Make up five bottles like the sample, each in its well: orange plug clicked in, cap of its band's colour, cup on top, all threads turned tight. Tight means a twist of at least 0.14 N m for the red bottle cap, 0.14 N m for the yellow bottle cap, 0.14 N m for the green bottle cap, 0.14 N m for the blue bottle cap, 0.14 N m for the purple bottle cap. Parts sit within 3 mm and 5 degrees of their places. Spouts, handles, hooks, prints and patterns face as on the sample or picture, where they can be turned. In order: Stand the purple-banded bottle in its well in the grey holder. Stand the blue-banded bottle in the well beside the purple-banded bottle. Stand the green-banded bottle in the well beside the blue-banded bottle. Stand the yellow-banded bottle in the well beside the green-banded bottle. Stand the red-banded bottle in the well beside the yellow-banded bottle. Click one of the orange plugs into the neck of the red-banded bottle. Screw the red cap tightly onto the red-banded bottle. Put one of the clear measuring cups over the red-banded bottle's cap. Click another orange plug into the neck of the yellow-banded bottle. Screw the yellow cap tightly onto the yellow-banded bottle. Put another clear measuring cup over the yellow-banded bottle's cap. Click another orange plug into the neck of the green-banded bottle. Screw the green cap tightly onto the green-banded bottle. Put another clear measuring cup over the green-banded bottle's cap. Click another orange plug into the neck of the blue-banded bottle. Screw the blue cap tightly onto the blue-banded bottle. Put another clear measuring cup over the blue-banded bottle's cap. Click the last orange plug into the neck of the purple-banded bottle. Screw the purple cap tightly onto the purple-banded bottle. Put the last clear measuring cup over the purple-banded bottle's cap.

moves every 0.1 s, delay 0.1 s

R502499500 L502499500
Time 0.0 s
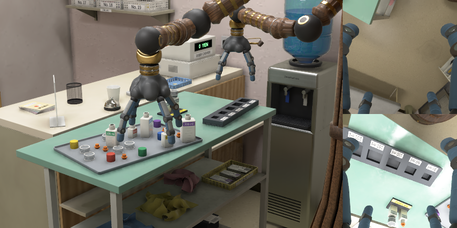C517 R575639873500600500419500441196t500390679i609500679m500609679r391500679e636575788 L482632655500600500581500559196t500610679i610500679m500390679r390500679e524563751

B500502499
B501509498
B501518495
B502526493
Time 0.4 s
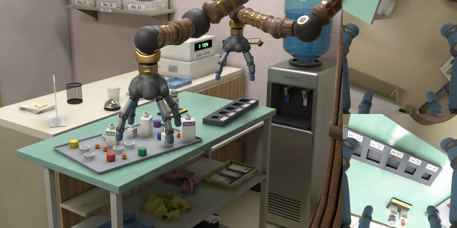C517 R573639872500600500419500442196t500390679i609500679m500609679r391500679e633574786 L479632655500600500581500558196t500610679i610500679m500390679r390500679e520563750

B503533491
B503539490
B503542488
B503543488
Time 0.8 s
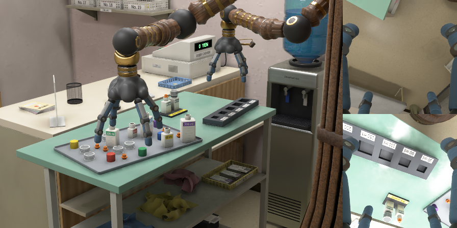C517 R561639866500600500417500444196t500390679i609500679m500609679r391500679e619574779 L461633652500600500583500556196t500610679i610500679m500390679r390500679e506563746

B504542488
B503540489
B503535490
B502529492
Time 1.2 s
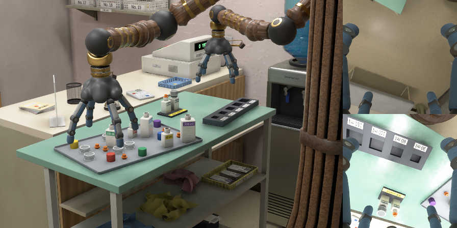C517 R550639861500600500415500447196t500390679i609500679m500609679r391500679e605575772 L442633651500600500585500553196t500610679i610500679m500390679r390500679e490563744

B502522494
R503499500 B501515496
hold
hold
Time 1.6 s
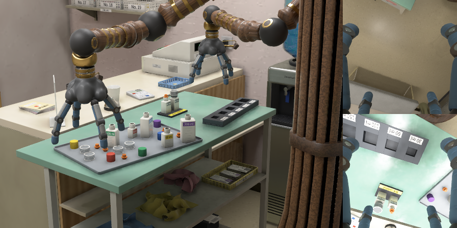C517 R545639859500600500414500448196t500390679i609500679m500609679r391500679e599575770 L434633650501600500586500552196t500610679i610500679m500390679r390500679e484563743

hold
hold
hold
hold
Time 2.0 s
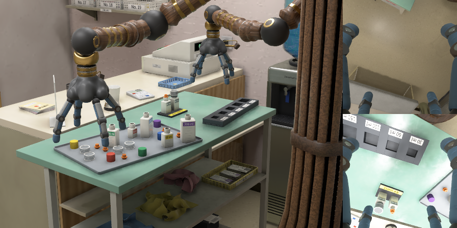C517 R546639859500600500414500448196t500390679i609500679m500609679r391500679e599575770 L436632651500600500586500552196t500610679i610500679m500390679r390500679e484563743

hold
hold
hold
hold
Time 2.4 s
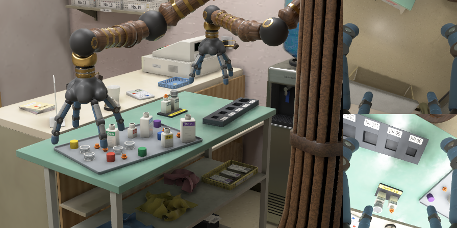C517 R545639859500600500414500448196t500390679i609500679m500609679r391500679e599575770 L435633650500600500586500552196t500610679i610500679m500390679r390500679e484563743

R508499502 L505498504t500497500i497500500m500503500r503500500
R516499504 L507499510t500492500i491500500m500509500r509500500
R528499507 L512499519t500488500i488500500m500512500r512500500
R540500511e511511500 L517499527t500490500i489500500m500511500r511500500
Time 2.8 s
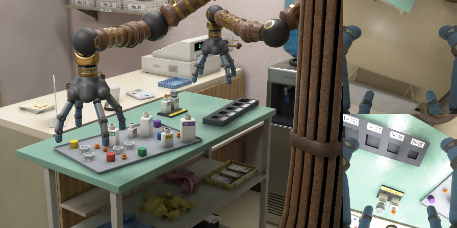C517 R552639861500600500414500448196t500390679i609500679m500609679r391500679e602577769 L437632655500600500586500552183t500601679i601500679m500399679r399500679e486565748

R549500514e513513501 L521499534t500492500i489500500m500511500r511500500
R553499515e514514503 L524499538500502500500t500495500i489500500m500511500r511500500
R554500515e515515505 L525500540500506499500t500495500i489500500m500511500r511500500
R553500515e512512506 L525500540501510499500t500494500i489500500m500511500r511500500
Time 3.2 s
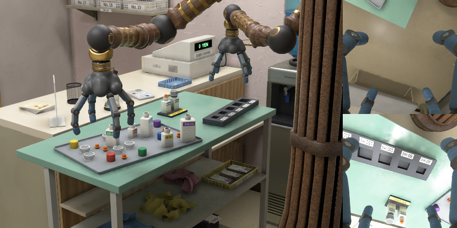C517 R574639867500600500414500448196t500390679i609500679m500609679r391500679e609584770 L447632671500600499588501548160t500592679i587500679m500413679r413500679e496571764

R553499514e501502503 L525500540501514499500t500492500i489500500m500511500r511500500
R553499514e491493502 L524501540501517499500t500492500i489500500m500512500r511500500
R553500514e490493505 L524501540501518499500t500491500i488500500m500512500r512500500e527506534
R553500515e490494510 L524501541501519499500t500491500i488500500m500512500r512500500e524498538
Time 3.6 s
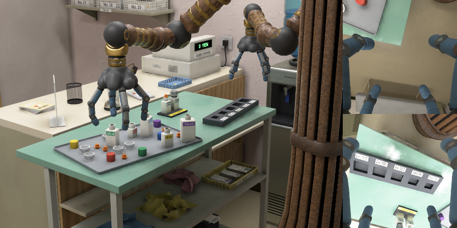C517 R594639873499600500414499448196t500390679i609500679m500609679r391500679e609584770 L456633687500600499596501529140t500584679i576500679m500425679r424500679e506577774

R553500516e491496514 L525500542501519499500t500491500i488500500m500512500r512500500e523493540
R554500515e499503518 L525501542501518499500t500491500i488500500m500512500r512500500e524492539
R553500515e498502520 L525501541501518499500t500491500i488500500m500512500r512500500e531498534
R554500515e494499523 L525501540500519499500t500489500i488500500m500512500r512500500e539505528
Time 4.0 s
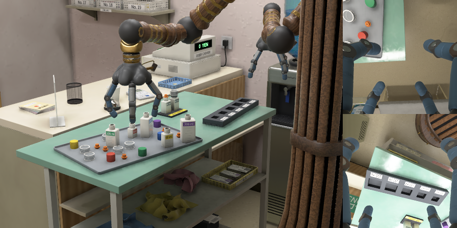C517 R617639879500600500414500448196t500390679i609500679m500609679r391500679e607584776 L467633705499600499600501502114t500572679i561500679m500439679r439500679e518575792

R554499514e501505526 L524501540500519499500t500488500i487500500m500512500r512500500e536497531
R553499514e511513527 L524502541501518499500t500488500i487500500m500513500r513500500e532488534
R553500515e516516529 L525502541501518499500t500487500i487500500m500513500r513500500e537491530
R553500515e518516530 L525503541501519499500t500487500i487500500m500513500r513500500e545498524
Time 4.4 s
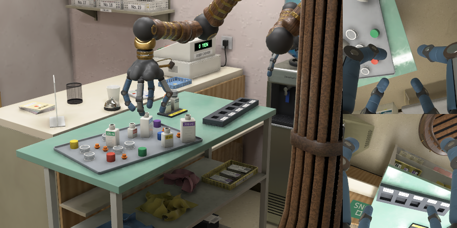C517 R640639886500600500414500448196t500390679i609500679m500609679r391500679e608586787 L477634723499600499597501474084t500557679i546500679m500454679r454500679e535574806

R554500515e520515531 L525503540500519499500t500487500i487500500m500513500r513500500e548499520
R554500514e522514532 L525503540500518499500t500487500i494500500m500506500r506500500
R551500513e523514531 L524503541501518499500t500487499i494500499m500506499r506500499
R547500513e523512529 L524504541501518499500t500493499i497500499m500503499r503500499
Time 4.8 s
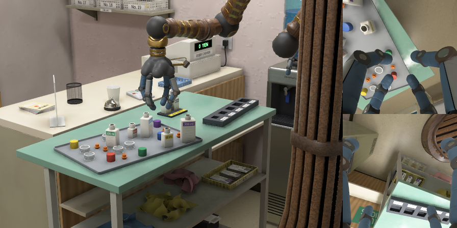C517 R666639893500600500414500448196t500390679i609500679m500609679r391500679e619595804 L489636743499600499583500444052t500538679i534500679m500466679r466500679e562573817

R539500511e520509524 L524505540500518500500t500490495i481500492m500519492r519500492
R531500508e516507518 L524506539500518500500t500499500i499500500m500501500r502500500
R521500504 L524506539501518499500t500498501
R512499502 L523507539501518499500
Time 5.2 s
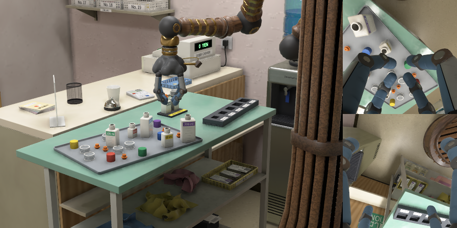C517 R680640897500600499414500448196t500390679i609500679m500609679r391500679e627598812 L500638761499600499565500424041t500533678i527500677m500473677r473500677e586570820

R505499501 L522509538501518499500t500499500i499500500m500501500r501500500
L522511537500518499500t500486493i478500489m500522489r521500489
L520511534500518500500t500499500i501500500m500499500r498500500e537489499
L518511530501518500500t500502502m500493503r493500503e526481506
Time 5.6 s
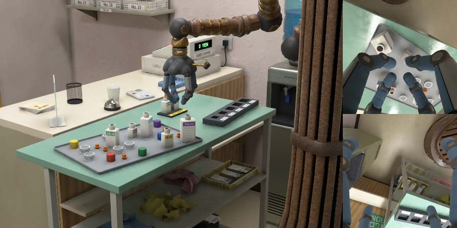C517 R681640898500600500414500448196t500390679i609500679m500609679r391500679e628599813 L509643777499600499541500409023t500524675i518500673m500482673r482500673e605567818

L514510524501518500500e519485504
L510509518500517500500e514489502
L507507511500512500500i502500501e506490504
L504504505500507500500e501491506
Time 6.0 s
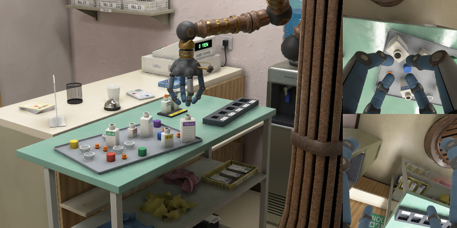C517 R682640898500600500414500448196t500390679i609500679m500609679r391500679e628598813 L515647786499600500518500402042t500531679i530500678m500470679r470500679e612561820

L502502501
L500500500500501500500
hold
R500499498
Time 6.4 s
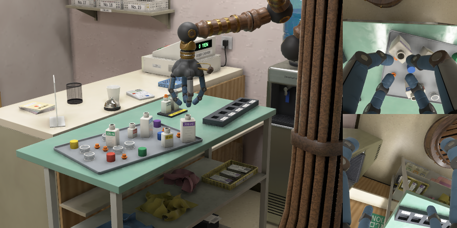C517 R681640898500600500414500448196t500390679i609500679m500609679r391500679e628598813 L515648787499600500515500401042t500531679i531500679m500469679r470500679e612560820

hold
L500500498
R500499498 L500500497
R499498498 L500500496
R499498498
hold
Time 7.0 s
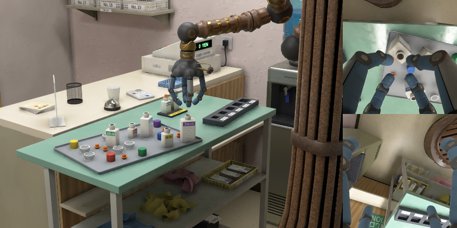C517 R681640897500600500414500448196t500390679i609500679m500609679r391500679e628598813 L515648786499600499515500401042t500531679i531500679m500469679r470500679e612561820

hold
L500499499
L500498499
R500498498e499506504 Le498504503
Re499512506 Le498509504
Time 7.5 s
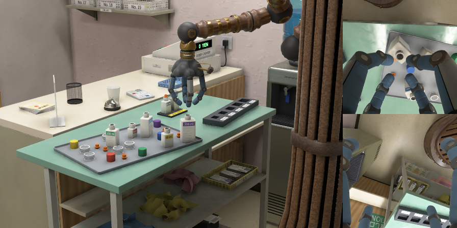C517 R681639897500600500414500448196t500390679i609500679m500609679r391500679e628598813 L515647786499600500515500401042t500531679i531500679m500469679r470500679e612560820

R500499499e500515507 Le498511504
Re500513507 Le499510503
Re497509507 L500500499e498509503
R500500498 L500501499e498506502
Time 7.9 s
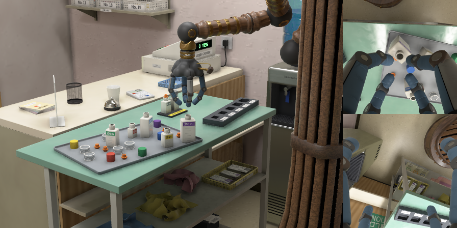C517 R681639897500600500414500448196t500390679i609500679m500609679r391500679e627605816 L515647786499600500515500401042t500531679i531500679m500469679r470500679e612565822

hold
R500499499
hold
hold
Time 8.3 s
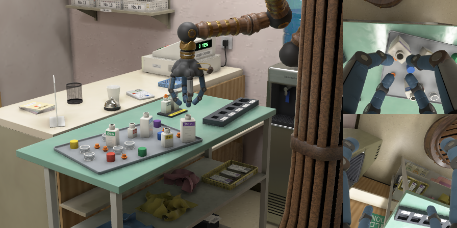C517 R681639897500600500414500448196t500390679i609500679m500609679r391500679e627606816 L515648786499600500515500401042t500531679i531500679m500469679r470500679e612566822

L500495499
L500490498
L500490498
L500492498
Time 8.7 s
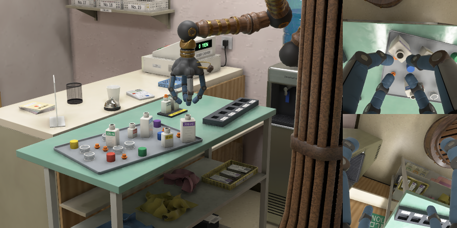C517 R681640897500600500414500448196t500390679i609500679m500609679r391500679e627606816 L515645786499600500515500401042t500531679i531500679m500469679r470500679e612565823

L500495498
hold
hold
R500500498
R500504498e497502501 L500504499e497504501
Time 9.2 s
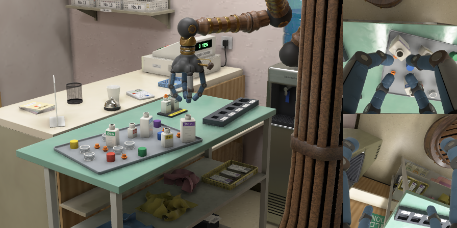C517 R681640897500600500414500448196t500390679i609500679m500609679r391500679e627606816 L515643786499600500515500401042t500531679i531500679m500469679r470500679e612565823

R500509498e497508502 L500510499e497510501
R499511499e498512502 L500512499e498512501
R500507499e500508501 L500508499e498508501
Le498503500
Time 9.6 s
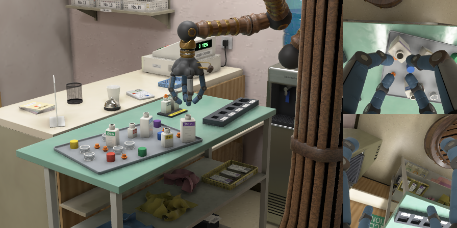C517 R681644897500600500414500448196t500390679i609500679m500609679r391500679e626610817 L515647786499600500515500401042t500531679i531500679m500469679r470500679e612569823

hold
R500499498
hold
hold
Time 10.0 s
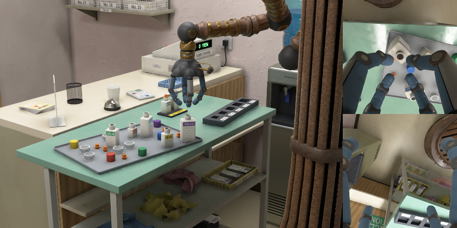C517 R681644897500600500414500448196t500390679i609500679m500609679r391500679e626610817 L515648786499600500515500401042t500531679i531500679m500469679r470500679e612569823

L500503499
L500508498
L500515497501500499500
L501522496
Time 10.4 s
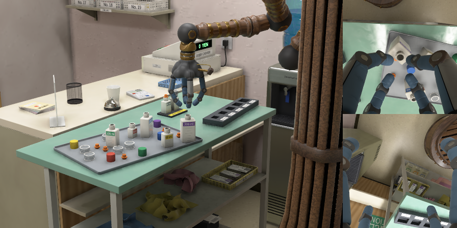C517 R681644897500600500414500448196t500390679i609500679m500609679r391500679e626610817 L515650786500600500515500401042t500531679i531500679m500469679r470500679e612570822

L501524497
L501522498e497501500
L500517499e495496505
L501511499e497497503
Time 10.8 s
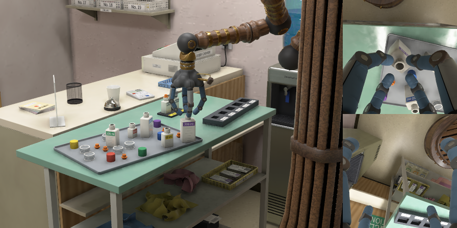C517 R681644897500600500414500448196t500390679i609500679m500609679r391500679e626610817 L516660786500600500515500401042t500531679i531500679m500469679r470500679e610572822

L500505499
L500501498
hold
hold
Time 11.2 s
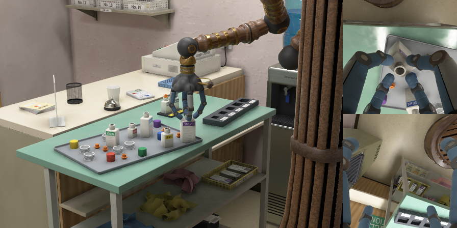C517 R681644897500600500414500448196t500390679i609500679m500609679r391500679e626609817 L516662786500600500515500401042t500531679i531500679m500469679r470500679e610572822

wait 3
L500500500
hold
hold
Lm500501500r501500500
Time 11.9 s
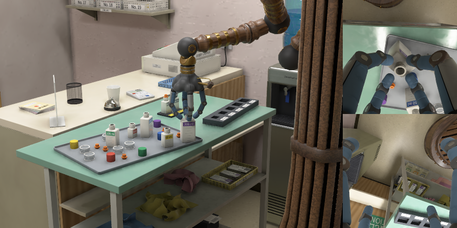C517 R681644897500600500414500448196t500390679i609500679m500609679r391500679e626609817 L516662786500600500515500401042t500531679i531500679m500469679r470500679e610571822

Lt500494500i494500500m500506500r506500500
Lt500489500i489500500m500512500r512500500
Lt500488500i488500500m500513500r513500500
Lt500496500i496500499m500503499r503500499
Lt500496497i493500496m500507495r506500496
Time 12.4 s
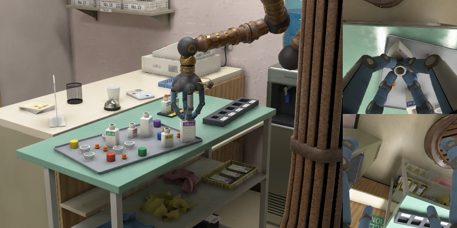C517 R681644897500600500414500448196t500390679i609500679m500609679r391500679e626609816 L516662786500600500515500401024t500521680i521500680m500478680r480500680e610571822

Lt500491494i487500492m500515491r512500492
Lt500489493i483500490m500518490r518500490
Lm500516491r516500491
L500495499m500515492
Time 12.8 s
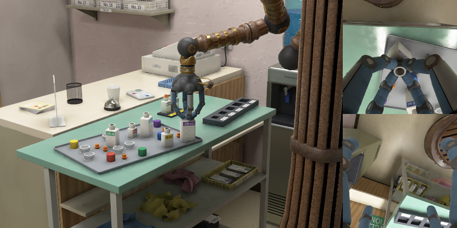C517 R681644897500600500414500448196t500390679i609500679m500609679r391500679e626609817 L516662786500600500515500401019t500520678i520500677m500482677r482500677e610572822

L500488499
L501478500i484501492
L503469503
L508465512500499500500e511478509
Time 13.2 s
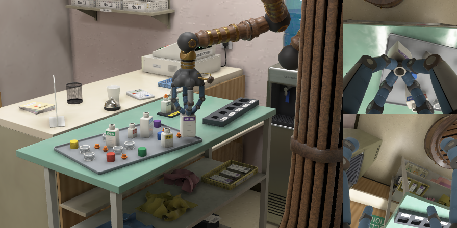C517 R681644897500600500414500448196t500390679i609500679m500609679r391500679e626609816 L516653787500600500515500401019t500520677i520500678m500482677r482500677e612568824

L515468524500497500500e520469509
L521474534501495501500e530464505
L526481541501493501500e536462501
L528487545501492501500e537463497
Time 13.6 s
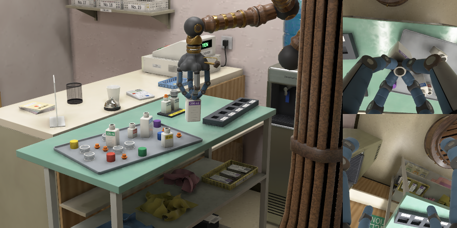C517 R681644897500600500414500448196t500390679i609500679m500609679r391500679e626610816 L525642801499600501522502403019t500520677i520500678m500482677r482500677e625553826

L528491546501492501500e535465494
L527494545501492501500e528460497
L526497542501492501500e522460498
L526499542501492501500i484502491m501515492r515501492e517461498
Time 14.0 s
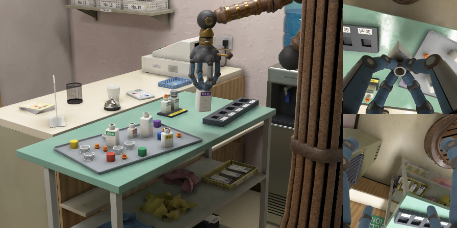C517 R682644897500600500414500448196t500390679i609500679m500609679r391500679e626610816 L537639821497600502534503406019t500520677i520500678m500482677r482500677e638536823

L527499544502492501500e517467495
L528500546502491502500e515470494
L528501546501491502500e512473495
L529502547501491501500e510480495
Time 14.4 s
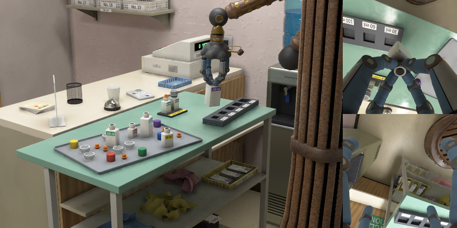C517 R681644897500600500414500448196t500390679i609500679m500609679r391500679e626609816 L548639839494600503545505411019t500520678i520500678m500482677r482501677e644525822

L529503546501491501500e506482497
L528504546501492502500e502486499
L528505546502491502500e503493498
L528505546502491502500
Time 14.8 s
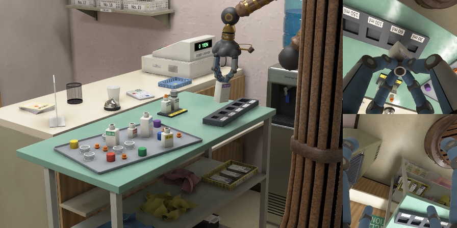C517 R681644897500600500414500448196t500390679i609500679m500609679r391500679e626610816 L562642863491600503558508419019t500520678i520500678m500482677r482501677e647516819

L528505546501491501500e500504500
L528506546501491501500e496504503
Re500497501 L528506546501491502500e494510504
L528507546501491502500e493517504
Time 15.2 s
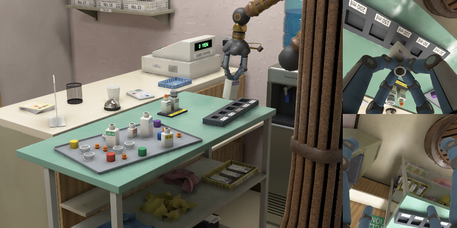C517 R682644897500600500414500448196t500390679i609500679m500609679r391500679e626610817 L575645884488599501568509427019t500520678i520500678m500482677r482501677e647519820

L528507546502491501500e488518508
L528508544502491501500e487520507
L526507543501491501500e485529506
L524507539501491501500e481530508
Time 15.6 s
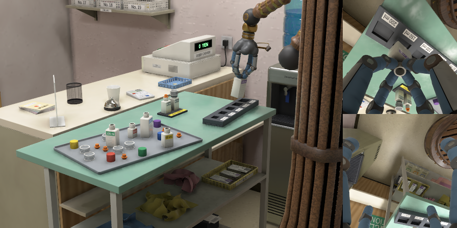C517 R681644897500600500414500448196t500390679i609500679m500609679r391500679e626609816 L587648904485599500577512438019t500520678i520500678m500482677r482501677e642529822

L520507531501492501500e479524510
L514504524502493501500e481517509
L509503515501495500500t500489494i484502490m501514492r514501492e483513507
L505501507501497500500e489508504
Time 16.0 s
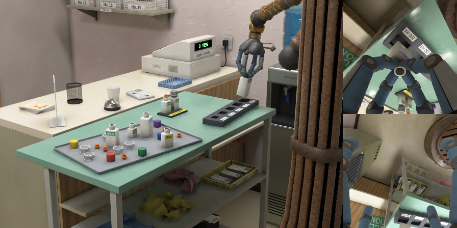C517 R681644897500600500414500448196t500390679i609500679m500609679r391500679e626610816 L594651916483598498583514446019t500520678i520501677m500482677r482501677e635537825

Le494504503
hold
hold
hold
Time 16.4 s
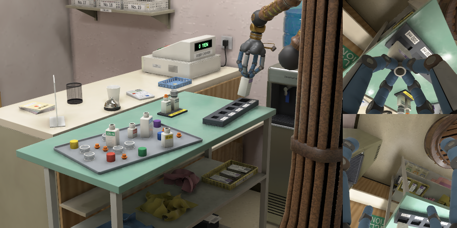C517 R681644897500600500414500448196t500390679i609500679m500609679r391500679e626609816 L595651916483598499584514447019t500520678i520501677m500482677r482501677e634537825

hold
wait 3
L500500497
L500501496499500499500
L500502496
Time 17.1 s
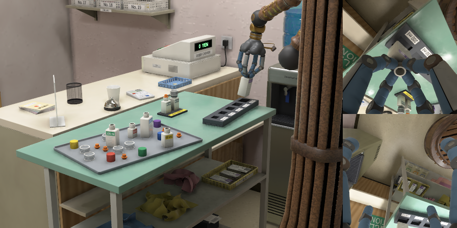C517 R681644897500600500414500448196t500390679i609500679m500609679r391500679e626609816 L595651916483599499584514447019t500520678i520501677m500482677r482501677e635537825

L499503497499501499500
L500503496
L500502496499500500500
L500503497499500500500
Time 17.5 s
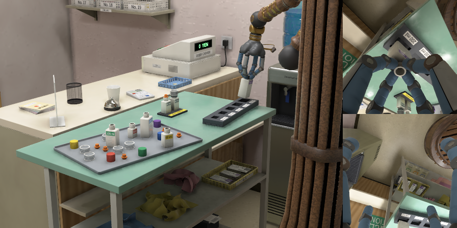C517 R681644897500600500414500448196t500390679i609500679m500609679r391500679e626609816 L595653915484599497583512446019t500520678i520501677m500482677r482501677e633538826

L499505498
L499506498
L500505498
L502503499
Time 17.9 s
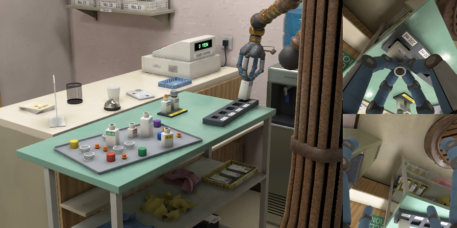C517 R681644897500600500414500448196t500390679i609500679m500609679r391500679e626609816 L595655915484599496583512446019t500520678i520501677m500482677r482501677e632540826

L503501499501500499500
L500501499501500497500
L496502498501500495500
L494502498500500494500
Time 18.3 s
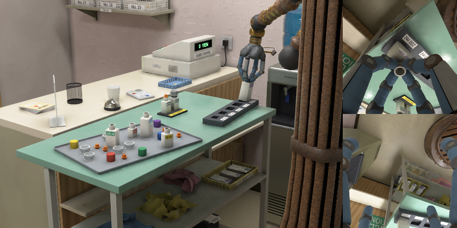C517 R682644897500600500414500448196t500390679i609500679m500609679r391500679e626609816 L596657915487599497584510446019t500520678i520501677m500482677r482501677e631540827

L493502498500500495500t500488494r513502493
L493503498501500495500
L494504497501500495500e488497507
L494503497501500495500
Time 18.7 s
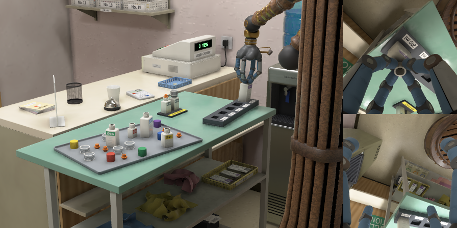C517 R681644897500600500414500448196t500390679i609500679m500609679r391500679e626610816 L593659915495600498584503446019t500520678i520501677m500482677r482501677e627539829

L494503498501500496500
L495504498501500497500t500488493i484503491m500513493
L496505497500500497500
L497503498
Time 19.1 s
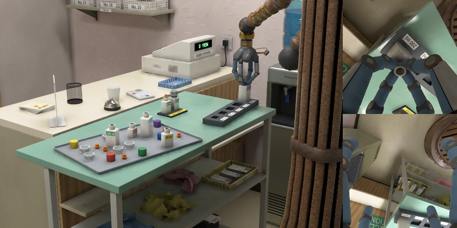C517 R681644897500600500414500448196t500390679i609500679m500609679r391500679e626610816 L591661915500600499584499446019t500520678i520501677m500482677r482501677e624539831

hold
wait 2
L500499498
Lt500491495i488502494m501510495r510501495
Lt500497498i496501498m500504498r504500498
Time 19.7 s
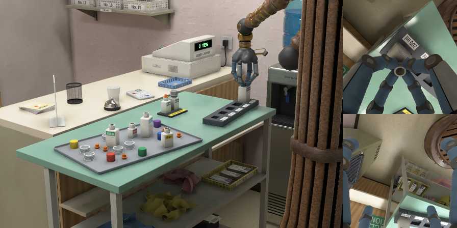C517 R681644897500600500414500448196t500390679i609500679m500609679r391500679e626610816 L591662915501600498584498446019t500520678i520501677m500482677r481501677e623539831

L500498498t500501500i501500500m500499500r499500500
Lt500501500i501500500r499500500
L500497498t500501500i501500500m500498500r498500500
L499493498t500502500i502500500m500498500r498500500
L499486498t500502499i502500499m500497499r498500499
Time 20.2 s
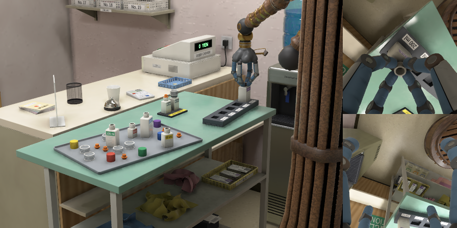C517 R681644897500600500414500448196t500390679i609500679m500609679r391500679e626610816 L591661914501600498584498446023t500523678i522501678m500480677r479501678e624538831

L496476495m500498500
L491469490t500502501i502500501m500496501r496500501e508475500
L481469480500499500500t500502501i502499501r496499501
L472472471i502499501m500496501r496499501
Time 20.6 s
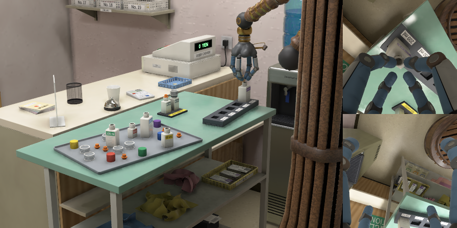C517 R681644897500600500414500448196t500390679i609500679m500609679r391500679e626609816 L588650912501600499584498446029t500525678i524501678m500477677r476501678e630527830

L465479465500498500500i502499501r498499501e505479500
L462484463m500498501e501481501
L460489461499498501500e495486504
L460493461499497501500e492490505
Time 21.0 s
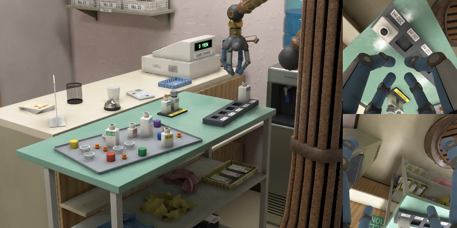C517 R681644897500600500414500448196t500390679i609500679m500609679r391500679e626610816 L573642897502600500586498448033t500526678i526500679m500474679r474500679e632518830

L460496460499497501500e491494505
L461497460499498500500e490497505
L461498460500498500500e485498508
L460500460500497501500e483500508
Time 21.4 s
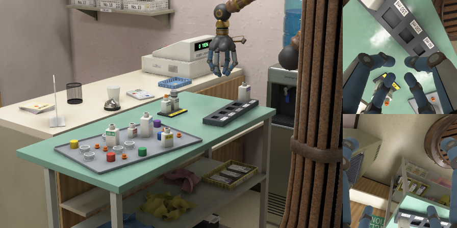C517 R681644897500600500414500448196t500390679i609500679m500609679r391500679e626610816 L555640881501600500587499452034t500526678i526500679m500473679r474500679e628514832

L460501460499497501500e481501509
L460500461499498500500e477502510
L461503460500498500500e476505510
L460503460500497500500e474506510
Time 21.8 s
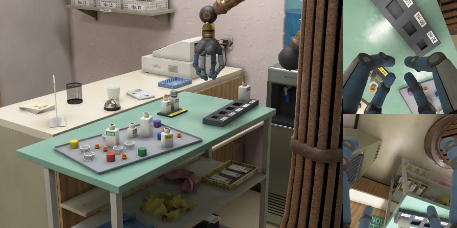C517 R681644897500600500414500448196t500390679i609500679m500609679r391500679e626610816 L540641866501600499589499454034t500526678i526500679m500473679r474500679e621514835

L461503460e471508510
L461503461500498501500e471509509
L461505460500497501500e470513508
Re500500501 L461506460500497500500e465515508
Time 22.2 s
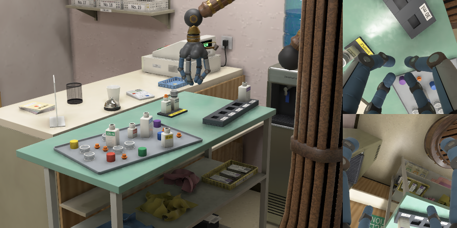C517 R681644897500600500414500448196t500390679i609500679m500609679r391500679e626609816 L522642849501600500590499457034t500526678i526500679m500473679r474500679e610516839

L460505460500498500500e463515507
Re499502502 L460506460500498500500e461515506
L461506461500497501500e459515504
L461507460e460515503
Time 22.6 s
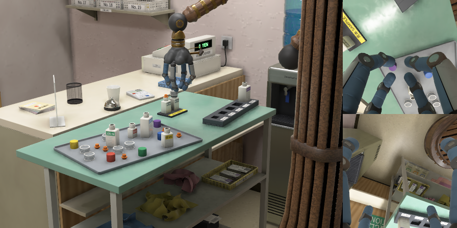C517 R681644897500600500414500448196t500390679i609500679m500609679r391500679e626609816 L503646830501600500592499461034t500526678i526500679m500473679r474500679e589524843

L461506461500498501500e458514501
L462507461500497500500
L463507463500497500500
L466507465500498500500e460515495
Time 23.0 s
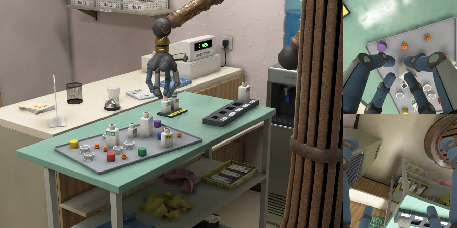C517 R681644897500600500414500448196t500390679i609500679m500609679r391500679e626609817 L486649814501600500594499465034t500526678i526500679m500473679r474500679e570531843

L471506471500498501500e465512494
L478504477500498501500e473511494
L486502484500498501500e483507496
L492501490
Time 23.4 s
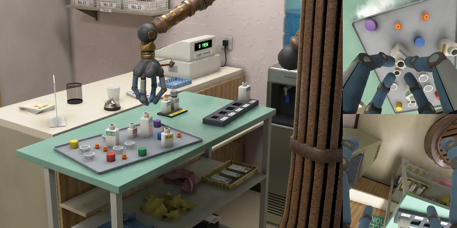C517 R681644897500600500414500448196t500390679i609500679m500609679r391500679e626610817 L474652802500600500595499468034t500526678i526500679m500473679r474500679e558535840

hold
hold
hold
hold
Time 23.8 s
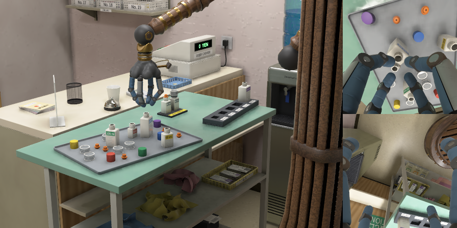C517 R681644897500600500414500448196t500390679i609500679m500609679r391500679e626610817 L472652801500600500595500468034t500526678i526500679m500473679r474500679e557535840

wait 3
L501500499
hold
hold
L501499500
hold
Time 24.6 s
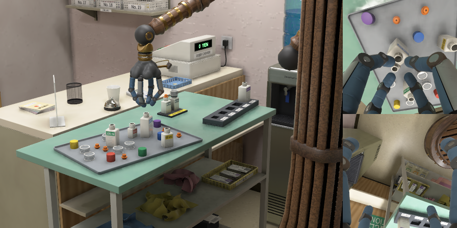C517 R681644897500600500414500448196t500390679i609500679m500609679r391500679e626610817 L472652801500600500595500469034t500526678i526500679m500473679r474500679e557535840

L501502499
L500506499500499500500
L500512500
L499518502500498500500
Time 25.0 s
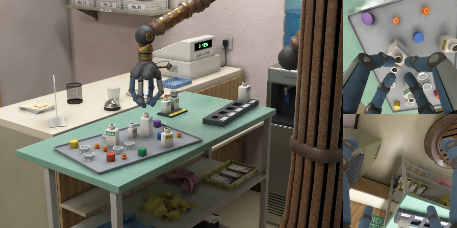C517 R681644897500600500414500448196t500390679i609500679m500609679r391500679e626610817 L472654801500600500595500469034t500526678i526500679m500473679r474500679e557537840

L499521502
L500519500e494510496
L501514499e495507497
L501508499
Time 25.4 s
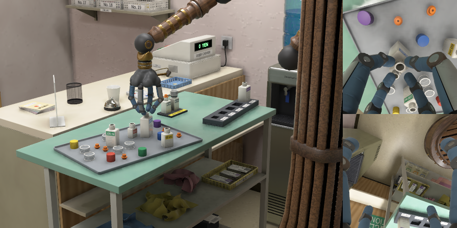C517 R681644897500600500414500448196t500390679i609500679m500609679r391500679e626610817 L472663802500600500596500471034t500526678i526500679m500473679r474500679e555542838

L500504499
hold
hold
hold
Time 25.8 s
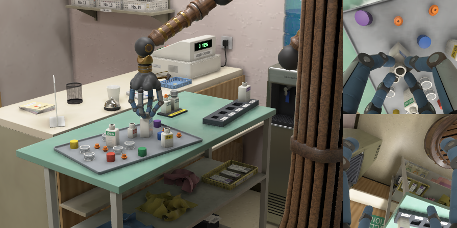C517 R681644897500600500414500448196t500390679i609500679m500609679r391500679e626610817 L472665802500600500596500471034t500526678i526500679m500473679r474500679e555543838

Lt500495500i495500500m500506500r506500500
Lt500490500i489500500m500511500r511500500
Lt500498499i496500498m500504498r504500498
Lt500494497i489500495m500511495r510500495
Lt500490494i485500491m500516491r516500491
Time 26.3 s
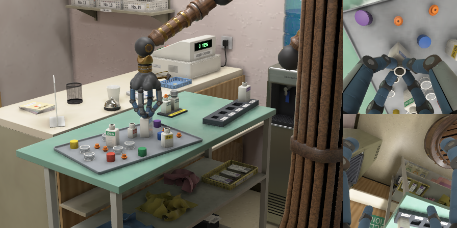C517 R681644897500600500414500448196t500390679i609500679m500609679r391500679e626610817 L472665802500600500596500471022t500521678i520500678m500480678r480500678e555543838

Lt500488494i483500491m500517491r518500491
L501496499
L501490499
L502479500
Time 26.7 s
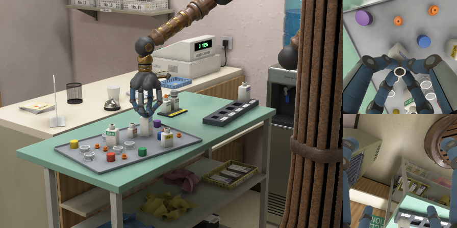C517 R681644897500600500414500448196t500390679i609500679m500609679r391500679e626610817 L472663802500600500596500471019t500519677i519500678m500481678r481500678e556542838

L504467502
L510459507e512472508
L517455512500501500500e520467509
L523457518e531468509
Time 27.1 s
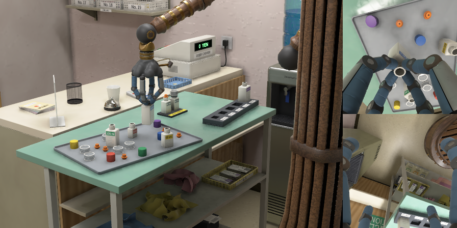C517 R681644897500600500414500448196t500390679i609500679m500609679r391500679e626609816 L476646805500600500595501470019t500519677i519500678m500481678r481500678e563530842

L528462523499501501500e539472507
L532467526499502501500e545474505
L535471529499502501500e547474502
L536475530499502501500e547477499
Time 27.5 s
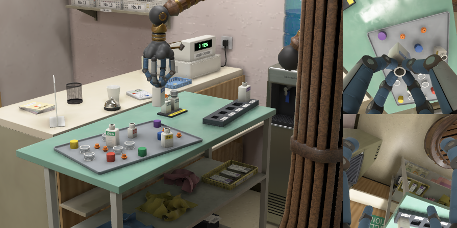C517 R681644897500600500414500448196t500390679i609500679m500609679r391500679e626610816 L489631817497600499595502468019t500519677i519500678m500481678r481500678e582518844

L537478530500503501500e548479496
L538481531500502501500e546483493
Re500499502 L538483532499502501500e545484491
L539486532499502501500e544487489
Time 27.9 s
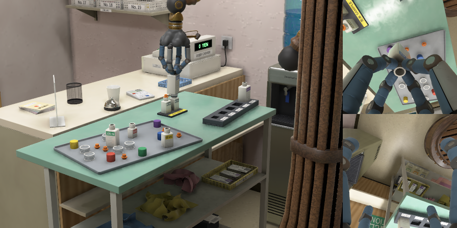C517 R681644897500600500414500448196t500390679i609500679m500609679r391500679e626610817 L506623831495600499593504465019t500519677i519500678m500481678r481500678e604509841

L539488533500502501500e540487488
L539491532500502501500e539493486
L539491533500503501500e537493485
L540493533500503501500e533494485
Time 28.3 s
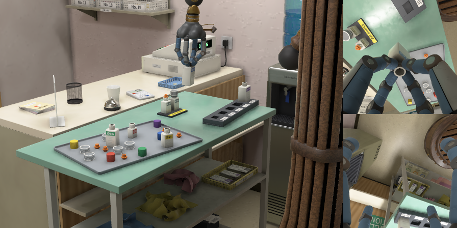C517 R682644897500600500414500448196t500390679i609500679m500609679r391500679e626610817 L524618846493600498592506461019t500519677i519500678m500481678r481500678e623504834

L539494533500502501500e531496485
L539497532500502501500e529501485
L539498533500502501500e525502486
L539500533500502501500e522503487
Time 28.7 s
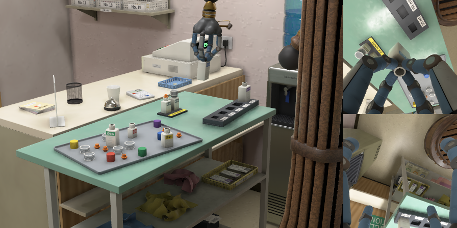C517 R681644897500600500414500448196t500390679i609500679m500609679r391500679e626609816 L541616861491600498591508459019t500519677i519500678m500481678r481500678e636503827

L540502533500502501500e519505488
L540504533500502501500e516509490
L539506533500502501500e514510491
L539508533501503501500e511514493
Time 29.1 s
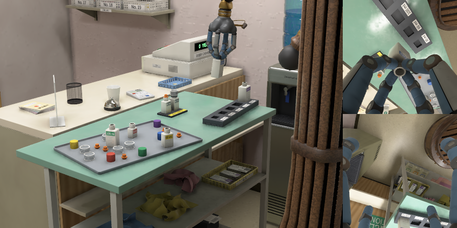C517 R681644897500600500414500448196t500390679i609500679m500609679r391500679e626609816 L559618876488599497589509456019t500519677i519500678m500481678r481500678e645506821

L538512532501503501500e508517495
L537516531501502501500e506519496
L536521530500502501500e501519499
L532526526500502501500e496518503
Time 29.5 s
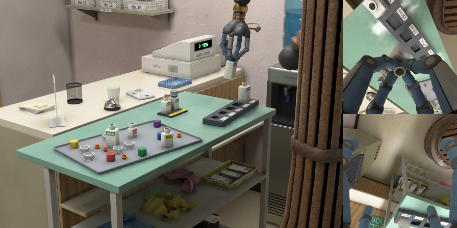C517 R682644897500600500414500448196t500390679i609500679m500609679r391500679e626610816 L576626890486599497587511453019t500519677i519500678m500481678r481500678e648514819

L527532522501502501500e492518506
L519538515501503501500e490522507
L509540507501503501500e489521506
L503538501501502501500e489523506
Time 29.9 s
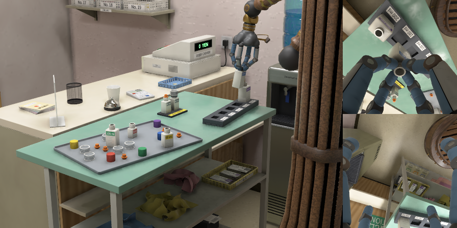C517 R681644897500600500414500448196t500390679i609500679m500609679r391500679e626610816 L585642898483599497585513450019t500519677i519500678m500481678r481500678e645523821

L500533498501502501500t500489494m499516491r517501490e490518505
L499525497e490513506
L499514498501501500500e494507502
L500507499501501500500e497506500
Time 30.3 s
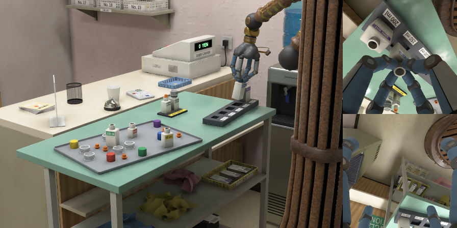C517 R681644897500600500414500448196t500390679i609500679m500609679r391500679e626609816 L585653898482598498584514448019t500519677i519500678m500481678r481501678e642528822

Le498504500
hold
hold
L499499498
hold
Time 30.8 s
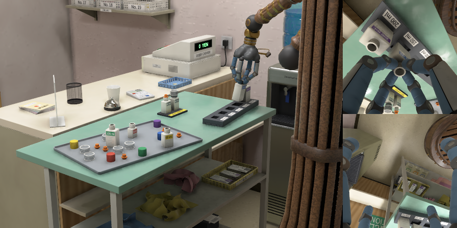C517 R681644897500600500414500448196t500390679i609500679m500609679r391500679e626609816 L585654898482598498584515448019t500519677i519500678m500481678r481501678e642529822

hold
L499499498
hold
L499498498
hold
L499499498
hold
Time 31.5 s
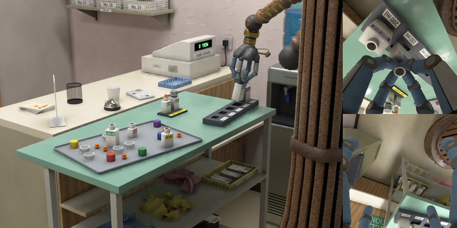C517 R681644897500600500414500448196t500390679i609500679m500609679r391500679e626609816 L585654898482598498584515448019t500519677i519500678m500481678r481501678e642529822

L500502498500499501500
L500505498
L500506498500499501500
L499505498
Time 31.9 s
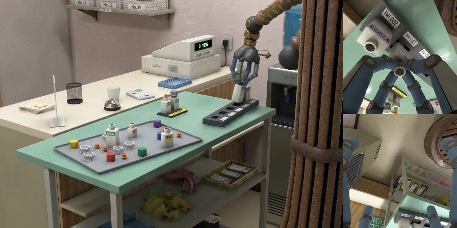C517 R681644897500600500414500448196t500390679i609500679m500609679r391500679e626609816 L585656898481598498584516449019t500519677i519500678m500481678r481501678e642531822

L500505498
L500505499
L502504499500500499500
L502502499500500498500
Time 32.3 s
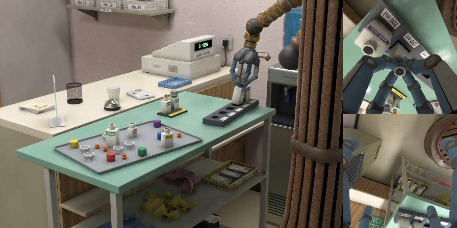C517 R681644897500600500414500448196t500390679i609500679m500609679r391500679e626609816 L585658898481598498584516449019t500519677i519500678m500481678r481501678e642533822

L499501499501500497500e491497508
L495502499501500495500e487494510
L493502498501500494500e485495511
L494502498501500494500e485495510
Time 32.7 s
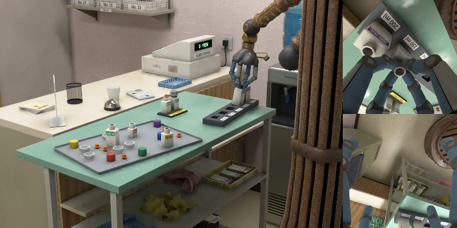C517 R681644897500600500414500448196t500390679i609500679m500609679r391500679e626610816 L584660898487599499585510449019t500519677i519500678m500481678r481501678e638531825

L494503497500500495500
L494504497500500495500
L493504498501500495500
L494504498501500495500e489506505
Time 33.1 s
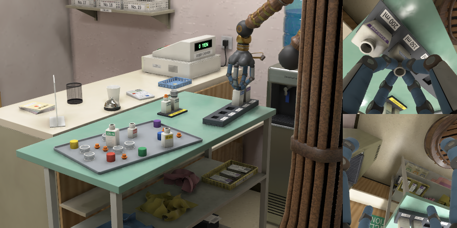C517 R681644897500600500414500448196t500390679i609500679m500609679r391500679e626609816 L582662898495600499586504449019t500519677i519500678m500481678r481501678e632529828

L495504498500500496500e491510503
L496505498500500497500e492512502
Le495507501
L499500498
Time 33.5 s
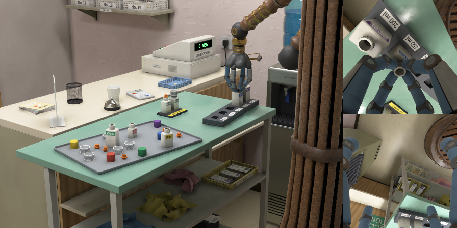C517 R681644897500600500414500448196t500390679i609500679m500609679r391500679e626609816 L580664898499600499586500449019t500519677i519500678m500481678r481501678e630532829

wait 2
Lt500491495i488501494m499511494r512500493
Lt500497498i496500498m500504498r504500498
L500499498t500501500i501500500m500499500r499500500
L500498498t500501500i501500500m500499500r499500500
L500493499t500502500i502500500m500498500r499500500
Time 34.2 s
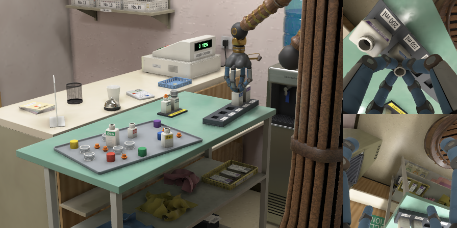C517 R681644897500600500414500448196t500390679i609500679m500609679r391500679e626609816 L580664897499600499586500449022t500521678i521501678m500480678r480500678e630532829

L499486498t500502500i502500500m500498500r498500500
L496475495t500503500i503500500m500497500r497500500
L491467490t500502500
L481467482t500502500i503500500m500497500r497500500e503475501
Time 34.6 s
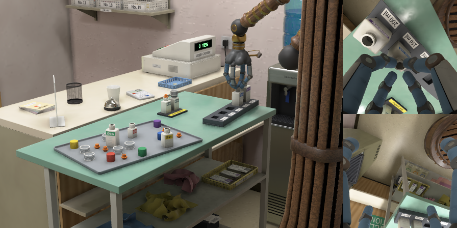C517 R681644897500600500414500448196t500390679i609500679m500609679r391500679e626609816 L579656896499600500586500449027t500523678i523501678m500477678r477500678e634525828

L471472473t500502501r497500501e497475504
L464479467500499500500t500502501i502500501m500498501e492480506
L460485463499498500500m500498501e490486506
L459491462499498500500e486492508
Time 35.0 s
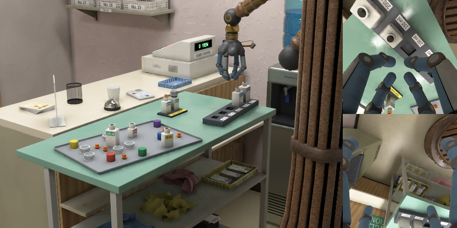C517 R681644897500600500414500448196t500390679i609500679m500609679r391500679e626610816 L566645885500600500586501450032t500526678i526501678m500474679r474500679e632515830

L459495462t500501500e484496509
L459497462500499500500e482499509
L459498461500498500500e479501510
L459500461r499500500e476503511
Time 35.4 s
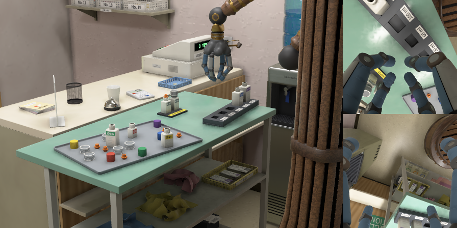C517 R681644897500600500414500448196t500390679i609500679m500609679r391500679e626610816 L548643869500600500587500452034t500527678i526501679m500474679r474500679e625513834

L459501462499498500500e474505511
L459503462e472507511
L459503462500498501500e471510510
L459503462e467511510
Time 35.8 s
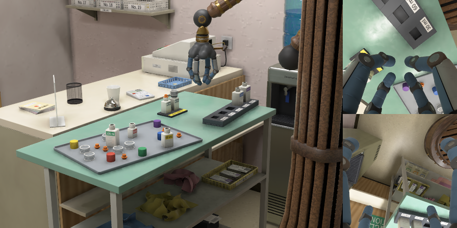C517 R681644897500600500414500448196t500390679i609500679m500609679r391500679e626610816 L530644853500600500589500454034t500527678i526501679m500474679r473500679e613515838

L459504461500499500500e464511510
L459505461e462514509
Re499498501 L458504462500498500500e462516507
L459504462e461517505
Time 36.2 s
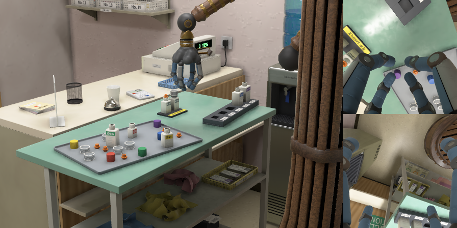C517 R681644897500600500414500448196t500390679i609500679m500609679r391500679e626610817 L511646837500600500589500455034t500527678i526501679m500474679r473500679e597520842

L459505462500498501500e459515504
L459507462e456517502
L459506462500498500500e455517500
L460505462e455515498
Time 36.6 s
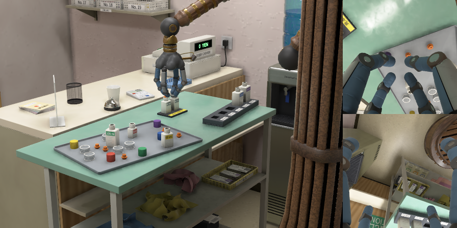C517 R681644897500600500414500448196t500390679i609500679m500609679r391500679e626610817 L495648822500600500590500457034t500527678i526501679m500474679r473500679e583525843

L460506461500499500500e452517495
L459505462500498500500e453516493
L459505462e453517490
L460505462500499501500e455516488
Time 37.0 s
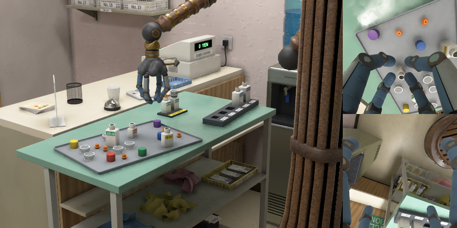C517 R681644897500600500414500448196t500390679i609500679m500609679r391500679e626610817 L477651806500600500591500460034t500527678i526501679m500474679r473500679e562532842

L460505462500499501500e454516485
L460504463500498501500e454513483
L460503463e455512481
L462503464501498501500e457511479
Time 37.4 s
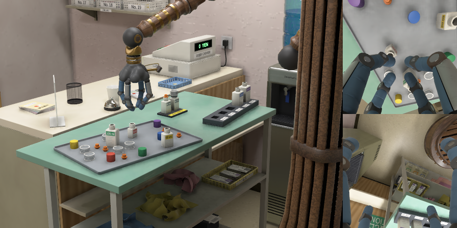C517 R681644897500600500414500448196t500390679i609500679m500609679r391500679e626610817 L457654788500600500592500462034t500527678i526501679m500474679r473500679e536539833

L465502466e460511478
L471500472500499501500e468508481
L478500479500499501500e477506485
L486499486500499501500e484504489
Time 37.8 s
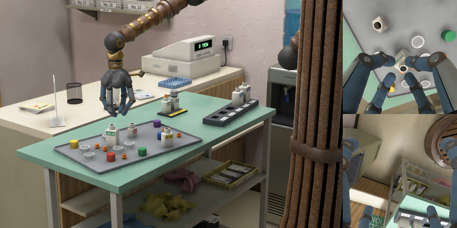C517 R681644897500600500414500448196t500390679i609500679m500609679r391500679e626610817 L442655775500600500593500463034t500527678i526501679m500474679r473500679e521542825

L492499490
hold
hold
L501498500
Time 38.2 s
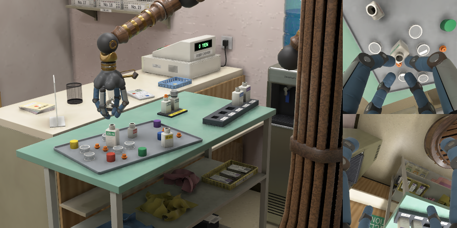C517 R681644897500600500414500448196t500390679i609500679m500609679r391500679e626610817 L438655772500600500593500464034t500527678i526501679m500474679r473500679e519543823

hold
hold
hold
L503499500
L504499501
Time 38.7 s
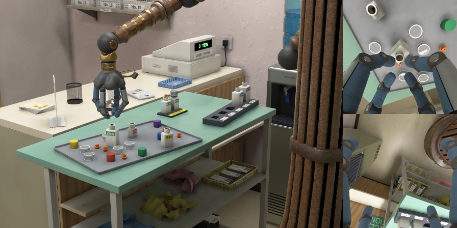C517 R681644897500600500414500448196t500390679i609500679m500609679r391500679e626610816 L438655772500600500593500464034t500527678i526501679m500474679r473500679e519543823

hold
hold
hold
L501503499500499500500
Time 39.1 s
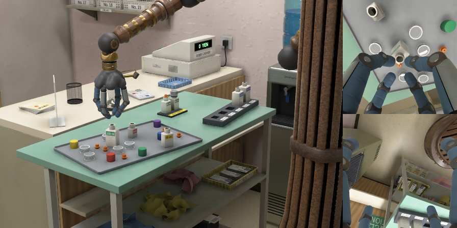C517 R681644897500600500414500448196t500390679i609500679m500609679r391500679e626610816 L439655772500600500593501464034t500527678i526501679m500474679r473500679e519543824

L501508500500498500500
L501515500500497500500
L502520500500497500500
L502520500e498511495
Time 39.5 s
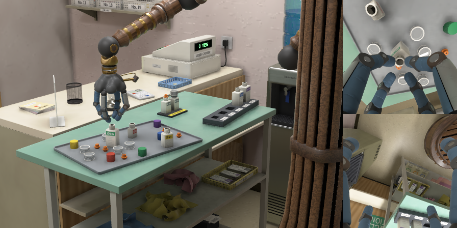C517 R681644897500600500414500448196t500390679i609500679m500609679r391500679e626610817 L439660772500600500594500467034t500527678i526501679m500474679r473500679e519545823

L501516500e497508495
L501511500
L502506499
L502502499
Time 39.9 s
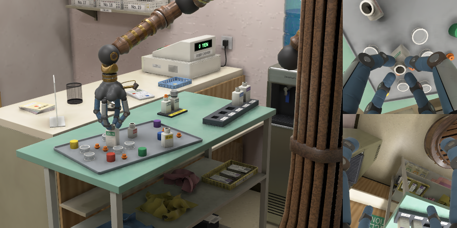C517 R681644897500600500414500448196t500390679i609500679m500609679r391500679e626609817 L439667772500600500595500468034t500527678i526501679m500474679r473500679e518550820

hold
L501499500
hold
Lt500498500i497499500m500503500r503500500
Lt500492500i491499500m500508500r509500500
Li494500500m500506500r506500500
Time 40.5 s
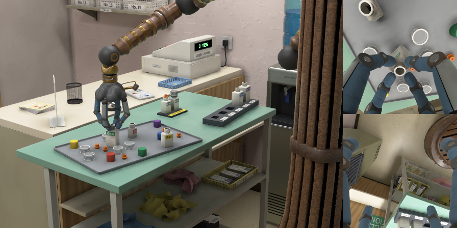C517 R681644897500600500414500448196t500390679i609500679m500609679r391500679e626610816 L439668772500600500595500468031t500525679i525500679m500475679r475500679e518550820

Lt500496499i493500497m500507497r507500497
Lt500493496i487500493m500513493r513500493
Lt500488493i481500489m500519489r519500489
L501498499r518499490
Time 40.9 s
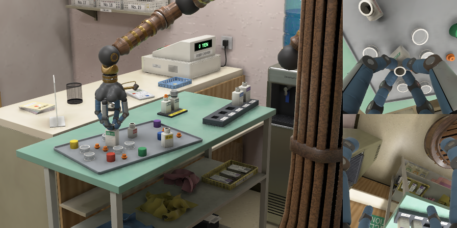C517 R681644897500600500414500448196t500390679i609500679m500609679r391500679e626610816 L439668772500600500595500468020t500520678i519500678m500481678r481501678e518550820

L501492499m500517491
L502485500
L504475502
L507468504e506481511
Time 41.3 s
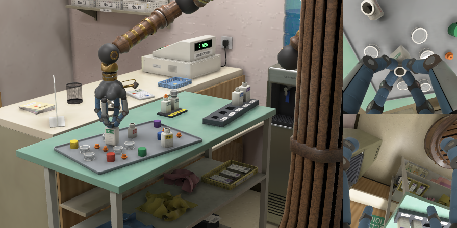C517 R681644897500600500414500448196t500390679i609500679m500609679r391500679e626610816 L439663772500600500595500468019t500519678i519500678m500481678r481500678e520547822

L515466511500502500500e514478516
L526470519499505500500e527481521
L535476526499509501500e540485525
L540482530499513501500e548489525
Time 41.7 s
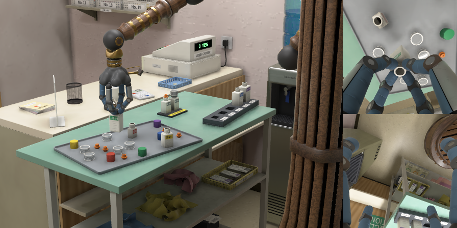C517 R681644897500600500414500448196t500390679i609500679m500609679r391500679e626610816 L447650779499600500593501463019t500519678i519500678m500481678r481500678e531538831

L542488532499515501500e552494522
L542491533499516501500e554494519
L543494533499516501500e554496515
L543497533499516501500e555496512
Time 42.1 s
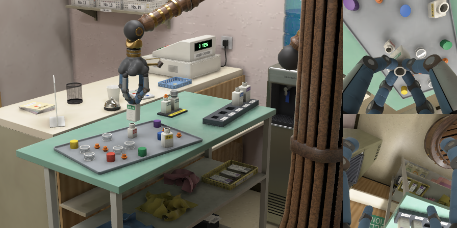C517 R681644897500600500414500448196t500390679i609500679m500609679r391500679e626610816 L465645793496600499582503442019t500519678i519500678m500481678r481500678e556535840

L543499532500516501500e555496509
L542499532500516501500e553497505
L542500533500516501500r517501490e554497502
L543501533500516502500e555496499
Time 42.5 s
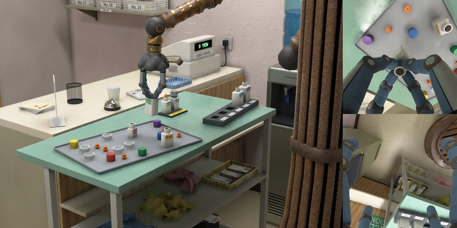C517 R681644897500600500414500448196t500390679i609500679m500609679r391500679e626609816 L483644808493600500565504424019t500519678i519500678m500481678r481500678e581533842

L543502532500516502500e554497496
L542503532500516501500e550499493
L542504532501516501500e548498491
L541504531501516501500e546499489
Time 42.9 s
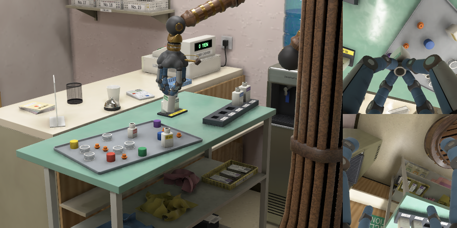C517 R681644897500600500414500448196t500390679i609500679m500609679r391500679e626610816 L500645821491600501547505412019t500519678i519500678m500481678r481501678e599532840

L541504531501516501500e543500487
L541505532501516501500e543500485
L541506532501516501500e540500484
L541506531501516501500e537501483
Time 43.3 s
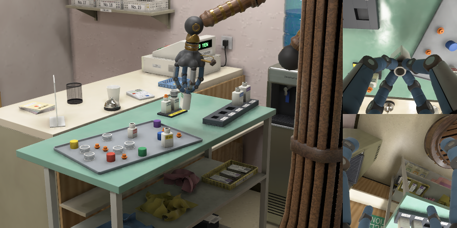C517 R681644897500600500414500448196t500390679i609500679m500609679r391500679e626610817 L518648835489599504524507403019t500519678i519500678m500481678r481501678e620532834

L541506531502516502500e535500482
L541506531502516502500e532500482
L541507532502516501500t500488493i483501490m499516491r516500491e526497485
L541507531501516501500e518490490
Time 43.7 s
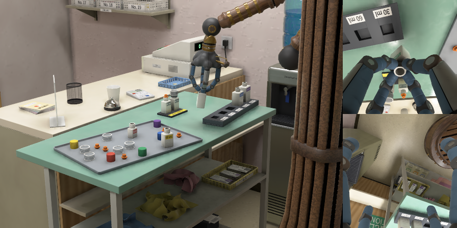C517 R682644897500600500414500448196t500390679i609500679m500609679r391500679e626610816 L539651851488599509496509400019t500519678i519500678m500481678r481501678e639532824

L541507532501516501500e513484494
L540507532502516501500e508483497
L538507530502516501500e507487497
L536506527502516501500e506489497
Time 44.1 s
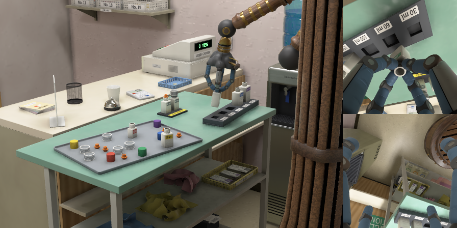C517 R681644897500600500414500448196t500390679i609500679m500609679r391500679e626610816 L557655866489598514472510405018t500519678i519500678m500481678r481501678e644525821

L530505521502516500500e503490499
L523503517502515500500e501494500
L515503511502511500500e501502499
L509501506501506500500e501502499
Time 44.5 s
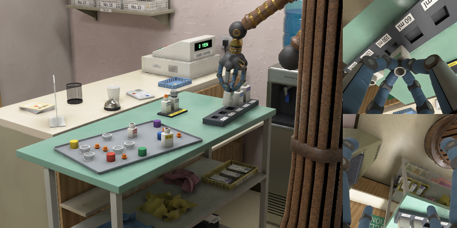C517 R681644897500600500414500448196t500390679i609500679m500609679r391500679e626610816 L570657876492598518451512414018t500519678i519500678m500481678r481501678e646523820

L503500502501503500500
hold
hold
hold
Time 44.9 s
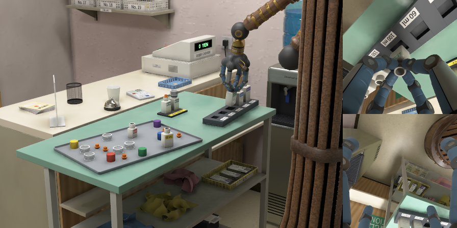C517 R681644897500600500414500448196t500390679i609500679m500609679r391500679e626610816 L572657877492598519447513416018t500519678i519500678m500481678r481501678e646523820

hold
hold
L499500497
L498500497
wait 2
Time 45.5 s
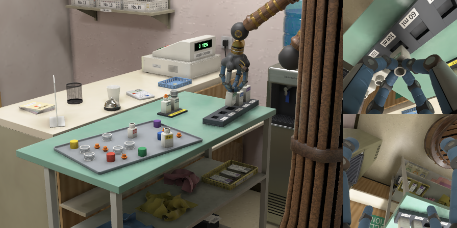C517 R681644897500600500414500448196t500390679i609500679m500609679r391500679e626610816 L571658877492598519447513416018t500519678i519500678m500481678r481501678e646523820

hold
L501501499499498500500
L503503499499497501500
L502505499
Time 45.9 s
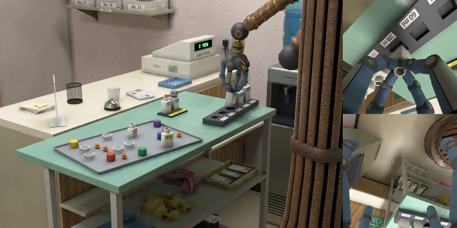C517 R681644897500600500414500448196t500390679i609500679m500609679r391500679e626610816 L571658877492598518449512415018t500519678i519500678m500481678r481501678e646523820

L501506498500499500500
L500506498
L500505498
L500503496
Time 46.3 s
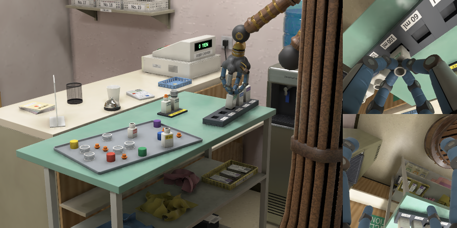C517 R681644897500600500414500448196t500390679i609500679m500609679r391500679e626610816 L572661877491598518450511414018t500519678i519500678m500481678r481501678e646526820

L500502495499500499500
L500502499497500498500
L498502503495500498500e489508507
L497502504494500498500e489513506
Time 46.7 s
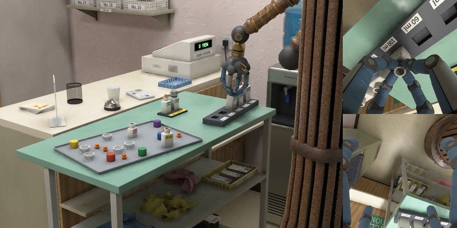C517 R681644897500600500414500448196t500390679i609500679m500609679r391500679e626609816 L572662877493599514450509414018t500519678i519500678m500481678r481501678e644527821

L497503504494500498500e489512506
L497503504495500497500e486510508
L497504504495500497500e486508508
L497504504495500498500e483507510
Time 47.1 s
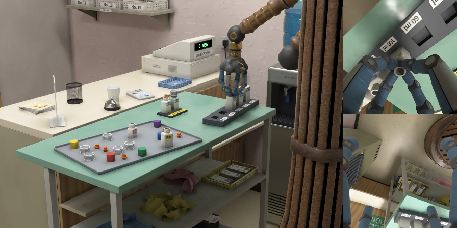C517 R681644897500600500414500448196t500390679i609500679m500609679r391500679e626610816 L571664879497600505450503413018t500519678i519500678m500481678r481501678e639531824

L498504504495500498500
L498504503496500498500
L498505501
L499503500499500500500
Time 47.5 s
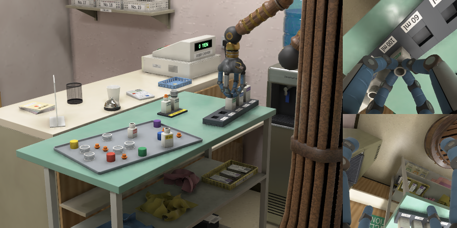C517 R681644897500600500414500448196t500390679i609500679m500609679r391500679e626609816 L570667881499600499450499413018t500519678i519500678m500481678r481501678e634533826

hold
L500500498
hold
Lt500490495i487500494m500512494r512500494
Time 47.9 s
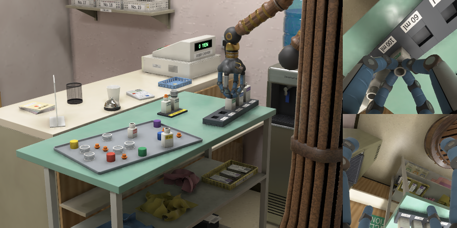C517 R681644897500600500414500448196t500390679i609500679m500609679r391500679e626609816 L570667881499600499450498413019t500519678i519500678m500481678r481501678e634534826

Lt500497498i496500498m500504498r504500498
L500499499t500501500i501500500m500499500r499500500
Lt500501500m500499500r499500500
L500498499t500502500i502500500m500498500r499500500
L500494498t500502500i502500500m500498500r498500500
L499487498t500503499i503500499m500497499r497500499
L497476495e502484502
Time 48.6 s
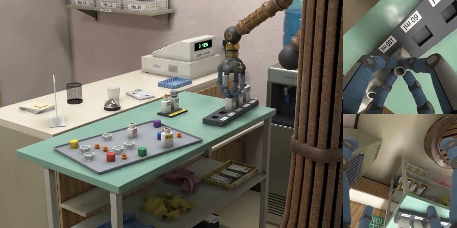C517 R681644897500600500414500448196t500390679i609500679m500609679r391500679e626609816 L570665880499600499450498413025t500523678i522500678m500478678r478501678e635532826

L494468490t500502500i503500500m500496500r497500500e503477502
L487468480500498500500t500502501i503500501m500497501r497499501
L480472469500495500500m500497501
L476479461500493500500i502500501e499483502
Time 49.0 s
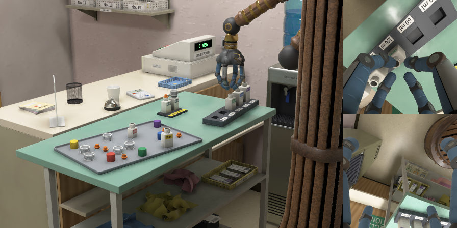C517 R682644897500600500414500448196t500390679i609500679m500609679r391500679e626609816 L567654876499600499451499413031t500525678i525500678m500475678r475501678e637524826

L472485457499491500500t500501501m500499501e493488505
L470490456499490500500e489493507
L470494455500490500500e487496508
L470497454500491500500r499500500
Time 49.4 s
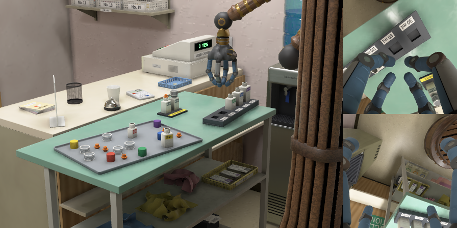C517 R681644897500600500414500448196t500390679i609500679m500609679r391500679e626610816 L554647856499600499465499406034t500526679i526500679m500473679r474500678e634517828

L470498454499491500500
L470500454499490500500e478507511
L470502454500490500500e475508512
L470503454500490500500e473511512
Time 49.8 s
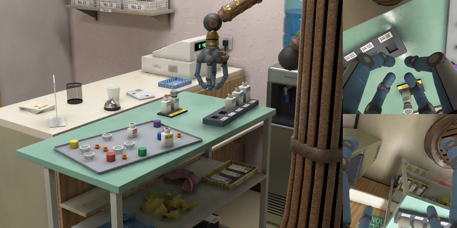C517 R681644897500600500414500448196t500390679i609500679m500609679r391500679e626610817 L540646837499600499479499402034t500527679i526500679m500473679r473500678e626519833

L471504454500490500500e472515511
L471505454500490500500e470516511
L471505455500490500500e466519510
L470506455500490500500e463520510
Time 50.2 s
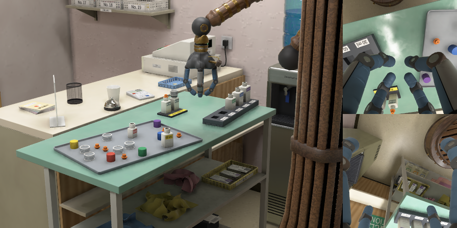C517 R681644897500600500414500448196t500390679i609500679m500609679r391500679e626609816 L527648818500600500494500400034t500527679i526500679m500473679r473500678e613526837

L470507455500491500500e459520509
L470507454500491500500e457522507
L470507455500490500500e456524504
L471508455500490500500e455524502
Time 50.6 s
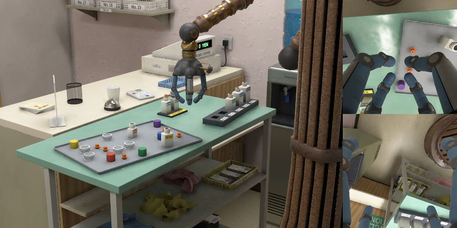C517 R681644897500600500414500448196t500390679i609500679m500609679r391500679e626610817 L516651801500600500506500400034t500527679i526500679m500473679r473500678e599533840

L471509455500490500500e452524499
L472509457500490500500e452522497
L475508460500490501500e455518495
L479507467500491501500e463515494
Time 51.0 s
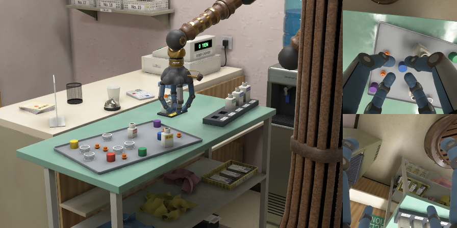C517 R681644897500600500414500448196t500390679i609500679m500609679r391500679e626610817 L501655780500600500524500403034t500527679i526500679m500473679r473500678e573546839

L484505474500492500500e470510495
L490503483500493500500
L495502489
L498500495499498501500
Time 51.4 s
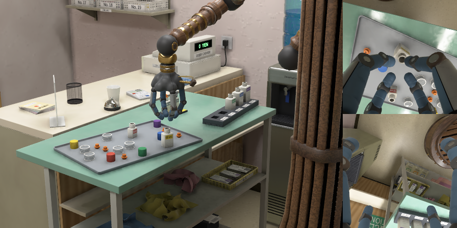C517 R681644897500600500414500448196t500390679i609500679m500609679r391500679e626610817 L495658771500600500534500406034t500527679i526500679m500473679r473500678e564549838

hold
L501499500500500500500
L501500499
hold
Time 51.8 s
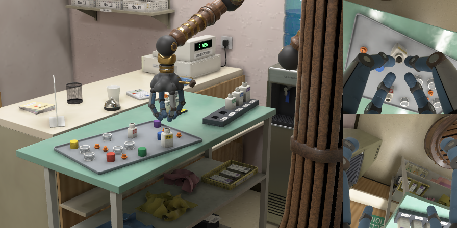C517 R681644897500600500414500448196t500390679i609500679m500609679r391500679e626610817 L495658769500600500536500407034t500527679i526500679m500473679r473500678e563549837

hold
hold
L501500500
hold
hold
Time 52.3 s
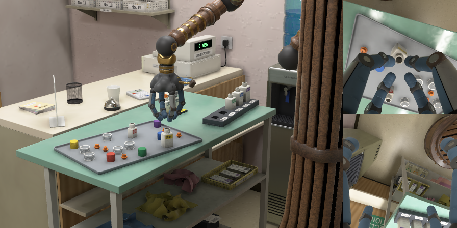C517 R681644897500600500414500448196t500390679i609500679m500609679r391500679e626610817 L495658769500600500536500407034t500527679i526500679m500473679r473500678e563549837

L501499499
hold
hold
L500504500500498500500
L500510500500495500500
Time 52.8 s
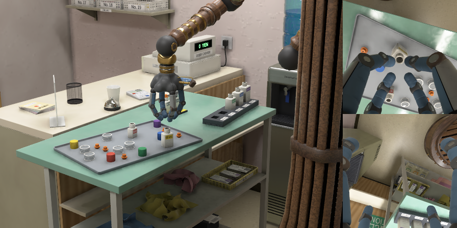C517 R681644897500600500414500448196t500390679i609500679m500609679r391500679e626610817 L495658770500600500536500407034t500527679i526500679m500473679r473500678e563549837

L499517500501494500500
L498521500501493501500e492505497
L499521499
L500518500500498500500
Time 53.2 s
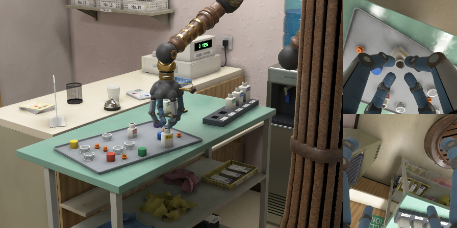C517 R681644897500600500414500448196t500390679i609500679m500609679r391500679e626610817 L494667770499600500545500410034t500527679i526500679m500473679r473500678e561552836

L501512499
L501507499
hold
hold
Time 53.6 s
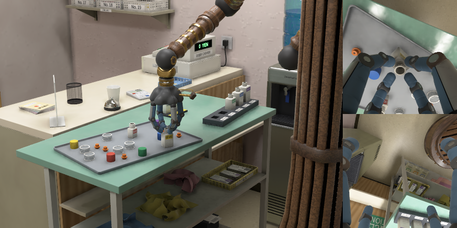C517 R681644897500600500414500448196t500390679i609500679m500609679r391500679e626610817 L494671770500600500545500411034t500527679i526500679m500473679r473500678e560555835

hold
Lt500494500i495500500m500506500r505500500
Lt500489500i489500500m500511500r510500500
Lt500496500i497500500m500503499r503500500
Lt500495497i492500496m500508496r507500497
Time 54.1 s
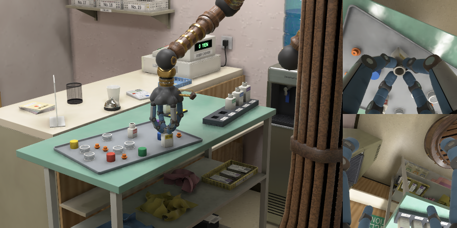C517 R681644897500600500414500448196t500390679i609500679m500609679r391500679e626610817 L494671770500600500545500411021t500520680i521500680m500479680r479500679e561555835

Lt500492494i487500492m500514492r512500493
Lt500487493i481500490m500520490r518500490
L501497499t500490495i486500493m501516492r514500493
L501491499t500492497i489500495m501512494r510499495
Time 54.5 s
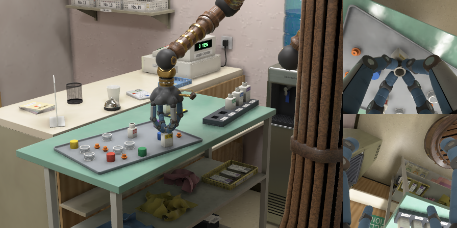C517 R681644897500600500414500448196t500390679i609500679m500609679r391500679e626610817 L494671770500600500545500411019t500519678i519500678m499481678r481501677e561554835

L501481500t500493496e501487505
L502470502t500492496e502479508
L507465508e509473510
L513466516500499501500i488499493m501513493r511500494e520468512
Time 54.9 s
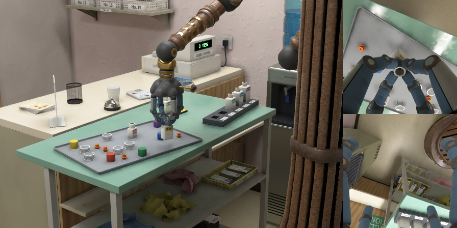C517 R681644897500600500414500448196t500390679i609500679m500609679r391500679e626610817 L495659772499600500545500411019t500519678i519501678m500480678r481500678e563546838

L520472525501497501500t500490495i486499492m501515492r513500493
L527479533501495501500t500489494i484499491m501517491r515500492
L530485539501494502500t500488493i483500491m501518490r516499491e547464508
L531491541501493503500e548463505
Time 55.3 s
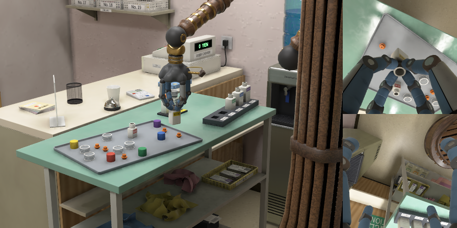C517 R681644897500600500414500448196t500390679i609500679m500609679r391500679e626610816 L506649786497600501551503414019t500519678i519500678m500481678r481501677e580531843

L531495541501493503500e546466501
L532498541501493502500e543468498
L531501542501494502500e539472495
L531503541501494502500e545484491
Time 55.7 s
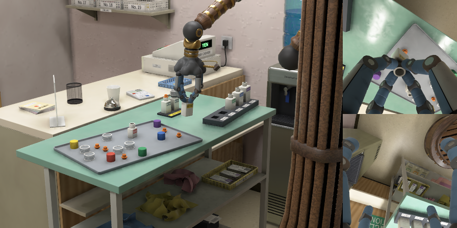C517 R681644897500600500414500448196t500390679i609500679m500609679r391500679e626609816 L520649805492600502560506420018t500518678i519500678m500481678r481500677e600517842

L531504541501493502500e552495487
L531505540501493503500e554502483
L531506542501494503500e550505481
L531507541501494503500e544504481
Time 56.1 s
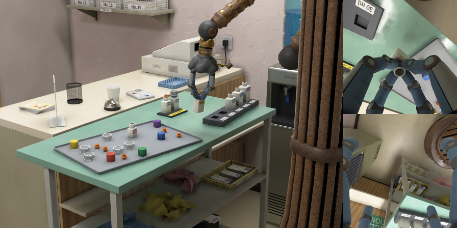C517 R682644897500600500414500448196t500390679i609500679m500609679r391500679e626609816 L534651823488599502567509426018t500518678i519500678m500481678r481500677e623517834

L530508540501493503500e540508480
L529508540501493503500e537513479
L529509541501493503500e532514480
L530510541501493503500e529520479
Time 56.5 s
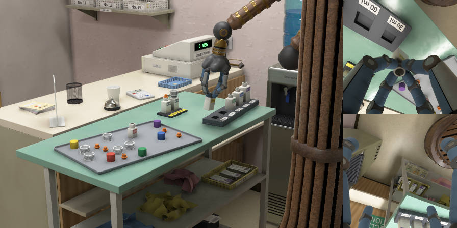C517 R681644897500600500414500448196t500390679i609500679m500609679r391500679e626610816 L545654839484599501573513433018t500518678i519500678m500481678r481500677e636519827

L530510539501493503500e522516483
L528511535501493503500e509504493
L523509531501494502500e499497501
L519507526501494502500e498496502
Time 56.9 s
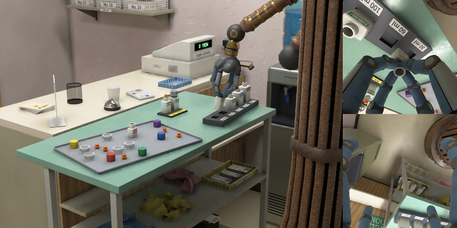C517 R682644897500600500414500448196t500390679i609500679m500609679r391500679e626610816 L558659856479598499579517441018t500518678i519500678m500481678r481500677e645524820

L514505518501495502500t500491495i486500492m501515492r513499493e499499501
L509503511501496502500t500493496i489500494m501512493r510499494e500502500
L505501505
hold
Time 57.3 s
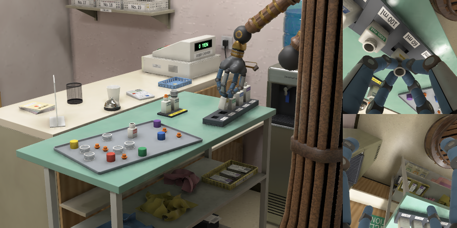C517 R681644897500600500414500448196t500390679i609500679m500609679r391500679e626610817 L564661864476597498582519447019t500519678i519501678m500480678r481500677e645524820

Li489499494m501512494r510499495
hold
hold
hold
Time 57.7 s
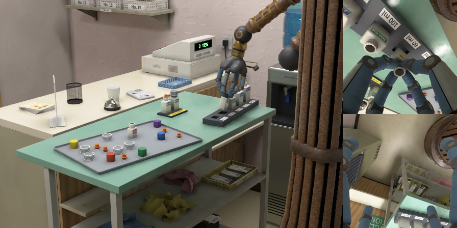C517 R681644897500600500414500448196t500390679i609500679m500609679r391500679e626610817 L564661864476597498582519447019t500519678i519500678m500480678r481500677e645524820

hold
L499499498
hold
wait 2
L500501498500502500500
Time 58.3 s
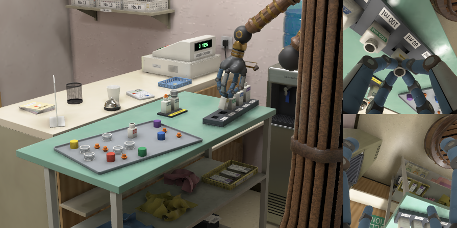C517 R681644897500600500414500448196t500390679i609500679m500609679r391500679e626610817 L564661864476597498582519447019t500519678i519500678m500480678r481500677e645524821

L500504498500504500500
L500506498
L500506498
L500506498
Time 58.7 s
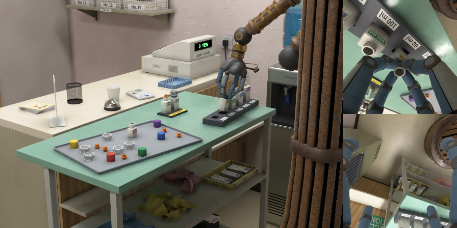C517 R681644897500600500414500448196t500390679i609500679m500609679r391500679e626610817 L564664864476597499580519444019t500519678i519500678m500480678r481500677e645526820

L500505499
L502503499
L503502499501501498500
L500502499501501496500
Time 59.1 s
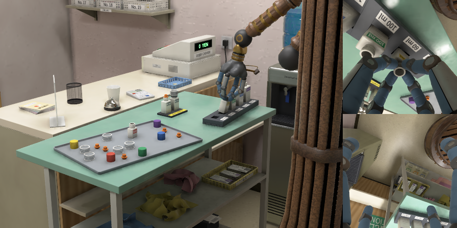C517 R681644897500600500414500448196t500390679i609500679m500609679r391500679e626610817 L565666864477597499580519443019t500519678i519500678m500480678r481500677e645527821

L495502498501500494500e487501509
L493502498501500493500e487506508
L493502498501500492500e486508508
L494504498501500493500e486509508
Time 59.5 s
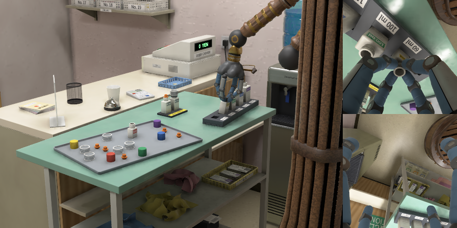C517 R681644897500600500414500448196t500390679i609500679m500609679r391500679e626609816 L562667864487599500582511443019t500519678i519500678m500480678r481500677e640528824

L494504498501500494500e487509507
L494504498501500494500e486510507
L494503498501500493500e487510506
L494505497501500495500e489514504
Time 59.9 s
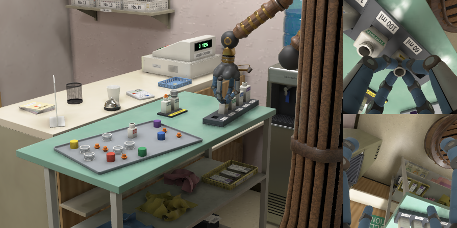C517 R681644897500600500414500448196t500390679i609500679m500609679r391500679e626610816 L560669864496600501582504443019t500519678i519500678m500480678r481500677e635532826

L496505498501500496500e492513502
L499503499e496510500
Le498504500
Lt499492496i487500493m502515493r513499494
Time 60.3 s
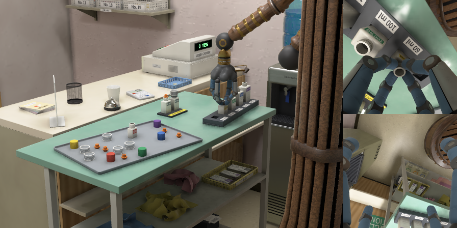C517 R681644897500600500414500448196t500390679i609500679m500609679r391500679e626609816 L560670864500600502582501443019t500519678i519500678m500480678r481500677e634535826

Lt499491495i485500491m502517491r514499492
L499500499t500492496i488500493m501513493r512499494
Lt500497499i496500498m500504498r504500498
Lt500501500i501500500m500499500r499500500
L500499499t500501500i501500500m500498500r498500500
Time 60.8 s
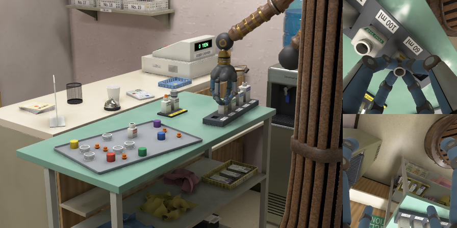C517 R681644897500600500414500448196t500390679i609500679m500609679r391500679e626609816 L560670864500600502583501444021t500520678i521501678m500479679r480500678e633535826

L500498499t500502500i502500500m500498500r498500500
L500494499t500502500i502500500m500498500r498500500
L499488498t500504500i504500500m500496500r496500500
L498481497r497500500
L495477495t500503500
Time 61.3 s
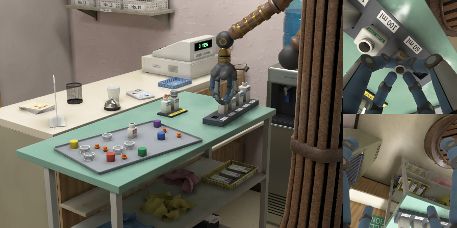C517 R681644897500600500414500448196t500390679i609500679m500609679r391500679e626609816 L559667864500600502583502444028t500523678i524501678m500476679r477500677e635532826

L485478489t500502500i502500500m500498500r498500501e496486505
L473482481e487492509
L463487475499500500500t500501500r498500501e481498511
L457491471i501499501e475502513
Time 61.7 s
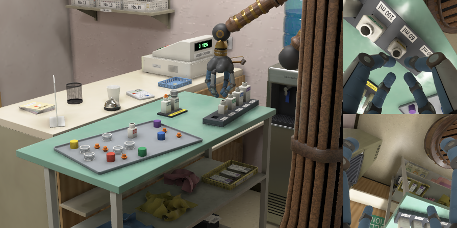C517 R682644897500600500414500448196t500390679i609500679m500609679r391500679e626610816 L551658858499600502582502443033t500526678i526501678m500474679r475500678e631528829

L454494470
L455497470500499500500
L455498469e467511512
L455500469e463512512
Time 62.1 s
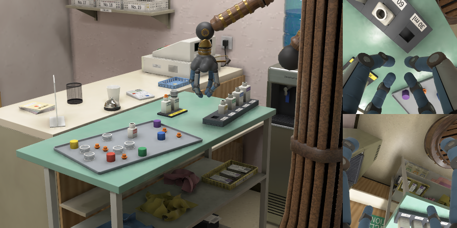C517 R681644897500600500414500448196t500390679i609500679m500609679r391500679e626610816 L534656847499600501583501444033t500526678i527500679m500473679r474500678e622531833

L455500469e463514510
L455501469e460517508
L455502469499500500500e458516507
L455503469e457517505
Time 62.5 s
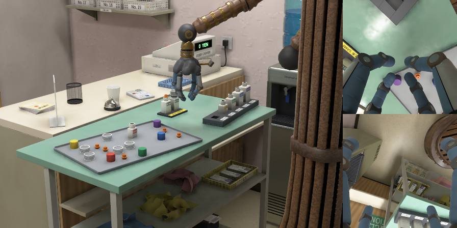C517 R681644897500600500414500448196t500390679i609500679m500609679r391500679e626610817 L511657833500600501583501444033t500526678i527500679m500473679r474500678e601538839

L455503470e456517503
L456503470e454516501
L456503470e453515499
L455504469e453515497
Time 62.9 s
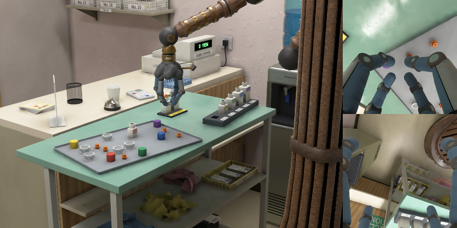C517 R681644897500600500414500448196t500390679i609500679m500609679r391500679e626610817 L491658820500600500583500444033t500526678i527500679m500473679r474500678e581544840

L456504469e452515494
L456504470e453514492
L458504472500499500500e455513490
L461504473e459512489
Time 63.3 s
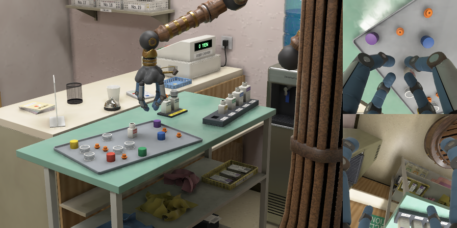C517 R681644897500600500414500448196t500390679i609500679m500609679r391500679e626610817 L474660809500600500583500444033t500526678i527500679m500473679r474500678e566549838

L468504478e466510489
L476503483500500501500e475507491
L485501488e484504494
L491500493
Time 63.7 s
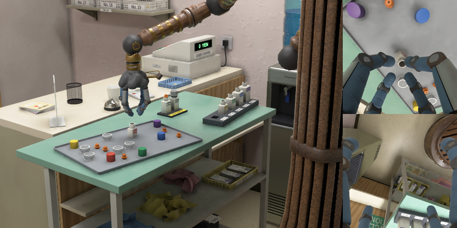C517 R681644897500600500414500448196t500390679i609500679m500609679r391500679e626610816 L458662799500600500583500445033t500526678i527500679m500473679r474500678e548553833

L496499497
hold
hold
hold
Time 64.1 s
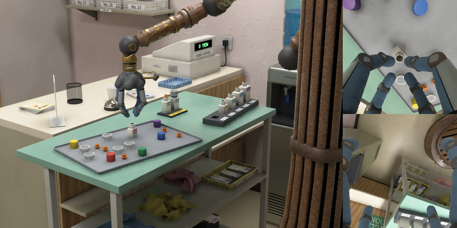C517 R681644897500600500414500448196t500390679i609500679m500609679r391500679e626610816 L456662798500600500583500445033t500526678i527500679m500473679r474500678e547554832

hold
hold
L502499500
hold
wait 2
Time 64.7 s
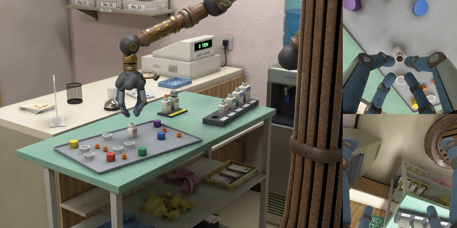C517 R681644897500600500414500448196t500390679i609500679m500609679r391500679e626610816 L457662798500600500583500445033t500526678i527500679m500473679r474500678e548554833

L501504499
L501509499500501500500
L501516499500502500500
L501521499500502500500
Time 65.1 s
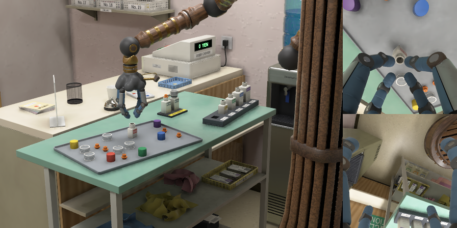C517 R681644897500600500414500448196t500390679i609500679m500609679r391500679e626610816 L457665798500600500583500444033t500526678i527500679m500473679r474500678e548556831

L501521499e497511494
L501517500e497507496
L501511500
L501506499
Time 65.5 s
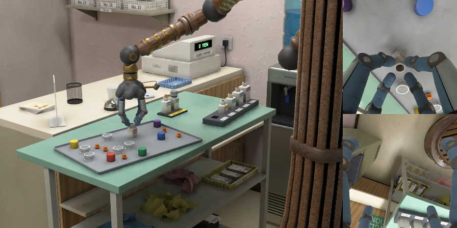C517 R681644897500600500414500448196t500390679i609500679m500609679r391500679e626610817 L457674798500600500582500443033t500526678i527500679m500473679r474500678e546560829

hold
hold
hold
Lt500495501i494500500m500505501r505500501
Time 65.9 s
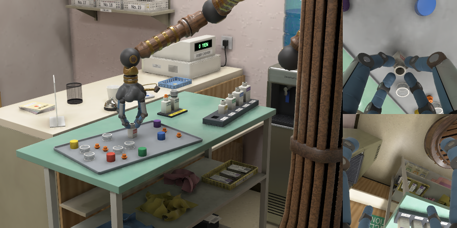C517 R681644897500600500414500448196t500390679i609500679m500609679r391500679e626610817 L457675798500600500582500443033t500526678i527500679m500473679r474500678e547561829

Lt500490501i489500500m500511501r510500501
Lt500498499i496500498m500503498r503500498
Lt500493496i488500494m500511494r511500494
Lt500489494i483500491m500517491r517500491
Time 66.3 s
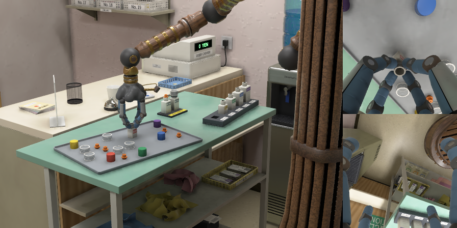C517 R681644897500600500414500448196t500390679i609500679m500609679r391500679e626610817 L457675798500600500582500443023t500521679i520500679m500479679r479500679e547561829

Lt500486494i480500490m500519490r520499490
L501496499t500488494m500519490
L501491499
L502481500
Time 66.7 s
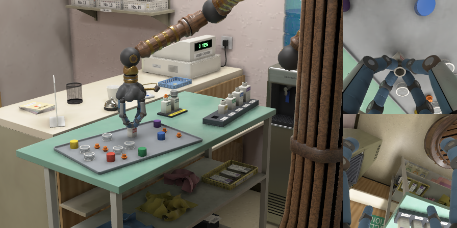C517 R681644897500600500414500448196t500390679i609500679m500609679r391500679e626610817 L457673798500600500582500443019t500519678i519500678m500481678r481500678e547560830

L503469501e505484508
L509464504e510478512
L518466507501500500500
L529472512501500500500
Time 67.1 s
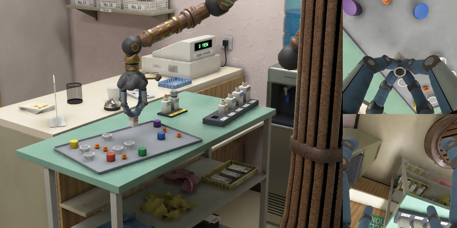C517 R681644897500600500414500448196t500390679i609500679m500609679r391500679e626610816 L461660800499600501582501443019t500519678i519500678m500481678r481500678e552552835

L538478517502500501500e538481514
L545485520503499501500
L547491521503499501500
L547496522503499500500e546488506
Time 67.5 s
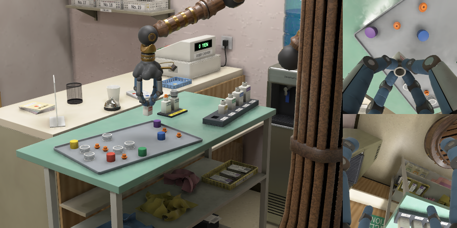C517 R681644897500600500414500448196t500390679i609500679m500609679r391500679e626610816 L479652809497600505582505443019t500519678i518500678m500481678r481500678e572545840

L547500522504499500500e543487504
L547503522504500500500e544489501
L546504521503500501500e545490498
L546505521503499501500e544489496
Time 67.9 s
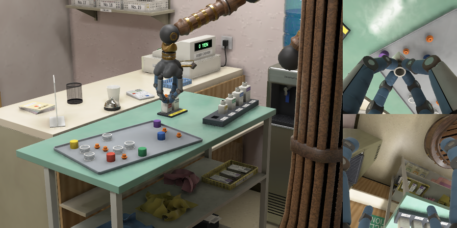C517 R681644897500600500414500448196t500390679i609500679m500609679r391500679e626610816 L500653819496599510583509445018t500519678i518500678m500481678r481500678e593539840

L547507521504499500500e542489495
L546508521504500500500e542490493
L546509521504500500500e541493490
L546510521504499501500e540492488
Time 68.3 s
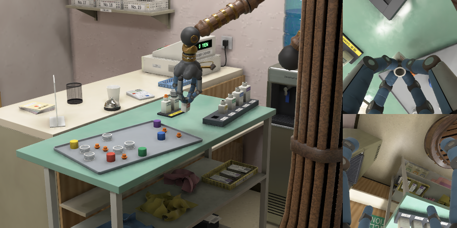C517 R681644897500600500414500448196t500390679i609500679m500609679r391500679e626610816 L518656828495599515583513446018t500519678i518500678m500481678r481500678e608536837

L545511521504499501500e540491487
L543511520504499501500e535494486
L540511518503500501500e532494486
L535510515503500501500e528495487
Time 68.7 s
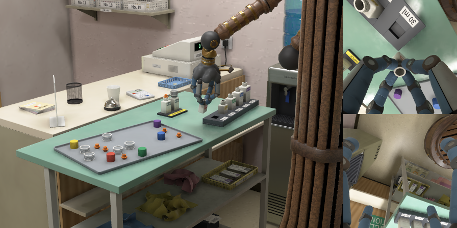C517 R682644897500600500414500448196t500390679i609500679m500609679r391500679e626610816 L538661837492598520584517448018t500519678i518500678m500481678r481500678e626533831

L529508512504499501500e525501486
L521506509e521507486
L513504505502500500500e513505491
L506502502502500500500i481499490m499519490
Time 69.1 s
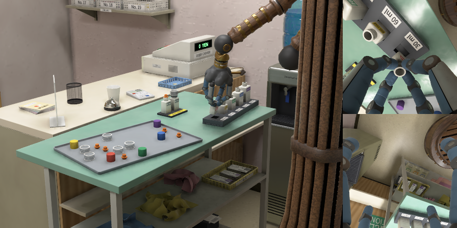C517 R682644897500600500414500448196t500390679i609500679m500609679r391500679e626610816 L550665843491597524584521449018t500519678i518500678m500481678r481500678e639533824

hold
hold
hold
L500499499
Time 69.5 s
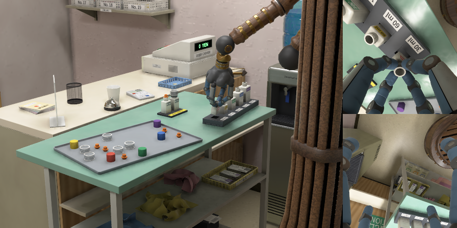C517 R681644897500600500414500448196t500390679i609500679m500609679r391500679e626610816 L550665843491596525584521450018t500519678i518500678m500481678r481500678e639534823

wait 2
L500500499499499501500e502502498
L500501499498498501500e504502497
L501502499497497501500e501500499
L501503500497497501500
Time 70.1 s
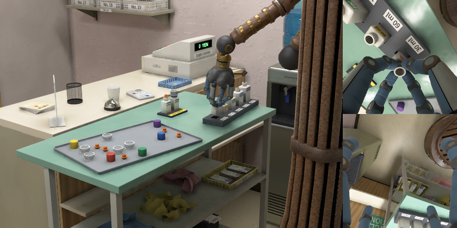C517 R681644897500600500414500448196t500390679i609500679m500609679r391500679e626609816 L550666843489597523585521451018t500519678i518500678m500481678r481500678e640534822

L501504500
L500505499
L500506498
L500506498
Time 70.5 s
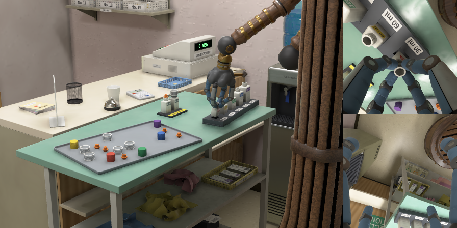C517 R681644897500600500414500448196t500390679i609500679m500609679r391500679e626609816 L551668844488597520585520452018t500519678i518499678m500481678r481500678e640535822

L500504496
L500502495499500499500
L500502498496500498500
L498502502493500497500e487495510
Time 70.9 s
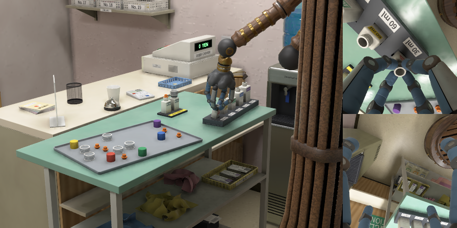C517 R681644897500600500414500448196t500390679i609500679m500609679r391500679e626609816 L551670843489597520585520452019t500519678i518499678m500481678r480500678e640536822

L497503503492500497500e486499509
L497504504492500497500e487501508
L497504504492500497500e488502507
L497504503493500497500e489506505
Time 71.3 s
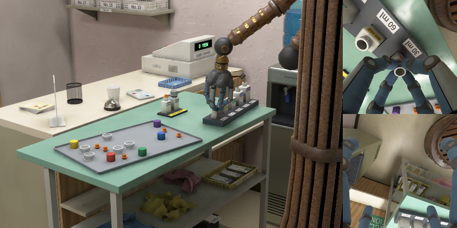C517 R681644897500600500414500448196t500390679i609500679m500609679r391500679e626610816 L550671845493599508586510450018t500519678i518499678m500481678r480500678e634535826

L498504503493500497500e490508504
L498504504494500498500e491509503
L498505503495500498500e493512501
L498505501496500499500e496515498
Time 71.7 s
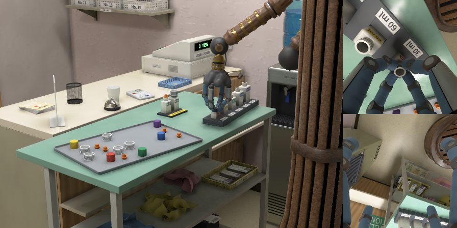C517 R681644897500600500414500448196t500390679i609500679m500609679r391500679e626610816 L550673847497600498586502450018t500519678i518499678m500481678r480500678e631539827

hold
L500501499
hold
hold
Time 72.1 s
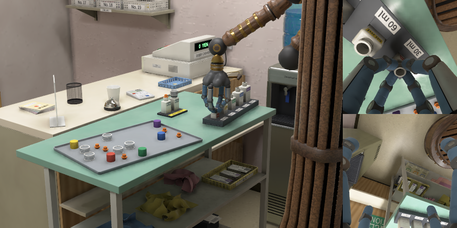C517 R682644897500600500414500448196t500390679i609500679m500609679r391500679e626610816 L549674847497600495586500449018t500519678i518500678m499481678r480500679e631541827

Lt500494497i491499495m500510495r511500495
L500500499t500499500i499500500m500501500r501500500
Lt500501500i501500500m500499500r499500500
L500500499t500501500i502500500m500498500r499500500
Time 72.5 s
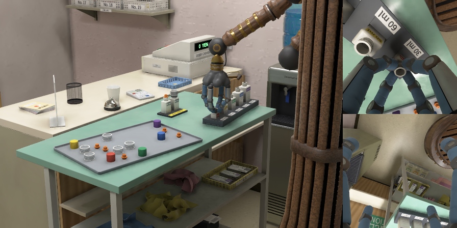C517 R681644897500600500414500448196t500390679i609500679m500609679r391500679e626610816 L549674847497600495586500449021t500520679i519500678m499479679r478501680e631541827

L500497499t500502499i502500500m500498499r499500499
L500491499t500503499i503500500m500498499r498500499
L499483498t500505500i506500500m500495500r495500499
L499477497500499499500m501496500
L495478493500498499500t500503501
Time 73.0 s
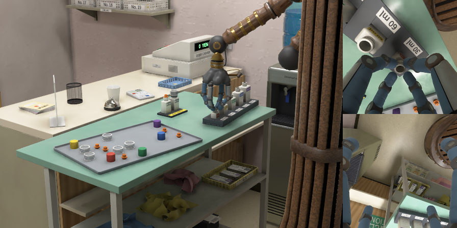C517 R681644897500600500414500448196t500390679i609500679m500609679r391500679e626610816 L549669847497600495586500449029t500524678i523500678m499476678r475501678e632537827

L489482487500497500500
L482488478500492500500e488493508
L476493470501487500500e481496511
L472499466501484500500e475502512
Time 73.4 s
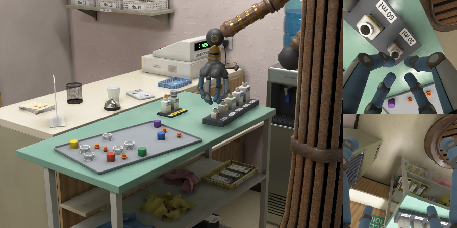C517 R682644897500600500414500448196t500390679i609500679m500609679r391500679e626610816 L543662840498600496591500458033t500526679i526500678m500474678r473501678e629533830

L470503464501483500500
L470505463501482500500
L471507463501482500500
L472508465501482500500e463512510
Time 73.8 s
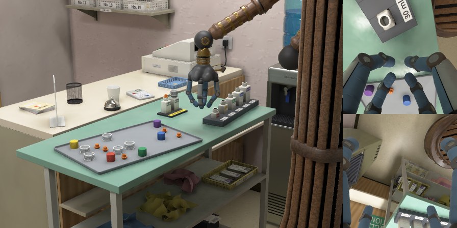C517 R681644897500600500414500448196t500390679i609500679m500609679r391500679e626610816 L530664825499600497599500483033t500526679i526500678m500474678r473501678e616538834

L471510465501482500500e461511510
L471511465501482500500e460513508
L472511466501482500500e460513506
L475511468500482500500
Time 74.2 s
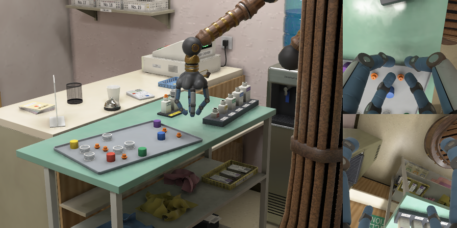C517 R681644897500600500414500448196t500390679i609500679m500609679r391500679e626610817 L518669810500600498599500511033t500526679i526500678m500474678r473501678e599543838

L478510472501483501500
L483508477501483501500
L487506483501484501500
L491504489500488501500
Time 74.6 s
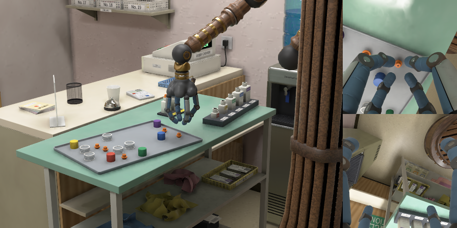C517 R681644897500600500414500448196t500390679i609500679m500609679r391500679e626609817 L509673800500600500593500537033t500526679i526500678m500474678r473501678e586546839

L495502493500493500500
L498500496500497500500
hold
hold
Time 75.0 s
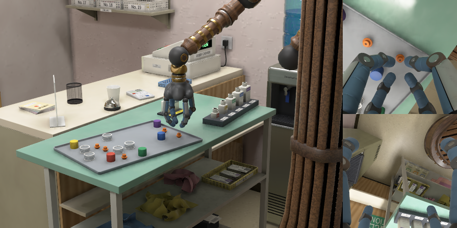C517 R681644897500600500414500448196t500390679i609500679m500609679r391500679e626610816 L506674797500600500589500546033t500526679i526500678m500474678r473501678e583547839

hold
L500507499
L500514499
L500520498
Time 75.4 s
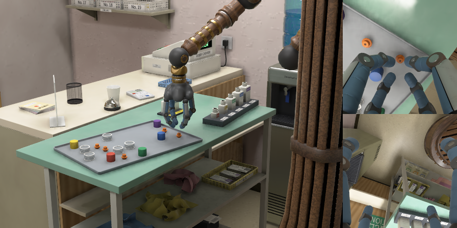C517 R681644897500600500414500448196t500390679i609500679m500609679r391500679e626610816 L507677797500600500589500545033t500526679i526500678m500474678r473501678e583549838

L500523498e492513496
L500518499e493510497
L500511499
L500505498
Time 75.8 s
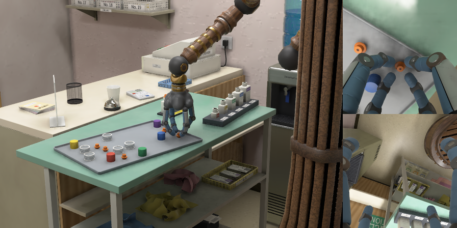C517 R681644897500600500414500448196t500390679i609500679m500609679r391500679e626610817 L506685797500600499589500545033t500526679i526500678m500474678r473501678e581553837

hold
hold
Lt500497500i498500501m500502501r502499501
Lt500495500i496500501m500504501r504499501
Lt500495500i495500500r505500500
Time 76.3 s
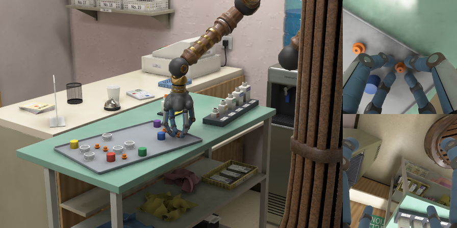C517 R681644897500600500414500448196t500390679i609500679m500609679r391500679e626610817 L506685797500600500589501545029t500524679i525500679m500475679r474500679e581554837

Lt500495500i494500500m500506500r506500500
Lt500495500i494500500m500506500r506500500
Lt500495500i494500500m500506500r506500500
Lt500495499i493500499m500507499r506500499
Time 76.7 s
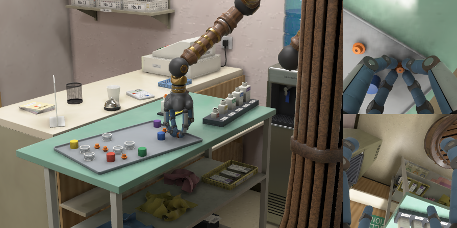C517 R681644897500600500414500448196t500390679i609500679m500609679r391500679e626610817 L506685797500600500589501545017t500517679i518500680m500482680r481500680e581554837

Lt500494499i493500499m500507499r506500499
Lt500500499i499500499m500502499r503500500
Lt500497498i494500496m500506496r505500497
L501499499t500495497i491500495m500510494r508500495
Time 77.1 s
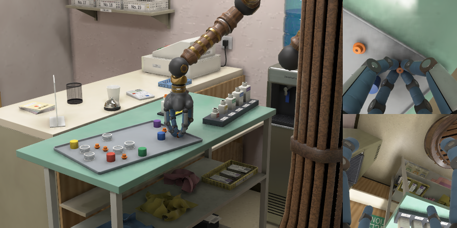C517 R681644897500600500414500448196t500390679i609500679m500609679r391500679e626610817 L506685797499600500589501545013t500516679i516500679m500484680r484500680e581554837

L500493499m500509495
L500485499t500494497i492500496r508500496
L502473501
L506464505500499500500
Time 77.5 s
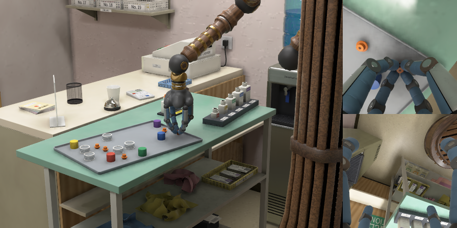C517 R681644897500600500414500448196t500390679i609500679m500609679r391500679e626610817 L507678797499600500589501545011t500515679i515500679m500485679r484500679e583549838

L513462515500496500500i491500495r508500495
L522465524500492500500t500493497i490500495m500510495r510500495e519455509
L528471532500488500500t500493496i489500494m500511494r511501494e523452507
L532478537500484499500t500492496m500512494e536468500
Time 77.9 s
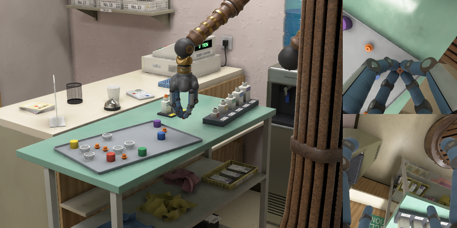C517 R681644897500600500414500448196t500390679i609500679m500609679r391500679e626610816 L515663807499600500583501555010t500515679i515500679m500485679r485500679e592531842

L534484540500482499500e548482494
L536487541500482500500i488501494e544482492
L536491541500482500500e541486490
L535494541500482500500e539491488
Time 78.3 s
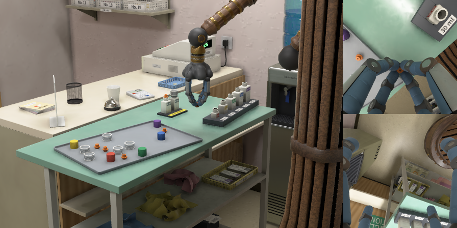C517 R682644897500600500414500448196t500390679i609500679m500609679r391500679e626610817 L531658826499600500565500576010t500515679i514500679m500485679r485500679e613523838

L533498539500482500500e537500486
L532500537501482499500e530499488
L527502531501482500500e523505489
L520503524501483500500e516505492
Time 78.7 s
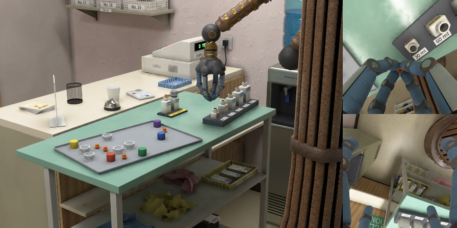C517 R681644897500600500414500448196t500390679i609500679m500609679r391500679e626609816 L545657842499600500542501591010t500515679i514500679m500485679r485500679e627523832

L513504514501488500500e507504496
L507504508501493500500
L503503502
L501500499500499499500
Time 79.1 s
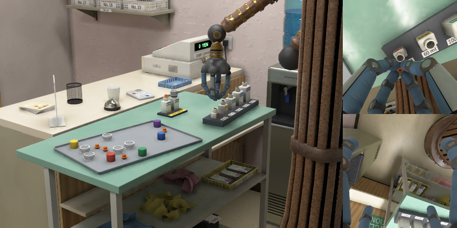C517 R681644897500600500414500448196t500390679i609500679m500609679r391500679e626609816 L549659847499600500530500595010t500515679i514500679m500485679r485500678e629523831

hold
hold
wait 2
L499500498
L498500498
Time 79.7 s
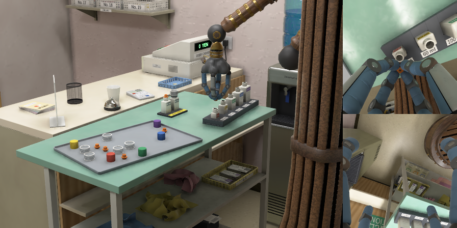C517 R681644897500600500414500448196t500390679i609500679m500609679r391500679e626610816 L549659847500600500530500595010t500515679i514500679m500485679r485500678e629523831

hold
hold
hold
L500504498
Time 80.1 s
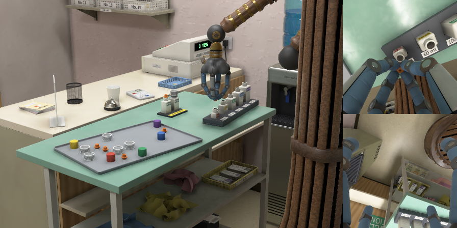C517 R681644897500600500414500448196t500390679i609500679m500609679r391500679e626610816 L549659847500600500530500595010t500515679i514500679m500485679r485500678e629523831

L500510498t500492495i489500493m500510494r511502494
L499516498501500501500e502522496
L499518498e507529492
L500516498e503525494
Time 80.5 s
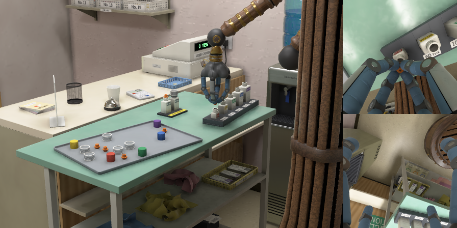C517 R681644897500600500414500448196t500390679i609500679m500609679r391500679e626610816 L549666846499600500530500595010t500515678i514500678m500485679r485500678e630531829

L500511499t500493496i491500495m500508495r509502495e499513498
L500507499t500494497i492500496m500506497r507502496e497508500
L499505499
L500503499
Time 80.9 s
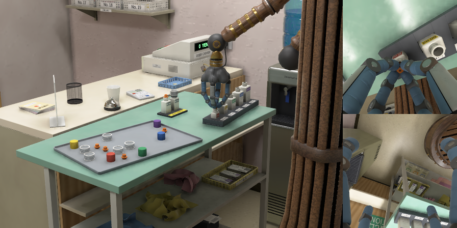C517 R681644897500600500414500448196t500390679i609500679m500609679r391500679e626610816 L549670846499600500530500595011t500515678i515500679m500485679r485500678e630536828

hold
L500500498t500493496i491501495m500508496r508502496
Lt500492496i490501495m500509495r509502495
L500501499t500491495i489501494m500510494r511502494
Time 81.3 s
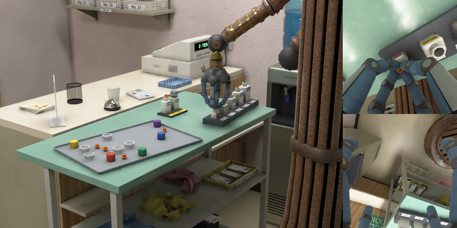C517 R681644897500600500414500448196t500390679i609500679m500609679r391500679e626610816 L549670846499600500530500595010t500515678i515500679m500485679r485500678e630536828

L500503499
L500506499m500510495
L500510499
L500513499t500493496i488500494m500512494r511500494
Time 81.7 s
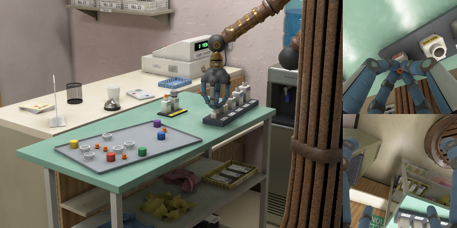C517 R682644897500600500414500448196t500390679i609500679m500609679r391500679e626610816 L549670847499600500530500595010t500515678i514500678m500485678r485500678e630536828

L499514498
L499516498
hold
L500516499
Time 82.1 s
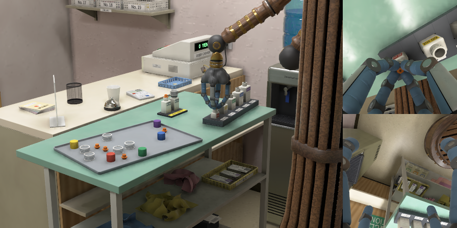C517 R682644897500600500414500448196t500390679i609500679m500609679r391500679e626610817 L549670847499600500530500595010t500515678i514500678m500486678r485501677e629537829

L500514499
L500511498
L500507498
L500503498
L500501498
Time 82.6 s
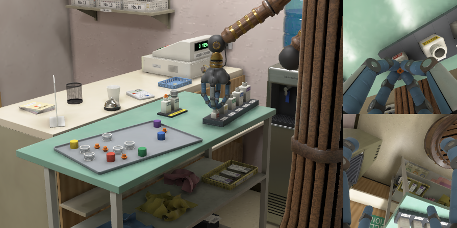C517 R681644897500600500414500448196t500390679i609500679m500609679r391500679e626610817 L549670847499600500530500595010t500515678i514500678m500486678r485501678e630536828

L500499498
hold
hold
hold
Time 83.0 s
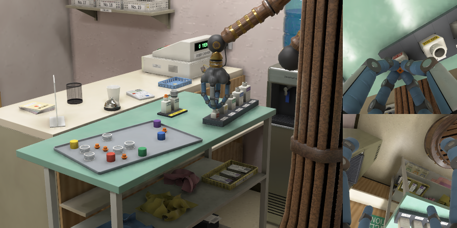C517 R681644897500600500414500448196t500390679i609500679m500609679r391500679e626610817 L549670846499600500530500595010t500515678i514500679m500486678r485501678e630536828

hold
L500499499t500496498i494500497m500506497r506500497
Lt500501500i499500500m500501500r501500500
L500499499i501500500m500499500r499500500
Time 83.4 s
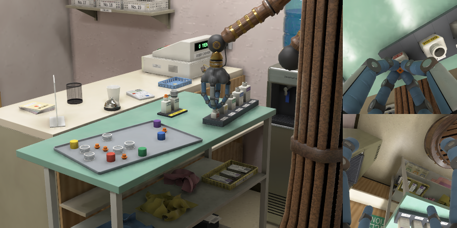C517 R681644897500600500414500448196t500390679i609500679m500609679r391500679e626610817 L549670846499600500530500595011t500516679i515500679m500485679r484501678e630536828

L500498499t500501500i502500500m500498500r498500500
L500493499t500502499i502500499m500498499r498500499
L499487498t500503499i503500499m500497499r497500499
L495480493t500508500i509500500m500491500r491500500
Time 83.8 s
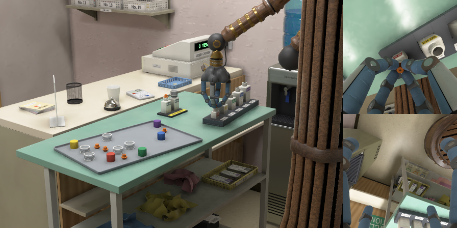C517 R681644897500600500414500448196t500390679i609500679m500609679r391500679e626610817 L549667847499600501530500595016t500518678i517500678m500483678r482501678e631534828

L490477487500499500500t500512501i514500501m500486501r487500501
L480479477500497499500r490499501
L470483467500495499500e480496511
L464489460500492500500i503500500e472501513
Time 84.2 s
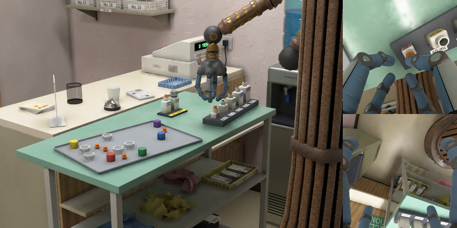C517 R682644897500600500414500448196t500390679i609500679m500609679r391500679e626610816 L541658837499600501526499597041t500530679i530500679m500470679r470500678e627530831

L462494458500490500500
L461498457499490500500
L462500458499490500500
L462501458500490500500
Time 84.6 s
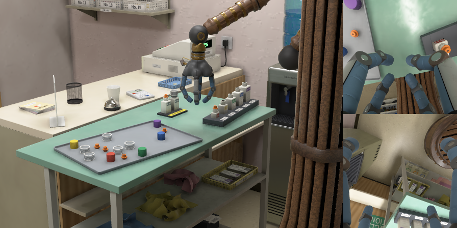C517 R681644897500600500414500448196t500390679i609500679m500609679r391500679e626610816 L524656820499600500511500599042t500530679i531500679m500469679r470500678e613534836

L462502458500490500500
L462503458500490500500
L462505457500490500500
L462505457500490500500
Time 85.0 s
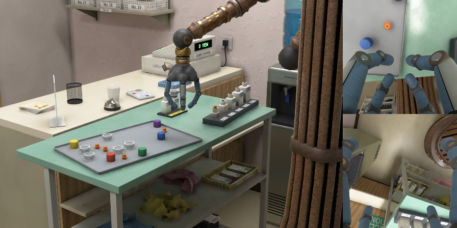C517 R681644897500600500414500448196t500390679i609500679m500609679r391500679e626610817 L507658802500600500496500600042t500530679i531500679m500469679r470500678e593543839

L463505458500490500500e447516499
L462506458500490501500e445515496
L462507459500490501500
L463507458500490500500
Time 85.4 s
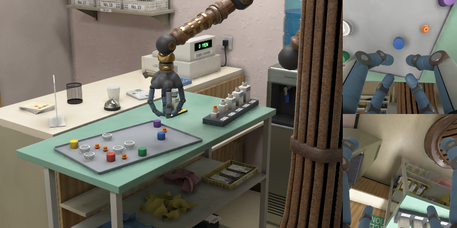C517 R681644897500600500414500448196t500390679i609500679m500609679r391500679e626610817 L490661784500600500480500598042t500530679i531500679m500469679r470500678e569550838

L463506459500490500500
L463507459500490501500
L463508458500490501500
L463507459500490501500
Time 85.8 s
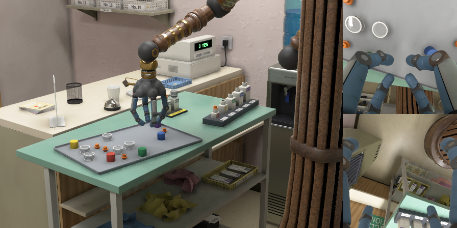C517 R681644897500600500414500448196t500390679i609500679m500609679r391500679e626610817 L473664766500600500466500594042t500530679i531500679m500469679r470500678e545557830

L464508459500490501500
L464508459500490501500e452508473
L464508459500490501500
L465508461500490501500
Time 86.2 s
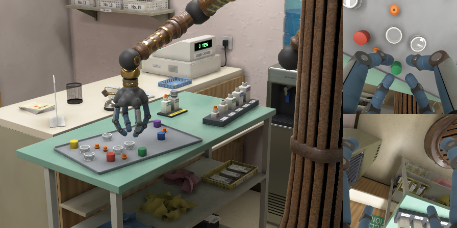C517 R681644897500600500414500448196t500390679i609500679m500609679r391500679e626610817 L458668751500600500453500588042t500530679i531500679m500469679r470500678e529560822

L468508464500490501500
L474506470500491501500
L480504476500492501500
L487502484500493501500
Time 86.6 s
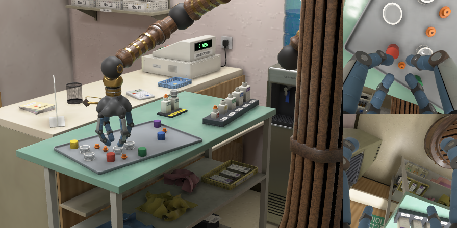C517 R681643897500600500414500448196t500390679i609500679m500609679r391500679e626610817 L444672735501600501440500580042t500530679i531500679m500469679r470500678e509564806

L492501491499496501500e491498493
L497499496499498501500
hold
hold
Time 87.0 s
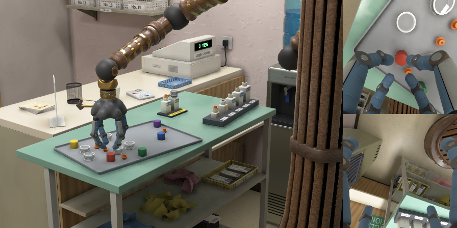C517 R681644897500600500414500448196t500390679i609500679m500609679r391500679e627610817 L441672732500600500436500577042t500530679i531500679m500469679r470500678e506563804

hold
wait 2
L502499500
L503499501
hold
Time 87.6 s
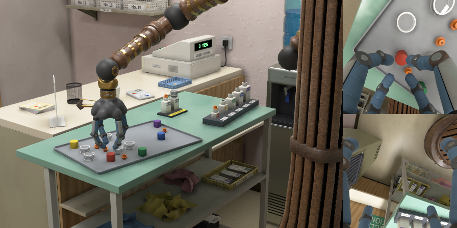C517 R681644897500600500414500448196t500390679i609500679m500609679r391500679e626610817 L441672732500600500436500577042t500530679i531500679m500469679r470500678e507563804

hold
hold
L501503500
L501508501
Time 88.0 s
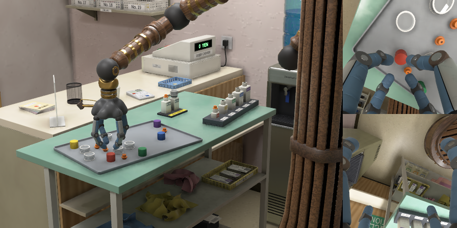C517 R681644897500600500414500448196t500390679i609500679m500609679r391500679e626610817 L441672733500600500436500577042t500530679i531500679m500469679r470500678e507563804

L501515502
L501519502
L501520501
L501516501
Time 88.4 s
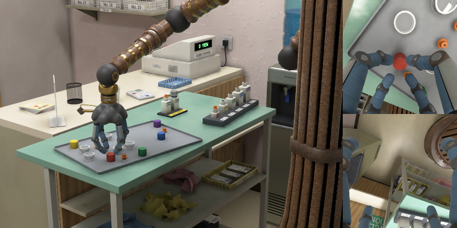C517 R681644897500600500414500448196t500390679i609500679m500609679r391500679e626610817 L441680734500600500436500577042t500530679i531500679m500469679r470500678e507568801

L502511500
L502506499
hold
L501499500
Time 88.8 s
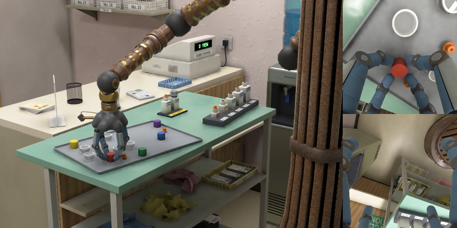C517 R681644897500600500414500448196t500390679i609500679m500609679r391500679e626610817 L441685734500600500436500577042t500530679i531500679m500469679r470500678e508570800

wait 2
Lt500494500i494500500m500506500r505500501
Lt500489500i489500500m500511500r510500501
Lt500497499i495500498m500505498r504500498
Lt500499499i498500499m500503499r503500499
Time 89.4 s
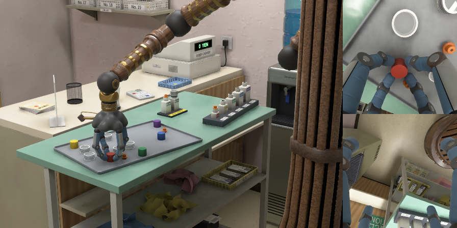C517 R681644897500600500414500448196t500390679i609500679m500609679r391500679e626610817 L441685734500600500436500577030t500524679i525500680m500475680r475500680e508570800

Lt500496498i496500498m500505498r505500498
Lt500492498i491500497m500509497r509500497
Lt500490497i487500495m501513495r513500495
Lt500490496i486500494m501514493r513500494
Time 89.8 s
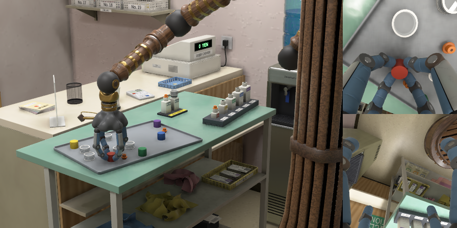C517 R681644897500600500414500448196t500390679i609500679m500609679r391500679e626610817 L441685734500600500436500577028t500523679i524500679m499475679r476500679e508570800

L501496500i487500494
L501490500
L502480500
L504469502e500483513
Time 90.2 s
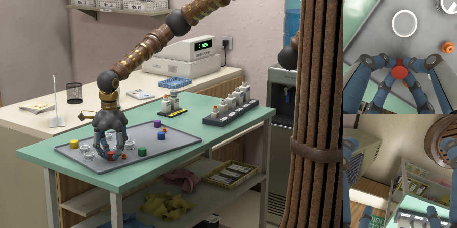C517 R681644897500600500414500448196t500390679i609500679m500609679r391500679e626610817 L441683734500600500436500577027t500523679i524500679m499476679r477500679e508569801

L511464508e506479520
L519465518e515479527
L526469526500498500500
L532475533500497500500
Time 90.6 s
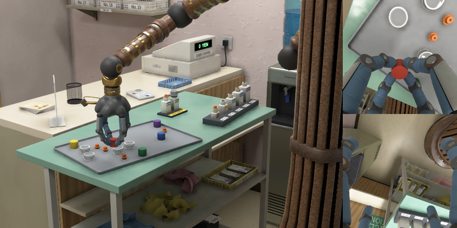C517 R681644897500600500414500448196t500390679i609500679m500609679r391500679e627610817 L447667739499600500436499577027t500523679i524500679m499476679r477500679e514559813

L535480536500497499500
L537484537500497499500e537481532
L537488537500496499500e539480530
L537490538500496499500e541481527
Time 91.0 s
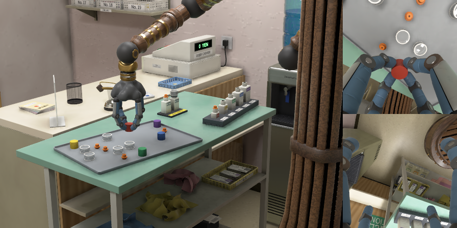C517 R681644897500600500414500448196t500390679i609500679m500609679r391500679e626610816 L462659755498600500432499574027t500523679i524500679m499476679r477500679e531550827

L538492539500497499500e543480525
L538494539500497499500
L537494539500497499500t500491495i488501494m502513494
L537495538500497499500
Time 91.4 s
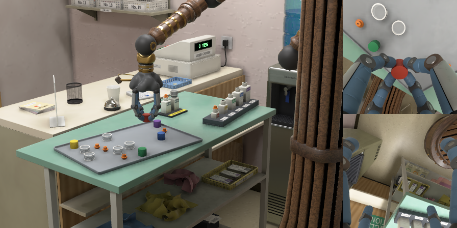C517 R681644897500600500414500448196t500390679i609500679m500609679r391500679e626610816 L478656772499600500428499570027t500523679i524500679m499476679r477500679e551542837

L538497538500496499500
L537498538500496500500
L537498538500497500500
L537498538500497499500e540476506
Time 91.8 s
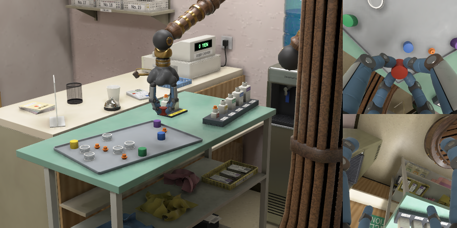C517 R681644897500600500414500448196t500390679i609500679m500609679r391500679e626610816 L494655789499600500425499566027t500523679i524500679m500476679r477500679e572533842

L537499538501497499500e537475504
L537500538501497499500e537476502
L536500538500497499500e538478500
L536500538500496500500e537482497
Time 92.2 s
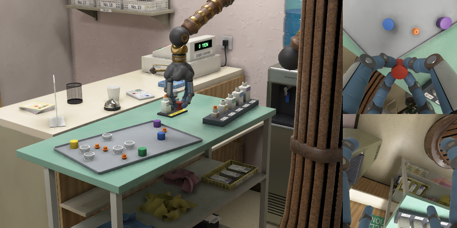C517 R681644897500600500414500448196t500390679i609500679m500609679r391500679e626609816 L511654806500600500422500562027t500523679i524500679m500476679r477500679e590522843

L537501537500496500500e548494493
L537501538500497500500e548500490
L537502538500497499500e547503488
L536502538501497499500e540500488
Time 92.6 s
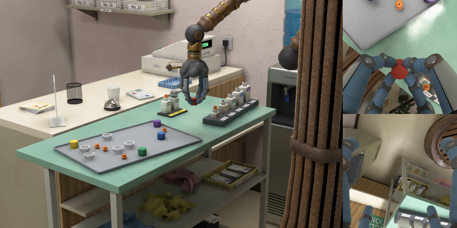C517 R681644897500600500414500448196t500390679i609500679m500609679r391500679e626610816 L527655824499600500418500557027t500523679i524500679m500476679r477500679e611521839

L535503536501497500500e530493490
L533503534501496500500e521487493
L529503529500497500500e514488495
L523501525501497500500e509493496
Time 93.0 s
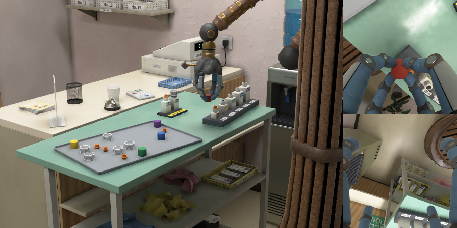C517 R682644897500600500414500448196t500390679i609500679m500609679r391500679e626609816 L541656838499600500415499553027t500523679i524500679m500476679r477500679e620518835

L517501517501497499500
L511501510
L505500505500499500500
hold
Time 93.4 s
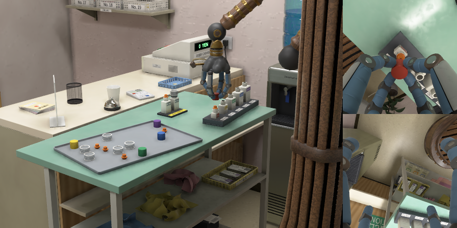C517 R681644897500600500414500448196t500390679i609500679m500609679r391500679e626610816 L550657847500600500414500550027t500523679i524500679m500476679r477500679e625515833

L500499499
hold
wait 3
L498500497
hold
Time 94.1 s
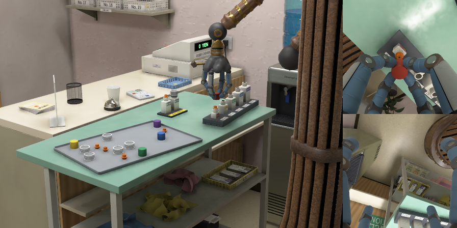C517 R681644897500600500414500448196t500390679i609500679m500609679r391500679e626610816 L550657847499600500413500550027t500523679i524500679m500476679r477500679e625515834

hold
hold
L500504498
L499510498
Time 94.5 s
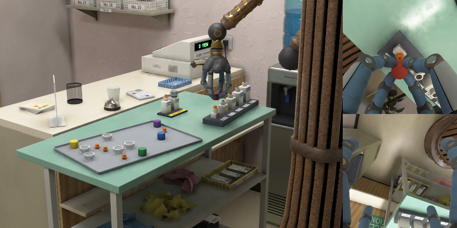C517 R681644897500600500414500448196t500390679i609500679m500609679r391500679e626610816 L549657847499600500413500550027t500523679i524500679m500476679r477500679e624516834

L498517498
L498521498
L499519498
L500514499i487502494r511500495
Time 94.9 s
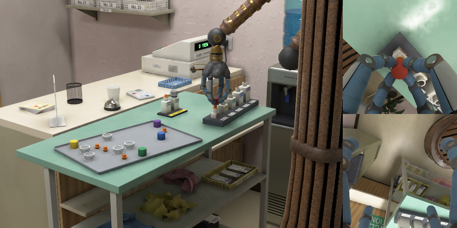C517 R681644897500600500414500448196t500390679i609500679m500609679r391500679e626610816 L549665846500600500413500550027t500523679i524500679m500476679r477500679e623522834

L500510498
L500507498
L499506499
L499505499
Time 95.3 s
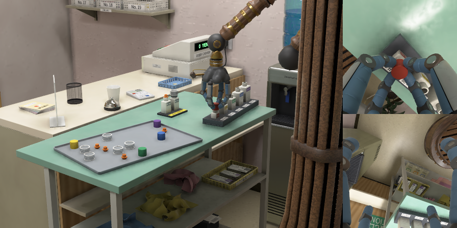C517 R681644897500600500414500448196t500390679i609500679m500609679r391500679e626610816 L549670846500600500413500550027t500523679i524501679m500476679r477500679e622526834

hold
hold
L500502498500509500500
L500502498500519500500e512519492
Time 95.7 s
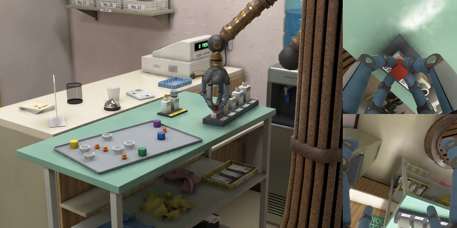C517 R681644897500600500414500448196t500390679i609500679m500609679r391500679e626610816 L549670847500600500416500554027t500522679i524500679m500476679r477500679e622526834

L500502498500530500500e520529486
L500502498500540500500
L499503498500546500500
L499503498500550500500
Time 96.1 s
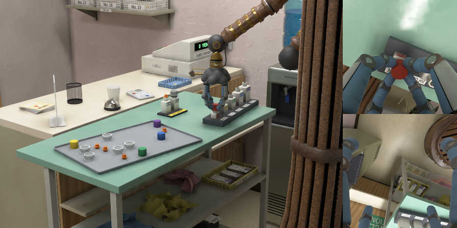C517 R682644897500600500414500448196t500390679i609500679m500609679r391500679e626610816 L549670847499600500457500590027t500522679i524500679m500476679r477500679e631537828

L500502498500550500500
L500502498500546500500e504515493
L499502498500543500500e500506498
L499502498500542500500e498503500
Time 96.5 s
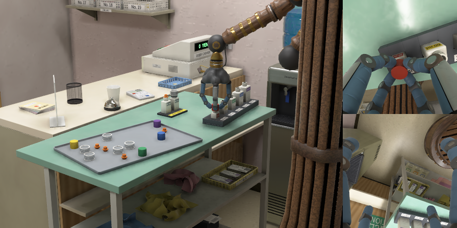C517 R682644897500600500414500448196t500390679i609500679m500609679r391500679e626610816 L549670847499600500518500598027t500522679i524500679m500476679r477500679e634543824

L499502498500543500500i487501494m500514494e498504500
L499502498500543500500e498504500
L499502498500542500500e497500502
L499502498500542500500e497502501
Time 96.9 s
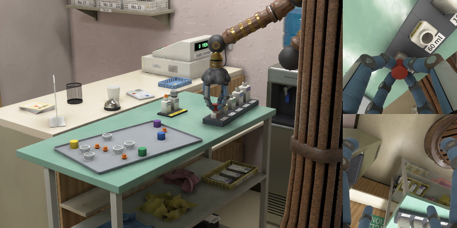C517 R682644897500600500414500448196t500390679i609500679m500609679r391500679e626610816 L549670847499600500579500562027t500523679i523500679m499476679r477501679e634544824

L499502498500543500500e497502501
L499502498500543500500e496500502
L500502498500542500500e497502501
L500502498500542500500e498501501
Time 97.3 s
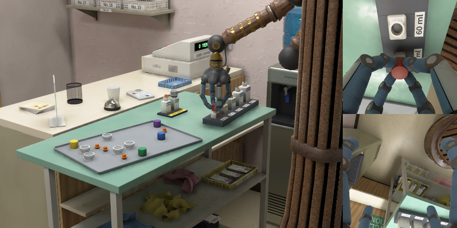C517 R681644897500600500414500448196t500390679i609500679m500609679r391500679e626609816 L549670847500600500600500502027t500523679i523500679m499476679r477501679e634544824

L499502498500543500500i488502494m502513493r511498495e498504500
L499502499499543500500e498504500
L500502499499542500500e497500502
L500502498500542500500e497502501
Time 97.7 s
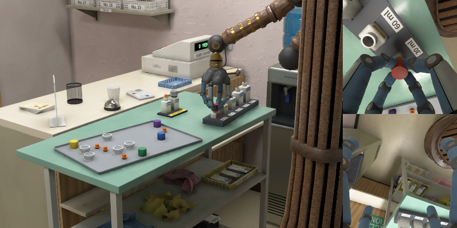C517 R681644897500600500414500448196t500390679i609500679m500609679r391500679e626610816 L549671847500600500581500442027t500523679i523500679m499476679r477500679e634544824

L499502498500543500500e498503500
L499502499500543500500e499504499
L500502499500542500500e499502500
L500502498500542500500e497500502
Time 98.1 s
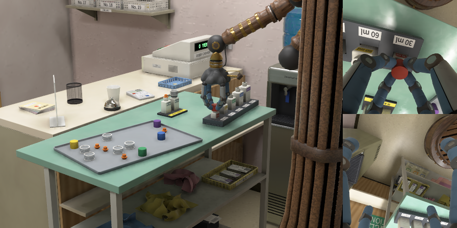C517 R681644897500600500414500448196t500390679i609500679m500609679r391500679e626609816 L549671847500600500530500405027t500523679i523500679m500476679r477500679e634544823

L500502498500543500500e498502501
L500502499500543500500e497502501
L500502499500542500500e497499502
L500502498500542500500e498503500
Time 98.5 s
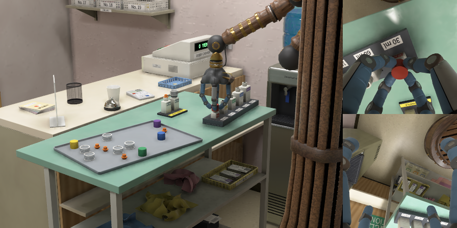C517 R681644897500600500414500448196t500390679i609500679m500609679r391500679e626610816 L549671847500600500467500405027t500523679i523500679m500476679r477500679e634544824

L500502498500543500500e498503500
L500502498500542500500e499502500
L500502499500541500500e498501501
L500502498500539500500e499505499
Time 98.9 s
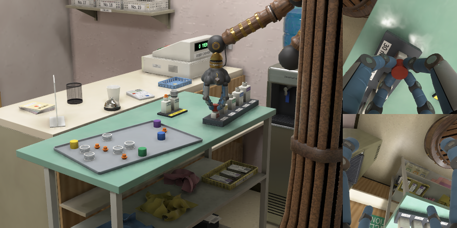C517 R681644897500600500414500448196t500390679i609500679m500609679r391500679e626610816 L549671847499600500418500443027t500523679i523500679m500476679r477500679e634544824

L500502498500531500500e497502501
L500502498500521500500e497502501
L500502498500511500500
hold
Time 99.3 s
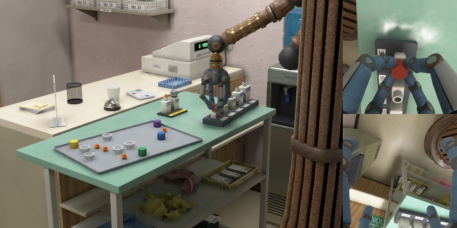C517 R681644897500600500414500448196t500390679i609500679m500609679r391500679e626610816 L549671847499600500404499473027t500523679i523500679m500476679r477500679e634544823

hold
L500502498500498500500t500494497i492501496m501508496r508498496
L500502498500495500500t500499499i498500499m500502499r502500499
L500502498500489500500t500501500i501500500m500499500r499500500e498501501
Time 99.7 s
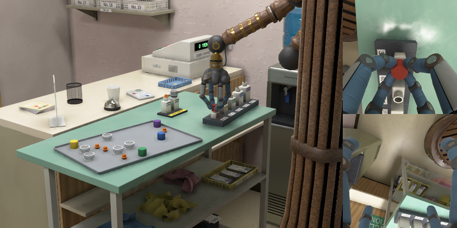C517 R681644897500600500414500448196t500390679i609500679m500609679r391500679e626610816 L549671847499600500404499471028t500523679i524501679m500476679r477500679e634544823

L500502498500482500500t500501500i501500500r498501500e498503500
L500502498500472500500t500502500i502500500m499498500r498500500e496501502
L500500498500463500500t500503500i502500500m500498500r498500500
L500499499501456500500t500506500i506499500m500494500r494500500e487482513
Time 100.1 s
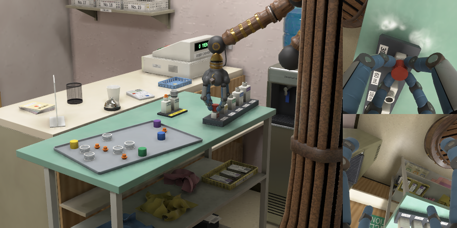C517 R681644897500600500414500448196t500390679i609500679m500609679r391500679e626610816 L549672846499600500424499435033t500526679i526501679m500473679r474500679e633543824

L499499499501452500500i505499500m500496500
L500499499500450499500r496500500e481476516
L500499498500449499500i501500500e479475516
L499499499500449500500
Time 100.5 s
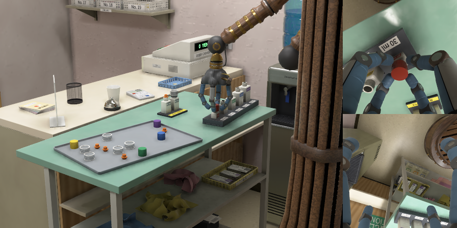C517 R681644897500600500414500448196t500390679i609500679m500609679r391500679e626610816 L549671847500600500489500401042t500531679i531500679m500470679r469500679e626532831

L500499498500449500500e481479512
L500499499500449500500e479479512
L500499499500449500500e476479512
L500500498500449500500
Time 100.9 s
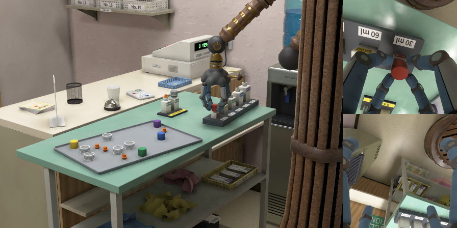C517 R681644897500600500414500448196t500390679i609500679m500609679r391500679e626610816 L549671847499600500563500422042t500531679i531500679m500470679r469500679e618523836

L500499498500449500500e477483509
L499499498500450500500e474484509
L499499499501451500500
L500500499501452500500
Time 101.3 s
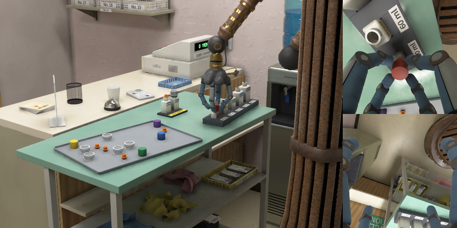C517 R681644897500600500414500448196t500390679i609500679m500609679r391500679e626609816 L549671846499600500598501478042t500531679i531500679m500470679r469500679e611517839

L500499499500453500500e490495503
L500499498500454500500e498501500
L500499498501454500500e499504500
L500499499501454500500e500502500
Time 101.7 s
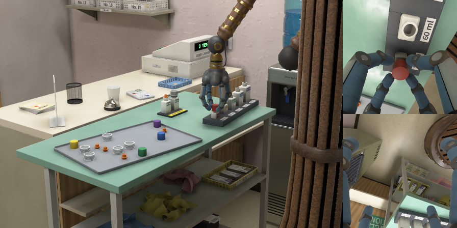C517 R681644897500600500414500448196t500390679i609500679m500609679r391500679e626610817 L549671847499600500588501548042t500531679i531500679m500470679r469500679e607514840

L500500498500454500500e497502501
L500500498500454500500e499502500
L499500499500454500500e500503500
L499499499501454500500e499503500
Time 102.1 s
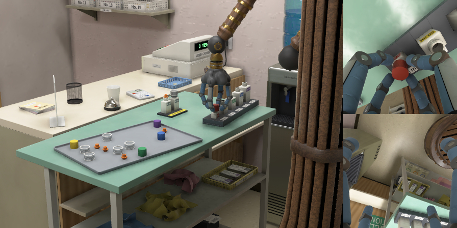C517 R681644897500600500414500448196t500390679i609500679m500609679r391500679e626610816 L549671846499600500536501593042t500531679i531500679m500469679r469500679e607514840

L500499498501453500500e497500501
L500500498500453500500e497500501
L500500498500461500500e504505499
Re500500502 L500499499500472500500e514512496
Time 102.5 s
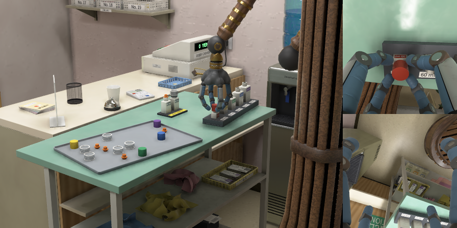C517 R681644897500600500414500448196t500390679i609500679m500609679r391500679e626610817 L549671846499600500461500592042t500531679i531500679m500470679r469500679e607515840

L500499499500484500500e513512496
L500499499500494500500
L500500498
hold
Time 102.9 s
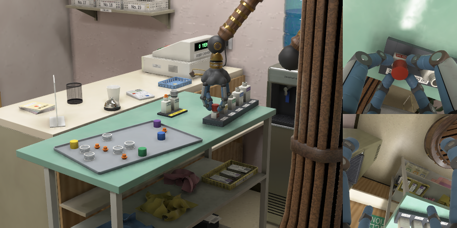C517 R682644897500600500414500448196t500390679i609500679m500609679r391500679e626610816 L549671846500600499448500585042t500531679i531500679m500470679r469500679e611517839

Lt500499500i499500500m500501500r501500500
Lt500494500i494500500m500506500r507500500
L500499499t500489500i489500500r511500500
Lt500495500i494500500m500506500r506500500
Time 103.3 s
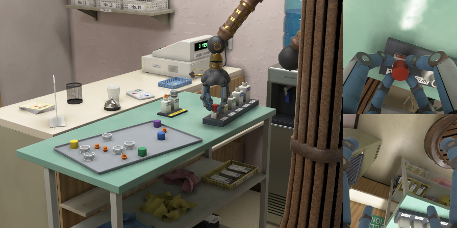C517 R681644897500600500414500448196t500390679i609500679m500609679r391500679e626610816 L549671846500600499448500586032t500525679i526500679m500473679r474500680e611517839

Lt500495499i494500499m500506499r506500499
Lt500497498i495500497m500505497r506500497
Lt500494497i491500495m500509495r510500495
Lt500491495i487500493m500513493r514500492
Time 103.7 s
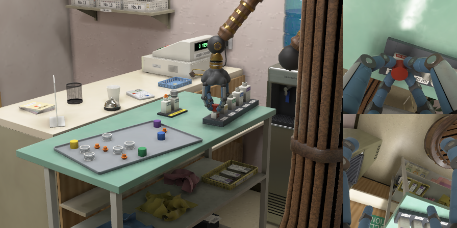C517 R681644897500600500414500448196t500390679i609500679m500609679r391500679e626610816 L549671846500600499448500586030t500524679i524500679m500475679r476500680e611517839

hold
L500499498501505500500e511510496
L500500498501513500500r513501494e525524490
L500500498500525500500e534536484
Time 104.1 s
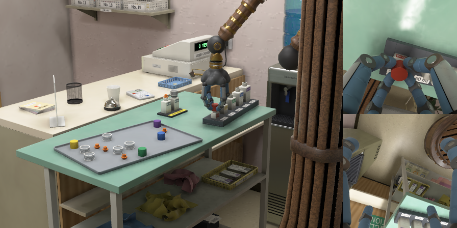C517 R681644897500600500414500448196t500390679i609500679m500609679r391500679e626609816 L549671846500600500456500590028t500523678i524500679m500475679r477500679e617522837

L500500498500538500500
L500500499500546500500
L499500499500550500500
L499500498500551500500
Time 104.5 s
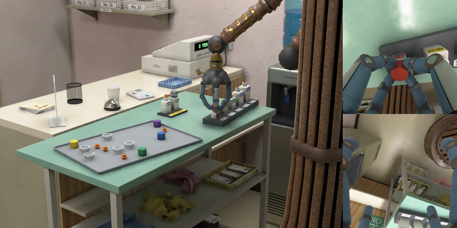C517 R682644897500600500414500448196t500390679i609500679m500609679r391500679e626610816 L549671847500600500521501598028t500523678i524500679m500475679r476500679e628534830

L499500498500551500500
L500500498500549500500
L500500498500545500500e506515492
L499500499500542500500e501507497
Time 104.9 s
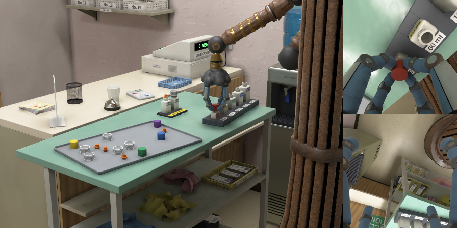C517 R681644897500600500414500448196t500390679i609500679m500609679r391500679e626610816 L549672846499600499577501564028t500523678i524500679m500475679r476500679e633543825

L499499499500541500500e498503500
L499499498500541500500e499503500
L499500498500540500500e497500502
L499500498500540500500e496498503
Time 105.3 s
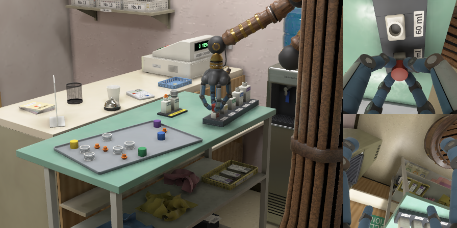C517 R681644897500600500414500448196t500390679i609500679m500609679r391500679e626610816 L549672846499600500600501500028t500523678i523500679m500475679r476500679e634545824

L500499499500541500500e498500501
L500499499500541500500e498501501
L499499498500541500500r514499493e499502500
L499499499500541500500e498501501
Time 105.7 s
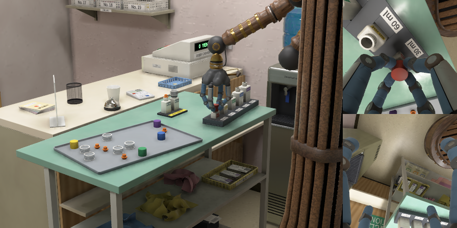C517 R681644897500600500414500448196t500390679i609500679m500609679r391500679e626610816 L549672846500600500581500441028t500523678i524500679m500475679r476500679e634545824

L499500499500541500500e499502500
L500500499500541500500e498500501
L500500498500541500500e497496503
L500499499500541500500e498500501
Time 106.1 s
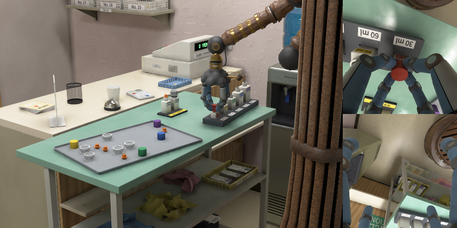C517 R681644897500600500414500448196t500390679i609500679m500609679r391500679e626610816 L549672846500600500531500405028t500523678i524500679m500475679r476500679e633544824

L499499499500541501500e499502500
L499500499500541501500e500501500
L500499498500541500500e498501501
L500499498500541500500e498503500
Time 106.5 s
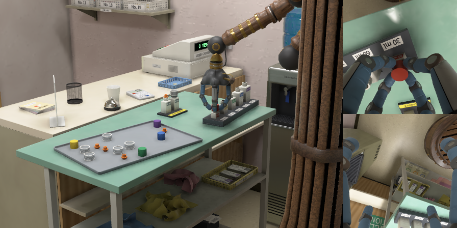C517 R681644897500600500414500448196t500390679i609500679m500609679r391500679e626610816 L549672846500600500469500405028t500523678i523497679m497475679r476502679e634545824

L499500499500541500500i488505494m504512494r513495493e499501500
L500500499500541500500e499502500
L500499499500541500500t500493497i488508494m507512494r512492494e499500501
L500499499500539501500i488509495m508512495e499501500
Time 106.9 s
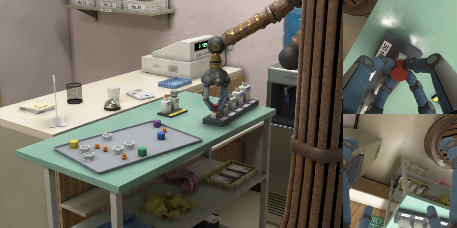C517 R681644897500600500414500448196t500390679i609500679m500609679r391500679e626610816 L549672846500600500420500441027t500523678i523496678m496476678r478503678e634545824

L500500499500532500500e498500501
L500500498500523500500i487512494m509510495r510491495e498500501
L499500498500512500500m510508496
hold
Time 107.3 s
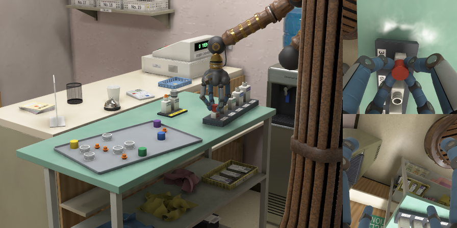C517 R682644897500600500414500448196t500390679i609500679m500609679r391500679e626609816 L549672847500600500404500471027t500524679i524498679m499477678r477500679e634544824

hold
Li488504494m504509496r511496495
L500499498t500496498i494503497m502504498r505498498
Lt500501500i500499500m499500500r500499500
Li501500500m500499500r499500500
L500498499t500502500i502500500m500499500r499500500
L499493499t500502500i502501500m501498500r498500500
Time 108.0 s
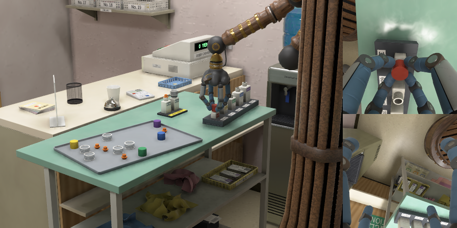C517 R681644897500600500414500448196t500390679i609500679m500609679r391500679e626609816 L549672846500600500404500472031t500526679i526499680m499475679r475500679e634545824

L499487498t500503499i503501499m501497499r497500499
L498479497t500508500i508501500m500491500r491500500
L495473494e506492499
L487473487500498500500t500505500i506500500
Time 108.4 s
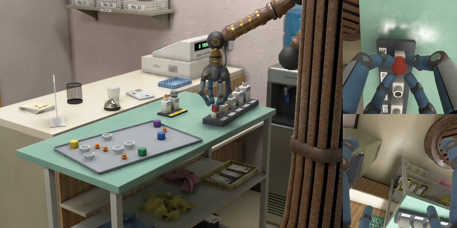C517 R681644897500600500414500448196t500390679i609500679m500609679r391500679e626609816 L548663846499600500404499472045t500533679i532500679m500468679r469500679e636541823

L477479478500495500500e492504504
L466487470500491500500e485517504
L461493465500488500500e479527503
L459498463500487500500e471524507
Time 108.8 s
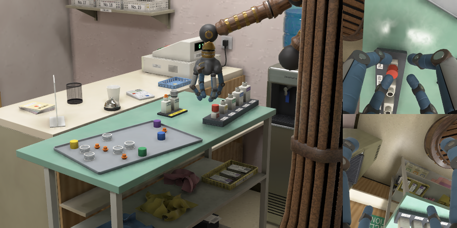C517 R681644897500600500414500448196t500390679i609500679m500609679r391500679e626609816 L535656834499600500408499460049t500534679i534500679m500466679r466500679e631547824

L459501462500486500500e464517512
L459503463500486500500e459513514
L459505463500486500500e456513513
L460506464500486500500e454514511
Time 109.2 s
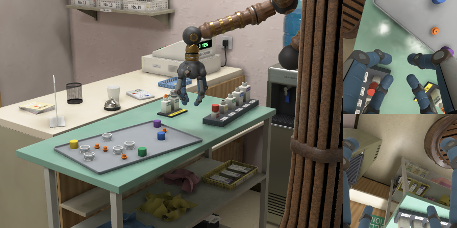C517 R681644897500600500414500448196t500390679i609500679m500609679r391500679e626610816 L517658819500600500419500442049t500534679i534500679m500466679r466500679e614553830

L460507463500486500500e453514509
L460508463500486500500e451514506
L460509463500486501500e450514503
L460509464500486501500e449513501
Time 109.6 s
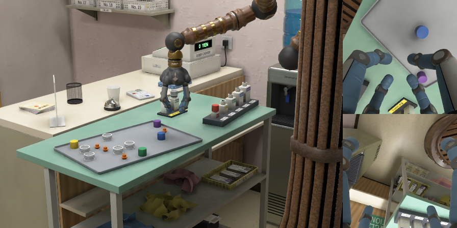C517 R681644897500600500414500448196t500390679i609500679m500609679r391500679e627610817 L499662803500600500433500426049t500534679i534500679m500466679r466500679e593559833

L460510464500486501500e448513498
L460510464500486501500e448513495
L461511464500486501500e448512492
L461511464500486501500e448511490
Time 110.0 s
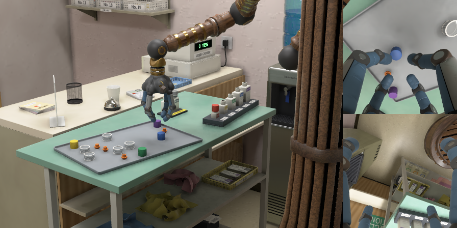C517 R681644897500600500414500448196t500390679i609500679m500609679r391500679e627610817 L481667788500600500451500413049t500534679i534500679m500466679r466500679e570565832

L461511465500486501500e449510487
L463511466500486501500e452509485
L466510469500487501500e456507484
L472509474500487501500e463505485
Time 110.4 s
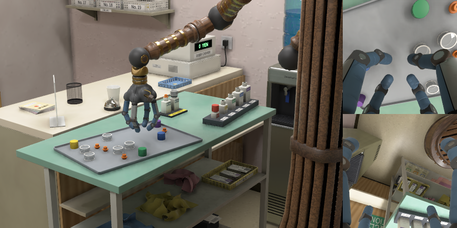C517 R681644897500600500414500448196t500390679i609500679m500609679r391500679e627610817 L464672773500600500470500405049t500534679i534500679m500466679r466500679e548568825

L479507479500488501500e471502488
L487503486500491501500
L492501492500494501500
L497500496
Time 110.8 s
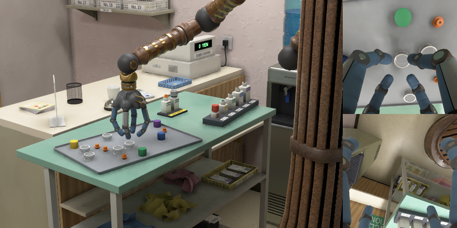C517 R681644897500600500414500448196t500390679i609500679m500609679r391500679e627610816 L457674767500600500484500401049t500534679i534500679m500466679r466500679e538569822

hold
hold
hold
L501499500
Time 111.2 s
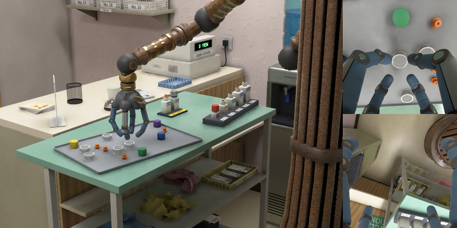C517 R681644897500600500414500448196t500390679i609500679m500609679r391500679e627610816 L456674767499600500485500401049t500534679i534500679m500466679r466500679e538569821

hold
L502499500
L502499501
hold
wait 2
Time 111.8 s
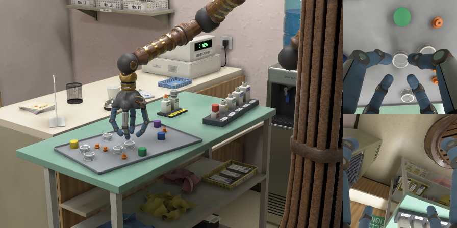C517 R681644897500600500414500448196t500390679i609500679m500609679r391500679e627610816 L457674767499600500485500401049t500534679i534500679m500466679r466500679e538569822

L500505500
L500513500
L500520500
L499522499e495508492
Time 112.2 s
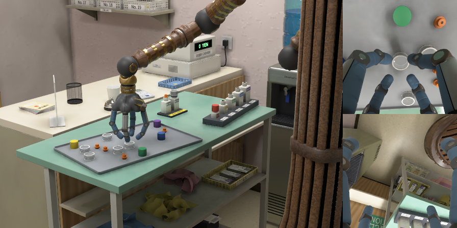C517 R681644897500600500414500448196t500390679i609500679m500609679r391500679e627610816 L456680767500600500484500401049t500534679i534500679m500466679r466500679e538572820

L500518499
L501511500
hold
L501500500
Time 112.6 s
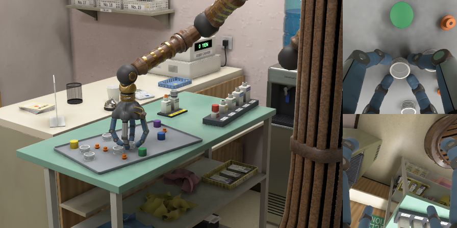C517 R681644897500600500414500448196t500390679i609500679m500609679r391500679e627610816 L456686767500600500485500401049t500534679i534500679m500466679r466500679e537574818

hold
hold
Lt500497500i497500500m500503500r504500500
Lt500491500i492500500m500508500r509500500
Lt500496500i497500500m500502500r502500499
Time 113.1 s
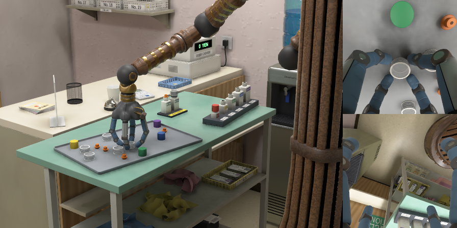C517 R681644897500600500414500448196t500390679i609500679m500609679r391500679e627610816 L456686767499600500485500401046t500532679i533500679m500467679r468500679e537574818

Lt500496498i493500497m500507497r507500497
Lt500496498i493500497m500507497r507500497
Lt500497499i495500499m500505499r505500499
L501498499i496500499m500504499
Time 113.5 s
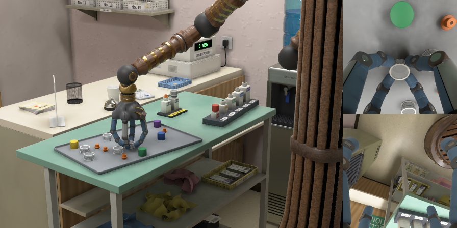C517 R681644897500600500414500448196t500390679i609500679m500609679r391500679e627610816 L456686767499600500485500401036t500528678i528500678m500472678r473501678e537574818

L501492499
L501485500r505499498
L503474501e501487509
L506464504500499499500e503481514
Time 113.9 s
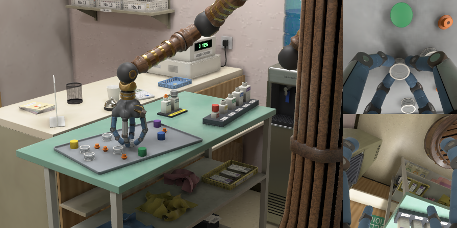C517 R681644897500600500414500448196t500390679i609500679m500609679r391500679e627609816 L456681767499600500484500401036t500528678i528500679m500472678r473500679e538571820

L514461512500498499500t500497499i495500498m500505498r505500498e513478519
L524463519500496500500e524476523
L532468526500493500500i494500498r506500498e532474525
L537474531500491499500e537473524
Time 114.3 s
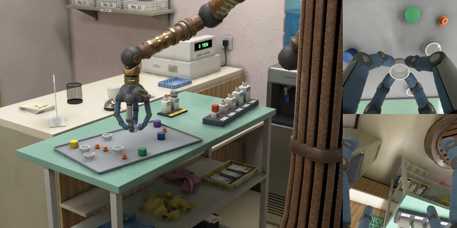C517 R681644897500600500414500448196t500390679i609500679m500609679r391500679e627610816 L463665774499600500489500401036t500527679i528500679m500472678r473500679e548560830

L539480534500490499500e540473521
L540484534500489499500e542472519
L541488534500489499500e543473516
L541490534500490499500e543474513
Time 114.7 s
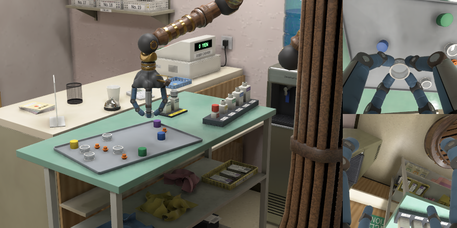C517 R681644897500600500414500448196t500390679i609500679m500609679r391500679e627610816 L480657788499600500505500400036t500527679i528500679m500472678r473501679e567548838

L541492535500490499500e543474510
L540494535500489499500e541474507
L541495535500489499500e540474504
L541496535500490500500e540473502
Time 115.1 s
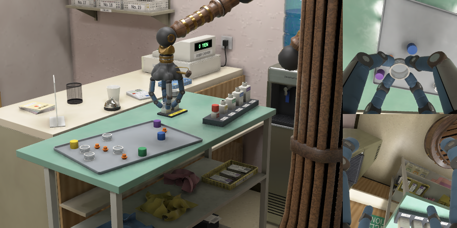C517 R681644897500600500414500448196t500390679i609500679m500609679r391500679e627610816 L498654804500600500521500402036t500527679i528500679m500472678r473501679e587537841

L540497535500490500500e540474500
L540497535500490499500e535475498
L540498535500490499500e532477496
L541500534500489499500e533476495
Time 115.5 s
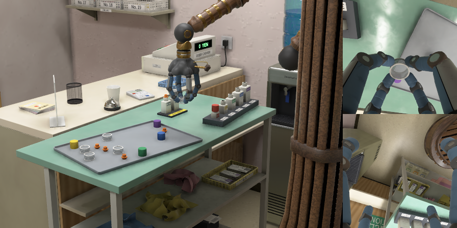C517 R681644897500600500414500448196t500390679i609500679m500609679r391500679e627610816 L516652820500600500537500407036t500527679i528500679m500472678r473501679e604525840

L540500534501489499500e529479494
L540500534501490500500e527479493
L538501533500490500500e533492489
L535501530500490499500e533504487
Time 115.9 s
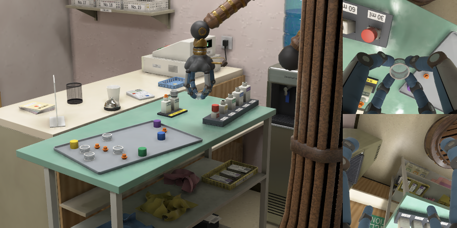C517 R681644897500600500414500448196t500390679i609500679m500609679r391500679e627610817 L535653836500600500551500414036t500527679i528500679m500472678r473501679e619518836

L529502525500490499500e524502490
L523502519501490500500e514496494
L515501513501493500500e509498496
L509500506501496499500e508505496
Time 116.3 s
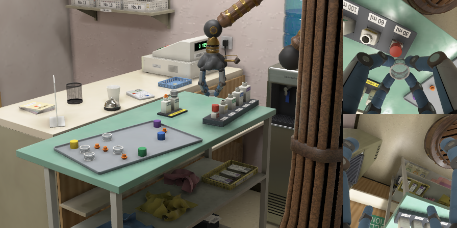C517 R682644897500600500414500448196t500390679i609500679m500609679r391500679e626610816 L547654846500600500564500423036t500527679i528500679m500472678r473501679e627518832

L503499502e504504498
Le500502500
L500500499500500500500
hold
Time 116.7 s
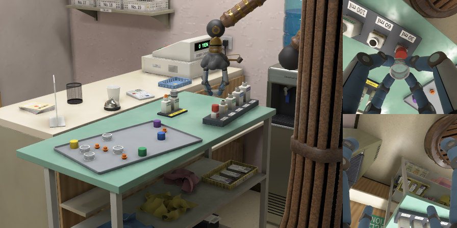C517 R681644897500600500414500448196t500390679i609500679m500609679r391500679e626610816 L548654847500600500565500424036t500527679i528500679m500472678r473501679e629519831

hold
hold
hold
L499499497
L498499497
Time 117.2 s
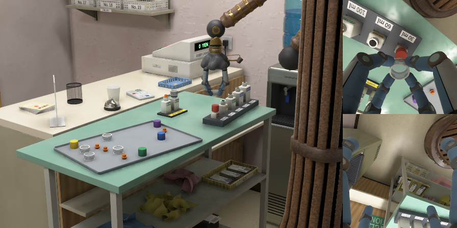C517 R681644897500600500414500448196t500390679i609500679m500609679r391500679e626610816 L548654847500600500565500424036t500527679i528500679m500472678r473501679e629519831

hold
L499500498m501505498r507500497
hold
hold
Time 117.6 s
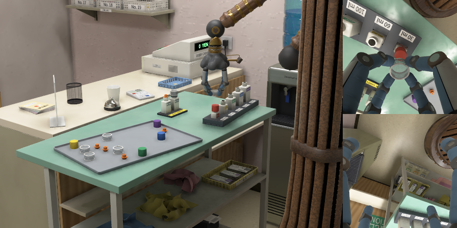C517 R681644897500600500414500448196t500390679i609500679m500609679r391500679e626610816 L548654847500600500565500424036t500527679i528500679m500472678r473500679e629519831

L501505498
L501512498
L502521497500500501500
L502526496e506533493
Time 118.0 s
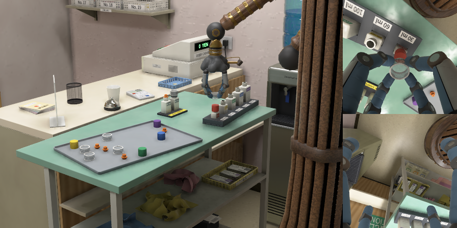C517 R681644897500600500414500448196t500390679i609500679m500609679r391500679e626610816 L549659847500600500565500424036t500528679i528500679m500472678r474500679e629523831

L502525497e506534492
L501521498
L500515499
L499509498
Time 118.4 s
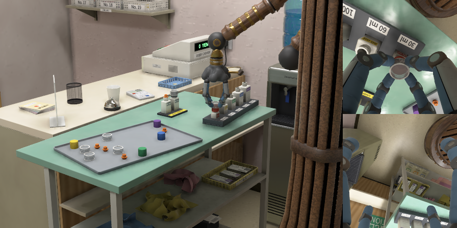C517 R682644897500600500414500448196t500390679i609500679m500609679r391500679e626610816 L549669846499600500565500424036t500528679i528500679m500472678r474500679e630534829

hold
L499500499
hold
hold
Lt500498499i495500498m500503499r505500498
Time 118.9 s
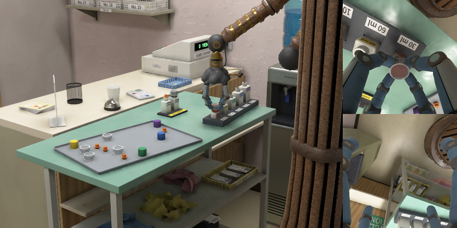C517 R681644897500600500414500448196t500390679i609500679m500609679r391500679e626610816 L549670846499600500565500424037t500528679i529500679m500472679r473500679e630535829

L500499499t500499499i498500499m500501499r502500499
Lt500501500i501500500m500499500r499500500
Lt500501500i501500500m500499500r499500500
L499499498t500502500i502500500m500498500r498500500
L499497498t500503500i503500500m500497500r498500500
L500494499t500505500i505500500m500495500r494500500
L500489499i504500500m500496500
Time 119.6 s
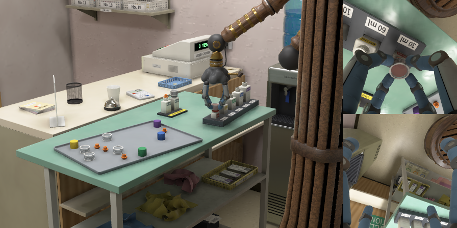C517 R681644897500600500414500448196t500390679i609500679m500609679r391500679e626610816 L549669846499600500565500424041t500530679i531500679m500470679r471500679e630535829

L499483498i502500500
L497479496500499500500
L489482492500498500500e492489506
L478487486500496500500
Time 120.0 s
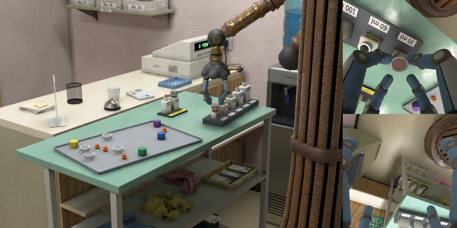C517 R682644897500600500414500448196t500390679i609500679m500609679r391500679e626610816 L548661846499600500566501425049t500534679i534500679m500466679r466500679e630529829

L467494480500492499500
L459501475500488499500e465508515
L456506473500486500500e460510515
L456508473500485500500e458513513
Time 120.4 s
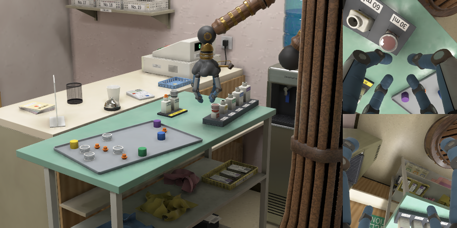C517 R681644897500600500414500448196t500390679i609500679m500609679r391500679e626610816 L533660837500600500576500435049t500534679i534500679m500466679r466500679e617532835

L457509473500484500500e456515511
L457511473500484500500e455516509
L457513473500485501500e453515507
L458513474500485501500
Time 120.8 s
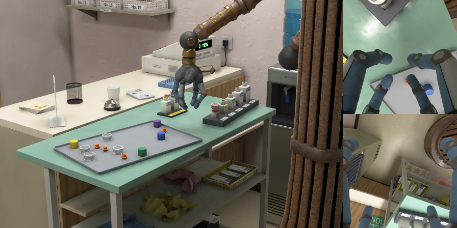C517 R681644897500600500414500448196t500390679i609500679m500609679r391500679e627610817 L514665826500600500589500455049t500534679i534500679m500466679r466500679e597538840

L461514476500484500500
L464513478500484500500
L470511481501485501500e463509499
L478508485501487501500e470505499
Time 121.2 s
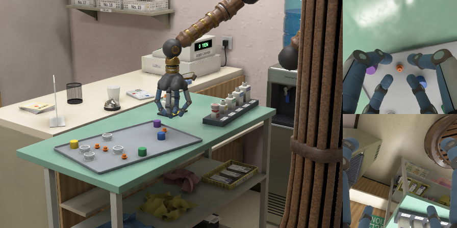C517 R681644897500600500414500448196t500390679i609500679m500609679r391500679e627610816 L497671816500600499597500478049t500534679i534500679m500466679r466500679e579543840

L486506490500490501500e480505498
L492504494500493501500e489502499
L497501497e494502499
hold
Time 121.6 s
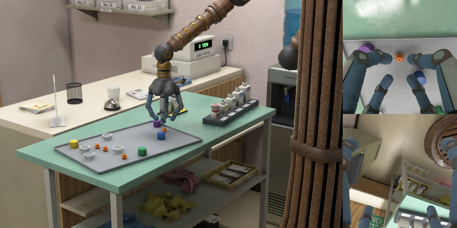C517 R681644897500600500414500448196t500390679i609500679m500609679r391500679e627610816 L491674813500600500600500491049t500534679i534500679m500466679r466500679e573544840

hold
hold
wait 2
L501500500
hold
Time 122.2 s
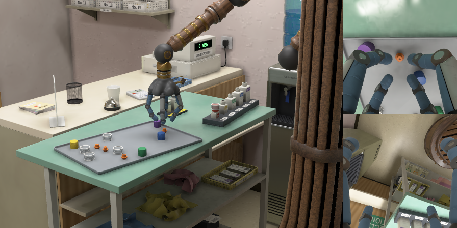C517 R681644897500600500414500448196t500390679i609500679m500609679r391500679e627610816 L491674813499600500600501491049t500534679i534500679m500466679r466500679e573544840

hold
hold
L500506499
L500513499500500499500
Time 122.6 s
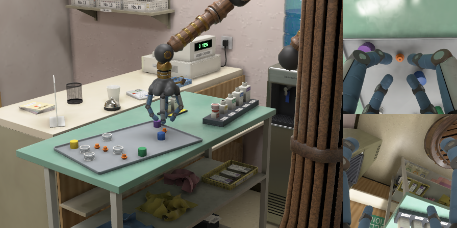C517 R681644897500600500414500448196t500390679i609500679m500609679r391500679e627610816 L491674813499600500600501491049t500534679i534500679m500466679r466500679e573545840

L500520499
L500523499
L501518498
L501510499
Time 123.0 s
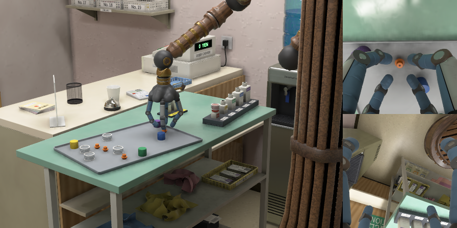C517 R681644897500600500414500448196t500390679i609500679m500609679r391500679e627610816 L491683813500600500600500491049t500534679i534500679m500466679r466500679e571551837

L501504499e496502499
L500501499
hold
hold
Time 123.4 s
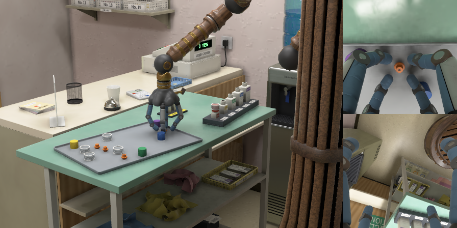C517 R681644897500600500414500448196t500390679i609500679m500609679r391500679e627610816 L491685813500600500600500491049t500534679i534500679m500466679r466500679e571552837

Lt500498500i497500500m500502500r503500500
Lt500495500i495500500m500504500r505500500
Li495500500m500504500
Lt500495500i494500500m500505500r505500500
Lt500495500i494500500m500505500r505500500
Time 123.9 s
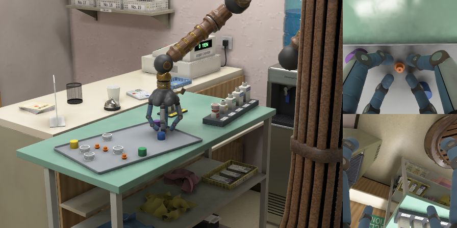C517 R681644897500600500414500448196t500390679i609500679m500609679r391500679e627610816 L491685813500600500600500491041t500529679i530500679m500469679r470500679e571552837

Li494500500m500505500r505500500
Lt500495500i494500500m500505500r505500500
Lt500495500i494500500m500505500r505500500
Lt500495500i494500499m500505500r505500500
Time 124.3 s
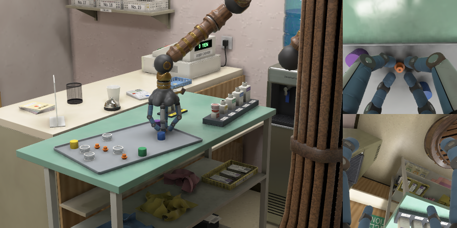C517 R681644897500600500414500448196t500390679i609500679m500609679r391500679e627610816 L491685813500600500600500491029t500524679i523500679m500475679r476500679e571552837

Lt500495500i494500499m500505500r506500500
Lt500495500i494500500m500505500r506500500
Lt500495500i495500500m500505500r506500500
Lt500495500i495500500m500506500r506500500
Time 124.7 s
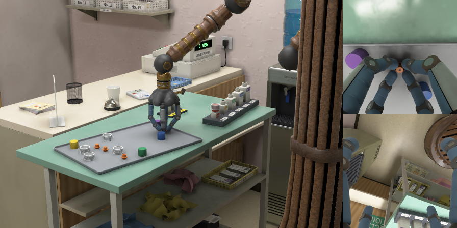C517 R681644897500600500414500448196t500390679i609500679m500609679r391500679e627610816 L491685813500600500600500491017t500517679i516500679m500481679r482500679e571552837

Lt500500499i499500499m500506500r501500499
Lt500501500i500500499m500506500
Lt500496498i494500497m500504498r507500497
Lt500492497i490500495m500506495r511499495
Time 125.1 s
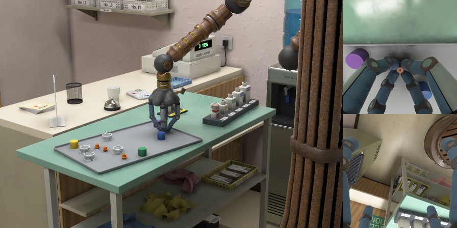C517 R681644897500600500414500448196t500390679i609500679m500609679r391500679e627610816 L491685813500600500600500491012t500517679i516500679m500485680r483501679e571552837

Lt500489495i486500493m499510493r515499493
L501499499m499512493r514500493
L500494499r514501493
L500486500
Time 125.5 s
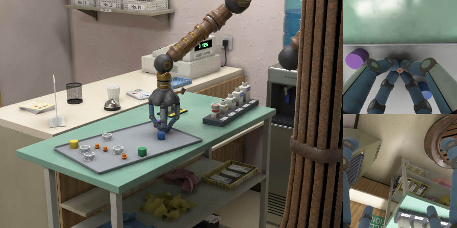C517 R681644897500600500414500448196t500390679i609500679m500609679r391500679e627610816 L491685813500600500600500491010t500514679i514499679m501485679r485499679e571551837

L502472501i487501493
L505462502e509473509
L513458509500497500500e516466510
L523460516500495500500e525463509
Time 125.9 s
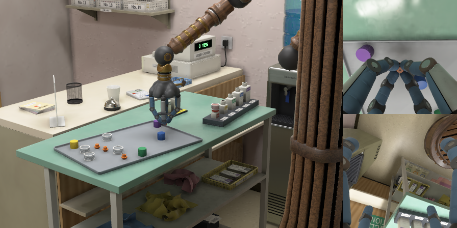C517 R681644897500600500414500448196t500390679i609500679m500609679r391500679e627610816 L492674814500600500600500491010t500515679i514500679m501485679r485500680e574544840

L531466522500492500500e532463507
L537473526499489500500e533467503
L540480529499487499500e534468501
L542486530500487499500r514502492e534470499
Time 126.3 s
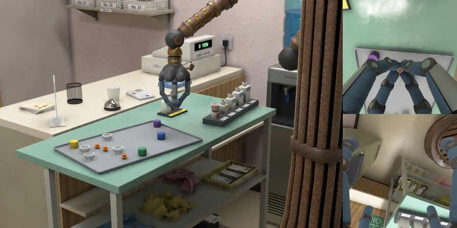C517 R681644897500600500414500448196t500390679i609500679m500609679r391500679e627609816 L507658825499600500600501506010t500515679i514500679m501485679r485500680e592524843

L542491531500487500500e534479496
L542492531500487500500e545493491
L543495531500487499500e541496490
L543497531500487499500e534495490
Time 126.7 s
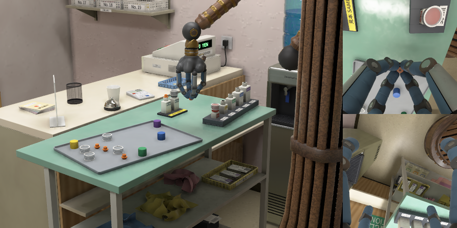C517 R681644897500600500414500448196t500390679i609500679m500609679r391500679e627610816 L523654837499600500597501523010t500515679i514500679m501485679r485500679e606519840

L542499532500487500500e537503487
L542501531500487500500e536505486
L541502529501487500500i487502494r513503493e528500488
L537501527501487500500e529506486
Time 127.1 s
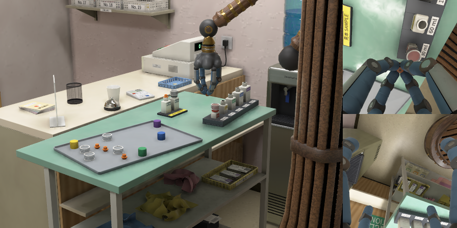C517 R682644897500600500414500448196t500390679i609500679m500609679r391500679e626610816 L545654853500600499590501544010t500515679i514500679m501485679r485500679e626518833

L531502522501488500500e522512488
L524503517501489499500
L516502511501491499500
L509501506500494500500
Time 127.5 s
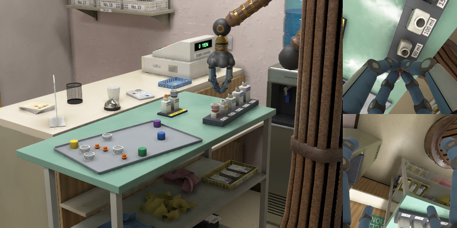C517 R682644897500600500414500448196t500390679i609500679m500609679r391500679e626609816 L558655862500600500580500560010t500515679i514500679m500486679r485500680e633520829

L504500502
hold
hold
hold
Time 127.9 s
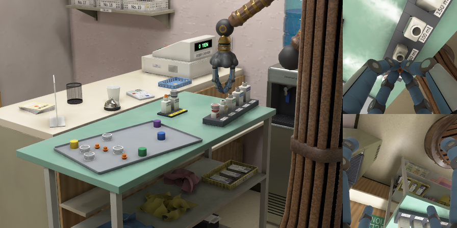C517 R681644897500600500414500448196t500390679i609500679m500609679r391500679e626609816 L559655864500600500578501562010t500515679i514500679m500486679r485500680e634520828

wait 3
L499499498
hold
L499499499
hold
hold
L499504498
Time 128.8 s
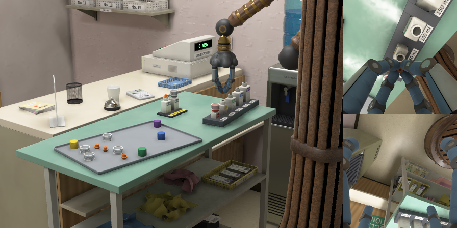C517 R681644897500600500414500448196t500390679i609500679m500609679r391500679e626609816 L559655864500600500578500562010t500515679i514500679m500486679r485500680e634520829

L499510498
L499516499i487502493m500510494
L499518500e498520499
L499515499e500524497
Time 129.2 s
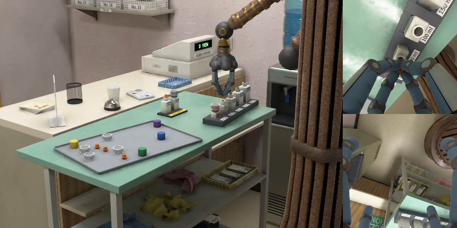C517 R681644897500600500414500448196t500390679i609500679m500609679r391500679e626610816 L559661864500600499578501562010t500515679i514500679m500486679r485500680e633526829

L500511499e502520496
L501507499e500512498
L501506498e499508499
hold
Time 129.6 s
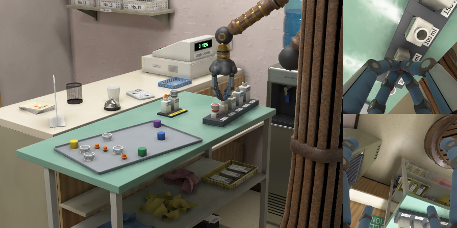C517 R682644897500600500414500448196t500390679i609500679m500609679r391500679e626610816 L559664864499600500578501562010t500515679i514500679m500486678r485500680e634531827

Li487500493m500511494r515500492
hold
hold
L500500498
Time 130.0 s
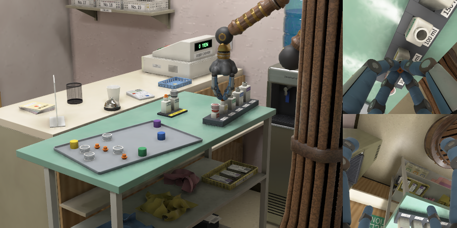C517 R681644897500600500414500448196t500390679i609500679m500609679r391500679e626610816 L559664864499600500578501562010t500515679i514500679m500486678r485500680e634531827

L500493498
L500483498
L500476498
L500480498
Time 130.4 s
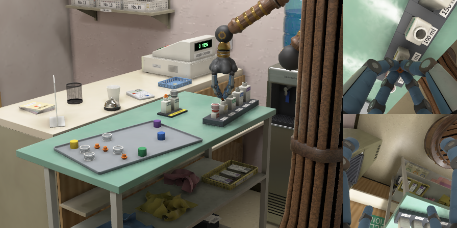C517 R681644898500600500414500448196t500390679i609500679m500609679r391500679e626610816 L559660864500600500578500562010t500515679i514500679m500485679r485500680e636527827

L500488498
L499495499
hold
L499499499
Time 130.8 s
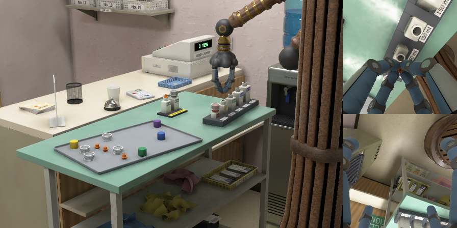C517 R682644897500600500414500448196t500390679i609500679m500609679r391500679e626610816 L559655864500600500578500562010t500515679i514500679m500485679r485500680e636525827

hold
L500500498
L500504498
L500509499
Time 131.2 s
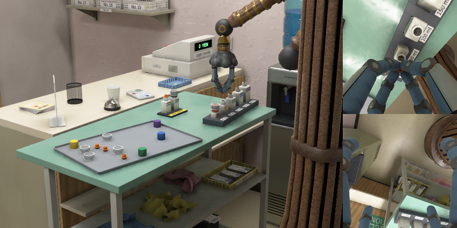C517 R681644897500600500414500448196t500390679i609500679m500609679r391500679e626610816 L559656864500600500578500562010t500515679i514500679m500485679r485500680e636526827

L500515499e493509503
L500519499
L500516498
L500511498
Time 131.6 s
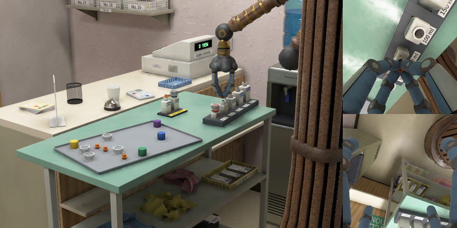C517 R681644897500600500414500448196t500390679i609500679m500609679r391500679e626610816 L559663864500600499578501562010t500515679i514500679m500485679r485500680e634530827

L500507498
L500505498
L500506498
hold
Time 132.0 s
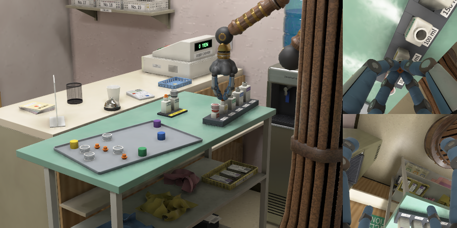C517 R682644897500600500414500448196t500390679i609500679m500609679r391500679e626610816 L559664864499600500578501562010t500515679i514500679m500486679r485500680e634531827

hold
L500499498
L500492498
L499483499
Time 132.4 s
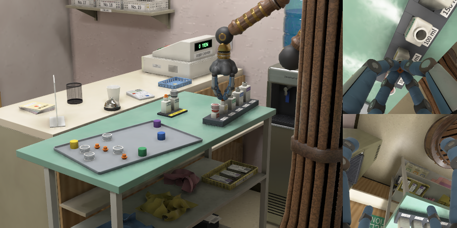C517 R681644897500600500414500448196t500390679i609500679m500609679r391500679e626610816 L559664864500600500578500562010t500515679i514500679m500485679r485500680e635530827

L500477498
L501481497
L500488498e497491503
L499494499e496495503
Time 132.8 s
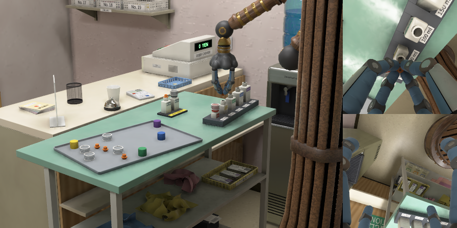C517 R682644897500600500414500448196t500390679i609500679m500609679r391500679e626610816 L559656864500600500578500562010t500515679i514500679m500485679r485500680e636525827

hold
hold
hold
L500504498
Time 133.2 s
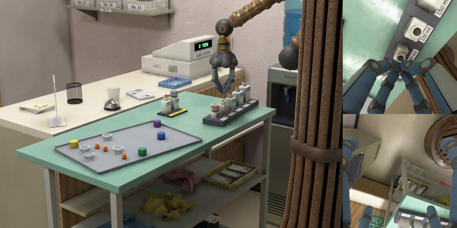C517 R681644897500600500414500448196t500390679i609500679m500609679r391500679e626610816 L559655864500600500578500562010t500515679i514500679m500485679r485500680e636524827

L501509498
L501515498
L500517498
L500514498
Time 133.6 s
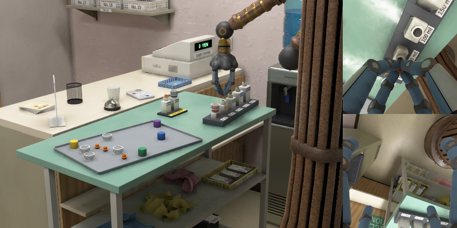C517 R681644897500600500414500448196t500390679i609500679m500609679r391500679e626610816 L559660864500600499578501562010t500515679i514500679m500485679r485500680e635529827

L500507498
L500503498
hold
hold
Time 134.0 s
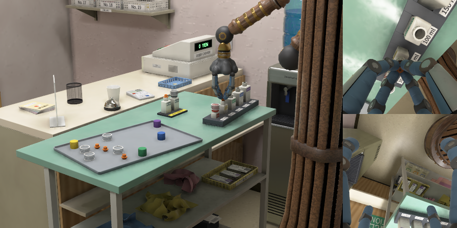C517 R681644897500600500414500448196t500390679i609500679m500609679r391500679e626610816 L559664864500600499578501562010t500515679i514500679m500485679r485500680e635531827

hold
hold
L499500500
L499502500
L499503499
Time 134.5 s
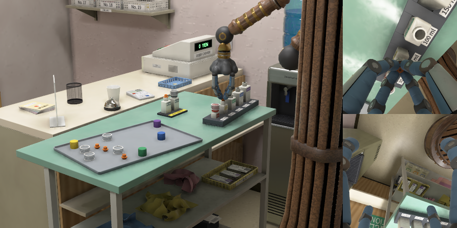C517 R681644897500600500414500448196t500390679i609500679m500609679r391500679e626610816 L559664864500600500578501562010t500515679i514500679m500485679r485500680e634531827

L500504498
L500504498
hold
hold
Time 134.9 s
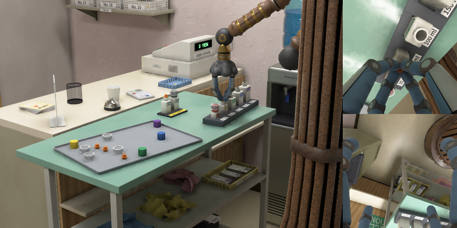C517 R681644897500600500414500448196t500390679i609500679m500609679r391500679e626610816 L559665864500600500578500562010t500515679i514500679m500485679r485500680e634532827

hold
L500504499
L500507499
L500510498
L500513498
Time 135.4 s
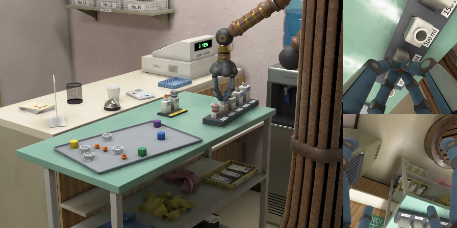C517 R682644897500600500414500448196t500390679i609500679m500609679r391500679e626609816 L559666864500600500578500562010t500515679i514500679m500485679r485500679e634533827

L500516499e493510502
L499517499
hold
hold
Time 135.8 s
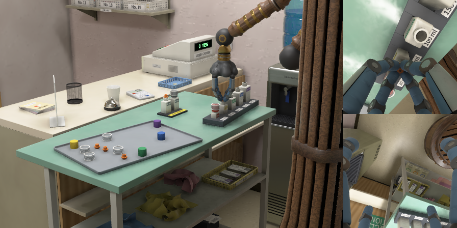C517 R682644897500600500414500448196t500390679i609500679m500609679r391500679e626609816 L559666864500600500578500562010t500514679i513500679m500486678r485500679e633533827

L499515498
L499512498
L500508498
L500504498
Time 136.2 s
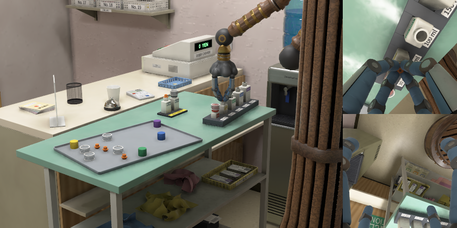C517 R681644897500600500414500448196t500390679i609500679m500609679r391500679e626610816 L559666864500600499578500562010t500514679i513500679m500485679r485500679e633533827

L500501498501500500500
L500500498
hold
hold
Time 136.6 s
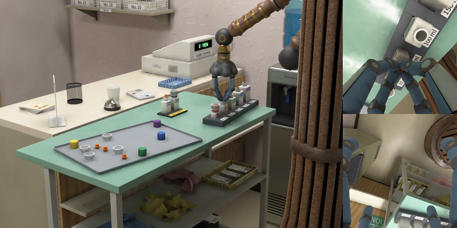C517 R681644897500600500414500448196t500390679i609500679m500609679r391500679e626610816 L559666864500600500578500562010t500515679i514500679m500485679r485500679e634532827

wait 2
L499500499t500496498i493500497m500506497r507500497
L499499499t500500499i499500500m500501500r501500500
Lt500501500i501500500m500499500r499500500
L500499498t500501500i501500500m500498500r498500500
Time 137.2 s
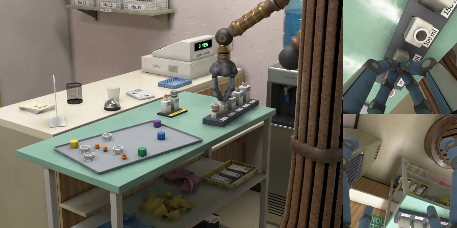C517 R681644897500600500414500448196t500390679i609500679m500609679r391500679e626610816 L559666864500600500578500562012t500516679i515500680m500484679r484500680e634532827

L500494498t500502500i502500499m500498499r498500499
L499487498t500503499i503500499m500497499r497500499
L495480496t500508499i509500499m500492499r492500499
L490477492500499500500t500512500i514500500m500487500r488500500e497486504
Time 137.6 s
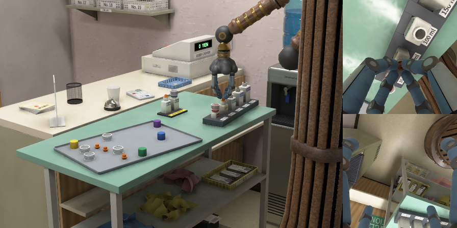C517 R681644897500600500414500448196t500390679i609500679m500609679r391500679e626610816 L558660864500600500578500562020t500520678i519500679m500481678r480500679e635529827

L478479485500498500500t500511500r489500500e489488508
L465483478500497500500e480493512
L457490473500495500500e474499514
L454496471500493500500e469504515
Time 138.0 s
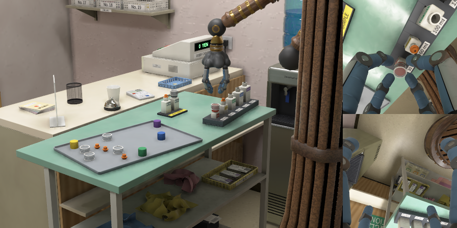C517 R681644897500600500414500448196t500390679i609500679m500609679r391500679e626610816 L545653855500600501575500566041t500531678i530500679m500470678r470500679e629525831

L454499470499493500500
L454501470499493500500
L454503470500494500500
L454504470500494500500e458512512
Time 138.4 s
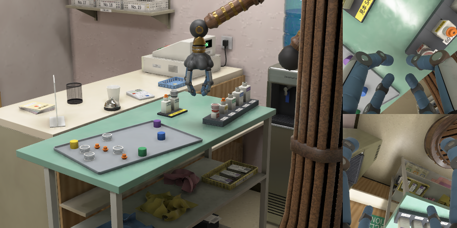C517 R681644897500600500414500448196t500390679i609500679m500609679r391500679e626610816 L527654845500600500569500573042t500531678i530500679m500470678r469500679e618528836

L454505470500493500500
L454506470500493500500
L454507470500493500500
L454507471500493501500e453513504
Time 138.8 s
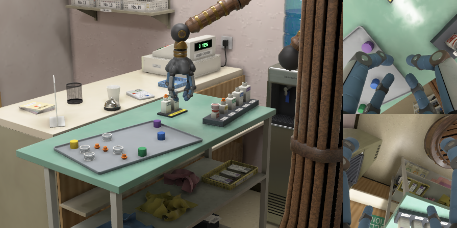C517 R681644897500600500414500448196t500390679i609500679m500609679r391500679e627610816 L504657831501600500560500580042t500531678i530500679m500470678r469500679e594535841

L454507471500494501500
L455507470500494501500
L455507470501493500500
L455507471501493500500e450513494
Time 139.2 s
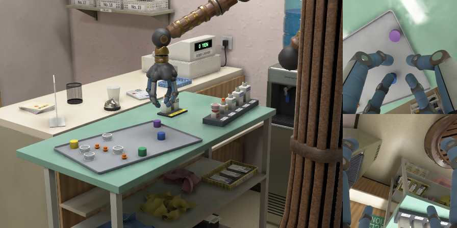C517 R681644897500600500414500448196t500390679i609500679m500609679r391500679e627610816 L484660818501600500551500586042t500531678i530500679m500470678r469500679e573541841

L454508471500493501500e450512492
L455508471500494501500e452513489
L455507471500494501500e452513486
L455506471500493501500e452511484
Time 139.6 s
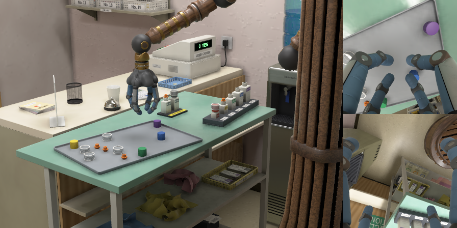C517 R681644897500600500414500448196t500390679i609500679m500609679r391500679e627610816 L466663808500600500544500590042t500531678i530500679m500470678r469500679e557545838

L456508471500493501500e452512481
L456507471501493501500e454510479
L455506471501493501500e455511476
L455507471500494501500e455511473
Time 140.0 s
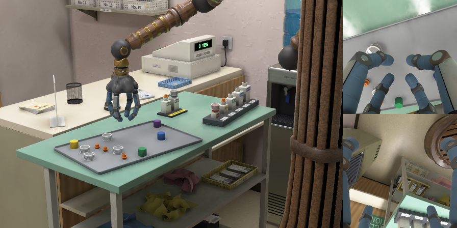C517 R681644897500600500414500448196t500390679i609500679m500609679r391500679e627610816 L443667794501600500532500595042t500531678i530500679m500470678r469500679e531551827

L455506472500494501500e456509471
L456505471500493501500e457508468
L456505471500493501500e459508465
L456504472501494501500e460507462
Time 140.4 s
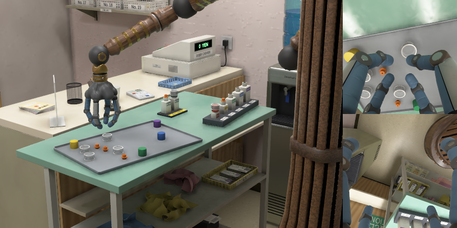C517 R681644897500600500414500448196t500390679i609500679m500609679r391500679e627610816 L423670782501600499523500597042t500531678i530500679m500470678r469500679e511554813

L458503473501494501500e463507461
L462502475500493501500e467506462
L468500480500493502500e473504467
L475498485500494502500e479502472
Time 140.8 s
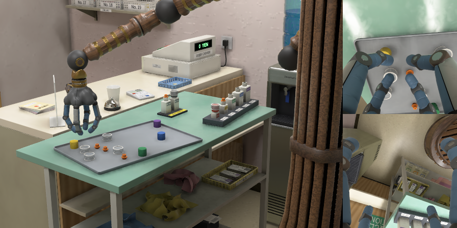C517 R681643897500600500414500448196t500390679i609500679m500609679r391500679e627610817 L405672771501600499513500599042t500531678i530500679m500470678r469500679e496556797

L484498490501496502500
L491498493501498501500
L496498497500499501500
hold
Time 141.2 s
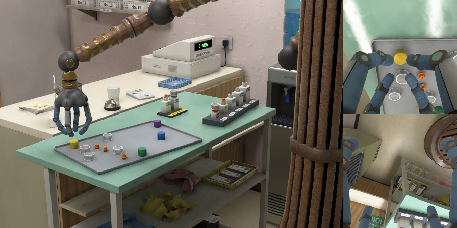C517 R681644897500600500414500448196t500390679i609500679m500609679r391500679e627610817 L400672768500600500508500600042t500531678i530500679m500470678r469500679e491557790

L502499500
hold
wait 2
L502498500
L503498501
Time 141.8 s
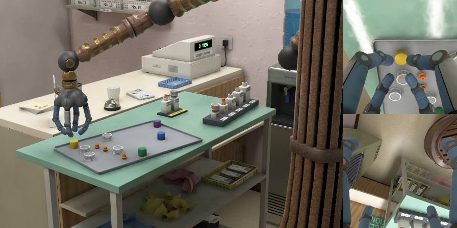C517 R681644897500600500414500448196t500390679i609500679m500609679r391500679e627610816 L400672768500600500508500600042t500531678i530500679m500470678r469500679e492557791

L503498501
hold
hold
L502502500
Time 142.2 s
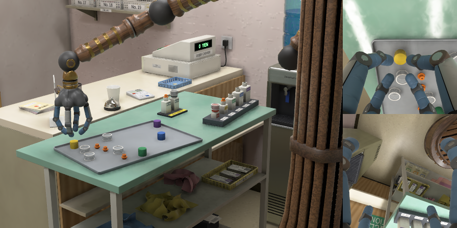C517 R681644897500600500414500448196t500390679i609500679m500609679r391500679e627610816 L400672768500600500508500600042t500531678i530500679m500470678r469500679e492557791

L502508500
L502515501
L502520501
L502519500
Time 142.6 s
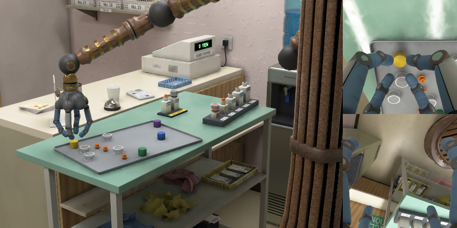C517 R681644897500600500414500448196t500390679i609500679m500609679r391500679e627610816 L400676769500600500508500600042t500531678i530500679m500470678r469500679e492559789

L502516500
L501510501
L502506499
hold
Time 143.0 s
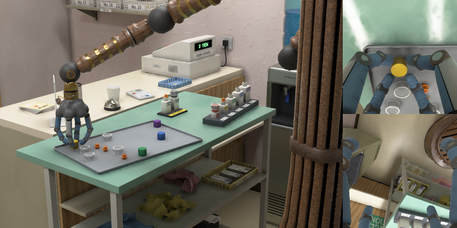C517 R681644897500600500414500448196t500390679i609500679m500609679r391500679e627610817 L400684769500600500508500600042t500531678i530500679m500470678r469500679e491564784

hold
hold
L501498500
Lt500498500i497500500m500502500r503500500
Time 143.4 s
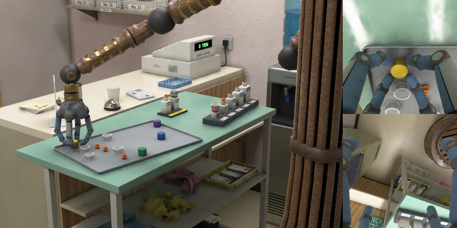C517 R681644897500600500414500448196t500390679i609500679m500609679r391500679e627610817 L400685769500600500508500600042t500531678i530500679m500470678r469500679e492564784

Lt500492500i491500500m500508500r508500500
Lt500496500i498500499m500502500r502500500
Lt500497499i493500497m500506498r506500498
Lt500499500i497500500m500502500r503500500
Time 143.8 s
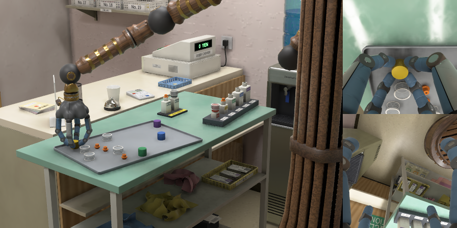C517 R681644897500600500414500448196t500390679i609500679m500609679r391500679e627610816 L400685769500600500508500600032t500526678i525500678m500474678r474500678e491564784

Lt500496501m500504501r504500501
Li502500501m500498501r499500501
Lt500500499i497500498m500502498r503500498
Lt500497497i492500496m500507496r508500496
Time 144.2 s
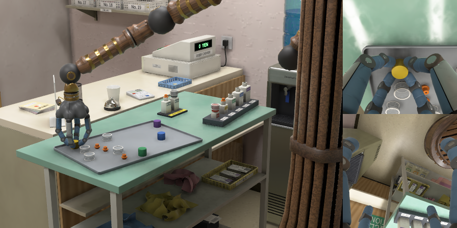C517 R681644897500600500414500448196t500390679i609500679m500609679r391500679e627610816 L400684769500600500508500600030t500524680i525499679m500474679r475500679e491564784

Lt500494496i487500494m500512494r512500494
L502497500t500493496m499512495r512500494
L502491500
L502484500t500494497e498490507
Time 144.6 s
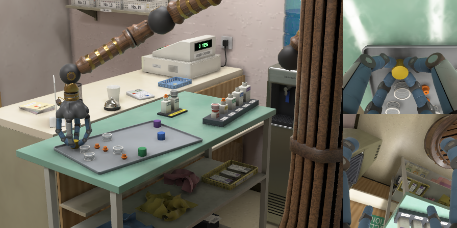C517 R681644897500600500414500448196t500390679i609500679m500609679r391500679e627610816 L400683769500600500508500600028t500523678i523500678m500476678r476500678e492564785

L504473501
L508463504
L518460510500499500500
L529463516500497499500e522479540
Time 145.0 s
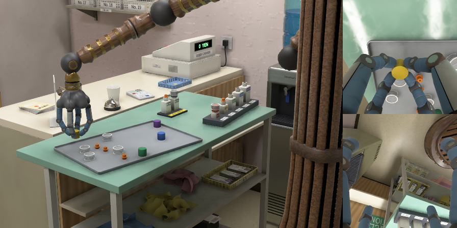C517 R681644897500600500414500448196t500390679i609500679m500609679r391500679e627610817 L402672770499600501508500600028t500524678i523500678m500477678r476500678e494558793

L538469522499495499500e528480543
L543475526499494499500e534483542
L546480527499494499500e538487539
L547484527500493499500e538488535
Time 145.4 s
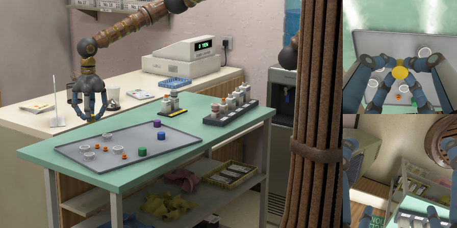C517 R681644897500600500414500448196t500390679i609500679m500609679r391500679e627610816 L421658781499600500500500600028t500524678i523500678m500477678r476500678e511547817

L548488528500493499500e539489532
L548490529500493499500e543490530
L549492529499493499500e544490527
L549493528499493499500e544489524
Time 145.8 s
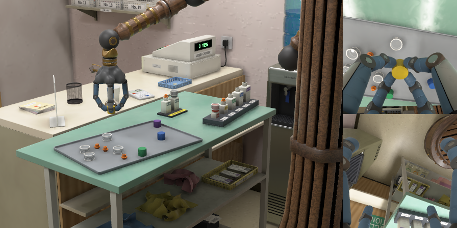C517 R681644897500600500414500448196t500390679i609500679m500609679r391500679e627610816 L442654794499600500489499599028t500524678i523500678m500477678r476500678e531541830

L548494528500493499500e544489521
L548495528500493499500e543489518
L548496528500493499500e545489516
L548497529500494499500e544489513
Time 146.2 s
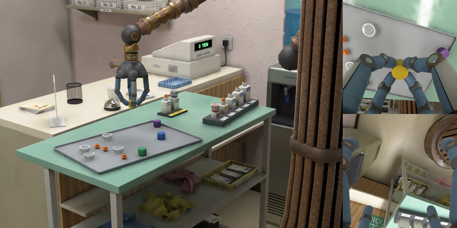C517 R681644897500600500414500448196t500390679i609500679m500609679r391500679e627610816 L460652804499600500480500598028t500524678i523500678m500477678r476500678e546537837

L548498528500494499500e544488511
L547498528500493499500e544487509
L547499528500493499500e543489506
L547499528500494499500e543487504
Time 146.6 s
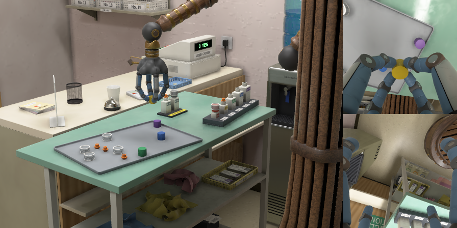C517 R681644897500600500414500448196t500390679i609500679m500609679r391500679e627610816 L484651819499600500469499595028t500524678i523500678m500477678r476500678e572530843

L548499528500494499500e541486502
L547499528500493500500e542487500
L547500527500493499500e542488498
L547500527500494499500e538489496
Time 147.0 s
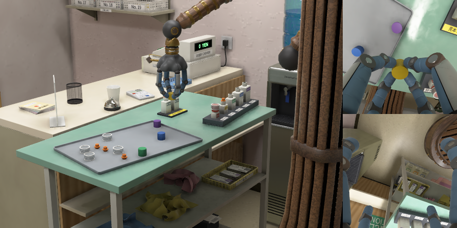C517 R681644897500600500414500448196t500390679i609500679m500609679r391500679e627610816 L502651830499600500460499592028t500524678i523500678m500477678r476500678e587525843

L547500528500494499500e537487495
L546501527500493500500e534486494
L546501528500493500500
L546500528500494499500
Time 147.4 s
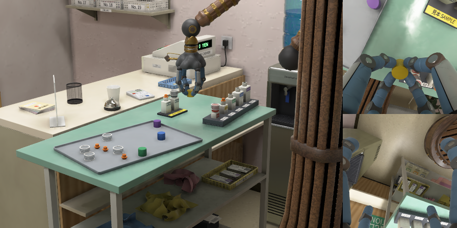C517 R681644897500600500414500448196t500390679i609500679m500609679r391500679e627609816 L526652844499600500450500586028t500524678i523500678m500477678r476500678e609517840

L547501527500494499500
L546501526500493500500e540505485
L544501526501493500500i489498495r512499495e538509484
L541500524501494500500e528503487
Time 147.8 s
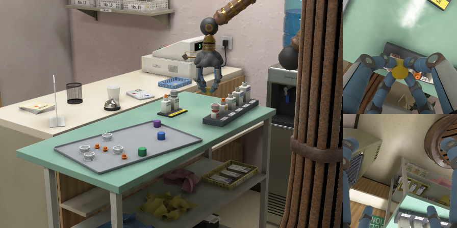C517 R681644897500600500414500448196t500390679i609500679m500609679r391500679e627610816 L546652856500600500441500581028t500524678i523500678m500477678r476500679e626517833

L534500520500494499500e517495492
L526500515500494499500e510496495
L517500510501495500500e508497496
Re499498502 L511499506501497500500e505499497
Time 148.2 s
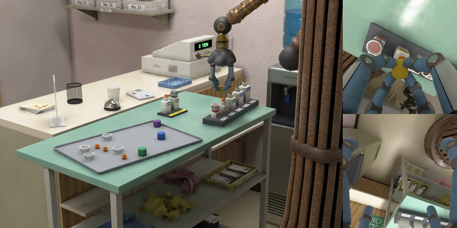C517 R681644897500600500414500448196t500390679i609500679m500609679r391500679e627610816 L559653864500600500434500575028t500524678i523500678m500476678r476500679e632516830

hold
hold
L500500498
hold
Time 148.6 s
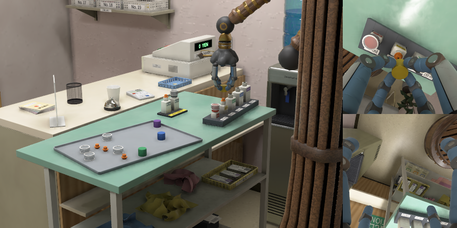C517 R681644897500600500414500448196t500390679i609500679m500609679r391500679e626610816 L560653864500600500434500575028t500524678i523500678m500476678r476500679e633515829

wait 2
L498500498
hold
L498500498
Lr512498494
hold
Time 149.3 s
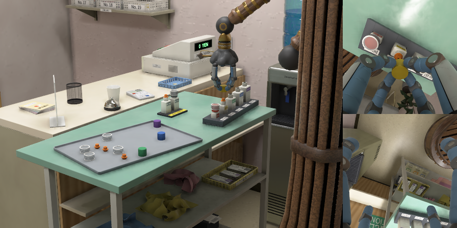C517 R681644897500600500414500448196t500390679i609500679m500609679r391500679e626610816 L560653864500600500434500575028t500524678i523500678m500476678r476500679e633516829

hold
L500504498
L500510497
L499517497
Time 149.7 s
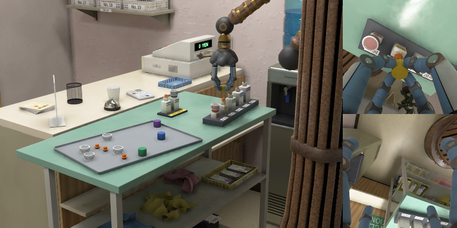C517 R681644897500600500414500448196t500390679i609500679m500609679r391500679e626610816 L560654864500600500434500575028t500523678i523500678m500476678r476500679e632517830

L499521497
L500519497
L500514497500500500500
L500510498
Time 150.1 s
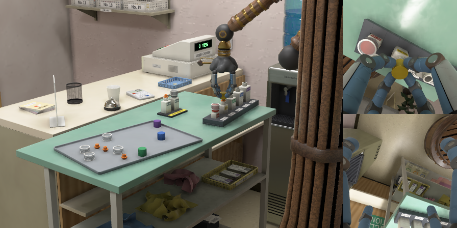C517 R681644897500600500414500448196t500390679i609500679m500609679r391500679e626610816 L560663864500600500434500575028t500523678i523500678m500476678r476500679e631524830

L500508498e495505502
L500506499
L499504499t500495498m500511494
L499502498
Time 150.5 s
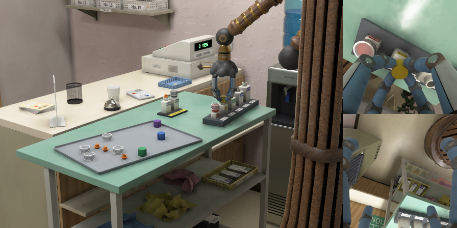C517 R681644897500600500414500448196t500390679i609500679m500609679r391500679e626609816 L560666864500600500434500575028t500523678i523500678m500476678r477500679e630526830

hold
hold
L500501498500508500500
L499501498500519500500e508518493
L500501498500532500500e514527488
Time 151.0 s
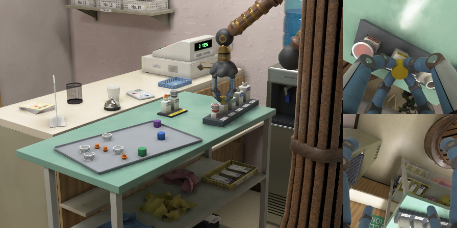C517 R681644897500600500414500448196t500390679i609500679m500609679r391500679e626609816 L560666864500600500440500580028t500523678i523499678m501476678r477500679e632528829

L500501498500543500500
L499501498500548500500
L499501498500549500500
L499501498500547500500e506516492
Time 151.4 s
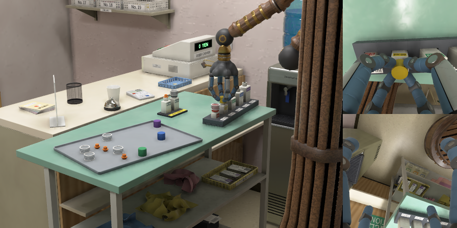C517 R682644897500600500414500448196t500390679i609500679m500609679r391500679e626610816 L560666864500600500500500600028t500523678i523499678m501476678r477500679e637537824

L500501498500545500500e500507498
L500501498500543500500e498504500
L499501498500542500500e498504500
L499501498500542500500e497501502
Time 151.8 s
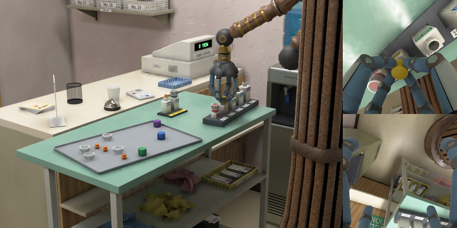C517 R681644897500600500414500448196t500390679i609500679m500609679r391500679e626609816 L560666864499600500562501578028t500523678i523499678m501476678r477500679e638539823

L499501498500542500500e497501502
L499501498500542500500e497504501
L499501498500542500500e497503501
L499501498500542500500e496502502
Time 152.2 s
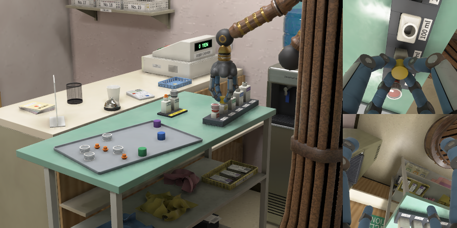C517 R682644897500600500414500448196t500390679i609500679m500609679r391500679e626610816 L560666864500600500597500526028t500523678i523499678m501476678r477500679e637539823

L499501498500542500500r512499494e497503501
L499501498500542500500e498501501
L499501498500542500500e497501502
L499501498500542500500e497504501
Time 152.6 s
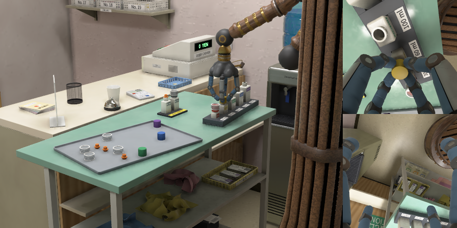C517 R681644897500600500414500448196t500390679i609500679m500609679r391500679e626610816 L560666863500600500593500464028t500523678i523499678m501476678r477500679e637539823

L499501499500542500500e497503501
L500501499500542500500e498504500
L500501498500542500500e499502500
L499501498500542500500e497500502
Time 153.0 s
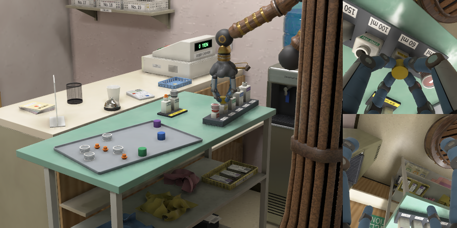C517 R681644897500600500414500448196t500390679i609500679m500609679r391500679e626610816 L560667864500600500554500416028t500523678i523499678m501476678r477500679e637539823

L499501499500542500500e498501501
L499501499500542500500e499502500
L500501498500542500500e498500501
L500501498500542500500e498501501
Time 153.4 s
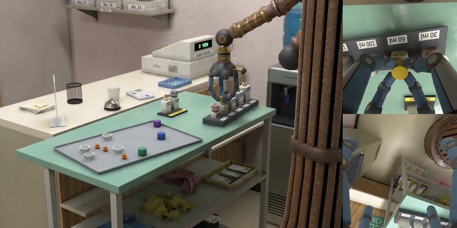C517 R681644897500600500414500448196t500390679i609500679m500609679r391500679e626610816 L560667864500600500501500400028t500523678i523499678m501476678r477500679e637539823

L499501499500543500500e499503500
L499501499500543500500e499503500
L500501498500542500500e498501501
L500501498500542500500e499502500
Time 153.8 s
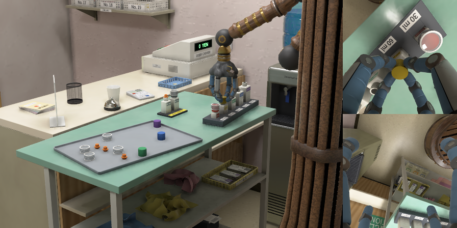C517 R681644897500600500414500448196t500390679i609500679m500609679r391500679e626610816 L560667864500600500435500424028t500523678i523499678m501476678r477500679e637539823

L499501498500542500500e498501501
L499501499500542500500e499502500
L500501499500538500500e497503501
L500501498500530500500
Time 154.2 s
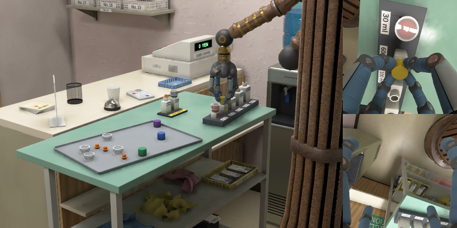C517 R681644897500600500414500448196t500390679i609500679m500609679r391500679e626610816 L559667864500600499403500477028t500523678i523499678m501476678r477500678e637539823

L500501498501519500500e499506499
L500501498501509500500
hold
hold
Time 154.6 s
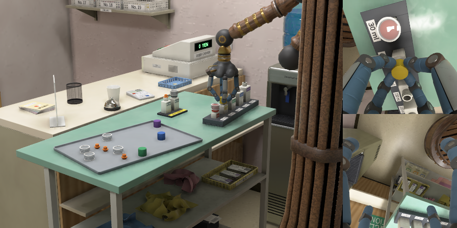C517 R681644897500600500414500448196t500390679i609500679m500609679r391500679e626610816 L560667863500600500400500501028t500523678i523499678m501476678r477500679e638540822

L499501499500498500500t500496498i491499496m499508496r510499495
L499501498500495500500t500498499i497500498m500503498r504500498
L500501498500489500500t500501500i501500500m500499500r499500500
L500501498500481500500e495493505
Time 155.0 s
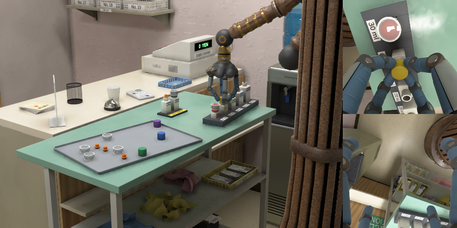C517 R681644897500600500414500448196t500390679i609500679m500609679r391500679e626610816 L560667863500600500400500495029t500524678i524500678m501476678r476499679e638540823

L499501499500467500500t500502500i502499500m499498500r498501500
L499500499500456500500t500503500i502499500m500498500r498501500e491486509
L500499498500452500500t500504500i504500500m500496500r496500500
L500499499501451500500e490486509
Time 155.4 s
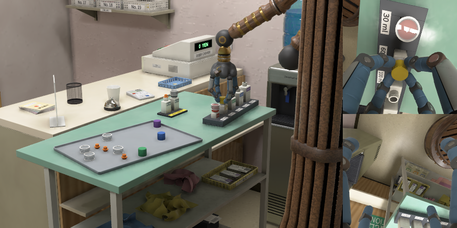C517 R681644897500600500414500448196t500390679i609500679m500609679r391500679e626610816 L559667863500600500417499444034t500527678i526499678m501473678r474500679e635534826

L500499499500451500500t500502500i504500500r496500500
L500499498500451500500t500502500m499498500e489489508
L499499499500451500500i502500500
L500499498500451500500m499499500e490489507
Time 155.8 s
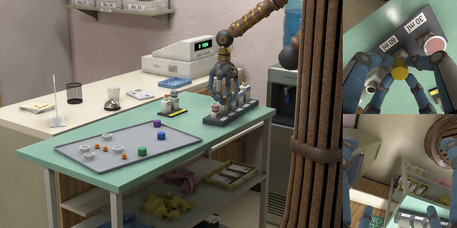C517 R681644897500600500414500448196t500390679i609500679m500609679r391500679e626609816 L559667863500600500477500403040t500530678i530499678m500470678r470500679e631529829

L500499499500451500500t500501501m500499501
L500499499501452500500e489490507
L500499498501453500500
L500499499500454500500
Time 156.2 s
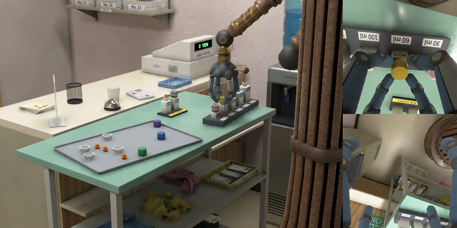C517 R681644897500600500414500448196t500390679i609500679m500609679r391500679e626610816 L560667864499600500549500413043t500531679i531499679m500469679r469500679e628523832

L499500498500454500500e489492506
L499499499500453500500
L500499499500453499500
L499499498501453500500e491496504
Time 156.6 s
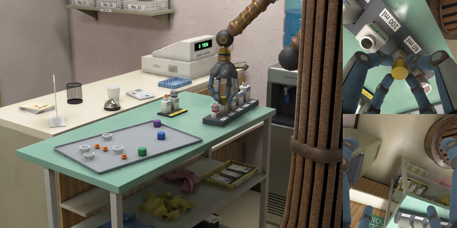C517 R681644897500600500414500448196t500390679i609500679m500609679r391500679e626610817 L560667864500600500594500466043t500531679i531499679m500469679r469500679e624520834

L500499498501453500500
L501499499500453500500e491495504
L500500498500454500500
L499499499500454500500e491495504
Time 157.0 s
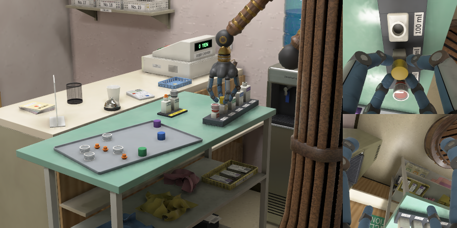C517 R681644897500600500414500448196t500390679i609500679m500609679r391500679e626609816 L560667864500600500593500537043t500531679i531499679m500469679r469500679e621517835

L500500498500453500500
L500499499501453500500e493496503
L500499499501453500500
L500499498500453500500e493496503
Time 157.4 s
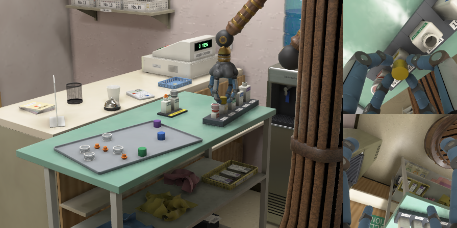C517 R681644897500600500414500448196t500390679i609500679m500609679r391500679e626610816 L560667864500600500546500589043t500531679i531499679m500469679r469500679e619515836

L499499498500453500500
L499499499500456500500
Re500498502 L500499499500467500500e508510497
L500500498500479500500e516518493
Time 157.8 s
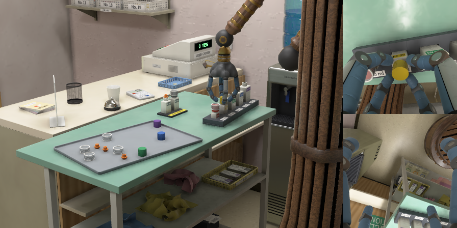C517 R681644897500600500414500448196t500390679i609500679m500609679r391500679e626610817 L559667864500600500487500599043t500531679i531499679m500469679r469500679e617514837

L500500498500490500500
hold
hold
hold
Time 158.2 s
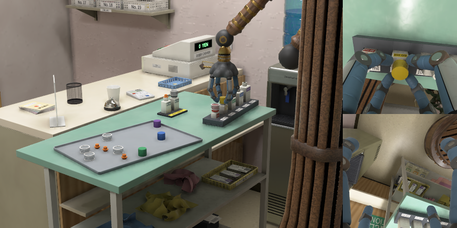C517 R682644897500600500414500448196t500390679i609500679m500609679r391500679e626609816 L560667863500600500467500594043t500531679i531499679m500469679r469500679e622518835

Lt500495500i497501500m500504500r504500500
Lt500490500i491501500m500510500r509500500
Lt500498499i498500499m500503499r502500499
Lt500495498i492500497m500508497r508500497
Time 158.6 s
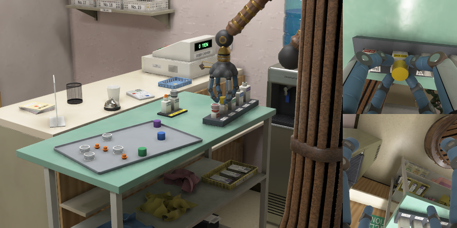C517 R681644897500600500414500448196t500390679i609500679m500609679r391500679e626609816 L559667864500600500468500595035t500526679i528500679m500472679r472500679e622518835

L500499498t500493496i491500496m500510495r510500495
Lt500494498i493500498m500507497r507500497
L500499499500503500500t500495498i493500497m500507497r507500497e502507499
L500499499500510500500i493500497m500508497e514516493
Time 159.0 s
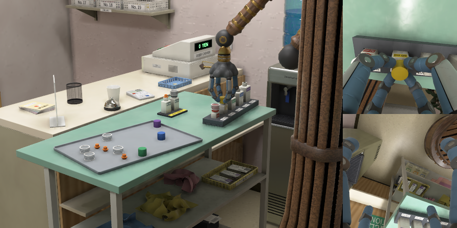C517 R681644897500600500414500448196t500390679i609500679m500609679r391500679e626609816 L559667863500600500468500595028t500524678i524500678m500476678r476500678e622518834

L499500498500520500500r508500497e526532485
L500499498500534500500t500494498i492500497e532544478
L500499498500544500500t500493497i491500496m500509496r510499496
L500500499501548500500i490501496m501511495r511499495
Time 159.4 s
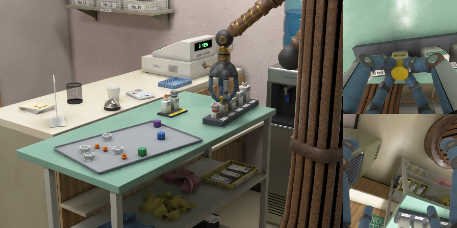C517 R682644897500600500414500448196t500390679i609500679m500609679r391500679e626609816 L560667863499600499507501600028t500524679i523500678m500476678r476500678e634533827

L499501499501548499500t500493496i490501495
L499500498500546500500
L500500498500543500500e503512495
L500499499500541500500e499506499
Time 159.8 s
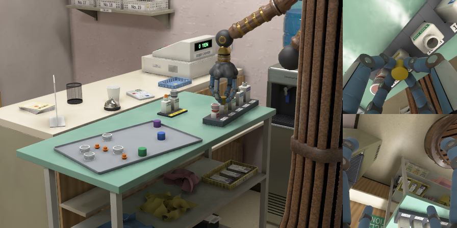C517 R681644897500600500414500448196t500390679i609500679m500609679r391500679e626609816 L560667863499600500571501571027t500523678i523500678m500477678r476500678e637539823

L499499499500541500500e497501502
L500500498500542500500e497500502
L499500498500541499500e496501502
L499499499500541500500e496502502
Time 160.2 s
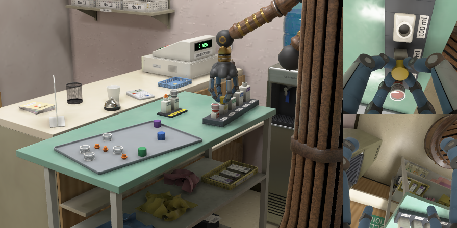C517 R681644897500600500414500448196t500390679i609500679m500609679r391500679e626609816 L560667863500600500599501515027t500523678i523500678m500477678r476500678e637539823

L500499499500541500500e499503500
L500499498500541500500e498502501
L500500498500542500500e496499503
L500500498500542500500e498501501
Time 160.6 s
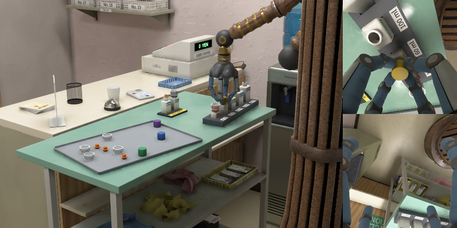C517 R681644897500600500414500448196t500390679i609500679m500609679r391500679e626610816 L560667863500600500592500461027t500523678i523500678m500477678r476500678e637540823

L499499499500541500500e497503501
L499499499500541500500e497499502
L500499498500541500500e498501501
L500499498500541500500e498502501
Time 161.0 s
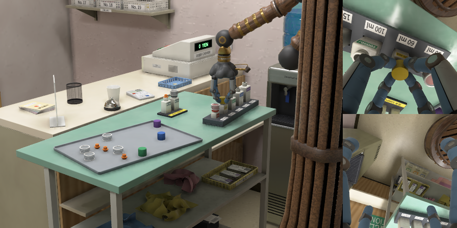C517 R681644897500600500414500448196t500390679i609500679m500609679r391500679e626610816 L560668864500600500544500410027t500523678i523500677m500477678r476500678e637539823

L500500498500542500500e498501501
L499500499500542500500e498500501
L499499499499541500500t500493497i491502495r511498494e498500501
L499499498499541500500e498501501
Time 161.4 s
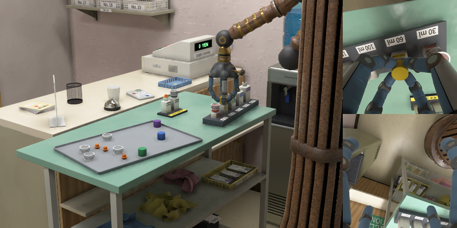C517 R681644897500600500414500448196t500390679i609500679m500609679r391500679e626609816 L560668864500600500482500402027t500523678i523500677m500477678r476500678e637540823

L500499498500541500500e497500502
L500499499500541500500e498501501
L500500499500542500500m504511494r511496495e498501501
L500499499500542500500i491505496e500503499
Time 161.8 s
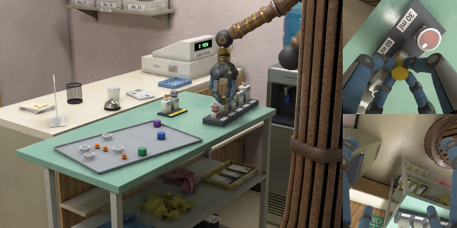C517 R681644897500600500414500448196t500390679i609500679m500609679r391500679e626610816 L559668863500600500428500431027t500523678i523497677m497477678r477502678e637539823

L500499498500542500500e499502500
L500500498500540500500i490509496m508510495r510493496e498497502
L499500498501532500500
L499500499501523500500i490511495m506508497e500504499
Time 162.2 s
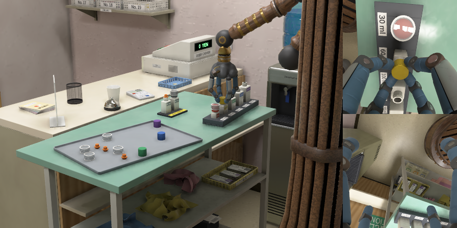C517 R681644897500600500414500448196t500390679i609500679m500609679r391500679e626609816 L560668863500600499403500478027t500525679i524495678m498478677r478501678e637539824

L500500499500512500500
hold
Li489508494m508507496r509498495
hold
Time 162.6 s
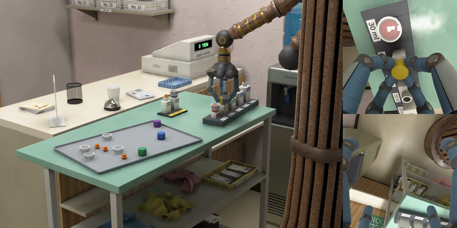C517 R681644897500600500414500448196t500390679i609500679m500609679r391500679e626610816 L560668864500600500400500498027t500525679i524498678m498478678r478497678e637540823

Lt500494497i492504496m504505497r505500497
L499499498t500498499i498502499m501502499r501500499
L499498498t500501500i501500500m499500500r499500500
Lt500501500i502500500m500499500r499500500
L500497499t500502500i502500500m500498500r499500500
L500492499t500502500i502500500m500497500r498500500
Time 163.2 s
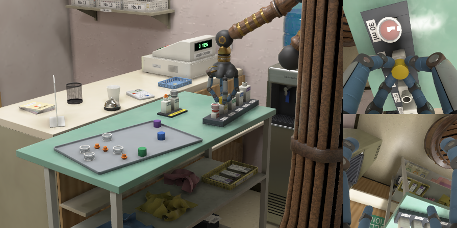C517 R681644897500600500414500448196t500390679i609500679m500609679r391500679e626610816 L559667863500600500400500498031t500527680i526498678m498477678r476498678e637540823

L500485498t500506499i506501500m501493500r493500500
L497475497t500506500i507501501m501491501r491501501
L493468495t500505500i506502501r492502501e501480504
L483469488500499500500t500502500m501495501e495482507
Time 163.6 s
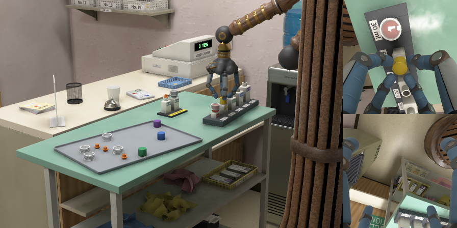C517 R681644897500600500414500448196t500390679i609500679m500609679r391500679e626610816 L559659863500600500400500498045t500533679i532499679m499469678r469498678e639533823

L471474482500496500500e488488510
L460482477500494500500e479495514
L455489473500492500500e471499517
L452495471499490500500e466506517
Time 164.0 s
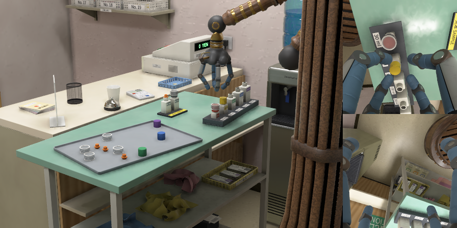C517 R681644897500600500414500448196t500390679i609500679m500609679r391500679e626610816 L545649855500600501400500492049t500534679i534500679m500466679r466500679e631530829

L452499471499490500500e462508517
L453502471500490500500e460509516
L453504471500490500500e463524510
L453506471500490500500e465534505
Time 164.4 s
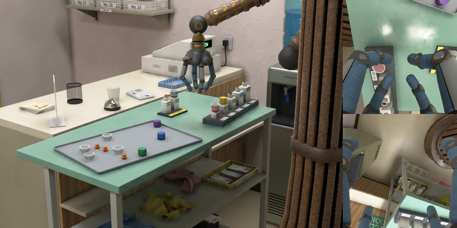C517 R681644897500600500414500448196t500390679i609500679m500609679r391500679e626609816 L526649845500600500402500478049t500534679i534500679m500466679r466500679e619532834

L453507472500491500500e460527506
L453508472500491501500e453516508
L452509472501490501500e452513507
L453510471501490501500e451514504
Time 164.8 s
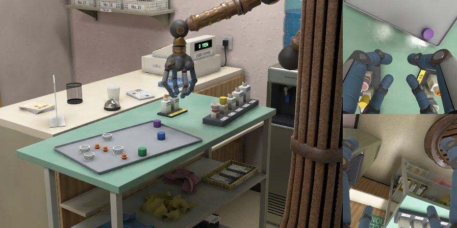C517 R681644897500600500414500448196t500390679i609500679m500609679r391500679e626610817 L506652833500600499407500464049t500534679i534500679m500466679r466500679e602543837

L453511471500490500500e450515501
L454511471500490500500e449515498
L454511472500490501500e450513496
L454512472500491501500e450512494
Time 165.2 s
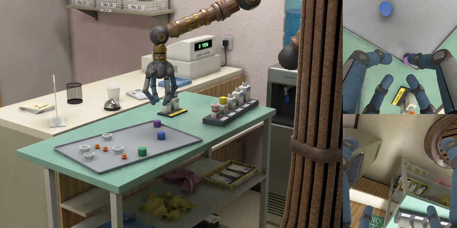C517 R681644897500600500414500448196t500390679i609500679m500609679r391500679e626609816 L482658820501600500414500449049t500534679i534500679m500466679r466500679e574550838

L454512473501491501500e449512491
L455513473501490501500e450512488
L455513472500490501500e451512485
L455513472500490501500e451512482
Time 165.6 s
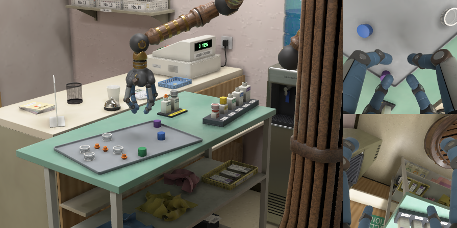C517 R681644897500600500414500448196t500390679i609500679m500609679r391500679e626610817 L462664808501600500423500437049t500534679i534500679m500466679r466500679e552555833

L455513473500490501500e452511479
L457514474500490501500e454510477
L461512476500491501500e458508477
L468510480501491501500e465507479
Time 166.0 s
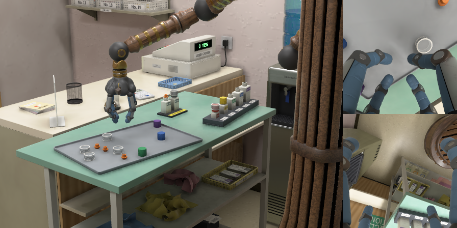C517 R681644897500600500414500448196t500390679i609500679m500609679r391500679e626609816 L442671797501600499433500426049t500534679i534500679m500466679r466500679e531559823

L476508485501491501500e474505483
L485504490500494502500e484503489
L491501495500497502500
L497500498500498501500
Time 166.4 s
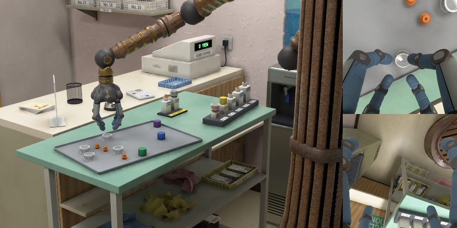C517 R681643897500600500414500448196t500390679i609500679m500609679r391500679e626609816 L432674791500600500442500419049t500534679i534500679m500466679r466500679e522560818

hold
hold
hold
hold
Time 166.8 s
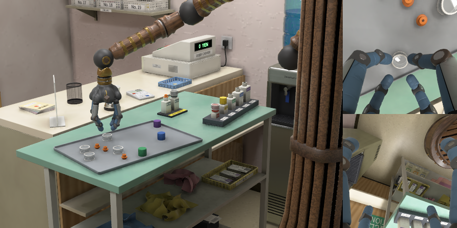C517 R681644897500600500414500448196t500390679i609500679m500609679r391500679e626609816 L431674791500600500443500418049t500534679i534500679m500466679r466500679e522561818

L502498500
L503498501
hold
hold
L501500499
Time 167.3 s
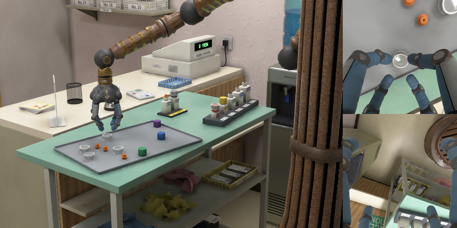C517 R681644897500600500414500448196t500390679i609500679m500609679r391500679e626609816 L431674791500600500443500418049t500534679i534500679m500466679r466500679e523560818

L501506500
L501512501
L500519501
L500522501
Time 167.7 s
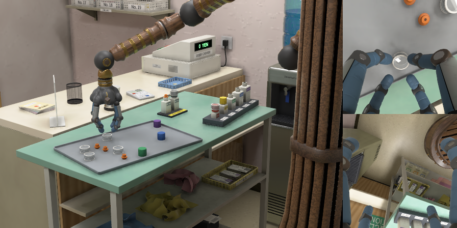C517 R681644897500600500414500448196t500390679i609500679m500609679r391500679e626609816 L431678792500600500443500418049t500534679i534500679m500466679r466500679e522564816

L500518500e494509491
L501511500
hold
hold
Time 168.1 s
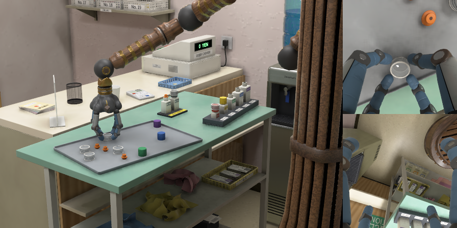C517 R681644897500600500414500448196t500390679i609500679m500609679r391500679e626610816 L431686792500600500443500418049t500534679i534500679m500466679r466500679e521566814

hold
hold
Lt500497500i497500500m500503500r503500500
Lt500491500i491500500m500508500r509500500
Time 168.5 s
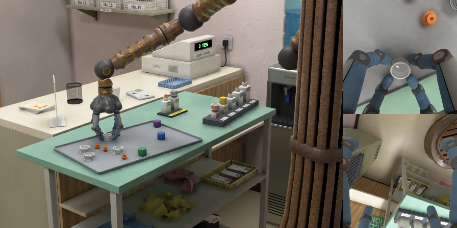C517 R681644897500600500414500448196t500390679i609500679m500609679r391500679e626610816 L431685792500600500443500418049t500534679i534500679m500466679r466500679e521566814

Lt500496499i497500499m500503499r502500499
Lt500495498i493500497m500507497r507500497
Lt500496498i493500497m500507497r506500497
hold
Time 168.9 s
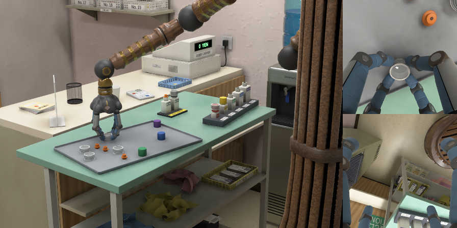C517 R681644897500600500414500448196t500390679i609500679m500609679r391500679e626610816 L431685792500600500443500418036t500528678i528500678m500472678r472500678e521566814

L501498500m500505499
L501493500
L502485500
L504473501
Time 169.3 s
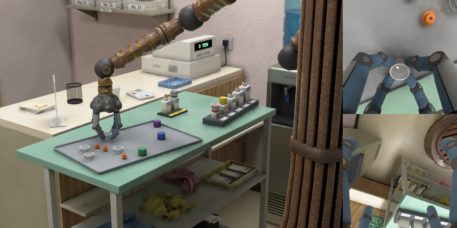C517 R681644897500600500414500448196t500390679i609500679m500609679r391500679e626610816 L431683792500600500443500418036t500527678i527500678m500472678r472500678e522565815

L508464503e508481516
L518462509500499500500e516478522
L529464516500497500500e527479526
L538469521499494499500e536481527
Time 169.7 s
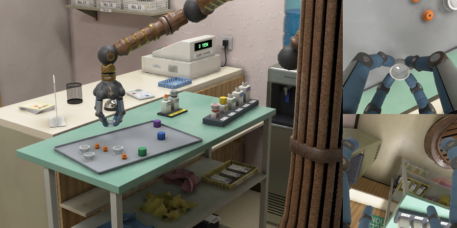C517 R681644897500600500414500448196t500390679i609500679m500609679r391500679e626610816 L438667796499600501444500417036t500527678i527500678m500472678r472500678e531556825

L543474523499492499500e540481526
L546480524500491499500e543483523
L547484526500491499500e544483520
L548487526500491499500e544484517
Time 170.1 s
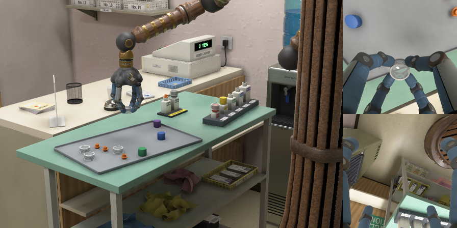C517 R681644897500600500414500448196t500390679i609500679m500609679r391500679e626610816 L455659805499600501454500411036t500527678i527500678m500472678r472500678e545550833

L548489526500491499500e545483515
L548490526500491499500e544483512
L548491526499491499500e544484509
L548493526499490499500e544483507
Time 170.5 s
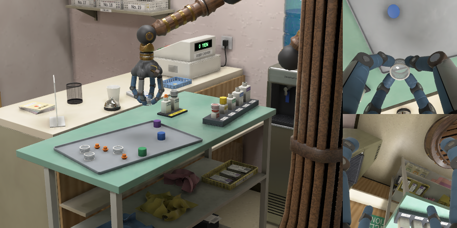C517 R681644897500600500414500448196t500390679i609500679m500609679r391500679e626610816 L478654818499600500469500405036t500527678i527500678m500472678r472500678e571540841

L547494527500490499500e542484504
L547495526500491499500e542484502
L547495526500491499500e542483500
L548496525500491499500e541483498
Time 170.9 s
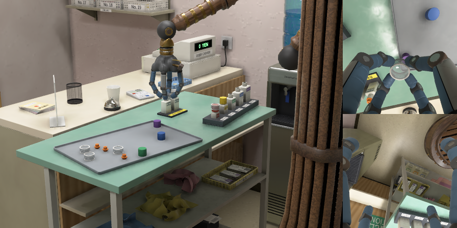C517 R681644897500600500414500448196t500390679i609500679m500609679r391500679e626610816 L499651830499600500483500401036t500527678i527500678m500472678r472500678e591532842

L547496526500491500500e539483496
L547498526500491500500e538485494
L547498526500491499500e536484493
L547498526500491499500e533485492
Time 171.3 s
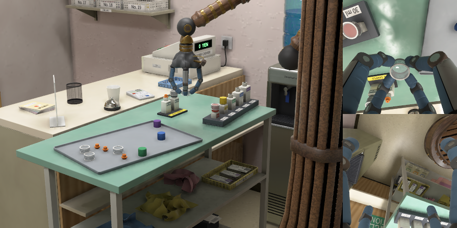C517 R681644897500600500414500448196t500390679i609500679m500609679r391500679e626610816 L518650840499600500496500400036t500527678i527500678m500472678r472500678e605527840

L547499526500491499500e534487490
L547499526500491499500e532489489
L546499525501491499500e529487489
L545500524501491500500e526488489
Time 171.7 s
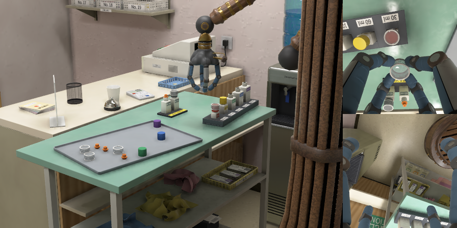C517 R681644897500600500414500448196t500390679i609500679m500609679r391500679e626610816 L541650853500600500512500401036t500527678i527500678m500472678r472500678e624519834

L541500522500491500500e521493490
L535500519500492499500e518495491
L527500515501492499500e511497494
L517501508500494500500m500506498r505501499e507499496
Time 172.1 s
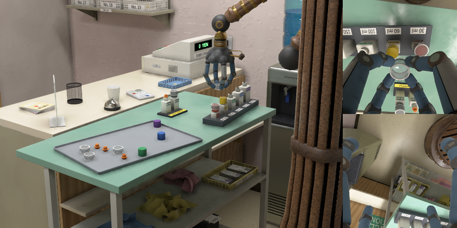C517 R682644897500600500414500448196t500390679i609500679m500609679r391500679e626609816 L557650862500600500525500403036t500527678i527500678m500472678r472500678e633516829

Re500500502 L510500505500496500500e503499498
hold
L501499499
hold
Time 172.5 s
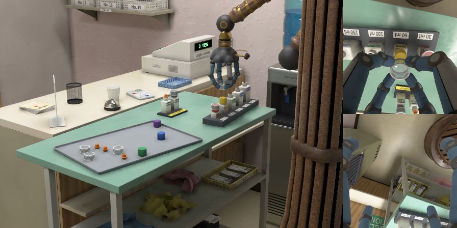C517 R681644897500600500414500448196t500390679i609500679m500609679r391500679e626610816 L560650864500600500528500404036t500528678i527500678m499473679r472500679e634515828

hold
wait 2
L499500498
L498500497
L498500498
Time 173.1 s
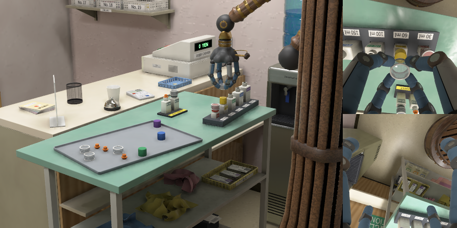C517 R681644897500600500414500448196t500390679i609500679m500609679r391500679e626609816 L560650864500600500528500404036t500528678i527500678m499473679r472500679e634515828

Li495500498m501505497r505499498
hold
hold
L500505498
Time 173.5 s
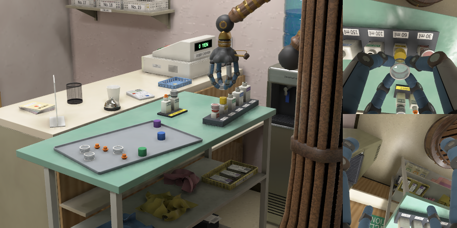C517 R681644897500600500414500448196t500390679i609500679m500609679r391500679e626609816 L560651864500600500528500404036t500528678i527500678m500472678r472500679e634515829

L500512498
L499520498
L499525498501500500500e502533496
L499524498e504534494
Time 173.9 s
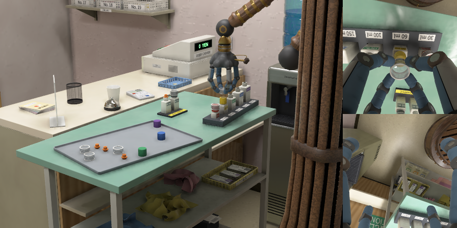C517 R681644897500600500414500448196t500390679i609500679m500609679r391500679e626609816 L559659864500600500528500404036t500528678i527500678m500472678r472500679e634524828

L500520498e498523498
L501513499
L500508499
hold
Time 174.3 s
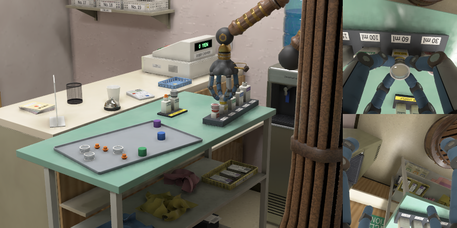C517 R681644897500600500414500448196t500390679i609500679m500609679r391500679e626609816 L560666864500600500528500404036t500528678i527500678m500472678r472500679e634531827

Lt500497499m500505498r506501497
hold
hold
Lt500499499i497500499m500503499r503500499
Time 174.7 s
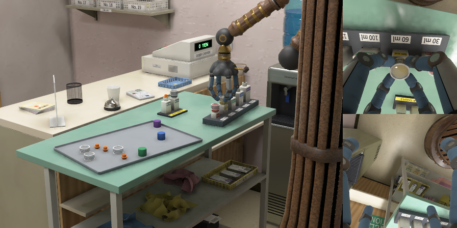C517 R681644897500600500414500448196t500390679i609500679m500609679r391500679e626609816 L560666864500600500528500404036t500528679i528500678m500472678r473500678e634531827

L500499498t500500499i499500500m501500500r500499500
Lt500501500i501500500m500499500r499500500
L500498499t500502500i502500500m500498500r498500500
Lt500502500i502500500m500498500r498500500
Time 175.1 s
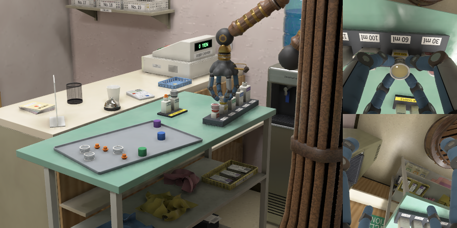C517 R681644897500600500414500448196t500390679i609500679m500609679r391500679e626609816 L560665864500600500528500404039t500529678i529500679m500471678r471500679e634531827

L500498499t500503500i503500500m500497500r497500500
L500494498t500504500i504500500m500497500r496500500
L499487498m500497500r496500500
L495477495
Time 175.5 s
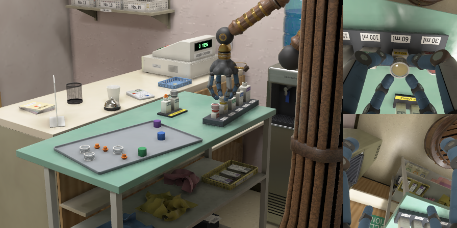C517 R681644897500600500414500448196t500390679i609500679m500609679r391500679e626609816 L560663864500600500528500404046t500533678i533500679m500468678r467500679e635529827

L490471490e499482503
L479472482i501500500m500499500e494481506
L469477473e486490509
L462485467e481496511
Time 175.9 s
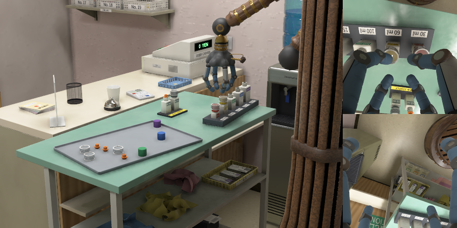C517 R682644897500600500414500448196t500390679i609500679m500609679r391500679e626610816 L553652858499600501528501404048t500534678i534500679m500467678r466500679e634522828

L458491464500499500500e474503513
L457496462e471510513
L457499463499499500500e469512513
L458501463e466516512
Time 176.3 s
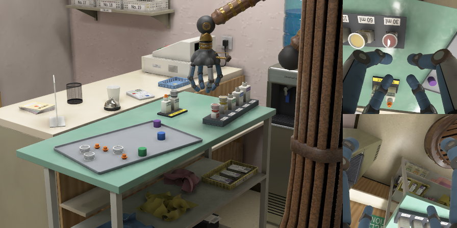C517 R681644897500600500414500448196t500390679i609500679m500609679r391500679e626609816 L535649843500600501529501404048t500534678i534500679m500466678r466500679e625523833

L458503463500499500500e464518511
L457505462e461517511
L457506463500499500500e459520509
L457507463e457521507
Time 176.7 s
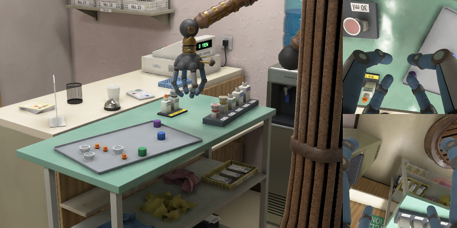C517 R681644897500600500414500448196t500390679i609500679m500609679r391500679e626610817 L514651826500600500530500405048t500534678i534500679m500466678r466500679e605532839

L458507463500499500500e456520505
L458508463e454522502
L458509463500499501500e454523499
L459510464e453521497
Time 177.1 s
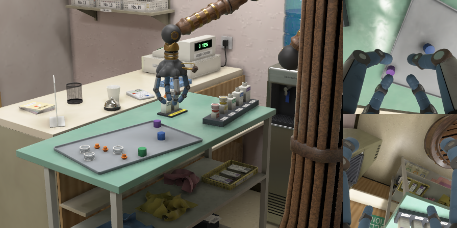C517 R681644897500600500414500448196t500390679i609500679m500609679r391500679e626610817 L497654812500600500531500405048t500534678i534500679m500466678r466500679e589539841

L459510464e452521494
L459510464500499500500e451521491
L459510463e451520489
L459511463500499501500e452519486
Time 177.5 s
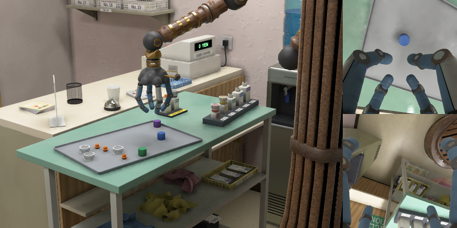C517 R681644897500600500414500448196t500390679i609500679m500609679r391500679e626610817 L476660795501600500532500405048t500534678i534500679m500466678r466500679e562550837

L459511464e453518483
L459512465e454517481
L459512465500499501500e454517478
L460512465e456516476
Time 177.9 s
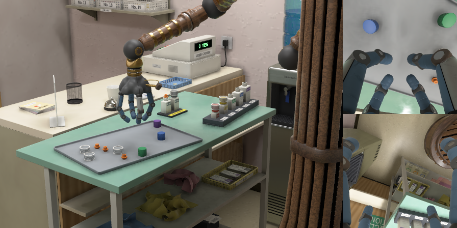C517 R681644897500600500414500448196t500390679i609500679m500609679r391500679e626610817 L458665779501600500533500406048t500534678i534500679m500466678r466500679e541558829

L460512465e457514473
L462512466500499501500e459513472
L464511469e463511472
L471510473e470509475
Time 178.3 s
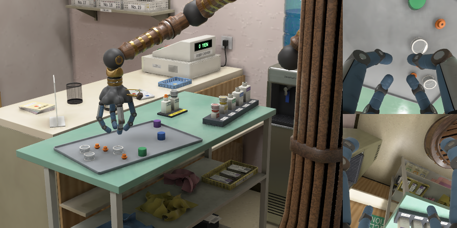C517 R681644897500600500414500448196t500390679i609500679m500609679r391500679e626610817 L440671765501600500534500406048t500534678i534500679m500466678r466500679e522563816

L477506480500499502500
L485504487
L492501492
L497499496
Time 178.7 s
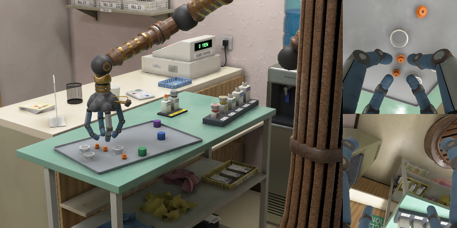C517 R681644897500600500414500448196t500390679i609500679m500609679r391500679e626610817 L432674758500600500535500406048t500534678i534500679m500466678r466500679e515566810

hold
hold
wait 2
L502499500
L503499501
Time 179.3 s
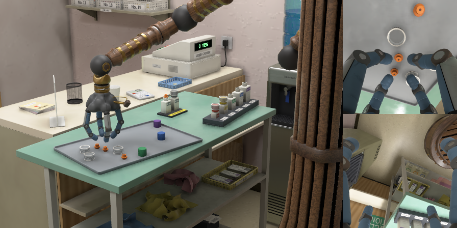C517 R681644897500600500414500448196t500390679i609500679m500609679r391500679e626610816 L432674758500600500535500406048t500534678i534500679m500466678r466500679e515566809

L503498502
hold
hold
hold
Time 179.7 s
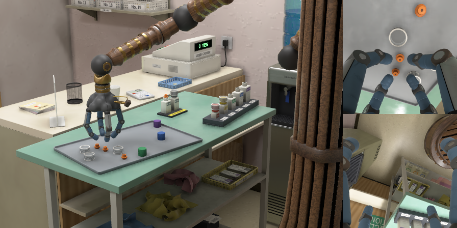C517 R681644897500600500414500448196t500390679i609500679m500609679r391500679e626610817 L433674759500600500535500406048t500534678i534500679m500466678r466500679e515566810

L501506499
L501513499
L501520499e497508492
L501522500
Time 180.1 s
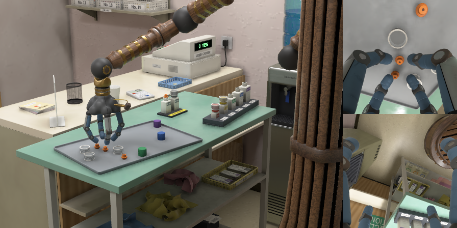C517 R681644897500600500414500448196t500390679i609500679m500609679r391500679e626610817 L432679758500600500535500406048t500534678i534500679m500466678r466500679e515568808

L501517500
L502510500
L502504499
hold
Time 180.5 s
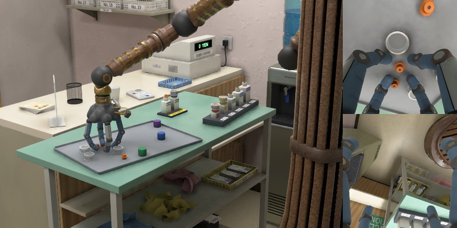C517 R681644897500600500414500448196t500390679i609500679m500609679r391500679e626610817 L432685759500600500535500406048t500534678i534500679m500466678r466500679e515571806

hold
hold
Lt500496500i495500500m500504500r505500500
hold
Lt500496500i495500500
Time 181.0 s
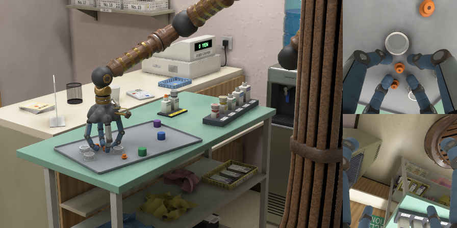C517 R681644897500600500414500448196t500390679i609500679m500609679r391500679e626610816 L432685758500600500535500406045t500532678i532500679m500468678r468500679e515571806

Lt500496501i495500500m500504501r505500500
Lt500496501i495500500m500504501r505500500
Lt500496500i495500500m500505500r505500500
Lt500494500i494500500m500506500r505500500
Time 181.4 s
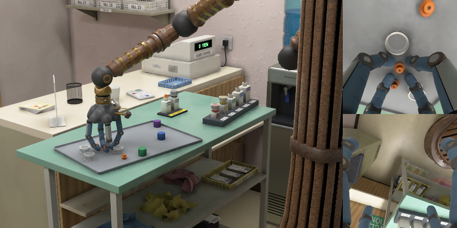C517 R681644897500600500414500448196t500390679i609500679m500609679r391500679e626610817 L432685758500600500535500406034t500526679i526500679m500473679r474500679e515571806

Lt500494500i494500500m500506500r505500500
Lt500495500i494500500m500506500r505500500
Lt500494500i494500500m500506500r505500500
Lt500494500i494500500m500506500r505500500
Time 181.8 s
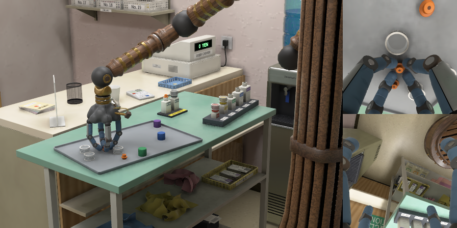C517 R681644897500600500414500448196t500390679i609500679m500609679r391500679e626610817 L432685758500600500535500406020t500519679i519500680m500480679r480500679e515571806

Lt500494500i494500500m500506500r506500500
Li493500499m500507499r506500499
Lt500498499i496500498m500504498r502500499
Lt500495496i492500495m500508495r506500496
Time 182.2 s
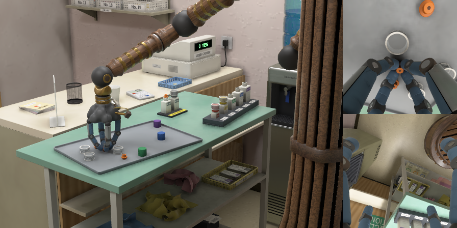C517 R681644897500600500414500448196t500390679i609500679m500609679r391500679e626610816 L432685758500600500535500406013t500516680i515500681m500484680r483500680e515571806

Lt500493496i491500494m500509494r508500495
L501496500m500507496
L501490500t500493497m500508496r509501495
L502480501t500493496i492500496m500509495r511501494
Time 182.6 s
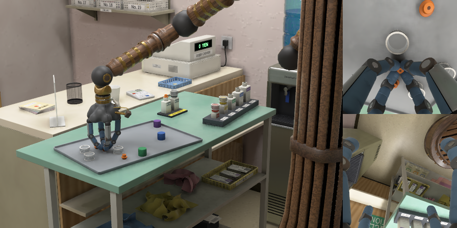C517 R681644897500600500414500448196t500390679i609500679m500609679r391500679e626610817 L432683759500600500535500406010t500514679i513501678m500485679r483500679e515570806

L505469502t500492495i491499495m499511494r512501493e501484513
L512464509500499500500e507480520
L521464518500498499500e518480526
L529469526500496499500e528481530
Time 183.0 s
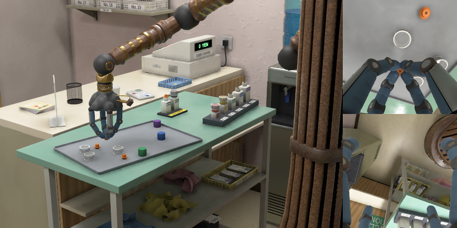C517 R681644897500600500414500448196t500390679i609500679m500609679r391500679e626610817 L437669763499600500537500407010t500514678i513500678m500485679r484500678e520562815

L535474531500493500500e534481531
L539479534500491499500e538481530
L540483535500491499500e540481528
L541486535500491499500e540481525
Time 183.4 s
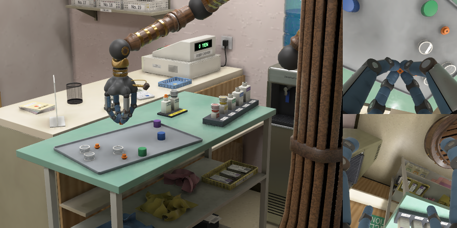C517 R681644897500600500414500448196t500390679i609500679m500609679r391500679e626610816 L453660777499600500548501412010t500514678i513500678m500485679r484500678e537554828

L541488536500491499500e542481523
L541490536500490499500e542480520
L541491536500490499500r513501493e543480517
L541492536500491499500e544479515
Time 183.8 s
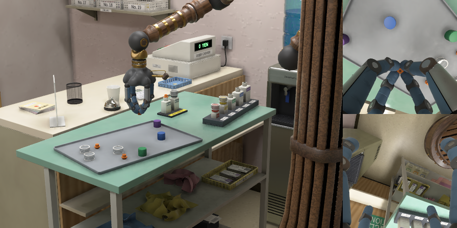C517 R681644897500600500414500448196t500390679i609500679m500609679r391500679e626609816 L471655793499600500560501420010t500514678i513500678m500485679r484500678e556545838

L541493536500491499500e542479512
L540494536500490499500e542479510
L541495535500490499500e541480507
L540495535500491500500e541478505
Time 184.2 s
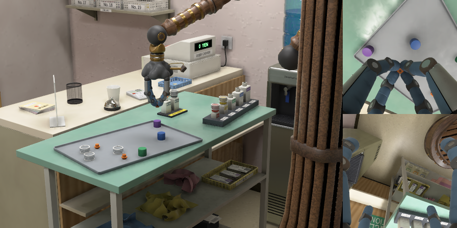C517 R681644897500600500414500448196t500390679i609500679m500609679r391500679e626610816 L487653807499600500570500428010t500514678i513500678m500485679r484500678e571538841

L540495535500491500500i491500495m498512494
L540496536501491499500
L541497536501491499500e535480499
L540498535500491499500e534479498
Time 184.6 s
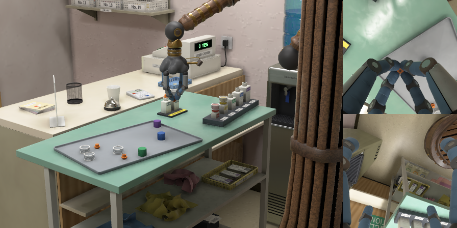C517 R681644897500600500414500448196t500390679i609500679m500609679r391500679e626610817 L507651825499600500580501441010t500514678i513500678m500485679r484500678e594527842

L540498535500491499500e532481496
L540498536500491499500e532484494
L540498535500491500500e530486493
L540499534501491500500e527486493
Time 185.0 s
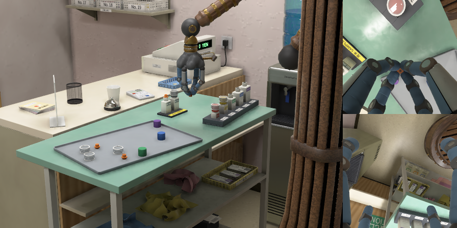C517 R681644897500600500414500448196t500390679i609500679m500609679r391500679e626609816 L523651839500600500587500451010t500514678i513500678m500485679r484500678e606520840

L539499535501490500500e524487493
L539498536500490500500e522490492
L540499535500491499500e522493492
L540499535501491499500e526503489
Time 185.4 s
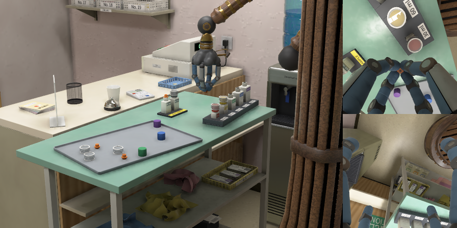C517 R681644897500600500414500448196t500390679i609500679m500609679r391500679e626609816 L543650857500600500594500466010t500514678i513500678m500485679r484500678e621513835

L540501534501491500500e530513486
L539500534500490500500e524511488
L537500533500490500500e515505492
L532501529501491500500t499492496i492500496r513501493e511503494
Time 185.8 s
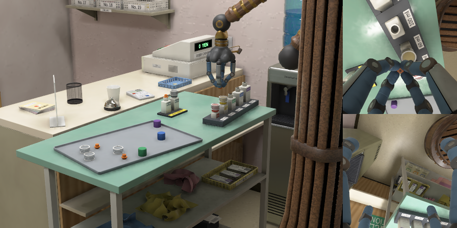C517 R682644897500600500414500448196t500390679i609500679m500609679r391500679e626609816 L560651872500600499598500480010t500514678i513501678m500485679r484500678e632517830

L526500523501491499500e507504496
L518500516501492499500e503504498
L511499509501495500500e500502500
L507500504t499492496i494500497m498509495r512501494
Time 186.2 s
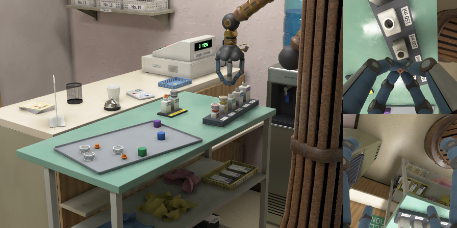C517 R681644897500600500414500448196t500390679i609500679m500609679r391500679e626609816 L569651880500600500600500491010t500514679i513501678m500485679r484500678e635518828

Lt499494497i496500498m498507496r510501495
Lt499494496r511501494
Lt499493496
Lt499493497
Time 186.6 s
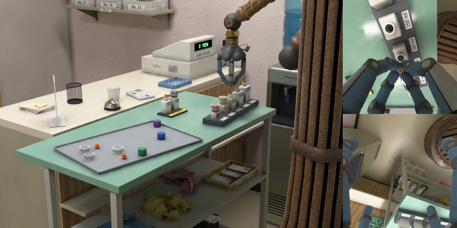C517 R681644897500600500414500448196t500390679i609500679m500609679r391500679e626609816 L570651881500600500600500491010t500514679i514501679m500485679r484500679e635518828

L499499498500499500500
L500500498
L500504498
L500510498
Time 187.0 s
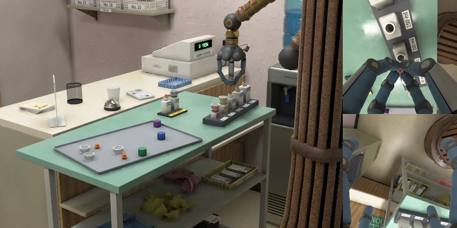C517 R681644897500600500414500448196t500390679i609500679m500609679r391500679e626609816 L570652881500600500600500492010t500514679i514500679m500485679r484500679e635518828

L499515498
L499518498
L500514498
L500509498e498513500
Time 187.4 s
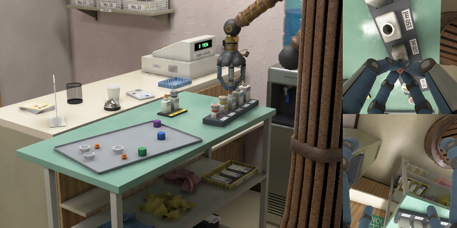C517 R681644897500600500414500448196t500390679i609500679m500609679r391500679e626609816 L570659881500600500600500492010t500514679i514500679m500485679r484500679e634524828

Le500510499
hold
hold
hold
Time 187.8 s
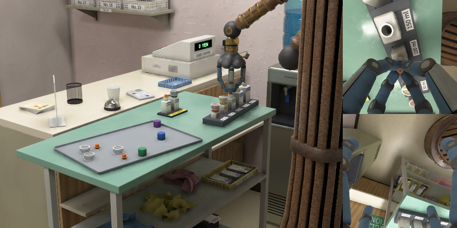C517 R681644897500600500414500448196t500390679i609500679m500609679r391500679e626610816 L570660881500600500600500492010t500514679i514500679m500485679r484500679e634526828

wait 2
L499500498
L498500497
hold
L499499498
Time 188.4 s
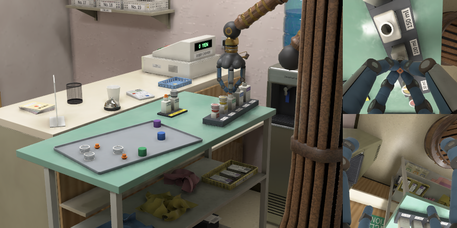C517 R681644897500600500414500448196t500390679i609500679m500609679r391500679e626610816 L569660880500600500600500492010t500514679i514500679m500485679r484500679e634526828

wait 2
L501499499
L502500500
L501502500
L500503499t499493496r511500494
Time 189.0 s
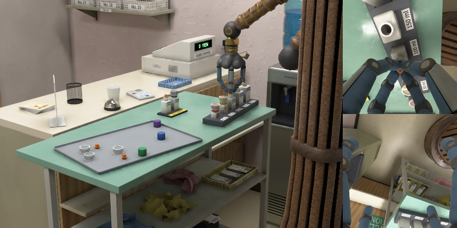C517 R681644897500600500414500448196t500390679i609500679m500609679r391500679e626610816 L570660881500600500600500492010t500514679i514500679m500485679r484500679e634526828

L500504498
L500504498
hold
hold
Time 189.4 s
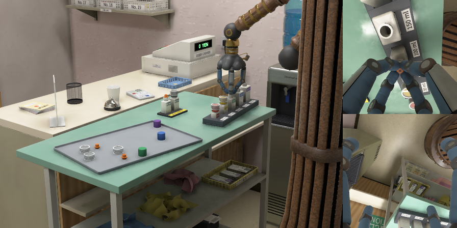C517 R681644897500600500414500448196t500390679i609500679m500609679r391500679e626610816 L570662881500600500600500492010t500514679i514500679m500485679r484500678e634528827

L499504499t499492495i494501497m498510495r513501493
L499507499t499491495i492501496m498512494r514501492
L500510498t499491495r513501493
L500513498t500492496i488499494m500512494r512500494
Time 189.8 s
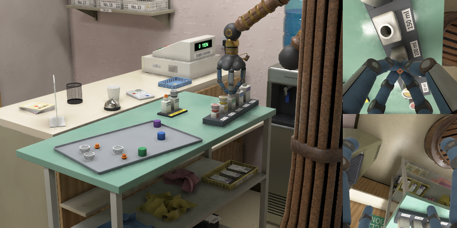C517 R682644897500600500414500448196t500390679i609500679m500609679r391500679e626609816 L570662881499600500600501492009t500514679i513501678m500485679r484500678e634528828

L500515498
L500516498499500499500
hold
hold
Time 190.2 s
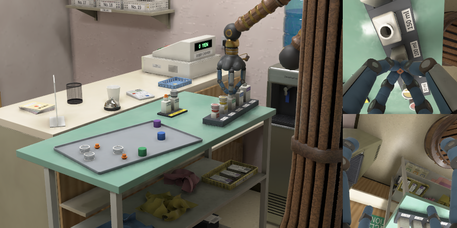C517 R682644897500600500414500448196t500390679i609500679m500609679r391500679e626609816 L570663881500600500600500492009t500514679i513501678m500485678r484500678e633529828

L500514497
L500512497
L500508497
L500504497e498500501
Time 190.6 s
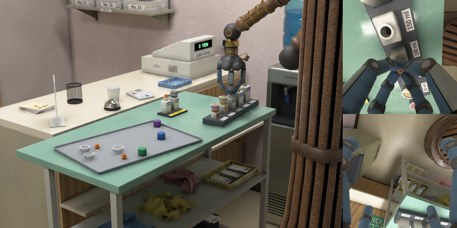C517 R681644897500600500414500448196t500390679i609500679m500609679r391500679e626610817 L570663881500600499600500492009t500514679i513501678m500485678r484500678e633529828

L500502497e497497502
L500500497e498499501
hold
hold
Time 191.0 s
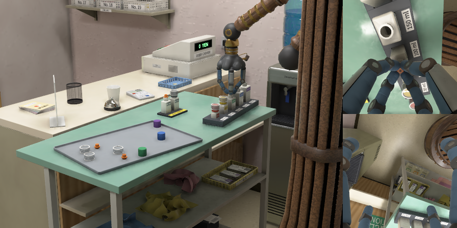C517 R681644897500600500414500448196t500390679i609500679m500609679r391500679e626609816 L570662881500600499600500492010t500514679i513500679m500485679r484500679e633528828

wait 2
L499500498t500494496i491500495m500509495r509500495
Lt500498499i497500499m500503499r503500499
L500499498t500501500i501500500m500499500r499500500
L500498498t500501500r499500500
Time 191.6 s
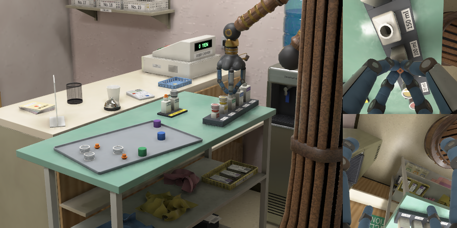C517 R681644897500600500414500448196t500390679i609500679m500609679r391500679e626609816 L570662881500600499600500492012t500515679i514501679m500484679r483500679e634527828

L500494499t500502500i502500500m500498500r498500500
L499487498t500502500i502500500m500498500r498500500
L496480493t500506500i507500500m500494500r495500500
L491477486500499500500t500510500i512500500m500490500r490500500
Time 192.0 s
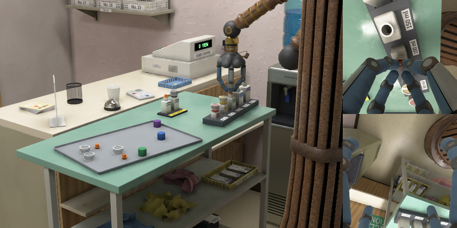C517 R681644897500600500414500448196t500390679i609500679m500609679r391500679e626609816 L569657880500600500600500492018t500519679i517501679m500481679r480500679e635524827

L483480475500497500500t500512500i514500500m500488500r488500500e499483502
L474485464500494500500r492500500e495486504
L469491457500491500500e491490506
L467496454500489500500e488496507
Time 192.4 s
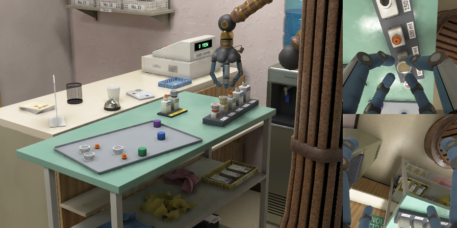C517 R682644897500600500414500448196t500390679i609500679m500609679r391500679e626609816 L561651868500600500600500499040t500530679i529501679m500471679r470500679e635518828

L467499454500488500500e485502508
L467501453499488500500e483504509
L468504453499488500500e480507510
L468504454500487500500e476509511
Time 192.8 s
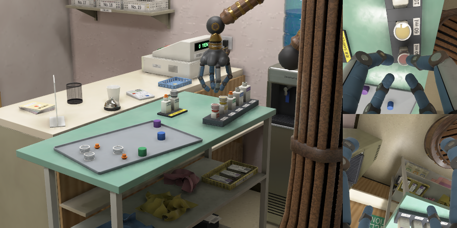C517 R681644897500600500414500448196t500390679i609500679m500609679r391500679e626609816 L545651846500600500598500519042t500530679i531501679m500470679r470500679e627518832

L468505454500487500500e474512511
L467506454499488500500e472514511
L467506454499488500500e468515511
L468507454500488500500e464518510
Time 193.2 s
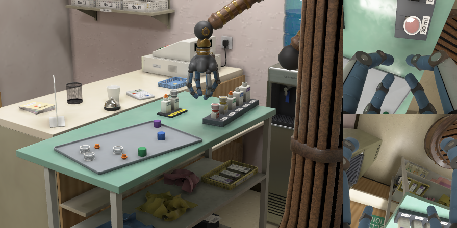C517 R681644897500600500414500448196t500390679i609500679m500609679r391500679e626610816 L530653827500600500593500538042t500530679i531501679m500470679r470500679e615523837

L468508453500488500500e463520509
L468508453500488500500e460520508
L468508454500488500500e456521506
L468508454500488500500e455521504
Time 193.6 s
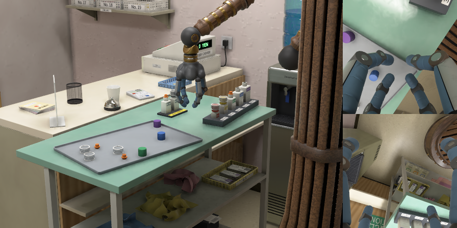C517 R681644897500600500414500448196t500390679i609500679m500609679r391500679e626610817 L516657807500600500584499554042t500530679i531501679m500470679r470500679e597532841

L468509454499488500500e453523501
L468509454499488500500e451522499
L468510455500488501500e450521496
L468510455500488501500
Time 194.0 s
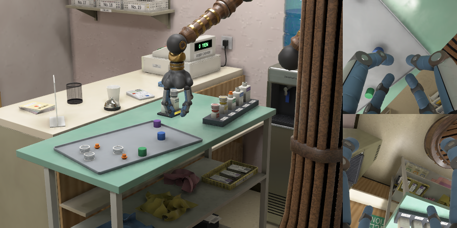C517 R681644897500600500414500448196t500390679i609500679m500609679r391500679e626610817 L502661787500600500573500569042t500530679i531501679m500470679r470500679e576542840

L468510454500488500500
L468510454500488500500
L468510455500488501500
L469510455500488501500e449516481
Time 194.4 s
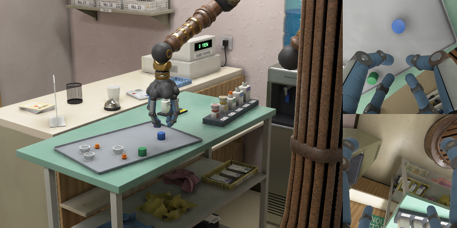C517 R681644897500600500414500448196t500390679i609500679m500609679r391500679e626609816 L489666770501600500561500580042t500530679i531501679m500470679r470500679e558549837

L470510457500488501500e450513479
L473509460500488501500
L478508466500488501500
L482506474500489501500
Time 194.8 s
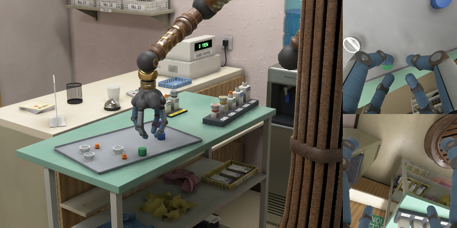C517 R681644897500600500414500448196t500390679i609500679m500609679r391500679e626609816 L475671751500600500543499590042t500530679i531501679m500470679r470500679e532557825

L488503482499492500500
L494501489499495500500
L498500495
hold
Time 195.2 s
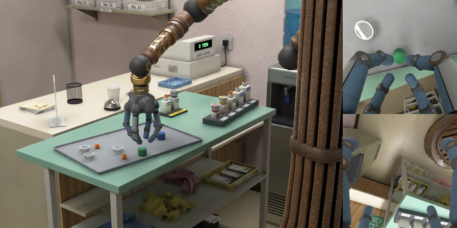C517 R681644897500600500414500448196t500390679i609500679m500609679r391500679e626609816 L471672745501600500535500594042t500530679i531501679m500470679r470500679e526559821

L501499500500500501500
hold
hold
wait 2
L502499500
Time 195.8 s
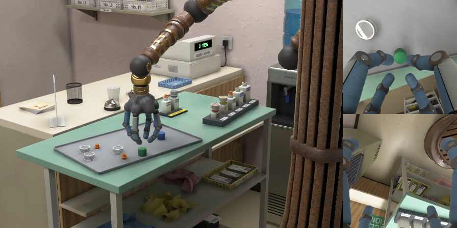C517 R681644897500600500414500448196t500390679i609500679m500609679r391500679e626609816 L471672745500600500535500594042t500530679i531501679m500470679r470500679e527559821

L503499501
hold
hold
hold
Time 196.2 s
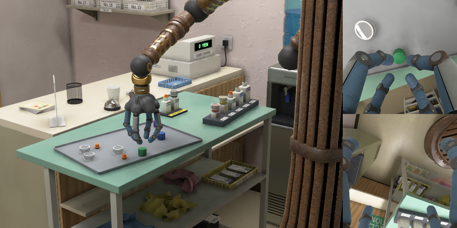C517 R681644897500600500414500448196t500390679i609500679m500609679r391500679e626609816 L471672746500600500535500594042t500530679i531501679m500470679r470500679e527558822

L500503500
L500508500
L500516501
L499521502e498508495
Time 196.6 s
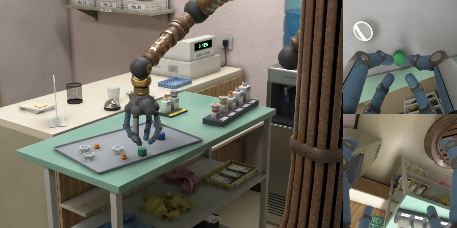C517 R681644897500600500414500448196t500390679i609500679m500609679r391500679e626609816 L471676746500600500535500594042t500530679i531501679m500470679r470500679e527561821

L500520501
L500516500
L501511500
L502506499
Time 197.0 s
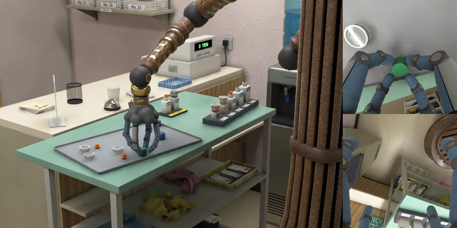C517 R681644897500600500414500448196t500390679i609500679m500609679r391500679e626610817 L470683747500600500535500594042t500530679i531501679m500470679r470500679e527563819

L502502499
hold
hold
Lt500494500i494499500m500506500r506500500
Li489499500m500511500r511500500
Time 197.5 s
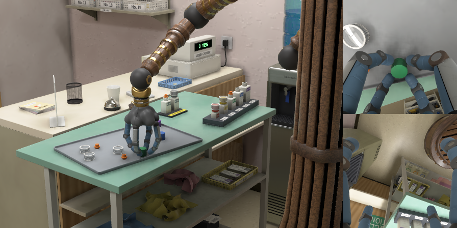C517 R681644897500600500414500448196t500390679i609500679m500609679r391500679e626610817 L471684747500600500535500594039t500529679i530500679m500470679r470500679e527565818

Lt500494500i495500500m500506500r505500500
Lt500494499i494500499m500506499r506500499
Lt500497498i496500497m500505497r505500497
Lt500495497i491500495m500509495r509500495
Lt500492495i487500493m500514492r513500493
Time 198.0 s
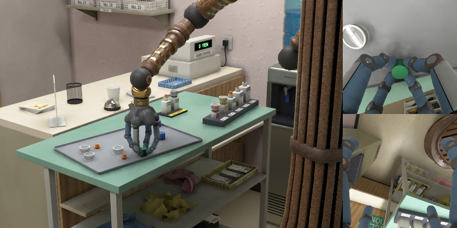C517 R681644897500600500414500448196t500390679i609500679m500609679r391500679e626610817 L471684747500600500535500594029t500524679i524500679m500476679r476500679e527565818

Lm500512494
L501496500
L501490500
L502481500
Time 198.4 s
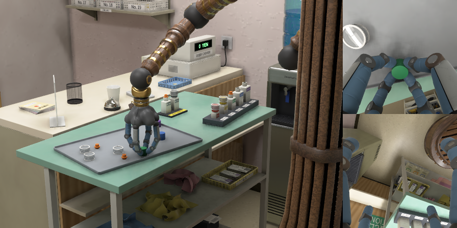C517 R681644897500600500414500448196t500390679i609500679m500609679r391500679e626610817 L470683747500600500535500594027t500524678i524500678m500477679r477500679e527564819

L503471502
L508465509500499500500e507476516
L516464520500498500500e515470522
L523468529500497500500e525468526
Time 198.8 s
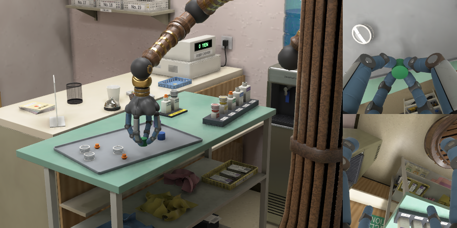C517 R681644897500600500414500448196t500390679i609500679m500609679r391500679e626610816 L472673748500600500534500594027t500524678i524500678m500477679r477500679e529557823

L527473535500495500500
L530478539500493499500
L531482540500492499500
L531486541500492500500e538465519
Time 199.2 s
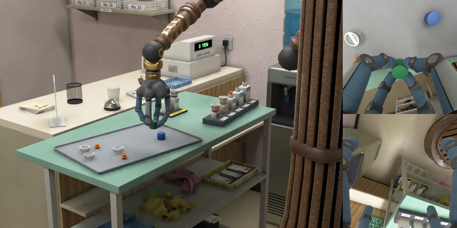C517 R681644897500600500414500448196t500390679i609500679m500609679r391500679e626610817 L485660766499600500526500597027t500524678i524500678m500477679r477500679e547540837

L531488541500492500500
L531489541500492499500
L532491541501493499500
L532492542501493499500
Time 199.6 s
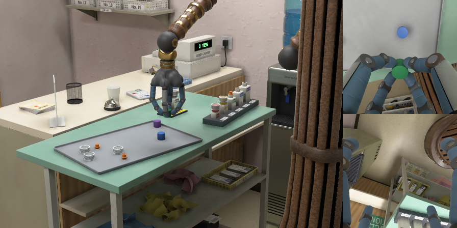C517 R681644897500600500414500448196t500390679i609500679m500609679r391500679e626610816 L498655784499600500513500599027t500524678i524500678m500477679r477500679e565525843

L532493542500492499500e544476505
L531493542500492500500i488499494e551484502
L532494541500492500500e554490499
L532495542501492500500e549491496
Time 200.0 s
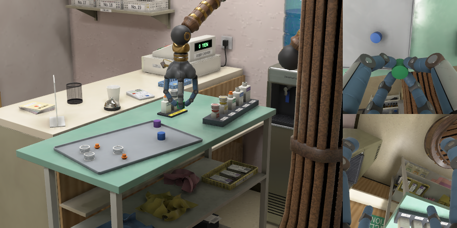C517 R681644897500600500414500448196t500390679i609500679m500609679r391500679e626610816 L512652803499600500502500600027t500524678i524500678m500477679r477500679e587517844

L531496542501493500500e548492494
L530497542500493499500e545493493
L531496541500492499500e544496490
L531497541501492500500e541498489
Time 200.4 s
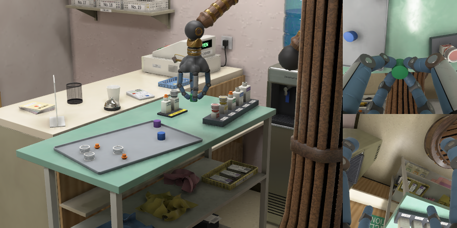C517 R682644897500600500414500448196t500390679i609500679m500609679r391500679e626610817 L527650822500600500490500599027t500524678i523500678m500477679r477500679e608514840

L531498541501492500500e535496489
L531498542501492500500e534502488
L530498542500493500500e530501488
L531499541500493500500e521494491
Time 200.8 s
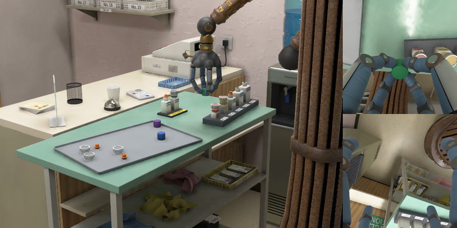C517 R681644897500600500414500448196t500390679i609500679m500609679r391500679e626610816 L541649840500600500478500598027t500524678i523500678m500477679r477500679e623513834

L531499542501492500500e522502490
L531499542501492499500e524512488
L531499541501492499500e517508491
L530500540501492500500e509502495
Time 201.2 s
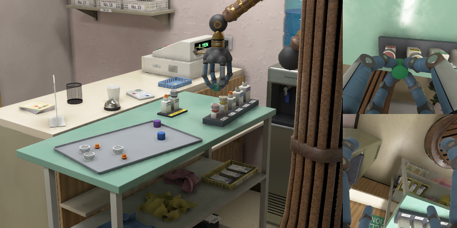C517 R681644897500600500414500448196t500390679i609500679m500609679r391500679e626610816 L555649859500600500467500594027t500524678i523500678m500477679r477500679e633515829

L528500538501492500500e507502496
L524500533501492500500i488498494m499512494e505504497
L520499527501493500500e503504498
L515499519501494500500e500503500
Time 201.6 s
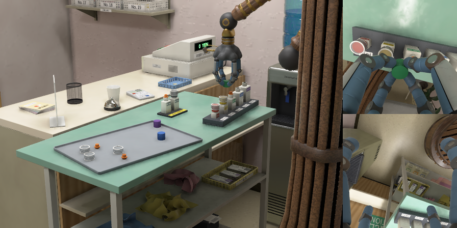C517 R681644897500600500414500448196t500390679i609500679m500609679r391500679e626609816 L567649876499600500455500590027t500524678i523500678m500477679r477500679e636515828

L509500510501496499500
L504500504501498499500
L501499501500499500500
hold
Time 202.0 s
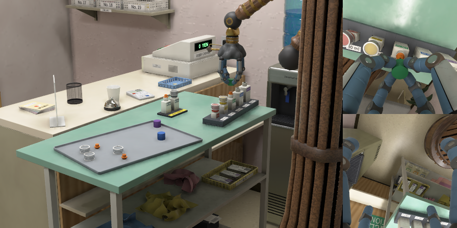C517 R681644897500600500414500448196t500390679i609500679m500609679r391500679e626609816 L570649881500600500451500587027t500524678i523499678m500477679r477500679e636516827

hold
hold
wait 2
L498499498i489499495m500512494
hold
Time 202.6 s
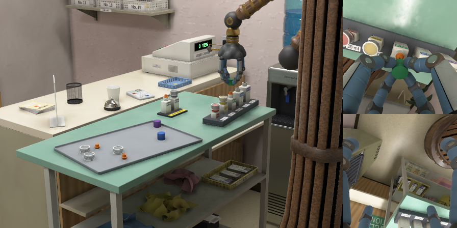C517 R681644897500600500414500448196t500390679i609500679m500609679r391500679e626609816 L570649880500600500451500587027t500524678i523499678m500477679r477500679e636516827

L499500498
hold
L500499498
L500499498
L500504498
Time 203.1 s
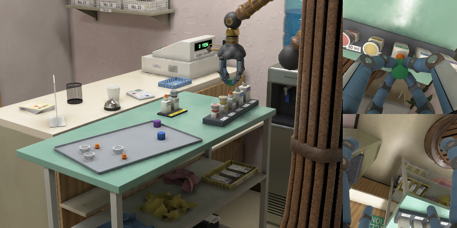C517 R681644897500600500414500448196t500390679i609500679m500609679r391500679e626609816 L570649880500600500451500587027t500524678i523500678m500477679r477500679e636516827

L500510498
L500516499
L500520499
L500519498e493514503
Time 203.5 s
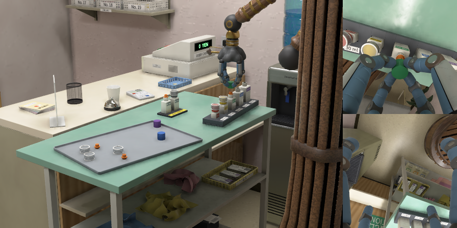C517 R681644897500600500414500448196t500390679i609500679m500609679r391500679e626609816 L570655880500600500451500587027t500524678i523500678m500477679r477500679e635522828

L500514498
L500509499
L500507499
L499506498
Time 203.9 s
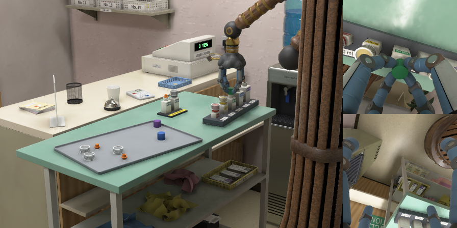C517 R681644897500600500414500448196t500390679i609500679m500609679r391500679e626610816 L570661880500600500451500587027t500524678i523500678m500477679r477500679e633525828

L499505498
hold
hold
L500501498500508500500e504513496
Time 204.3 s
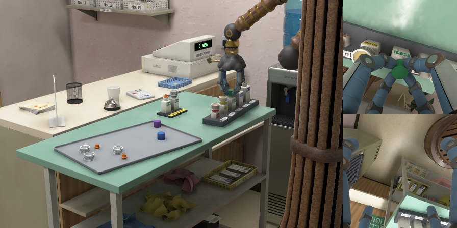C517 R681644897500600500414500448196t500390679i609500679m500609679r391500679e626609816 L570663880500600500451500587027t500524678i524500678m500477679r477500678e633526828

L500501498500519500500e508523492
L500501498500532500500e514534485
L500501498500543500500
L500500498500547500500e503513495
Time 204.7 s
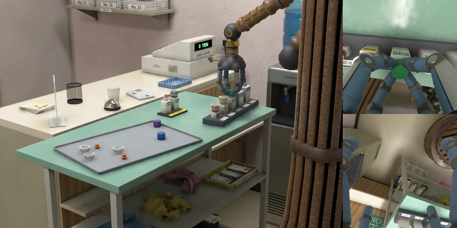C517 R681644897500600500414500448196t500390679i609500679m500609679r391500679e626610816 L570663880499600500484500599027t500524678i523499678m499477679r477500678e638536823

L500501498500545500500i489500495m501512495r511499495
L500501498500544500500e498501501
L500500498500544500500
L500501498500544499500e498504500
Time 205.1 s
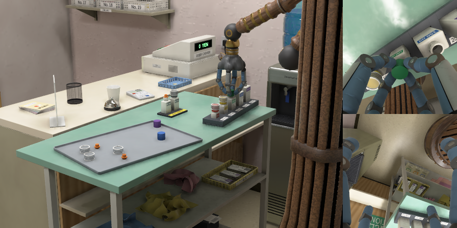C517 R681644897500600500414500448196t500390679i609500679m500609679r391500679e626610816 L570663880499600500551500586027t500524678i524500679m500477679r477500678e639537823

L500501498500544499500e495501503
L500501499500543500500e496502502
L500501498500543500500e497500502
L501500498500544500500e497501502
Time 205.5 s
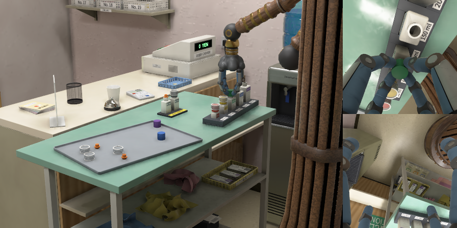C517 R681644897500600500414500448196t500390679i609500679m500609679r391500679e626610816 L570663880500600500593500536027t500524678i524500679m500477679r477500678e638537823

L500501498500544500500
L500501498500544500500e498501501
L501500498500544500500
L500501498500543500500e497500502
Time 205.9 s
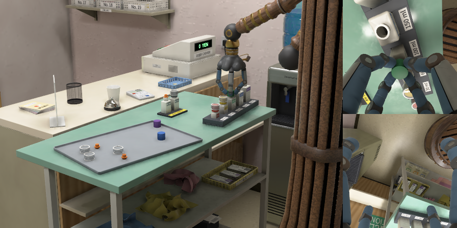C517 R681644897500600500414500448196t500390679i609500679m500609679r391500679e626610816 L570663880499600500598501478027t500524678i524500679m500477679r477500678e639537823

L500501498499543500500e495500503
L500501498499544499500
L500501498500544499500e495501503
L501501498500544500500e497498503
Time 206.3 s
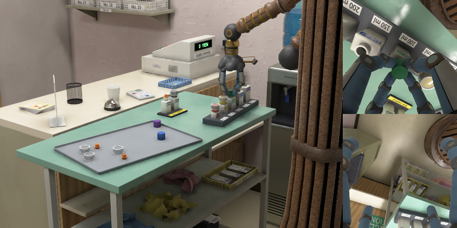C517 R681644897500600500414500448196t500390679i609500679m500609679r391500679e626609816 L570663880500600500557500418027t500523678i524500679m500477679r477500678e638537823

L501501498500544500500
L500500498500543500500e498501501
L500501498499543500500
L500501498499544500500e497503501
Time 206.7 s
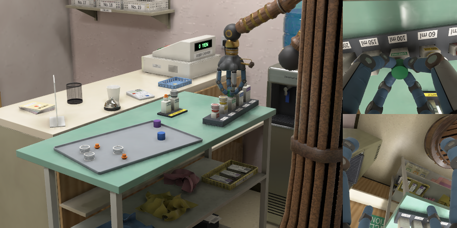C517 R682644897500600500414500448196t500390679i609500679m500609679r391500679e626610816 L570663880500600501494501400027t500523678i524500679m500477679r477500679e638538823

L500501498500544500500e497500502
L500501498500543500500
L500500498500544500500e498500501
L500501498500544500500e497499502
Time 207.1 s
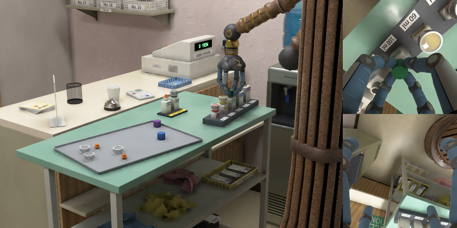C517 R681644897500600500414500448196t500390679i609500679m500609679r391500679e626610816 L570663880500600500433500425027t500523678i523500678m500477679r477500679e638537823

L500501498500543500500e497499502
L500500498499544500500e497502501
L500501498500544500500m501513494r511499495e499505499
L500501498500541500500e498501501
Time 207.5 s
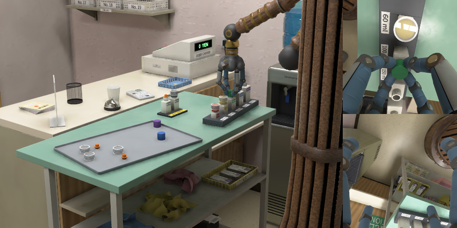C517 R681644897500600500414500448196t500390679i609500679m500609679r391500679e626609816 L570663880500600500401500483027t500523678i523500679m500477679r477500679e638537823

L500500498500532501500
L500501498500521500500e498501501
L500501498500510500500
hold
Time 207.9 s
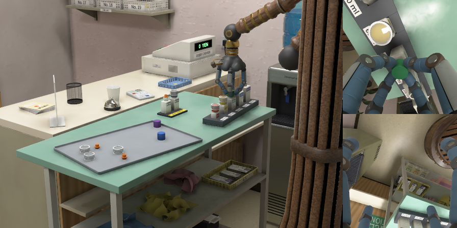C517 R682644897500600500414500448196t500390679i609500679m500609679r391500679e626610816 L570663880500600500403500525027t500523678i523500679m500477679r477500679e638537823

hold
L500500498500497500500t500495498i493500497m501508496r507499497
L500500498500495500500t500499499i498500499m500502499r502500499
L500501498500489500500t500501500i501500500m500499500r499500500
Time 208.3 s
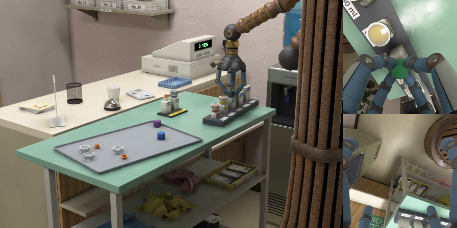C517 R681644897500600500414500448196t500390679i609500679m500609679r391500679e626610816 L570663880500600500403500524027t500524678i524500679m500477679r477500679e638537823

L500501498500481500500t500501500i501500500m500499500r499500500
L500500498500468500500t500502500i502499500m500498500r498500500e495496504
L499499499500457500500t500502500i502499500m500497500r498500500
L499499499500453500500t500505500i505499500m499493500r494501500e494494505
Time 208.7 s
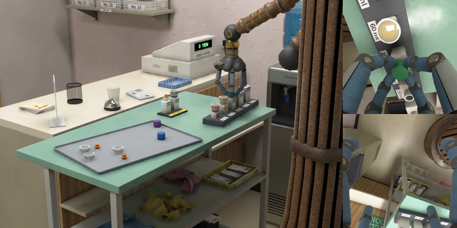C517 R681644897500600500414500448196t500390679i609500679m500609679r391500679e626610816 L570664880500600500401500487032t500526679i526500679m500475679r474499679e637535824

L500499498500454500500i505500500m500494500
L500498499501454500500m500496500e496493504
L500499499500454500500r499500500
L499499499500453500500e493497505
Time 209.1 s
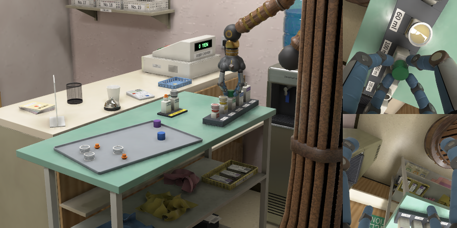C517 R681644897500600500414500448196t500390679i609500679m500609679r391500679e626610816 L570663880500600500434500425042t500531679i531500679m500469679r469500679e636532826

L500499498500453500500
L500499499500454500500e496495503
L500499499500454500500
L499499499501454500500e493496505
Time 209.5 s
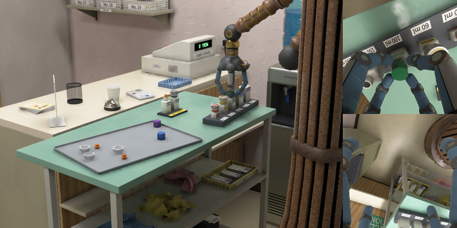C517 R681644897500600500414500448196t500390679i609500679m500609679r391500679e626610816 L570664880500600500498500400043t500531679i531500679m500469679r469500679e635530827

L499500498501454500500
L500499498500454500500
L500499498500454500500e496498503
L500499499500453500500
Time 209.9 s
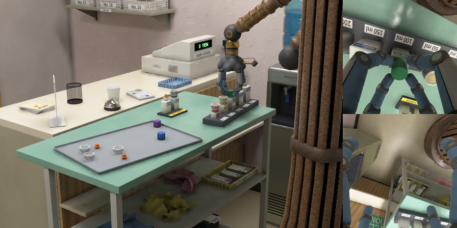C517 R681644897500600500414500448196t500390679i609500679m500609679r391500679e626610816 L570664880499600500564500423043t500531679i531500679m500469679r469500679e634528827

L499499499501453500500e494497504
L500499499501454500500
L500499498500454499500
L499500498500454500500e495500503
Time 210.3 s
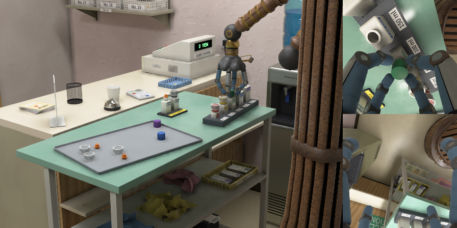C517 R681644897500600500414500448196t500390679i609500679m500609679r391500679e626610816 L571663880500600500599500484043t500531679i531500679m500469679r469500679e633527828

L499499498500454500500
L500499499501454500500e495498503
L500499499501453500500
L500499499500453500500
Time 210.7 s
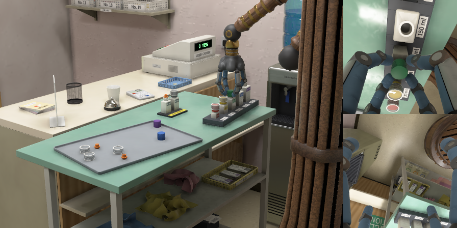C517 R681644897500600500414500448196t500390679i609500679m500609679r391500679e626609816 L570663880500600500586500552043t500531679i531500679m500469679r469500679e632525829

L500500498500454500500e495500503
L500499499501454500500
L500499498500454500500
L500499498500463500500e502509498
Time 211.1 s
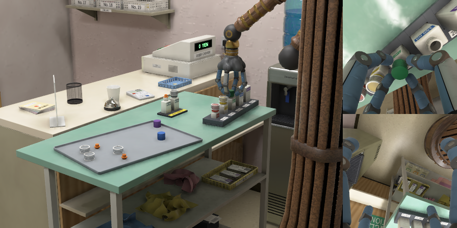C517 R681644897500600500414500448196t500390679i609500679m500609679r391500679e626609816 L570664880500600500531500595043t500531679i531500679m500469679r469500679e632525829

L500499499500474500500e506512495
L500499499500486500500
hold
hold
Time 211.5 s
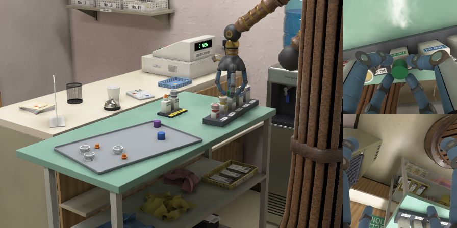C517 R682644897500600500414500448196t500390679i609500679m500609679r391500679e626610816 L570663880500600500497500600043t500531679i531500679m500469679r469500679e634528828

hold
Lt500499500i498500500m500503500r502500500
Lt500493500i493500500m500508500r508500500
Li494500500m500506499r505500500
Lt500496498i494500497m500506497r506500497
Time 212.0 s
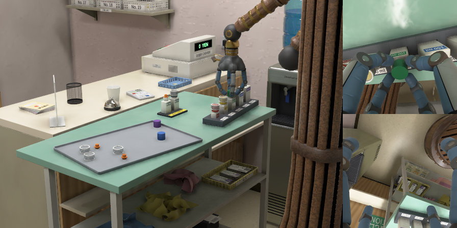C517 R681644897500600500414500448196t500390679i609500679m500609679r391500679e626610816 L570664880500600500498500600032t500526679i526500679m500474679r474500679e633528828

Lt500498500i497500500m500504500r504500500
Lt500499500i498500500m500501500r502500500
Lt500496499i494500498m500505498r505500498
Lt500493497i489500495m500510495r510500495
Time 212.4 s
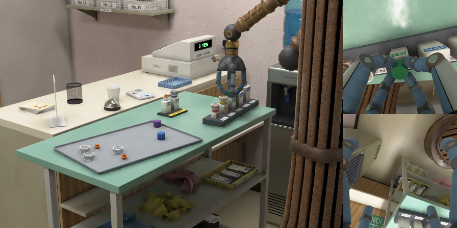C517 R681644897500600500414500448196t500390679i609500679m500609679r391500679e626610816 L570664880500600500498500600029t500525679i525500679m500476679r476500679e633528828

Lt500492496i488500494m500512494r511500494
L500499498501506500500
L500499498500515500500m500510495
L499499498500528500500i489501495e508523491
L499499499500540500500e511531487
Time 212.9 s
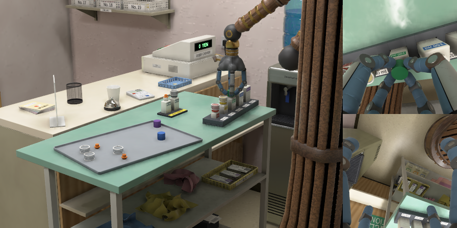C517 R681644897500600500414500448196t500390679i609500679m500609679r391500679e626610816 L570663880500600500514500599028t500524678i524499678m499477678r477501678e636532826

L500500498500546500500
L500500499500547500500
L499500499500546500500e498506500
L500500499500544499500e496499503
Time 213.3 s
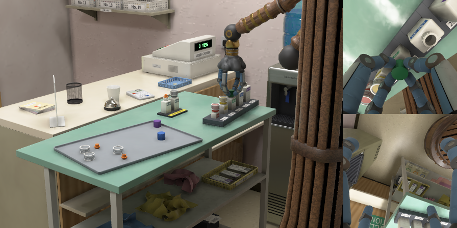C517 R682644897500600500414500448196t500390679i609500679m500609679r391500679e626609816 L570664880499600499574501567028t500524678i524499678m499477678r477501678e638538823

L500499498500543499500e497500502
L500499498500543500500e498498502
L500499498501543500500i490502495m502510495r510499495
L500499498500542500500e499502500
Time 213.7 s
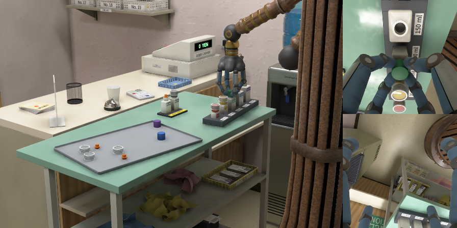C517 R681644897500600500414500448196t500390679i609500679m500609679r391500679e626610816 L570664880500600500600500507028t500524678i524499678m499477678r477501678e638538823

L500499498500542500500e497499502
L500499499500543500500
L499499499500543500500e497503501
L500499499500543500500e496498503
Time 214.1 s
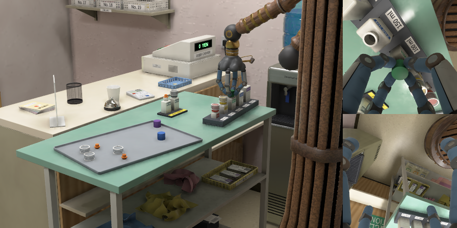C517 R681644897500600500414500448196t500390679i609500679m500609679r391500679e626610816 L570664880499600500584501445028t500524678i524500678m500477678r477500678e639538823

L500499499500543500500
L500500498499543500500e497500502
L500499498499542500500
L500499499500542500500e498501501
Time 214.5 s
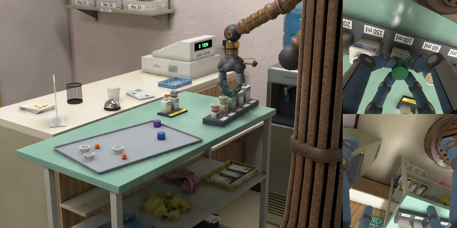C517 R681644897500600500414500448196t500390679i609500679m500609679r391500679e626610816 L570664880499600500541500409028t500524678i524500678m500477678r477500678e638538823

L500500498500543500500e497500502
L500499498500543500500
L499499499500543500500e497503501
L500499498500543500500e496499503
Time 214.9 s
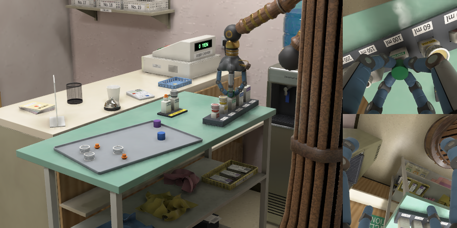C517 R681644897500600500414500448196t500390679i609500679m500609679r391500679e626610816 L570664880499600500469500405028t500524678i524500678m500477678r477500678e638538823

L500499499500542500500
L500499498500543500500e497501502
L500499498500545500500t500495498i494504497m504506497r507496497e497500502
L500500499500546500500i494506497m506506497r506494497e496502502
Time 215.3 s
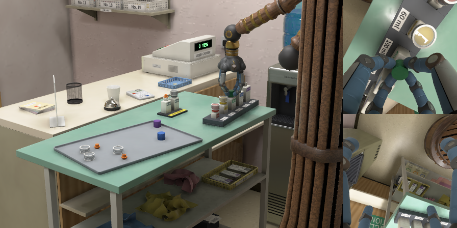C517 R681644897500600500414500448196t500390679i609500679m500609679r391500679e626610816 L570664880500600500417500444027t500524678i523498678m497477678r477503678e638538823

L500500498500545500500i493506497m507507497r507493497e497500502
L500499498500544500500t500493497i491507496m507509496r509493496
L499499499500536500500t500492496i489506495m504509495r510496495e498504500
L500499499500526500500t500494497i492503496m502508496r509498496e496497503
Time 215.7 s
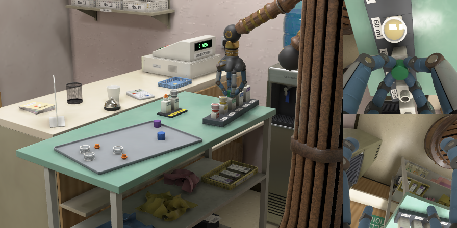C517 R681644897500600500414500448196t500390679i609500679m500609679r391500679e626610816 L570664880500600500400500506028t500524679i524501678m501477678r477500678e638538823

L500499498500514500500t500493496i491503495m503509495r510497495
L500499498500505500500t500492496i490505495
Lm506510495r510494495
hold
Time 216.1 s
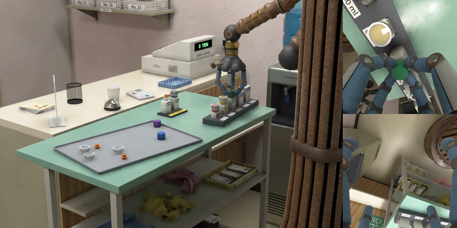C517 R681644897500600500414500448196t500390679i609500679m500609679r391500679e626610816 L570664880500600500403500523028t500524678i524499678m499477678r477502678e638537823

Lt500493497i492504496m504508496r509496496
Lt500497499i496502499m502503499r504498499
L500498499t500501500i501500500m500499500r499500500
Lm500499500r499500500
Lt500502500i502501500m500498500r498499500
L500494498t500502500i502501500m500498500r498499500
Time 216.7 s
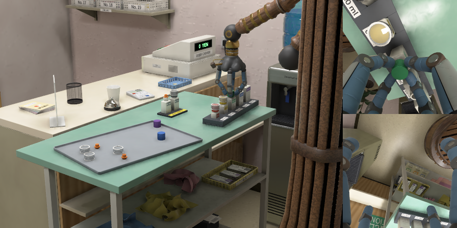C517 R681644897500600500414500448196t500390679i609500679m500609679r391500679e626610816 L570664880500600500403500524032t500526679i526498679m498475678r475503679e638537823

L499488498t500505500i504501500m501496500r495499500
L498480497t500507500i507501500m501493500r492499500e502486502
L496474495m501493500r493499500
L490473488500499500500i505501500m501495501r495499500
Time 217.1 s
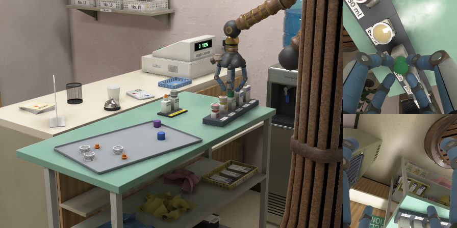C517 R681644897500600500414500448196t500390679i609500679m500609679r391500679e626610816 L570656880500600500403500524045t500533679i532499679m499469678r468501679e640532823

L480477478500496500500
L471482469500493500500t500501500r499499500e495488505
L466488463500490500500e488491509
L463494461500488500500e485497510
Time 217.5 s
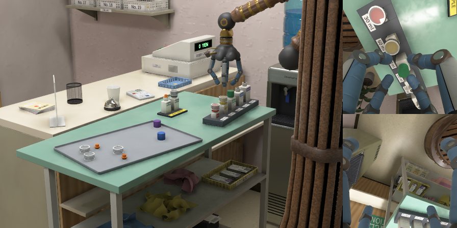C517 R681644897500600500414500448196t500390679i609500679m500609679r391500679e626609816 L558648868500600501401500514049t500534679i534500679m500466679r466500679e639526825

L463498460499487500500e483504510
L463500460499487500500e485519506
L464502461500487500500e489532501
L463503460500487500500e486538500
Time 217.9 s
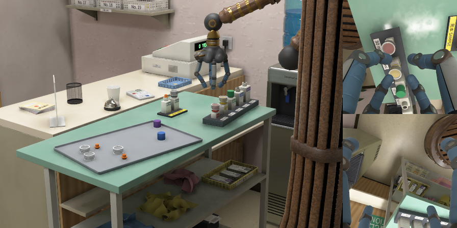C517 R681644897500600500414500448196t500390679i609500679m500609679r391500679e626610816 L542648851500600500400500494049t500534679i534500679m500466679r466500679e633533827

L463504460500487500500e484543498
L463506460500487500500e481544497
L463507460500487500500e478548494
L463507461500487500500e475546494
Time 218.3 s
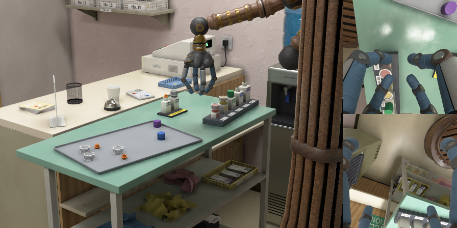C517 R681644897500600500414500448196t500390679i609500679m500609679r391500679e626609816 L526650834500600500403500474049t500534679i534500679m500466679r466500679e626552825

L463507461500487500500e471540496
L464508460500487500500e468536496
L463508460500487500500e465529498
L463509461500487500500
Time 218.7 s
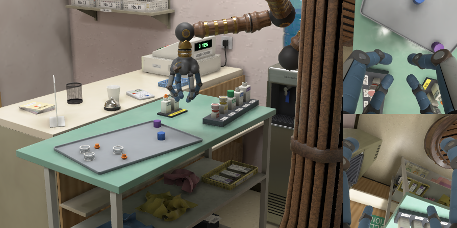C517 R681644897500600500414500448196t500390679i609500679m500609679r391500679e626610817 L509654817500600500410500455049t500534679i534500679m500466679r466500679e612568824

L464509461500487500500e462527495
L464510461500487500500e462529492
L464510461500487501500e459520496
L464510461501487501500e456512499
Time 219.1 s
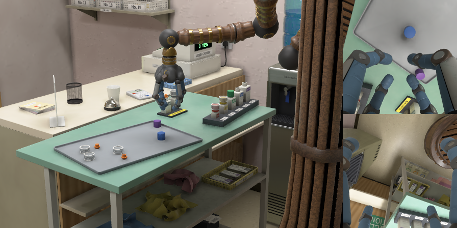C517 R681644897500600500414500448196t500390679i609500679m500609679r391500679e626610817 L493658801500600500421500438049t500534679i534500679m500466679r466500679e594578822

L464510461500487501500e454510498
L464510461500487501500e453508497
L465511462500487501500e453508494
L465511462500487501500e453508491
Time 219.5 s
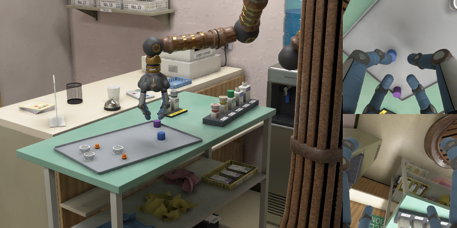C517 R681644897500600500414500448196t500390679i609500679m500609679r391500679e626610817 L477663784500600500435500424049t500534679i534500679m500466679r466500679e573582821

L465511461500487501500e453507489
L465511461500487501500e453506487
L466512462500488501500e454504485
L467512464500487501500e456503484
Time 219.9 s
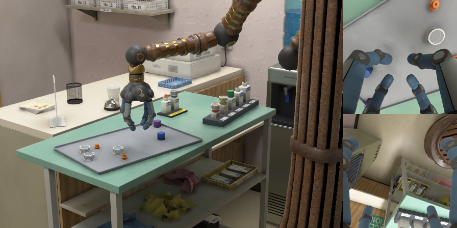C517 R681644897500600500414500448196t500390679i609500679m500609679r391500679e626610817 L461669768501600500451500413049t500534679i534500679m500466679r466500679e552584816

L469511467500487501500e459501483
L475509472500488501500e466500485
L481506478500488501500e474498489
L487504485499491501500e482498493
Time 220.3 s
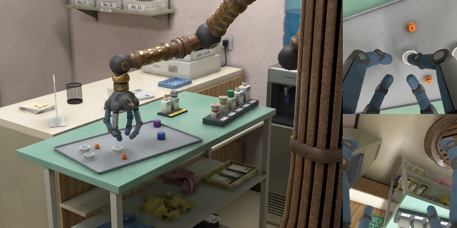C517 R681644897500600500414500448196t500390679i609500679m500609679r391500679e626610817 L449673755501600501469501405049t500534679i534500679m500466679r466500679e536584809

L491502491499494501500
L496500495500497501500
hold
hold
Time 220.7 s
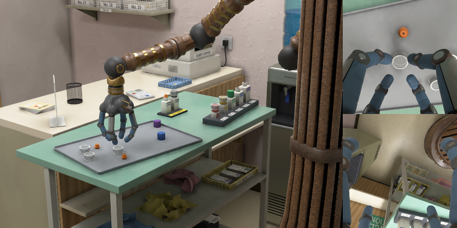C517 R681644897500600500414500448196t500390679i609500679m500609679r391500679e626610817 L446674753500600500475500403049t500534679i534500679m500466679r466500679e532584807

hold
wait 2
L502499500
L503499501
hold
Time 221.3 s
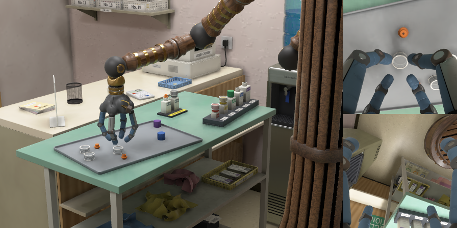C517 R681644897500600500414500448196t500390679i609500679m500609679r391500679e626610817 L447674753500600500474500403049t500534679i534500679m500466679r466500679e533584808

hold
hold
L500506501
L498513502
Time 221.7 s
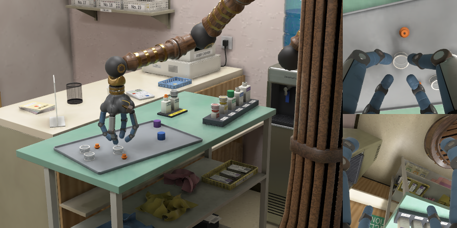C517 R681644897500600500414500448196t500390679i609500679m500609679r391500679e626610817 L447675753500600500474500403049t500534679i534500679m500466679r466500679e533584807

L498519501
L498522501e499506493
L500518501e500504495
L501510500e501502498
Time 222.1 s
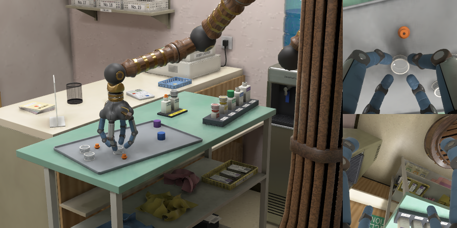C517 R681644897500600500414500448196t500390679i609500679m500609679r391500679e626610817 L446684754500600500474500403049t500534679i534500679m500466679r466500679e532587804

L501504499
hold
hold
Lt500497500i498500500m500503500r502500500
Lt500491500i492500500m500509500r508500500
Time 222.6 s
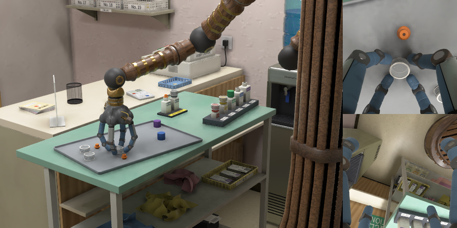C517 R681644897500600500414500448196t500390679i609500679m500609679r391500679e626610817 L445686754500600500474500403049t500534679i534500679m500466679r466500679e532587804

Lt500494500i495500500m500505500r505500500
Lt500496498i494500498m500507497r506500498
L502498500t500497498i495500498m501507497r505500498
L502493500t500495498i494500498m501507497r506500498
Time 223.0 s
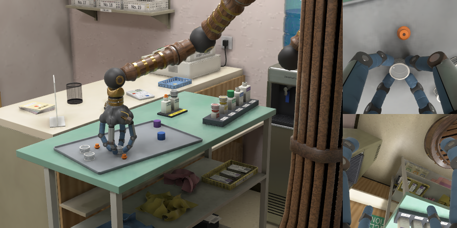C517 R681644897500600500414500448196t500390679i609500679m500609679r391500679e626610817 L445686754500600500474500403037t500528679i529500679m499472679r472500678e532587804

L501486500r505500499
L502475501t500497499i496500498m500504498r502500499
L506467505r502500499e505488514
L514464513499499500500e513484522
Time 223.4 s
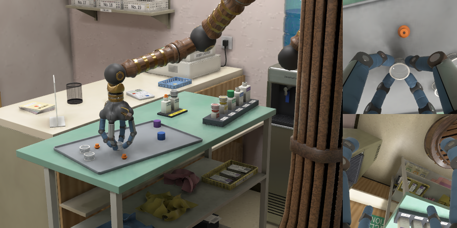C517 R681644897500600500414500448196t500390679i609500679m500609679r391500679e626610816 L446678755500600500474500403036t500528679i529500678m500472679r473500678e534584808

L522466522500498500500i495500499m500505499r504500499e523484526
L529470529500496500500t500496498i495500498m500506498r504500498e531484527
L534475533500494499500r505500498e536483527
L536480536500494499500e538482526
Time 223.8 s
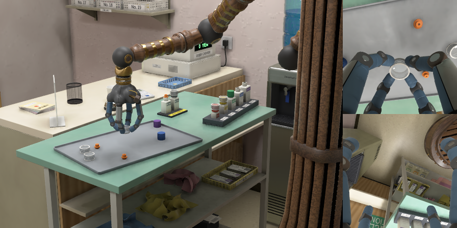C517 R681644897500600500414500448196t500390679i609500679m500609679r391500679e626609816 L456664765499600500479500402036t500528679i529500679m500472679r473500678e547577819

L537484536500494499500e540482524
L536486537500493499500e541481522
L536488538500493499500e542480519
L537489538500494499500e543478517
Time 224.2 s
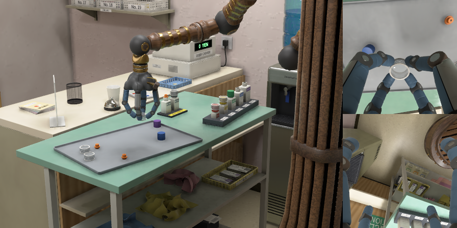C517 R681644897500600500414500448196t500390679i609500679m500609679r391500679e626610816 L470658779499600500488500401036t500528678i529500678m500472679r473500678e561571827

L537490537500494499500e543477515
L537492537500493499500e542478512
L537493537500493499500e542478509
L537493537500494499500e542477507
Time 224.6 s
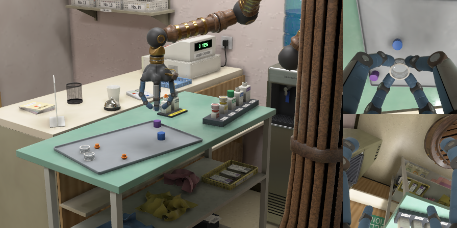C517 R681644897500600500414500448196t500390679i609500679m500609679r391500679e626610816 L488653798499600500499500400036t500528678i529500678m500472679r473500678e586559834

L537493537500494499500e541476505
L536494538500494500500e539477502
L536495537500494500500e538477500
L537496537501493499500e535478498
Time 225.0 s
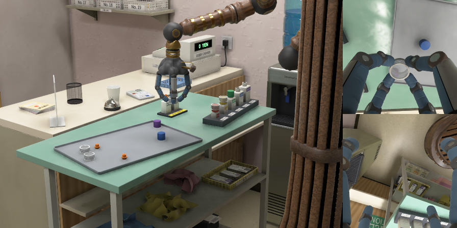C517 R681644897500600500414500448196t500390679i609500679m500609679r391500679e626610817 L505651815499600499509499400036t500528678i529500678m500472679r473500678e605549835

L536496537501493499500e533478497
L536496537500494499500e533480495
L537497537500494499500e530481494
L536497537500494500500e526480494
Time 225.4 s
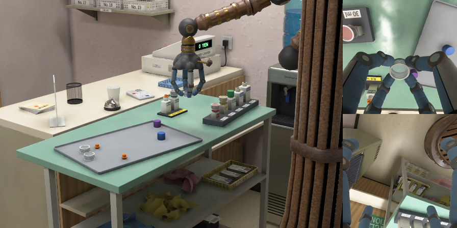C517 R681644897500600500414500448196t500390679i609500679m500609679r391500679e626610816 L521649831499600499519500402036t500528678i529500678m500472679r473500678e620540832

L536497537500494500500e525482493
L536497536501494500500e523485492
L536497536501493500500e521486492
L536498537501493499500e517488493
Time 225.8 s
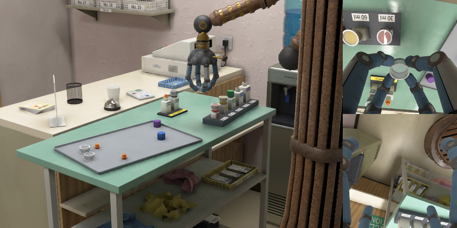C517 R681644897500600500414500448196t500390679i609500679m500609679r391500679e626610816 L537648848499600500528500404036t500528678i529500678m500472679r473500678e632532828

L536499537500494499500e516489493
L536498537500494500500e512493494
L536498537501494500500e513494493
L534499534501494500500e509496495
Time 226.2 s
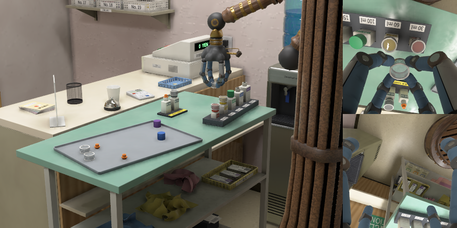C517 R681644897500600500414500448196t500390679i609500679m500609679r391500679e626610816 L554647865499600499538500407036t500528678i529500678m500472679r473500678e638528825

L531499532501493500500e505498497
L526499527501493499500e503499498
L520499520501494499500e500500500
L513500512500496500500i494499498m501507497r504501498e500500500
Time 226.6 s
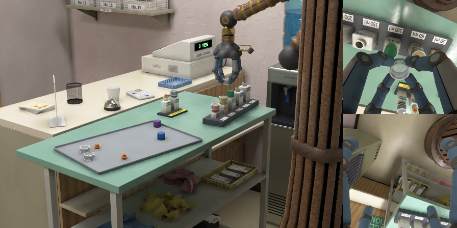C517 R682644897500600500414500448196t500390679i609500679m500609679r391500679e626610816 L567647878500600500547500412036t500528678i529500678m500472679r473500678e641527823

L508499507500498500500
L504499503t500497499i495499499m501506498r503501499
Li496499498m500505498
hold
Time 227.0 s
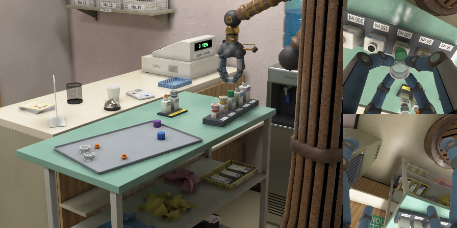C517 R681644897500600500414500448196t500390679i609500679m500609679r391500679e626610816 L570647882499600499550500413036t500528679i529500679m500472679r473500678e641527823

Lt500497499i496500498
Lm501505498
hold
L499499497
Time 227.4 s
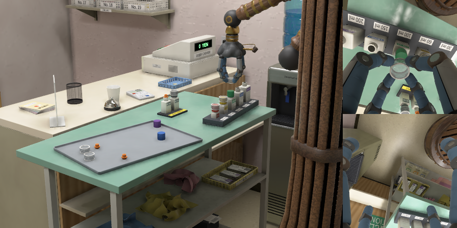C517 R681644897500600500414500448196t500390679i609500679m500609679r391500679e626610816 L570648882500600500550500413036t500528679i529500678m499472679r472501678e641527823

L498500497
hold
hold
hold
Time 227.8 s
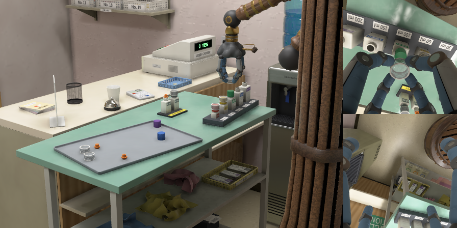C517 R681644897500600500414500448196t500390679i609500679m500609679r391500679e626610816 L570648881500600500550500413036t500528679i529500678m500472679r473501678e641527823

L500504498
L500511497
L500519496501499500500
L500524496
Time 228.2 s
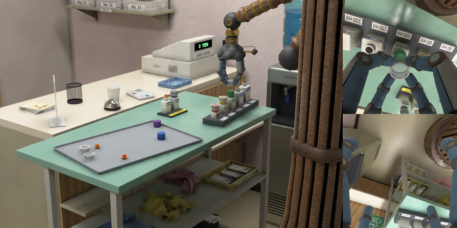C517 R681644897500600500414500448196t500390679i609500679m500609679r391500679e626610816 L570653881500600500550500414036t500528679i529500678m500472679r473501678e641531823

L500523497e492516502
L500519498e492511503
L500512499
L500507499
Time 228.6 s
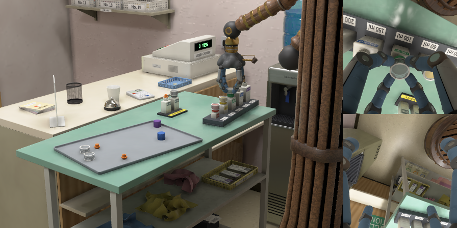C517 R681644897500600500414500448196t500390679i609500679m500609679r391500679e626610816 L570661881500600500550500414036t500528679i529500678m500472679r473501678e639535823

L500502498
hold
hold
hold
Lt500498499i497500499m501503499r502500499
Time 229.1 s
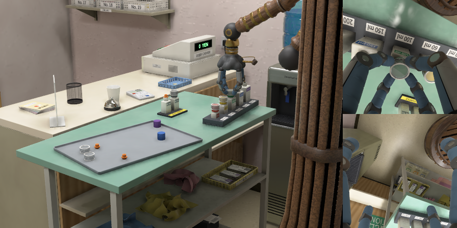C517 R681644897500600500414500448196t500390679i609500679m500609679r391500679e626610816 L570662880500600500550500414036t500528679i529500678m500472679r473501678e638536823

Lt500499500i499500500m500501500r501500500
L500498499t500501500i501500500m500499500r499500500
Lt500501500i501500500m500499500
Lt500502500i502500500m500498500r498500500
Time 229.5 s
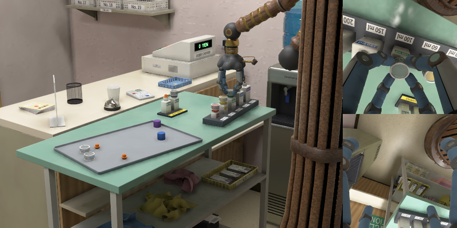C517 R681644897500600500414500448196t500390679i609500679m500609679r391500679e626610816 L570662881500600500550500414038t500529679i530500679m500471679r472500679e638536823

L499498498t500503500i503500500m500497500r497500500
L499493498t500505500i504500500m500495500r495500500
L499487498i503500500
L497479495
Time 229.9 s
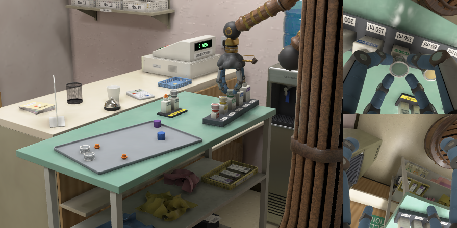C517 R681644897500600500414500448196t500390679i609500679m500609679r391500679e626610816 L570659880500600500550500414048t500534679i533500679m500467679r467500678e639534823

L493472489
L484472478500499500500e502481502
L475478468499497500500e496485505
L469485461499496500500e493491506
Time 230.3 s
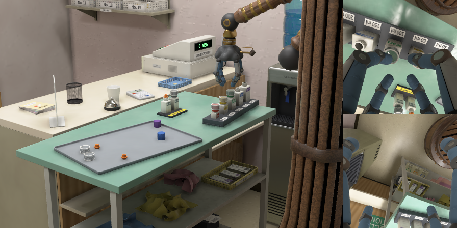C517 R682644897500600500414500448196t500390679i609500679m500609679r391500679e626610816 L565649874500600501551501414049t500535679i534500679m500466679r466500679e641528823

L467491458500495500500m500500499e490497507
L466496456500494500500e487502508
L466499456499494500500e485505509
L466501456499494500500e482508510
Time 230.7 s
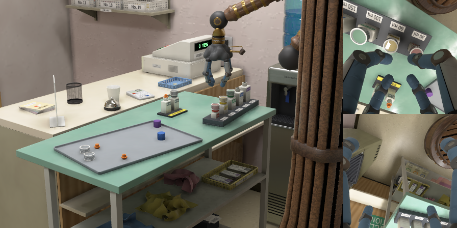C517 R681644897500600500414500448196t500390679i609500679m500609679r391500679e626610816 L550646856500600501558501419049t500535679i534500679m500466679r466500679e638526825

L466502457500494500500e479509511
L466504456500494500500e477512511
L466505456499494500500e474515511
L466506456499494500500e471517511
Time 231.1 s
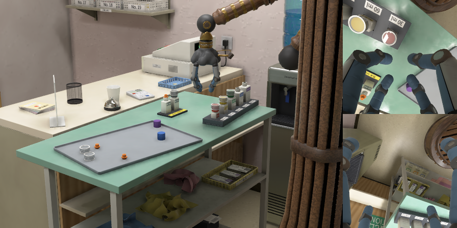C517 R681644897500600500414500448196t500390679i609500679m500609679r391500679e626610816 L533648835500600500566500425049t500535679i534500679m500466679r466500679e627531831

L467506457500494500500e468516511
L466507456500493500500e465517511
L466508457500493500500e463520509
L466509456500494501500e461522507
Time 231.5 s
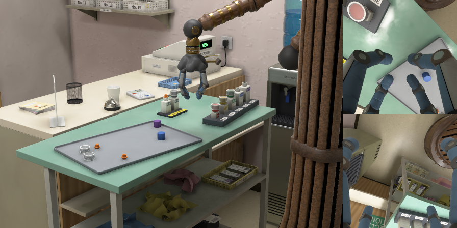C517 R681644897500600500414500448196t500390679i609500679m500609679r391500679e626610816 L518651817500600500573500432049t500535679i534500679m500466679r466500679e612539836

L467509457500494500500e459523505
L467509456500494500500e456523503
L467509457500494500500e455522501
L467510457500494501500e454522499
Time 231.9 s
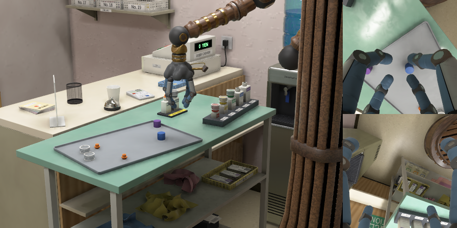C517 R681644897500600500414500448196t500390679i609500679m500609679r391500679e627609816 L504655798500600500579500439049t500535679i534500679m500466679r466500679e593549837

L467510457500494501500e453522496
L467510457500494500500e451522493
L467511457500494500500e451522490
L467512457500494501500e452521487
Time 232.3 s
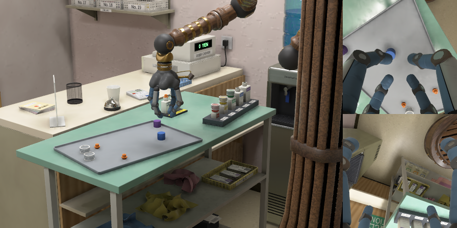C517 R681644897500600500414500448196t500390679i609500679m500609679r391500679e627610817 L489660780500600500584500446049t500535679i534500679m500466679r466500679e571559834

L467511458500494501500e453520485
L467511458500494500500e453519482
L468512458500494500500e454518479
L468512458500494501500e456516477
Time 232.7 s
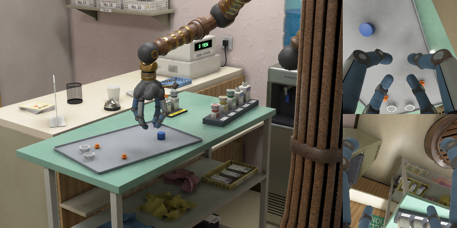C517 R681644897500600500414500448196t500390679i609500679m500609679r391500679e627610817 L474665762501600500589499454049t500535679i534500679m500466679r466500679e549567826

L468512458500494501500e457515475
L470511460500494501500e460513474
L472510463500494501500e464510475
L477509469500494501500e471507478
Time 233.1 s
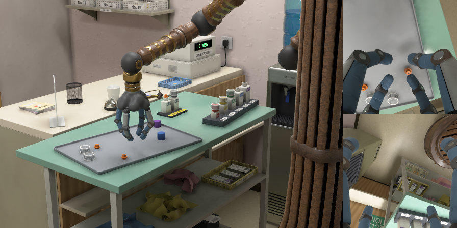C517 R681644897500600500414500448196t500390679i609500679m500609679r391500679e627610817 L460671744501600500593499463049t500535679i534500679m500466679r466500679e530573815

L482506476500495501500e478504483
L489503484499496502500e487503490
L494502491499497501500
L498500497
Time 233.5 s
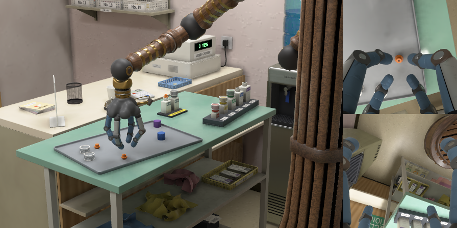C517 R681644897500600500414500448196t500390679i609500679m500609679r391500679e627610817 L454674737500600500595500469049t500535679i534500679m500466679r466500679e522575809

L501499499500500501500
hold
hold
hold
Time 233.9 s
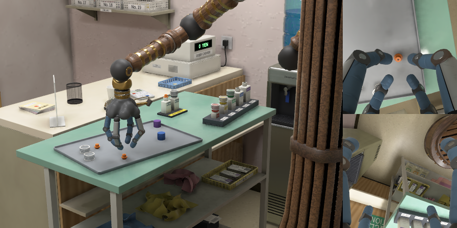C517 R681644897500600500414500448196t500390679i609500679m500609679r391500679e626610817 L453674737500600500595500469049t500535679i534500679m500466679r466500679e522575809

hold
hold
L502499501
hold
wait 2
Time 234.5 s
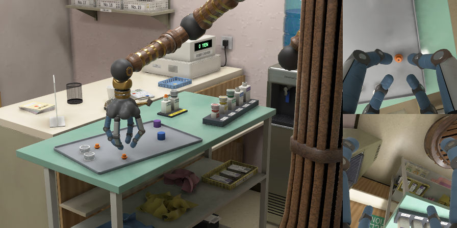C517 R681644897500600500414500448196t500390679i609500679m500609679r391500679e626610817 L454674737500600500595500469049t500535679i534500679m500466679r466500679e523575809

L501505500
L500513501
L500520501
L500522501
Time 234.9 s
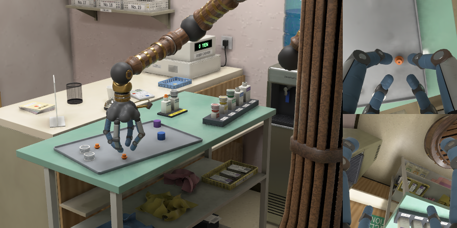C517 R681644897500600500414500448196t500390679i609500679m500609679r391500679e626610817 L453678737500600500595500469049t500535679i534500679m500466679r466500679e523576808

L500518500e499505495
L500511500
L501504500
hold
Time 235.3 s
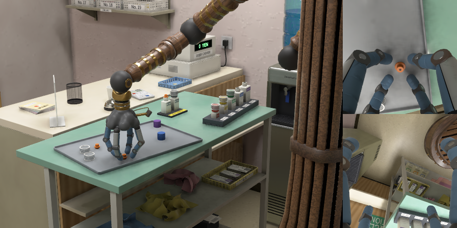C517 R681644897500600500414500448196t500390679i609500679m500609679r391500679e626610817 L453685738500600500595500469049t500535679i534500679m500466679r466500679e523579806

hold
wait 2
Lt500494500i495500500m500504500r504500500
hold
Lt500494500i495500500m500504500r504500500
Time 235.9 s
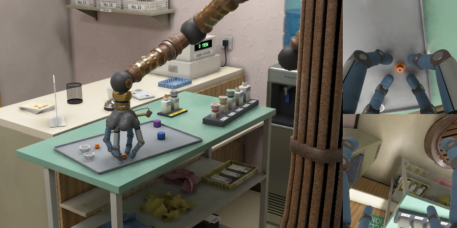C517 R681644897500600500414500448196t500390679i609500679m500609679r391500679e626610817 L453685738500600500595500469042t500530679i531500679m500468679r469500679e523579806

Lt500494500i495500500m500504500r505500500
Lt500494500i495500500m500504500
Lt500494500i495500500m500504500r505500500
Lt500494500i494500500m500505500r505500500
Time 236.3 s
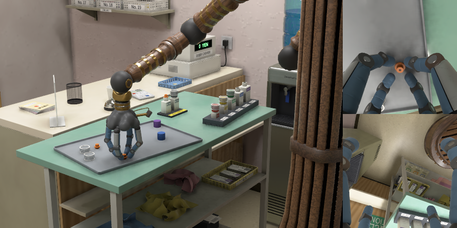C517 R681644897500600500414500448196t500390679i609500679m500609679r391500679e626610817 L453685738500600500595500469031t500523679i525500679m500473679r474500679e523579806

Lt500494500i494500500m500505500r505500500
Lt500494499i494500499m500505500r505500500
Lt500494499i494500499m500505500r505500500
Lt500494500i494500500m500505500r505500500
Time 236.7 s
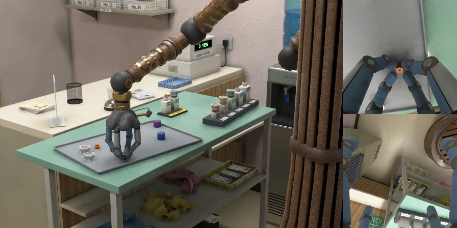C517 R681644897500600500414500448196t500390679i609500679m500609679r391500679e626610817 L453685738500600500595500469018t500516679i519500679m500478679r479500679e523579806

Lm500505500r505500500
Lt500495500i495500500m500505500r506500500
Lt500500499i500500499m500500499r506500499
Lt500501499r506500500
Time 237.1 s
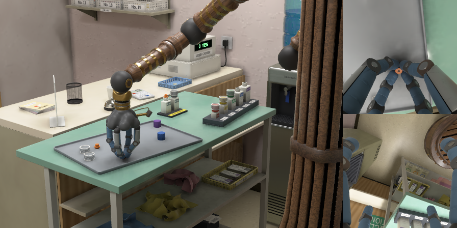C517 R681644897500600500414500448196t500390679i609500679m500609679r391500679e626610817 L453685738500600500595500469012t500512680i516500680m500481680r485500680e523579806

Lt500495498i494500497m501507497r504500498
Lt500492496i488500495m500511495r507500495
Lt500489495i485500493m500514494r511500492
L501496500t500491496i487500494r510500494
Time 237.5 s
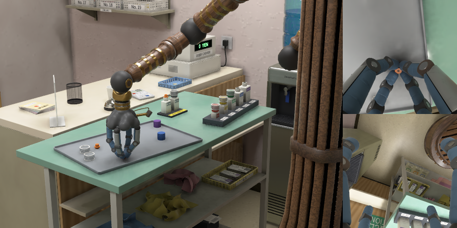C517 R681644897500600500414500448196t500390679i609500679m500609679r391500679e626610817 L453685738500600500595500469010t500511679i515500679m500482679r486500679e523579806

L501490499i487499493r511500494
L502480500t500492495
L504469503t500491495m501514493
L509463510i486500493e506481518
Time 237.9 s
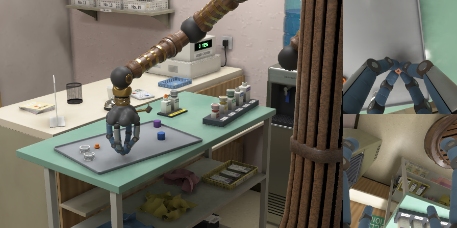C517 R681644897500600500414500448196t500390679i609500679m500609679r391500679e626610817 L453677738499600500595501469010t500511679i515500679m499482679r486500678e524576809

L517463519500499499500e514478525
L523466528500497499500e524478530
L528472534500496500500i486500492m501515492r511499494e531478532
L531477539500495500500e536476532
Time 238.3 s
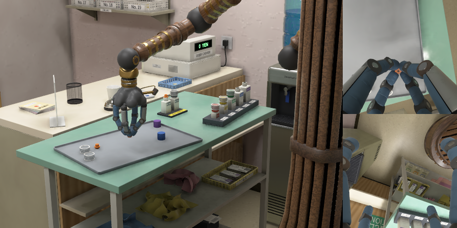C517 R681644897500600500414500448196t500390679i609500679m500609679r391500679e627610816 L461664747499600500596501472010t500511679i515500680m499482679r486500679e530569817

L533482540500494499500e539476529
L533485541500494499500e541476526
L534488541500495499500e542476524
L534489541500495499500e543474522
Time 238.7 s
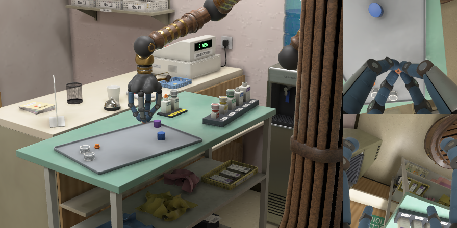C517 R681644897500600500414500448196t500390679i609500679m500609679r391500679e627610816 L477656767499600500598501481010t500511679i514500680m499482679r486500679e552556833

L533490542500495499500m500515492r510499495
L533492542500495499500
L533493541500494499500e543474512
L533494541500494499500e542472510
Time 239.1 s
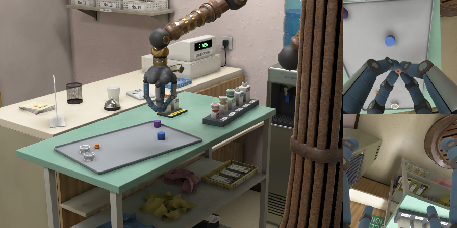C517 R681644897500600500414500448196t500390679i609500679m500609679r391500679e627610816 L491652786499600500599501489010t500511679i514500680m499482679r486500679e573545840

L533495541500495499500e540473507
L533495541501495500500e541472505
L533496541501495500500
L533496541500495499500
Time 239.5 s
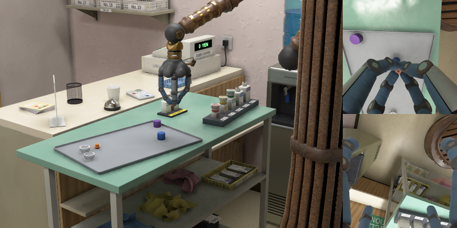C517 R681644897500600500414500448196t500390679i609500679m500609679r391500679e627610816 L506650804499600500600501497010t500511679i514500680m499482679r486500679e592533841

L533497542500495499500
L533497542500495500500t499491495m501516492r509499495e533477496
L533498541501494500500e530477495
L533498541501494500500e526480494
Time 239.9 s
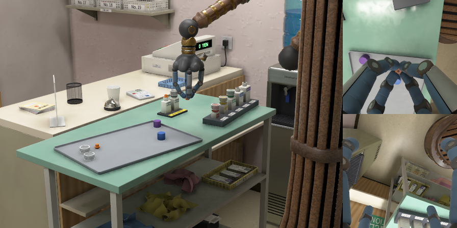C517 R681644897500600500414500448196t500390679i609500679m500609679r391500679e627610816 L519649821500600500600500505010t500511679i514500680m499482679r486500679e604525840

L532498541500495499500t499491494m500516491e526481494
L532498541500495500500t499491494e524483493
L532498541500495500500t499491495i486499492e521485493
L533499541501495500500t499490495r508498496e519489493
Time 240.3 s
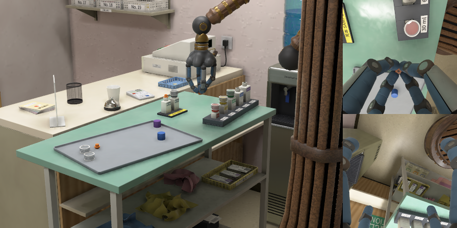C517 R681644897500600500414500448196t500390679i609500679m500609679r391500679e626610816 L536648842500600499599500514009t500511679i514500679m499482679r486501679e619515836

L533500541501494500500t499490495m501516491e517491493
L533499541501494500500t498490495
L532499541500495500500t498491495r509498495
L532499541500495499500t498491495
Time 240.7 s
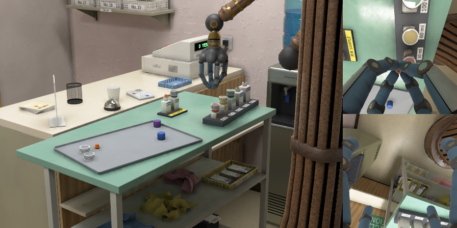C517 R681644897500600500414500448196t500390679i609500679m500609679r391500679e626610816 L550648861499600499597501522009t500511679i514500679m499482679r486500679e627512832

L533500541501495499500t498491495e510502495
L532500540501494500500t498491495e507504496
L533500540501494500500t498491495e507507496
L532500539501495500500t498491495e504510498
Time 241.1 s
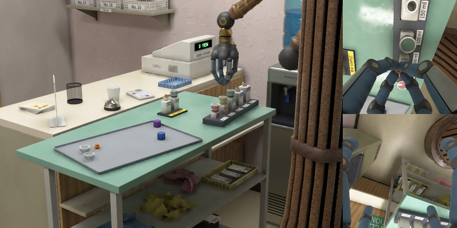C517 R681644897500600500414500448196t500390679i609500679m500609679r391500679e626610816 L563649877500600499595501530009t500511679i514500679m499482679r486500679e631513831

L530499538501495500500t498491494e502512499
L525499533501495500500t498491494e501511499
L520499525501495499500t498491495i486500492e499510500
L515499517501495499500t498491495r508498496e498509501
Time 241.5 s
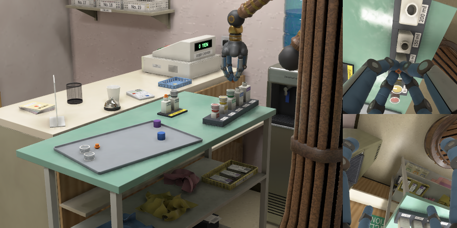C517 R682644897500600500414500448196t500390679i609500679m500609679r391500679e626610816 L577649894500600499593501538009t500511679i514500679m499482679r486501679e633518829

Re499497501 L510499512501497500500t498491495e497506501
L505499507t498490495
L502499502t498490495
Lt498490495i486499492m501517491
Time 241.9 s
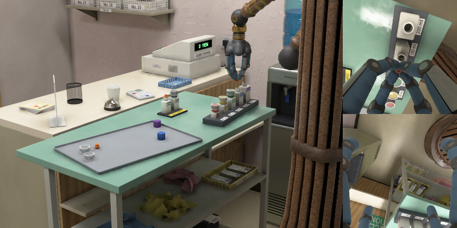C517 R681644897500600500414500448196t500390679i609500679m500609679r391500679e626610816 L580649898499600500592501540009t500511679i514500679m499482679r486500679e633519829

Lt498491495r509499495
Lt498491495
Lt498491495
L499499498t498491495
L498499497t498491495
Lt498491495
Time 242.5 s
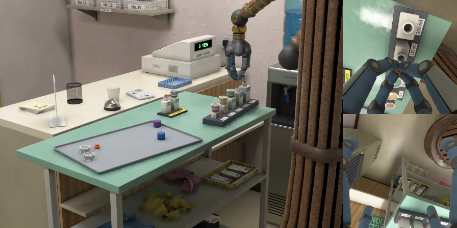C517 R681644897500600500414500448196t500390679i609500679m500609679r391500679e626610816 L580649898500600500592500540009t500511679i514500679m499482679r486501679e633519829

Lt498491495
L499499498500499500500t498491495m501517490
Lt498491495
Lt498491495
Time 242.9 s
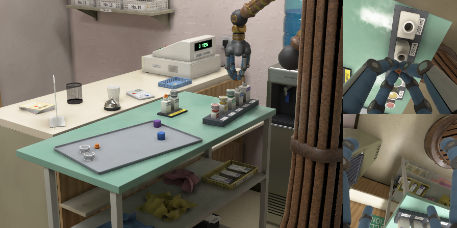C517 R681644897500600500414500448196t500390679i609500679m500609679r391500679e626610816 L580649898500600500591500541009t500511679i514500679m499482679r486501679e633519829

L501503499t498491494
L503509498t498491494
L504514498t498491495
L504515499t498491495r508498496
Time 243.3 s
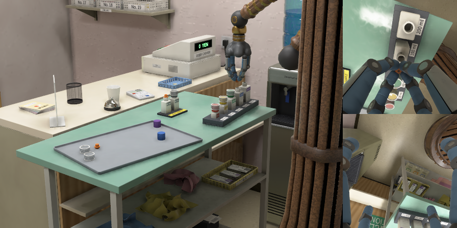C517 R681644897500600500414500448196t500390679i609500679m500609679r391500679e626610816 L580651898500600500591500541009t500511679i514500679m499482679r486501679e633521829

L502512499t498490495
L500508498t498490495
L500504498t498490495
Lt498491495
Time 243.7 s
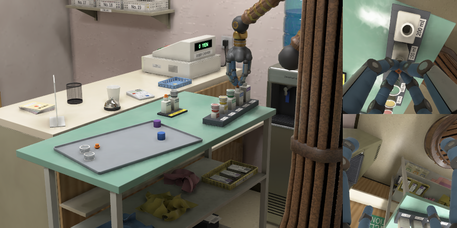C517 R681644897500600500414500448196t500390679i609500679m500609679r391500679e626610816 L581657898500600500591501541009t500511679i514500679m499482679r486501679e632526829

Lt498491495r509498495
Lt498491495
Lt498491495
L500499499t498491495
Lt498490495e495501503
L500501499t498490495
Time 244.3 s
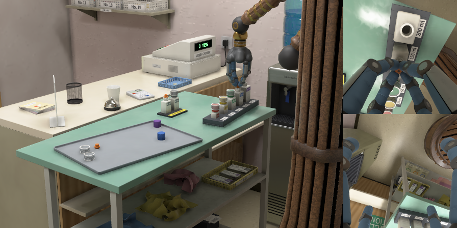C517 R681644897500600500414500448196t500390679i609500679m500609679r391500679e626610816 L581657898500600500591500541009t500511679i514500679m499482679r486501679e632525829

L500503499t498491495
L500504498t498491495r509499495
L499504498t498491495
Lt498491495
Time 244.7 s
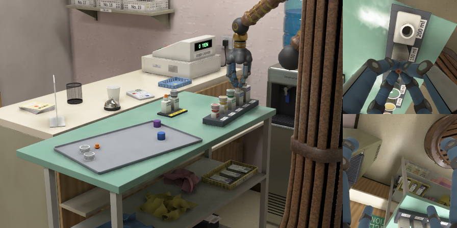C517 R681644897500600500414500448196t500390679i609500679m500609679r391500679e626610816 L581659898500600500591500541009t500511679i514500679m499482679r486501679e631527829

L500500498t498491494
Lt498491495
Lt498491495
Lt498491495r508498496
L500503499t498490495
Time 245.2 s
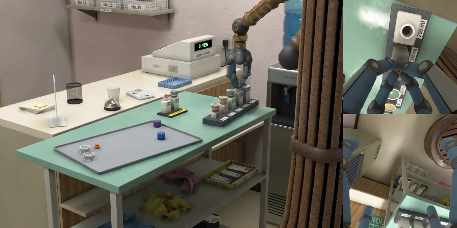C517 R681644897500600500414500448196t500390679i609500679m500609679r391500679e626610816 L582659898500600500591500541009t500511679i514500679m499482679r486501679e632527829

L500506499t498490495e497512500
L500509498t498491495e499518498
L500513498i487500493m501514493r512499493e498519498
L499515498e496517499
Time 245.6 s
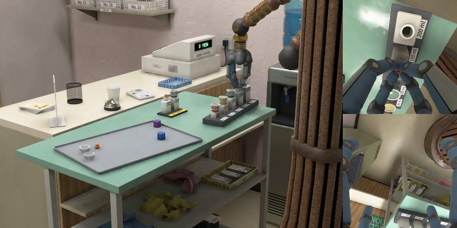C517 R682644897500600500414500448196t500390679i609500679m500609679r391500679e626609816 L582660898499600500591501541009t500511679i514500679m499482679r486501679e632530828

L499516498500500499500
hold
hold
L500514498
L500512497
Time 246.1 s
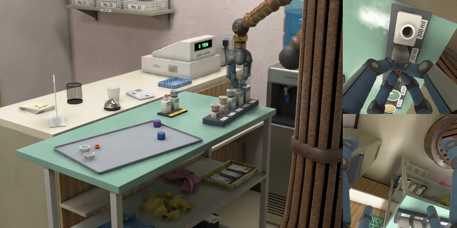C517 R682644897500600500414500448196t500390679i609500679m500609679r391500679e626609816 L581660898499600500591501541009t500511679i514500679m498483679r486501678e632531828

L500508497
L500504497
L500501498
L500500498
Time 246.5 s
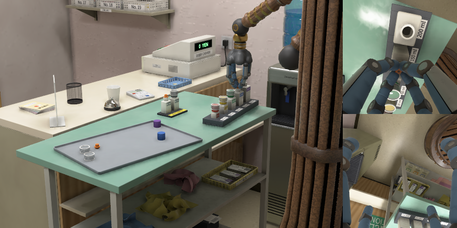C517 R681644897500600500414500448196t500390679i609500679m500609679r391500679e626609816 L582659898499600500591501541009t500511679i514500679m499482679r486501678e633530828

L500499498
hold
hold
Lt500493496i489500494m501511494r509499495
L499499498t500497499i496500498m500504498r504500498
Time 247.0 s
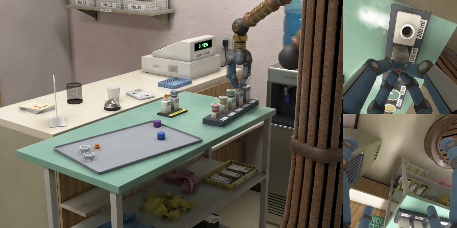C517 R681644897500600500414500448196t500390679i609500679m500609679r391500679e626609816 L582659898500600500591500541009t500511679i514500679m499482679r486501678e633530828

L499498498t500501500i501500500m500499500r499500500
Lt500501500i501500500m500499500r499500500
L500493499t500502500i502500500m500499500r498500500
L499486498t500502499i502500499m500498499r498500499
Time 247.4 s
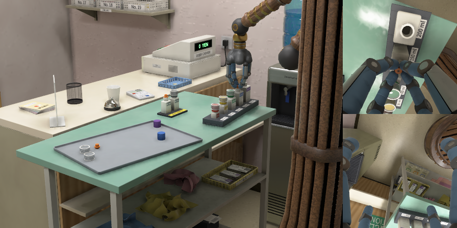C517 R681644897500600500414500448196t500390679i609500679m500609679r391500679e626609816 L582658898500600500591500541014t500513680i516500680m499480680r484501679e634529828

L496479494t500506499i505500499m500495499r495500499e502485501
L491477488t500512500i509500500m501490500r490500500e502481501
L481480477500498500500t500516500i514500500m501486500r485499501e500483502
L472486466500496500500i511500500m501491500r489499501e499486502
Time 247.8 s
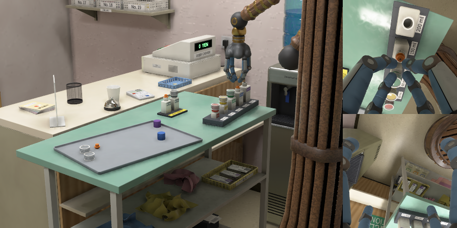C517 R682644897500600500414500448196t500390679i609500679m500609679r391500679e626609816 L577649893500600500591500542034t500525679i524500679m499471679r475501678e636521827

L466493459500494500500m500496500e495490504
L463497458499493500500i502500500m500501500e492494505
L463501457499492500500e488499507
L464505457499492500500e487503507
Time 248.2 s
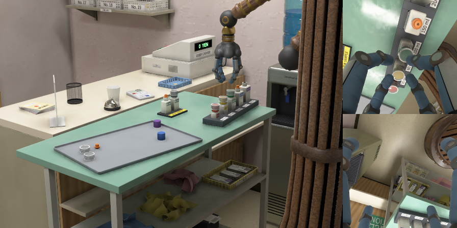C517 R681644897500600500414500448196t500390679i609500679m500609679r391500679e626610816 L562648875500600501586499551043t500531679i531500679m500468679r469500679e633517829

L464507456499492500500e485505508
L464507456500492500500e482507509
L464508457500492500500e479509510
L464508457499493500500e478510510
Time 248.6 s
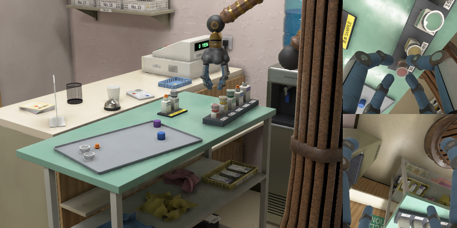C517 R681644897500600500414500448196t500390679i609500679m500609679r391500679e626609816 L546651857500600501579499561043t500531679i531500679m500469679r469500679e626519833

L464511456499493500500e476514510
L464510457500492501500e472515510
L465511458500492501500e469515510
L465511458500492500500e468518509
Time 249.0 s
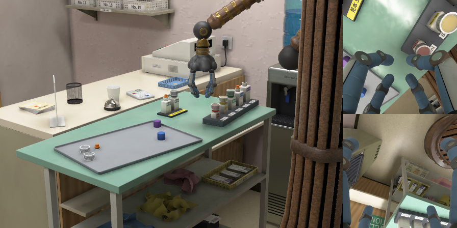C517 R681644897500600500414500448196t500390679i609500679m500609679r391500679e626610817 L530656839500600500571500570043t500531679i531500679m500469679r469500679e615525837

L465512458500492500500e466523507
L464512457500492500500e464523506
L465513457500492500500e461523505
L465513458500493500500e459521504
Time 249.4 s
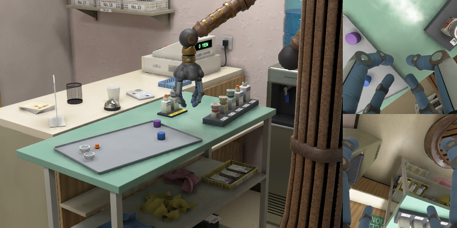C517 R681644897500600500414500448196t500390679i609500679m500609679r391500679e626609817 L514661821500600500562500578043t500531679i531500679m500469679r469500679e599534840

L465513458500493500500
L465513458500492500500
L466513459500492501500
L469512462500492501500
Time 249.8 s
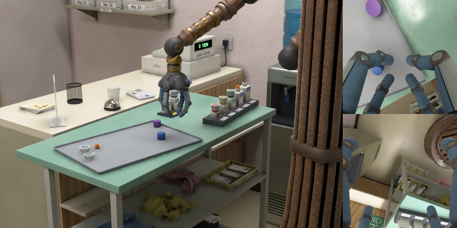C517 R681644897500600500414500448196t500390679i609500679m500609679r391500679e626610817 L499667803500600500553500585043t500531679i531500679m500469679r469500679e580545840

L474511469500493500500
L480508475500493500500e469510495
L487505483500495501500e480504497
L492503490500497501500e489503498
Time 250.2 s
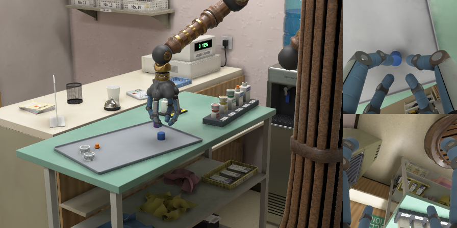C517 R681644897500600500414500448196t500390679i609500679m500609679r391500679e626610817 L489672792500600500544500590043t500531679i531500679m500469679r469500679e567550838

L497501495
hold
hold
hold
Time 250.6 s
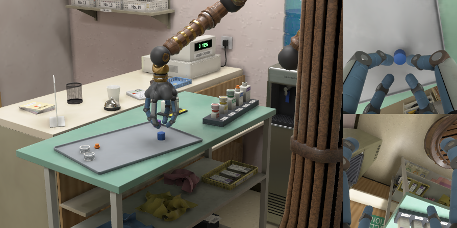C517 R681644897500600500414500448196t500390679i609500679m500609679r391500679e626610817 L488672791500600500543500590043t500531679i531500679m500469679r469500679e566550837

hold
L501500499
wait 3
L501504500
L501509500
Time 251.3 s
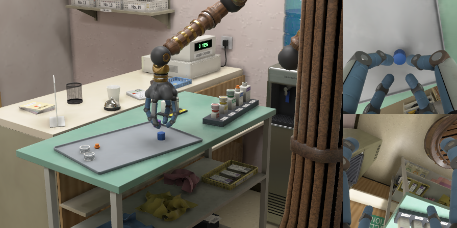C517 R681644897500600500414500448196t500390679i609500679m500609679r391500679e626610817 L488673791500600500543500590043t500531679i531500679m500469679r469500679e566551837

L500515499
L500520499
L500521499
L500517499
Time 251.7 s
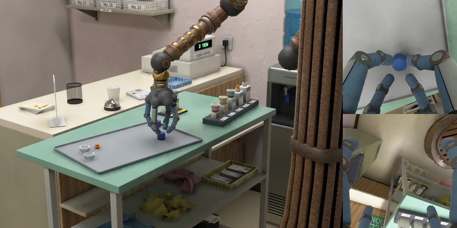C517 R681644897500600500414500448196t500390679i609500679m500609679r391500679e626610817 L488681791500600500543500590043t500531679i531500679m500469679r469500679e565556835

L500511499
L501507500
L501503499
hold
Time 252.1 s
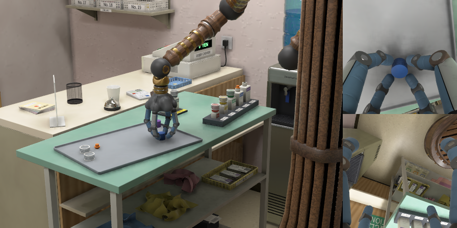C517 R681644897500600500414500448196t500390679i609500679m500609679r391500679e626610817 L488685791500600500543500590043t500531679i531500679m500469679r469500679e565558834

hold
Lt500495500i495500500m500505500r506500500
Lt500489500i489500500m500510500r511500500
Lt500499499i498500499m500501499r502500499
Lt500496498i493500497m500507497r507500497
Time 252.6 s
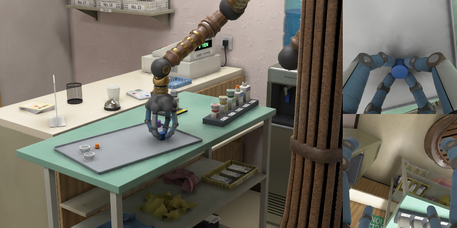C517 R681644897500600500414500448196t500390679i609500679m500609679r391500679e626610817 L488685791500600500543500590031t500524679i525500679m500474679r475500679e565558834

Lt500498499i497500499m500503499r504500499
Lt500493499i492500498m500507498r508500498
Lt500492497i488500495m500511496r512500495
Lt500492497i487500494m500512495r513500494
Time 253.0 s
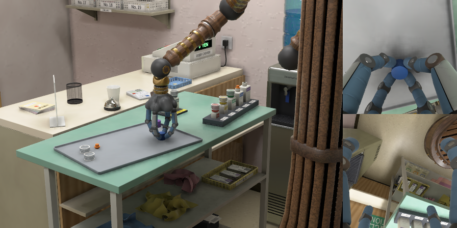C517 R681644897500600500414500448196t500390679i609500679m500609679r391500679e626610817 L488685791500600500543500590028t500523678i524500679m500476678r476500679e565558834

L500496499t500492496
L500490499
L501481500
L503470502
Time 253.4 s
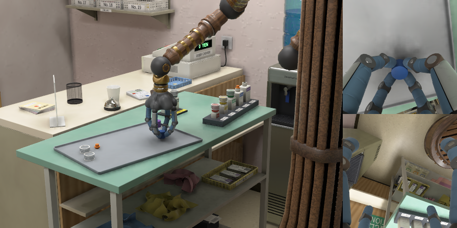C517 R681644897500600500414500448196t500390679i609500679m500609679r391500679e626610817 L488680791500600500543500590027t500523678i523500678m500476678r477500679e566556835

L508464508500499500500e510472511
L515463516500498500500e517466513
L523466525500496500500
L528471531499495499500
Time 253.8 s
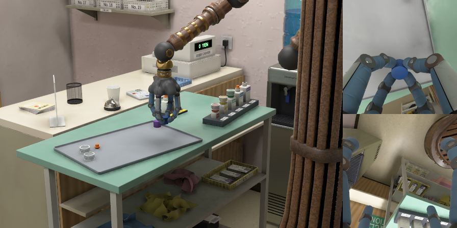C517 R681644897500600500414500448196t500390679i609500679m500609679r391500679e626610817 L494665798499600501540500592027t500523678i523500678m500476678r477500679e574542840

L531476535499494499500
L532481537500493500500
L533484537500492500500e532467502
L534486538500493499500e529468500
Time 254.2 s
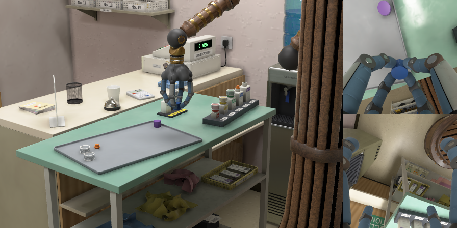C517 R681644897500600500414500448196t500390679i609500679m500609679r391500679e626610816 L509656814499600500530500595027t500523678i523500678m500476678r477500679e590527842

L533488539500493499500e530472498
L534490539500493500500e529474497
Re500503503 L534491538500493500500
L534491538500493499500e533489492
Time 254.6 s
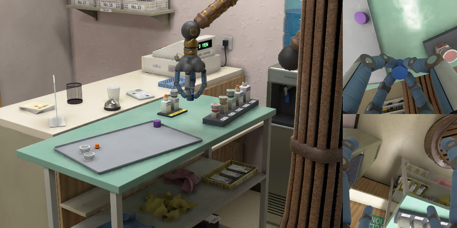C517 R681644897500600500414500448196t500390679i609500679m500609679r391500679e626611817 L524652832500600499520501598027t500523678i523500678m500476678r477500679e604515841

L533491539501493499500e538498490
L534495537500493500500
L534494539500492500500
L533495539501492500500
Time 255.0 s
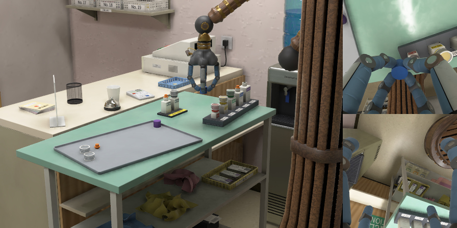C517 R682644897500600500414500448196t500390679i609500679m500609679r391500679e626610817 L539648849500600499508501600027t500523678i523500678m500476678r477500679e619512836

L533496538501493500500
L533496538501493500500e525507489
L534496539501493500500i488499494r512499493e523513490
L535498538500493499500e516508492
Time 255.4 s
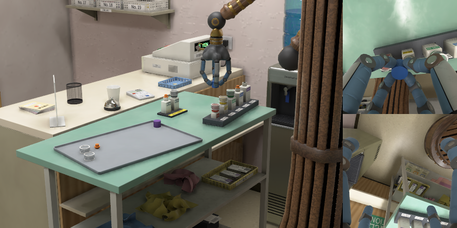C517 R681644897500600500414500448196t500390679i609500679m500609679r391500679e626610817 L554647867500600500497500600027t500522678i523500678m500476678r477500679e630513831

L534498538500493500500e508505496
L533498538501492500500e507505496
L533498538501492500500e507507496
L531498535501493499500e503509498
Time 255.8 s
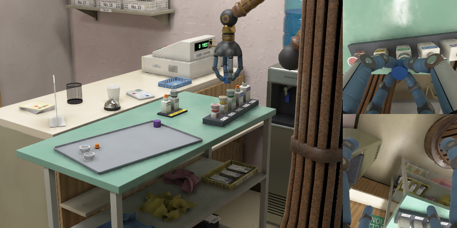C517 R681644897500600500414500448196t500390679i609500679m500609679r391500679e626610816 L569646884500600499486501599027t500522678i523500678m500476678r477500678e634515829

L527499531501493499500e502510498
L522499524501493500500e500510500
Re500500502 L516500516501494500500e498508501
L509498511501496500500e497506502
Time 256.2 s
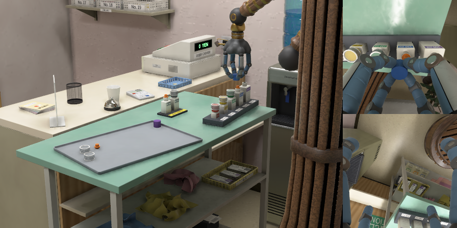C517 R682644897500600500414500448196t500390679i609500679m500609679r391500679e626610817 L580646896500600499476500597027t500522678i523500678m500476678r477500678e635519828

Re500497501 L504498506e496503502
L501500500t500493497m501512494r512499495
hold
hold
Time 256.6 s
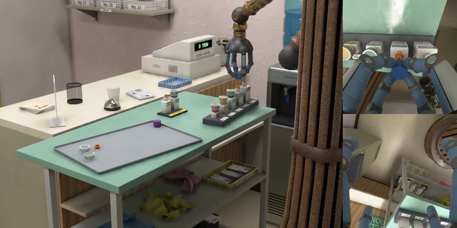C517 R681644897500600500414500448196t500390679i609500679m500609679r391500679e626610816 L581646898500600500474500597027t500522678i523500678m500476678r477499679e635519828

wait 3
L499499498
L499499498500499500500
hold
hold
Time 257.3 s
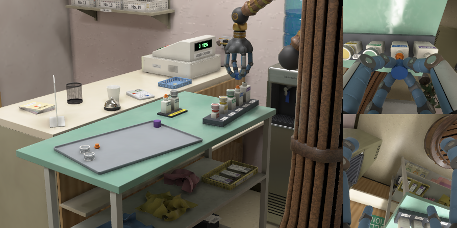C517 R681644897500600500414500448196t500390679i609500679m500609679r391500679e626610816 L581646898500600500473500596027t500522678i523500678m500476678r477499679e635519828

L499504498
L499510498
L499517499
L498520499
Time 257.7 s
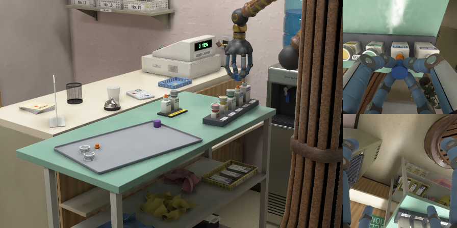C517 R681644897500600500414500448196t500390679i609500679m500609679r391500679e626610816 L581649898500600500474500596027t500522678i523500678m500476678r477499679e634522828

L498519499e490514504
L499514498
L500510498
L500508498
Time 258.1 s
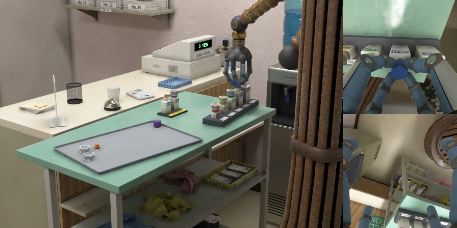C517 R681644897500600500414500448196t500390679i609500679m500609679r391500679e626609816 L580657898500600500473500596027t500522678i523500678m500476678r477499679e632527829

L500506498
L500504499
hold
hold
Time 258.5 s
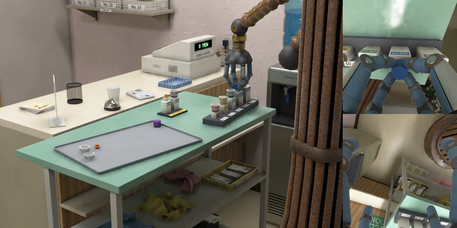C517 R682644897500600500414500448196t500390679i609500679m500609679r391500679e626609816 L580660898500600500473500596027t500522678i523500678m500476678r477499679e631529829

L499501498500509500500
L499501498500519500500m499512494
L499501499500531500500e495502503
L499501498500541500500
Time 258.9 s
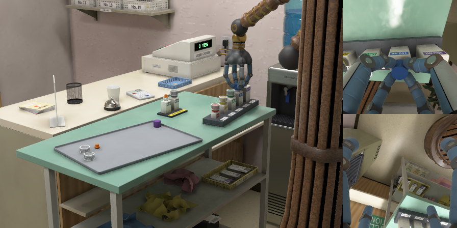C517 R681644897500600500414500448196t500390679i609500679m500609679r391500679e626610816 L580660898500600500493500600027t500522678i523499678m499476678r477500679e631528829

L499501498500547500500e495501503
L500501498500548500500
L500501498500548500500e495501503
L500501498500549500500e493498504
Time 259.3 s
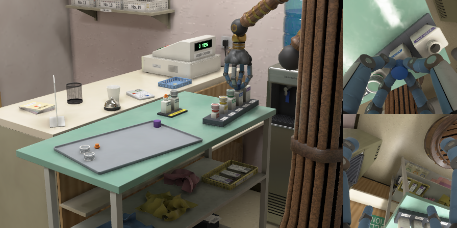C517 R681644897500600500414500448196t500390679i609500679m500609679r391500679e626610816 L580660898500600500551500586027t500522678i523499678m499476678r477500679e631528829

L499501498500549500500
L499501498500548500500m501512494r512498494e495502503
L499501498500548500500e495501503
L499501498500548500500e493499504
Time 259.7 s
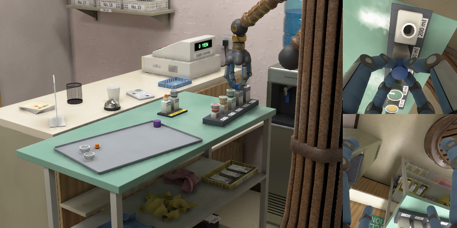C517 R681644897500600500414500448196t500390679i609500679m500609679r391500679e626610816 L580660898500600500598500521027t500522678i523499678m499476678r477500679e630526830

L499501499500548500500
L499501499500548500500e494501503
L499501498500549500500
L499501499500549500500e494500503
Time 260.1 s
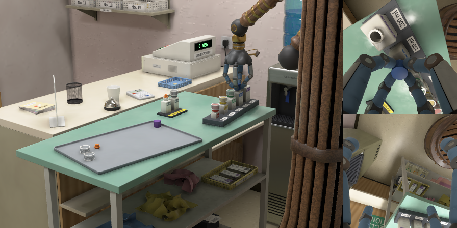C517 R681644897500600500414500448196t500390679i609500679m500609679r391500679e626610816 L580660898500600500587500451027t500522678i523499678m499476678r477500679e628524831

L499501499500548500500i489501495m502512494r512497494e492498504
L499501499500548500500
L499501499500548500500e493498503
L500501498500548500500
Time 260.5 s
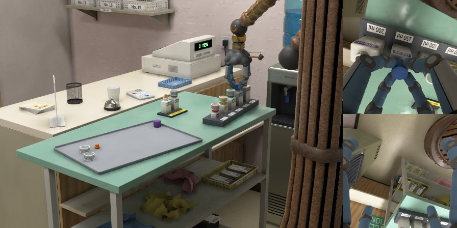C517 R681644897500600500414500448196t500390679i609500679m500609679r391500679e626609816 L580660898500600500532500405027t500522678i523500678m500476678r477499679e626522832

L500501499501548500500e493498504
L500501499501549500500e491497505
L500501499500549500500
L499501499500548501500e493498503
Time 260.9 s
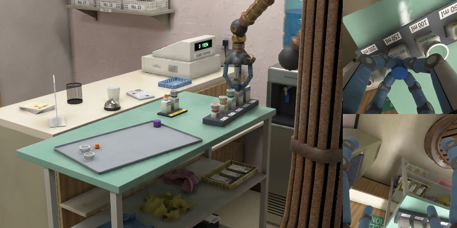C517 R681644897500600500414500448196t500390679i609500679m500609679r391500679e626609816 L580660898500600500460500408027t500522679i523500678m500476678r477499679e624519834

L499501498500548500500
L499501499500548500500i489499494m499512494r511499494e489496505
L500501499500548500500
L499501498500548500500
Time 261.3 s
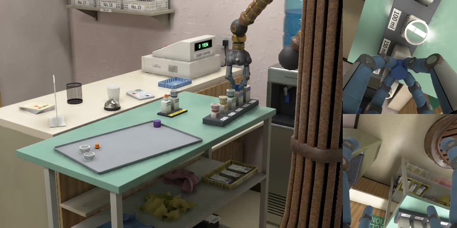C517 R682644897500600500414500448196t500390679i609500679m500609679r391500679e626610817 L580660898500600500409500458027t500522678i523500678m500476678r477499678e621516835

L500501498501549500500e489496505
L500501498501549500500
L499501498500542500500
L499501498500531500500e502508499
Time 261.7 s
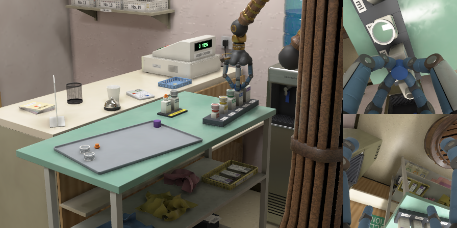C517 R681644897500600500414500448196t500390679i609500679m500609679r391500679e626609816 L580660898500600500404500528027t500522678i523499678m499476678r477499678e618513837

L500501499500518500500
L500501498500507500500e503510499
L499501498500502500500
hold
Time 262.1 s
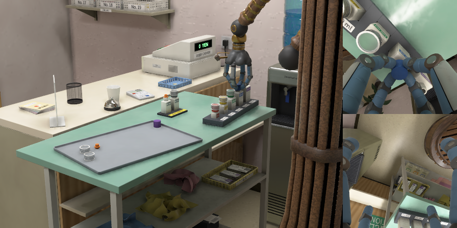C517 R682644897500600500414500448196t500390679i609500679m500609679r391500679e626610816 L580660898500600500413500550027t500522678i523499678m499476678r477499678e620515836

hold
L499500498500497500500t500496498i495500498m501506497r506499498
L500500498500494500500t500501500i499500500m500501500r501500500e505511498
L500501498500489500500i501500500m500499500r499500500e511518495
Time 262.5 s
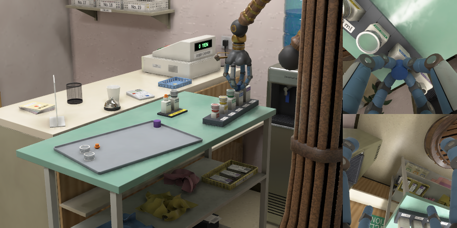C517 R681644897500600500414500448196t500390679i609500679m500609679r391500679e626610816 L580660898500600500412500548028t500522678i524499678m500475678r476499679e621516835

L500501498500481500500t500502500i502500500m499499500r498501500e517525491
L499501497500469500500t500502500m499498500e522536487
L500500498500458500500t500503500i503500500m499498500r498501500e524542483
L501499499501453500500t500506500i505500500m500495500r495500500
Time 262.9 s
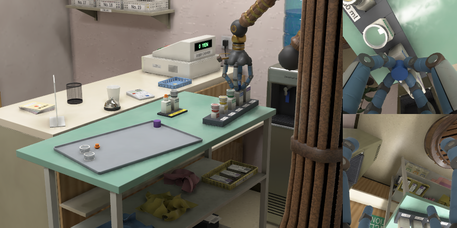C517 R681644897500600500414500448196t500390679i609500679m500609679r391500679e626610816 L580661898500600499401500513033t500525679i526499678m499473679r474499679e631529829

L501499499501453500500
L499499499500454500500m501497500r497500500
L499499499500454500500m501500500e497504501
L500499499500454500500
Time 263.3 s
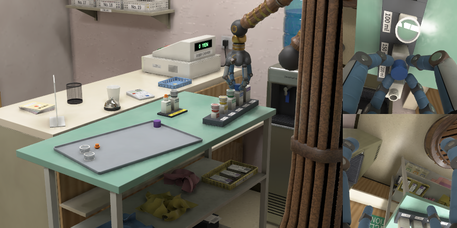C517 R681644897500600500414500448196t500390679i609500679m500609679r391500679e626610816 L580661898500600500416500445042t500531679i530499678m500469679r470499679e632532828

L500499498500454500500e497502501
L500499498500454500500
L499499498501453500500e497502501
L499500498500453500500
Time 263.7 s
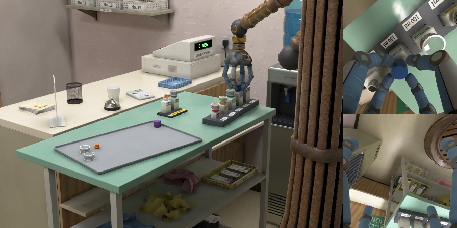C517 R681644897500600500414500448196t500390679i609500679m500609679r391500679e626610816 L580661898500600500464500407042t500531679i530499678m500470678r470500679e633532828

L500499499500454500500e496502502
L500500499500454500500
L499499499501454500500e497501502
L500499498500454500500
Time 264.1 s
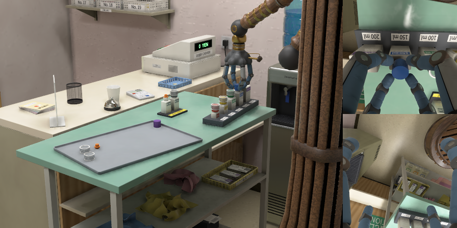C517 R681644897500600500414500448196t500390679i609500679m500609679r391500679e626610816 L580661898500600500542500409042t500531679i530499678m500470678r470500679e633533828

L500498498500454500500e497502501
L500499498500454500500
L499499498501454500500e497502502
L499500498501454500500
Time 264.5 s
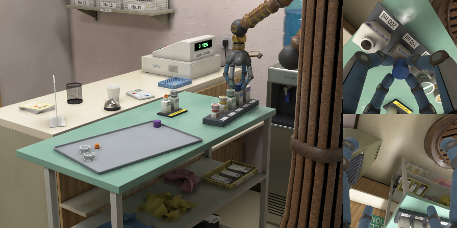C517 R681644897500600500414500448196t500390679i609500679m500609679r391500679e626609816 L580661898500600499591500458042t500531679i530499678m500470678r470500679e633533827

L500499499500453500500e497502501
L500499499500453500500
L500499499500454500500e497502501
L500499498500454500500
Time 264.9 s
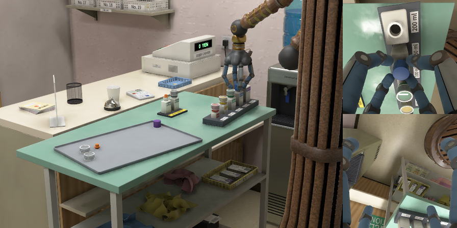C517 R681644897500600500414500448196t500390679i609500679m500609679r391500679e626610816 L580661898500600500596500528042t500531679i530499678m500470678r470500679e633533827

L500498499501454500500e498501501
L499499498501454500500
L500499498500454500500e497502501
L500500498500463500500
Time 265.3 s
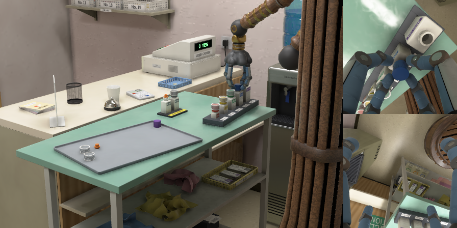C517 R681644897500600500414500448196t500390679i609500679m500609679r391500679e626609816 L580661898500600500555500584042t500531679i530499678m500470678r470500679e633533827

L500499499500474500500
L500499498500486500500
L500499499
hold
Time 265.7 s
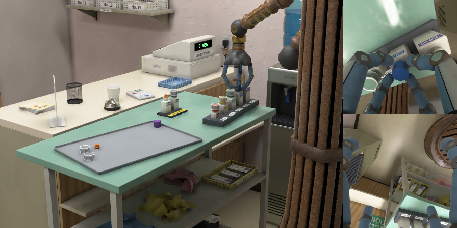C517 R681644897500600500414500448196t500390679i609500679m500609679r391500679e626609816 L580661898500600500524500597042t500531679i530499678m500470678r470500679e633534827

L499499499500500500500
hold
Lt500499500m500501500r502500500
L500499498t500493500i494501500m500506500r507500500
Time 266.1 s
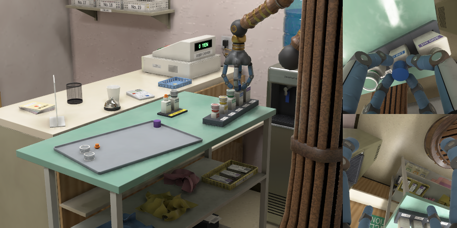C517 R681644897500600500414500448196t500390679i609500679m500609679r391500679e626609816 L580661898500600500524500597041t500530679i530499678m500470678r470500679e633534827

Lt500491500i492501500m500508500r508500500
Lt500497499i495500499m500505499r505500498
Lt500495497i491500496m500509496r509500495
Li493500497m500508496
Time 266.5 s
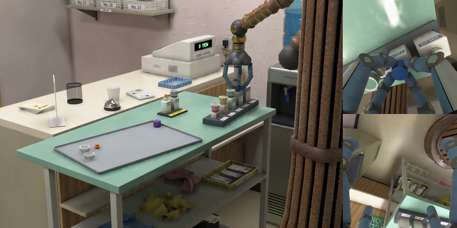C517 R681644897500600500414500448196t500390679i609500679m500609679r391500679e626609816 L580661898500600500524500597030t500525678i525500678m500475678r476500678e633534827

Li494500497m500506497r507500497
L500499499500507500500e496499502
L500499498500516500500
L500499498500528500500m500507497r507500497
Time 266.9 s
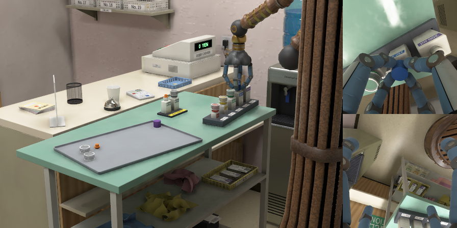C517 R681644897500600500414500448196t500390679i609500679m500609679r391500679e626609816 L580661898500600500535500594029t500524678i524500678m500476678r476500678e633533827

L499499498500540500500t500495498i493500497m500508496r509500496e497501502
L499499499501546500500t500494497i492501496m501509495r510500495
L499499499500547500500e496501502
L500499498500547500500i491501496m501509496r510499495
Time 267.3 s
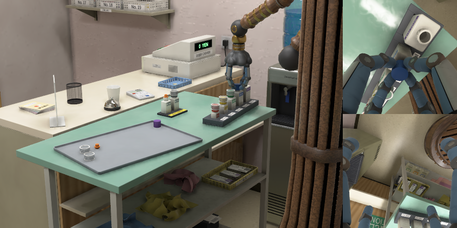C517 R681644897500600500414500448196t500390679i609500679m500609679r391500679e626610816 L580661898500600500585500553028t500524678i524500677m499476677r476501678e633533827

L500499498500546500500
L499499498500546500500e496502502
L500499499500547500500
L500499499500547500500e495501503
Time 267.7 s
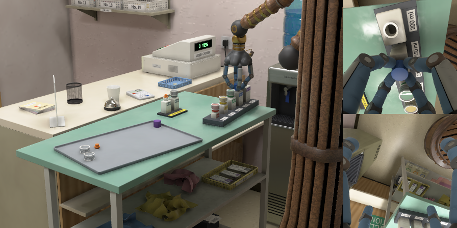C517 R681644897500600500414500448196t500390679i609500679m500609679r391500679e626609816 L580661898500600500599500485028t500524678i524500677m499476678r476501678e633533827

L500500498500546500500
L499499499500546500500e496501502
L499499498500547500500
L499499498500547500500i492502496r510498495e496502502
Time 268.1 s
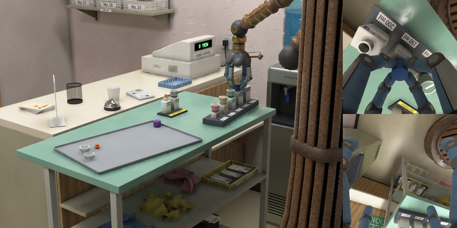C517 R681644897500600500414500448196t500390679i609500679m500609679r391500679e626609816 L580661898500600500565500424028t500524678i524500677m499476678r476501678e633533827

L500499498500546500500
L500499499500546500500e496502502
L500499498500547500500
L499499499500547500500e496501502
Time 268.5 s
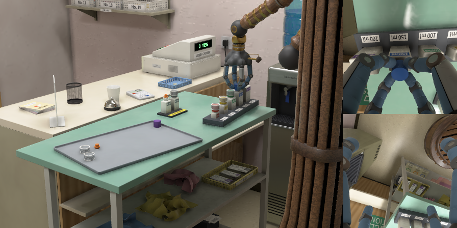C517 R681644897500600500414500448196t500390679i609500679m500609679r391500679e626609816 L580661898500600500499500400028t500524678i524500677m500476678r476500678e633533827

L499499498500546500500
L499499498500546500500e497501501
L500499498500547501500
L500499499500547501500e497501502
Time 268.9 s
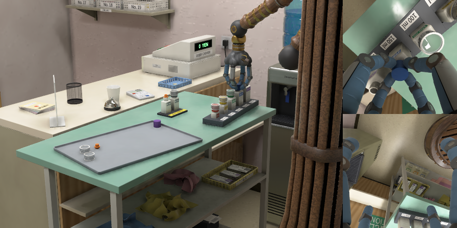C517 R681644897500600500414500448196t500390679i609500679m500609679r391500679e626609816 L580661898500600500434500425028t500524678i524500677m500476678r476500678e633533828

L500499499500546500500i492503496m502510495
L499499499500546500500
L499499499500547500500t500496499i495504498m504506497r506497498e497501501
L499499498500547500500r505496498
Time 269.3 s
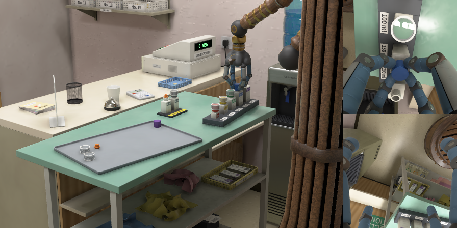C517 R681644897500600500414500448196t500390679i609500679m500609679r391500679e626610816 L580661898500600499401500486028t500524678i524499677m498477677r477502678e632532828

L499499498501547500500t500495498i493505497m506506497r507494497e497500502
L500500498501540500500t500494496i490506495m506507496r508495496
L500499499500529500500t500494496i491503495m503508496r508498496
L500499499500517500500
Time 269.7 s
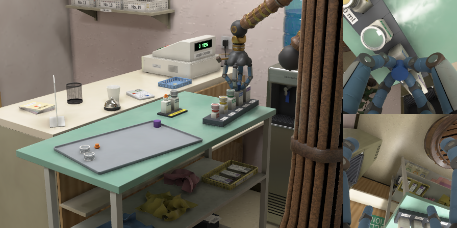C517 R681644897500600500414500448196t500390679i609500679m500609679r391500679e626610816 L580661898500600500410500543028t500524678i524501678m500477677r477500678e632532828

L500499499500507500500
Li491504496m505508496
hold
L499499498m504508496
L499498498t500497499i496502498m502504498r504498498
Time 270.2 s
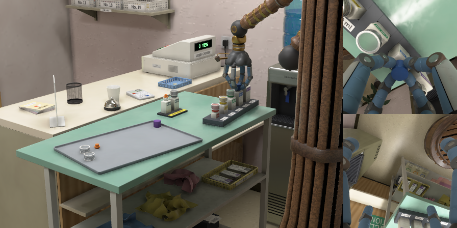C517 R681644897500600500414500448196t500390679i609500679m500609679r391500679e626610816 L580661898500600500412500547028t500524678i524500678m499476677r477501678e632533828

Lt500501500i500500499m499500500r500501500
Li501500500m500499500r499500500
Lt500502500i502500500m501498500r498500500
L500494499t500502500i502500500m501498500r498499500
L500489499t500503500i503501500m501497500r497499500e498492502
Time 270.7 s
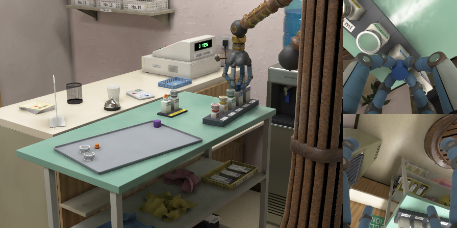C517 R681644897500600500414500448196t500390679i609500679m500609679r391500679e626610816 L580660898500600500412500548033t500527678i527499678m499474678r474501678e633532828

L499480497t500506500i506500500m501493500r493499500
L497471495t500506501i506500501m501493501r493499501
L489468489500499500500i505500501r494500501
L480471482500498500500m500497501e499478503
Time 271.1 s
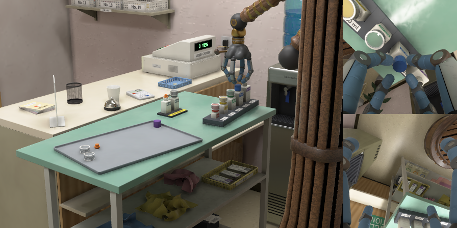C517 R681644897500600500414500448196t500390679i609500679m500609679r391500679e626609816 L578649896500600500412500547046t500533679i532500678m500468678r468500679e635523827

L470480474500495500500t500501500r498500500e494481505
L462488467500491500500t500501500e491488506
L463494467499491500500e490495506
L470498472499492500500e491501505
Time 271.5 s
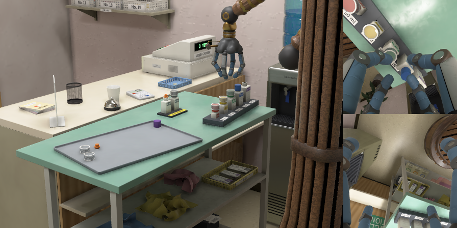C517 R681644897500600500414500448196t500390679i609500679m500609679r391500679e626609816 L563644884500600500407500538048t500534679i533500678m500467678r466500679e633516829

L475500476499493500500e501522498
L474501476500493500500e509551490
L468503470500492500500e505564488
L462504465500490500500e495558491
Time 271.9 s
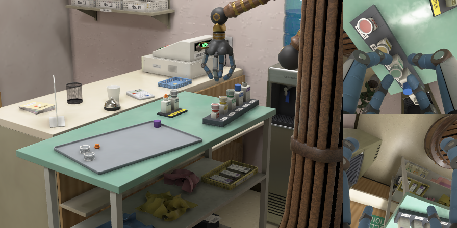C517 R682644897500600500414500448196t500390679i609500679m500609679r391500679e626610816 L551644873500600500404500527048t500534679i533500678m500466679r466500679e635533826

L458506463500489500500e486547496
L457508463500489500500e480539499
L458509463500489500500e477533501
L459509464500489500500e475532500
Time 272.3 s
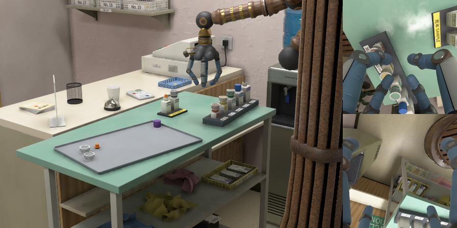C517 R681644897500600500414500448196t500390679i609500679m500609679r391500679e626610816 L532647857500600500401500510048t500534679i533500678m500466679r466500679e628550825

L460510463500489500500e472534499
L459510463500489500500e470534498
L459510463500489500500e468535496
L459510463500488500500e467542489
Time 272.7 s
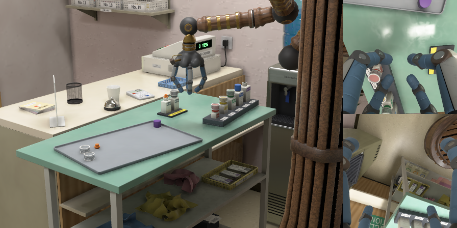C517 R681644897500600500414500448196t500390679i609500679m500609679r391500679e626610817 L515652842500600500400500493048t500534679i533500678m500466679r466500679e616565824

L459510463500488501500e465545484
L459511463500489501500e463543482
L459511464501489500500e461532488
L459511464501489500500e460518496
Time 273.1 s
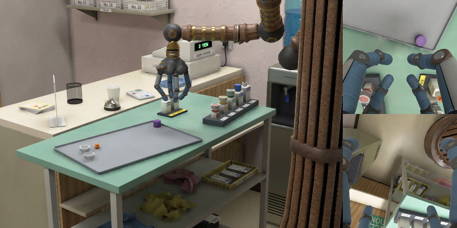C517 R681644897500600500414500448196t500390679i609500679m500609679r391500679e626610817 L496657827500600499403500476048t500534679i533500678m500466679r466500679e600583817

L460511464501489500500e459508501
L460511463500489500500e459505501
L460510464500489501500e458505500
L460510464500489501500e457504498
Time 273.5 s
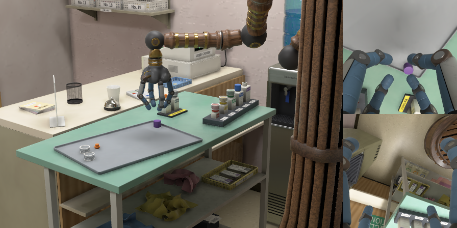C517 R681644897500600500414500448196t500390679i609500679m500609679r391500679e626609816 L481661813501600500408501461048t500534679i533500678m500466679r466500679e586585818

L460510463500489501500e456504496
L460510464500489501500e455503494
L460510464500489501500e455501493
L460509464500489501500e454500491
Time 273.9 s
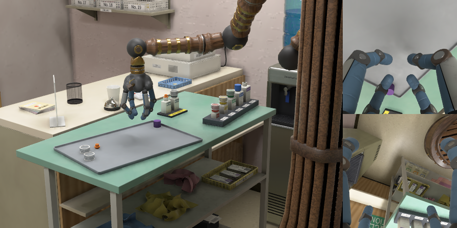C517 R681644897500600500414500448196t500390679i609500679m500609679r391500679e626610817 L460667796501600500417501445048t500534679i533500678m500466679r466500679e561587815

L460508464500489501500e454499489
L460508464500489501500e454498486
L459507465500489502500e454496484
L460507465500489502500e454494482
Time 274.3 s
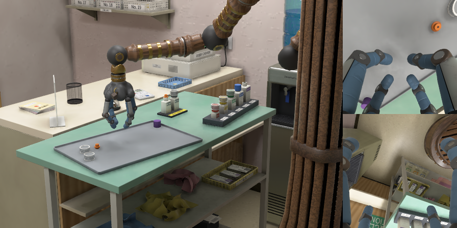C517 R681644897500600500414500448196t500390679i609500679m500609679r391500679e626610817 L442671780501600500427501431048t500534679i533500678m500466679r466500679e540586809

L460506465500489501500e454493480
L461505465500489501500e454493477
L462503466500489502500e458492476
L466502470500489502500e462490477
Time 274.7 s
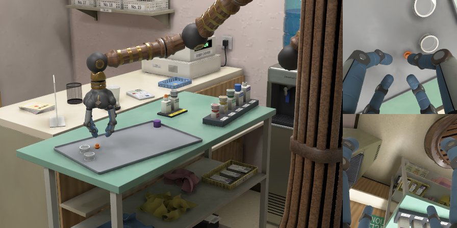C517 R681644897500600500414500448196t500390679i609500679m500609679r391500679e626610817 L424674765501600500440501420048t500534679i533500678m500466679r466500679e519582799

L473501476500489501500
L480499482500491501500
L486497488500494502500
L492498493500496502500
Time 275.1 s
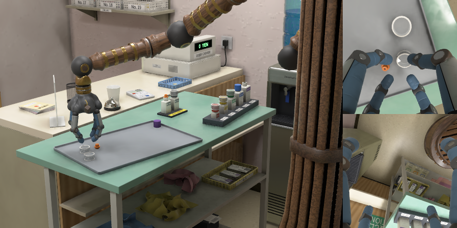C517 R681644897500600500414500448196t500390679i609500679m500609679r391500679e627610817 L414674756501600500451501413048t500534679i533500678m500466679r466500679e508579792

L497498497
hold
hold
hold
hold
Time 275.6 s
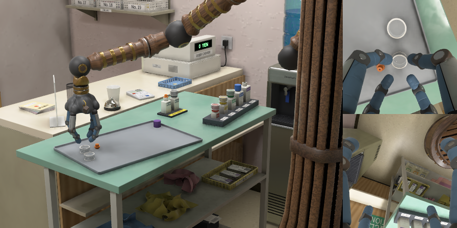C517 R681644897500600500414500448196t500390679i609500679m500609679r391500679e626610817 L413674756500600500453500412048t500534679i533500678m500466679r466500679e508579791

hold
L502499500
L503498501
hold
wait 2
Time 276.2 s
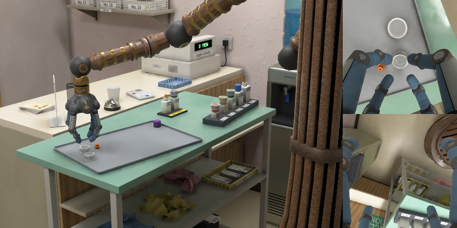C517 R681644897500600500414500448196t500390679i609500679m500609679r391500679e626610817 L413674756500600500453500412048t500534679i533500678m500466679r466500679e508579791

L501506501
L501513502
L501520502e496503492
L500522502500500500500
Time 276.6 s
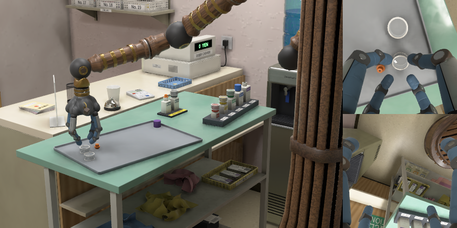C517 R681644897500600500414500448196t500390679i609500679m500609679r391500679e626610817 L413679756500600500453500412048t500534679i533500678m500466679r466500679e508581789

L501517501
L502510500
L501504500
hold
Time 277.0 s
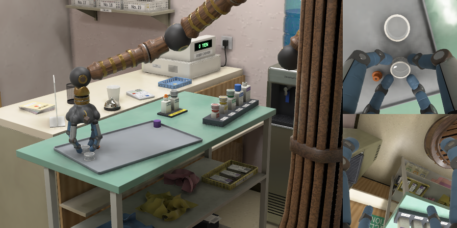C517 R681644897500600500414500448196t500390679i609500679m500609679r391500679e626610817 L413686757500600500453500412048t500534679i533500678m500466679r466500679e507582787

hold
hold
Lt500498500i498500500m500502500r502500500
Lt500492500i492500500m500508500r508500500
Lt500496500i498500500m500502500r503500500
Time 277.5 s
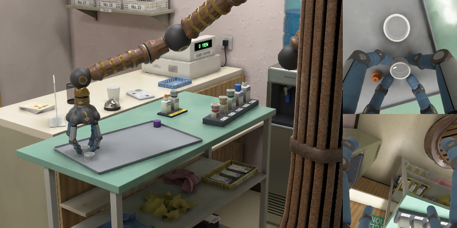C517 R681644897500600500414500448196t500390679i609500679m500609679r391500679e627610817 L412686757500600500453500412043t500531679i531500679m500469679r468500679e507582787

Lt500496499i494500498m500506498r506500498
L502497500t500496498i494500497m500506497r506500497
L502492500i494500498r506500498
L502484500m500505499
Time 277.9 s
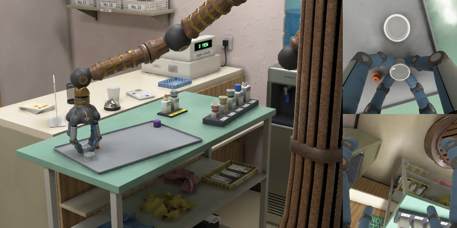C517 R681644897500600500414500448196t500390679i609500679m500609679r391500679e627610817 L413685757500600500453500412036t500528678i528500678m500472678r472500678e507582787

L503473501
L507465505e505489519
L516462513500499500500e513489527
L525463521500498499500e523492531
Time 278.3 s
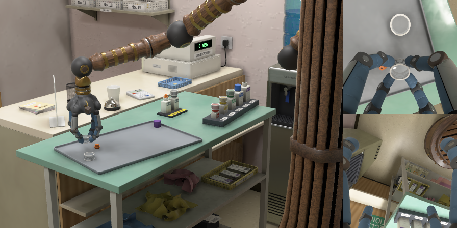C517 R681644897500600500414500448196t500390679i609500679m500609679r391500679e627610817 L416671760499600500453500412036t500528678i528500678m500472679r472500678e512578796

L533468527499496499500e531495533
L537473532499495499500e535494534
L540479534500495499500e538495532
L541482534500495499500e540495529
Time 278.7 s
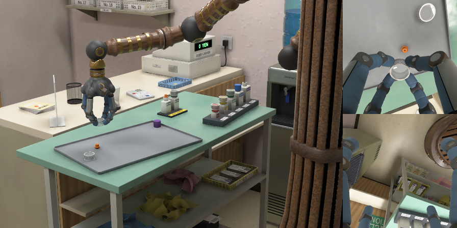C517 R681644897500600500414500448196t500390679i609500679m500609679r391500679e626610816 L431659773499600500459499409036t500528678i528500678m500472679r472500678e528577811

L542485534500494499500e541495526
L542487535500494499500e541493524
L542488535500495499500e542492522
L542489536500495498500e542491520
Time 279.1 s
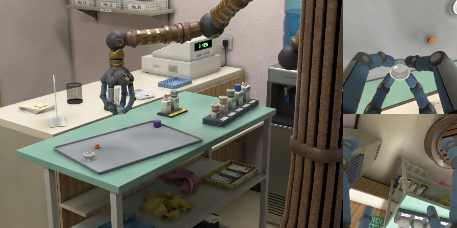C517 R681644897500600500414500448196t500390679i609500679m500609679r391500679e626609816 L449653788499600500467499406036t500528678i528500678m500472679r472500678e548574822

L543491536500494498500e543491518
L542492536500494499500e544490516
L542493535500495499500e544488514
L542493535500495499500e544487511
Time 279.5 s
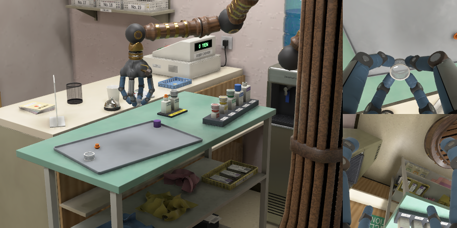C517 R681644897500600500414500448196t500390679i609500679m500609679r391500679e626610816 L467650803499600500475500403036t500528678i528500678m500472679r472500678e568570829

L542494535500495499500e543487509
L542495535500495499500m500506497e542486507
L542495535500494499500e542486505
L541495535500494499500e540485503
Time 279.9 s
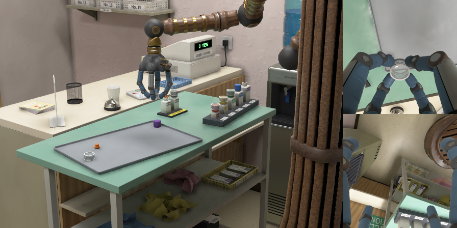C517 R681644897500600500414500448196t500390679i609500679m500609679r391500679e626609816 L486647819499600500484500401036t500528678i528500678m500473678r472500678e589564831

L541496535500495499500e539484502
L541496535500495499500e538484500
L541496534500495500500e537485498
L541496534500495500500e535486496
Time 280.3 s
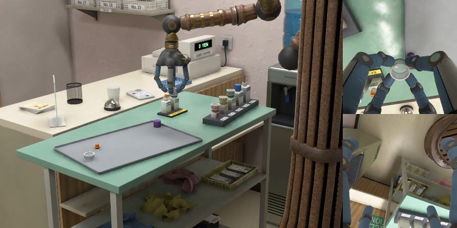C517 R681644897500600500414500448196t500390679i609500679m500609679r391500679e626610816 L504646835499600500492500400036t500528678i528500678m500473678r472500678e607557831

L541497534500495499500e531485496
L541497535501495499500e530485495
L541498534500495500500e528486494
L541498534500495499500e526487493
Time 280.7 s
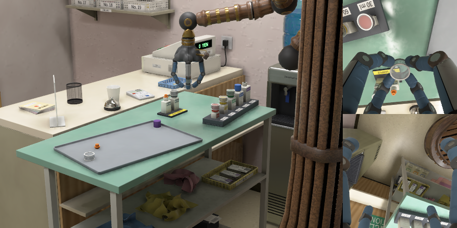C517 R681644897500600500414500448196t500390679i609500679m500609679r391500679e626610817 L523645850500600499500499400036t500528678i528500678m500473678r472500678e622551828

L540497534501495499500e523488493
L541498535501494500500e521488493
L541499534500494500500e518486495
L541498534500495499500e515480498
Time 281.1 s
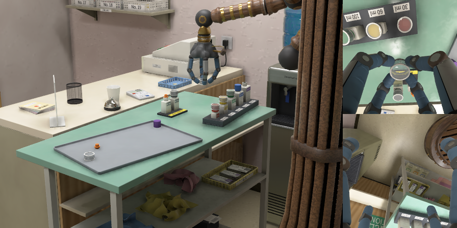C517 R681644897500600500414500448196t500390679i609500679m500609679r391500679e626609816 L541644866500600499509499400036t500528678i528500678m500473678r472500678e632545824

L540498534500495500500e512477500
L541498534501495500500e510482499
L541499534501495500500e508488498
L540499533500495500500e505487500
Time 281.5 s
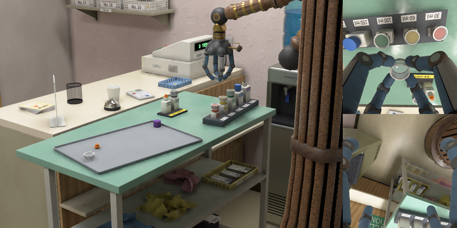C517 R681644897500600500414500448196t500390679i609500679m500609679r391500679e626609816 L559644882500600499517499401036t500528678i528500678m500473678r472500678e638537823

L539499532500494500500e503492500
L536498530501494500500e502496500
L529499524501495499500
L522499518501496499500
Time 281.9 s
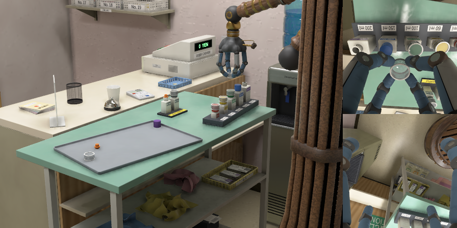C517 R682644897500600500414500448196t500390679i609500679m500609679r391500679e626610816 L575644895500600499525499403036t500528678i528500678m500473678r472500678e640534823

L514499512501497500500
L510499507501498500500
L505499502
hold
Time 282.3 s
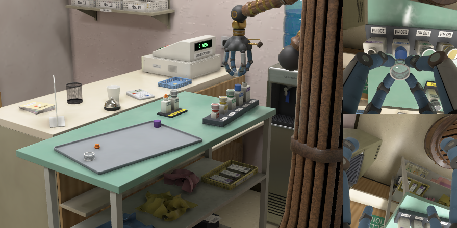C517 R681644897500600500414500448196t500390679i609500679m500609679r391500679e626610816 L580644899499600499528500404036t500528678i528500678m500473678r472500678e640535822

hold
hold
hold
L499500498
L498500498
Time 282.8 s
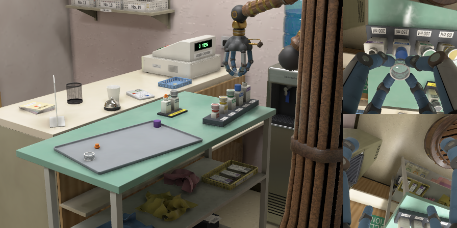C517 R681644897500600500414500448196t500390679i609500679m500609679r391500679e626610816 L580644899500600500528500404036t500528678i528500678m500473678r472500678e640535822

hold
hold
L499505497
L500512496e494505503
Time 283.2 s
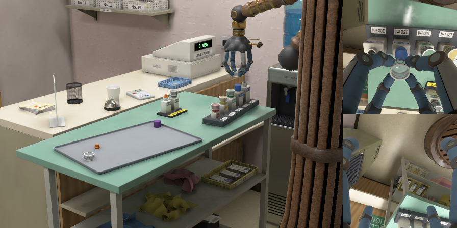C517 R681644897500600500414500448196t500390679i609500679m500609679r391500679e626610816 L580645899500600500528500404036t500528678i528500678m500473678r472500678e640535822

L501520495e492505504
L502524495e492508503
L501524496e492512502
L501520497e491508504
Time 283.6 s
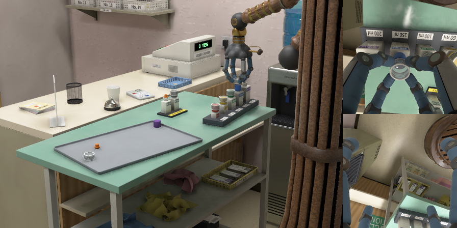C517 R681644897500600500414500448196t500390679i609500679m500609679r391500679e626609816 L580655898500600500528500404036t500528678i528500678m500473678r472500678e638538823

L500514498e492504504
L500507499
Lt500498499i495500498m500505498r505501498
L500500498
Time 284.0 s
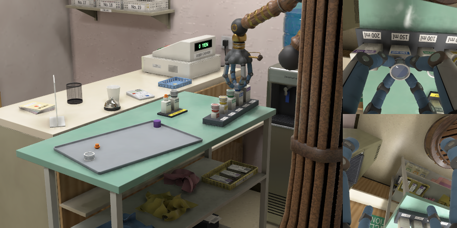C517 R681644897500600500414500448196t500390679i609500679m500609679r391500679e626610816 L580660897500600500528500404036t500528678i528500678m500473678r472500678e636539824

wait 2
Li496500499m500503499r503500499
L499498498t500499500i499500500m500501500r501500500
Lt500501500i501500500m500499500r499500500
Lt500501500m500499500r499500500
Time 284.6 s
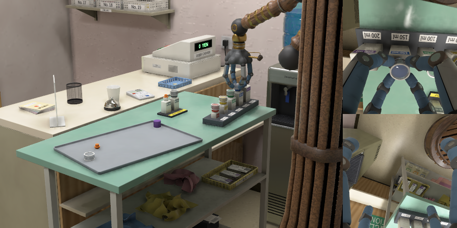C517 R681644897500600500414500448196t500390679i609500679m500609679r391500679e626610816 L580659897500600500528500404037t500529679i528500679m500472678r472501678e636539824

L500499499t500502500i502500500m500498500r498500500
L500498499t500503500i503500500m500497500r497500500
L500493498t500503500i503500500
L499487498t500503500i503500500m500496500r497500500
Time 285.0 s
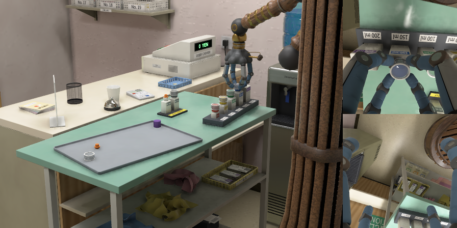C517 R681644897500600500414500448196t500390679i609500679m500609679r391500679e626610816 L580659897500600500528500404042t500531679i531500678m500470678r469501678e637539823

L498479497i503500500r497499500
L495474495e502483503
L486475487500499500500
L476481478500498500500
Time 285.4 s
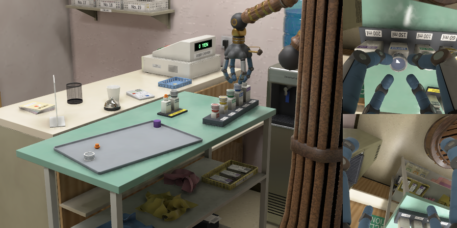C517 R681644897500600500414500448196t500390679i609500679m500609679r391500679e626610816 L579650896500600500529500404048t500534679i534500678m500467678r466500678e639532824

L467488470500496500500m500499500
L461494466500495500500e489496508
L458499464499495500500e485498510
L458501463499495500500e485502509
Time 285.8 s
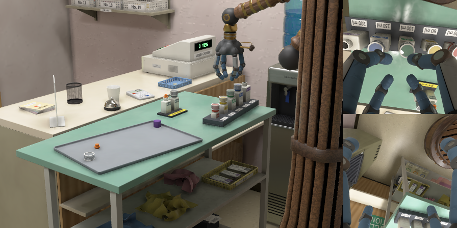C517 R681644897500600500414500448196t500390679i609500679m500609679r391500679e626609816 L564645883500600501534501406049t500534679i534500678m500466678r466500678e637529826

L459504463500494500500e483507509
L460505464500494500500e480508510
L459506463499495500500e477509511
L459506464500495500500e476509511
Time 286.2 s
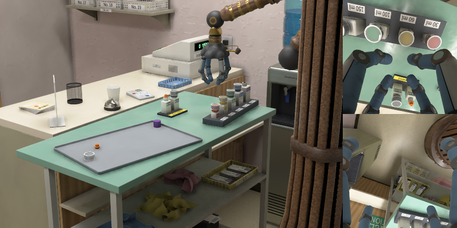C517 R681644897500600500414500448196t500390679i609500679m500609679r391500679e626610816 L545648868501600500542500409049t500534679i534500678m500466678r466500678e629532830

L459507464500494501500e475511510
L459508463499494501500e472512510
L459508463500495500500e469513510
L460509464500495500500e465514510
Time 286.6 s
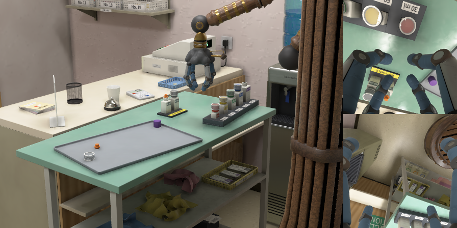C517 R681644897500600500414500448196t500390679i609500679m500609679r391500679e626609816 L527651853500600500549500413049t500534679i534500678m500466678r466500678e618536834

L460509464500494500500e464514509
L460509464500494500500e463516507
L459509464500494501500e462518505
L459509464500495501500e460517504
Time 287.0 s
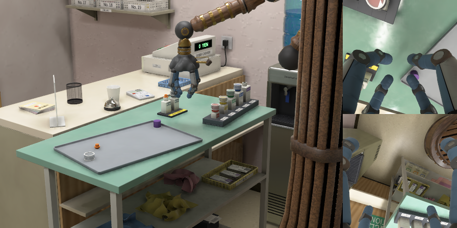C517 R681644897500600500414500448196t500390679i609500679m500609679r391500679e626610816 L509655837501600500557500418049t500534679i534500678m500466678r466500678e602543837

L460509464500495500500e458515503
L460509464500494500500e456515501
L459510464500494500500e456516499
L460510464500495501500e455515497
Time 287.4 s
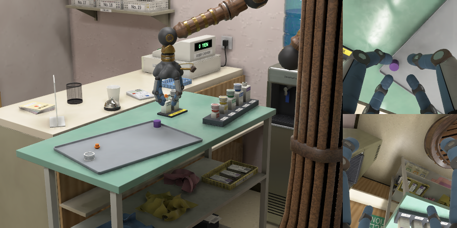C517 R681644897500600500414500448196t500390679i609500679m500609679r391500679e626610816 L491660822501600500564499423049t500534679i534500678m500466678r466500678e583549838

L460509464500495501500
L460509465500495501500
L460509464500494500500e453513490
L461509464500494500500e452511488
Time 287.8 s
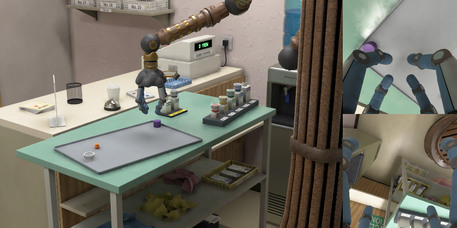C517 R681644897500600500414500448196t500390679i609500679m500609679r391500679e626610817 L473664807500600499569499428049t500534679i534500678m500466678r466500678e563555835

L460509464500495501500e454512485
L460508464500495501500e455512483
L460507465500494501500e455511480
L461508464500494501500e455510478
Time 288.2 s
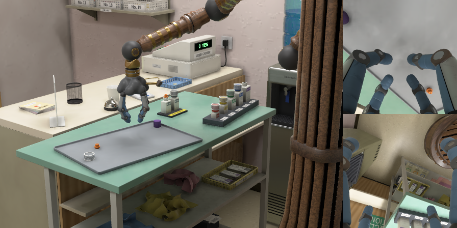C517 R681644897500600500414500448196t500390679i609500679m500609679r391500679e626610816 L455668792501600499575499434049t500534679i534500678m500466678r466500678e542560828

L461507465501495501500e456508476
L461507465501495501500e457509473
L462505466500494501500e460506473
L466504469500494501500e464504474
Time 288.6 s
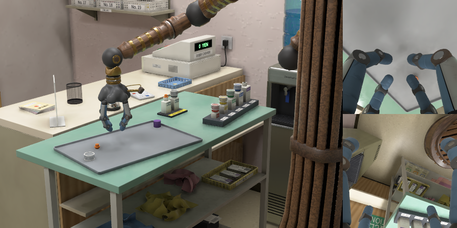C517 R681644897500600500414500448196t500390679i609500679m500609679r391500679e627610817 L437672777501600500581499441049t500534679i534500678m500466678r466500678e522563816

L472502475500495501500e471502477
L479501480500495501500e479500482
L486500486
L492500491500498501500
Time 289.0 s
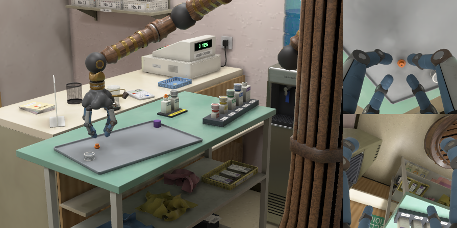C517 R681644897500600500414500448196t500390679i609500679m500609679r391500679e627610817 L425674767501600500585499447049t500534679i534500678m500466678r466500678e511564808

L497499496
hold
hold
hold
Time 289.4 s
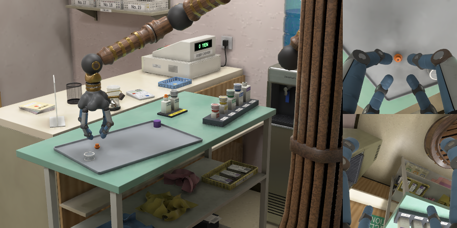C517 R681644897500600500414500448196t500390679i609500679m500609679r391500679e627610817 L423674765501600500586499448049t500534679i534500678m500466678r466500678e510564807

hold
hold
L502499500
L503498501
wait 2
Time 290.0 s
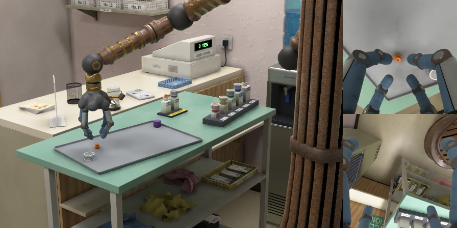C517 R681644897500600500414500448196t500390679i609500679m500609679r391500679e626610816 L424674765500600500586500448049t500534679i534500678m500466678r466500678e511564807

hold
L501506500
L500513501500500501500
L499520501
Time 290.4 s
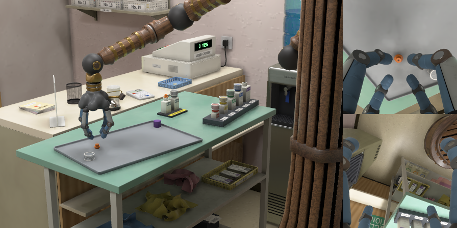C517 R681644897500600500414500448196t500390679i609500679m500609679r391500679e626610816 L424676765500600500586499448049t500534679i534500678m500466678r466500678e511566806

L499522502e497510490
L501518501e497507492
L501510501
L502503500
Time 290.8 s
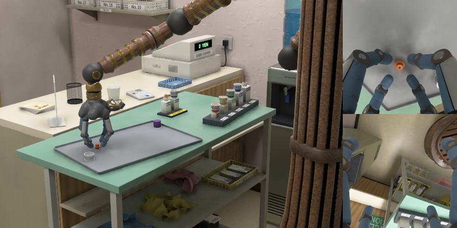C517 R681644897500600500414500448196t500390679i609500679m500609679r391500679e626610817 L423685766500600500586500448049t500534679i534500678m500466678r466500678e510569803

hold
hold
hold
L501499499t500498500i498500500m500502500r502500500
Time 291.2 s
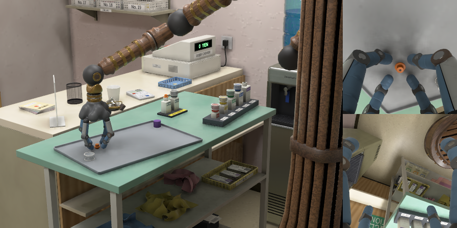C517 R681644897500600500414500448196t500390679i609500679m500609679r391500679e627610817 L423685766500600500586500448049t500534679i534500678m500466678r466500678e510569803

Lt500496500i496500500m500504500r504500500
Lt500496500
Lt500496500i496500500m500504500r504500500
Lt500496500i496500500m500504500r504500500
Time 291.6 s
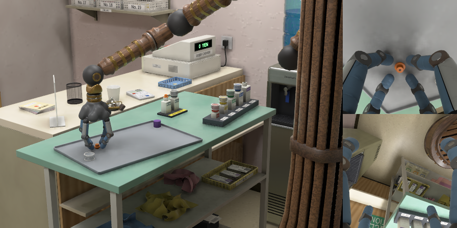C517 R681644897500600500414500448196t500390679i609500679m500609679r391500679e626610816 L423685766500600500586500448040t500529679i530500679m500469679r470500679e510569803

Lt500496500i496500500m500504500r504500500
Lt500496500i496500500m500504500r504500500
Lt500496500i496500500m500504500r504500500
Lt500496500i496500500m500505500r504500500
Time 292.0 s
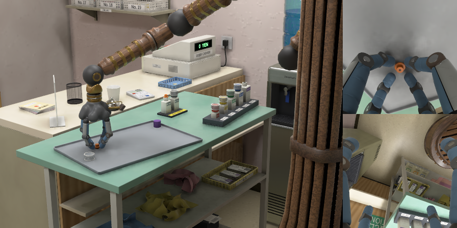C517 R681644897500600500414500448196t500390679i609500679m500609679r391500679e627610816 L423685766500600500586500448031t500524679i526500679m500474679r474500679e510569803

Lt500496500i495500500m500505500r505500500
Lt500496500i495500500m500505500r505500500
Lt500496500i495500500m500505500r505500500
Lt500496500i495500500m500505500r505500500
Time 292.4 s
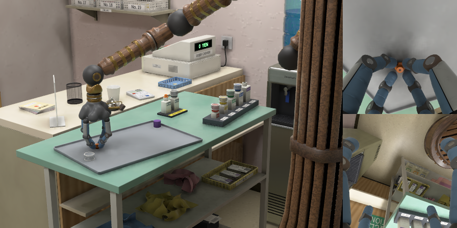C517 R681644897500600500414500448196t500390679i609500679m500609679r391500679e627610816 L423685766500600500586500448020t500519679i520500679m500480679r480500679e510569803

Lt500496500i495500500m500505500r505500500
Lt500495500i495500500m500505500r505500500
Lt500501500i499500500m500506500r505500500
Lt500499499i497500498m500503498r503500498
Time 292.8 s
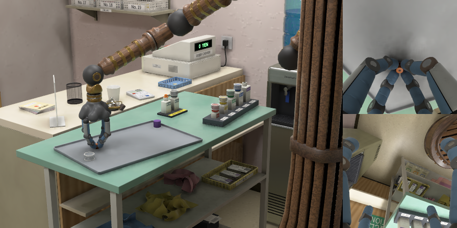C517 R681644897500600500414500448196t500390679i609500679m500609679r391500679e626610816 L423685766500600500586500448013t500516679i517500680m500484680r484500680e510569803

Lt500495497i492500496m500507496r506500496
L502499500t500494497i491500495m500508495r508500495
L501493500m500507496r507500496
L502484500r507500496
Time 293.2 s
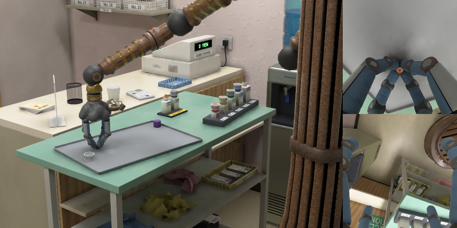C517 R681644897500600500414500448196t500390679i609500679m500609679r391500679e626610816 L423685766500600500586500448011t500516678i516500679m500485679r485500679e510569803

L504472502i492500496m500508496r508500496
L508464506t500494497e507481519
L516462513500499500500i491500495m500508495
L526464523500498500500t500493496i489500494m500510494r509500494
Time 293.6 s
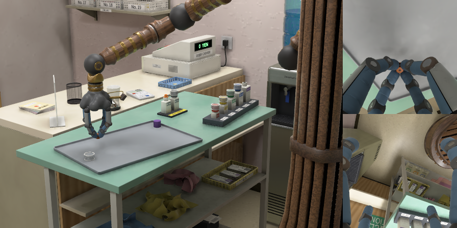C517 R681644897500600500414500448196t500390679i609500679m500609679r391500679e627610816 L426671769499600500586501449011t500515678i516500679m500485679r485500678e515562812

L534469529500497500500t500492496i488500494m500511494r511500494e533483533
L538474533500495499500e537483532
L540479535500495499500r510500495e538484529
L541484536500495499500e541485527
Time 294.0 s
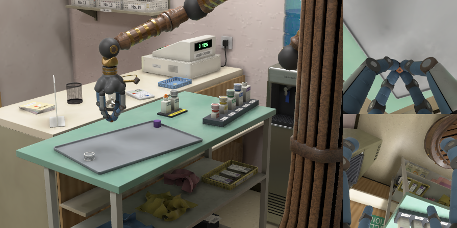C517 R681644897500600500414500448196t500390679i609500679m500609679r391500679e627610816 L442659783499600500589502454010t500515678i515500679m500485679r486500678e531555826

L541486536499495499500e543486524
L542488537499495499500e545485522
L542489537500495499500e544485519
L542491537500494499500e543485516
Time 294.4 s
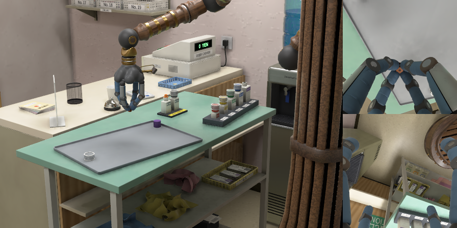C517 R681644897500600500414500448196t500390679i609500679m500609679r391500679e626610816 L460654799499600500592501461010t500515678i515500679m500485679r486500678e552548836

L542492536500494499500e543485513
L541492536500495499500e543483511
L541494536500495499500e542485508
L541494536500495499500e542486506
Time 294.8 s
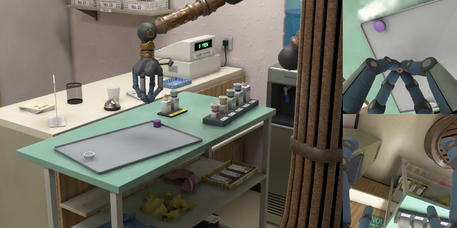C517 R681644897500600500414500448196t500390679i609500679m500609679r391500679e627610816 L478651815499600500595501469010t500515678i515500679m500485679r486500678e572541841

L542495536501495499500e541485504
L541495536501495500500e540484502
L541496536500495500500e539484500
L541497536500495499500
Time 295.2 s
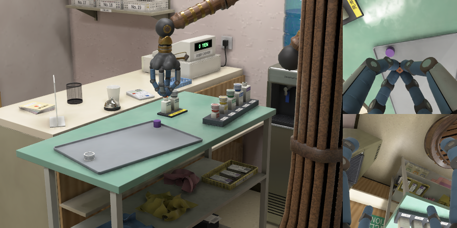C517 R681644897500600500414500448196t500390679i609500679m500609679r391500679e626610816 L497649831499600500597501477010t500515678i515500679m500485679r486500678e591534841

L541496537500495499500i488499493m500510494r509500495
L541497536500495499500e534489495
L541497536500495500500e532488494
L541497536501495500500e528488494
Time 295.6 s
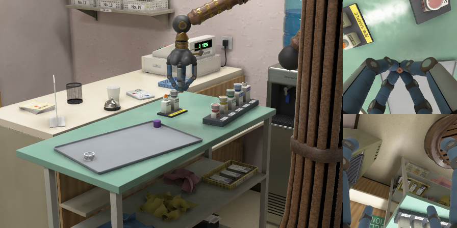C517 R681644897500600500414500448196t500390679i609500679m500609679r391500679e626609816 L515648848499600499599501485010t500515678i515499678m499485678r486500678e607528839

L541498535501495499500e527491493
L540498535500495499500e523494493
L540498536500495500500e523495492
L540499536501495500500e521496492
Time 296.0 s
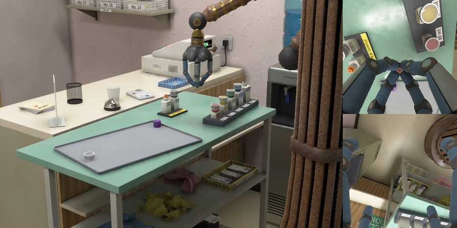C517 R681644897500600500414500448196t500390679i609500679m500609679r391500679e626610816 L533647864499600499600501493010t500515678i515499678m499485678r486500678e620524835

L541499536501495500500e518495493
L541498536500495500500
L540498535500495500500
L540499535501495500500e510503495
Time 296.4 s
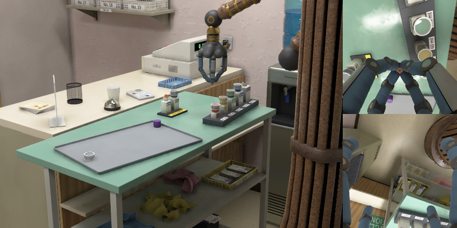C517 R681644897500600500414500448196t500390679i609500679m500609679r391500679e626610817 L552647880499600499600501501010t500515678i515499678m499485678r486500678e628523831

L541500535501495499500t500492495i488500493r508500496e507503496
L541499536501495499500e506505496
L540499536501495500500e504508497
L540499535501495500500e502510498
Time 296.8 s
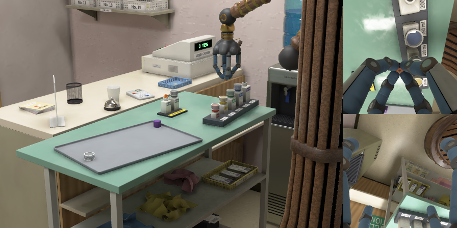C517 R681644897500600500414500448196t500390679i609500679m500609679r391500679e626610816 L570647897499600499600501508010t500514678i515499678m499485679r485500678e632525829

L539500533501495500500e498510500
L536500531501495500500e496510500
L529499526501495499500e492510503
L522499519501496499500e492509503
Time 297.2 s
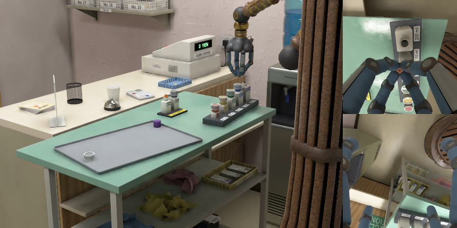C517 R681644897500600500414500448196t500390679i609500679m500609679r391500679e626609816 L585647910499600499599501515010t500514678i515499678m499485679r485500678e632528829

L515499513501497499500e493505502
L510499508501498499500
L505499503
hold
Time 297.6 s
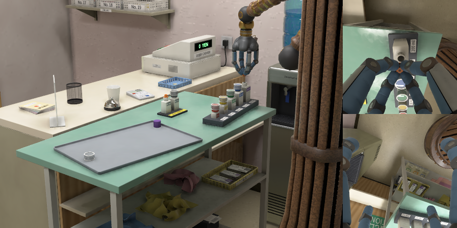C517 R681644897500600500414500448196t500390679i609500679m500609679r391500679e626610816 L591647915500600499598501520010t500514678i515499678m499485679r485500678e630530829

hold
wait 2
L499499498
L498499498
L498499498
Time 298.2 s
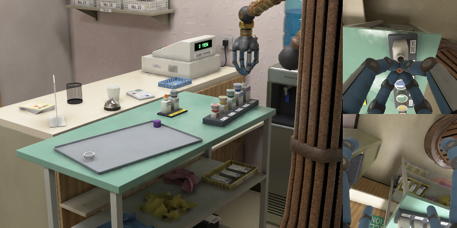C517 R681644897500600500414500448196t500390679i609500679m500609679r391500679e626610816 L591647915500600500598500519010t500514678i515499678m499485679r485500678e630530829

hold
hold
L500504497
L501509496
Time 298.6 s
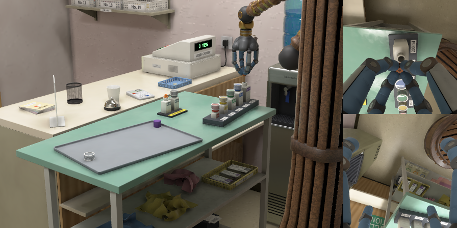C517 R681644897500600500414500448196t500390679i609500679m500609679r391500679e626610816 L591648915500600500598500519010t500514678i515499678m499485679r485500678e630531829

L501513496
L500515496
L500512496
L500507498
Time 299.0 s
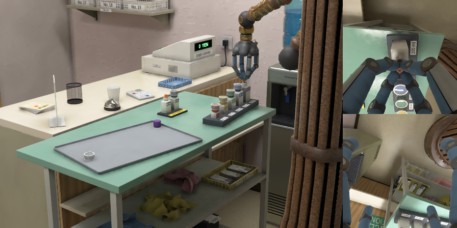C517 R681644897500600500414500448196t500390679i609500679m500609679r391500679e626610816 L591654914500600500598500519010t500514678i515499678m499485679r485500678e629535829

hold
hold
hold
L500501498
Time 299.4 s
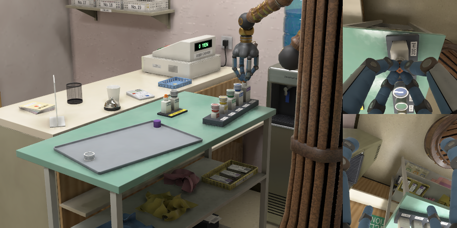C517 R681644897500600500414500448196t500390679i609500679m500609679r391500679e626610816 L591655914500600500598500519010t500514678i515499678m499485679r485500678e629536829

L500504498
L499505499
L499504499
hold
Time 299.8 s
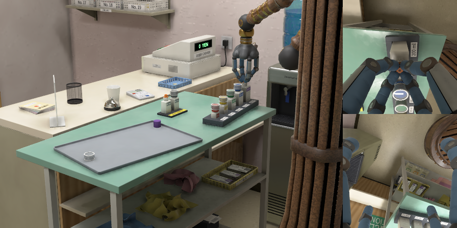C517 R681644897500600500414500448196t500390679i609500679m500609679r391500679e626610816 L591657914500600500598500519010t500514678i515499678m499485679r485500678e628537829

Lt499491495m500509495r508499496
hold
hold
L499503498
L499506498
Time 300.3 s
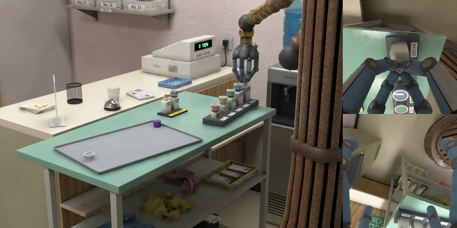C517 R681644897500600500414500448196t500390679i609500679m500609679r391500679e626610816 L591657914500600500598500519010t500514678i514499678m499485679r486499678e628538829

L499509498e492506502
L499512498e491508502
L499514497500499500500t500494497i490501495m501512494r511501494e492510502
L499515497
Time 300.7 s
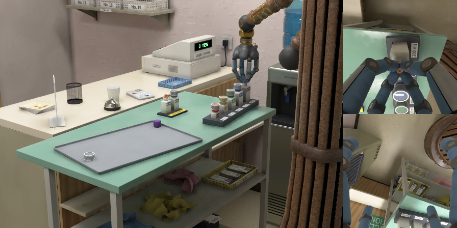C517 R682644897500600500414500448196t500390679i609500679m500609679r391500679e626610816 L591657914499600500598500519010t500514678i514499677m499485678r485499678e627538829

hold
hold
L499513498
L499511497
L499507497
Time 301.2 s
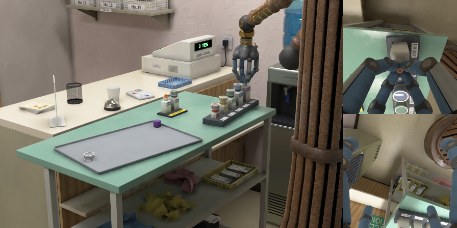C517 R681644897500600500414500448196t500390679i609500679m500609679r391500679e626610817 L591657914499600500598501520010t500515678i514499677m499486678r485500678e627538829

L499503497
L499501498
L500499498
L500499497
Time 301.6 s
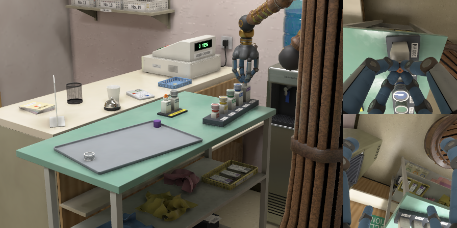C517 R681644898500600500414500448196t500390679i609500679m500609679r391500679e626610816 L591657914499600500598501520010t500515678i515499678m499486678r485500678e628537829

hold
hold
hold
hold
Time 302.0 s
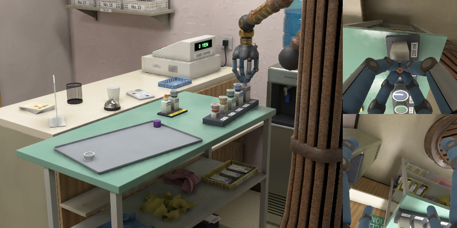C517 R681644897500600500414500448196t500390679i609500679m500609679r391500679e626610816 L591657914499600500598500520010t500515678i515500678m499485678r485500678e628537829

hold
Lt500496498i494500497m500506497r505500497
L500498498t500499500i499500500m500500501r501500500
Lt500501500i501500500m500499500r499500500
L499498499t500502500i502500500m500498500r499500500
L499493499t500502499i502500499m500498499r498500499
L499487498t500503499i503500499m500497499r497500499
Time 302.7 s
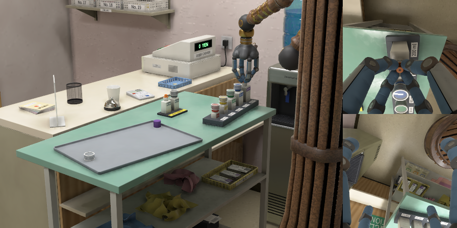C517 R681644897500600500414500448196t500390679i609500679m500609679r391500679e626610816 L591656914500600500598500520015t500517679i517499678m499483679r484500678e629536829

L497477496t500508500i509500500m500491500r491500500
L492469492t500512501i513500501m500487501r487500501e505479502
L483467484500499500500e507474500
L472471477500497500500t500506500m501493500r493500501e505477500
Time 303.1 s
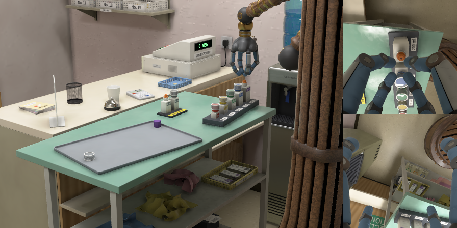C517 R682644897500600500414500448196t500390679i609500679m500609679r391500679e626610816 L587644911500600501598500520037t500529679i528499678m499472679r473500678e633527828

L464479471499495500500e500483502
L460486468499493500500e496486503
L458491467499492500500e492490505
L458494467499493501500e490493506
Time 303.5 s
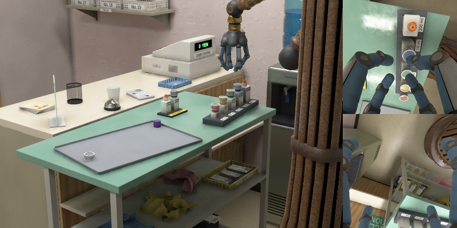C517 R681644897500600500414500448196t500390679i609500679m500609679r391500679e626609816 L570637898500600501595500530042t500531679i530499679m500469678r470500679e633519829

L458499465499493501500e488498507
L458500466500493500500e487500507
L458503466500493500500e484503508
L458504466500493500500e481503509
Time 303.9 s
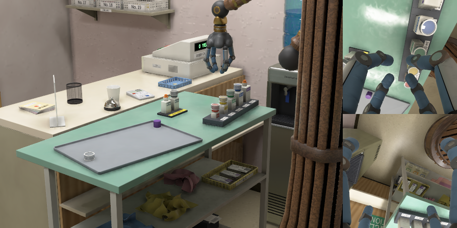C517 R681644897500600500414500448196t500390679i609500679m500609679r391500679e626610816 L552638884500600501592500540042t500531679i530499679m500469679r470500679e628517832

L458505466499493500500e476505511
L458508466499493500500e474508511
L458508467500493501500e475508510
L458509467500492501500e472509510
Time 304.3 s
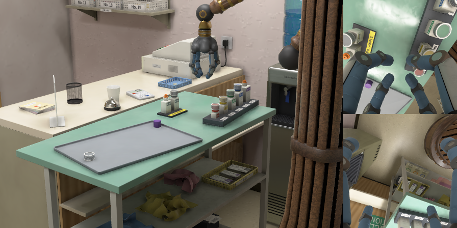C517 R681644897500600500414500448196t500390679i609500679m500609679r391500679e626610816 L533641870500600500587500549042t500531679i530499679m500469679r470500679e618519836

L459511466500492500500e469511510
L460511467500493500500e468512509
L460514467500493500500e466516508
L459515468500493500500e464517507
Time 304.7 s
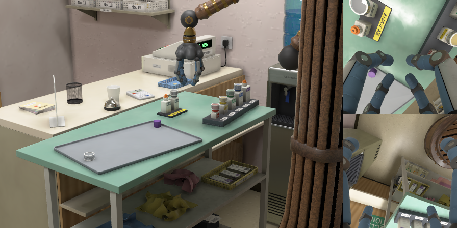C517 R681644897500600500414500448196t500390679i609500679m500609679r391500679e627610816 L515646856500600500581500559042t500531679i530499679m500469679r470500679e605524840

L460516468500493501500e464519505
L461518468500493501500e461518504
L462520468500493500500
L462522470500493500500
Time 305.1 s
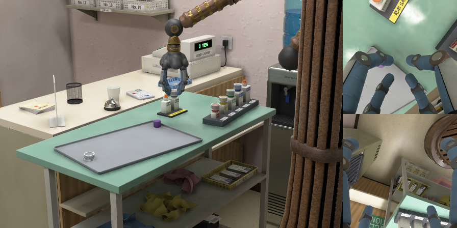C517 R681644897500600500414500448196t500390679i609500679m500609679r391500679e627610816 L500653845500600500575500567042t500531679i530499679m500469679r470500679e593529842

L466525473500493501500
L471526476500493501500e465521496
L479525481501493500500e471518495
L486522488501493500500e479516495
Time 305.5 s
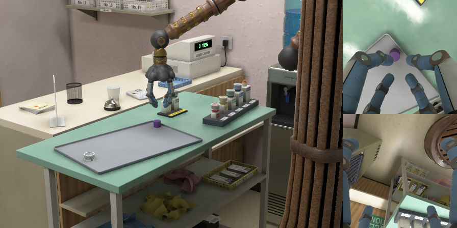C517 R681644897500600500414500448196t500390679i609500679m500609679r391500679e627610816 L485666833500600500566500575042t500531679i531499679m500469679r470500679e573541841

L493517493500495501500
L498510497500497501500
L501504499
hold
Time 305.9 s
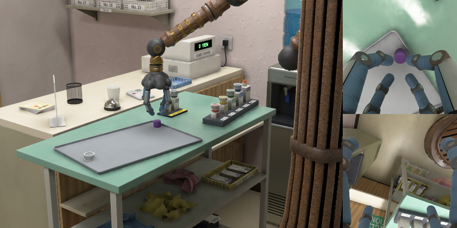C517 R681644897500600500414500448196t500390679i609500679m500609679r391500679e627610816 L483671832500600500562500579042t500531679i531499679m500469679r470500679e570544840

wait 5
L501500499
hold
hold
hold
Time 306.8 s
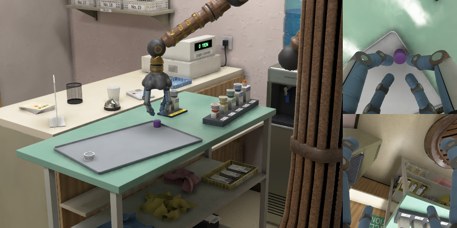C517 R681644897500600500414500448196t500390679i609500679m500609679r391500679e627610816 L483672832499600500562501578042t500531679i531499679m500469679r470500679e571544840

L500506500
L500515500
L500522500
L500524500501500500500
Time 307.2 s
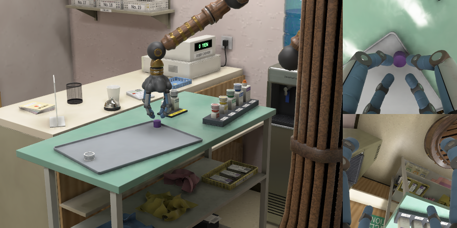C517 R681644897500600500414500448196t500390679i609500679m500609679r391500679e627610817 L483678832500600500562500579042t500531679i531499679m500469679r470500679e570549838

L500519500e491512495
L500512499
hold
hold
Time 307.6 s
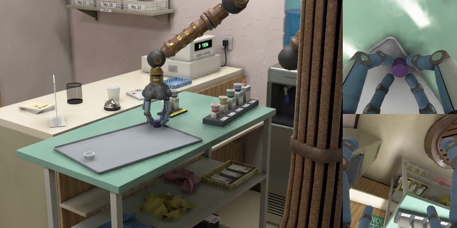C517 R681644897500600500414500448196t500390679i609500679m500609679r391500679e627610816 L483684832500600500562500579042t500531679i531499679m500469679r470500679e568552837

hold
L500500499
L500500499t500498500i498501500m500502500r503500500
Lt500492500i492501500m500508500r508500500
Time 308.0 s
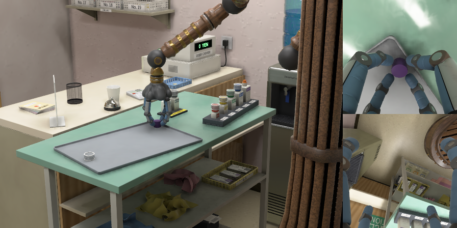C517 R681644897500600500414500448196t500390679i609500679m500609679r391500679e627610816 L483684833500600500562500579041t500530679i530500679m500470679r470500679e568552837

Lt500496500i497500500m500503500r502500500
Lt500496498i494500497m500506497r506500497
Lt500494497i490500495m500510495r511500495
Li490500496
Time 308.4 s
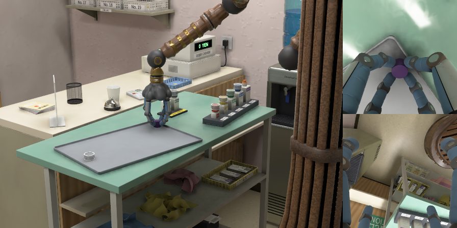C517 R681644897500600500414500448196t500390679i609500679m500609679r391500679e627610816 L483684833500600500562500579031t500525678i525500678m500475677r475500678e568552837

L500498499
L500492499
L501484499t500494498i491500496
L504471501i490500496
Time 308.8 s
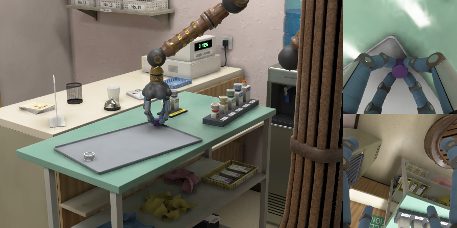C517 R681644897500600500414500448196t500390679i609500679m500609679r391500679e627610816 L483680833499600501562500579029t500524678i524500678m500476677r476500678e569550838

L508460504t500494497m500509496r510500495e511474509
L515455511500498500500i489500495m500510496r511500495e518467510
L523456517499496499500e526466509
L531462523499495499500t500494497e532470506
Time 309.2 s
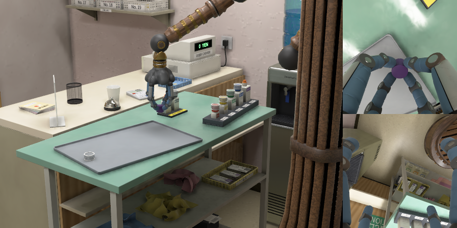C517 R681644897500600500414500448196t500390679i609500679m500609679r391500679e627610816 L489662837500600501560500580029t500524678i524500678m500476678r476500678e578536842

L536468526499494500500e536474503
L539473529500493500500e535475501
L541478530500492499500e534477499
L541482531500492499500e533481497
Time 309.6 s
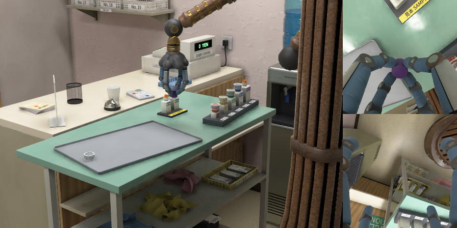C517 R681644897500600500414500448196t500390679i609500679m500609679r391500679e627610816 L506650850500600501551500586028t500524678i524500678m500476678r476500678e595524842

L542486531499492500500e533485495
L543488532499492500500
L543490532500493499500
L543492532501493499500e525492493
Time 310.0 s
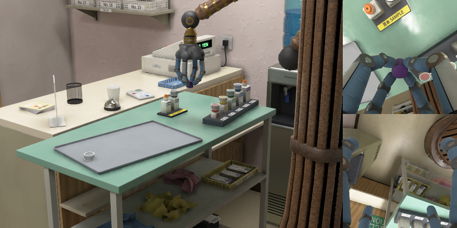C517 R681644897500600500414500448196t500390679i609500679m500609679r391500679e627610816 L523645863499600500541500591028t500524678i524500678m500476678r476500678e607519840

L543493532500492500500e525493492
L543494533500492500500e522496492
Re499497501 L543496532501492499500e520500492
L543497531501493499500e517502493
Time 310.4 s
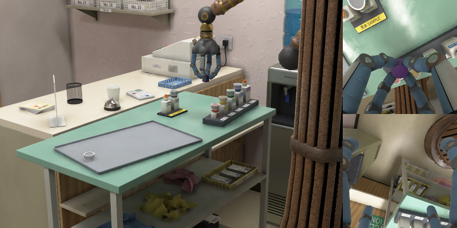C517 R681644897500600500414500448196t500390679i609500679m500609679r391500679e626609816 L545642879500600500528500596028t500524678i524500678m500476678r476500678e621516835

L543498531500493500500e516505493
L543497533500492500500e513505494
L544500532501492500500e512508494
L543500532501492500500e509509495
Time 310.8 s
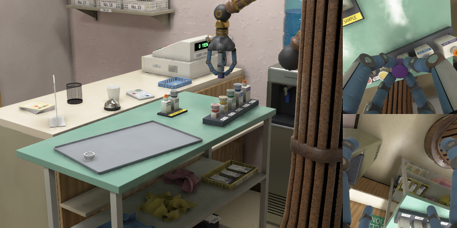C517 R681644897500600500414500448196t500390679i609500679m500609679r391500679e626610816 L564642894499600500517500599028t500524678i524500678m500476678r476500678e629518831

L543500532501492499500e506512496
L541502530501492499500e502514498
L539503528501493500500e500513499
L532502524501493500500
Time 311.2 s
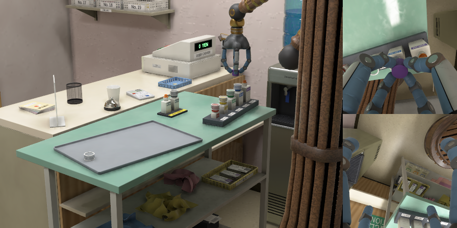C517 R681644897500600500414500448196t500390679i609500679m500609679r391500679e626609816 L583643908499600500505500600028t500524678i524500678m500476678r476500678e632522829

L525502518501493499500
L517500511501495499500
L509500506501497500500
L504499502
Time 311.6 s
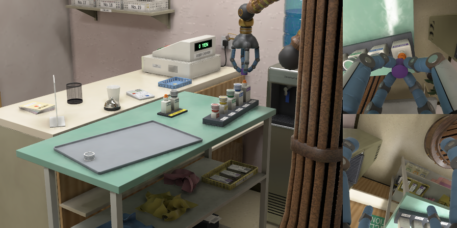C517 R681644897500600500414500448196t500390679i609500679m500609679r391500679e626609816 L591644914499600500497500600028t500524678i524500678m500476678r476500678e632526829

L501499499500499499500
hold
hold
hold
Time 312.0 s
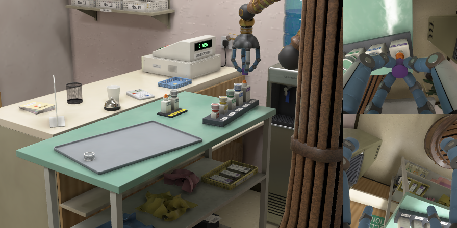C517 R681644897500600500414500448196t500390679i609500679m500609679r391500679e626609816 L591644914500600500496500600028t500524678i524500678m500476678r476500678e631526829

hold
L499498498
hold
hold
L499499498
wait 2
L500506498
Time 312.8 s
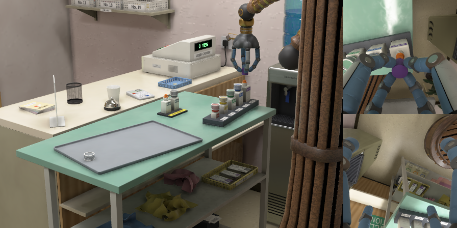C517 R681644897500600500414500448196t500390679i609500679m500609679r391500679e626609816 L591644914500600500496500600028t500524678i524500678m500476678r476500678e631526829

L499514498e492510502
L499520499e490514502
L499521500i489501494m501509496r510499495e489517502
L499518498e491515501
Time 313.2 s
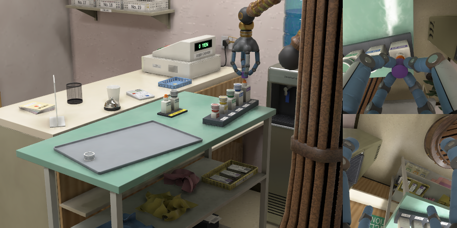C517 R681644897500600500414500448196t500390679i609500679m500609679r391500679e626610816 L591651914500600500497500600028t500524678i524500678m500476678r476500678e628531830

L499512498e493510500
L500508498e494508500
L500506498e494508501
L500503499e494506502
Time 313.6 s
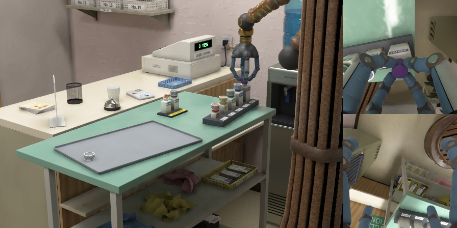C517 R681644897500600500414500448196t500390679i609500679m500609679r391500679e626609816 L591656914500600500496500600029t500524678i524501678m501476678r476500678e627534830

hold
hold
hold
L499500498500509501500i490499495r511500495
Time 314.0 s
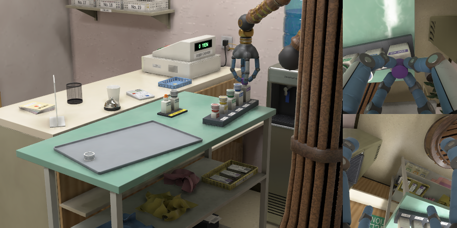C517 R681644897500600500414500448196t500390679i609500679m500609679r391500679e626610816 L591656914500600500496500600028t500524678i524501677m501476678r476500678e627534830

L499500498500519501500
L499501498500531500500e495500501
L499501498500541500500
L499501498500546500500e494500503
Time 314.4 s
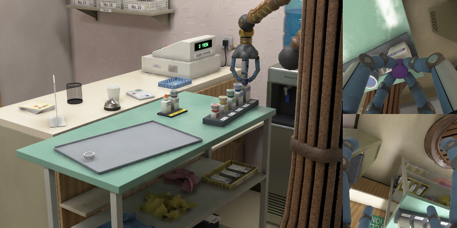C517 R682644897500600500414500448196t500390679i609500679m500609679r391500679e626609816 L591656915500600500539500592028t500524678i523499677m500476678r476500678e627534830

L499501498500548500500
L499501498500549500500e494500503
L499501498500549500500i490501496r511498495
L499501498500548500500e494500503
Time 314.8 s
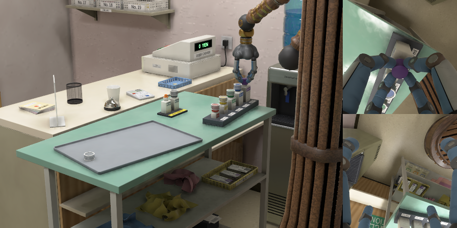C517 R681644897500600500414500448196t500390679i609500679m500609679r391500679e626609816 L591657915500600500591500542028t500524678i523499677m500476678r476501678e626533831

L499501498500548500500
L498501498500548500500e493500503
L498501498500549500500
L499501498500549500500e493501504
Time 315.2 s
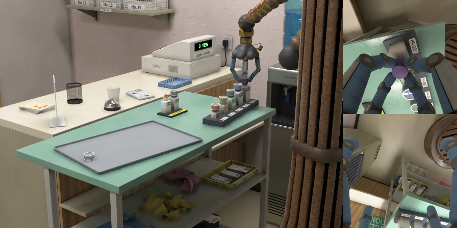C517 R681644897500600500414500448196t500390679i609500679m500609679r391500679e626609816 L591657915500600500596500471028t500524678i524500678m500476678r476500678e625531832

L499501498500548500500
L499501498500548500500e492499504
L499501498500548501500
L499501498500548500500e492500504
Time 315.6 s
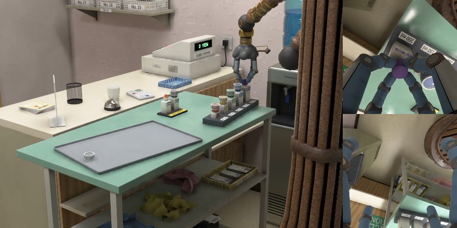C517 R681644897500600500414500448196t500390679i609500679m500609679r391500679e626609816 L591657915500600501552501415028t500524678i524500678m500476678r476500678e624529833

L499501498499549500500
L499501498500549500500e492500504
L499501498500548500500e492497503
L499501498500548501500
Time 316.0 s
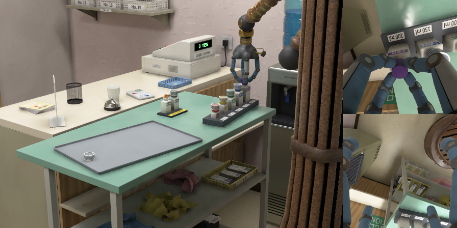C517 R681644897500600500414500448196t500390679i609500679m500609679r391500679e626610816 L591657914500600500491500400028t500524678i524500678m500476678r476500678e623527833

L499501498500548501500e492499504
L499501498500548500500i490502495m502510495r511497495
L499501498500549500500e491498504
L499501498500549500500
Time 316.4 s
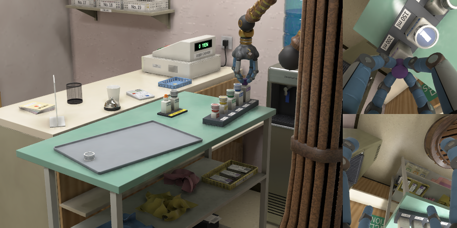C517 R681644897500600500414500448196t500390679i609500679m500609679r391500679e626610816 L591657914500600500421500439028t500524678i524500678m501476678r476500678e620524835

L499501498500548500500e490498504
L499501498500549501500
L499501498500550501500e490498504
L499501498500550500500
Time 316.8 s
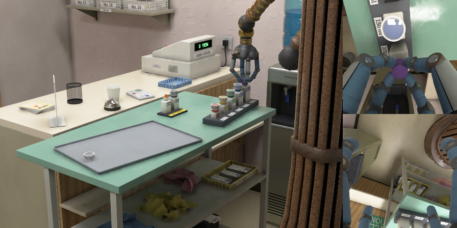C517 R681644897500600500414500448196t500390679i609500679m500609679r391500679e626610816 L591657915499600500400499509028t500524678i524501678m501476678r476499678e618521836

L499501498500549500500e487497505
L499500498500542500500e494502502
L499500498500530500500i490500496m500510496r511499495e501508499
L500501498500517500500
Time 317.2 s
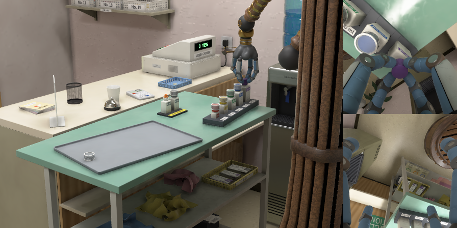C517 R681644897500600500414500448196t500390679i609500679m500609679r391500679e626610816 L591657915500600500423500564028t500524678i524500678m501476678r476499678e616520837

L500501498500507500500
hold
hold
L499501498500498500500t500496499i493501497m500507497r508499497e503509497
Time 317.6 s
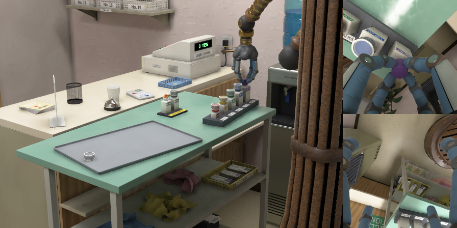C517 R681644897500600500414500448196t500390679i609500679m500609679r391500679e626610816 L591657915500600500427500569028t500524678i524500678m500476678r476500678e616520837

L499501498500495500500t500499499i498500499m500502499r502500499e506513496
L499501497500489500500t500501500i501500500m500499500r499500500e507516496
L499501497500481500500t500501500i501500500m500499500r499500500e510520494
L499501498500468500500t500502500i502500500m500498500r498500500e516529488
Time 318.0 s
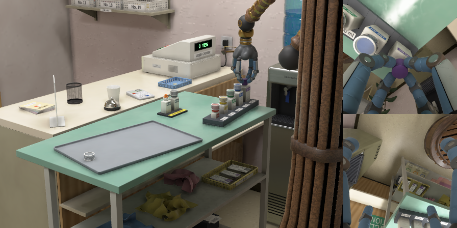C517 R681644897500600500414500448196t500390679i609500679m500609679r391500679e626610816 L591657914500600500417500555031t500525678i525500678m501474678r474499679e621525835

L499501498500457500500t500503500i503500500m500498500r498500500e518539485
L501499498501453500500i503500500m500497500r497500500e515536486
L501499498501453500500t500502500
L500499499500454500500i502500500
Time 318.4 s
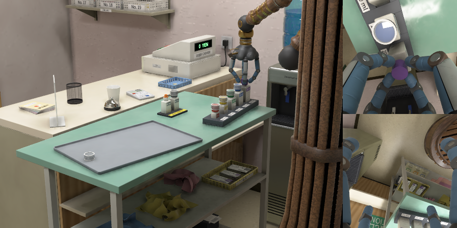C517 R681644897500600500414500448196t500390679i609500679m500609679r391500679e626610816 L591657914500600500400500499036t500528678i528500678m501472678r472499679e627536830

L499499499500454500500t500502500m500498500r498500500e494505503
L499499499500454500500i502500500
L500499498500454500500
L500499498501454500500t500501501i501500501e497503501
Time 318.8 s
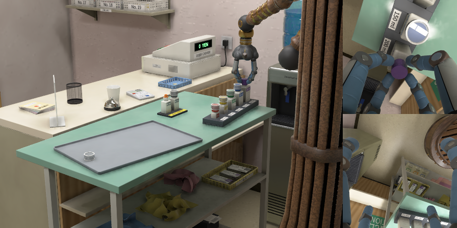C517 R681644897500600500414500448196t500390679i609500679m500609679r391500679e626610816 L591657914500600500430499428040t500530678i530500678m501470678r470499679e628539829

L500499498501453500500m499499501
L500499498500453500500e494502503
L499500498500454500500
L499499499501454500500
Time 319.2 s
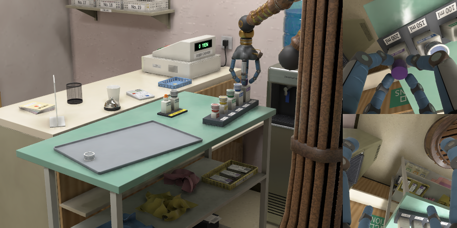C517 R681644897500600500414500448196t500390679i609500679m500609679r391500679e626610816 L591657914499600500494500400042t500531679i530500679m500469679r470499679e628539828

L500500498500454499500e495503501
L500499498500454499500
L500498499501454500500e496501502
L500499499501454500500
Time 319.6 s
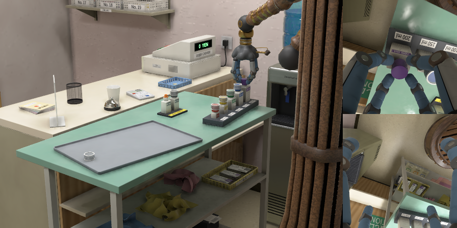C517 R681644897500600500414500448196t500390679i609500679m500609679r391500679e626610816 L591658914500600500561500420042t500531679i530500679m500469679r470499679e628540828

L500498499500454500500
L499499498500454500500e495503502
L500499498501454500500
L500499498501454500500e497502502
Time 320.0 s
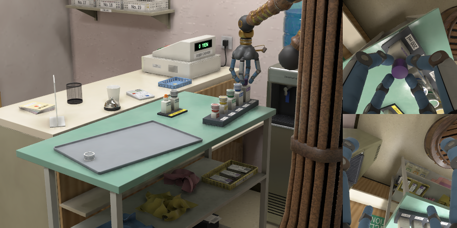C517 R681644897500600500414500448196t500390679i609500679m500609679r391500679e626609816 L591658914500600500598500479042t500531679i530500679m500469679r470499679e629540828

L500499498500454500500
L499499499500454500500e494502502
L500500499501454500500
L500499499501453500500
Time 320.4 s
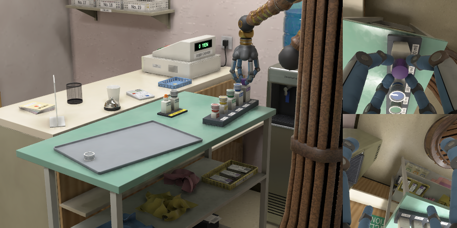C517 R681644897500600500414500448196t500390679i609500679m500609679r391500679e626609816 L591658915500600500588500547042t500531679i530500679m500469679r470499679e628540828

L500499498500454500500e495502502
L500499498500464500500
L499499498501476500500
L499499498500487500500
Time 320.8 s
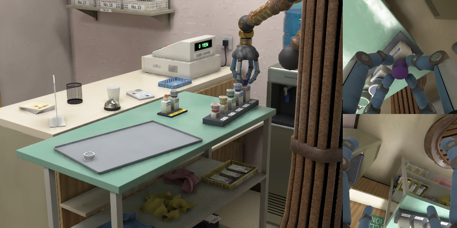C517 R681644897500600500414500448196t500390679i609500679m500609679r391500679e626610816 L591658914500600500550500587042t500531679i530500679m500469679r470499679e629541828

L500499498500496500500
hold
hold
Lt500497500i497500500m500503500r502501501
Lt500492500i492500500m500509500r507501501
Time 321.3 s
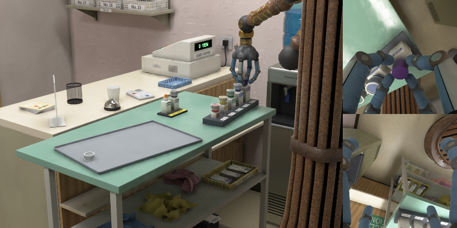C517 R681644897500600500414500448196t500390679i609500679m500609679r391500679e626610816 L591658914500600500547500588042t500530679i530500679m500469679r470499679e629541828

Lt500494500i494500500m500506500r510500500
Lt500494499i494500499m500506499r507500499
Lt500498499r503500498
Lt500495497i493500496m500508496r506500496
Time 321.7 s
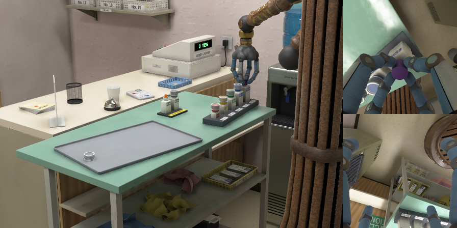C517 R681644897500600500414500448196t500390679i609500679m500609679r391500679e626610816 L591658914500600500547500588030t500524679i525500680m500475680r476500680e629541828

Lt500493496i489500494m500512494r511500494
Lt500494498i491500496m500509496r509500496
L499498499500501500500t500495498r508500496
L500498499500507500500
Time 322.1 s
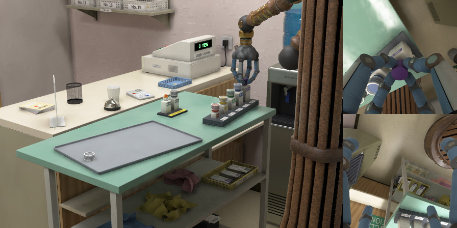C517 R681644897500600500414500448196t500390679i609500679m500609679r391500679e626610816 L591658914500600500547500588028t500523679i524500679m500476679r476500679e629541828

L500499498500516500500
L500499498500530500500e495500503
L499499498500541500500t500494497i491500495m501510495r509500496
L499499499500546500500i490500495m501511495r510500495e495500502
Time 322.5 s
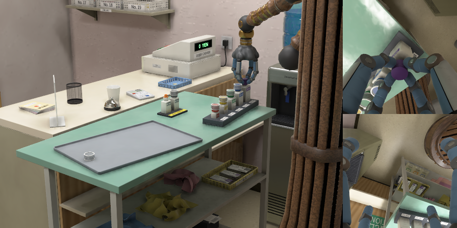C517 R681644897500600500414500448196t500390679i609500679m500609679r391500679e626610816 L591658914499600500574500567028t500523679i524500679m500476679r476500679e629541828

L500499498500547500500t500493496i488500494m501512494r512500494
L500498498500546500500
L500499498500546500500e494501504
L500499498500547500500
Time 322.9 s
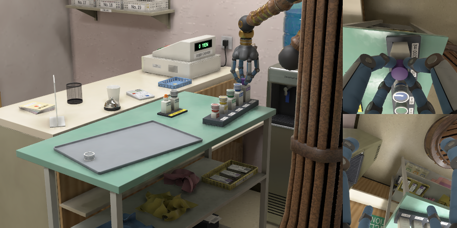C517 R681644897500600500414500448196t500390679i609500679m500609679r391500679e626610816 L591658914499600500600501503027t500523678i523500678m500476679r476500679e629540828

L499499499500547500500
L499499498499546500500e493502503
L500499498499546500500
L500499499500547500500e495500502
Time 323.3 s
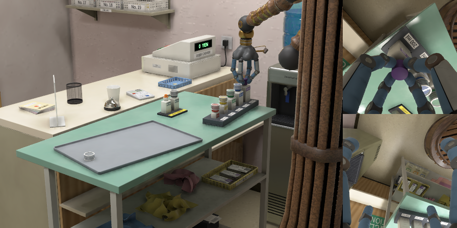C517 R681644897500600500414500448196t500390679i609500679m500609679r391500679e626609816 L591658914500600500578500437027t500523678i523500678m500476679r476500679e628540828

L499499498500547500500
L499498498500546500500e495501503
L500499498500546500500
L500499499500546500500e494501503
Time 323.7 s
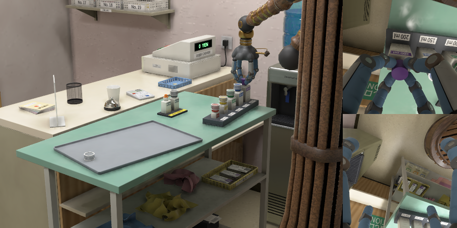C517 R681644897500600500414500448196t500390679i609500679m500609679r391500679e626610816 L591658914500600500518500402027t500523678i523500678m500476679r476500679e628540828

L499499498500547500500
L499498498500547500500e496501501
L500499498500546501500
L500499498500546501500e495501503
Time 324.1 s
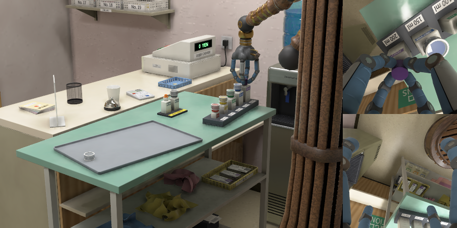C517 R681644897500600500414500448196t500390679i609500679m500609679r391500679e626609816 L591658914500600500449500414027t500523678i523500678m500476679r476500679e628539828

L500499498500547500500
L499499499500547500500e494500503
L499499498500546501500
L499499498500546500500i489502495r511498495
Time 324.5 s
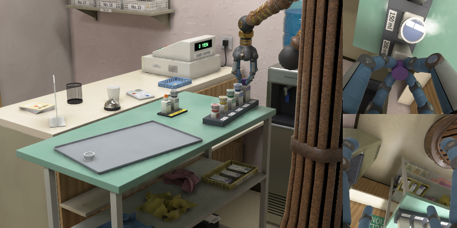C517 R681644897500600500414500448196t500390679i609500679m500609679r391500679e626609816 L591658914500600500408500460027t500523678i523499678m499476679r476501679e628539829

L499499498500547500500t500494497i493503496m504509496r509497496e494501503
L500499498500547500500i491506496m507510495r509494496
L500499499500547500500i490508495r508493496e495500502
L500499499500539500500i492507496m507508496r507493497
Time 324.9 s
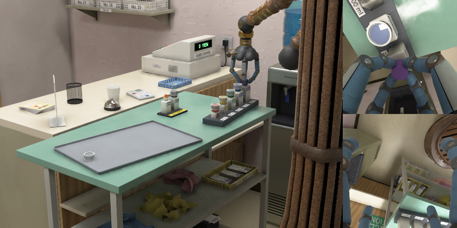C517 R681644897500600500414500448196t500390679i609500679m500609679r391500679e626610816 L591658914500600500407500537027t500523678i523497678m497477678r477503678e627538829

L499499499500528500500t500493497i490508495m507509495r508493496
L499499498501516500500i489509495m507510496r509494496
L500499498501506500500t500492496i488505494m504511495r510497495
Lt500492496i489503495
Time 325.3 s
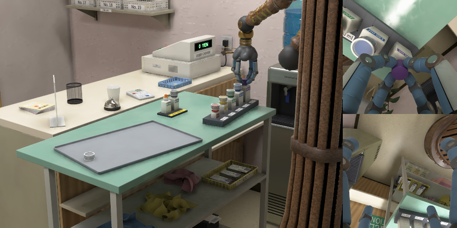C517 R681644897500600500414500448196t500390679i609500679m500609679r391500679e626610816 L591658914500600500426500567027t500523678i524501678m500477678r477500679e628538829

hold
Lt500493496i490503495m503510495
Lt500497499i495501498m502505498r504499498
L499498498t500501500i501500500m500499500r499500500
L499497498500501500500t500501500
Lt500502500i502500500m500498500r499500500
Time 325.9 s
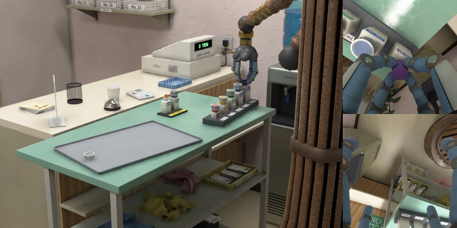C517 R681644897500600500414500448196t500390679i609500679m500609679r391500679e626610816 L591658914500600500426500567030t500525679i525501679m499475679r475500679e628538829

L500495499t500502500i502500500m500498500r498500500
L500491499t500504500i504500500m500496500r496500500
L500485498t500508500i508500500m501492500r491500500e500491502
L500481498i507499500e501488502
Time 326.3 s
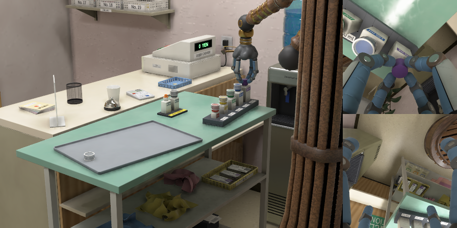C517 R681644897500600500414500448196t500390679i609500679m500609679r391500679e626610816 L591656914500600500426500567036t500528679i528501679m499472679r472500679e629535829

L500483498e500491502
L500489498e499496501
L500494498m500499500e497500502
Li501500500e496502502
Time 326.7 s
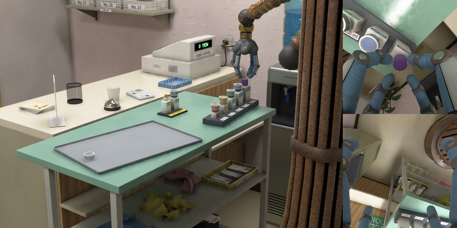C517 R681644897500600500414500448196t500390679i609500679m500609679r391500679e626609816 L591650914500600500426500568048t500534679i534500679m500466679r466500679e630532829

hold
hold
hold
Le499512499
L499499499e501521495
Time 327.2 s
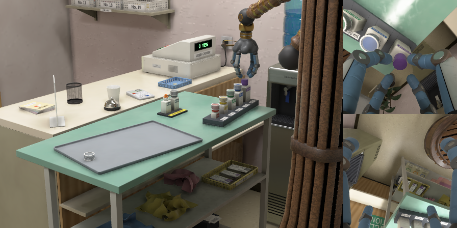C517 R681644897500600500414500448196t500390679i609500679m500609679r391500679e626609816 L591650914500600500426500568048t500534679i534500679m500466679r466500679e630532829

Le501525493
Le500523493
Le499521494
L500499498
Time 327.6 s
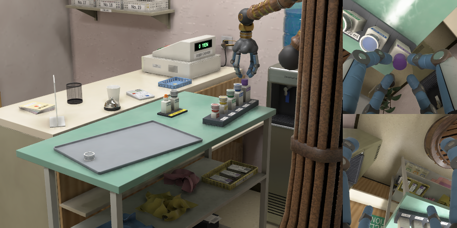C517 R681644897500600500414500448196t500390679i609500679m500609679r391500679e626610816 L591650915500600500426500568048t500534679i534500679m500466679r466500679e633542825

hold
hold
hold
Le495495504
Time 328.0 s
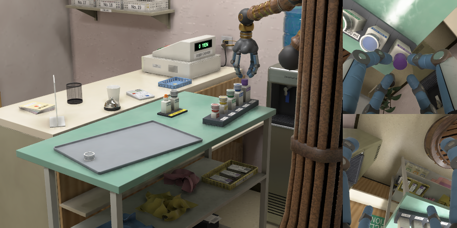C517 R681644897500600500414500448196t500390679i609500679m500609679r391500679e626610816 L591650914500600500426500568048t500534679i534500679m500466679r466500679e633543825

Le494487507
Le492481510
Le491480510
Le490481510
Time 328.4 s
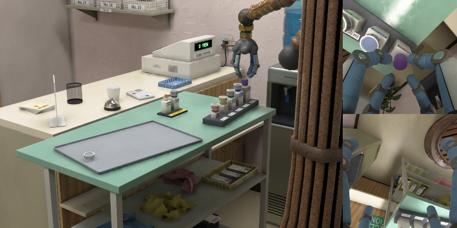C517 R681644897500600500414500448196t500390679i609500679m500609679r391500679e626610816 L591650914500600500426500567048t500534679i534500679m500466679r466500679e632538827

Le489483510
Le488482509
L498498496e490485507
L494496492e495490504
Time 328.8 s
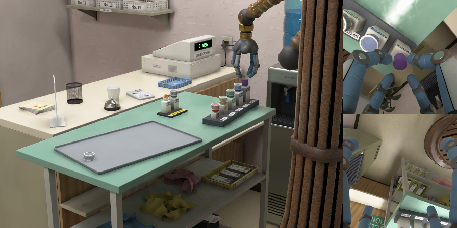C517 R681644897500600500414500448196t500390679i609500679m500609679r391500679e626609816 L591649914500600500426500568048t500534679i534500679m500466679r466500679e628526831

L487496485500498500500e500494501
L478497475500496500500e502492500
L470498467500493500500e501489500
L464501461500490500500e499491501
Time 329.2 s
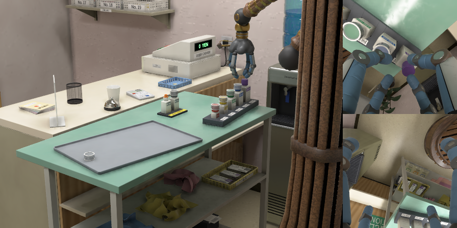C517 R682644897500600500414500448196t500390679i609500679m500609679r391500679e626610816 L584649907500600500423500564048t500534679i534500679m500466679r466500679e630523831

L464502461500489500500e494492504
L466503464499489501500e481477511
L468503467499490501500e460459518
L467503465499489500500e442452521
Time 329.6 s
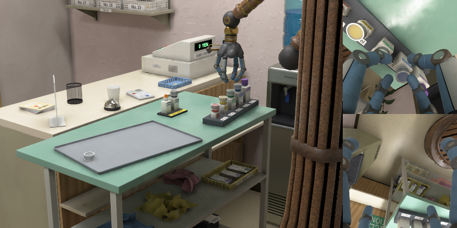C517 R681644897500600500414500448196t500390679i609500679m500609679r391500679e626609816 L568650891500600501414499551048t500534679i534500679m500466679r466500679e627514832

L464502463499488500500e438457517
L465502463499489500500e455477510
L478501475499493500500e480494504
L494500490499497501500e494503502
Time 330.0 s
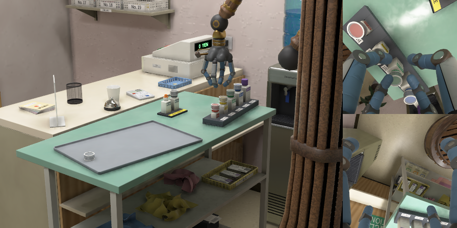C517 R681644897500600500414500448196t500390679i609500679m500609679r391500679e626610816 L553652875500600500406500535048t500534679i534500679m500466679r466500679e602496840

Le500505501
hold
hold
hold
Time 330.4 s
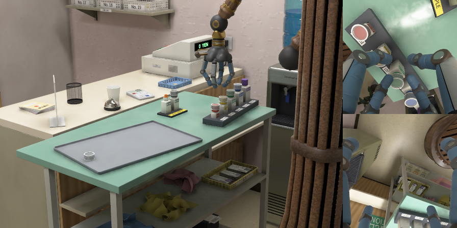C517 R682644897500600500414500448196t500390679i609500679m500609679r391500679e627610816 L553652876499600499406499535048t500534679i534500679m500466679r466500679e603496840

hold
L499499498
L499499498
hold
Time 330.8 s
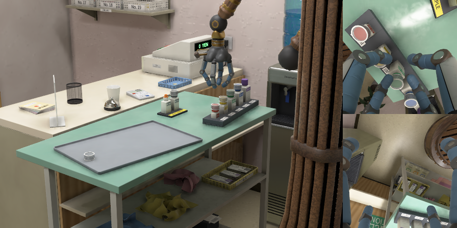C517 R681644897500600500414500448196t500390679i609500679m500609679r391500679e626610816 L553652875499600499406499535048t500534679i534500679m500466679r466500679e602496840

hold
hold
L497499496
L493499492499498500500
L487500486499494500500
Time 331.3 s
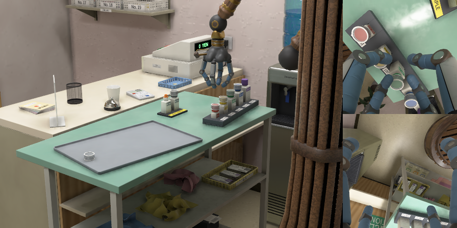C517 R681644897500600500414500448196t500390679i609500679m500609679r391500679e626610816 L551652874499600498406499534048t500534679i534500679m500466679r466500679e602496840

L482501479500490500500
L476502473501486500500
L472502469500483500500
L470503468500481499500
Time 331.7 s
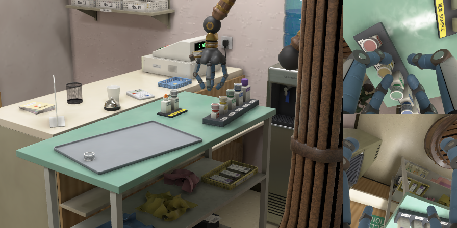C517 R681644897500600500414500448196t500390679i609500679m500609679r391500679e626610816 L543653865499600498402499518048t500534679i534500679m500466679r466500679e597495841

L470504467500481500500
L470504467500482500500
L471504467500482500500e480510503
L471505466501481500500e495522503
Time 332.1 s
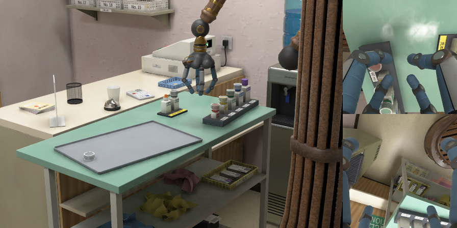C517 R681644897500600500414500448196t500390679i609500679m500609679r391500679e627610816 L528655850500600498401500486048t500534679i534500679m500466679r466500679e585497843

Re499499501 L471505466501481500500e508535504
L471504467500482500500e510540503
Re498497500 L470504468500482500500e507544501
L470506467500482501500e505549499
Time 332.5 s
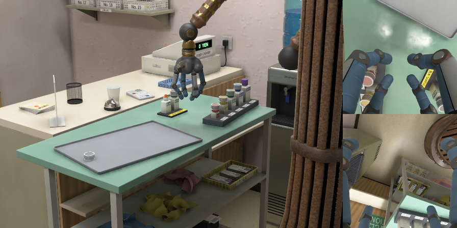C517 R682644897500600500414500448196t500390679i609500679m500609679r391500679e626609816 L515657836501600499409500458048t500534679i534500679m500466679r466500679e588513844

Re500500501 L470506467500482501500e502548498
L470505467500481500500e498549496
L470505467500481500500e495553493
L470504468501482500500e491548492
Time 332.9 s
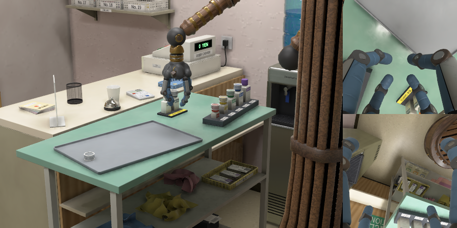C517 R681644897500600500414500448196t500390679i609500679m500609679r391500679e626610816 L502659823501600499425500434048t500534679i534500679m500466679r466500679e588534842

L471506467501482501500e478533494
L471506467500482501500e467514498
L470505468500481500500
L470505467500481500500
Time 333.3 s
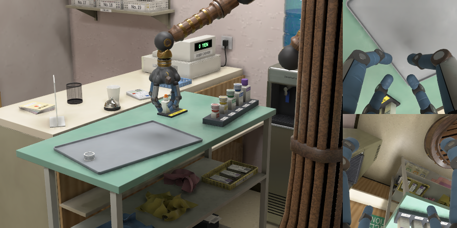C517 R681644897500600500414500448196t500390679i609500679m500609679r391500679e626610817 L489662809501600499447500415048t500534679i534500679m500466679r466500679e575543840

L470505467500482500500e459507495
L471505468500482500500e458504494
L471504468500481501500e458503492
L471504467500481501500e459504490
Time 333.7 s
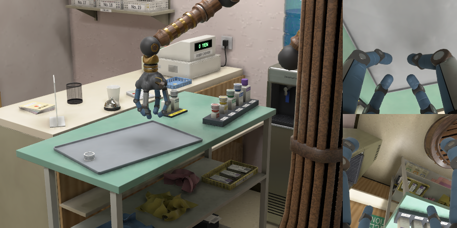C517 R681644897500600500414500448196t500390679i609500679m500609679r391500679e626610817 L475664795501600499473500404048t500534679i534500679m500466679r466500679e557545838

L471505468500482501500e459505488
L471505468500482501500e459505486
L471504468500482500500e460506484
L472504468500482500500e462505483
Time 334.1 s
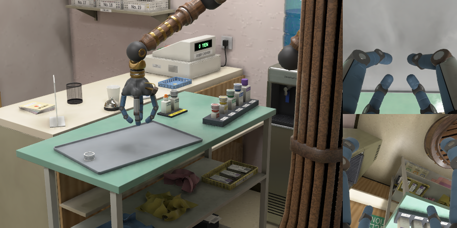C517 R681644897500600500414500448196t500390679i609500679m500609679r391500679e626610817 L462667781501600500501500400048t500534679i534500679m500466679r466500679e538547832

L472505468500481501500e462504481
L472505468500481501500e463503480
L472504468500482501500e464504478
L471504469500482501500e465504476
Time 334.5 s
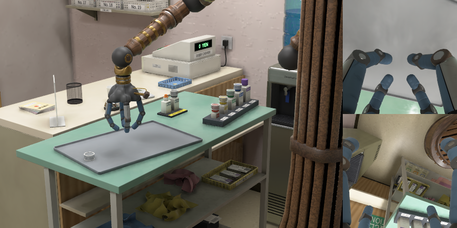C517 R681644897500600500414500448196t500390679i609500679m500609679r391500679e626610817 L449669768501600500529500404048t500534679i534500679m500466679r466500679e521549823

L471504469500481501500e466503475
L472505468500481501500e468506473
L473505468500482501500e470506472
L473504469500482500500e471504471
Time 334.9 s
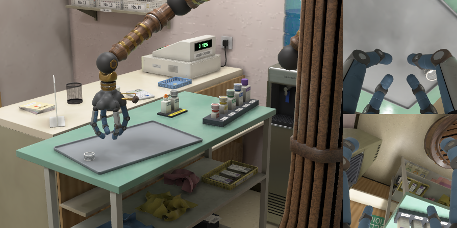C517 R681644897500600500414500448196t500390679i609500679m500609679r391500679e626610817 L436672754501600500555500417048t500534679i534500679m500466679r466500679e506550811

L473503470500481501500e473504471
L476503473500481501500e477503473
L480502477499482501500e481503476
L484501482499483501500e485502480
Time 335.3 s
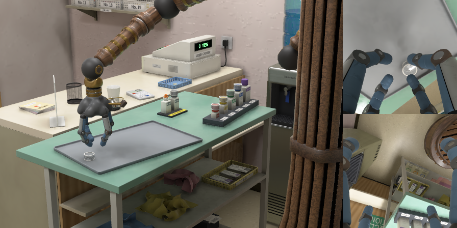C517 R681644897500600500414500448196t500390679i609500679m500609679r391500679e626610817 L424674742501600500577499436048t500534679i534500679m500466679r466500679e495552798

L488501486500484501500
L493500490500488501500
L496500494500492501500
hold
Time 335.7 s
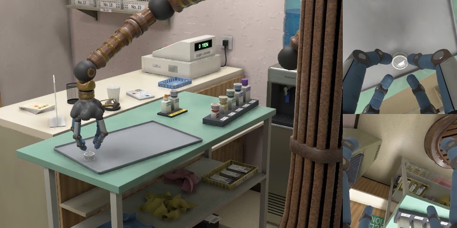C517 R681644897500600500414500448196t500390679i609500679m500609679r391500679e627609817 L420675738500600500587500452048t500534679i534500679m500466679r466500679e491552793

L501499499
L502498500500500500500
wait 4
L502499500
L504499501
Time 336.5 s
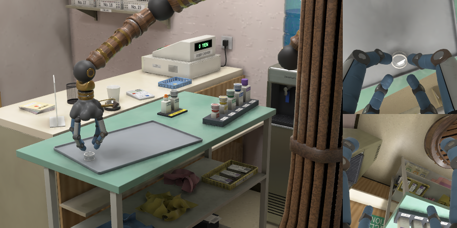C517 R681644897500600500414500448196t500390679i609500679m500609679r391500679e626609817 L420675738500600500588500452048t500534679i534500679m500466679r466500679e491552793

L504498501
L503498500
hold
hold
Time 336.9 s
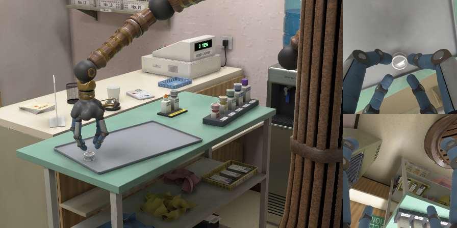C517 R681644897500600500414500448196t500390679i609500679m500609679r391500679e626609817 L421675738500600500588500452048t500534679i534500679m500466679r466500679e492552794

L500505499
L498512499
L498519499500500501500e498512490
L498521500e498512489
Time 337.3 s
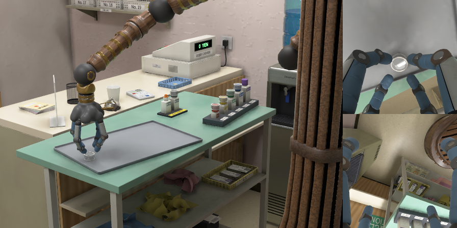C517 R681644897500600500414500448196t500390679i609500679m500609679r391500679e626610817 L420680738500600500588500452048t500534679i534500679m500466679r466500679e491555791

L500517499
L501510499
L501503500
hold
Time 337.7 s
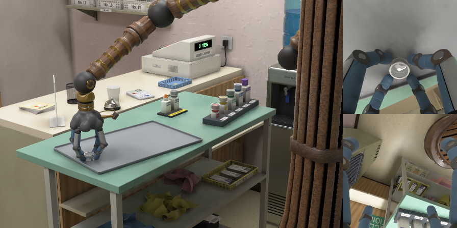C517 R681644897500600500414500448196t500390679i609500679m500609679r391500679e627610817 L419686738500600500588500452048t500534679i534500679m500466679r466500679e491559788

hold
hold
Lt500497500i497500500m500503500r503500500
Lt500492500i492500500m500508500r509500500
Lt500496500i497500500m500502500r503500500
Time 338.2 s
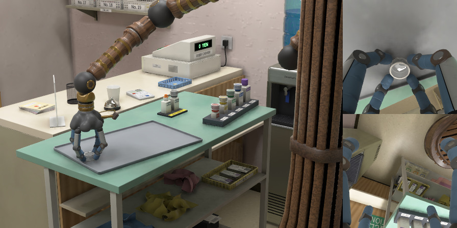C517 R681644897500600500414500448196t500390679i609500679m500609679r391500679e626610817 L419686738500600500588500452046t500532679i533500679m500467679r467500679e491559788

Lt500496498i494500497m500506497r507500497
Lt500497498i495500497m500506497r506500497
Lt500497499i496500499m500505499r505500499
hold
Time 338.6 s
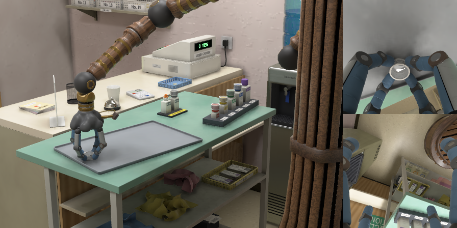C517 R681644897500600500414500448196t500390679i609500679m500609679r391500679e626610817 L419686738500600500588500452036t500528678i528500678m500472678r473500678e491559788

Lr503500499
hold
hold
L502492500
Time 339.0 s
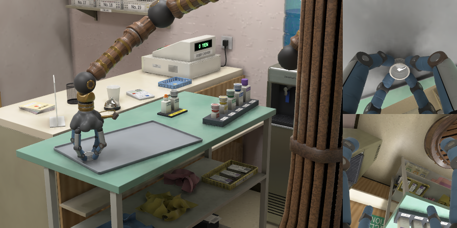C517 R681644897500600500414500448196t500390679i609500679m500609679r391500679e626610817 L419686738500600500588500452036t500528678i529500678m500472679r473500678e491559788

L502484500
L503473502
L507465505e502478518
L516462514e509474528
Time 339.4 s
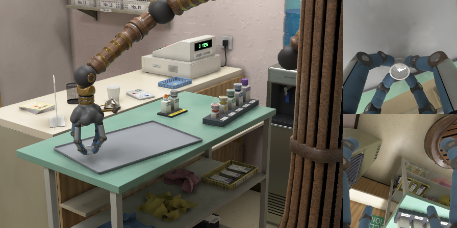C517 R681644897500600500414500448196t500390679i609500679m500609679r391500679e627610817 L420675739499600500588501452036t500528678i529500678m500472679r473500678e492552794

L524464524i496500498m500504498e518475536
L531469531t500497499i495500498m500505498r504500498e524476539
L535474535e529479539
L537479537e534483538
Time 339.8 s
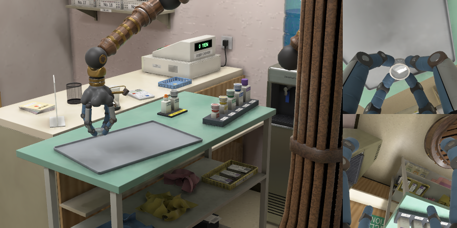C517 R681644897500600500414500448196t500390679i609500679m500609679r391500679e627610817 L431663749499600500588501452036t500528678i528500678m500472678r473501678e499543807

L538482538e535483535
L538485538e537483533
L539486539e539483531
L539488539e540484528
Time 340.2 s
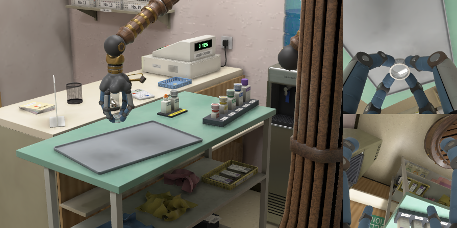C517 R681644897500600500414500448196t500390679i609500679m500609679r391500679e626610816 L449655768499600500588501452036t500528678i528500678m500472678r473501678e519533826

L539489539e542484526
L539490539e542484523
L539490539e544484521
L539492539e544485518
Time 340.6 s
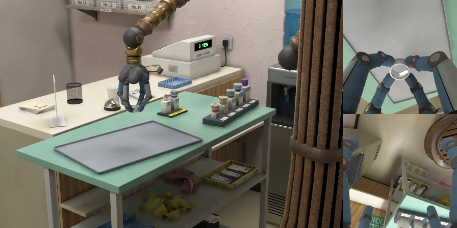C517 R681644897500600500414500448196t500390679i609500679m500609679r391500679e626610816 L466650785499600500588501452036t500528678i528500678m500472678r473501678e539525837

L538493539e543484515
L538493539e544483513
L539493539e543484510
L538494538e543484508
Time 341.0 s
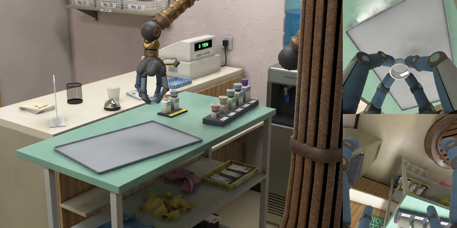C517 R681644897500600500414500448196t500390679i609500679m500609679r391500679e626610816 L483648803499600500588501452036t500528678i528500678m500472678r473501678e559518843

L538494539e542483506
L538495539e540484503
L538495539e539486501
L538496538e538488499
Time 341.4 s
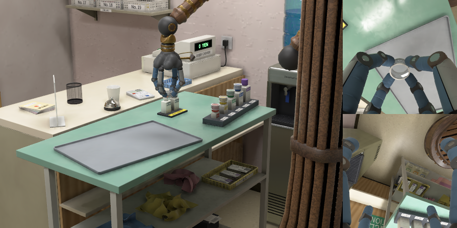C517 R681644897500600500414500448196t500390679i609500679m500609679r391500679e626610816 L500645820499600500588500453036t500528678i528500678m500472678r473501678e578510844

Re499499502 L538496539e537487498
L538496538e544498496
L538495539e548505494
L538498538
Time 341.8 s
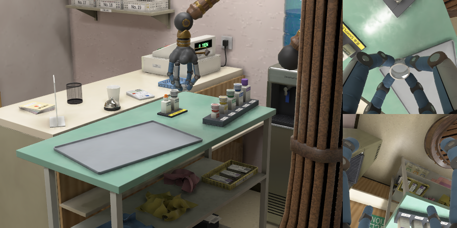C517 R681644897500600500414500448196t500390679i609500679m500609679r391500679e626610817 L517644838499600499588500452036t500528678i528500678m500472678r473501678e598508842

L538497539i495501498m501506497
L537498538e526494493
L537497538e523494493
L537497538e524497492
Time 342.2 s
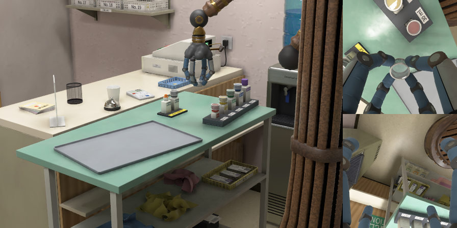C517 R681644897500600500414500448196t500390679i609500679m500609679r391500679e626609816 L534643855499600499588500453036t500528679i528501678m501473678r473501678e612505838

L537498538e522501492
L538498538m500504498e521503492
L538497539e518504493
L537498538e515506494
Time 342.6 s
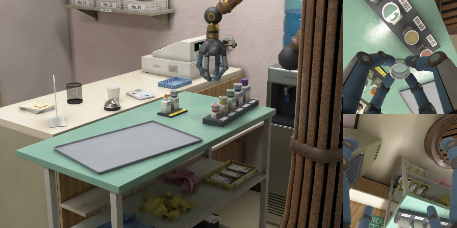C517 R682644897500600500414500448196t500390679i609500679m500609679r391500679e626610817 L551642873499600499588500453036t500528679i528501678m501473678r473501678e623506834

L537499538e514508494
L537499538e510510496
L538498538e508512497
L537498538e507514497
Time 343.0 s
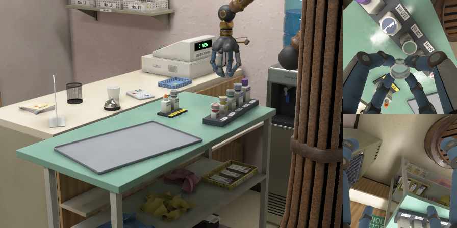C517 R681644897500600500414500448196t500390679i609500679m500609679r391500679e626610816 L567642890499600499588500453036t500528679i528501678m501473678r473501678e629509832

L537499538e504517499
L536499536e500515500
L533499533e497515501
Re500500502 L526499527
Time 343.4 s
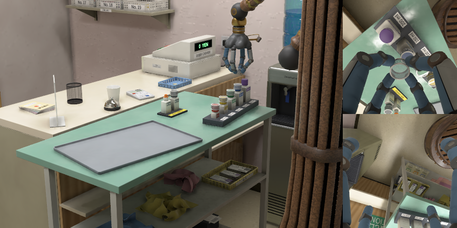C517 R682644897500600500414500448196t500390679i609500679m500609679r391500679e626609816 L584642907499600499588500453036t500528679i528501678m501473678r473501678e630516831

L520499520
L514500513
L509498510
L504500503
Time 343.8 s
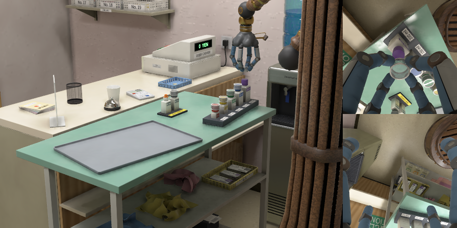C517 R681644897500600500414500448196t500390679i609500679m500609679r391500679e626610816 L591642914499600499588500452036t500528679i528501678m501473678r473501678e630520831

hold
hold
hold
hold
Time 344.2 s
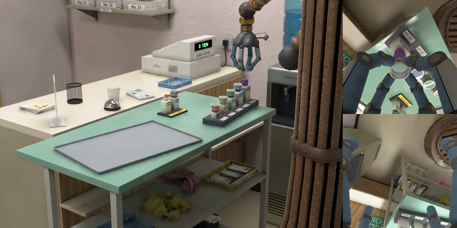C517 R681644897500600500414500448196t500390679i609500679m500609679r391500679e626610816 L591642914499600500588500452036t500528679i528501678m501473678r473501678e630520831

Lt500496498i495499498m499504499r503501499
L498499498
hold
hold
hold
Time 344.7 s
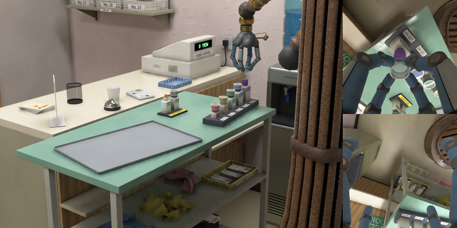C517 R681644897500600500414500448196t500390679i609500679m500609679r391500679e626610816 L591642914500600500588500452036t500527678i528500678m499472679r472501679e629520831

L500505498m501505497r504500498
L500512498e492509503
L500520498
L500524499
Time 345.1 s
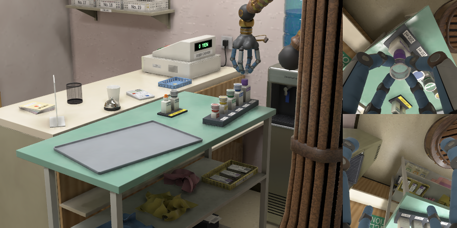C517 R682644897500600500414500448196t500390679i609500679m500609679r391500679e626610816 L591645914499600500588500453036t500527678i528500678m500472678r473501678e629522831

L500524498
L500519499
L500513498
L500507498
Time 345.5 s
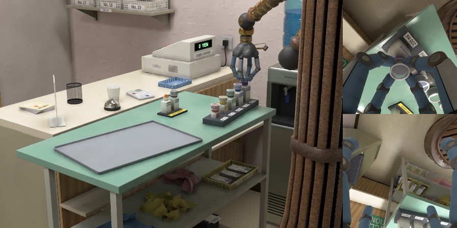C517 R681644897500600500414500448196t500390679i609500679m500609679r391500679e626609816 L591656914499600499588500452036t500527678i528500678m500472678r473501678e626531832

hold
hold
Li495501498m501505499r504499499
hold
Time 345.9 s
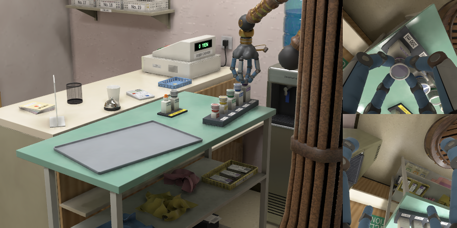C517 R681644897500600500414500448196t500390679i609500679m500609679r391500679e626609816 L591657914499600500588500452036t500527678i528500678m500472678r473501678e625531832

Lt500498499i496501499m501504499r503500499
Lt500499500i499500500m500501499r501500500
Lt500501500i500499500m500500499r499500500
Lt500501500i501500500m500499500
L499498498t500502500i502500500m500498500r498500500
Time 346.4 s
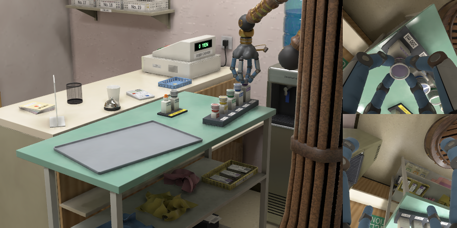C517 R681644897500600500414500448196t500390679i609500679m500609679r391500679e626609816 L591657914499600500588500452038t500528679i529500679m500471678r472500679e625531832

Lt500503500i503500500m500497500r497500500
L500497498t500503500i504500500m500496500r496500500
L500494498t500503500m500497500r496500500e496494502
L500487498t500503500e498489502
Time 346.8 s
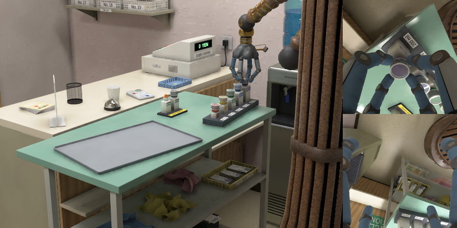C517 R681644897500600500414500448196t500390679i609500679m500609679r391500679e626609816 L591656914499600500588500452044t500532679i532500679m500468678r469500679e626531832

L499475495m500499500
L499464491i501500500m500499500
L499462482
L499467473r499500500e518468492
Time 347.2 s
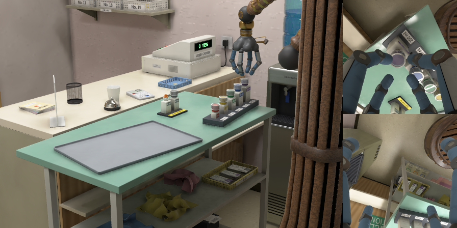C517 R681644897500600500414500448196t500390679i609500679m500609679r391500679e626609816 L591642911500600500588500452048t500534679i534500679m500466678r467500679e632518830

L498475465500500500500
L497483460
L497491463
L498496470
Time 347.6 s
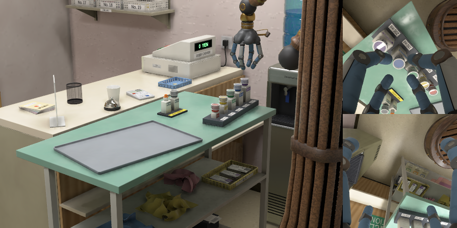C517 R681644897500600500414500448196t500390679i609500679m500609679r391500679e626610816 L590635897500600501588500452048t500534679i534500679m500466678r466500679e639507825

L498499479e504495497
L498499487e500498500
L499499494e498499501
Le498503502
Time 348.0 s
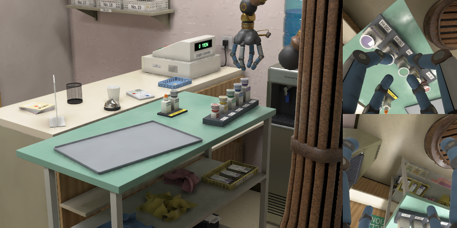C517 R681644897500600500414500448196t500390679i609500679m500609679r391500679e626610816 L589634890500600501588500452048t500534679i534500679m500466678r466500679e642503822

hold
hold
hold
L500499498
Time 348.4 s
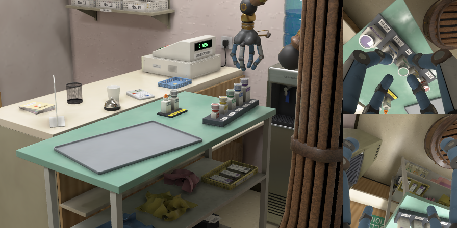C517 R681644897500600500414500448196t500390679i609500679m500609679r391500679e626609816 L589634889500600500588500452048t500534679i534500679m500466678r466500679e643503822

hold
L500499498
hold
hold
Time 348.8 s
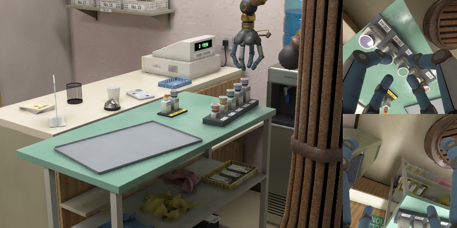C517 R681644897500600500414500448196t500390679i609500679m500609679r391500679e626609816 L589634889500600500588500452048t500534679i534500679m500466678r466500679e643503822

hold
hold
hold
hold
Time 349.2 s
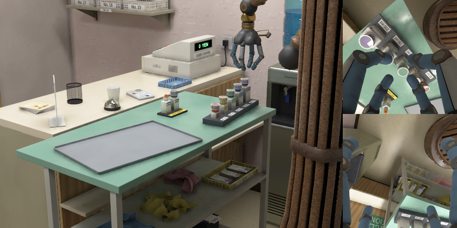C517 R681644897500600500414500448196t500390679i609500679m500609679r391500679e626609816 L589634889500600500588500452048t500534679i534500679m500466678r466500679e643503822

done
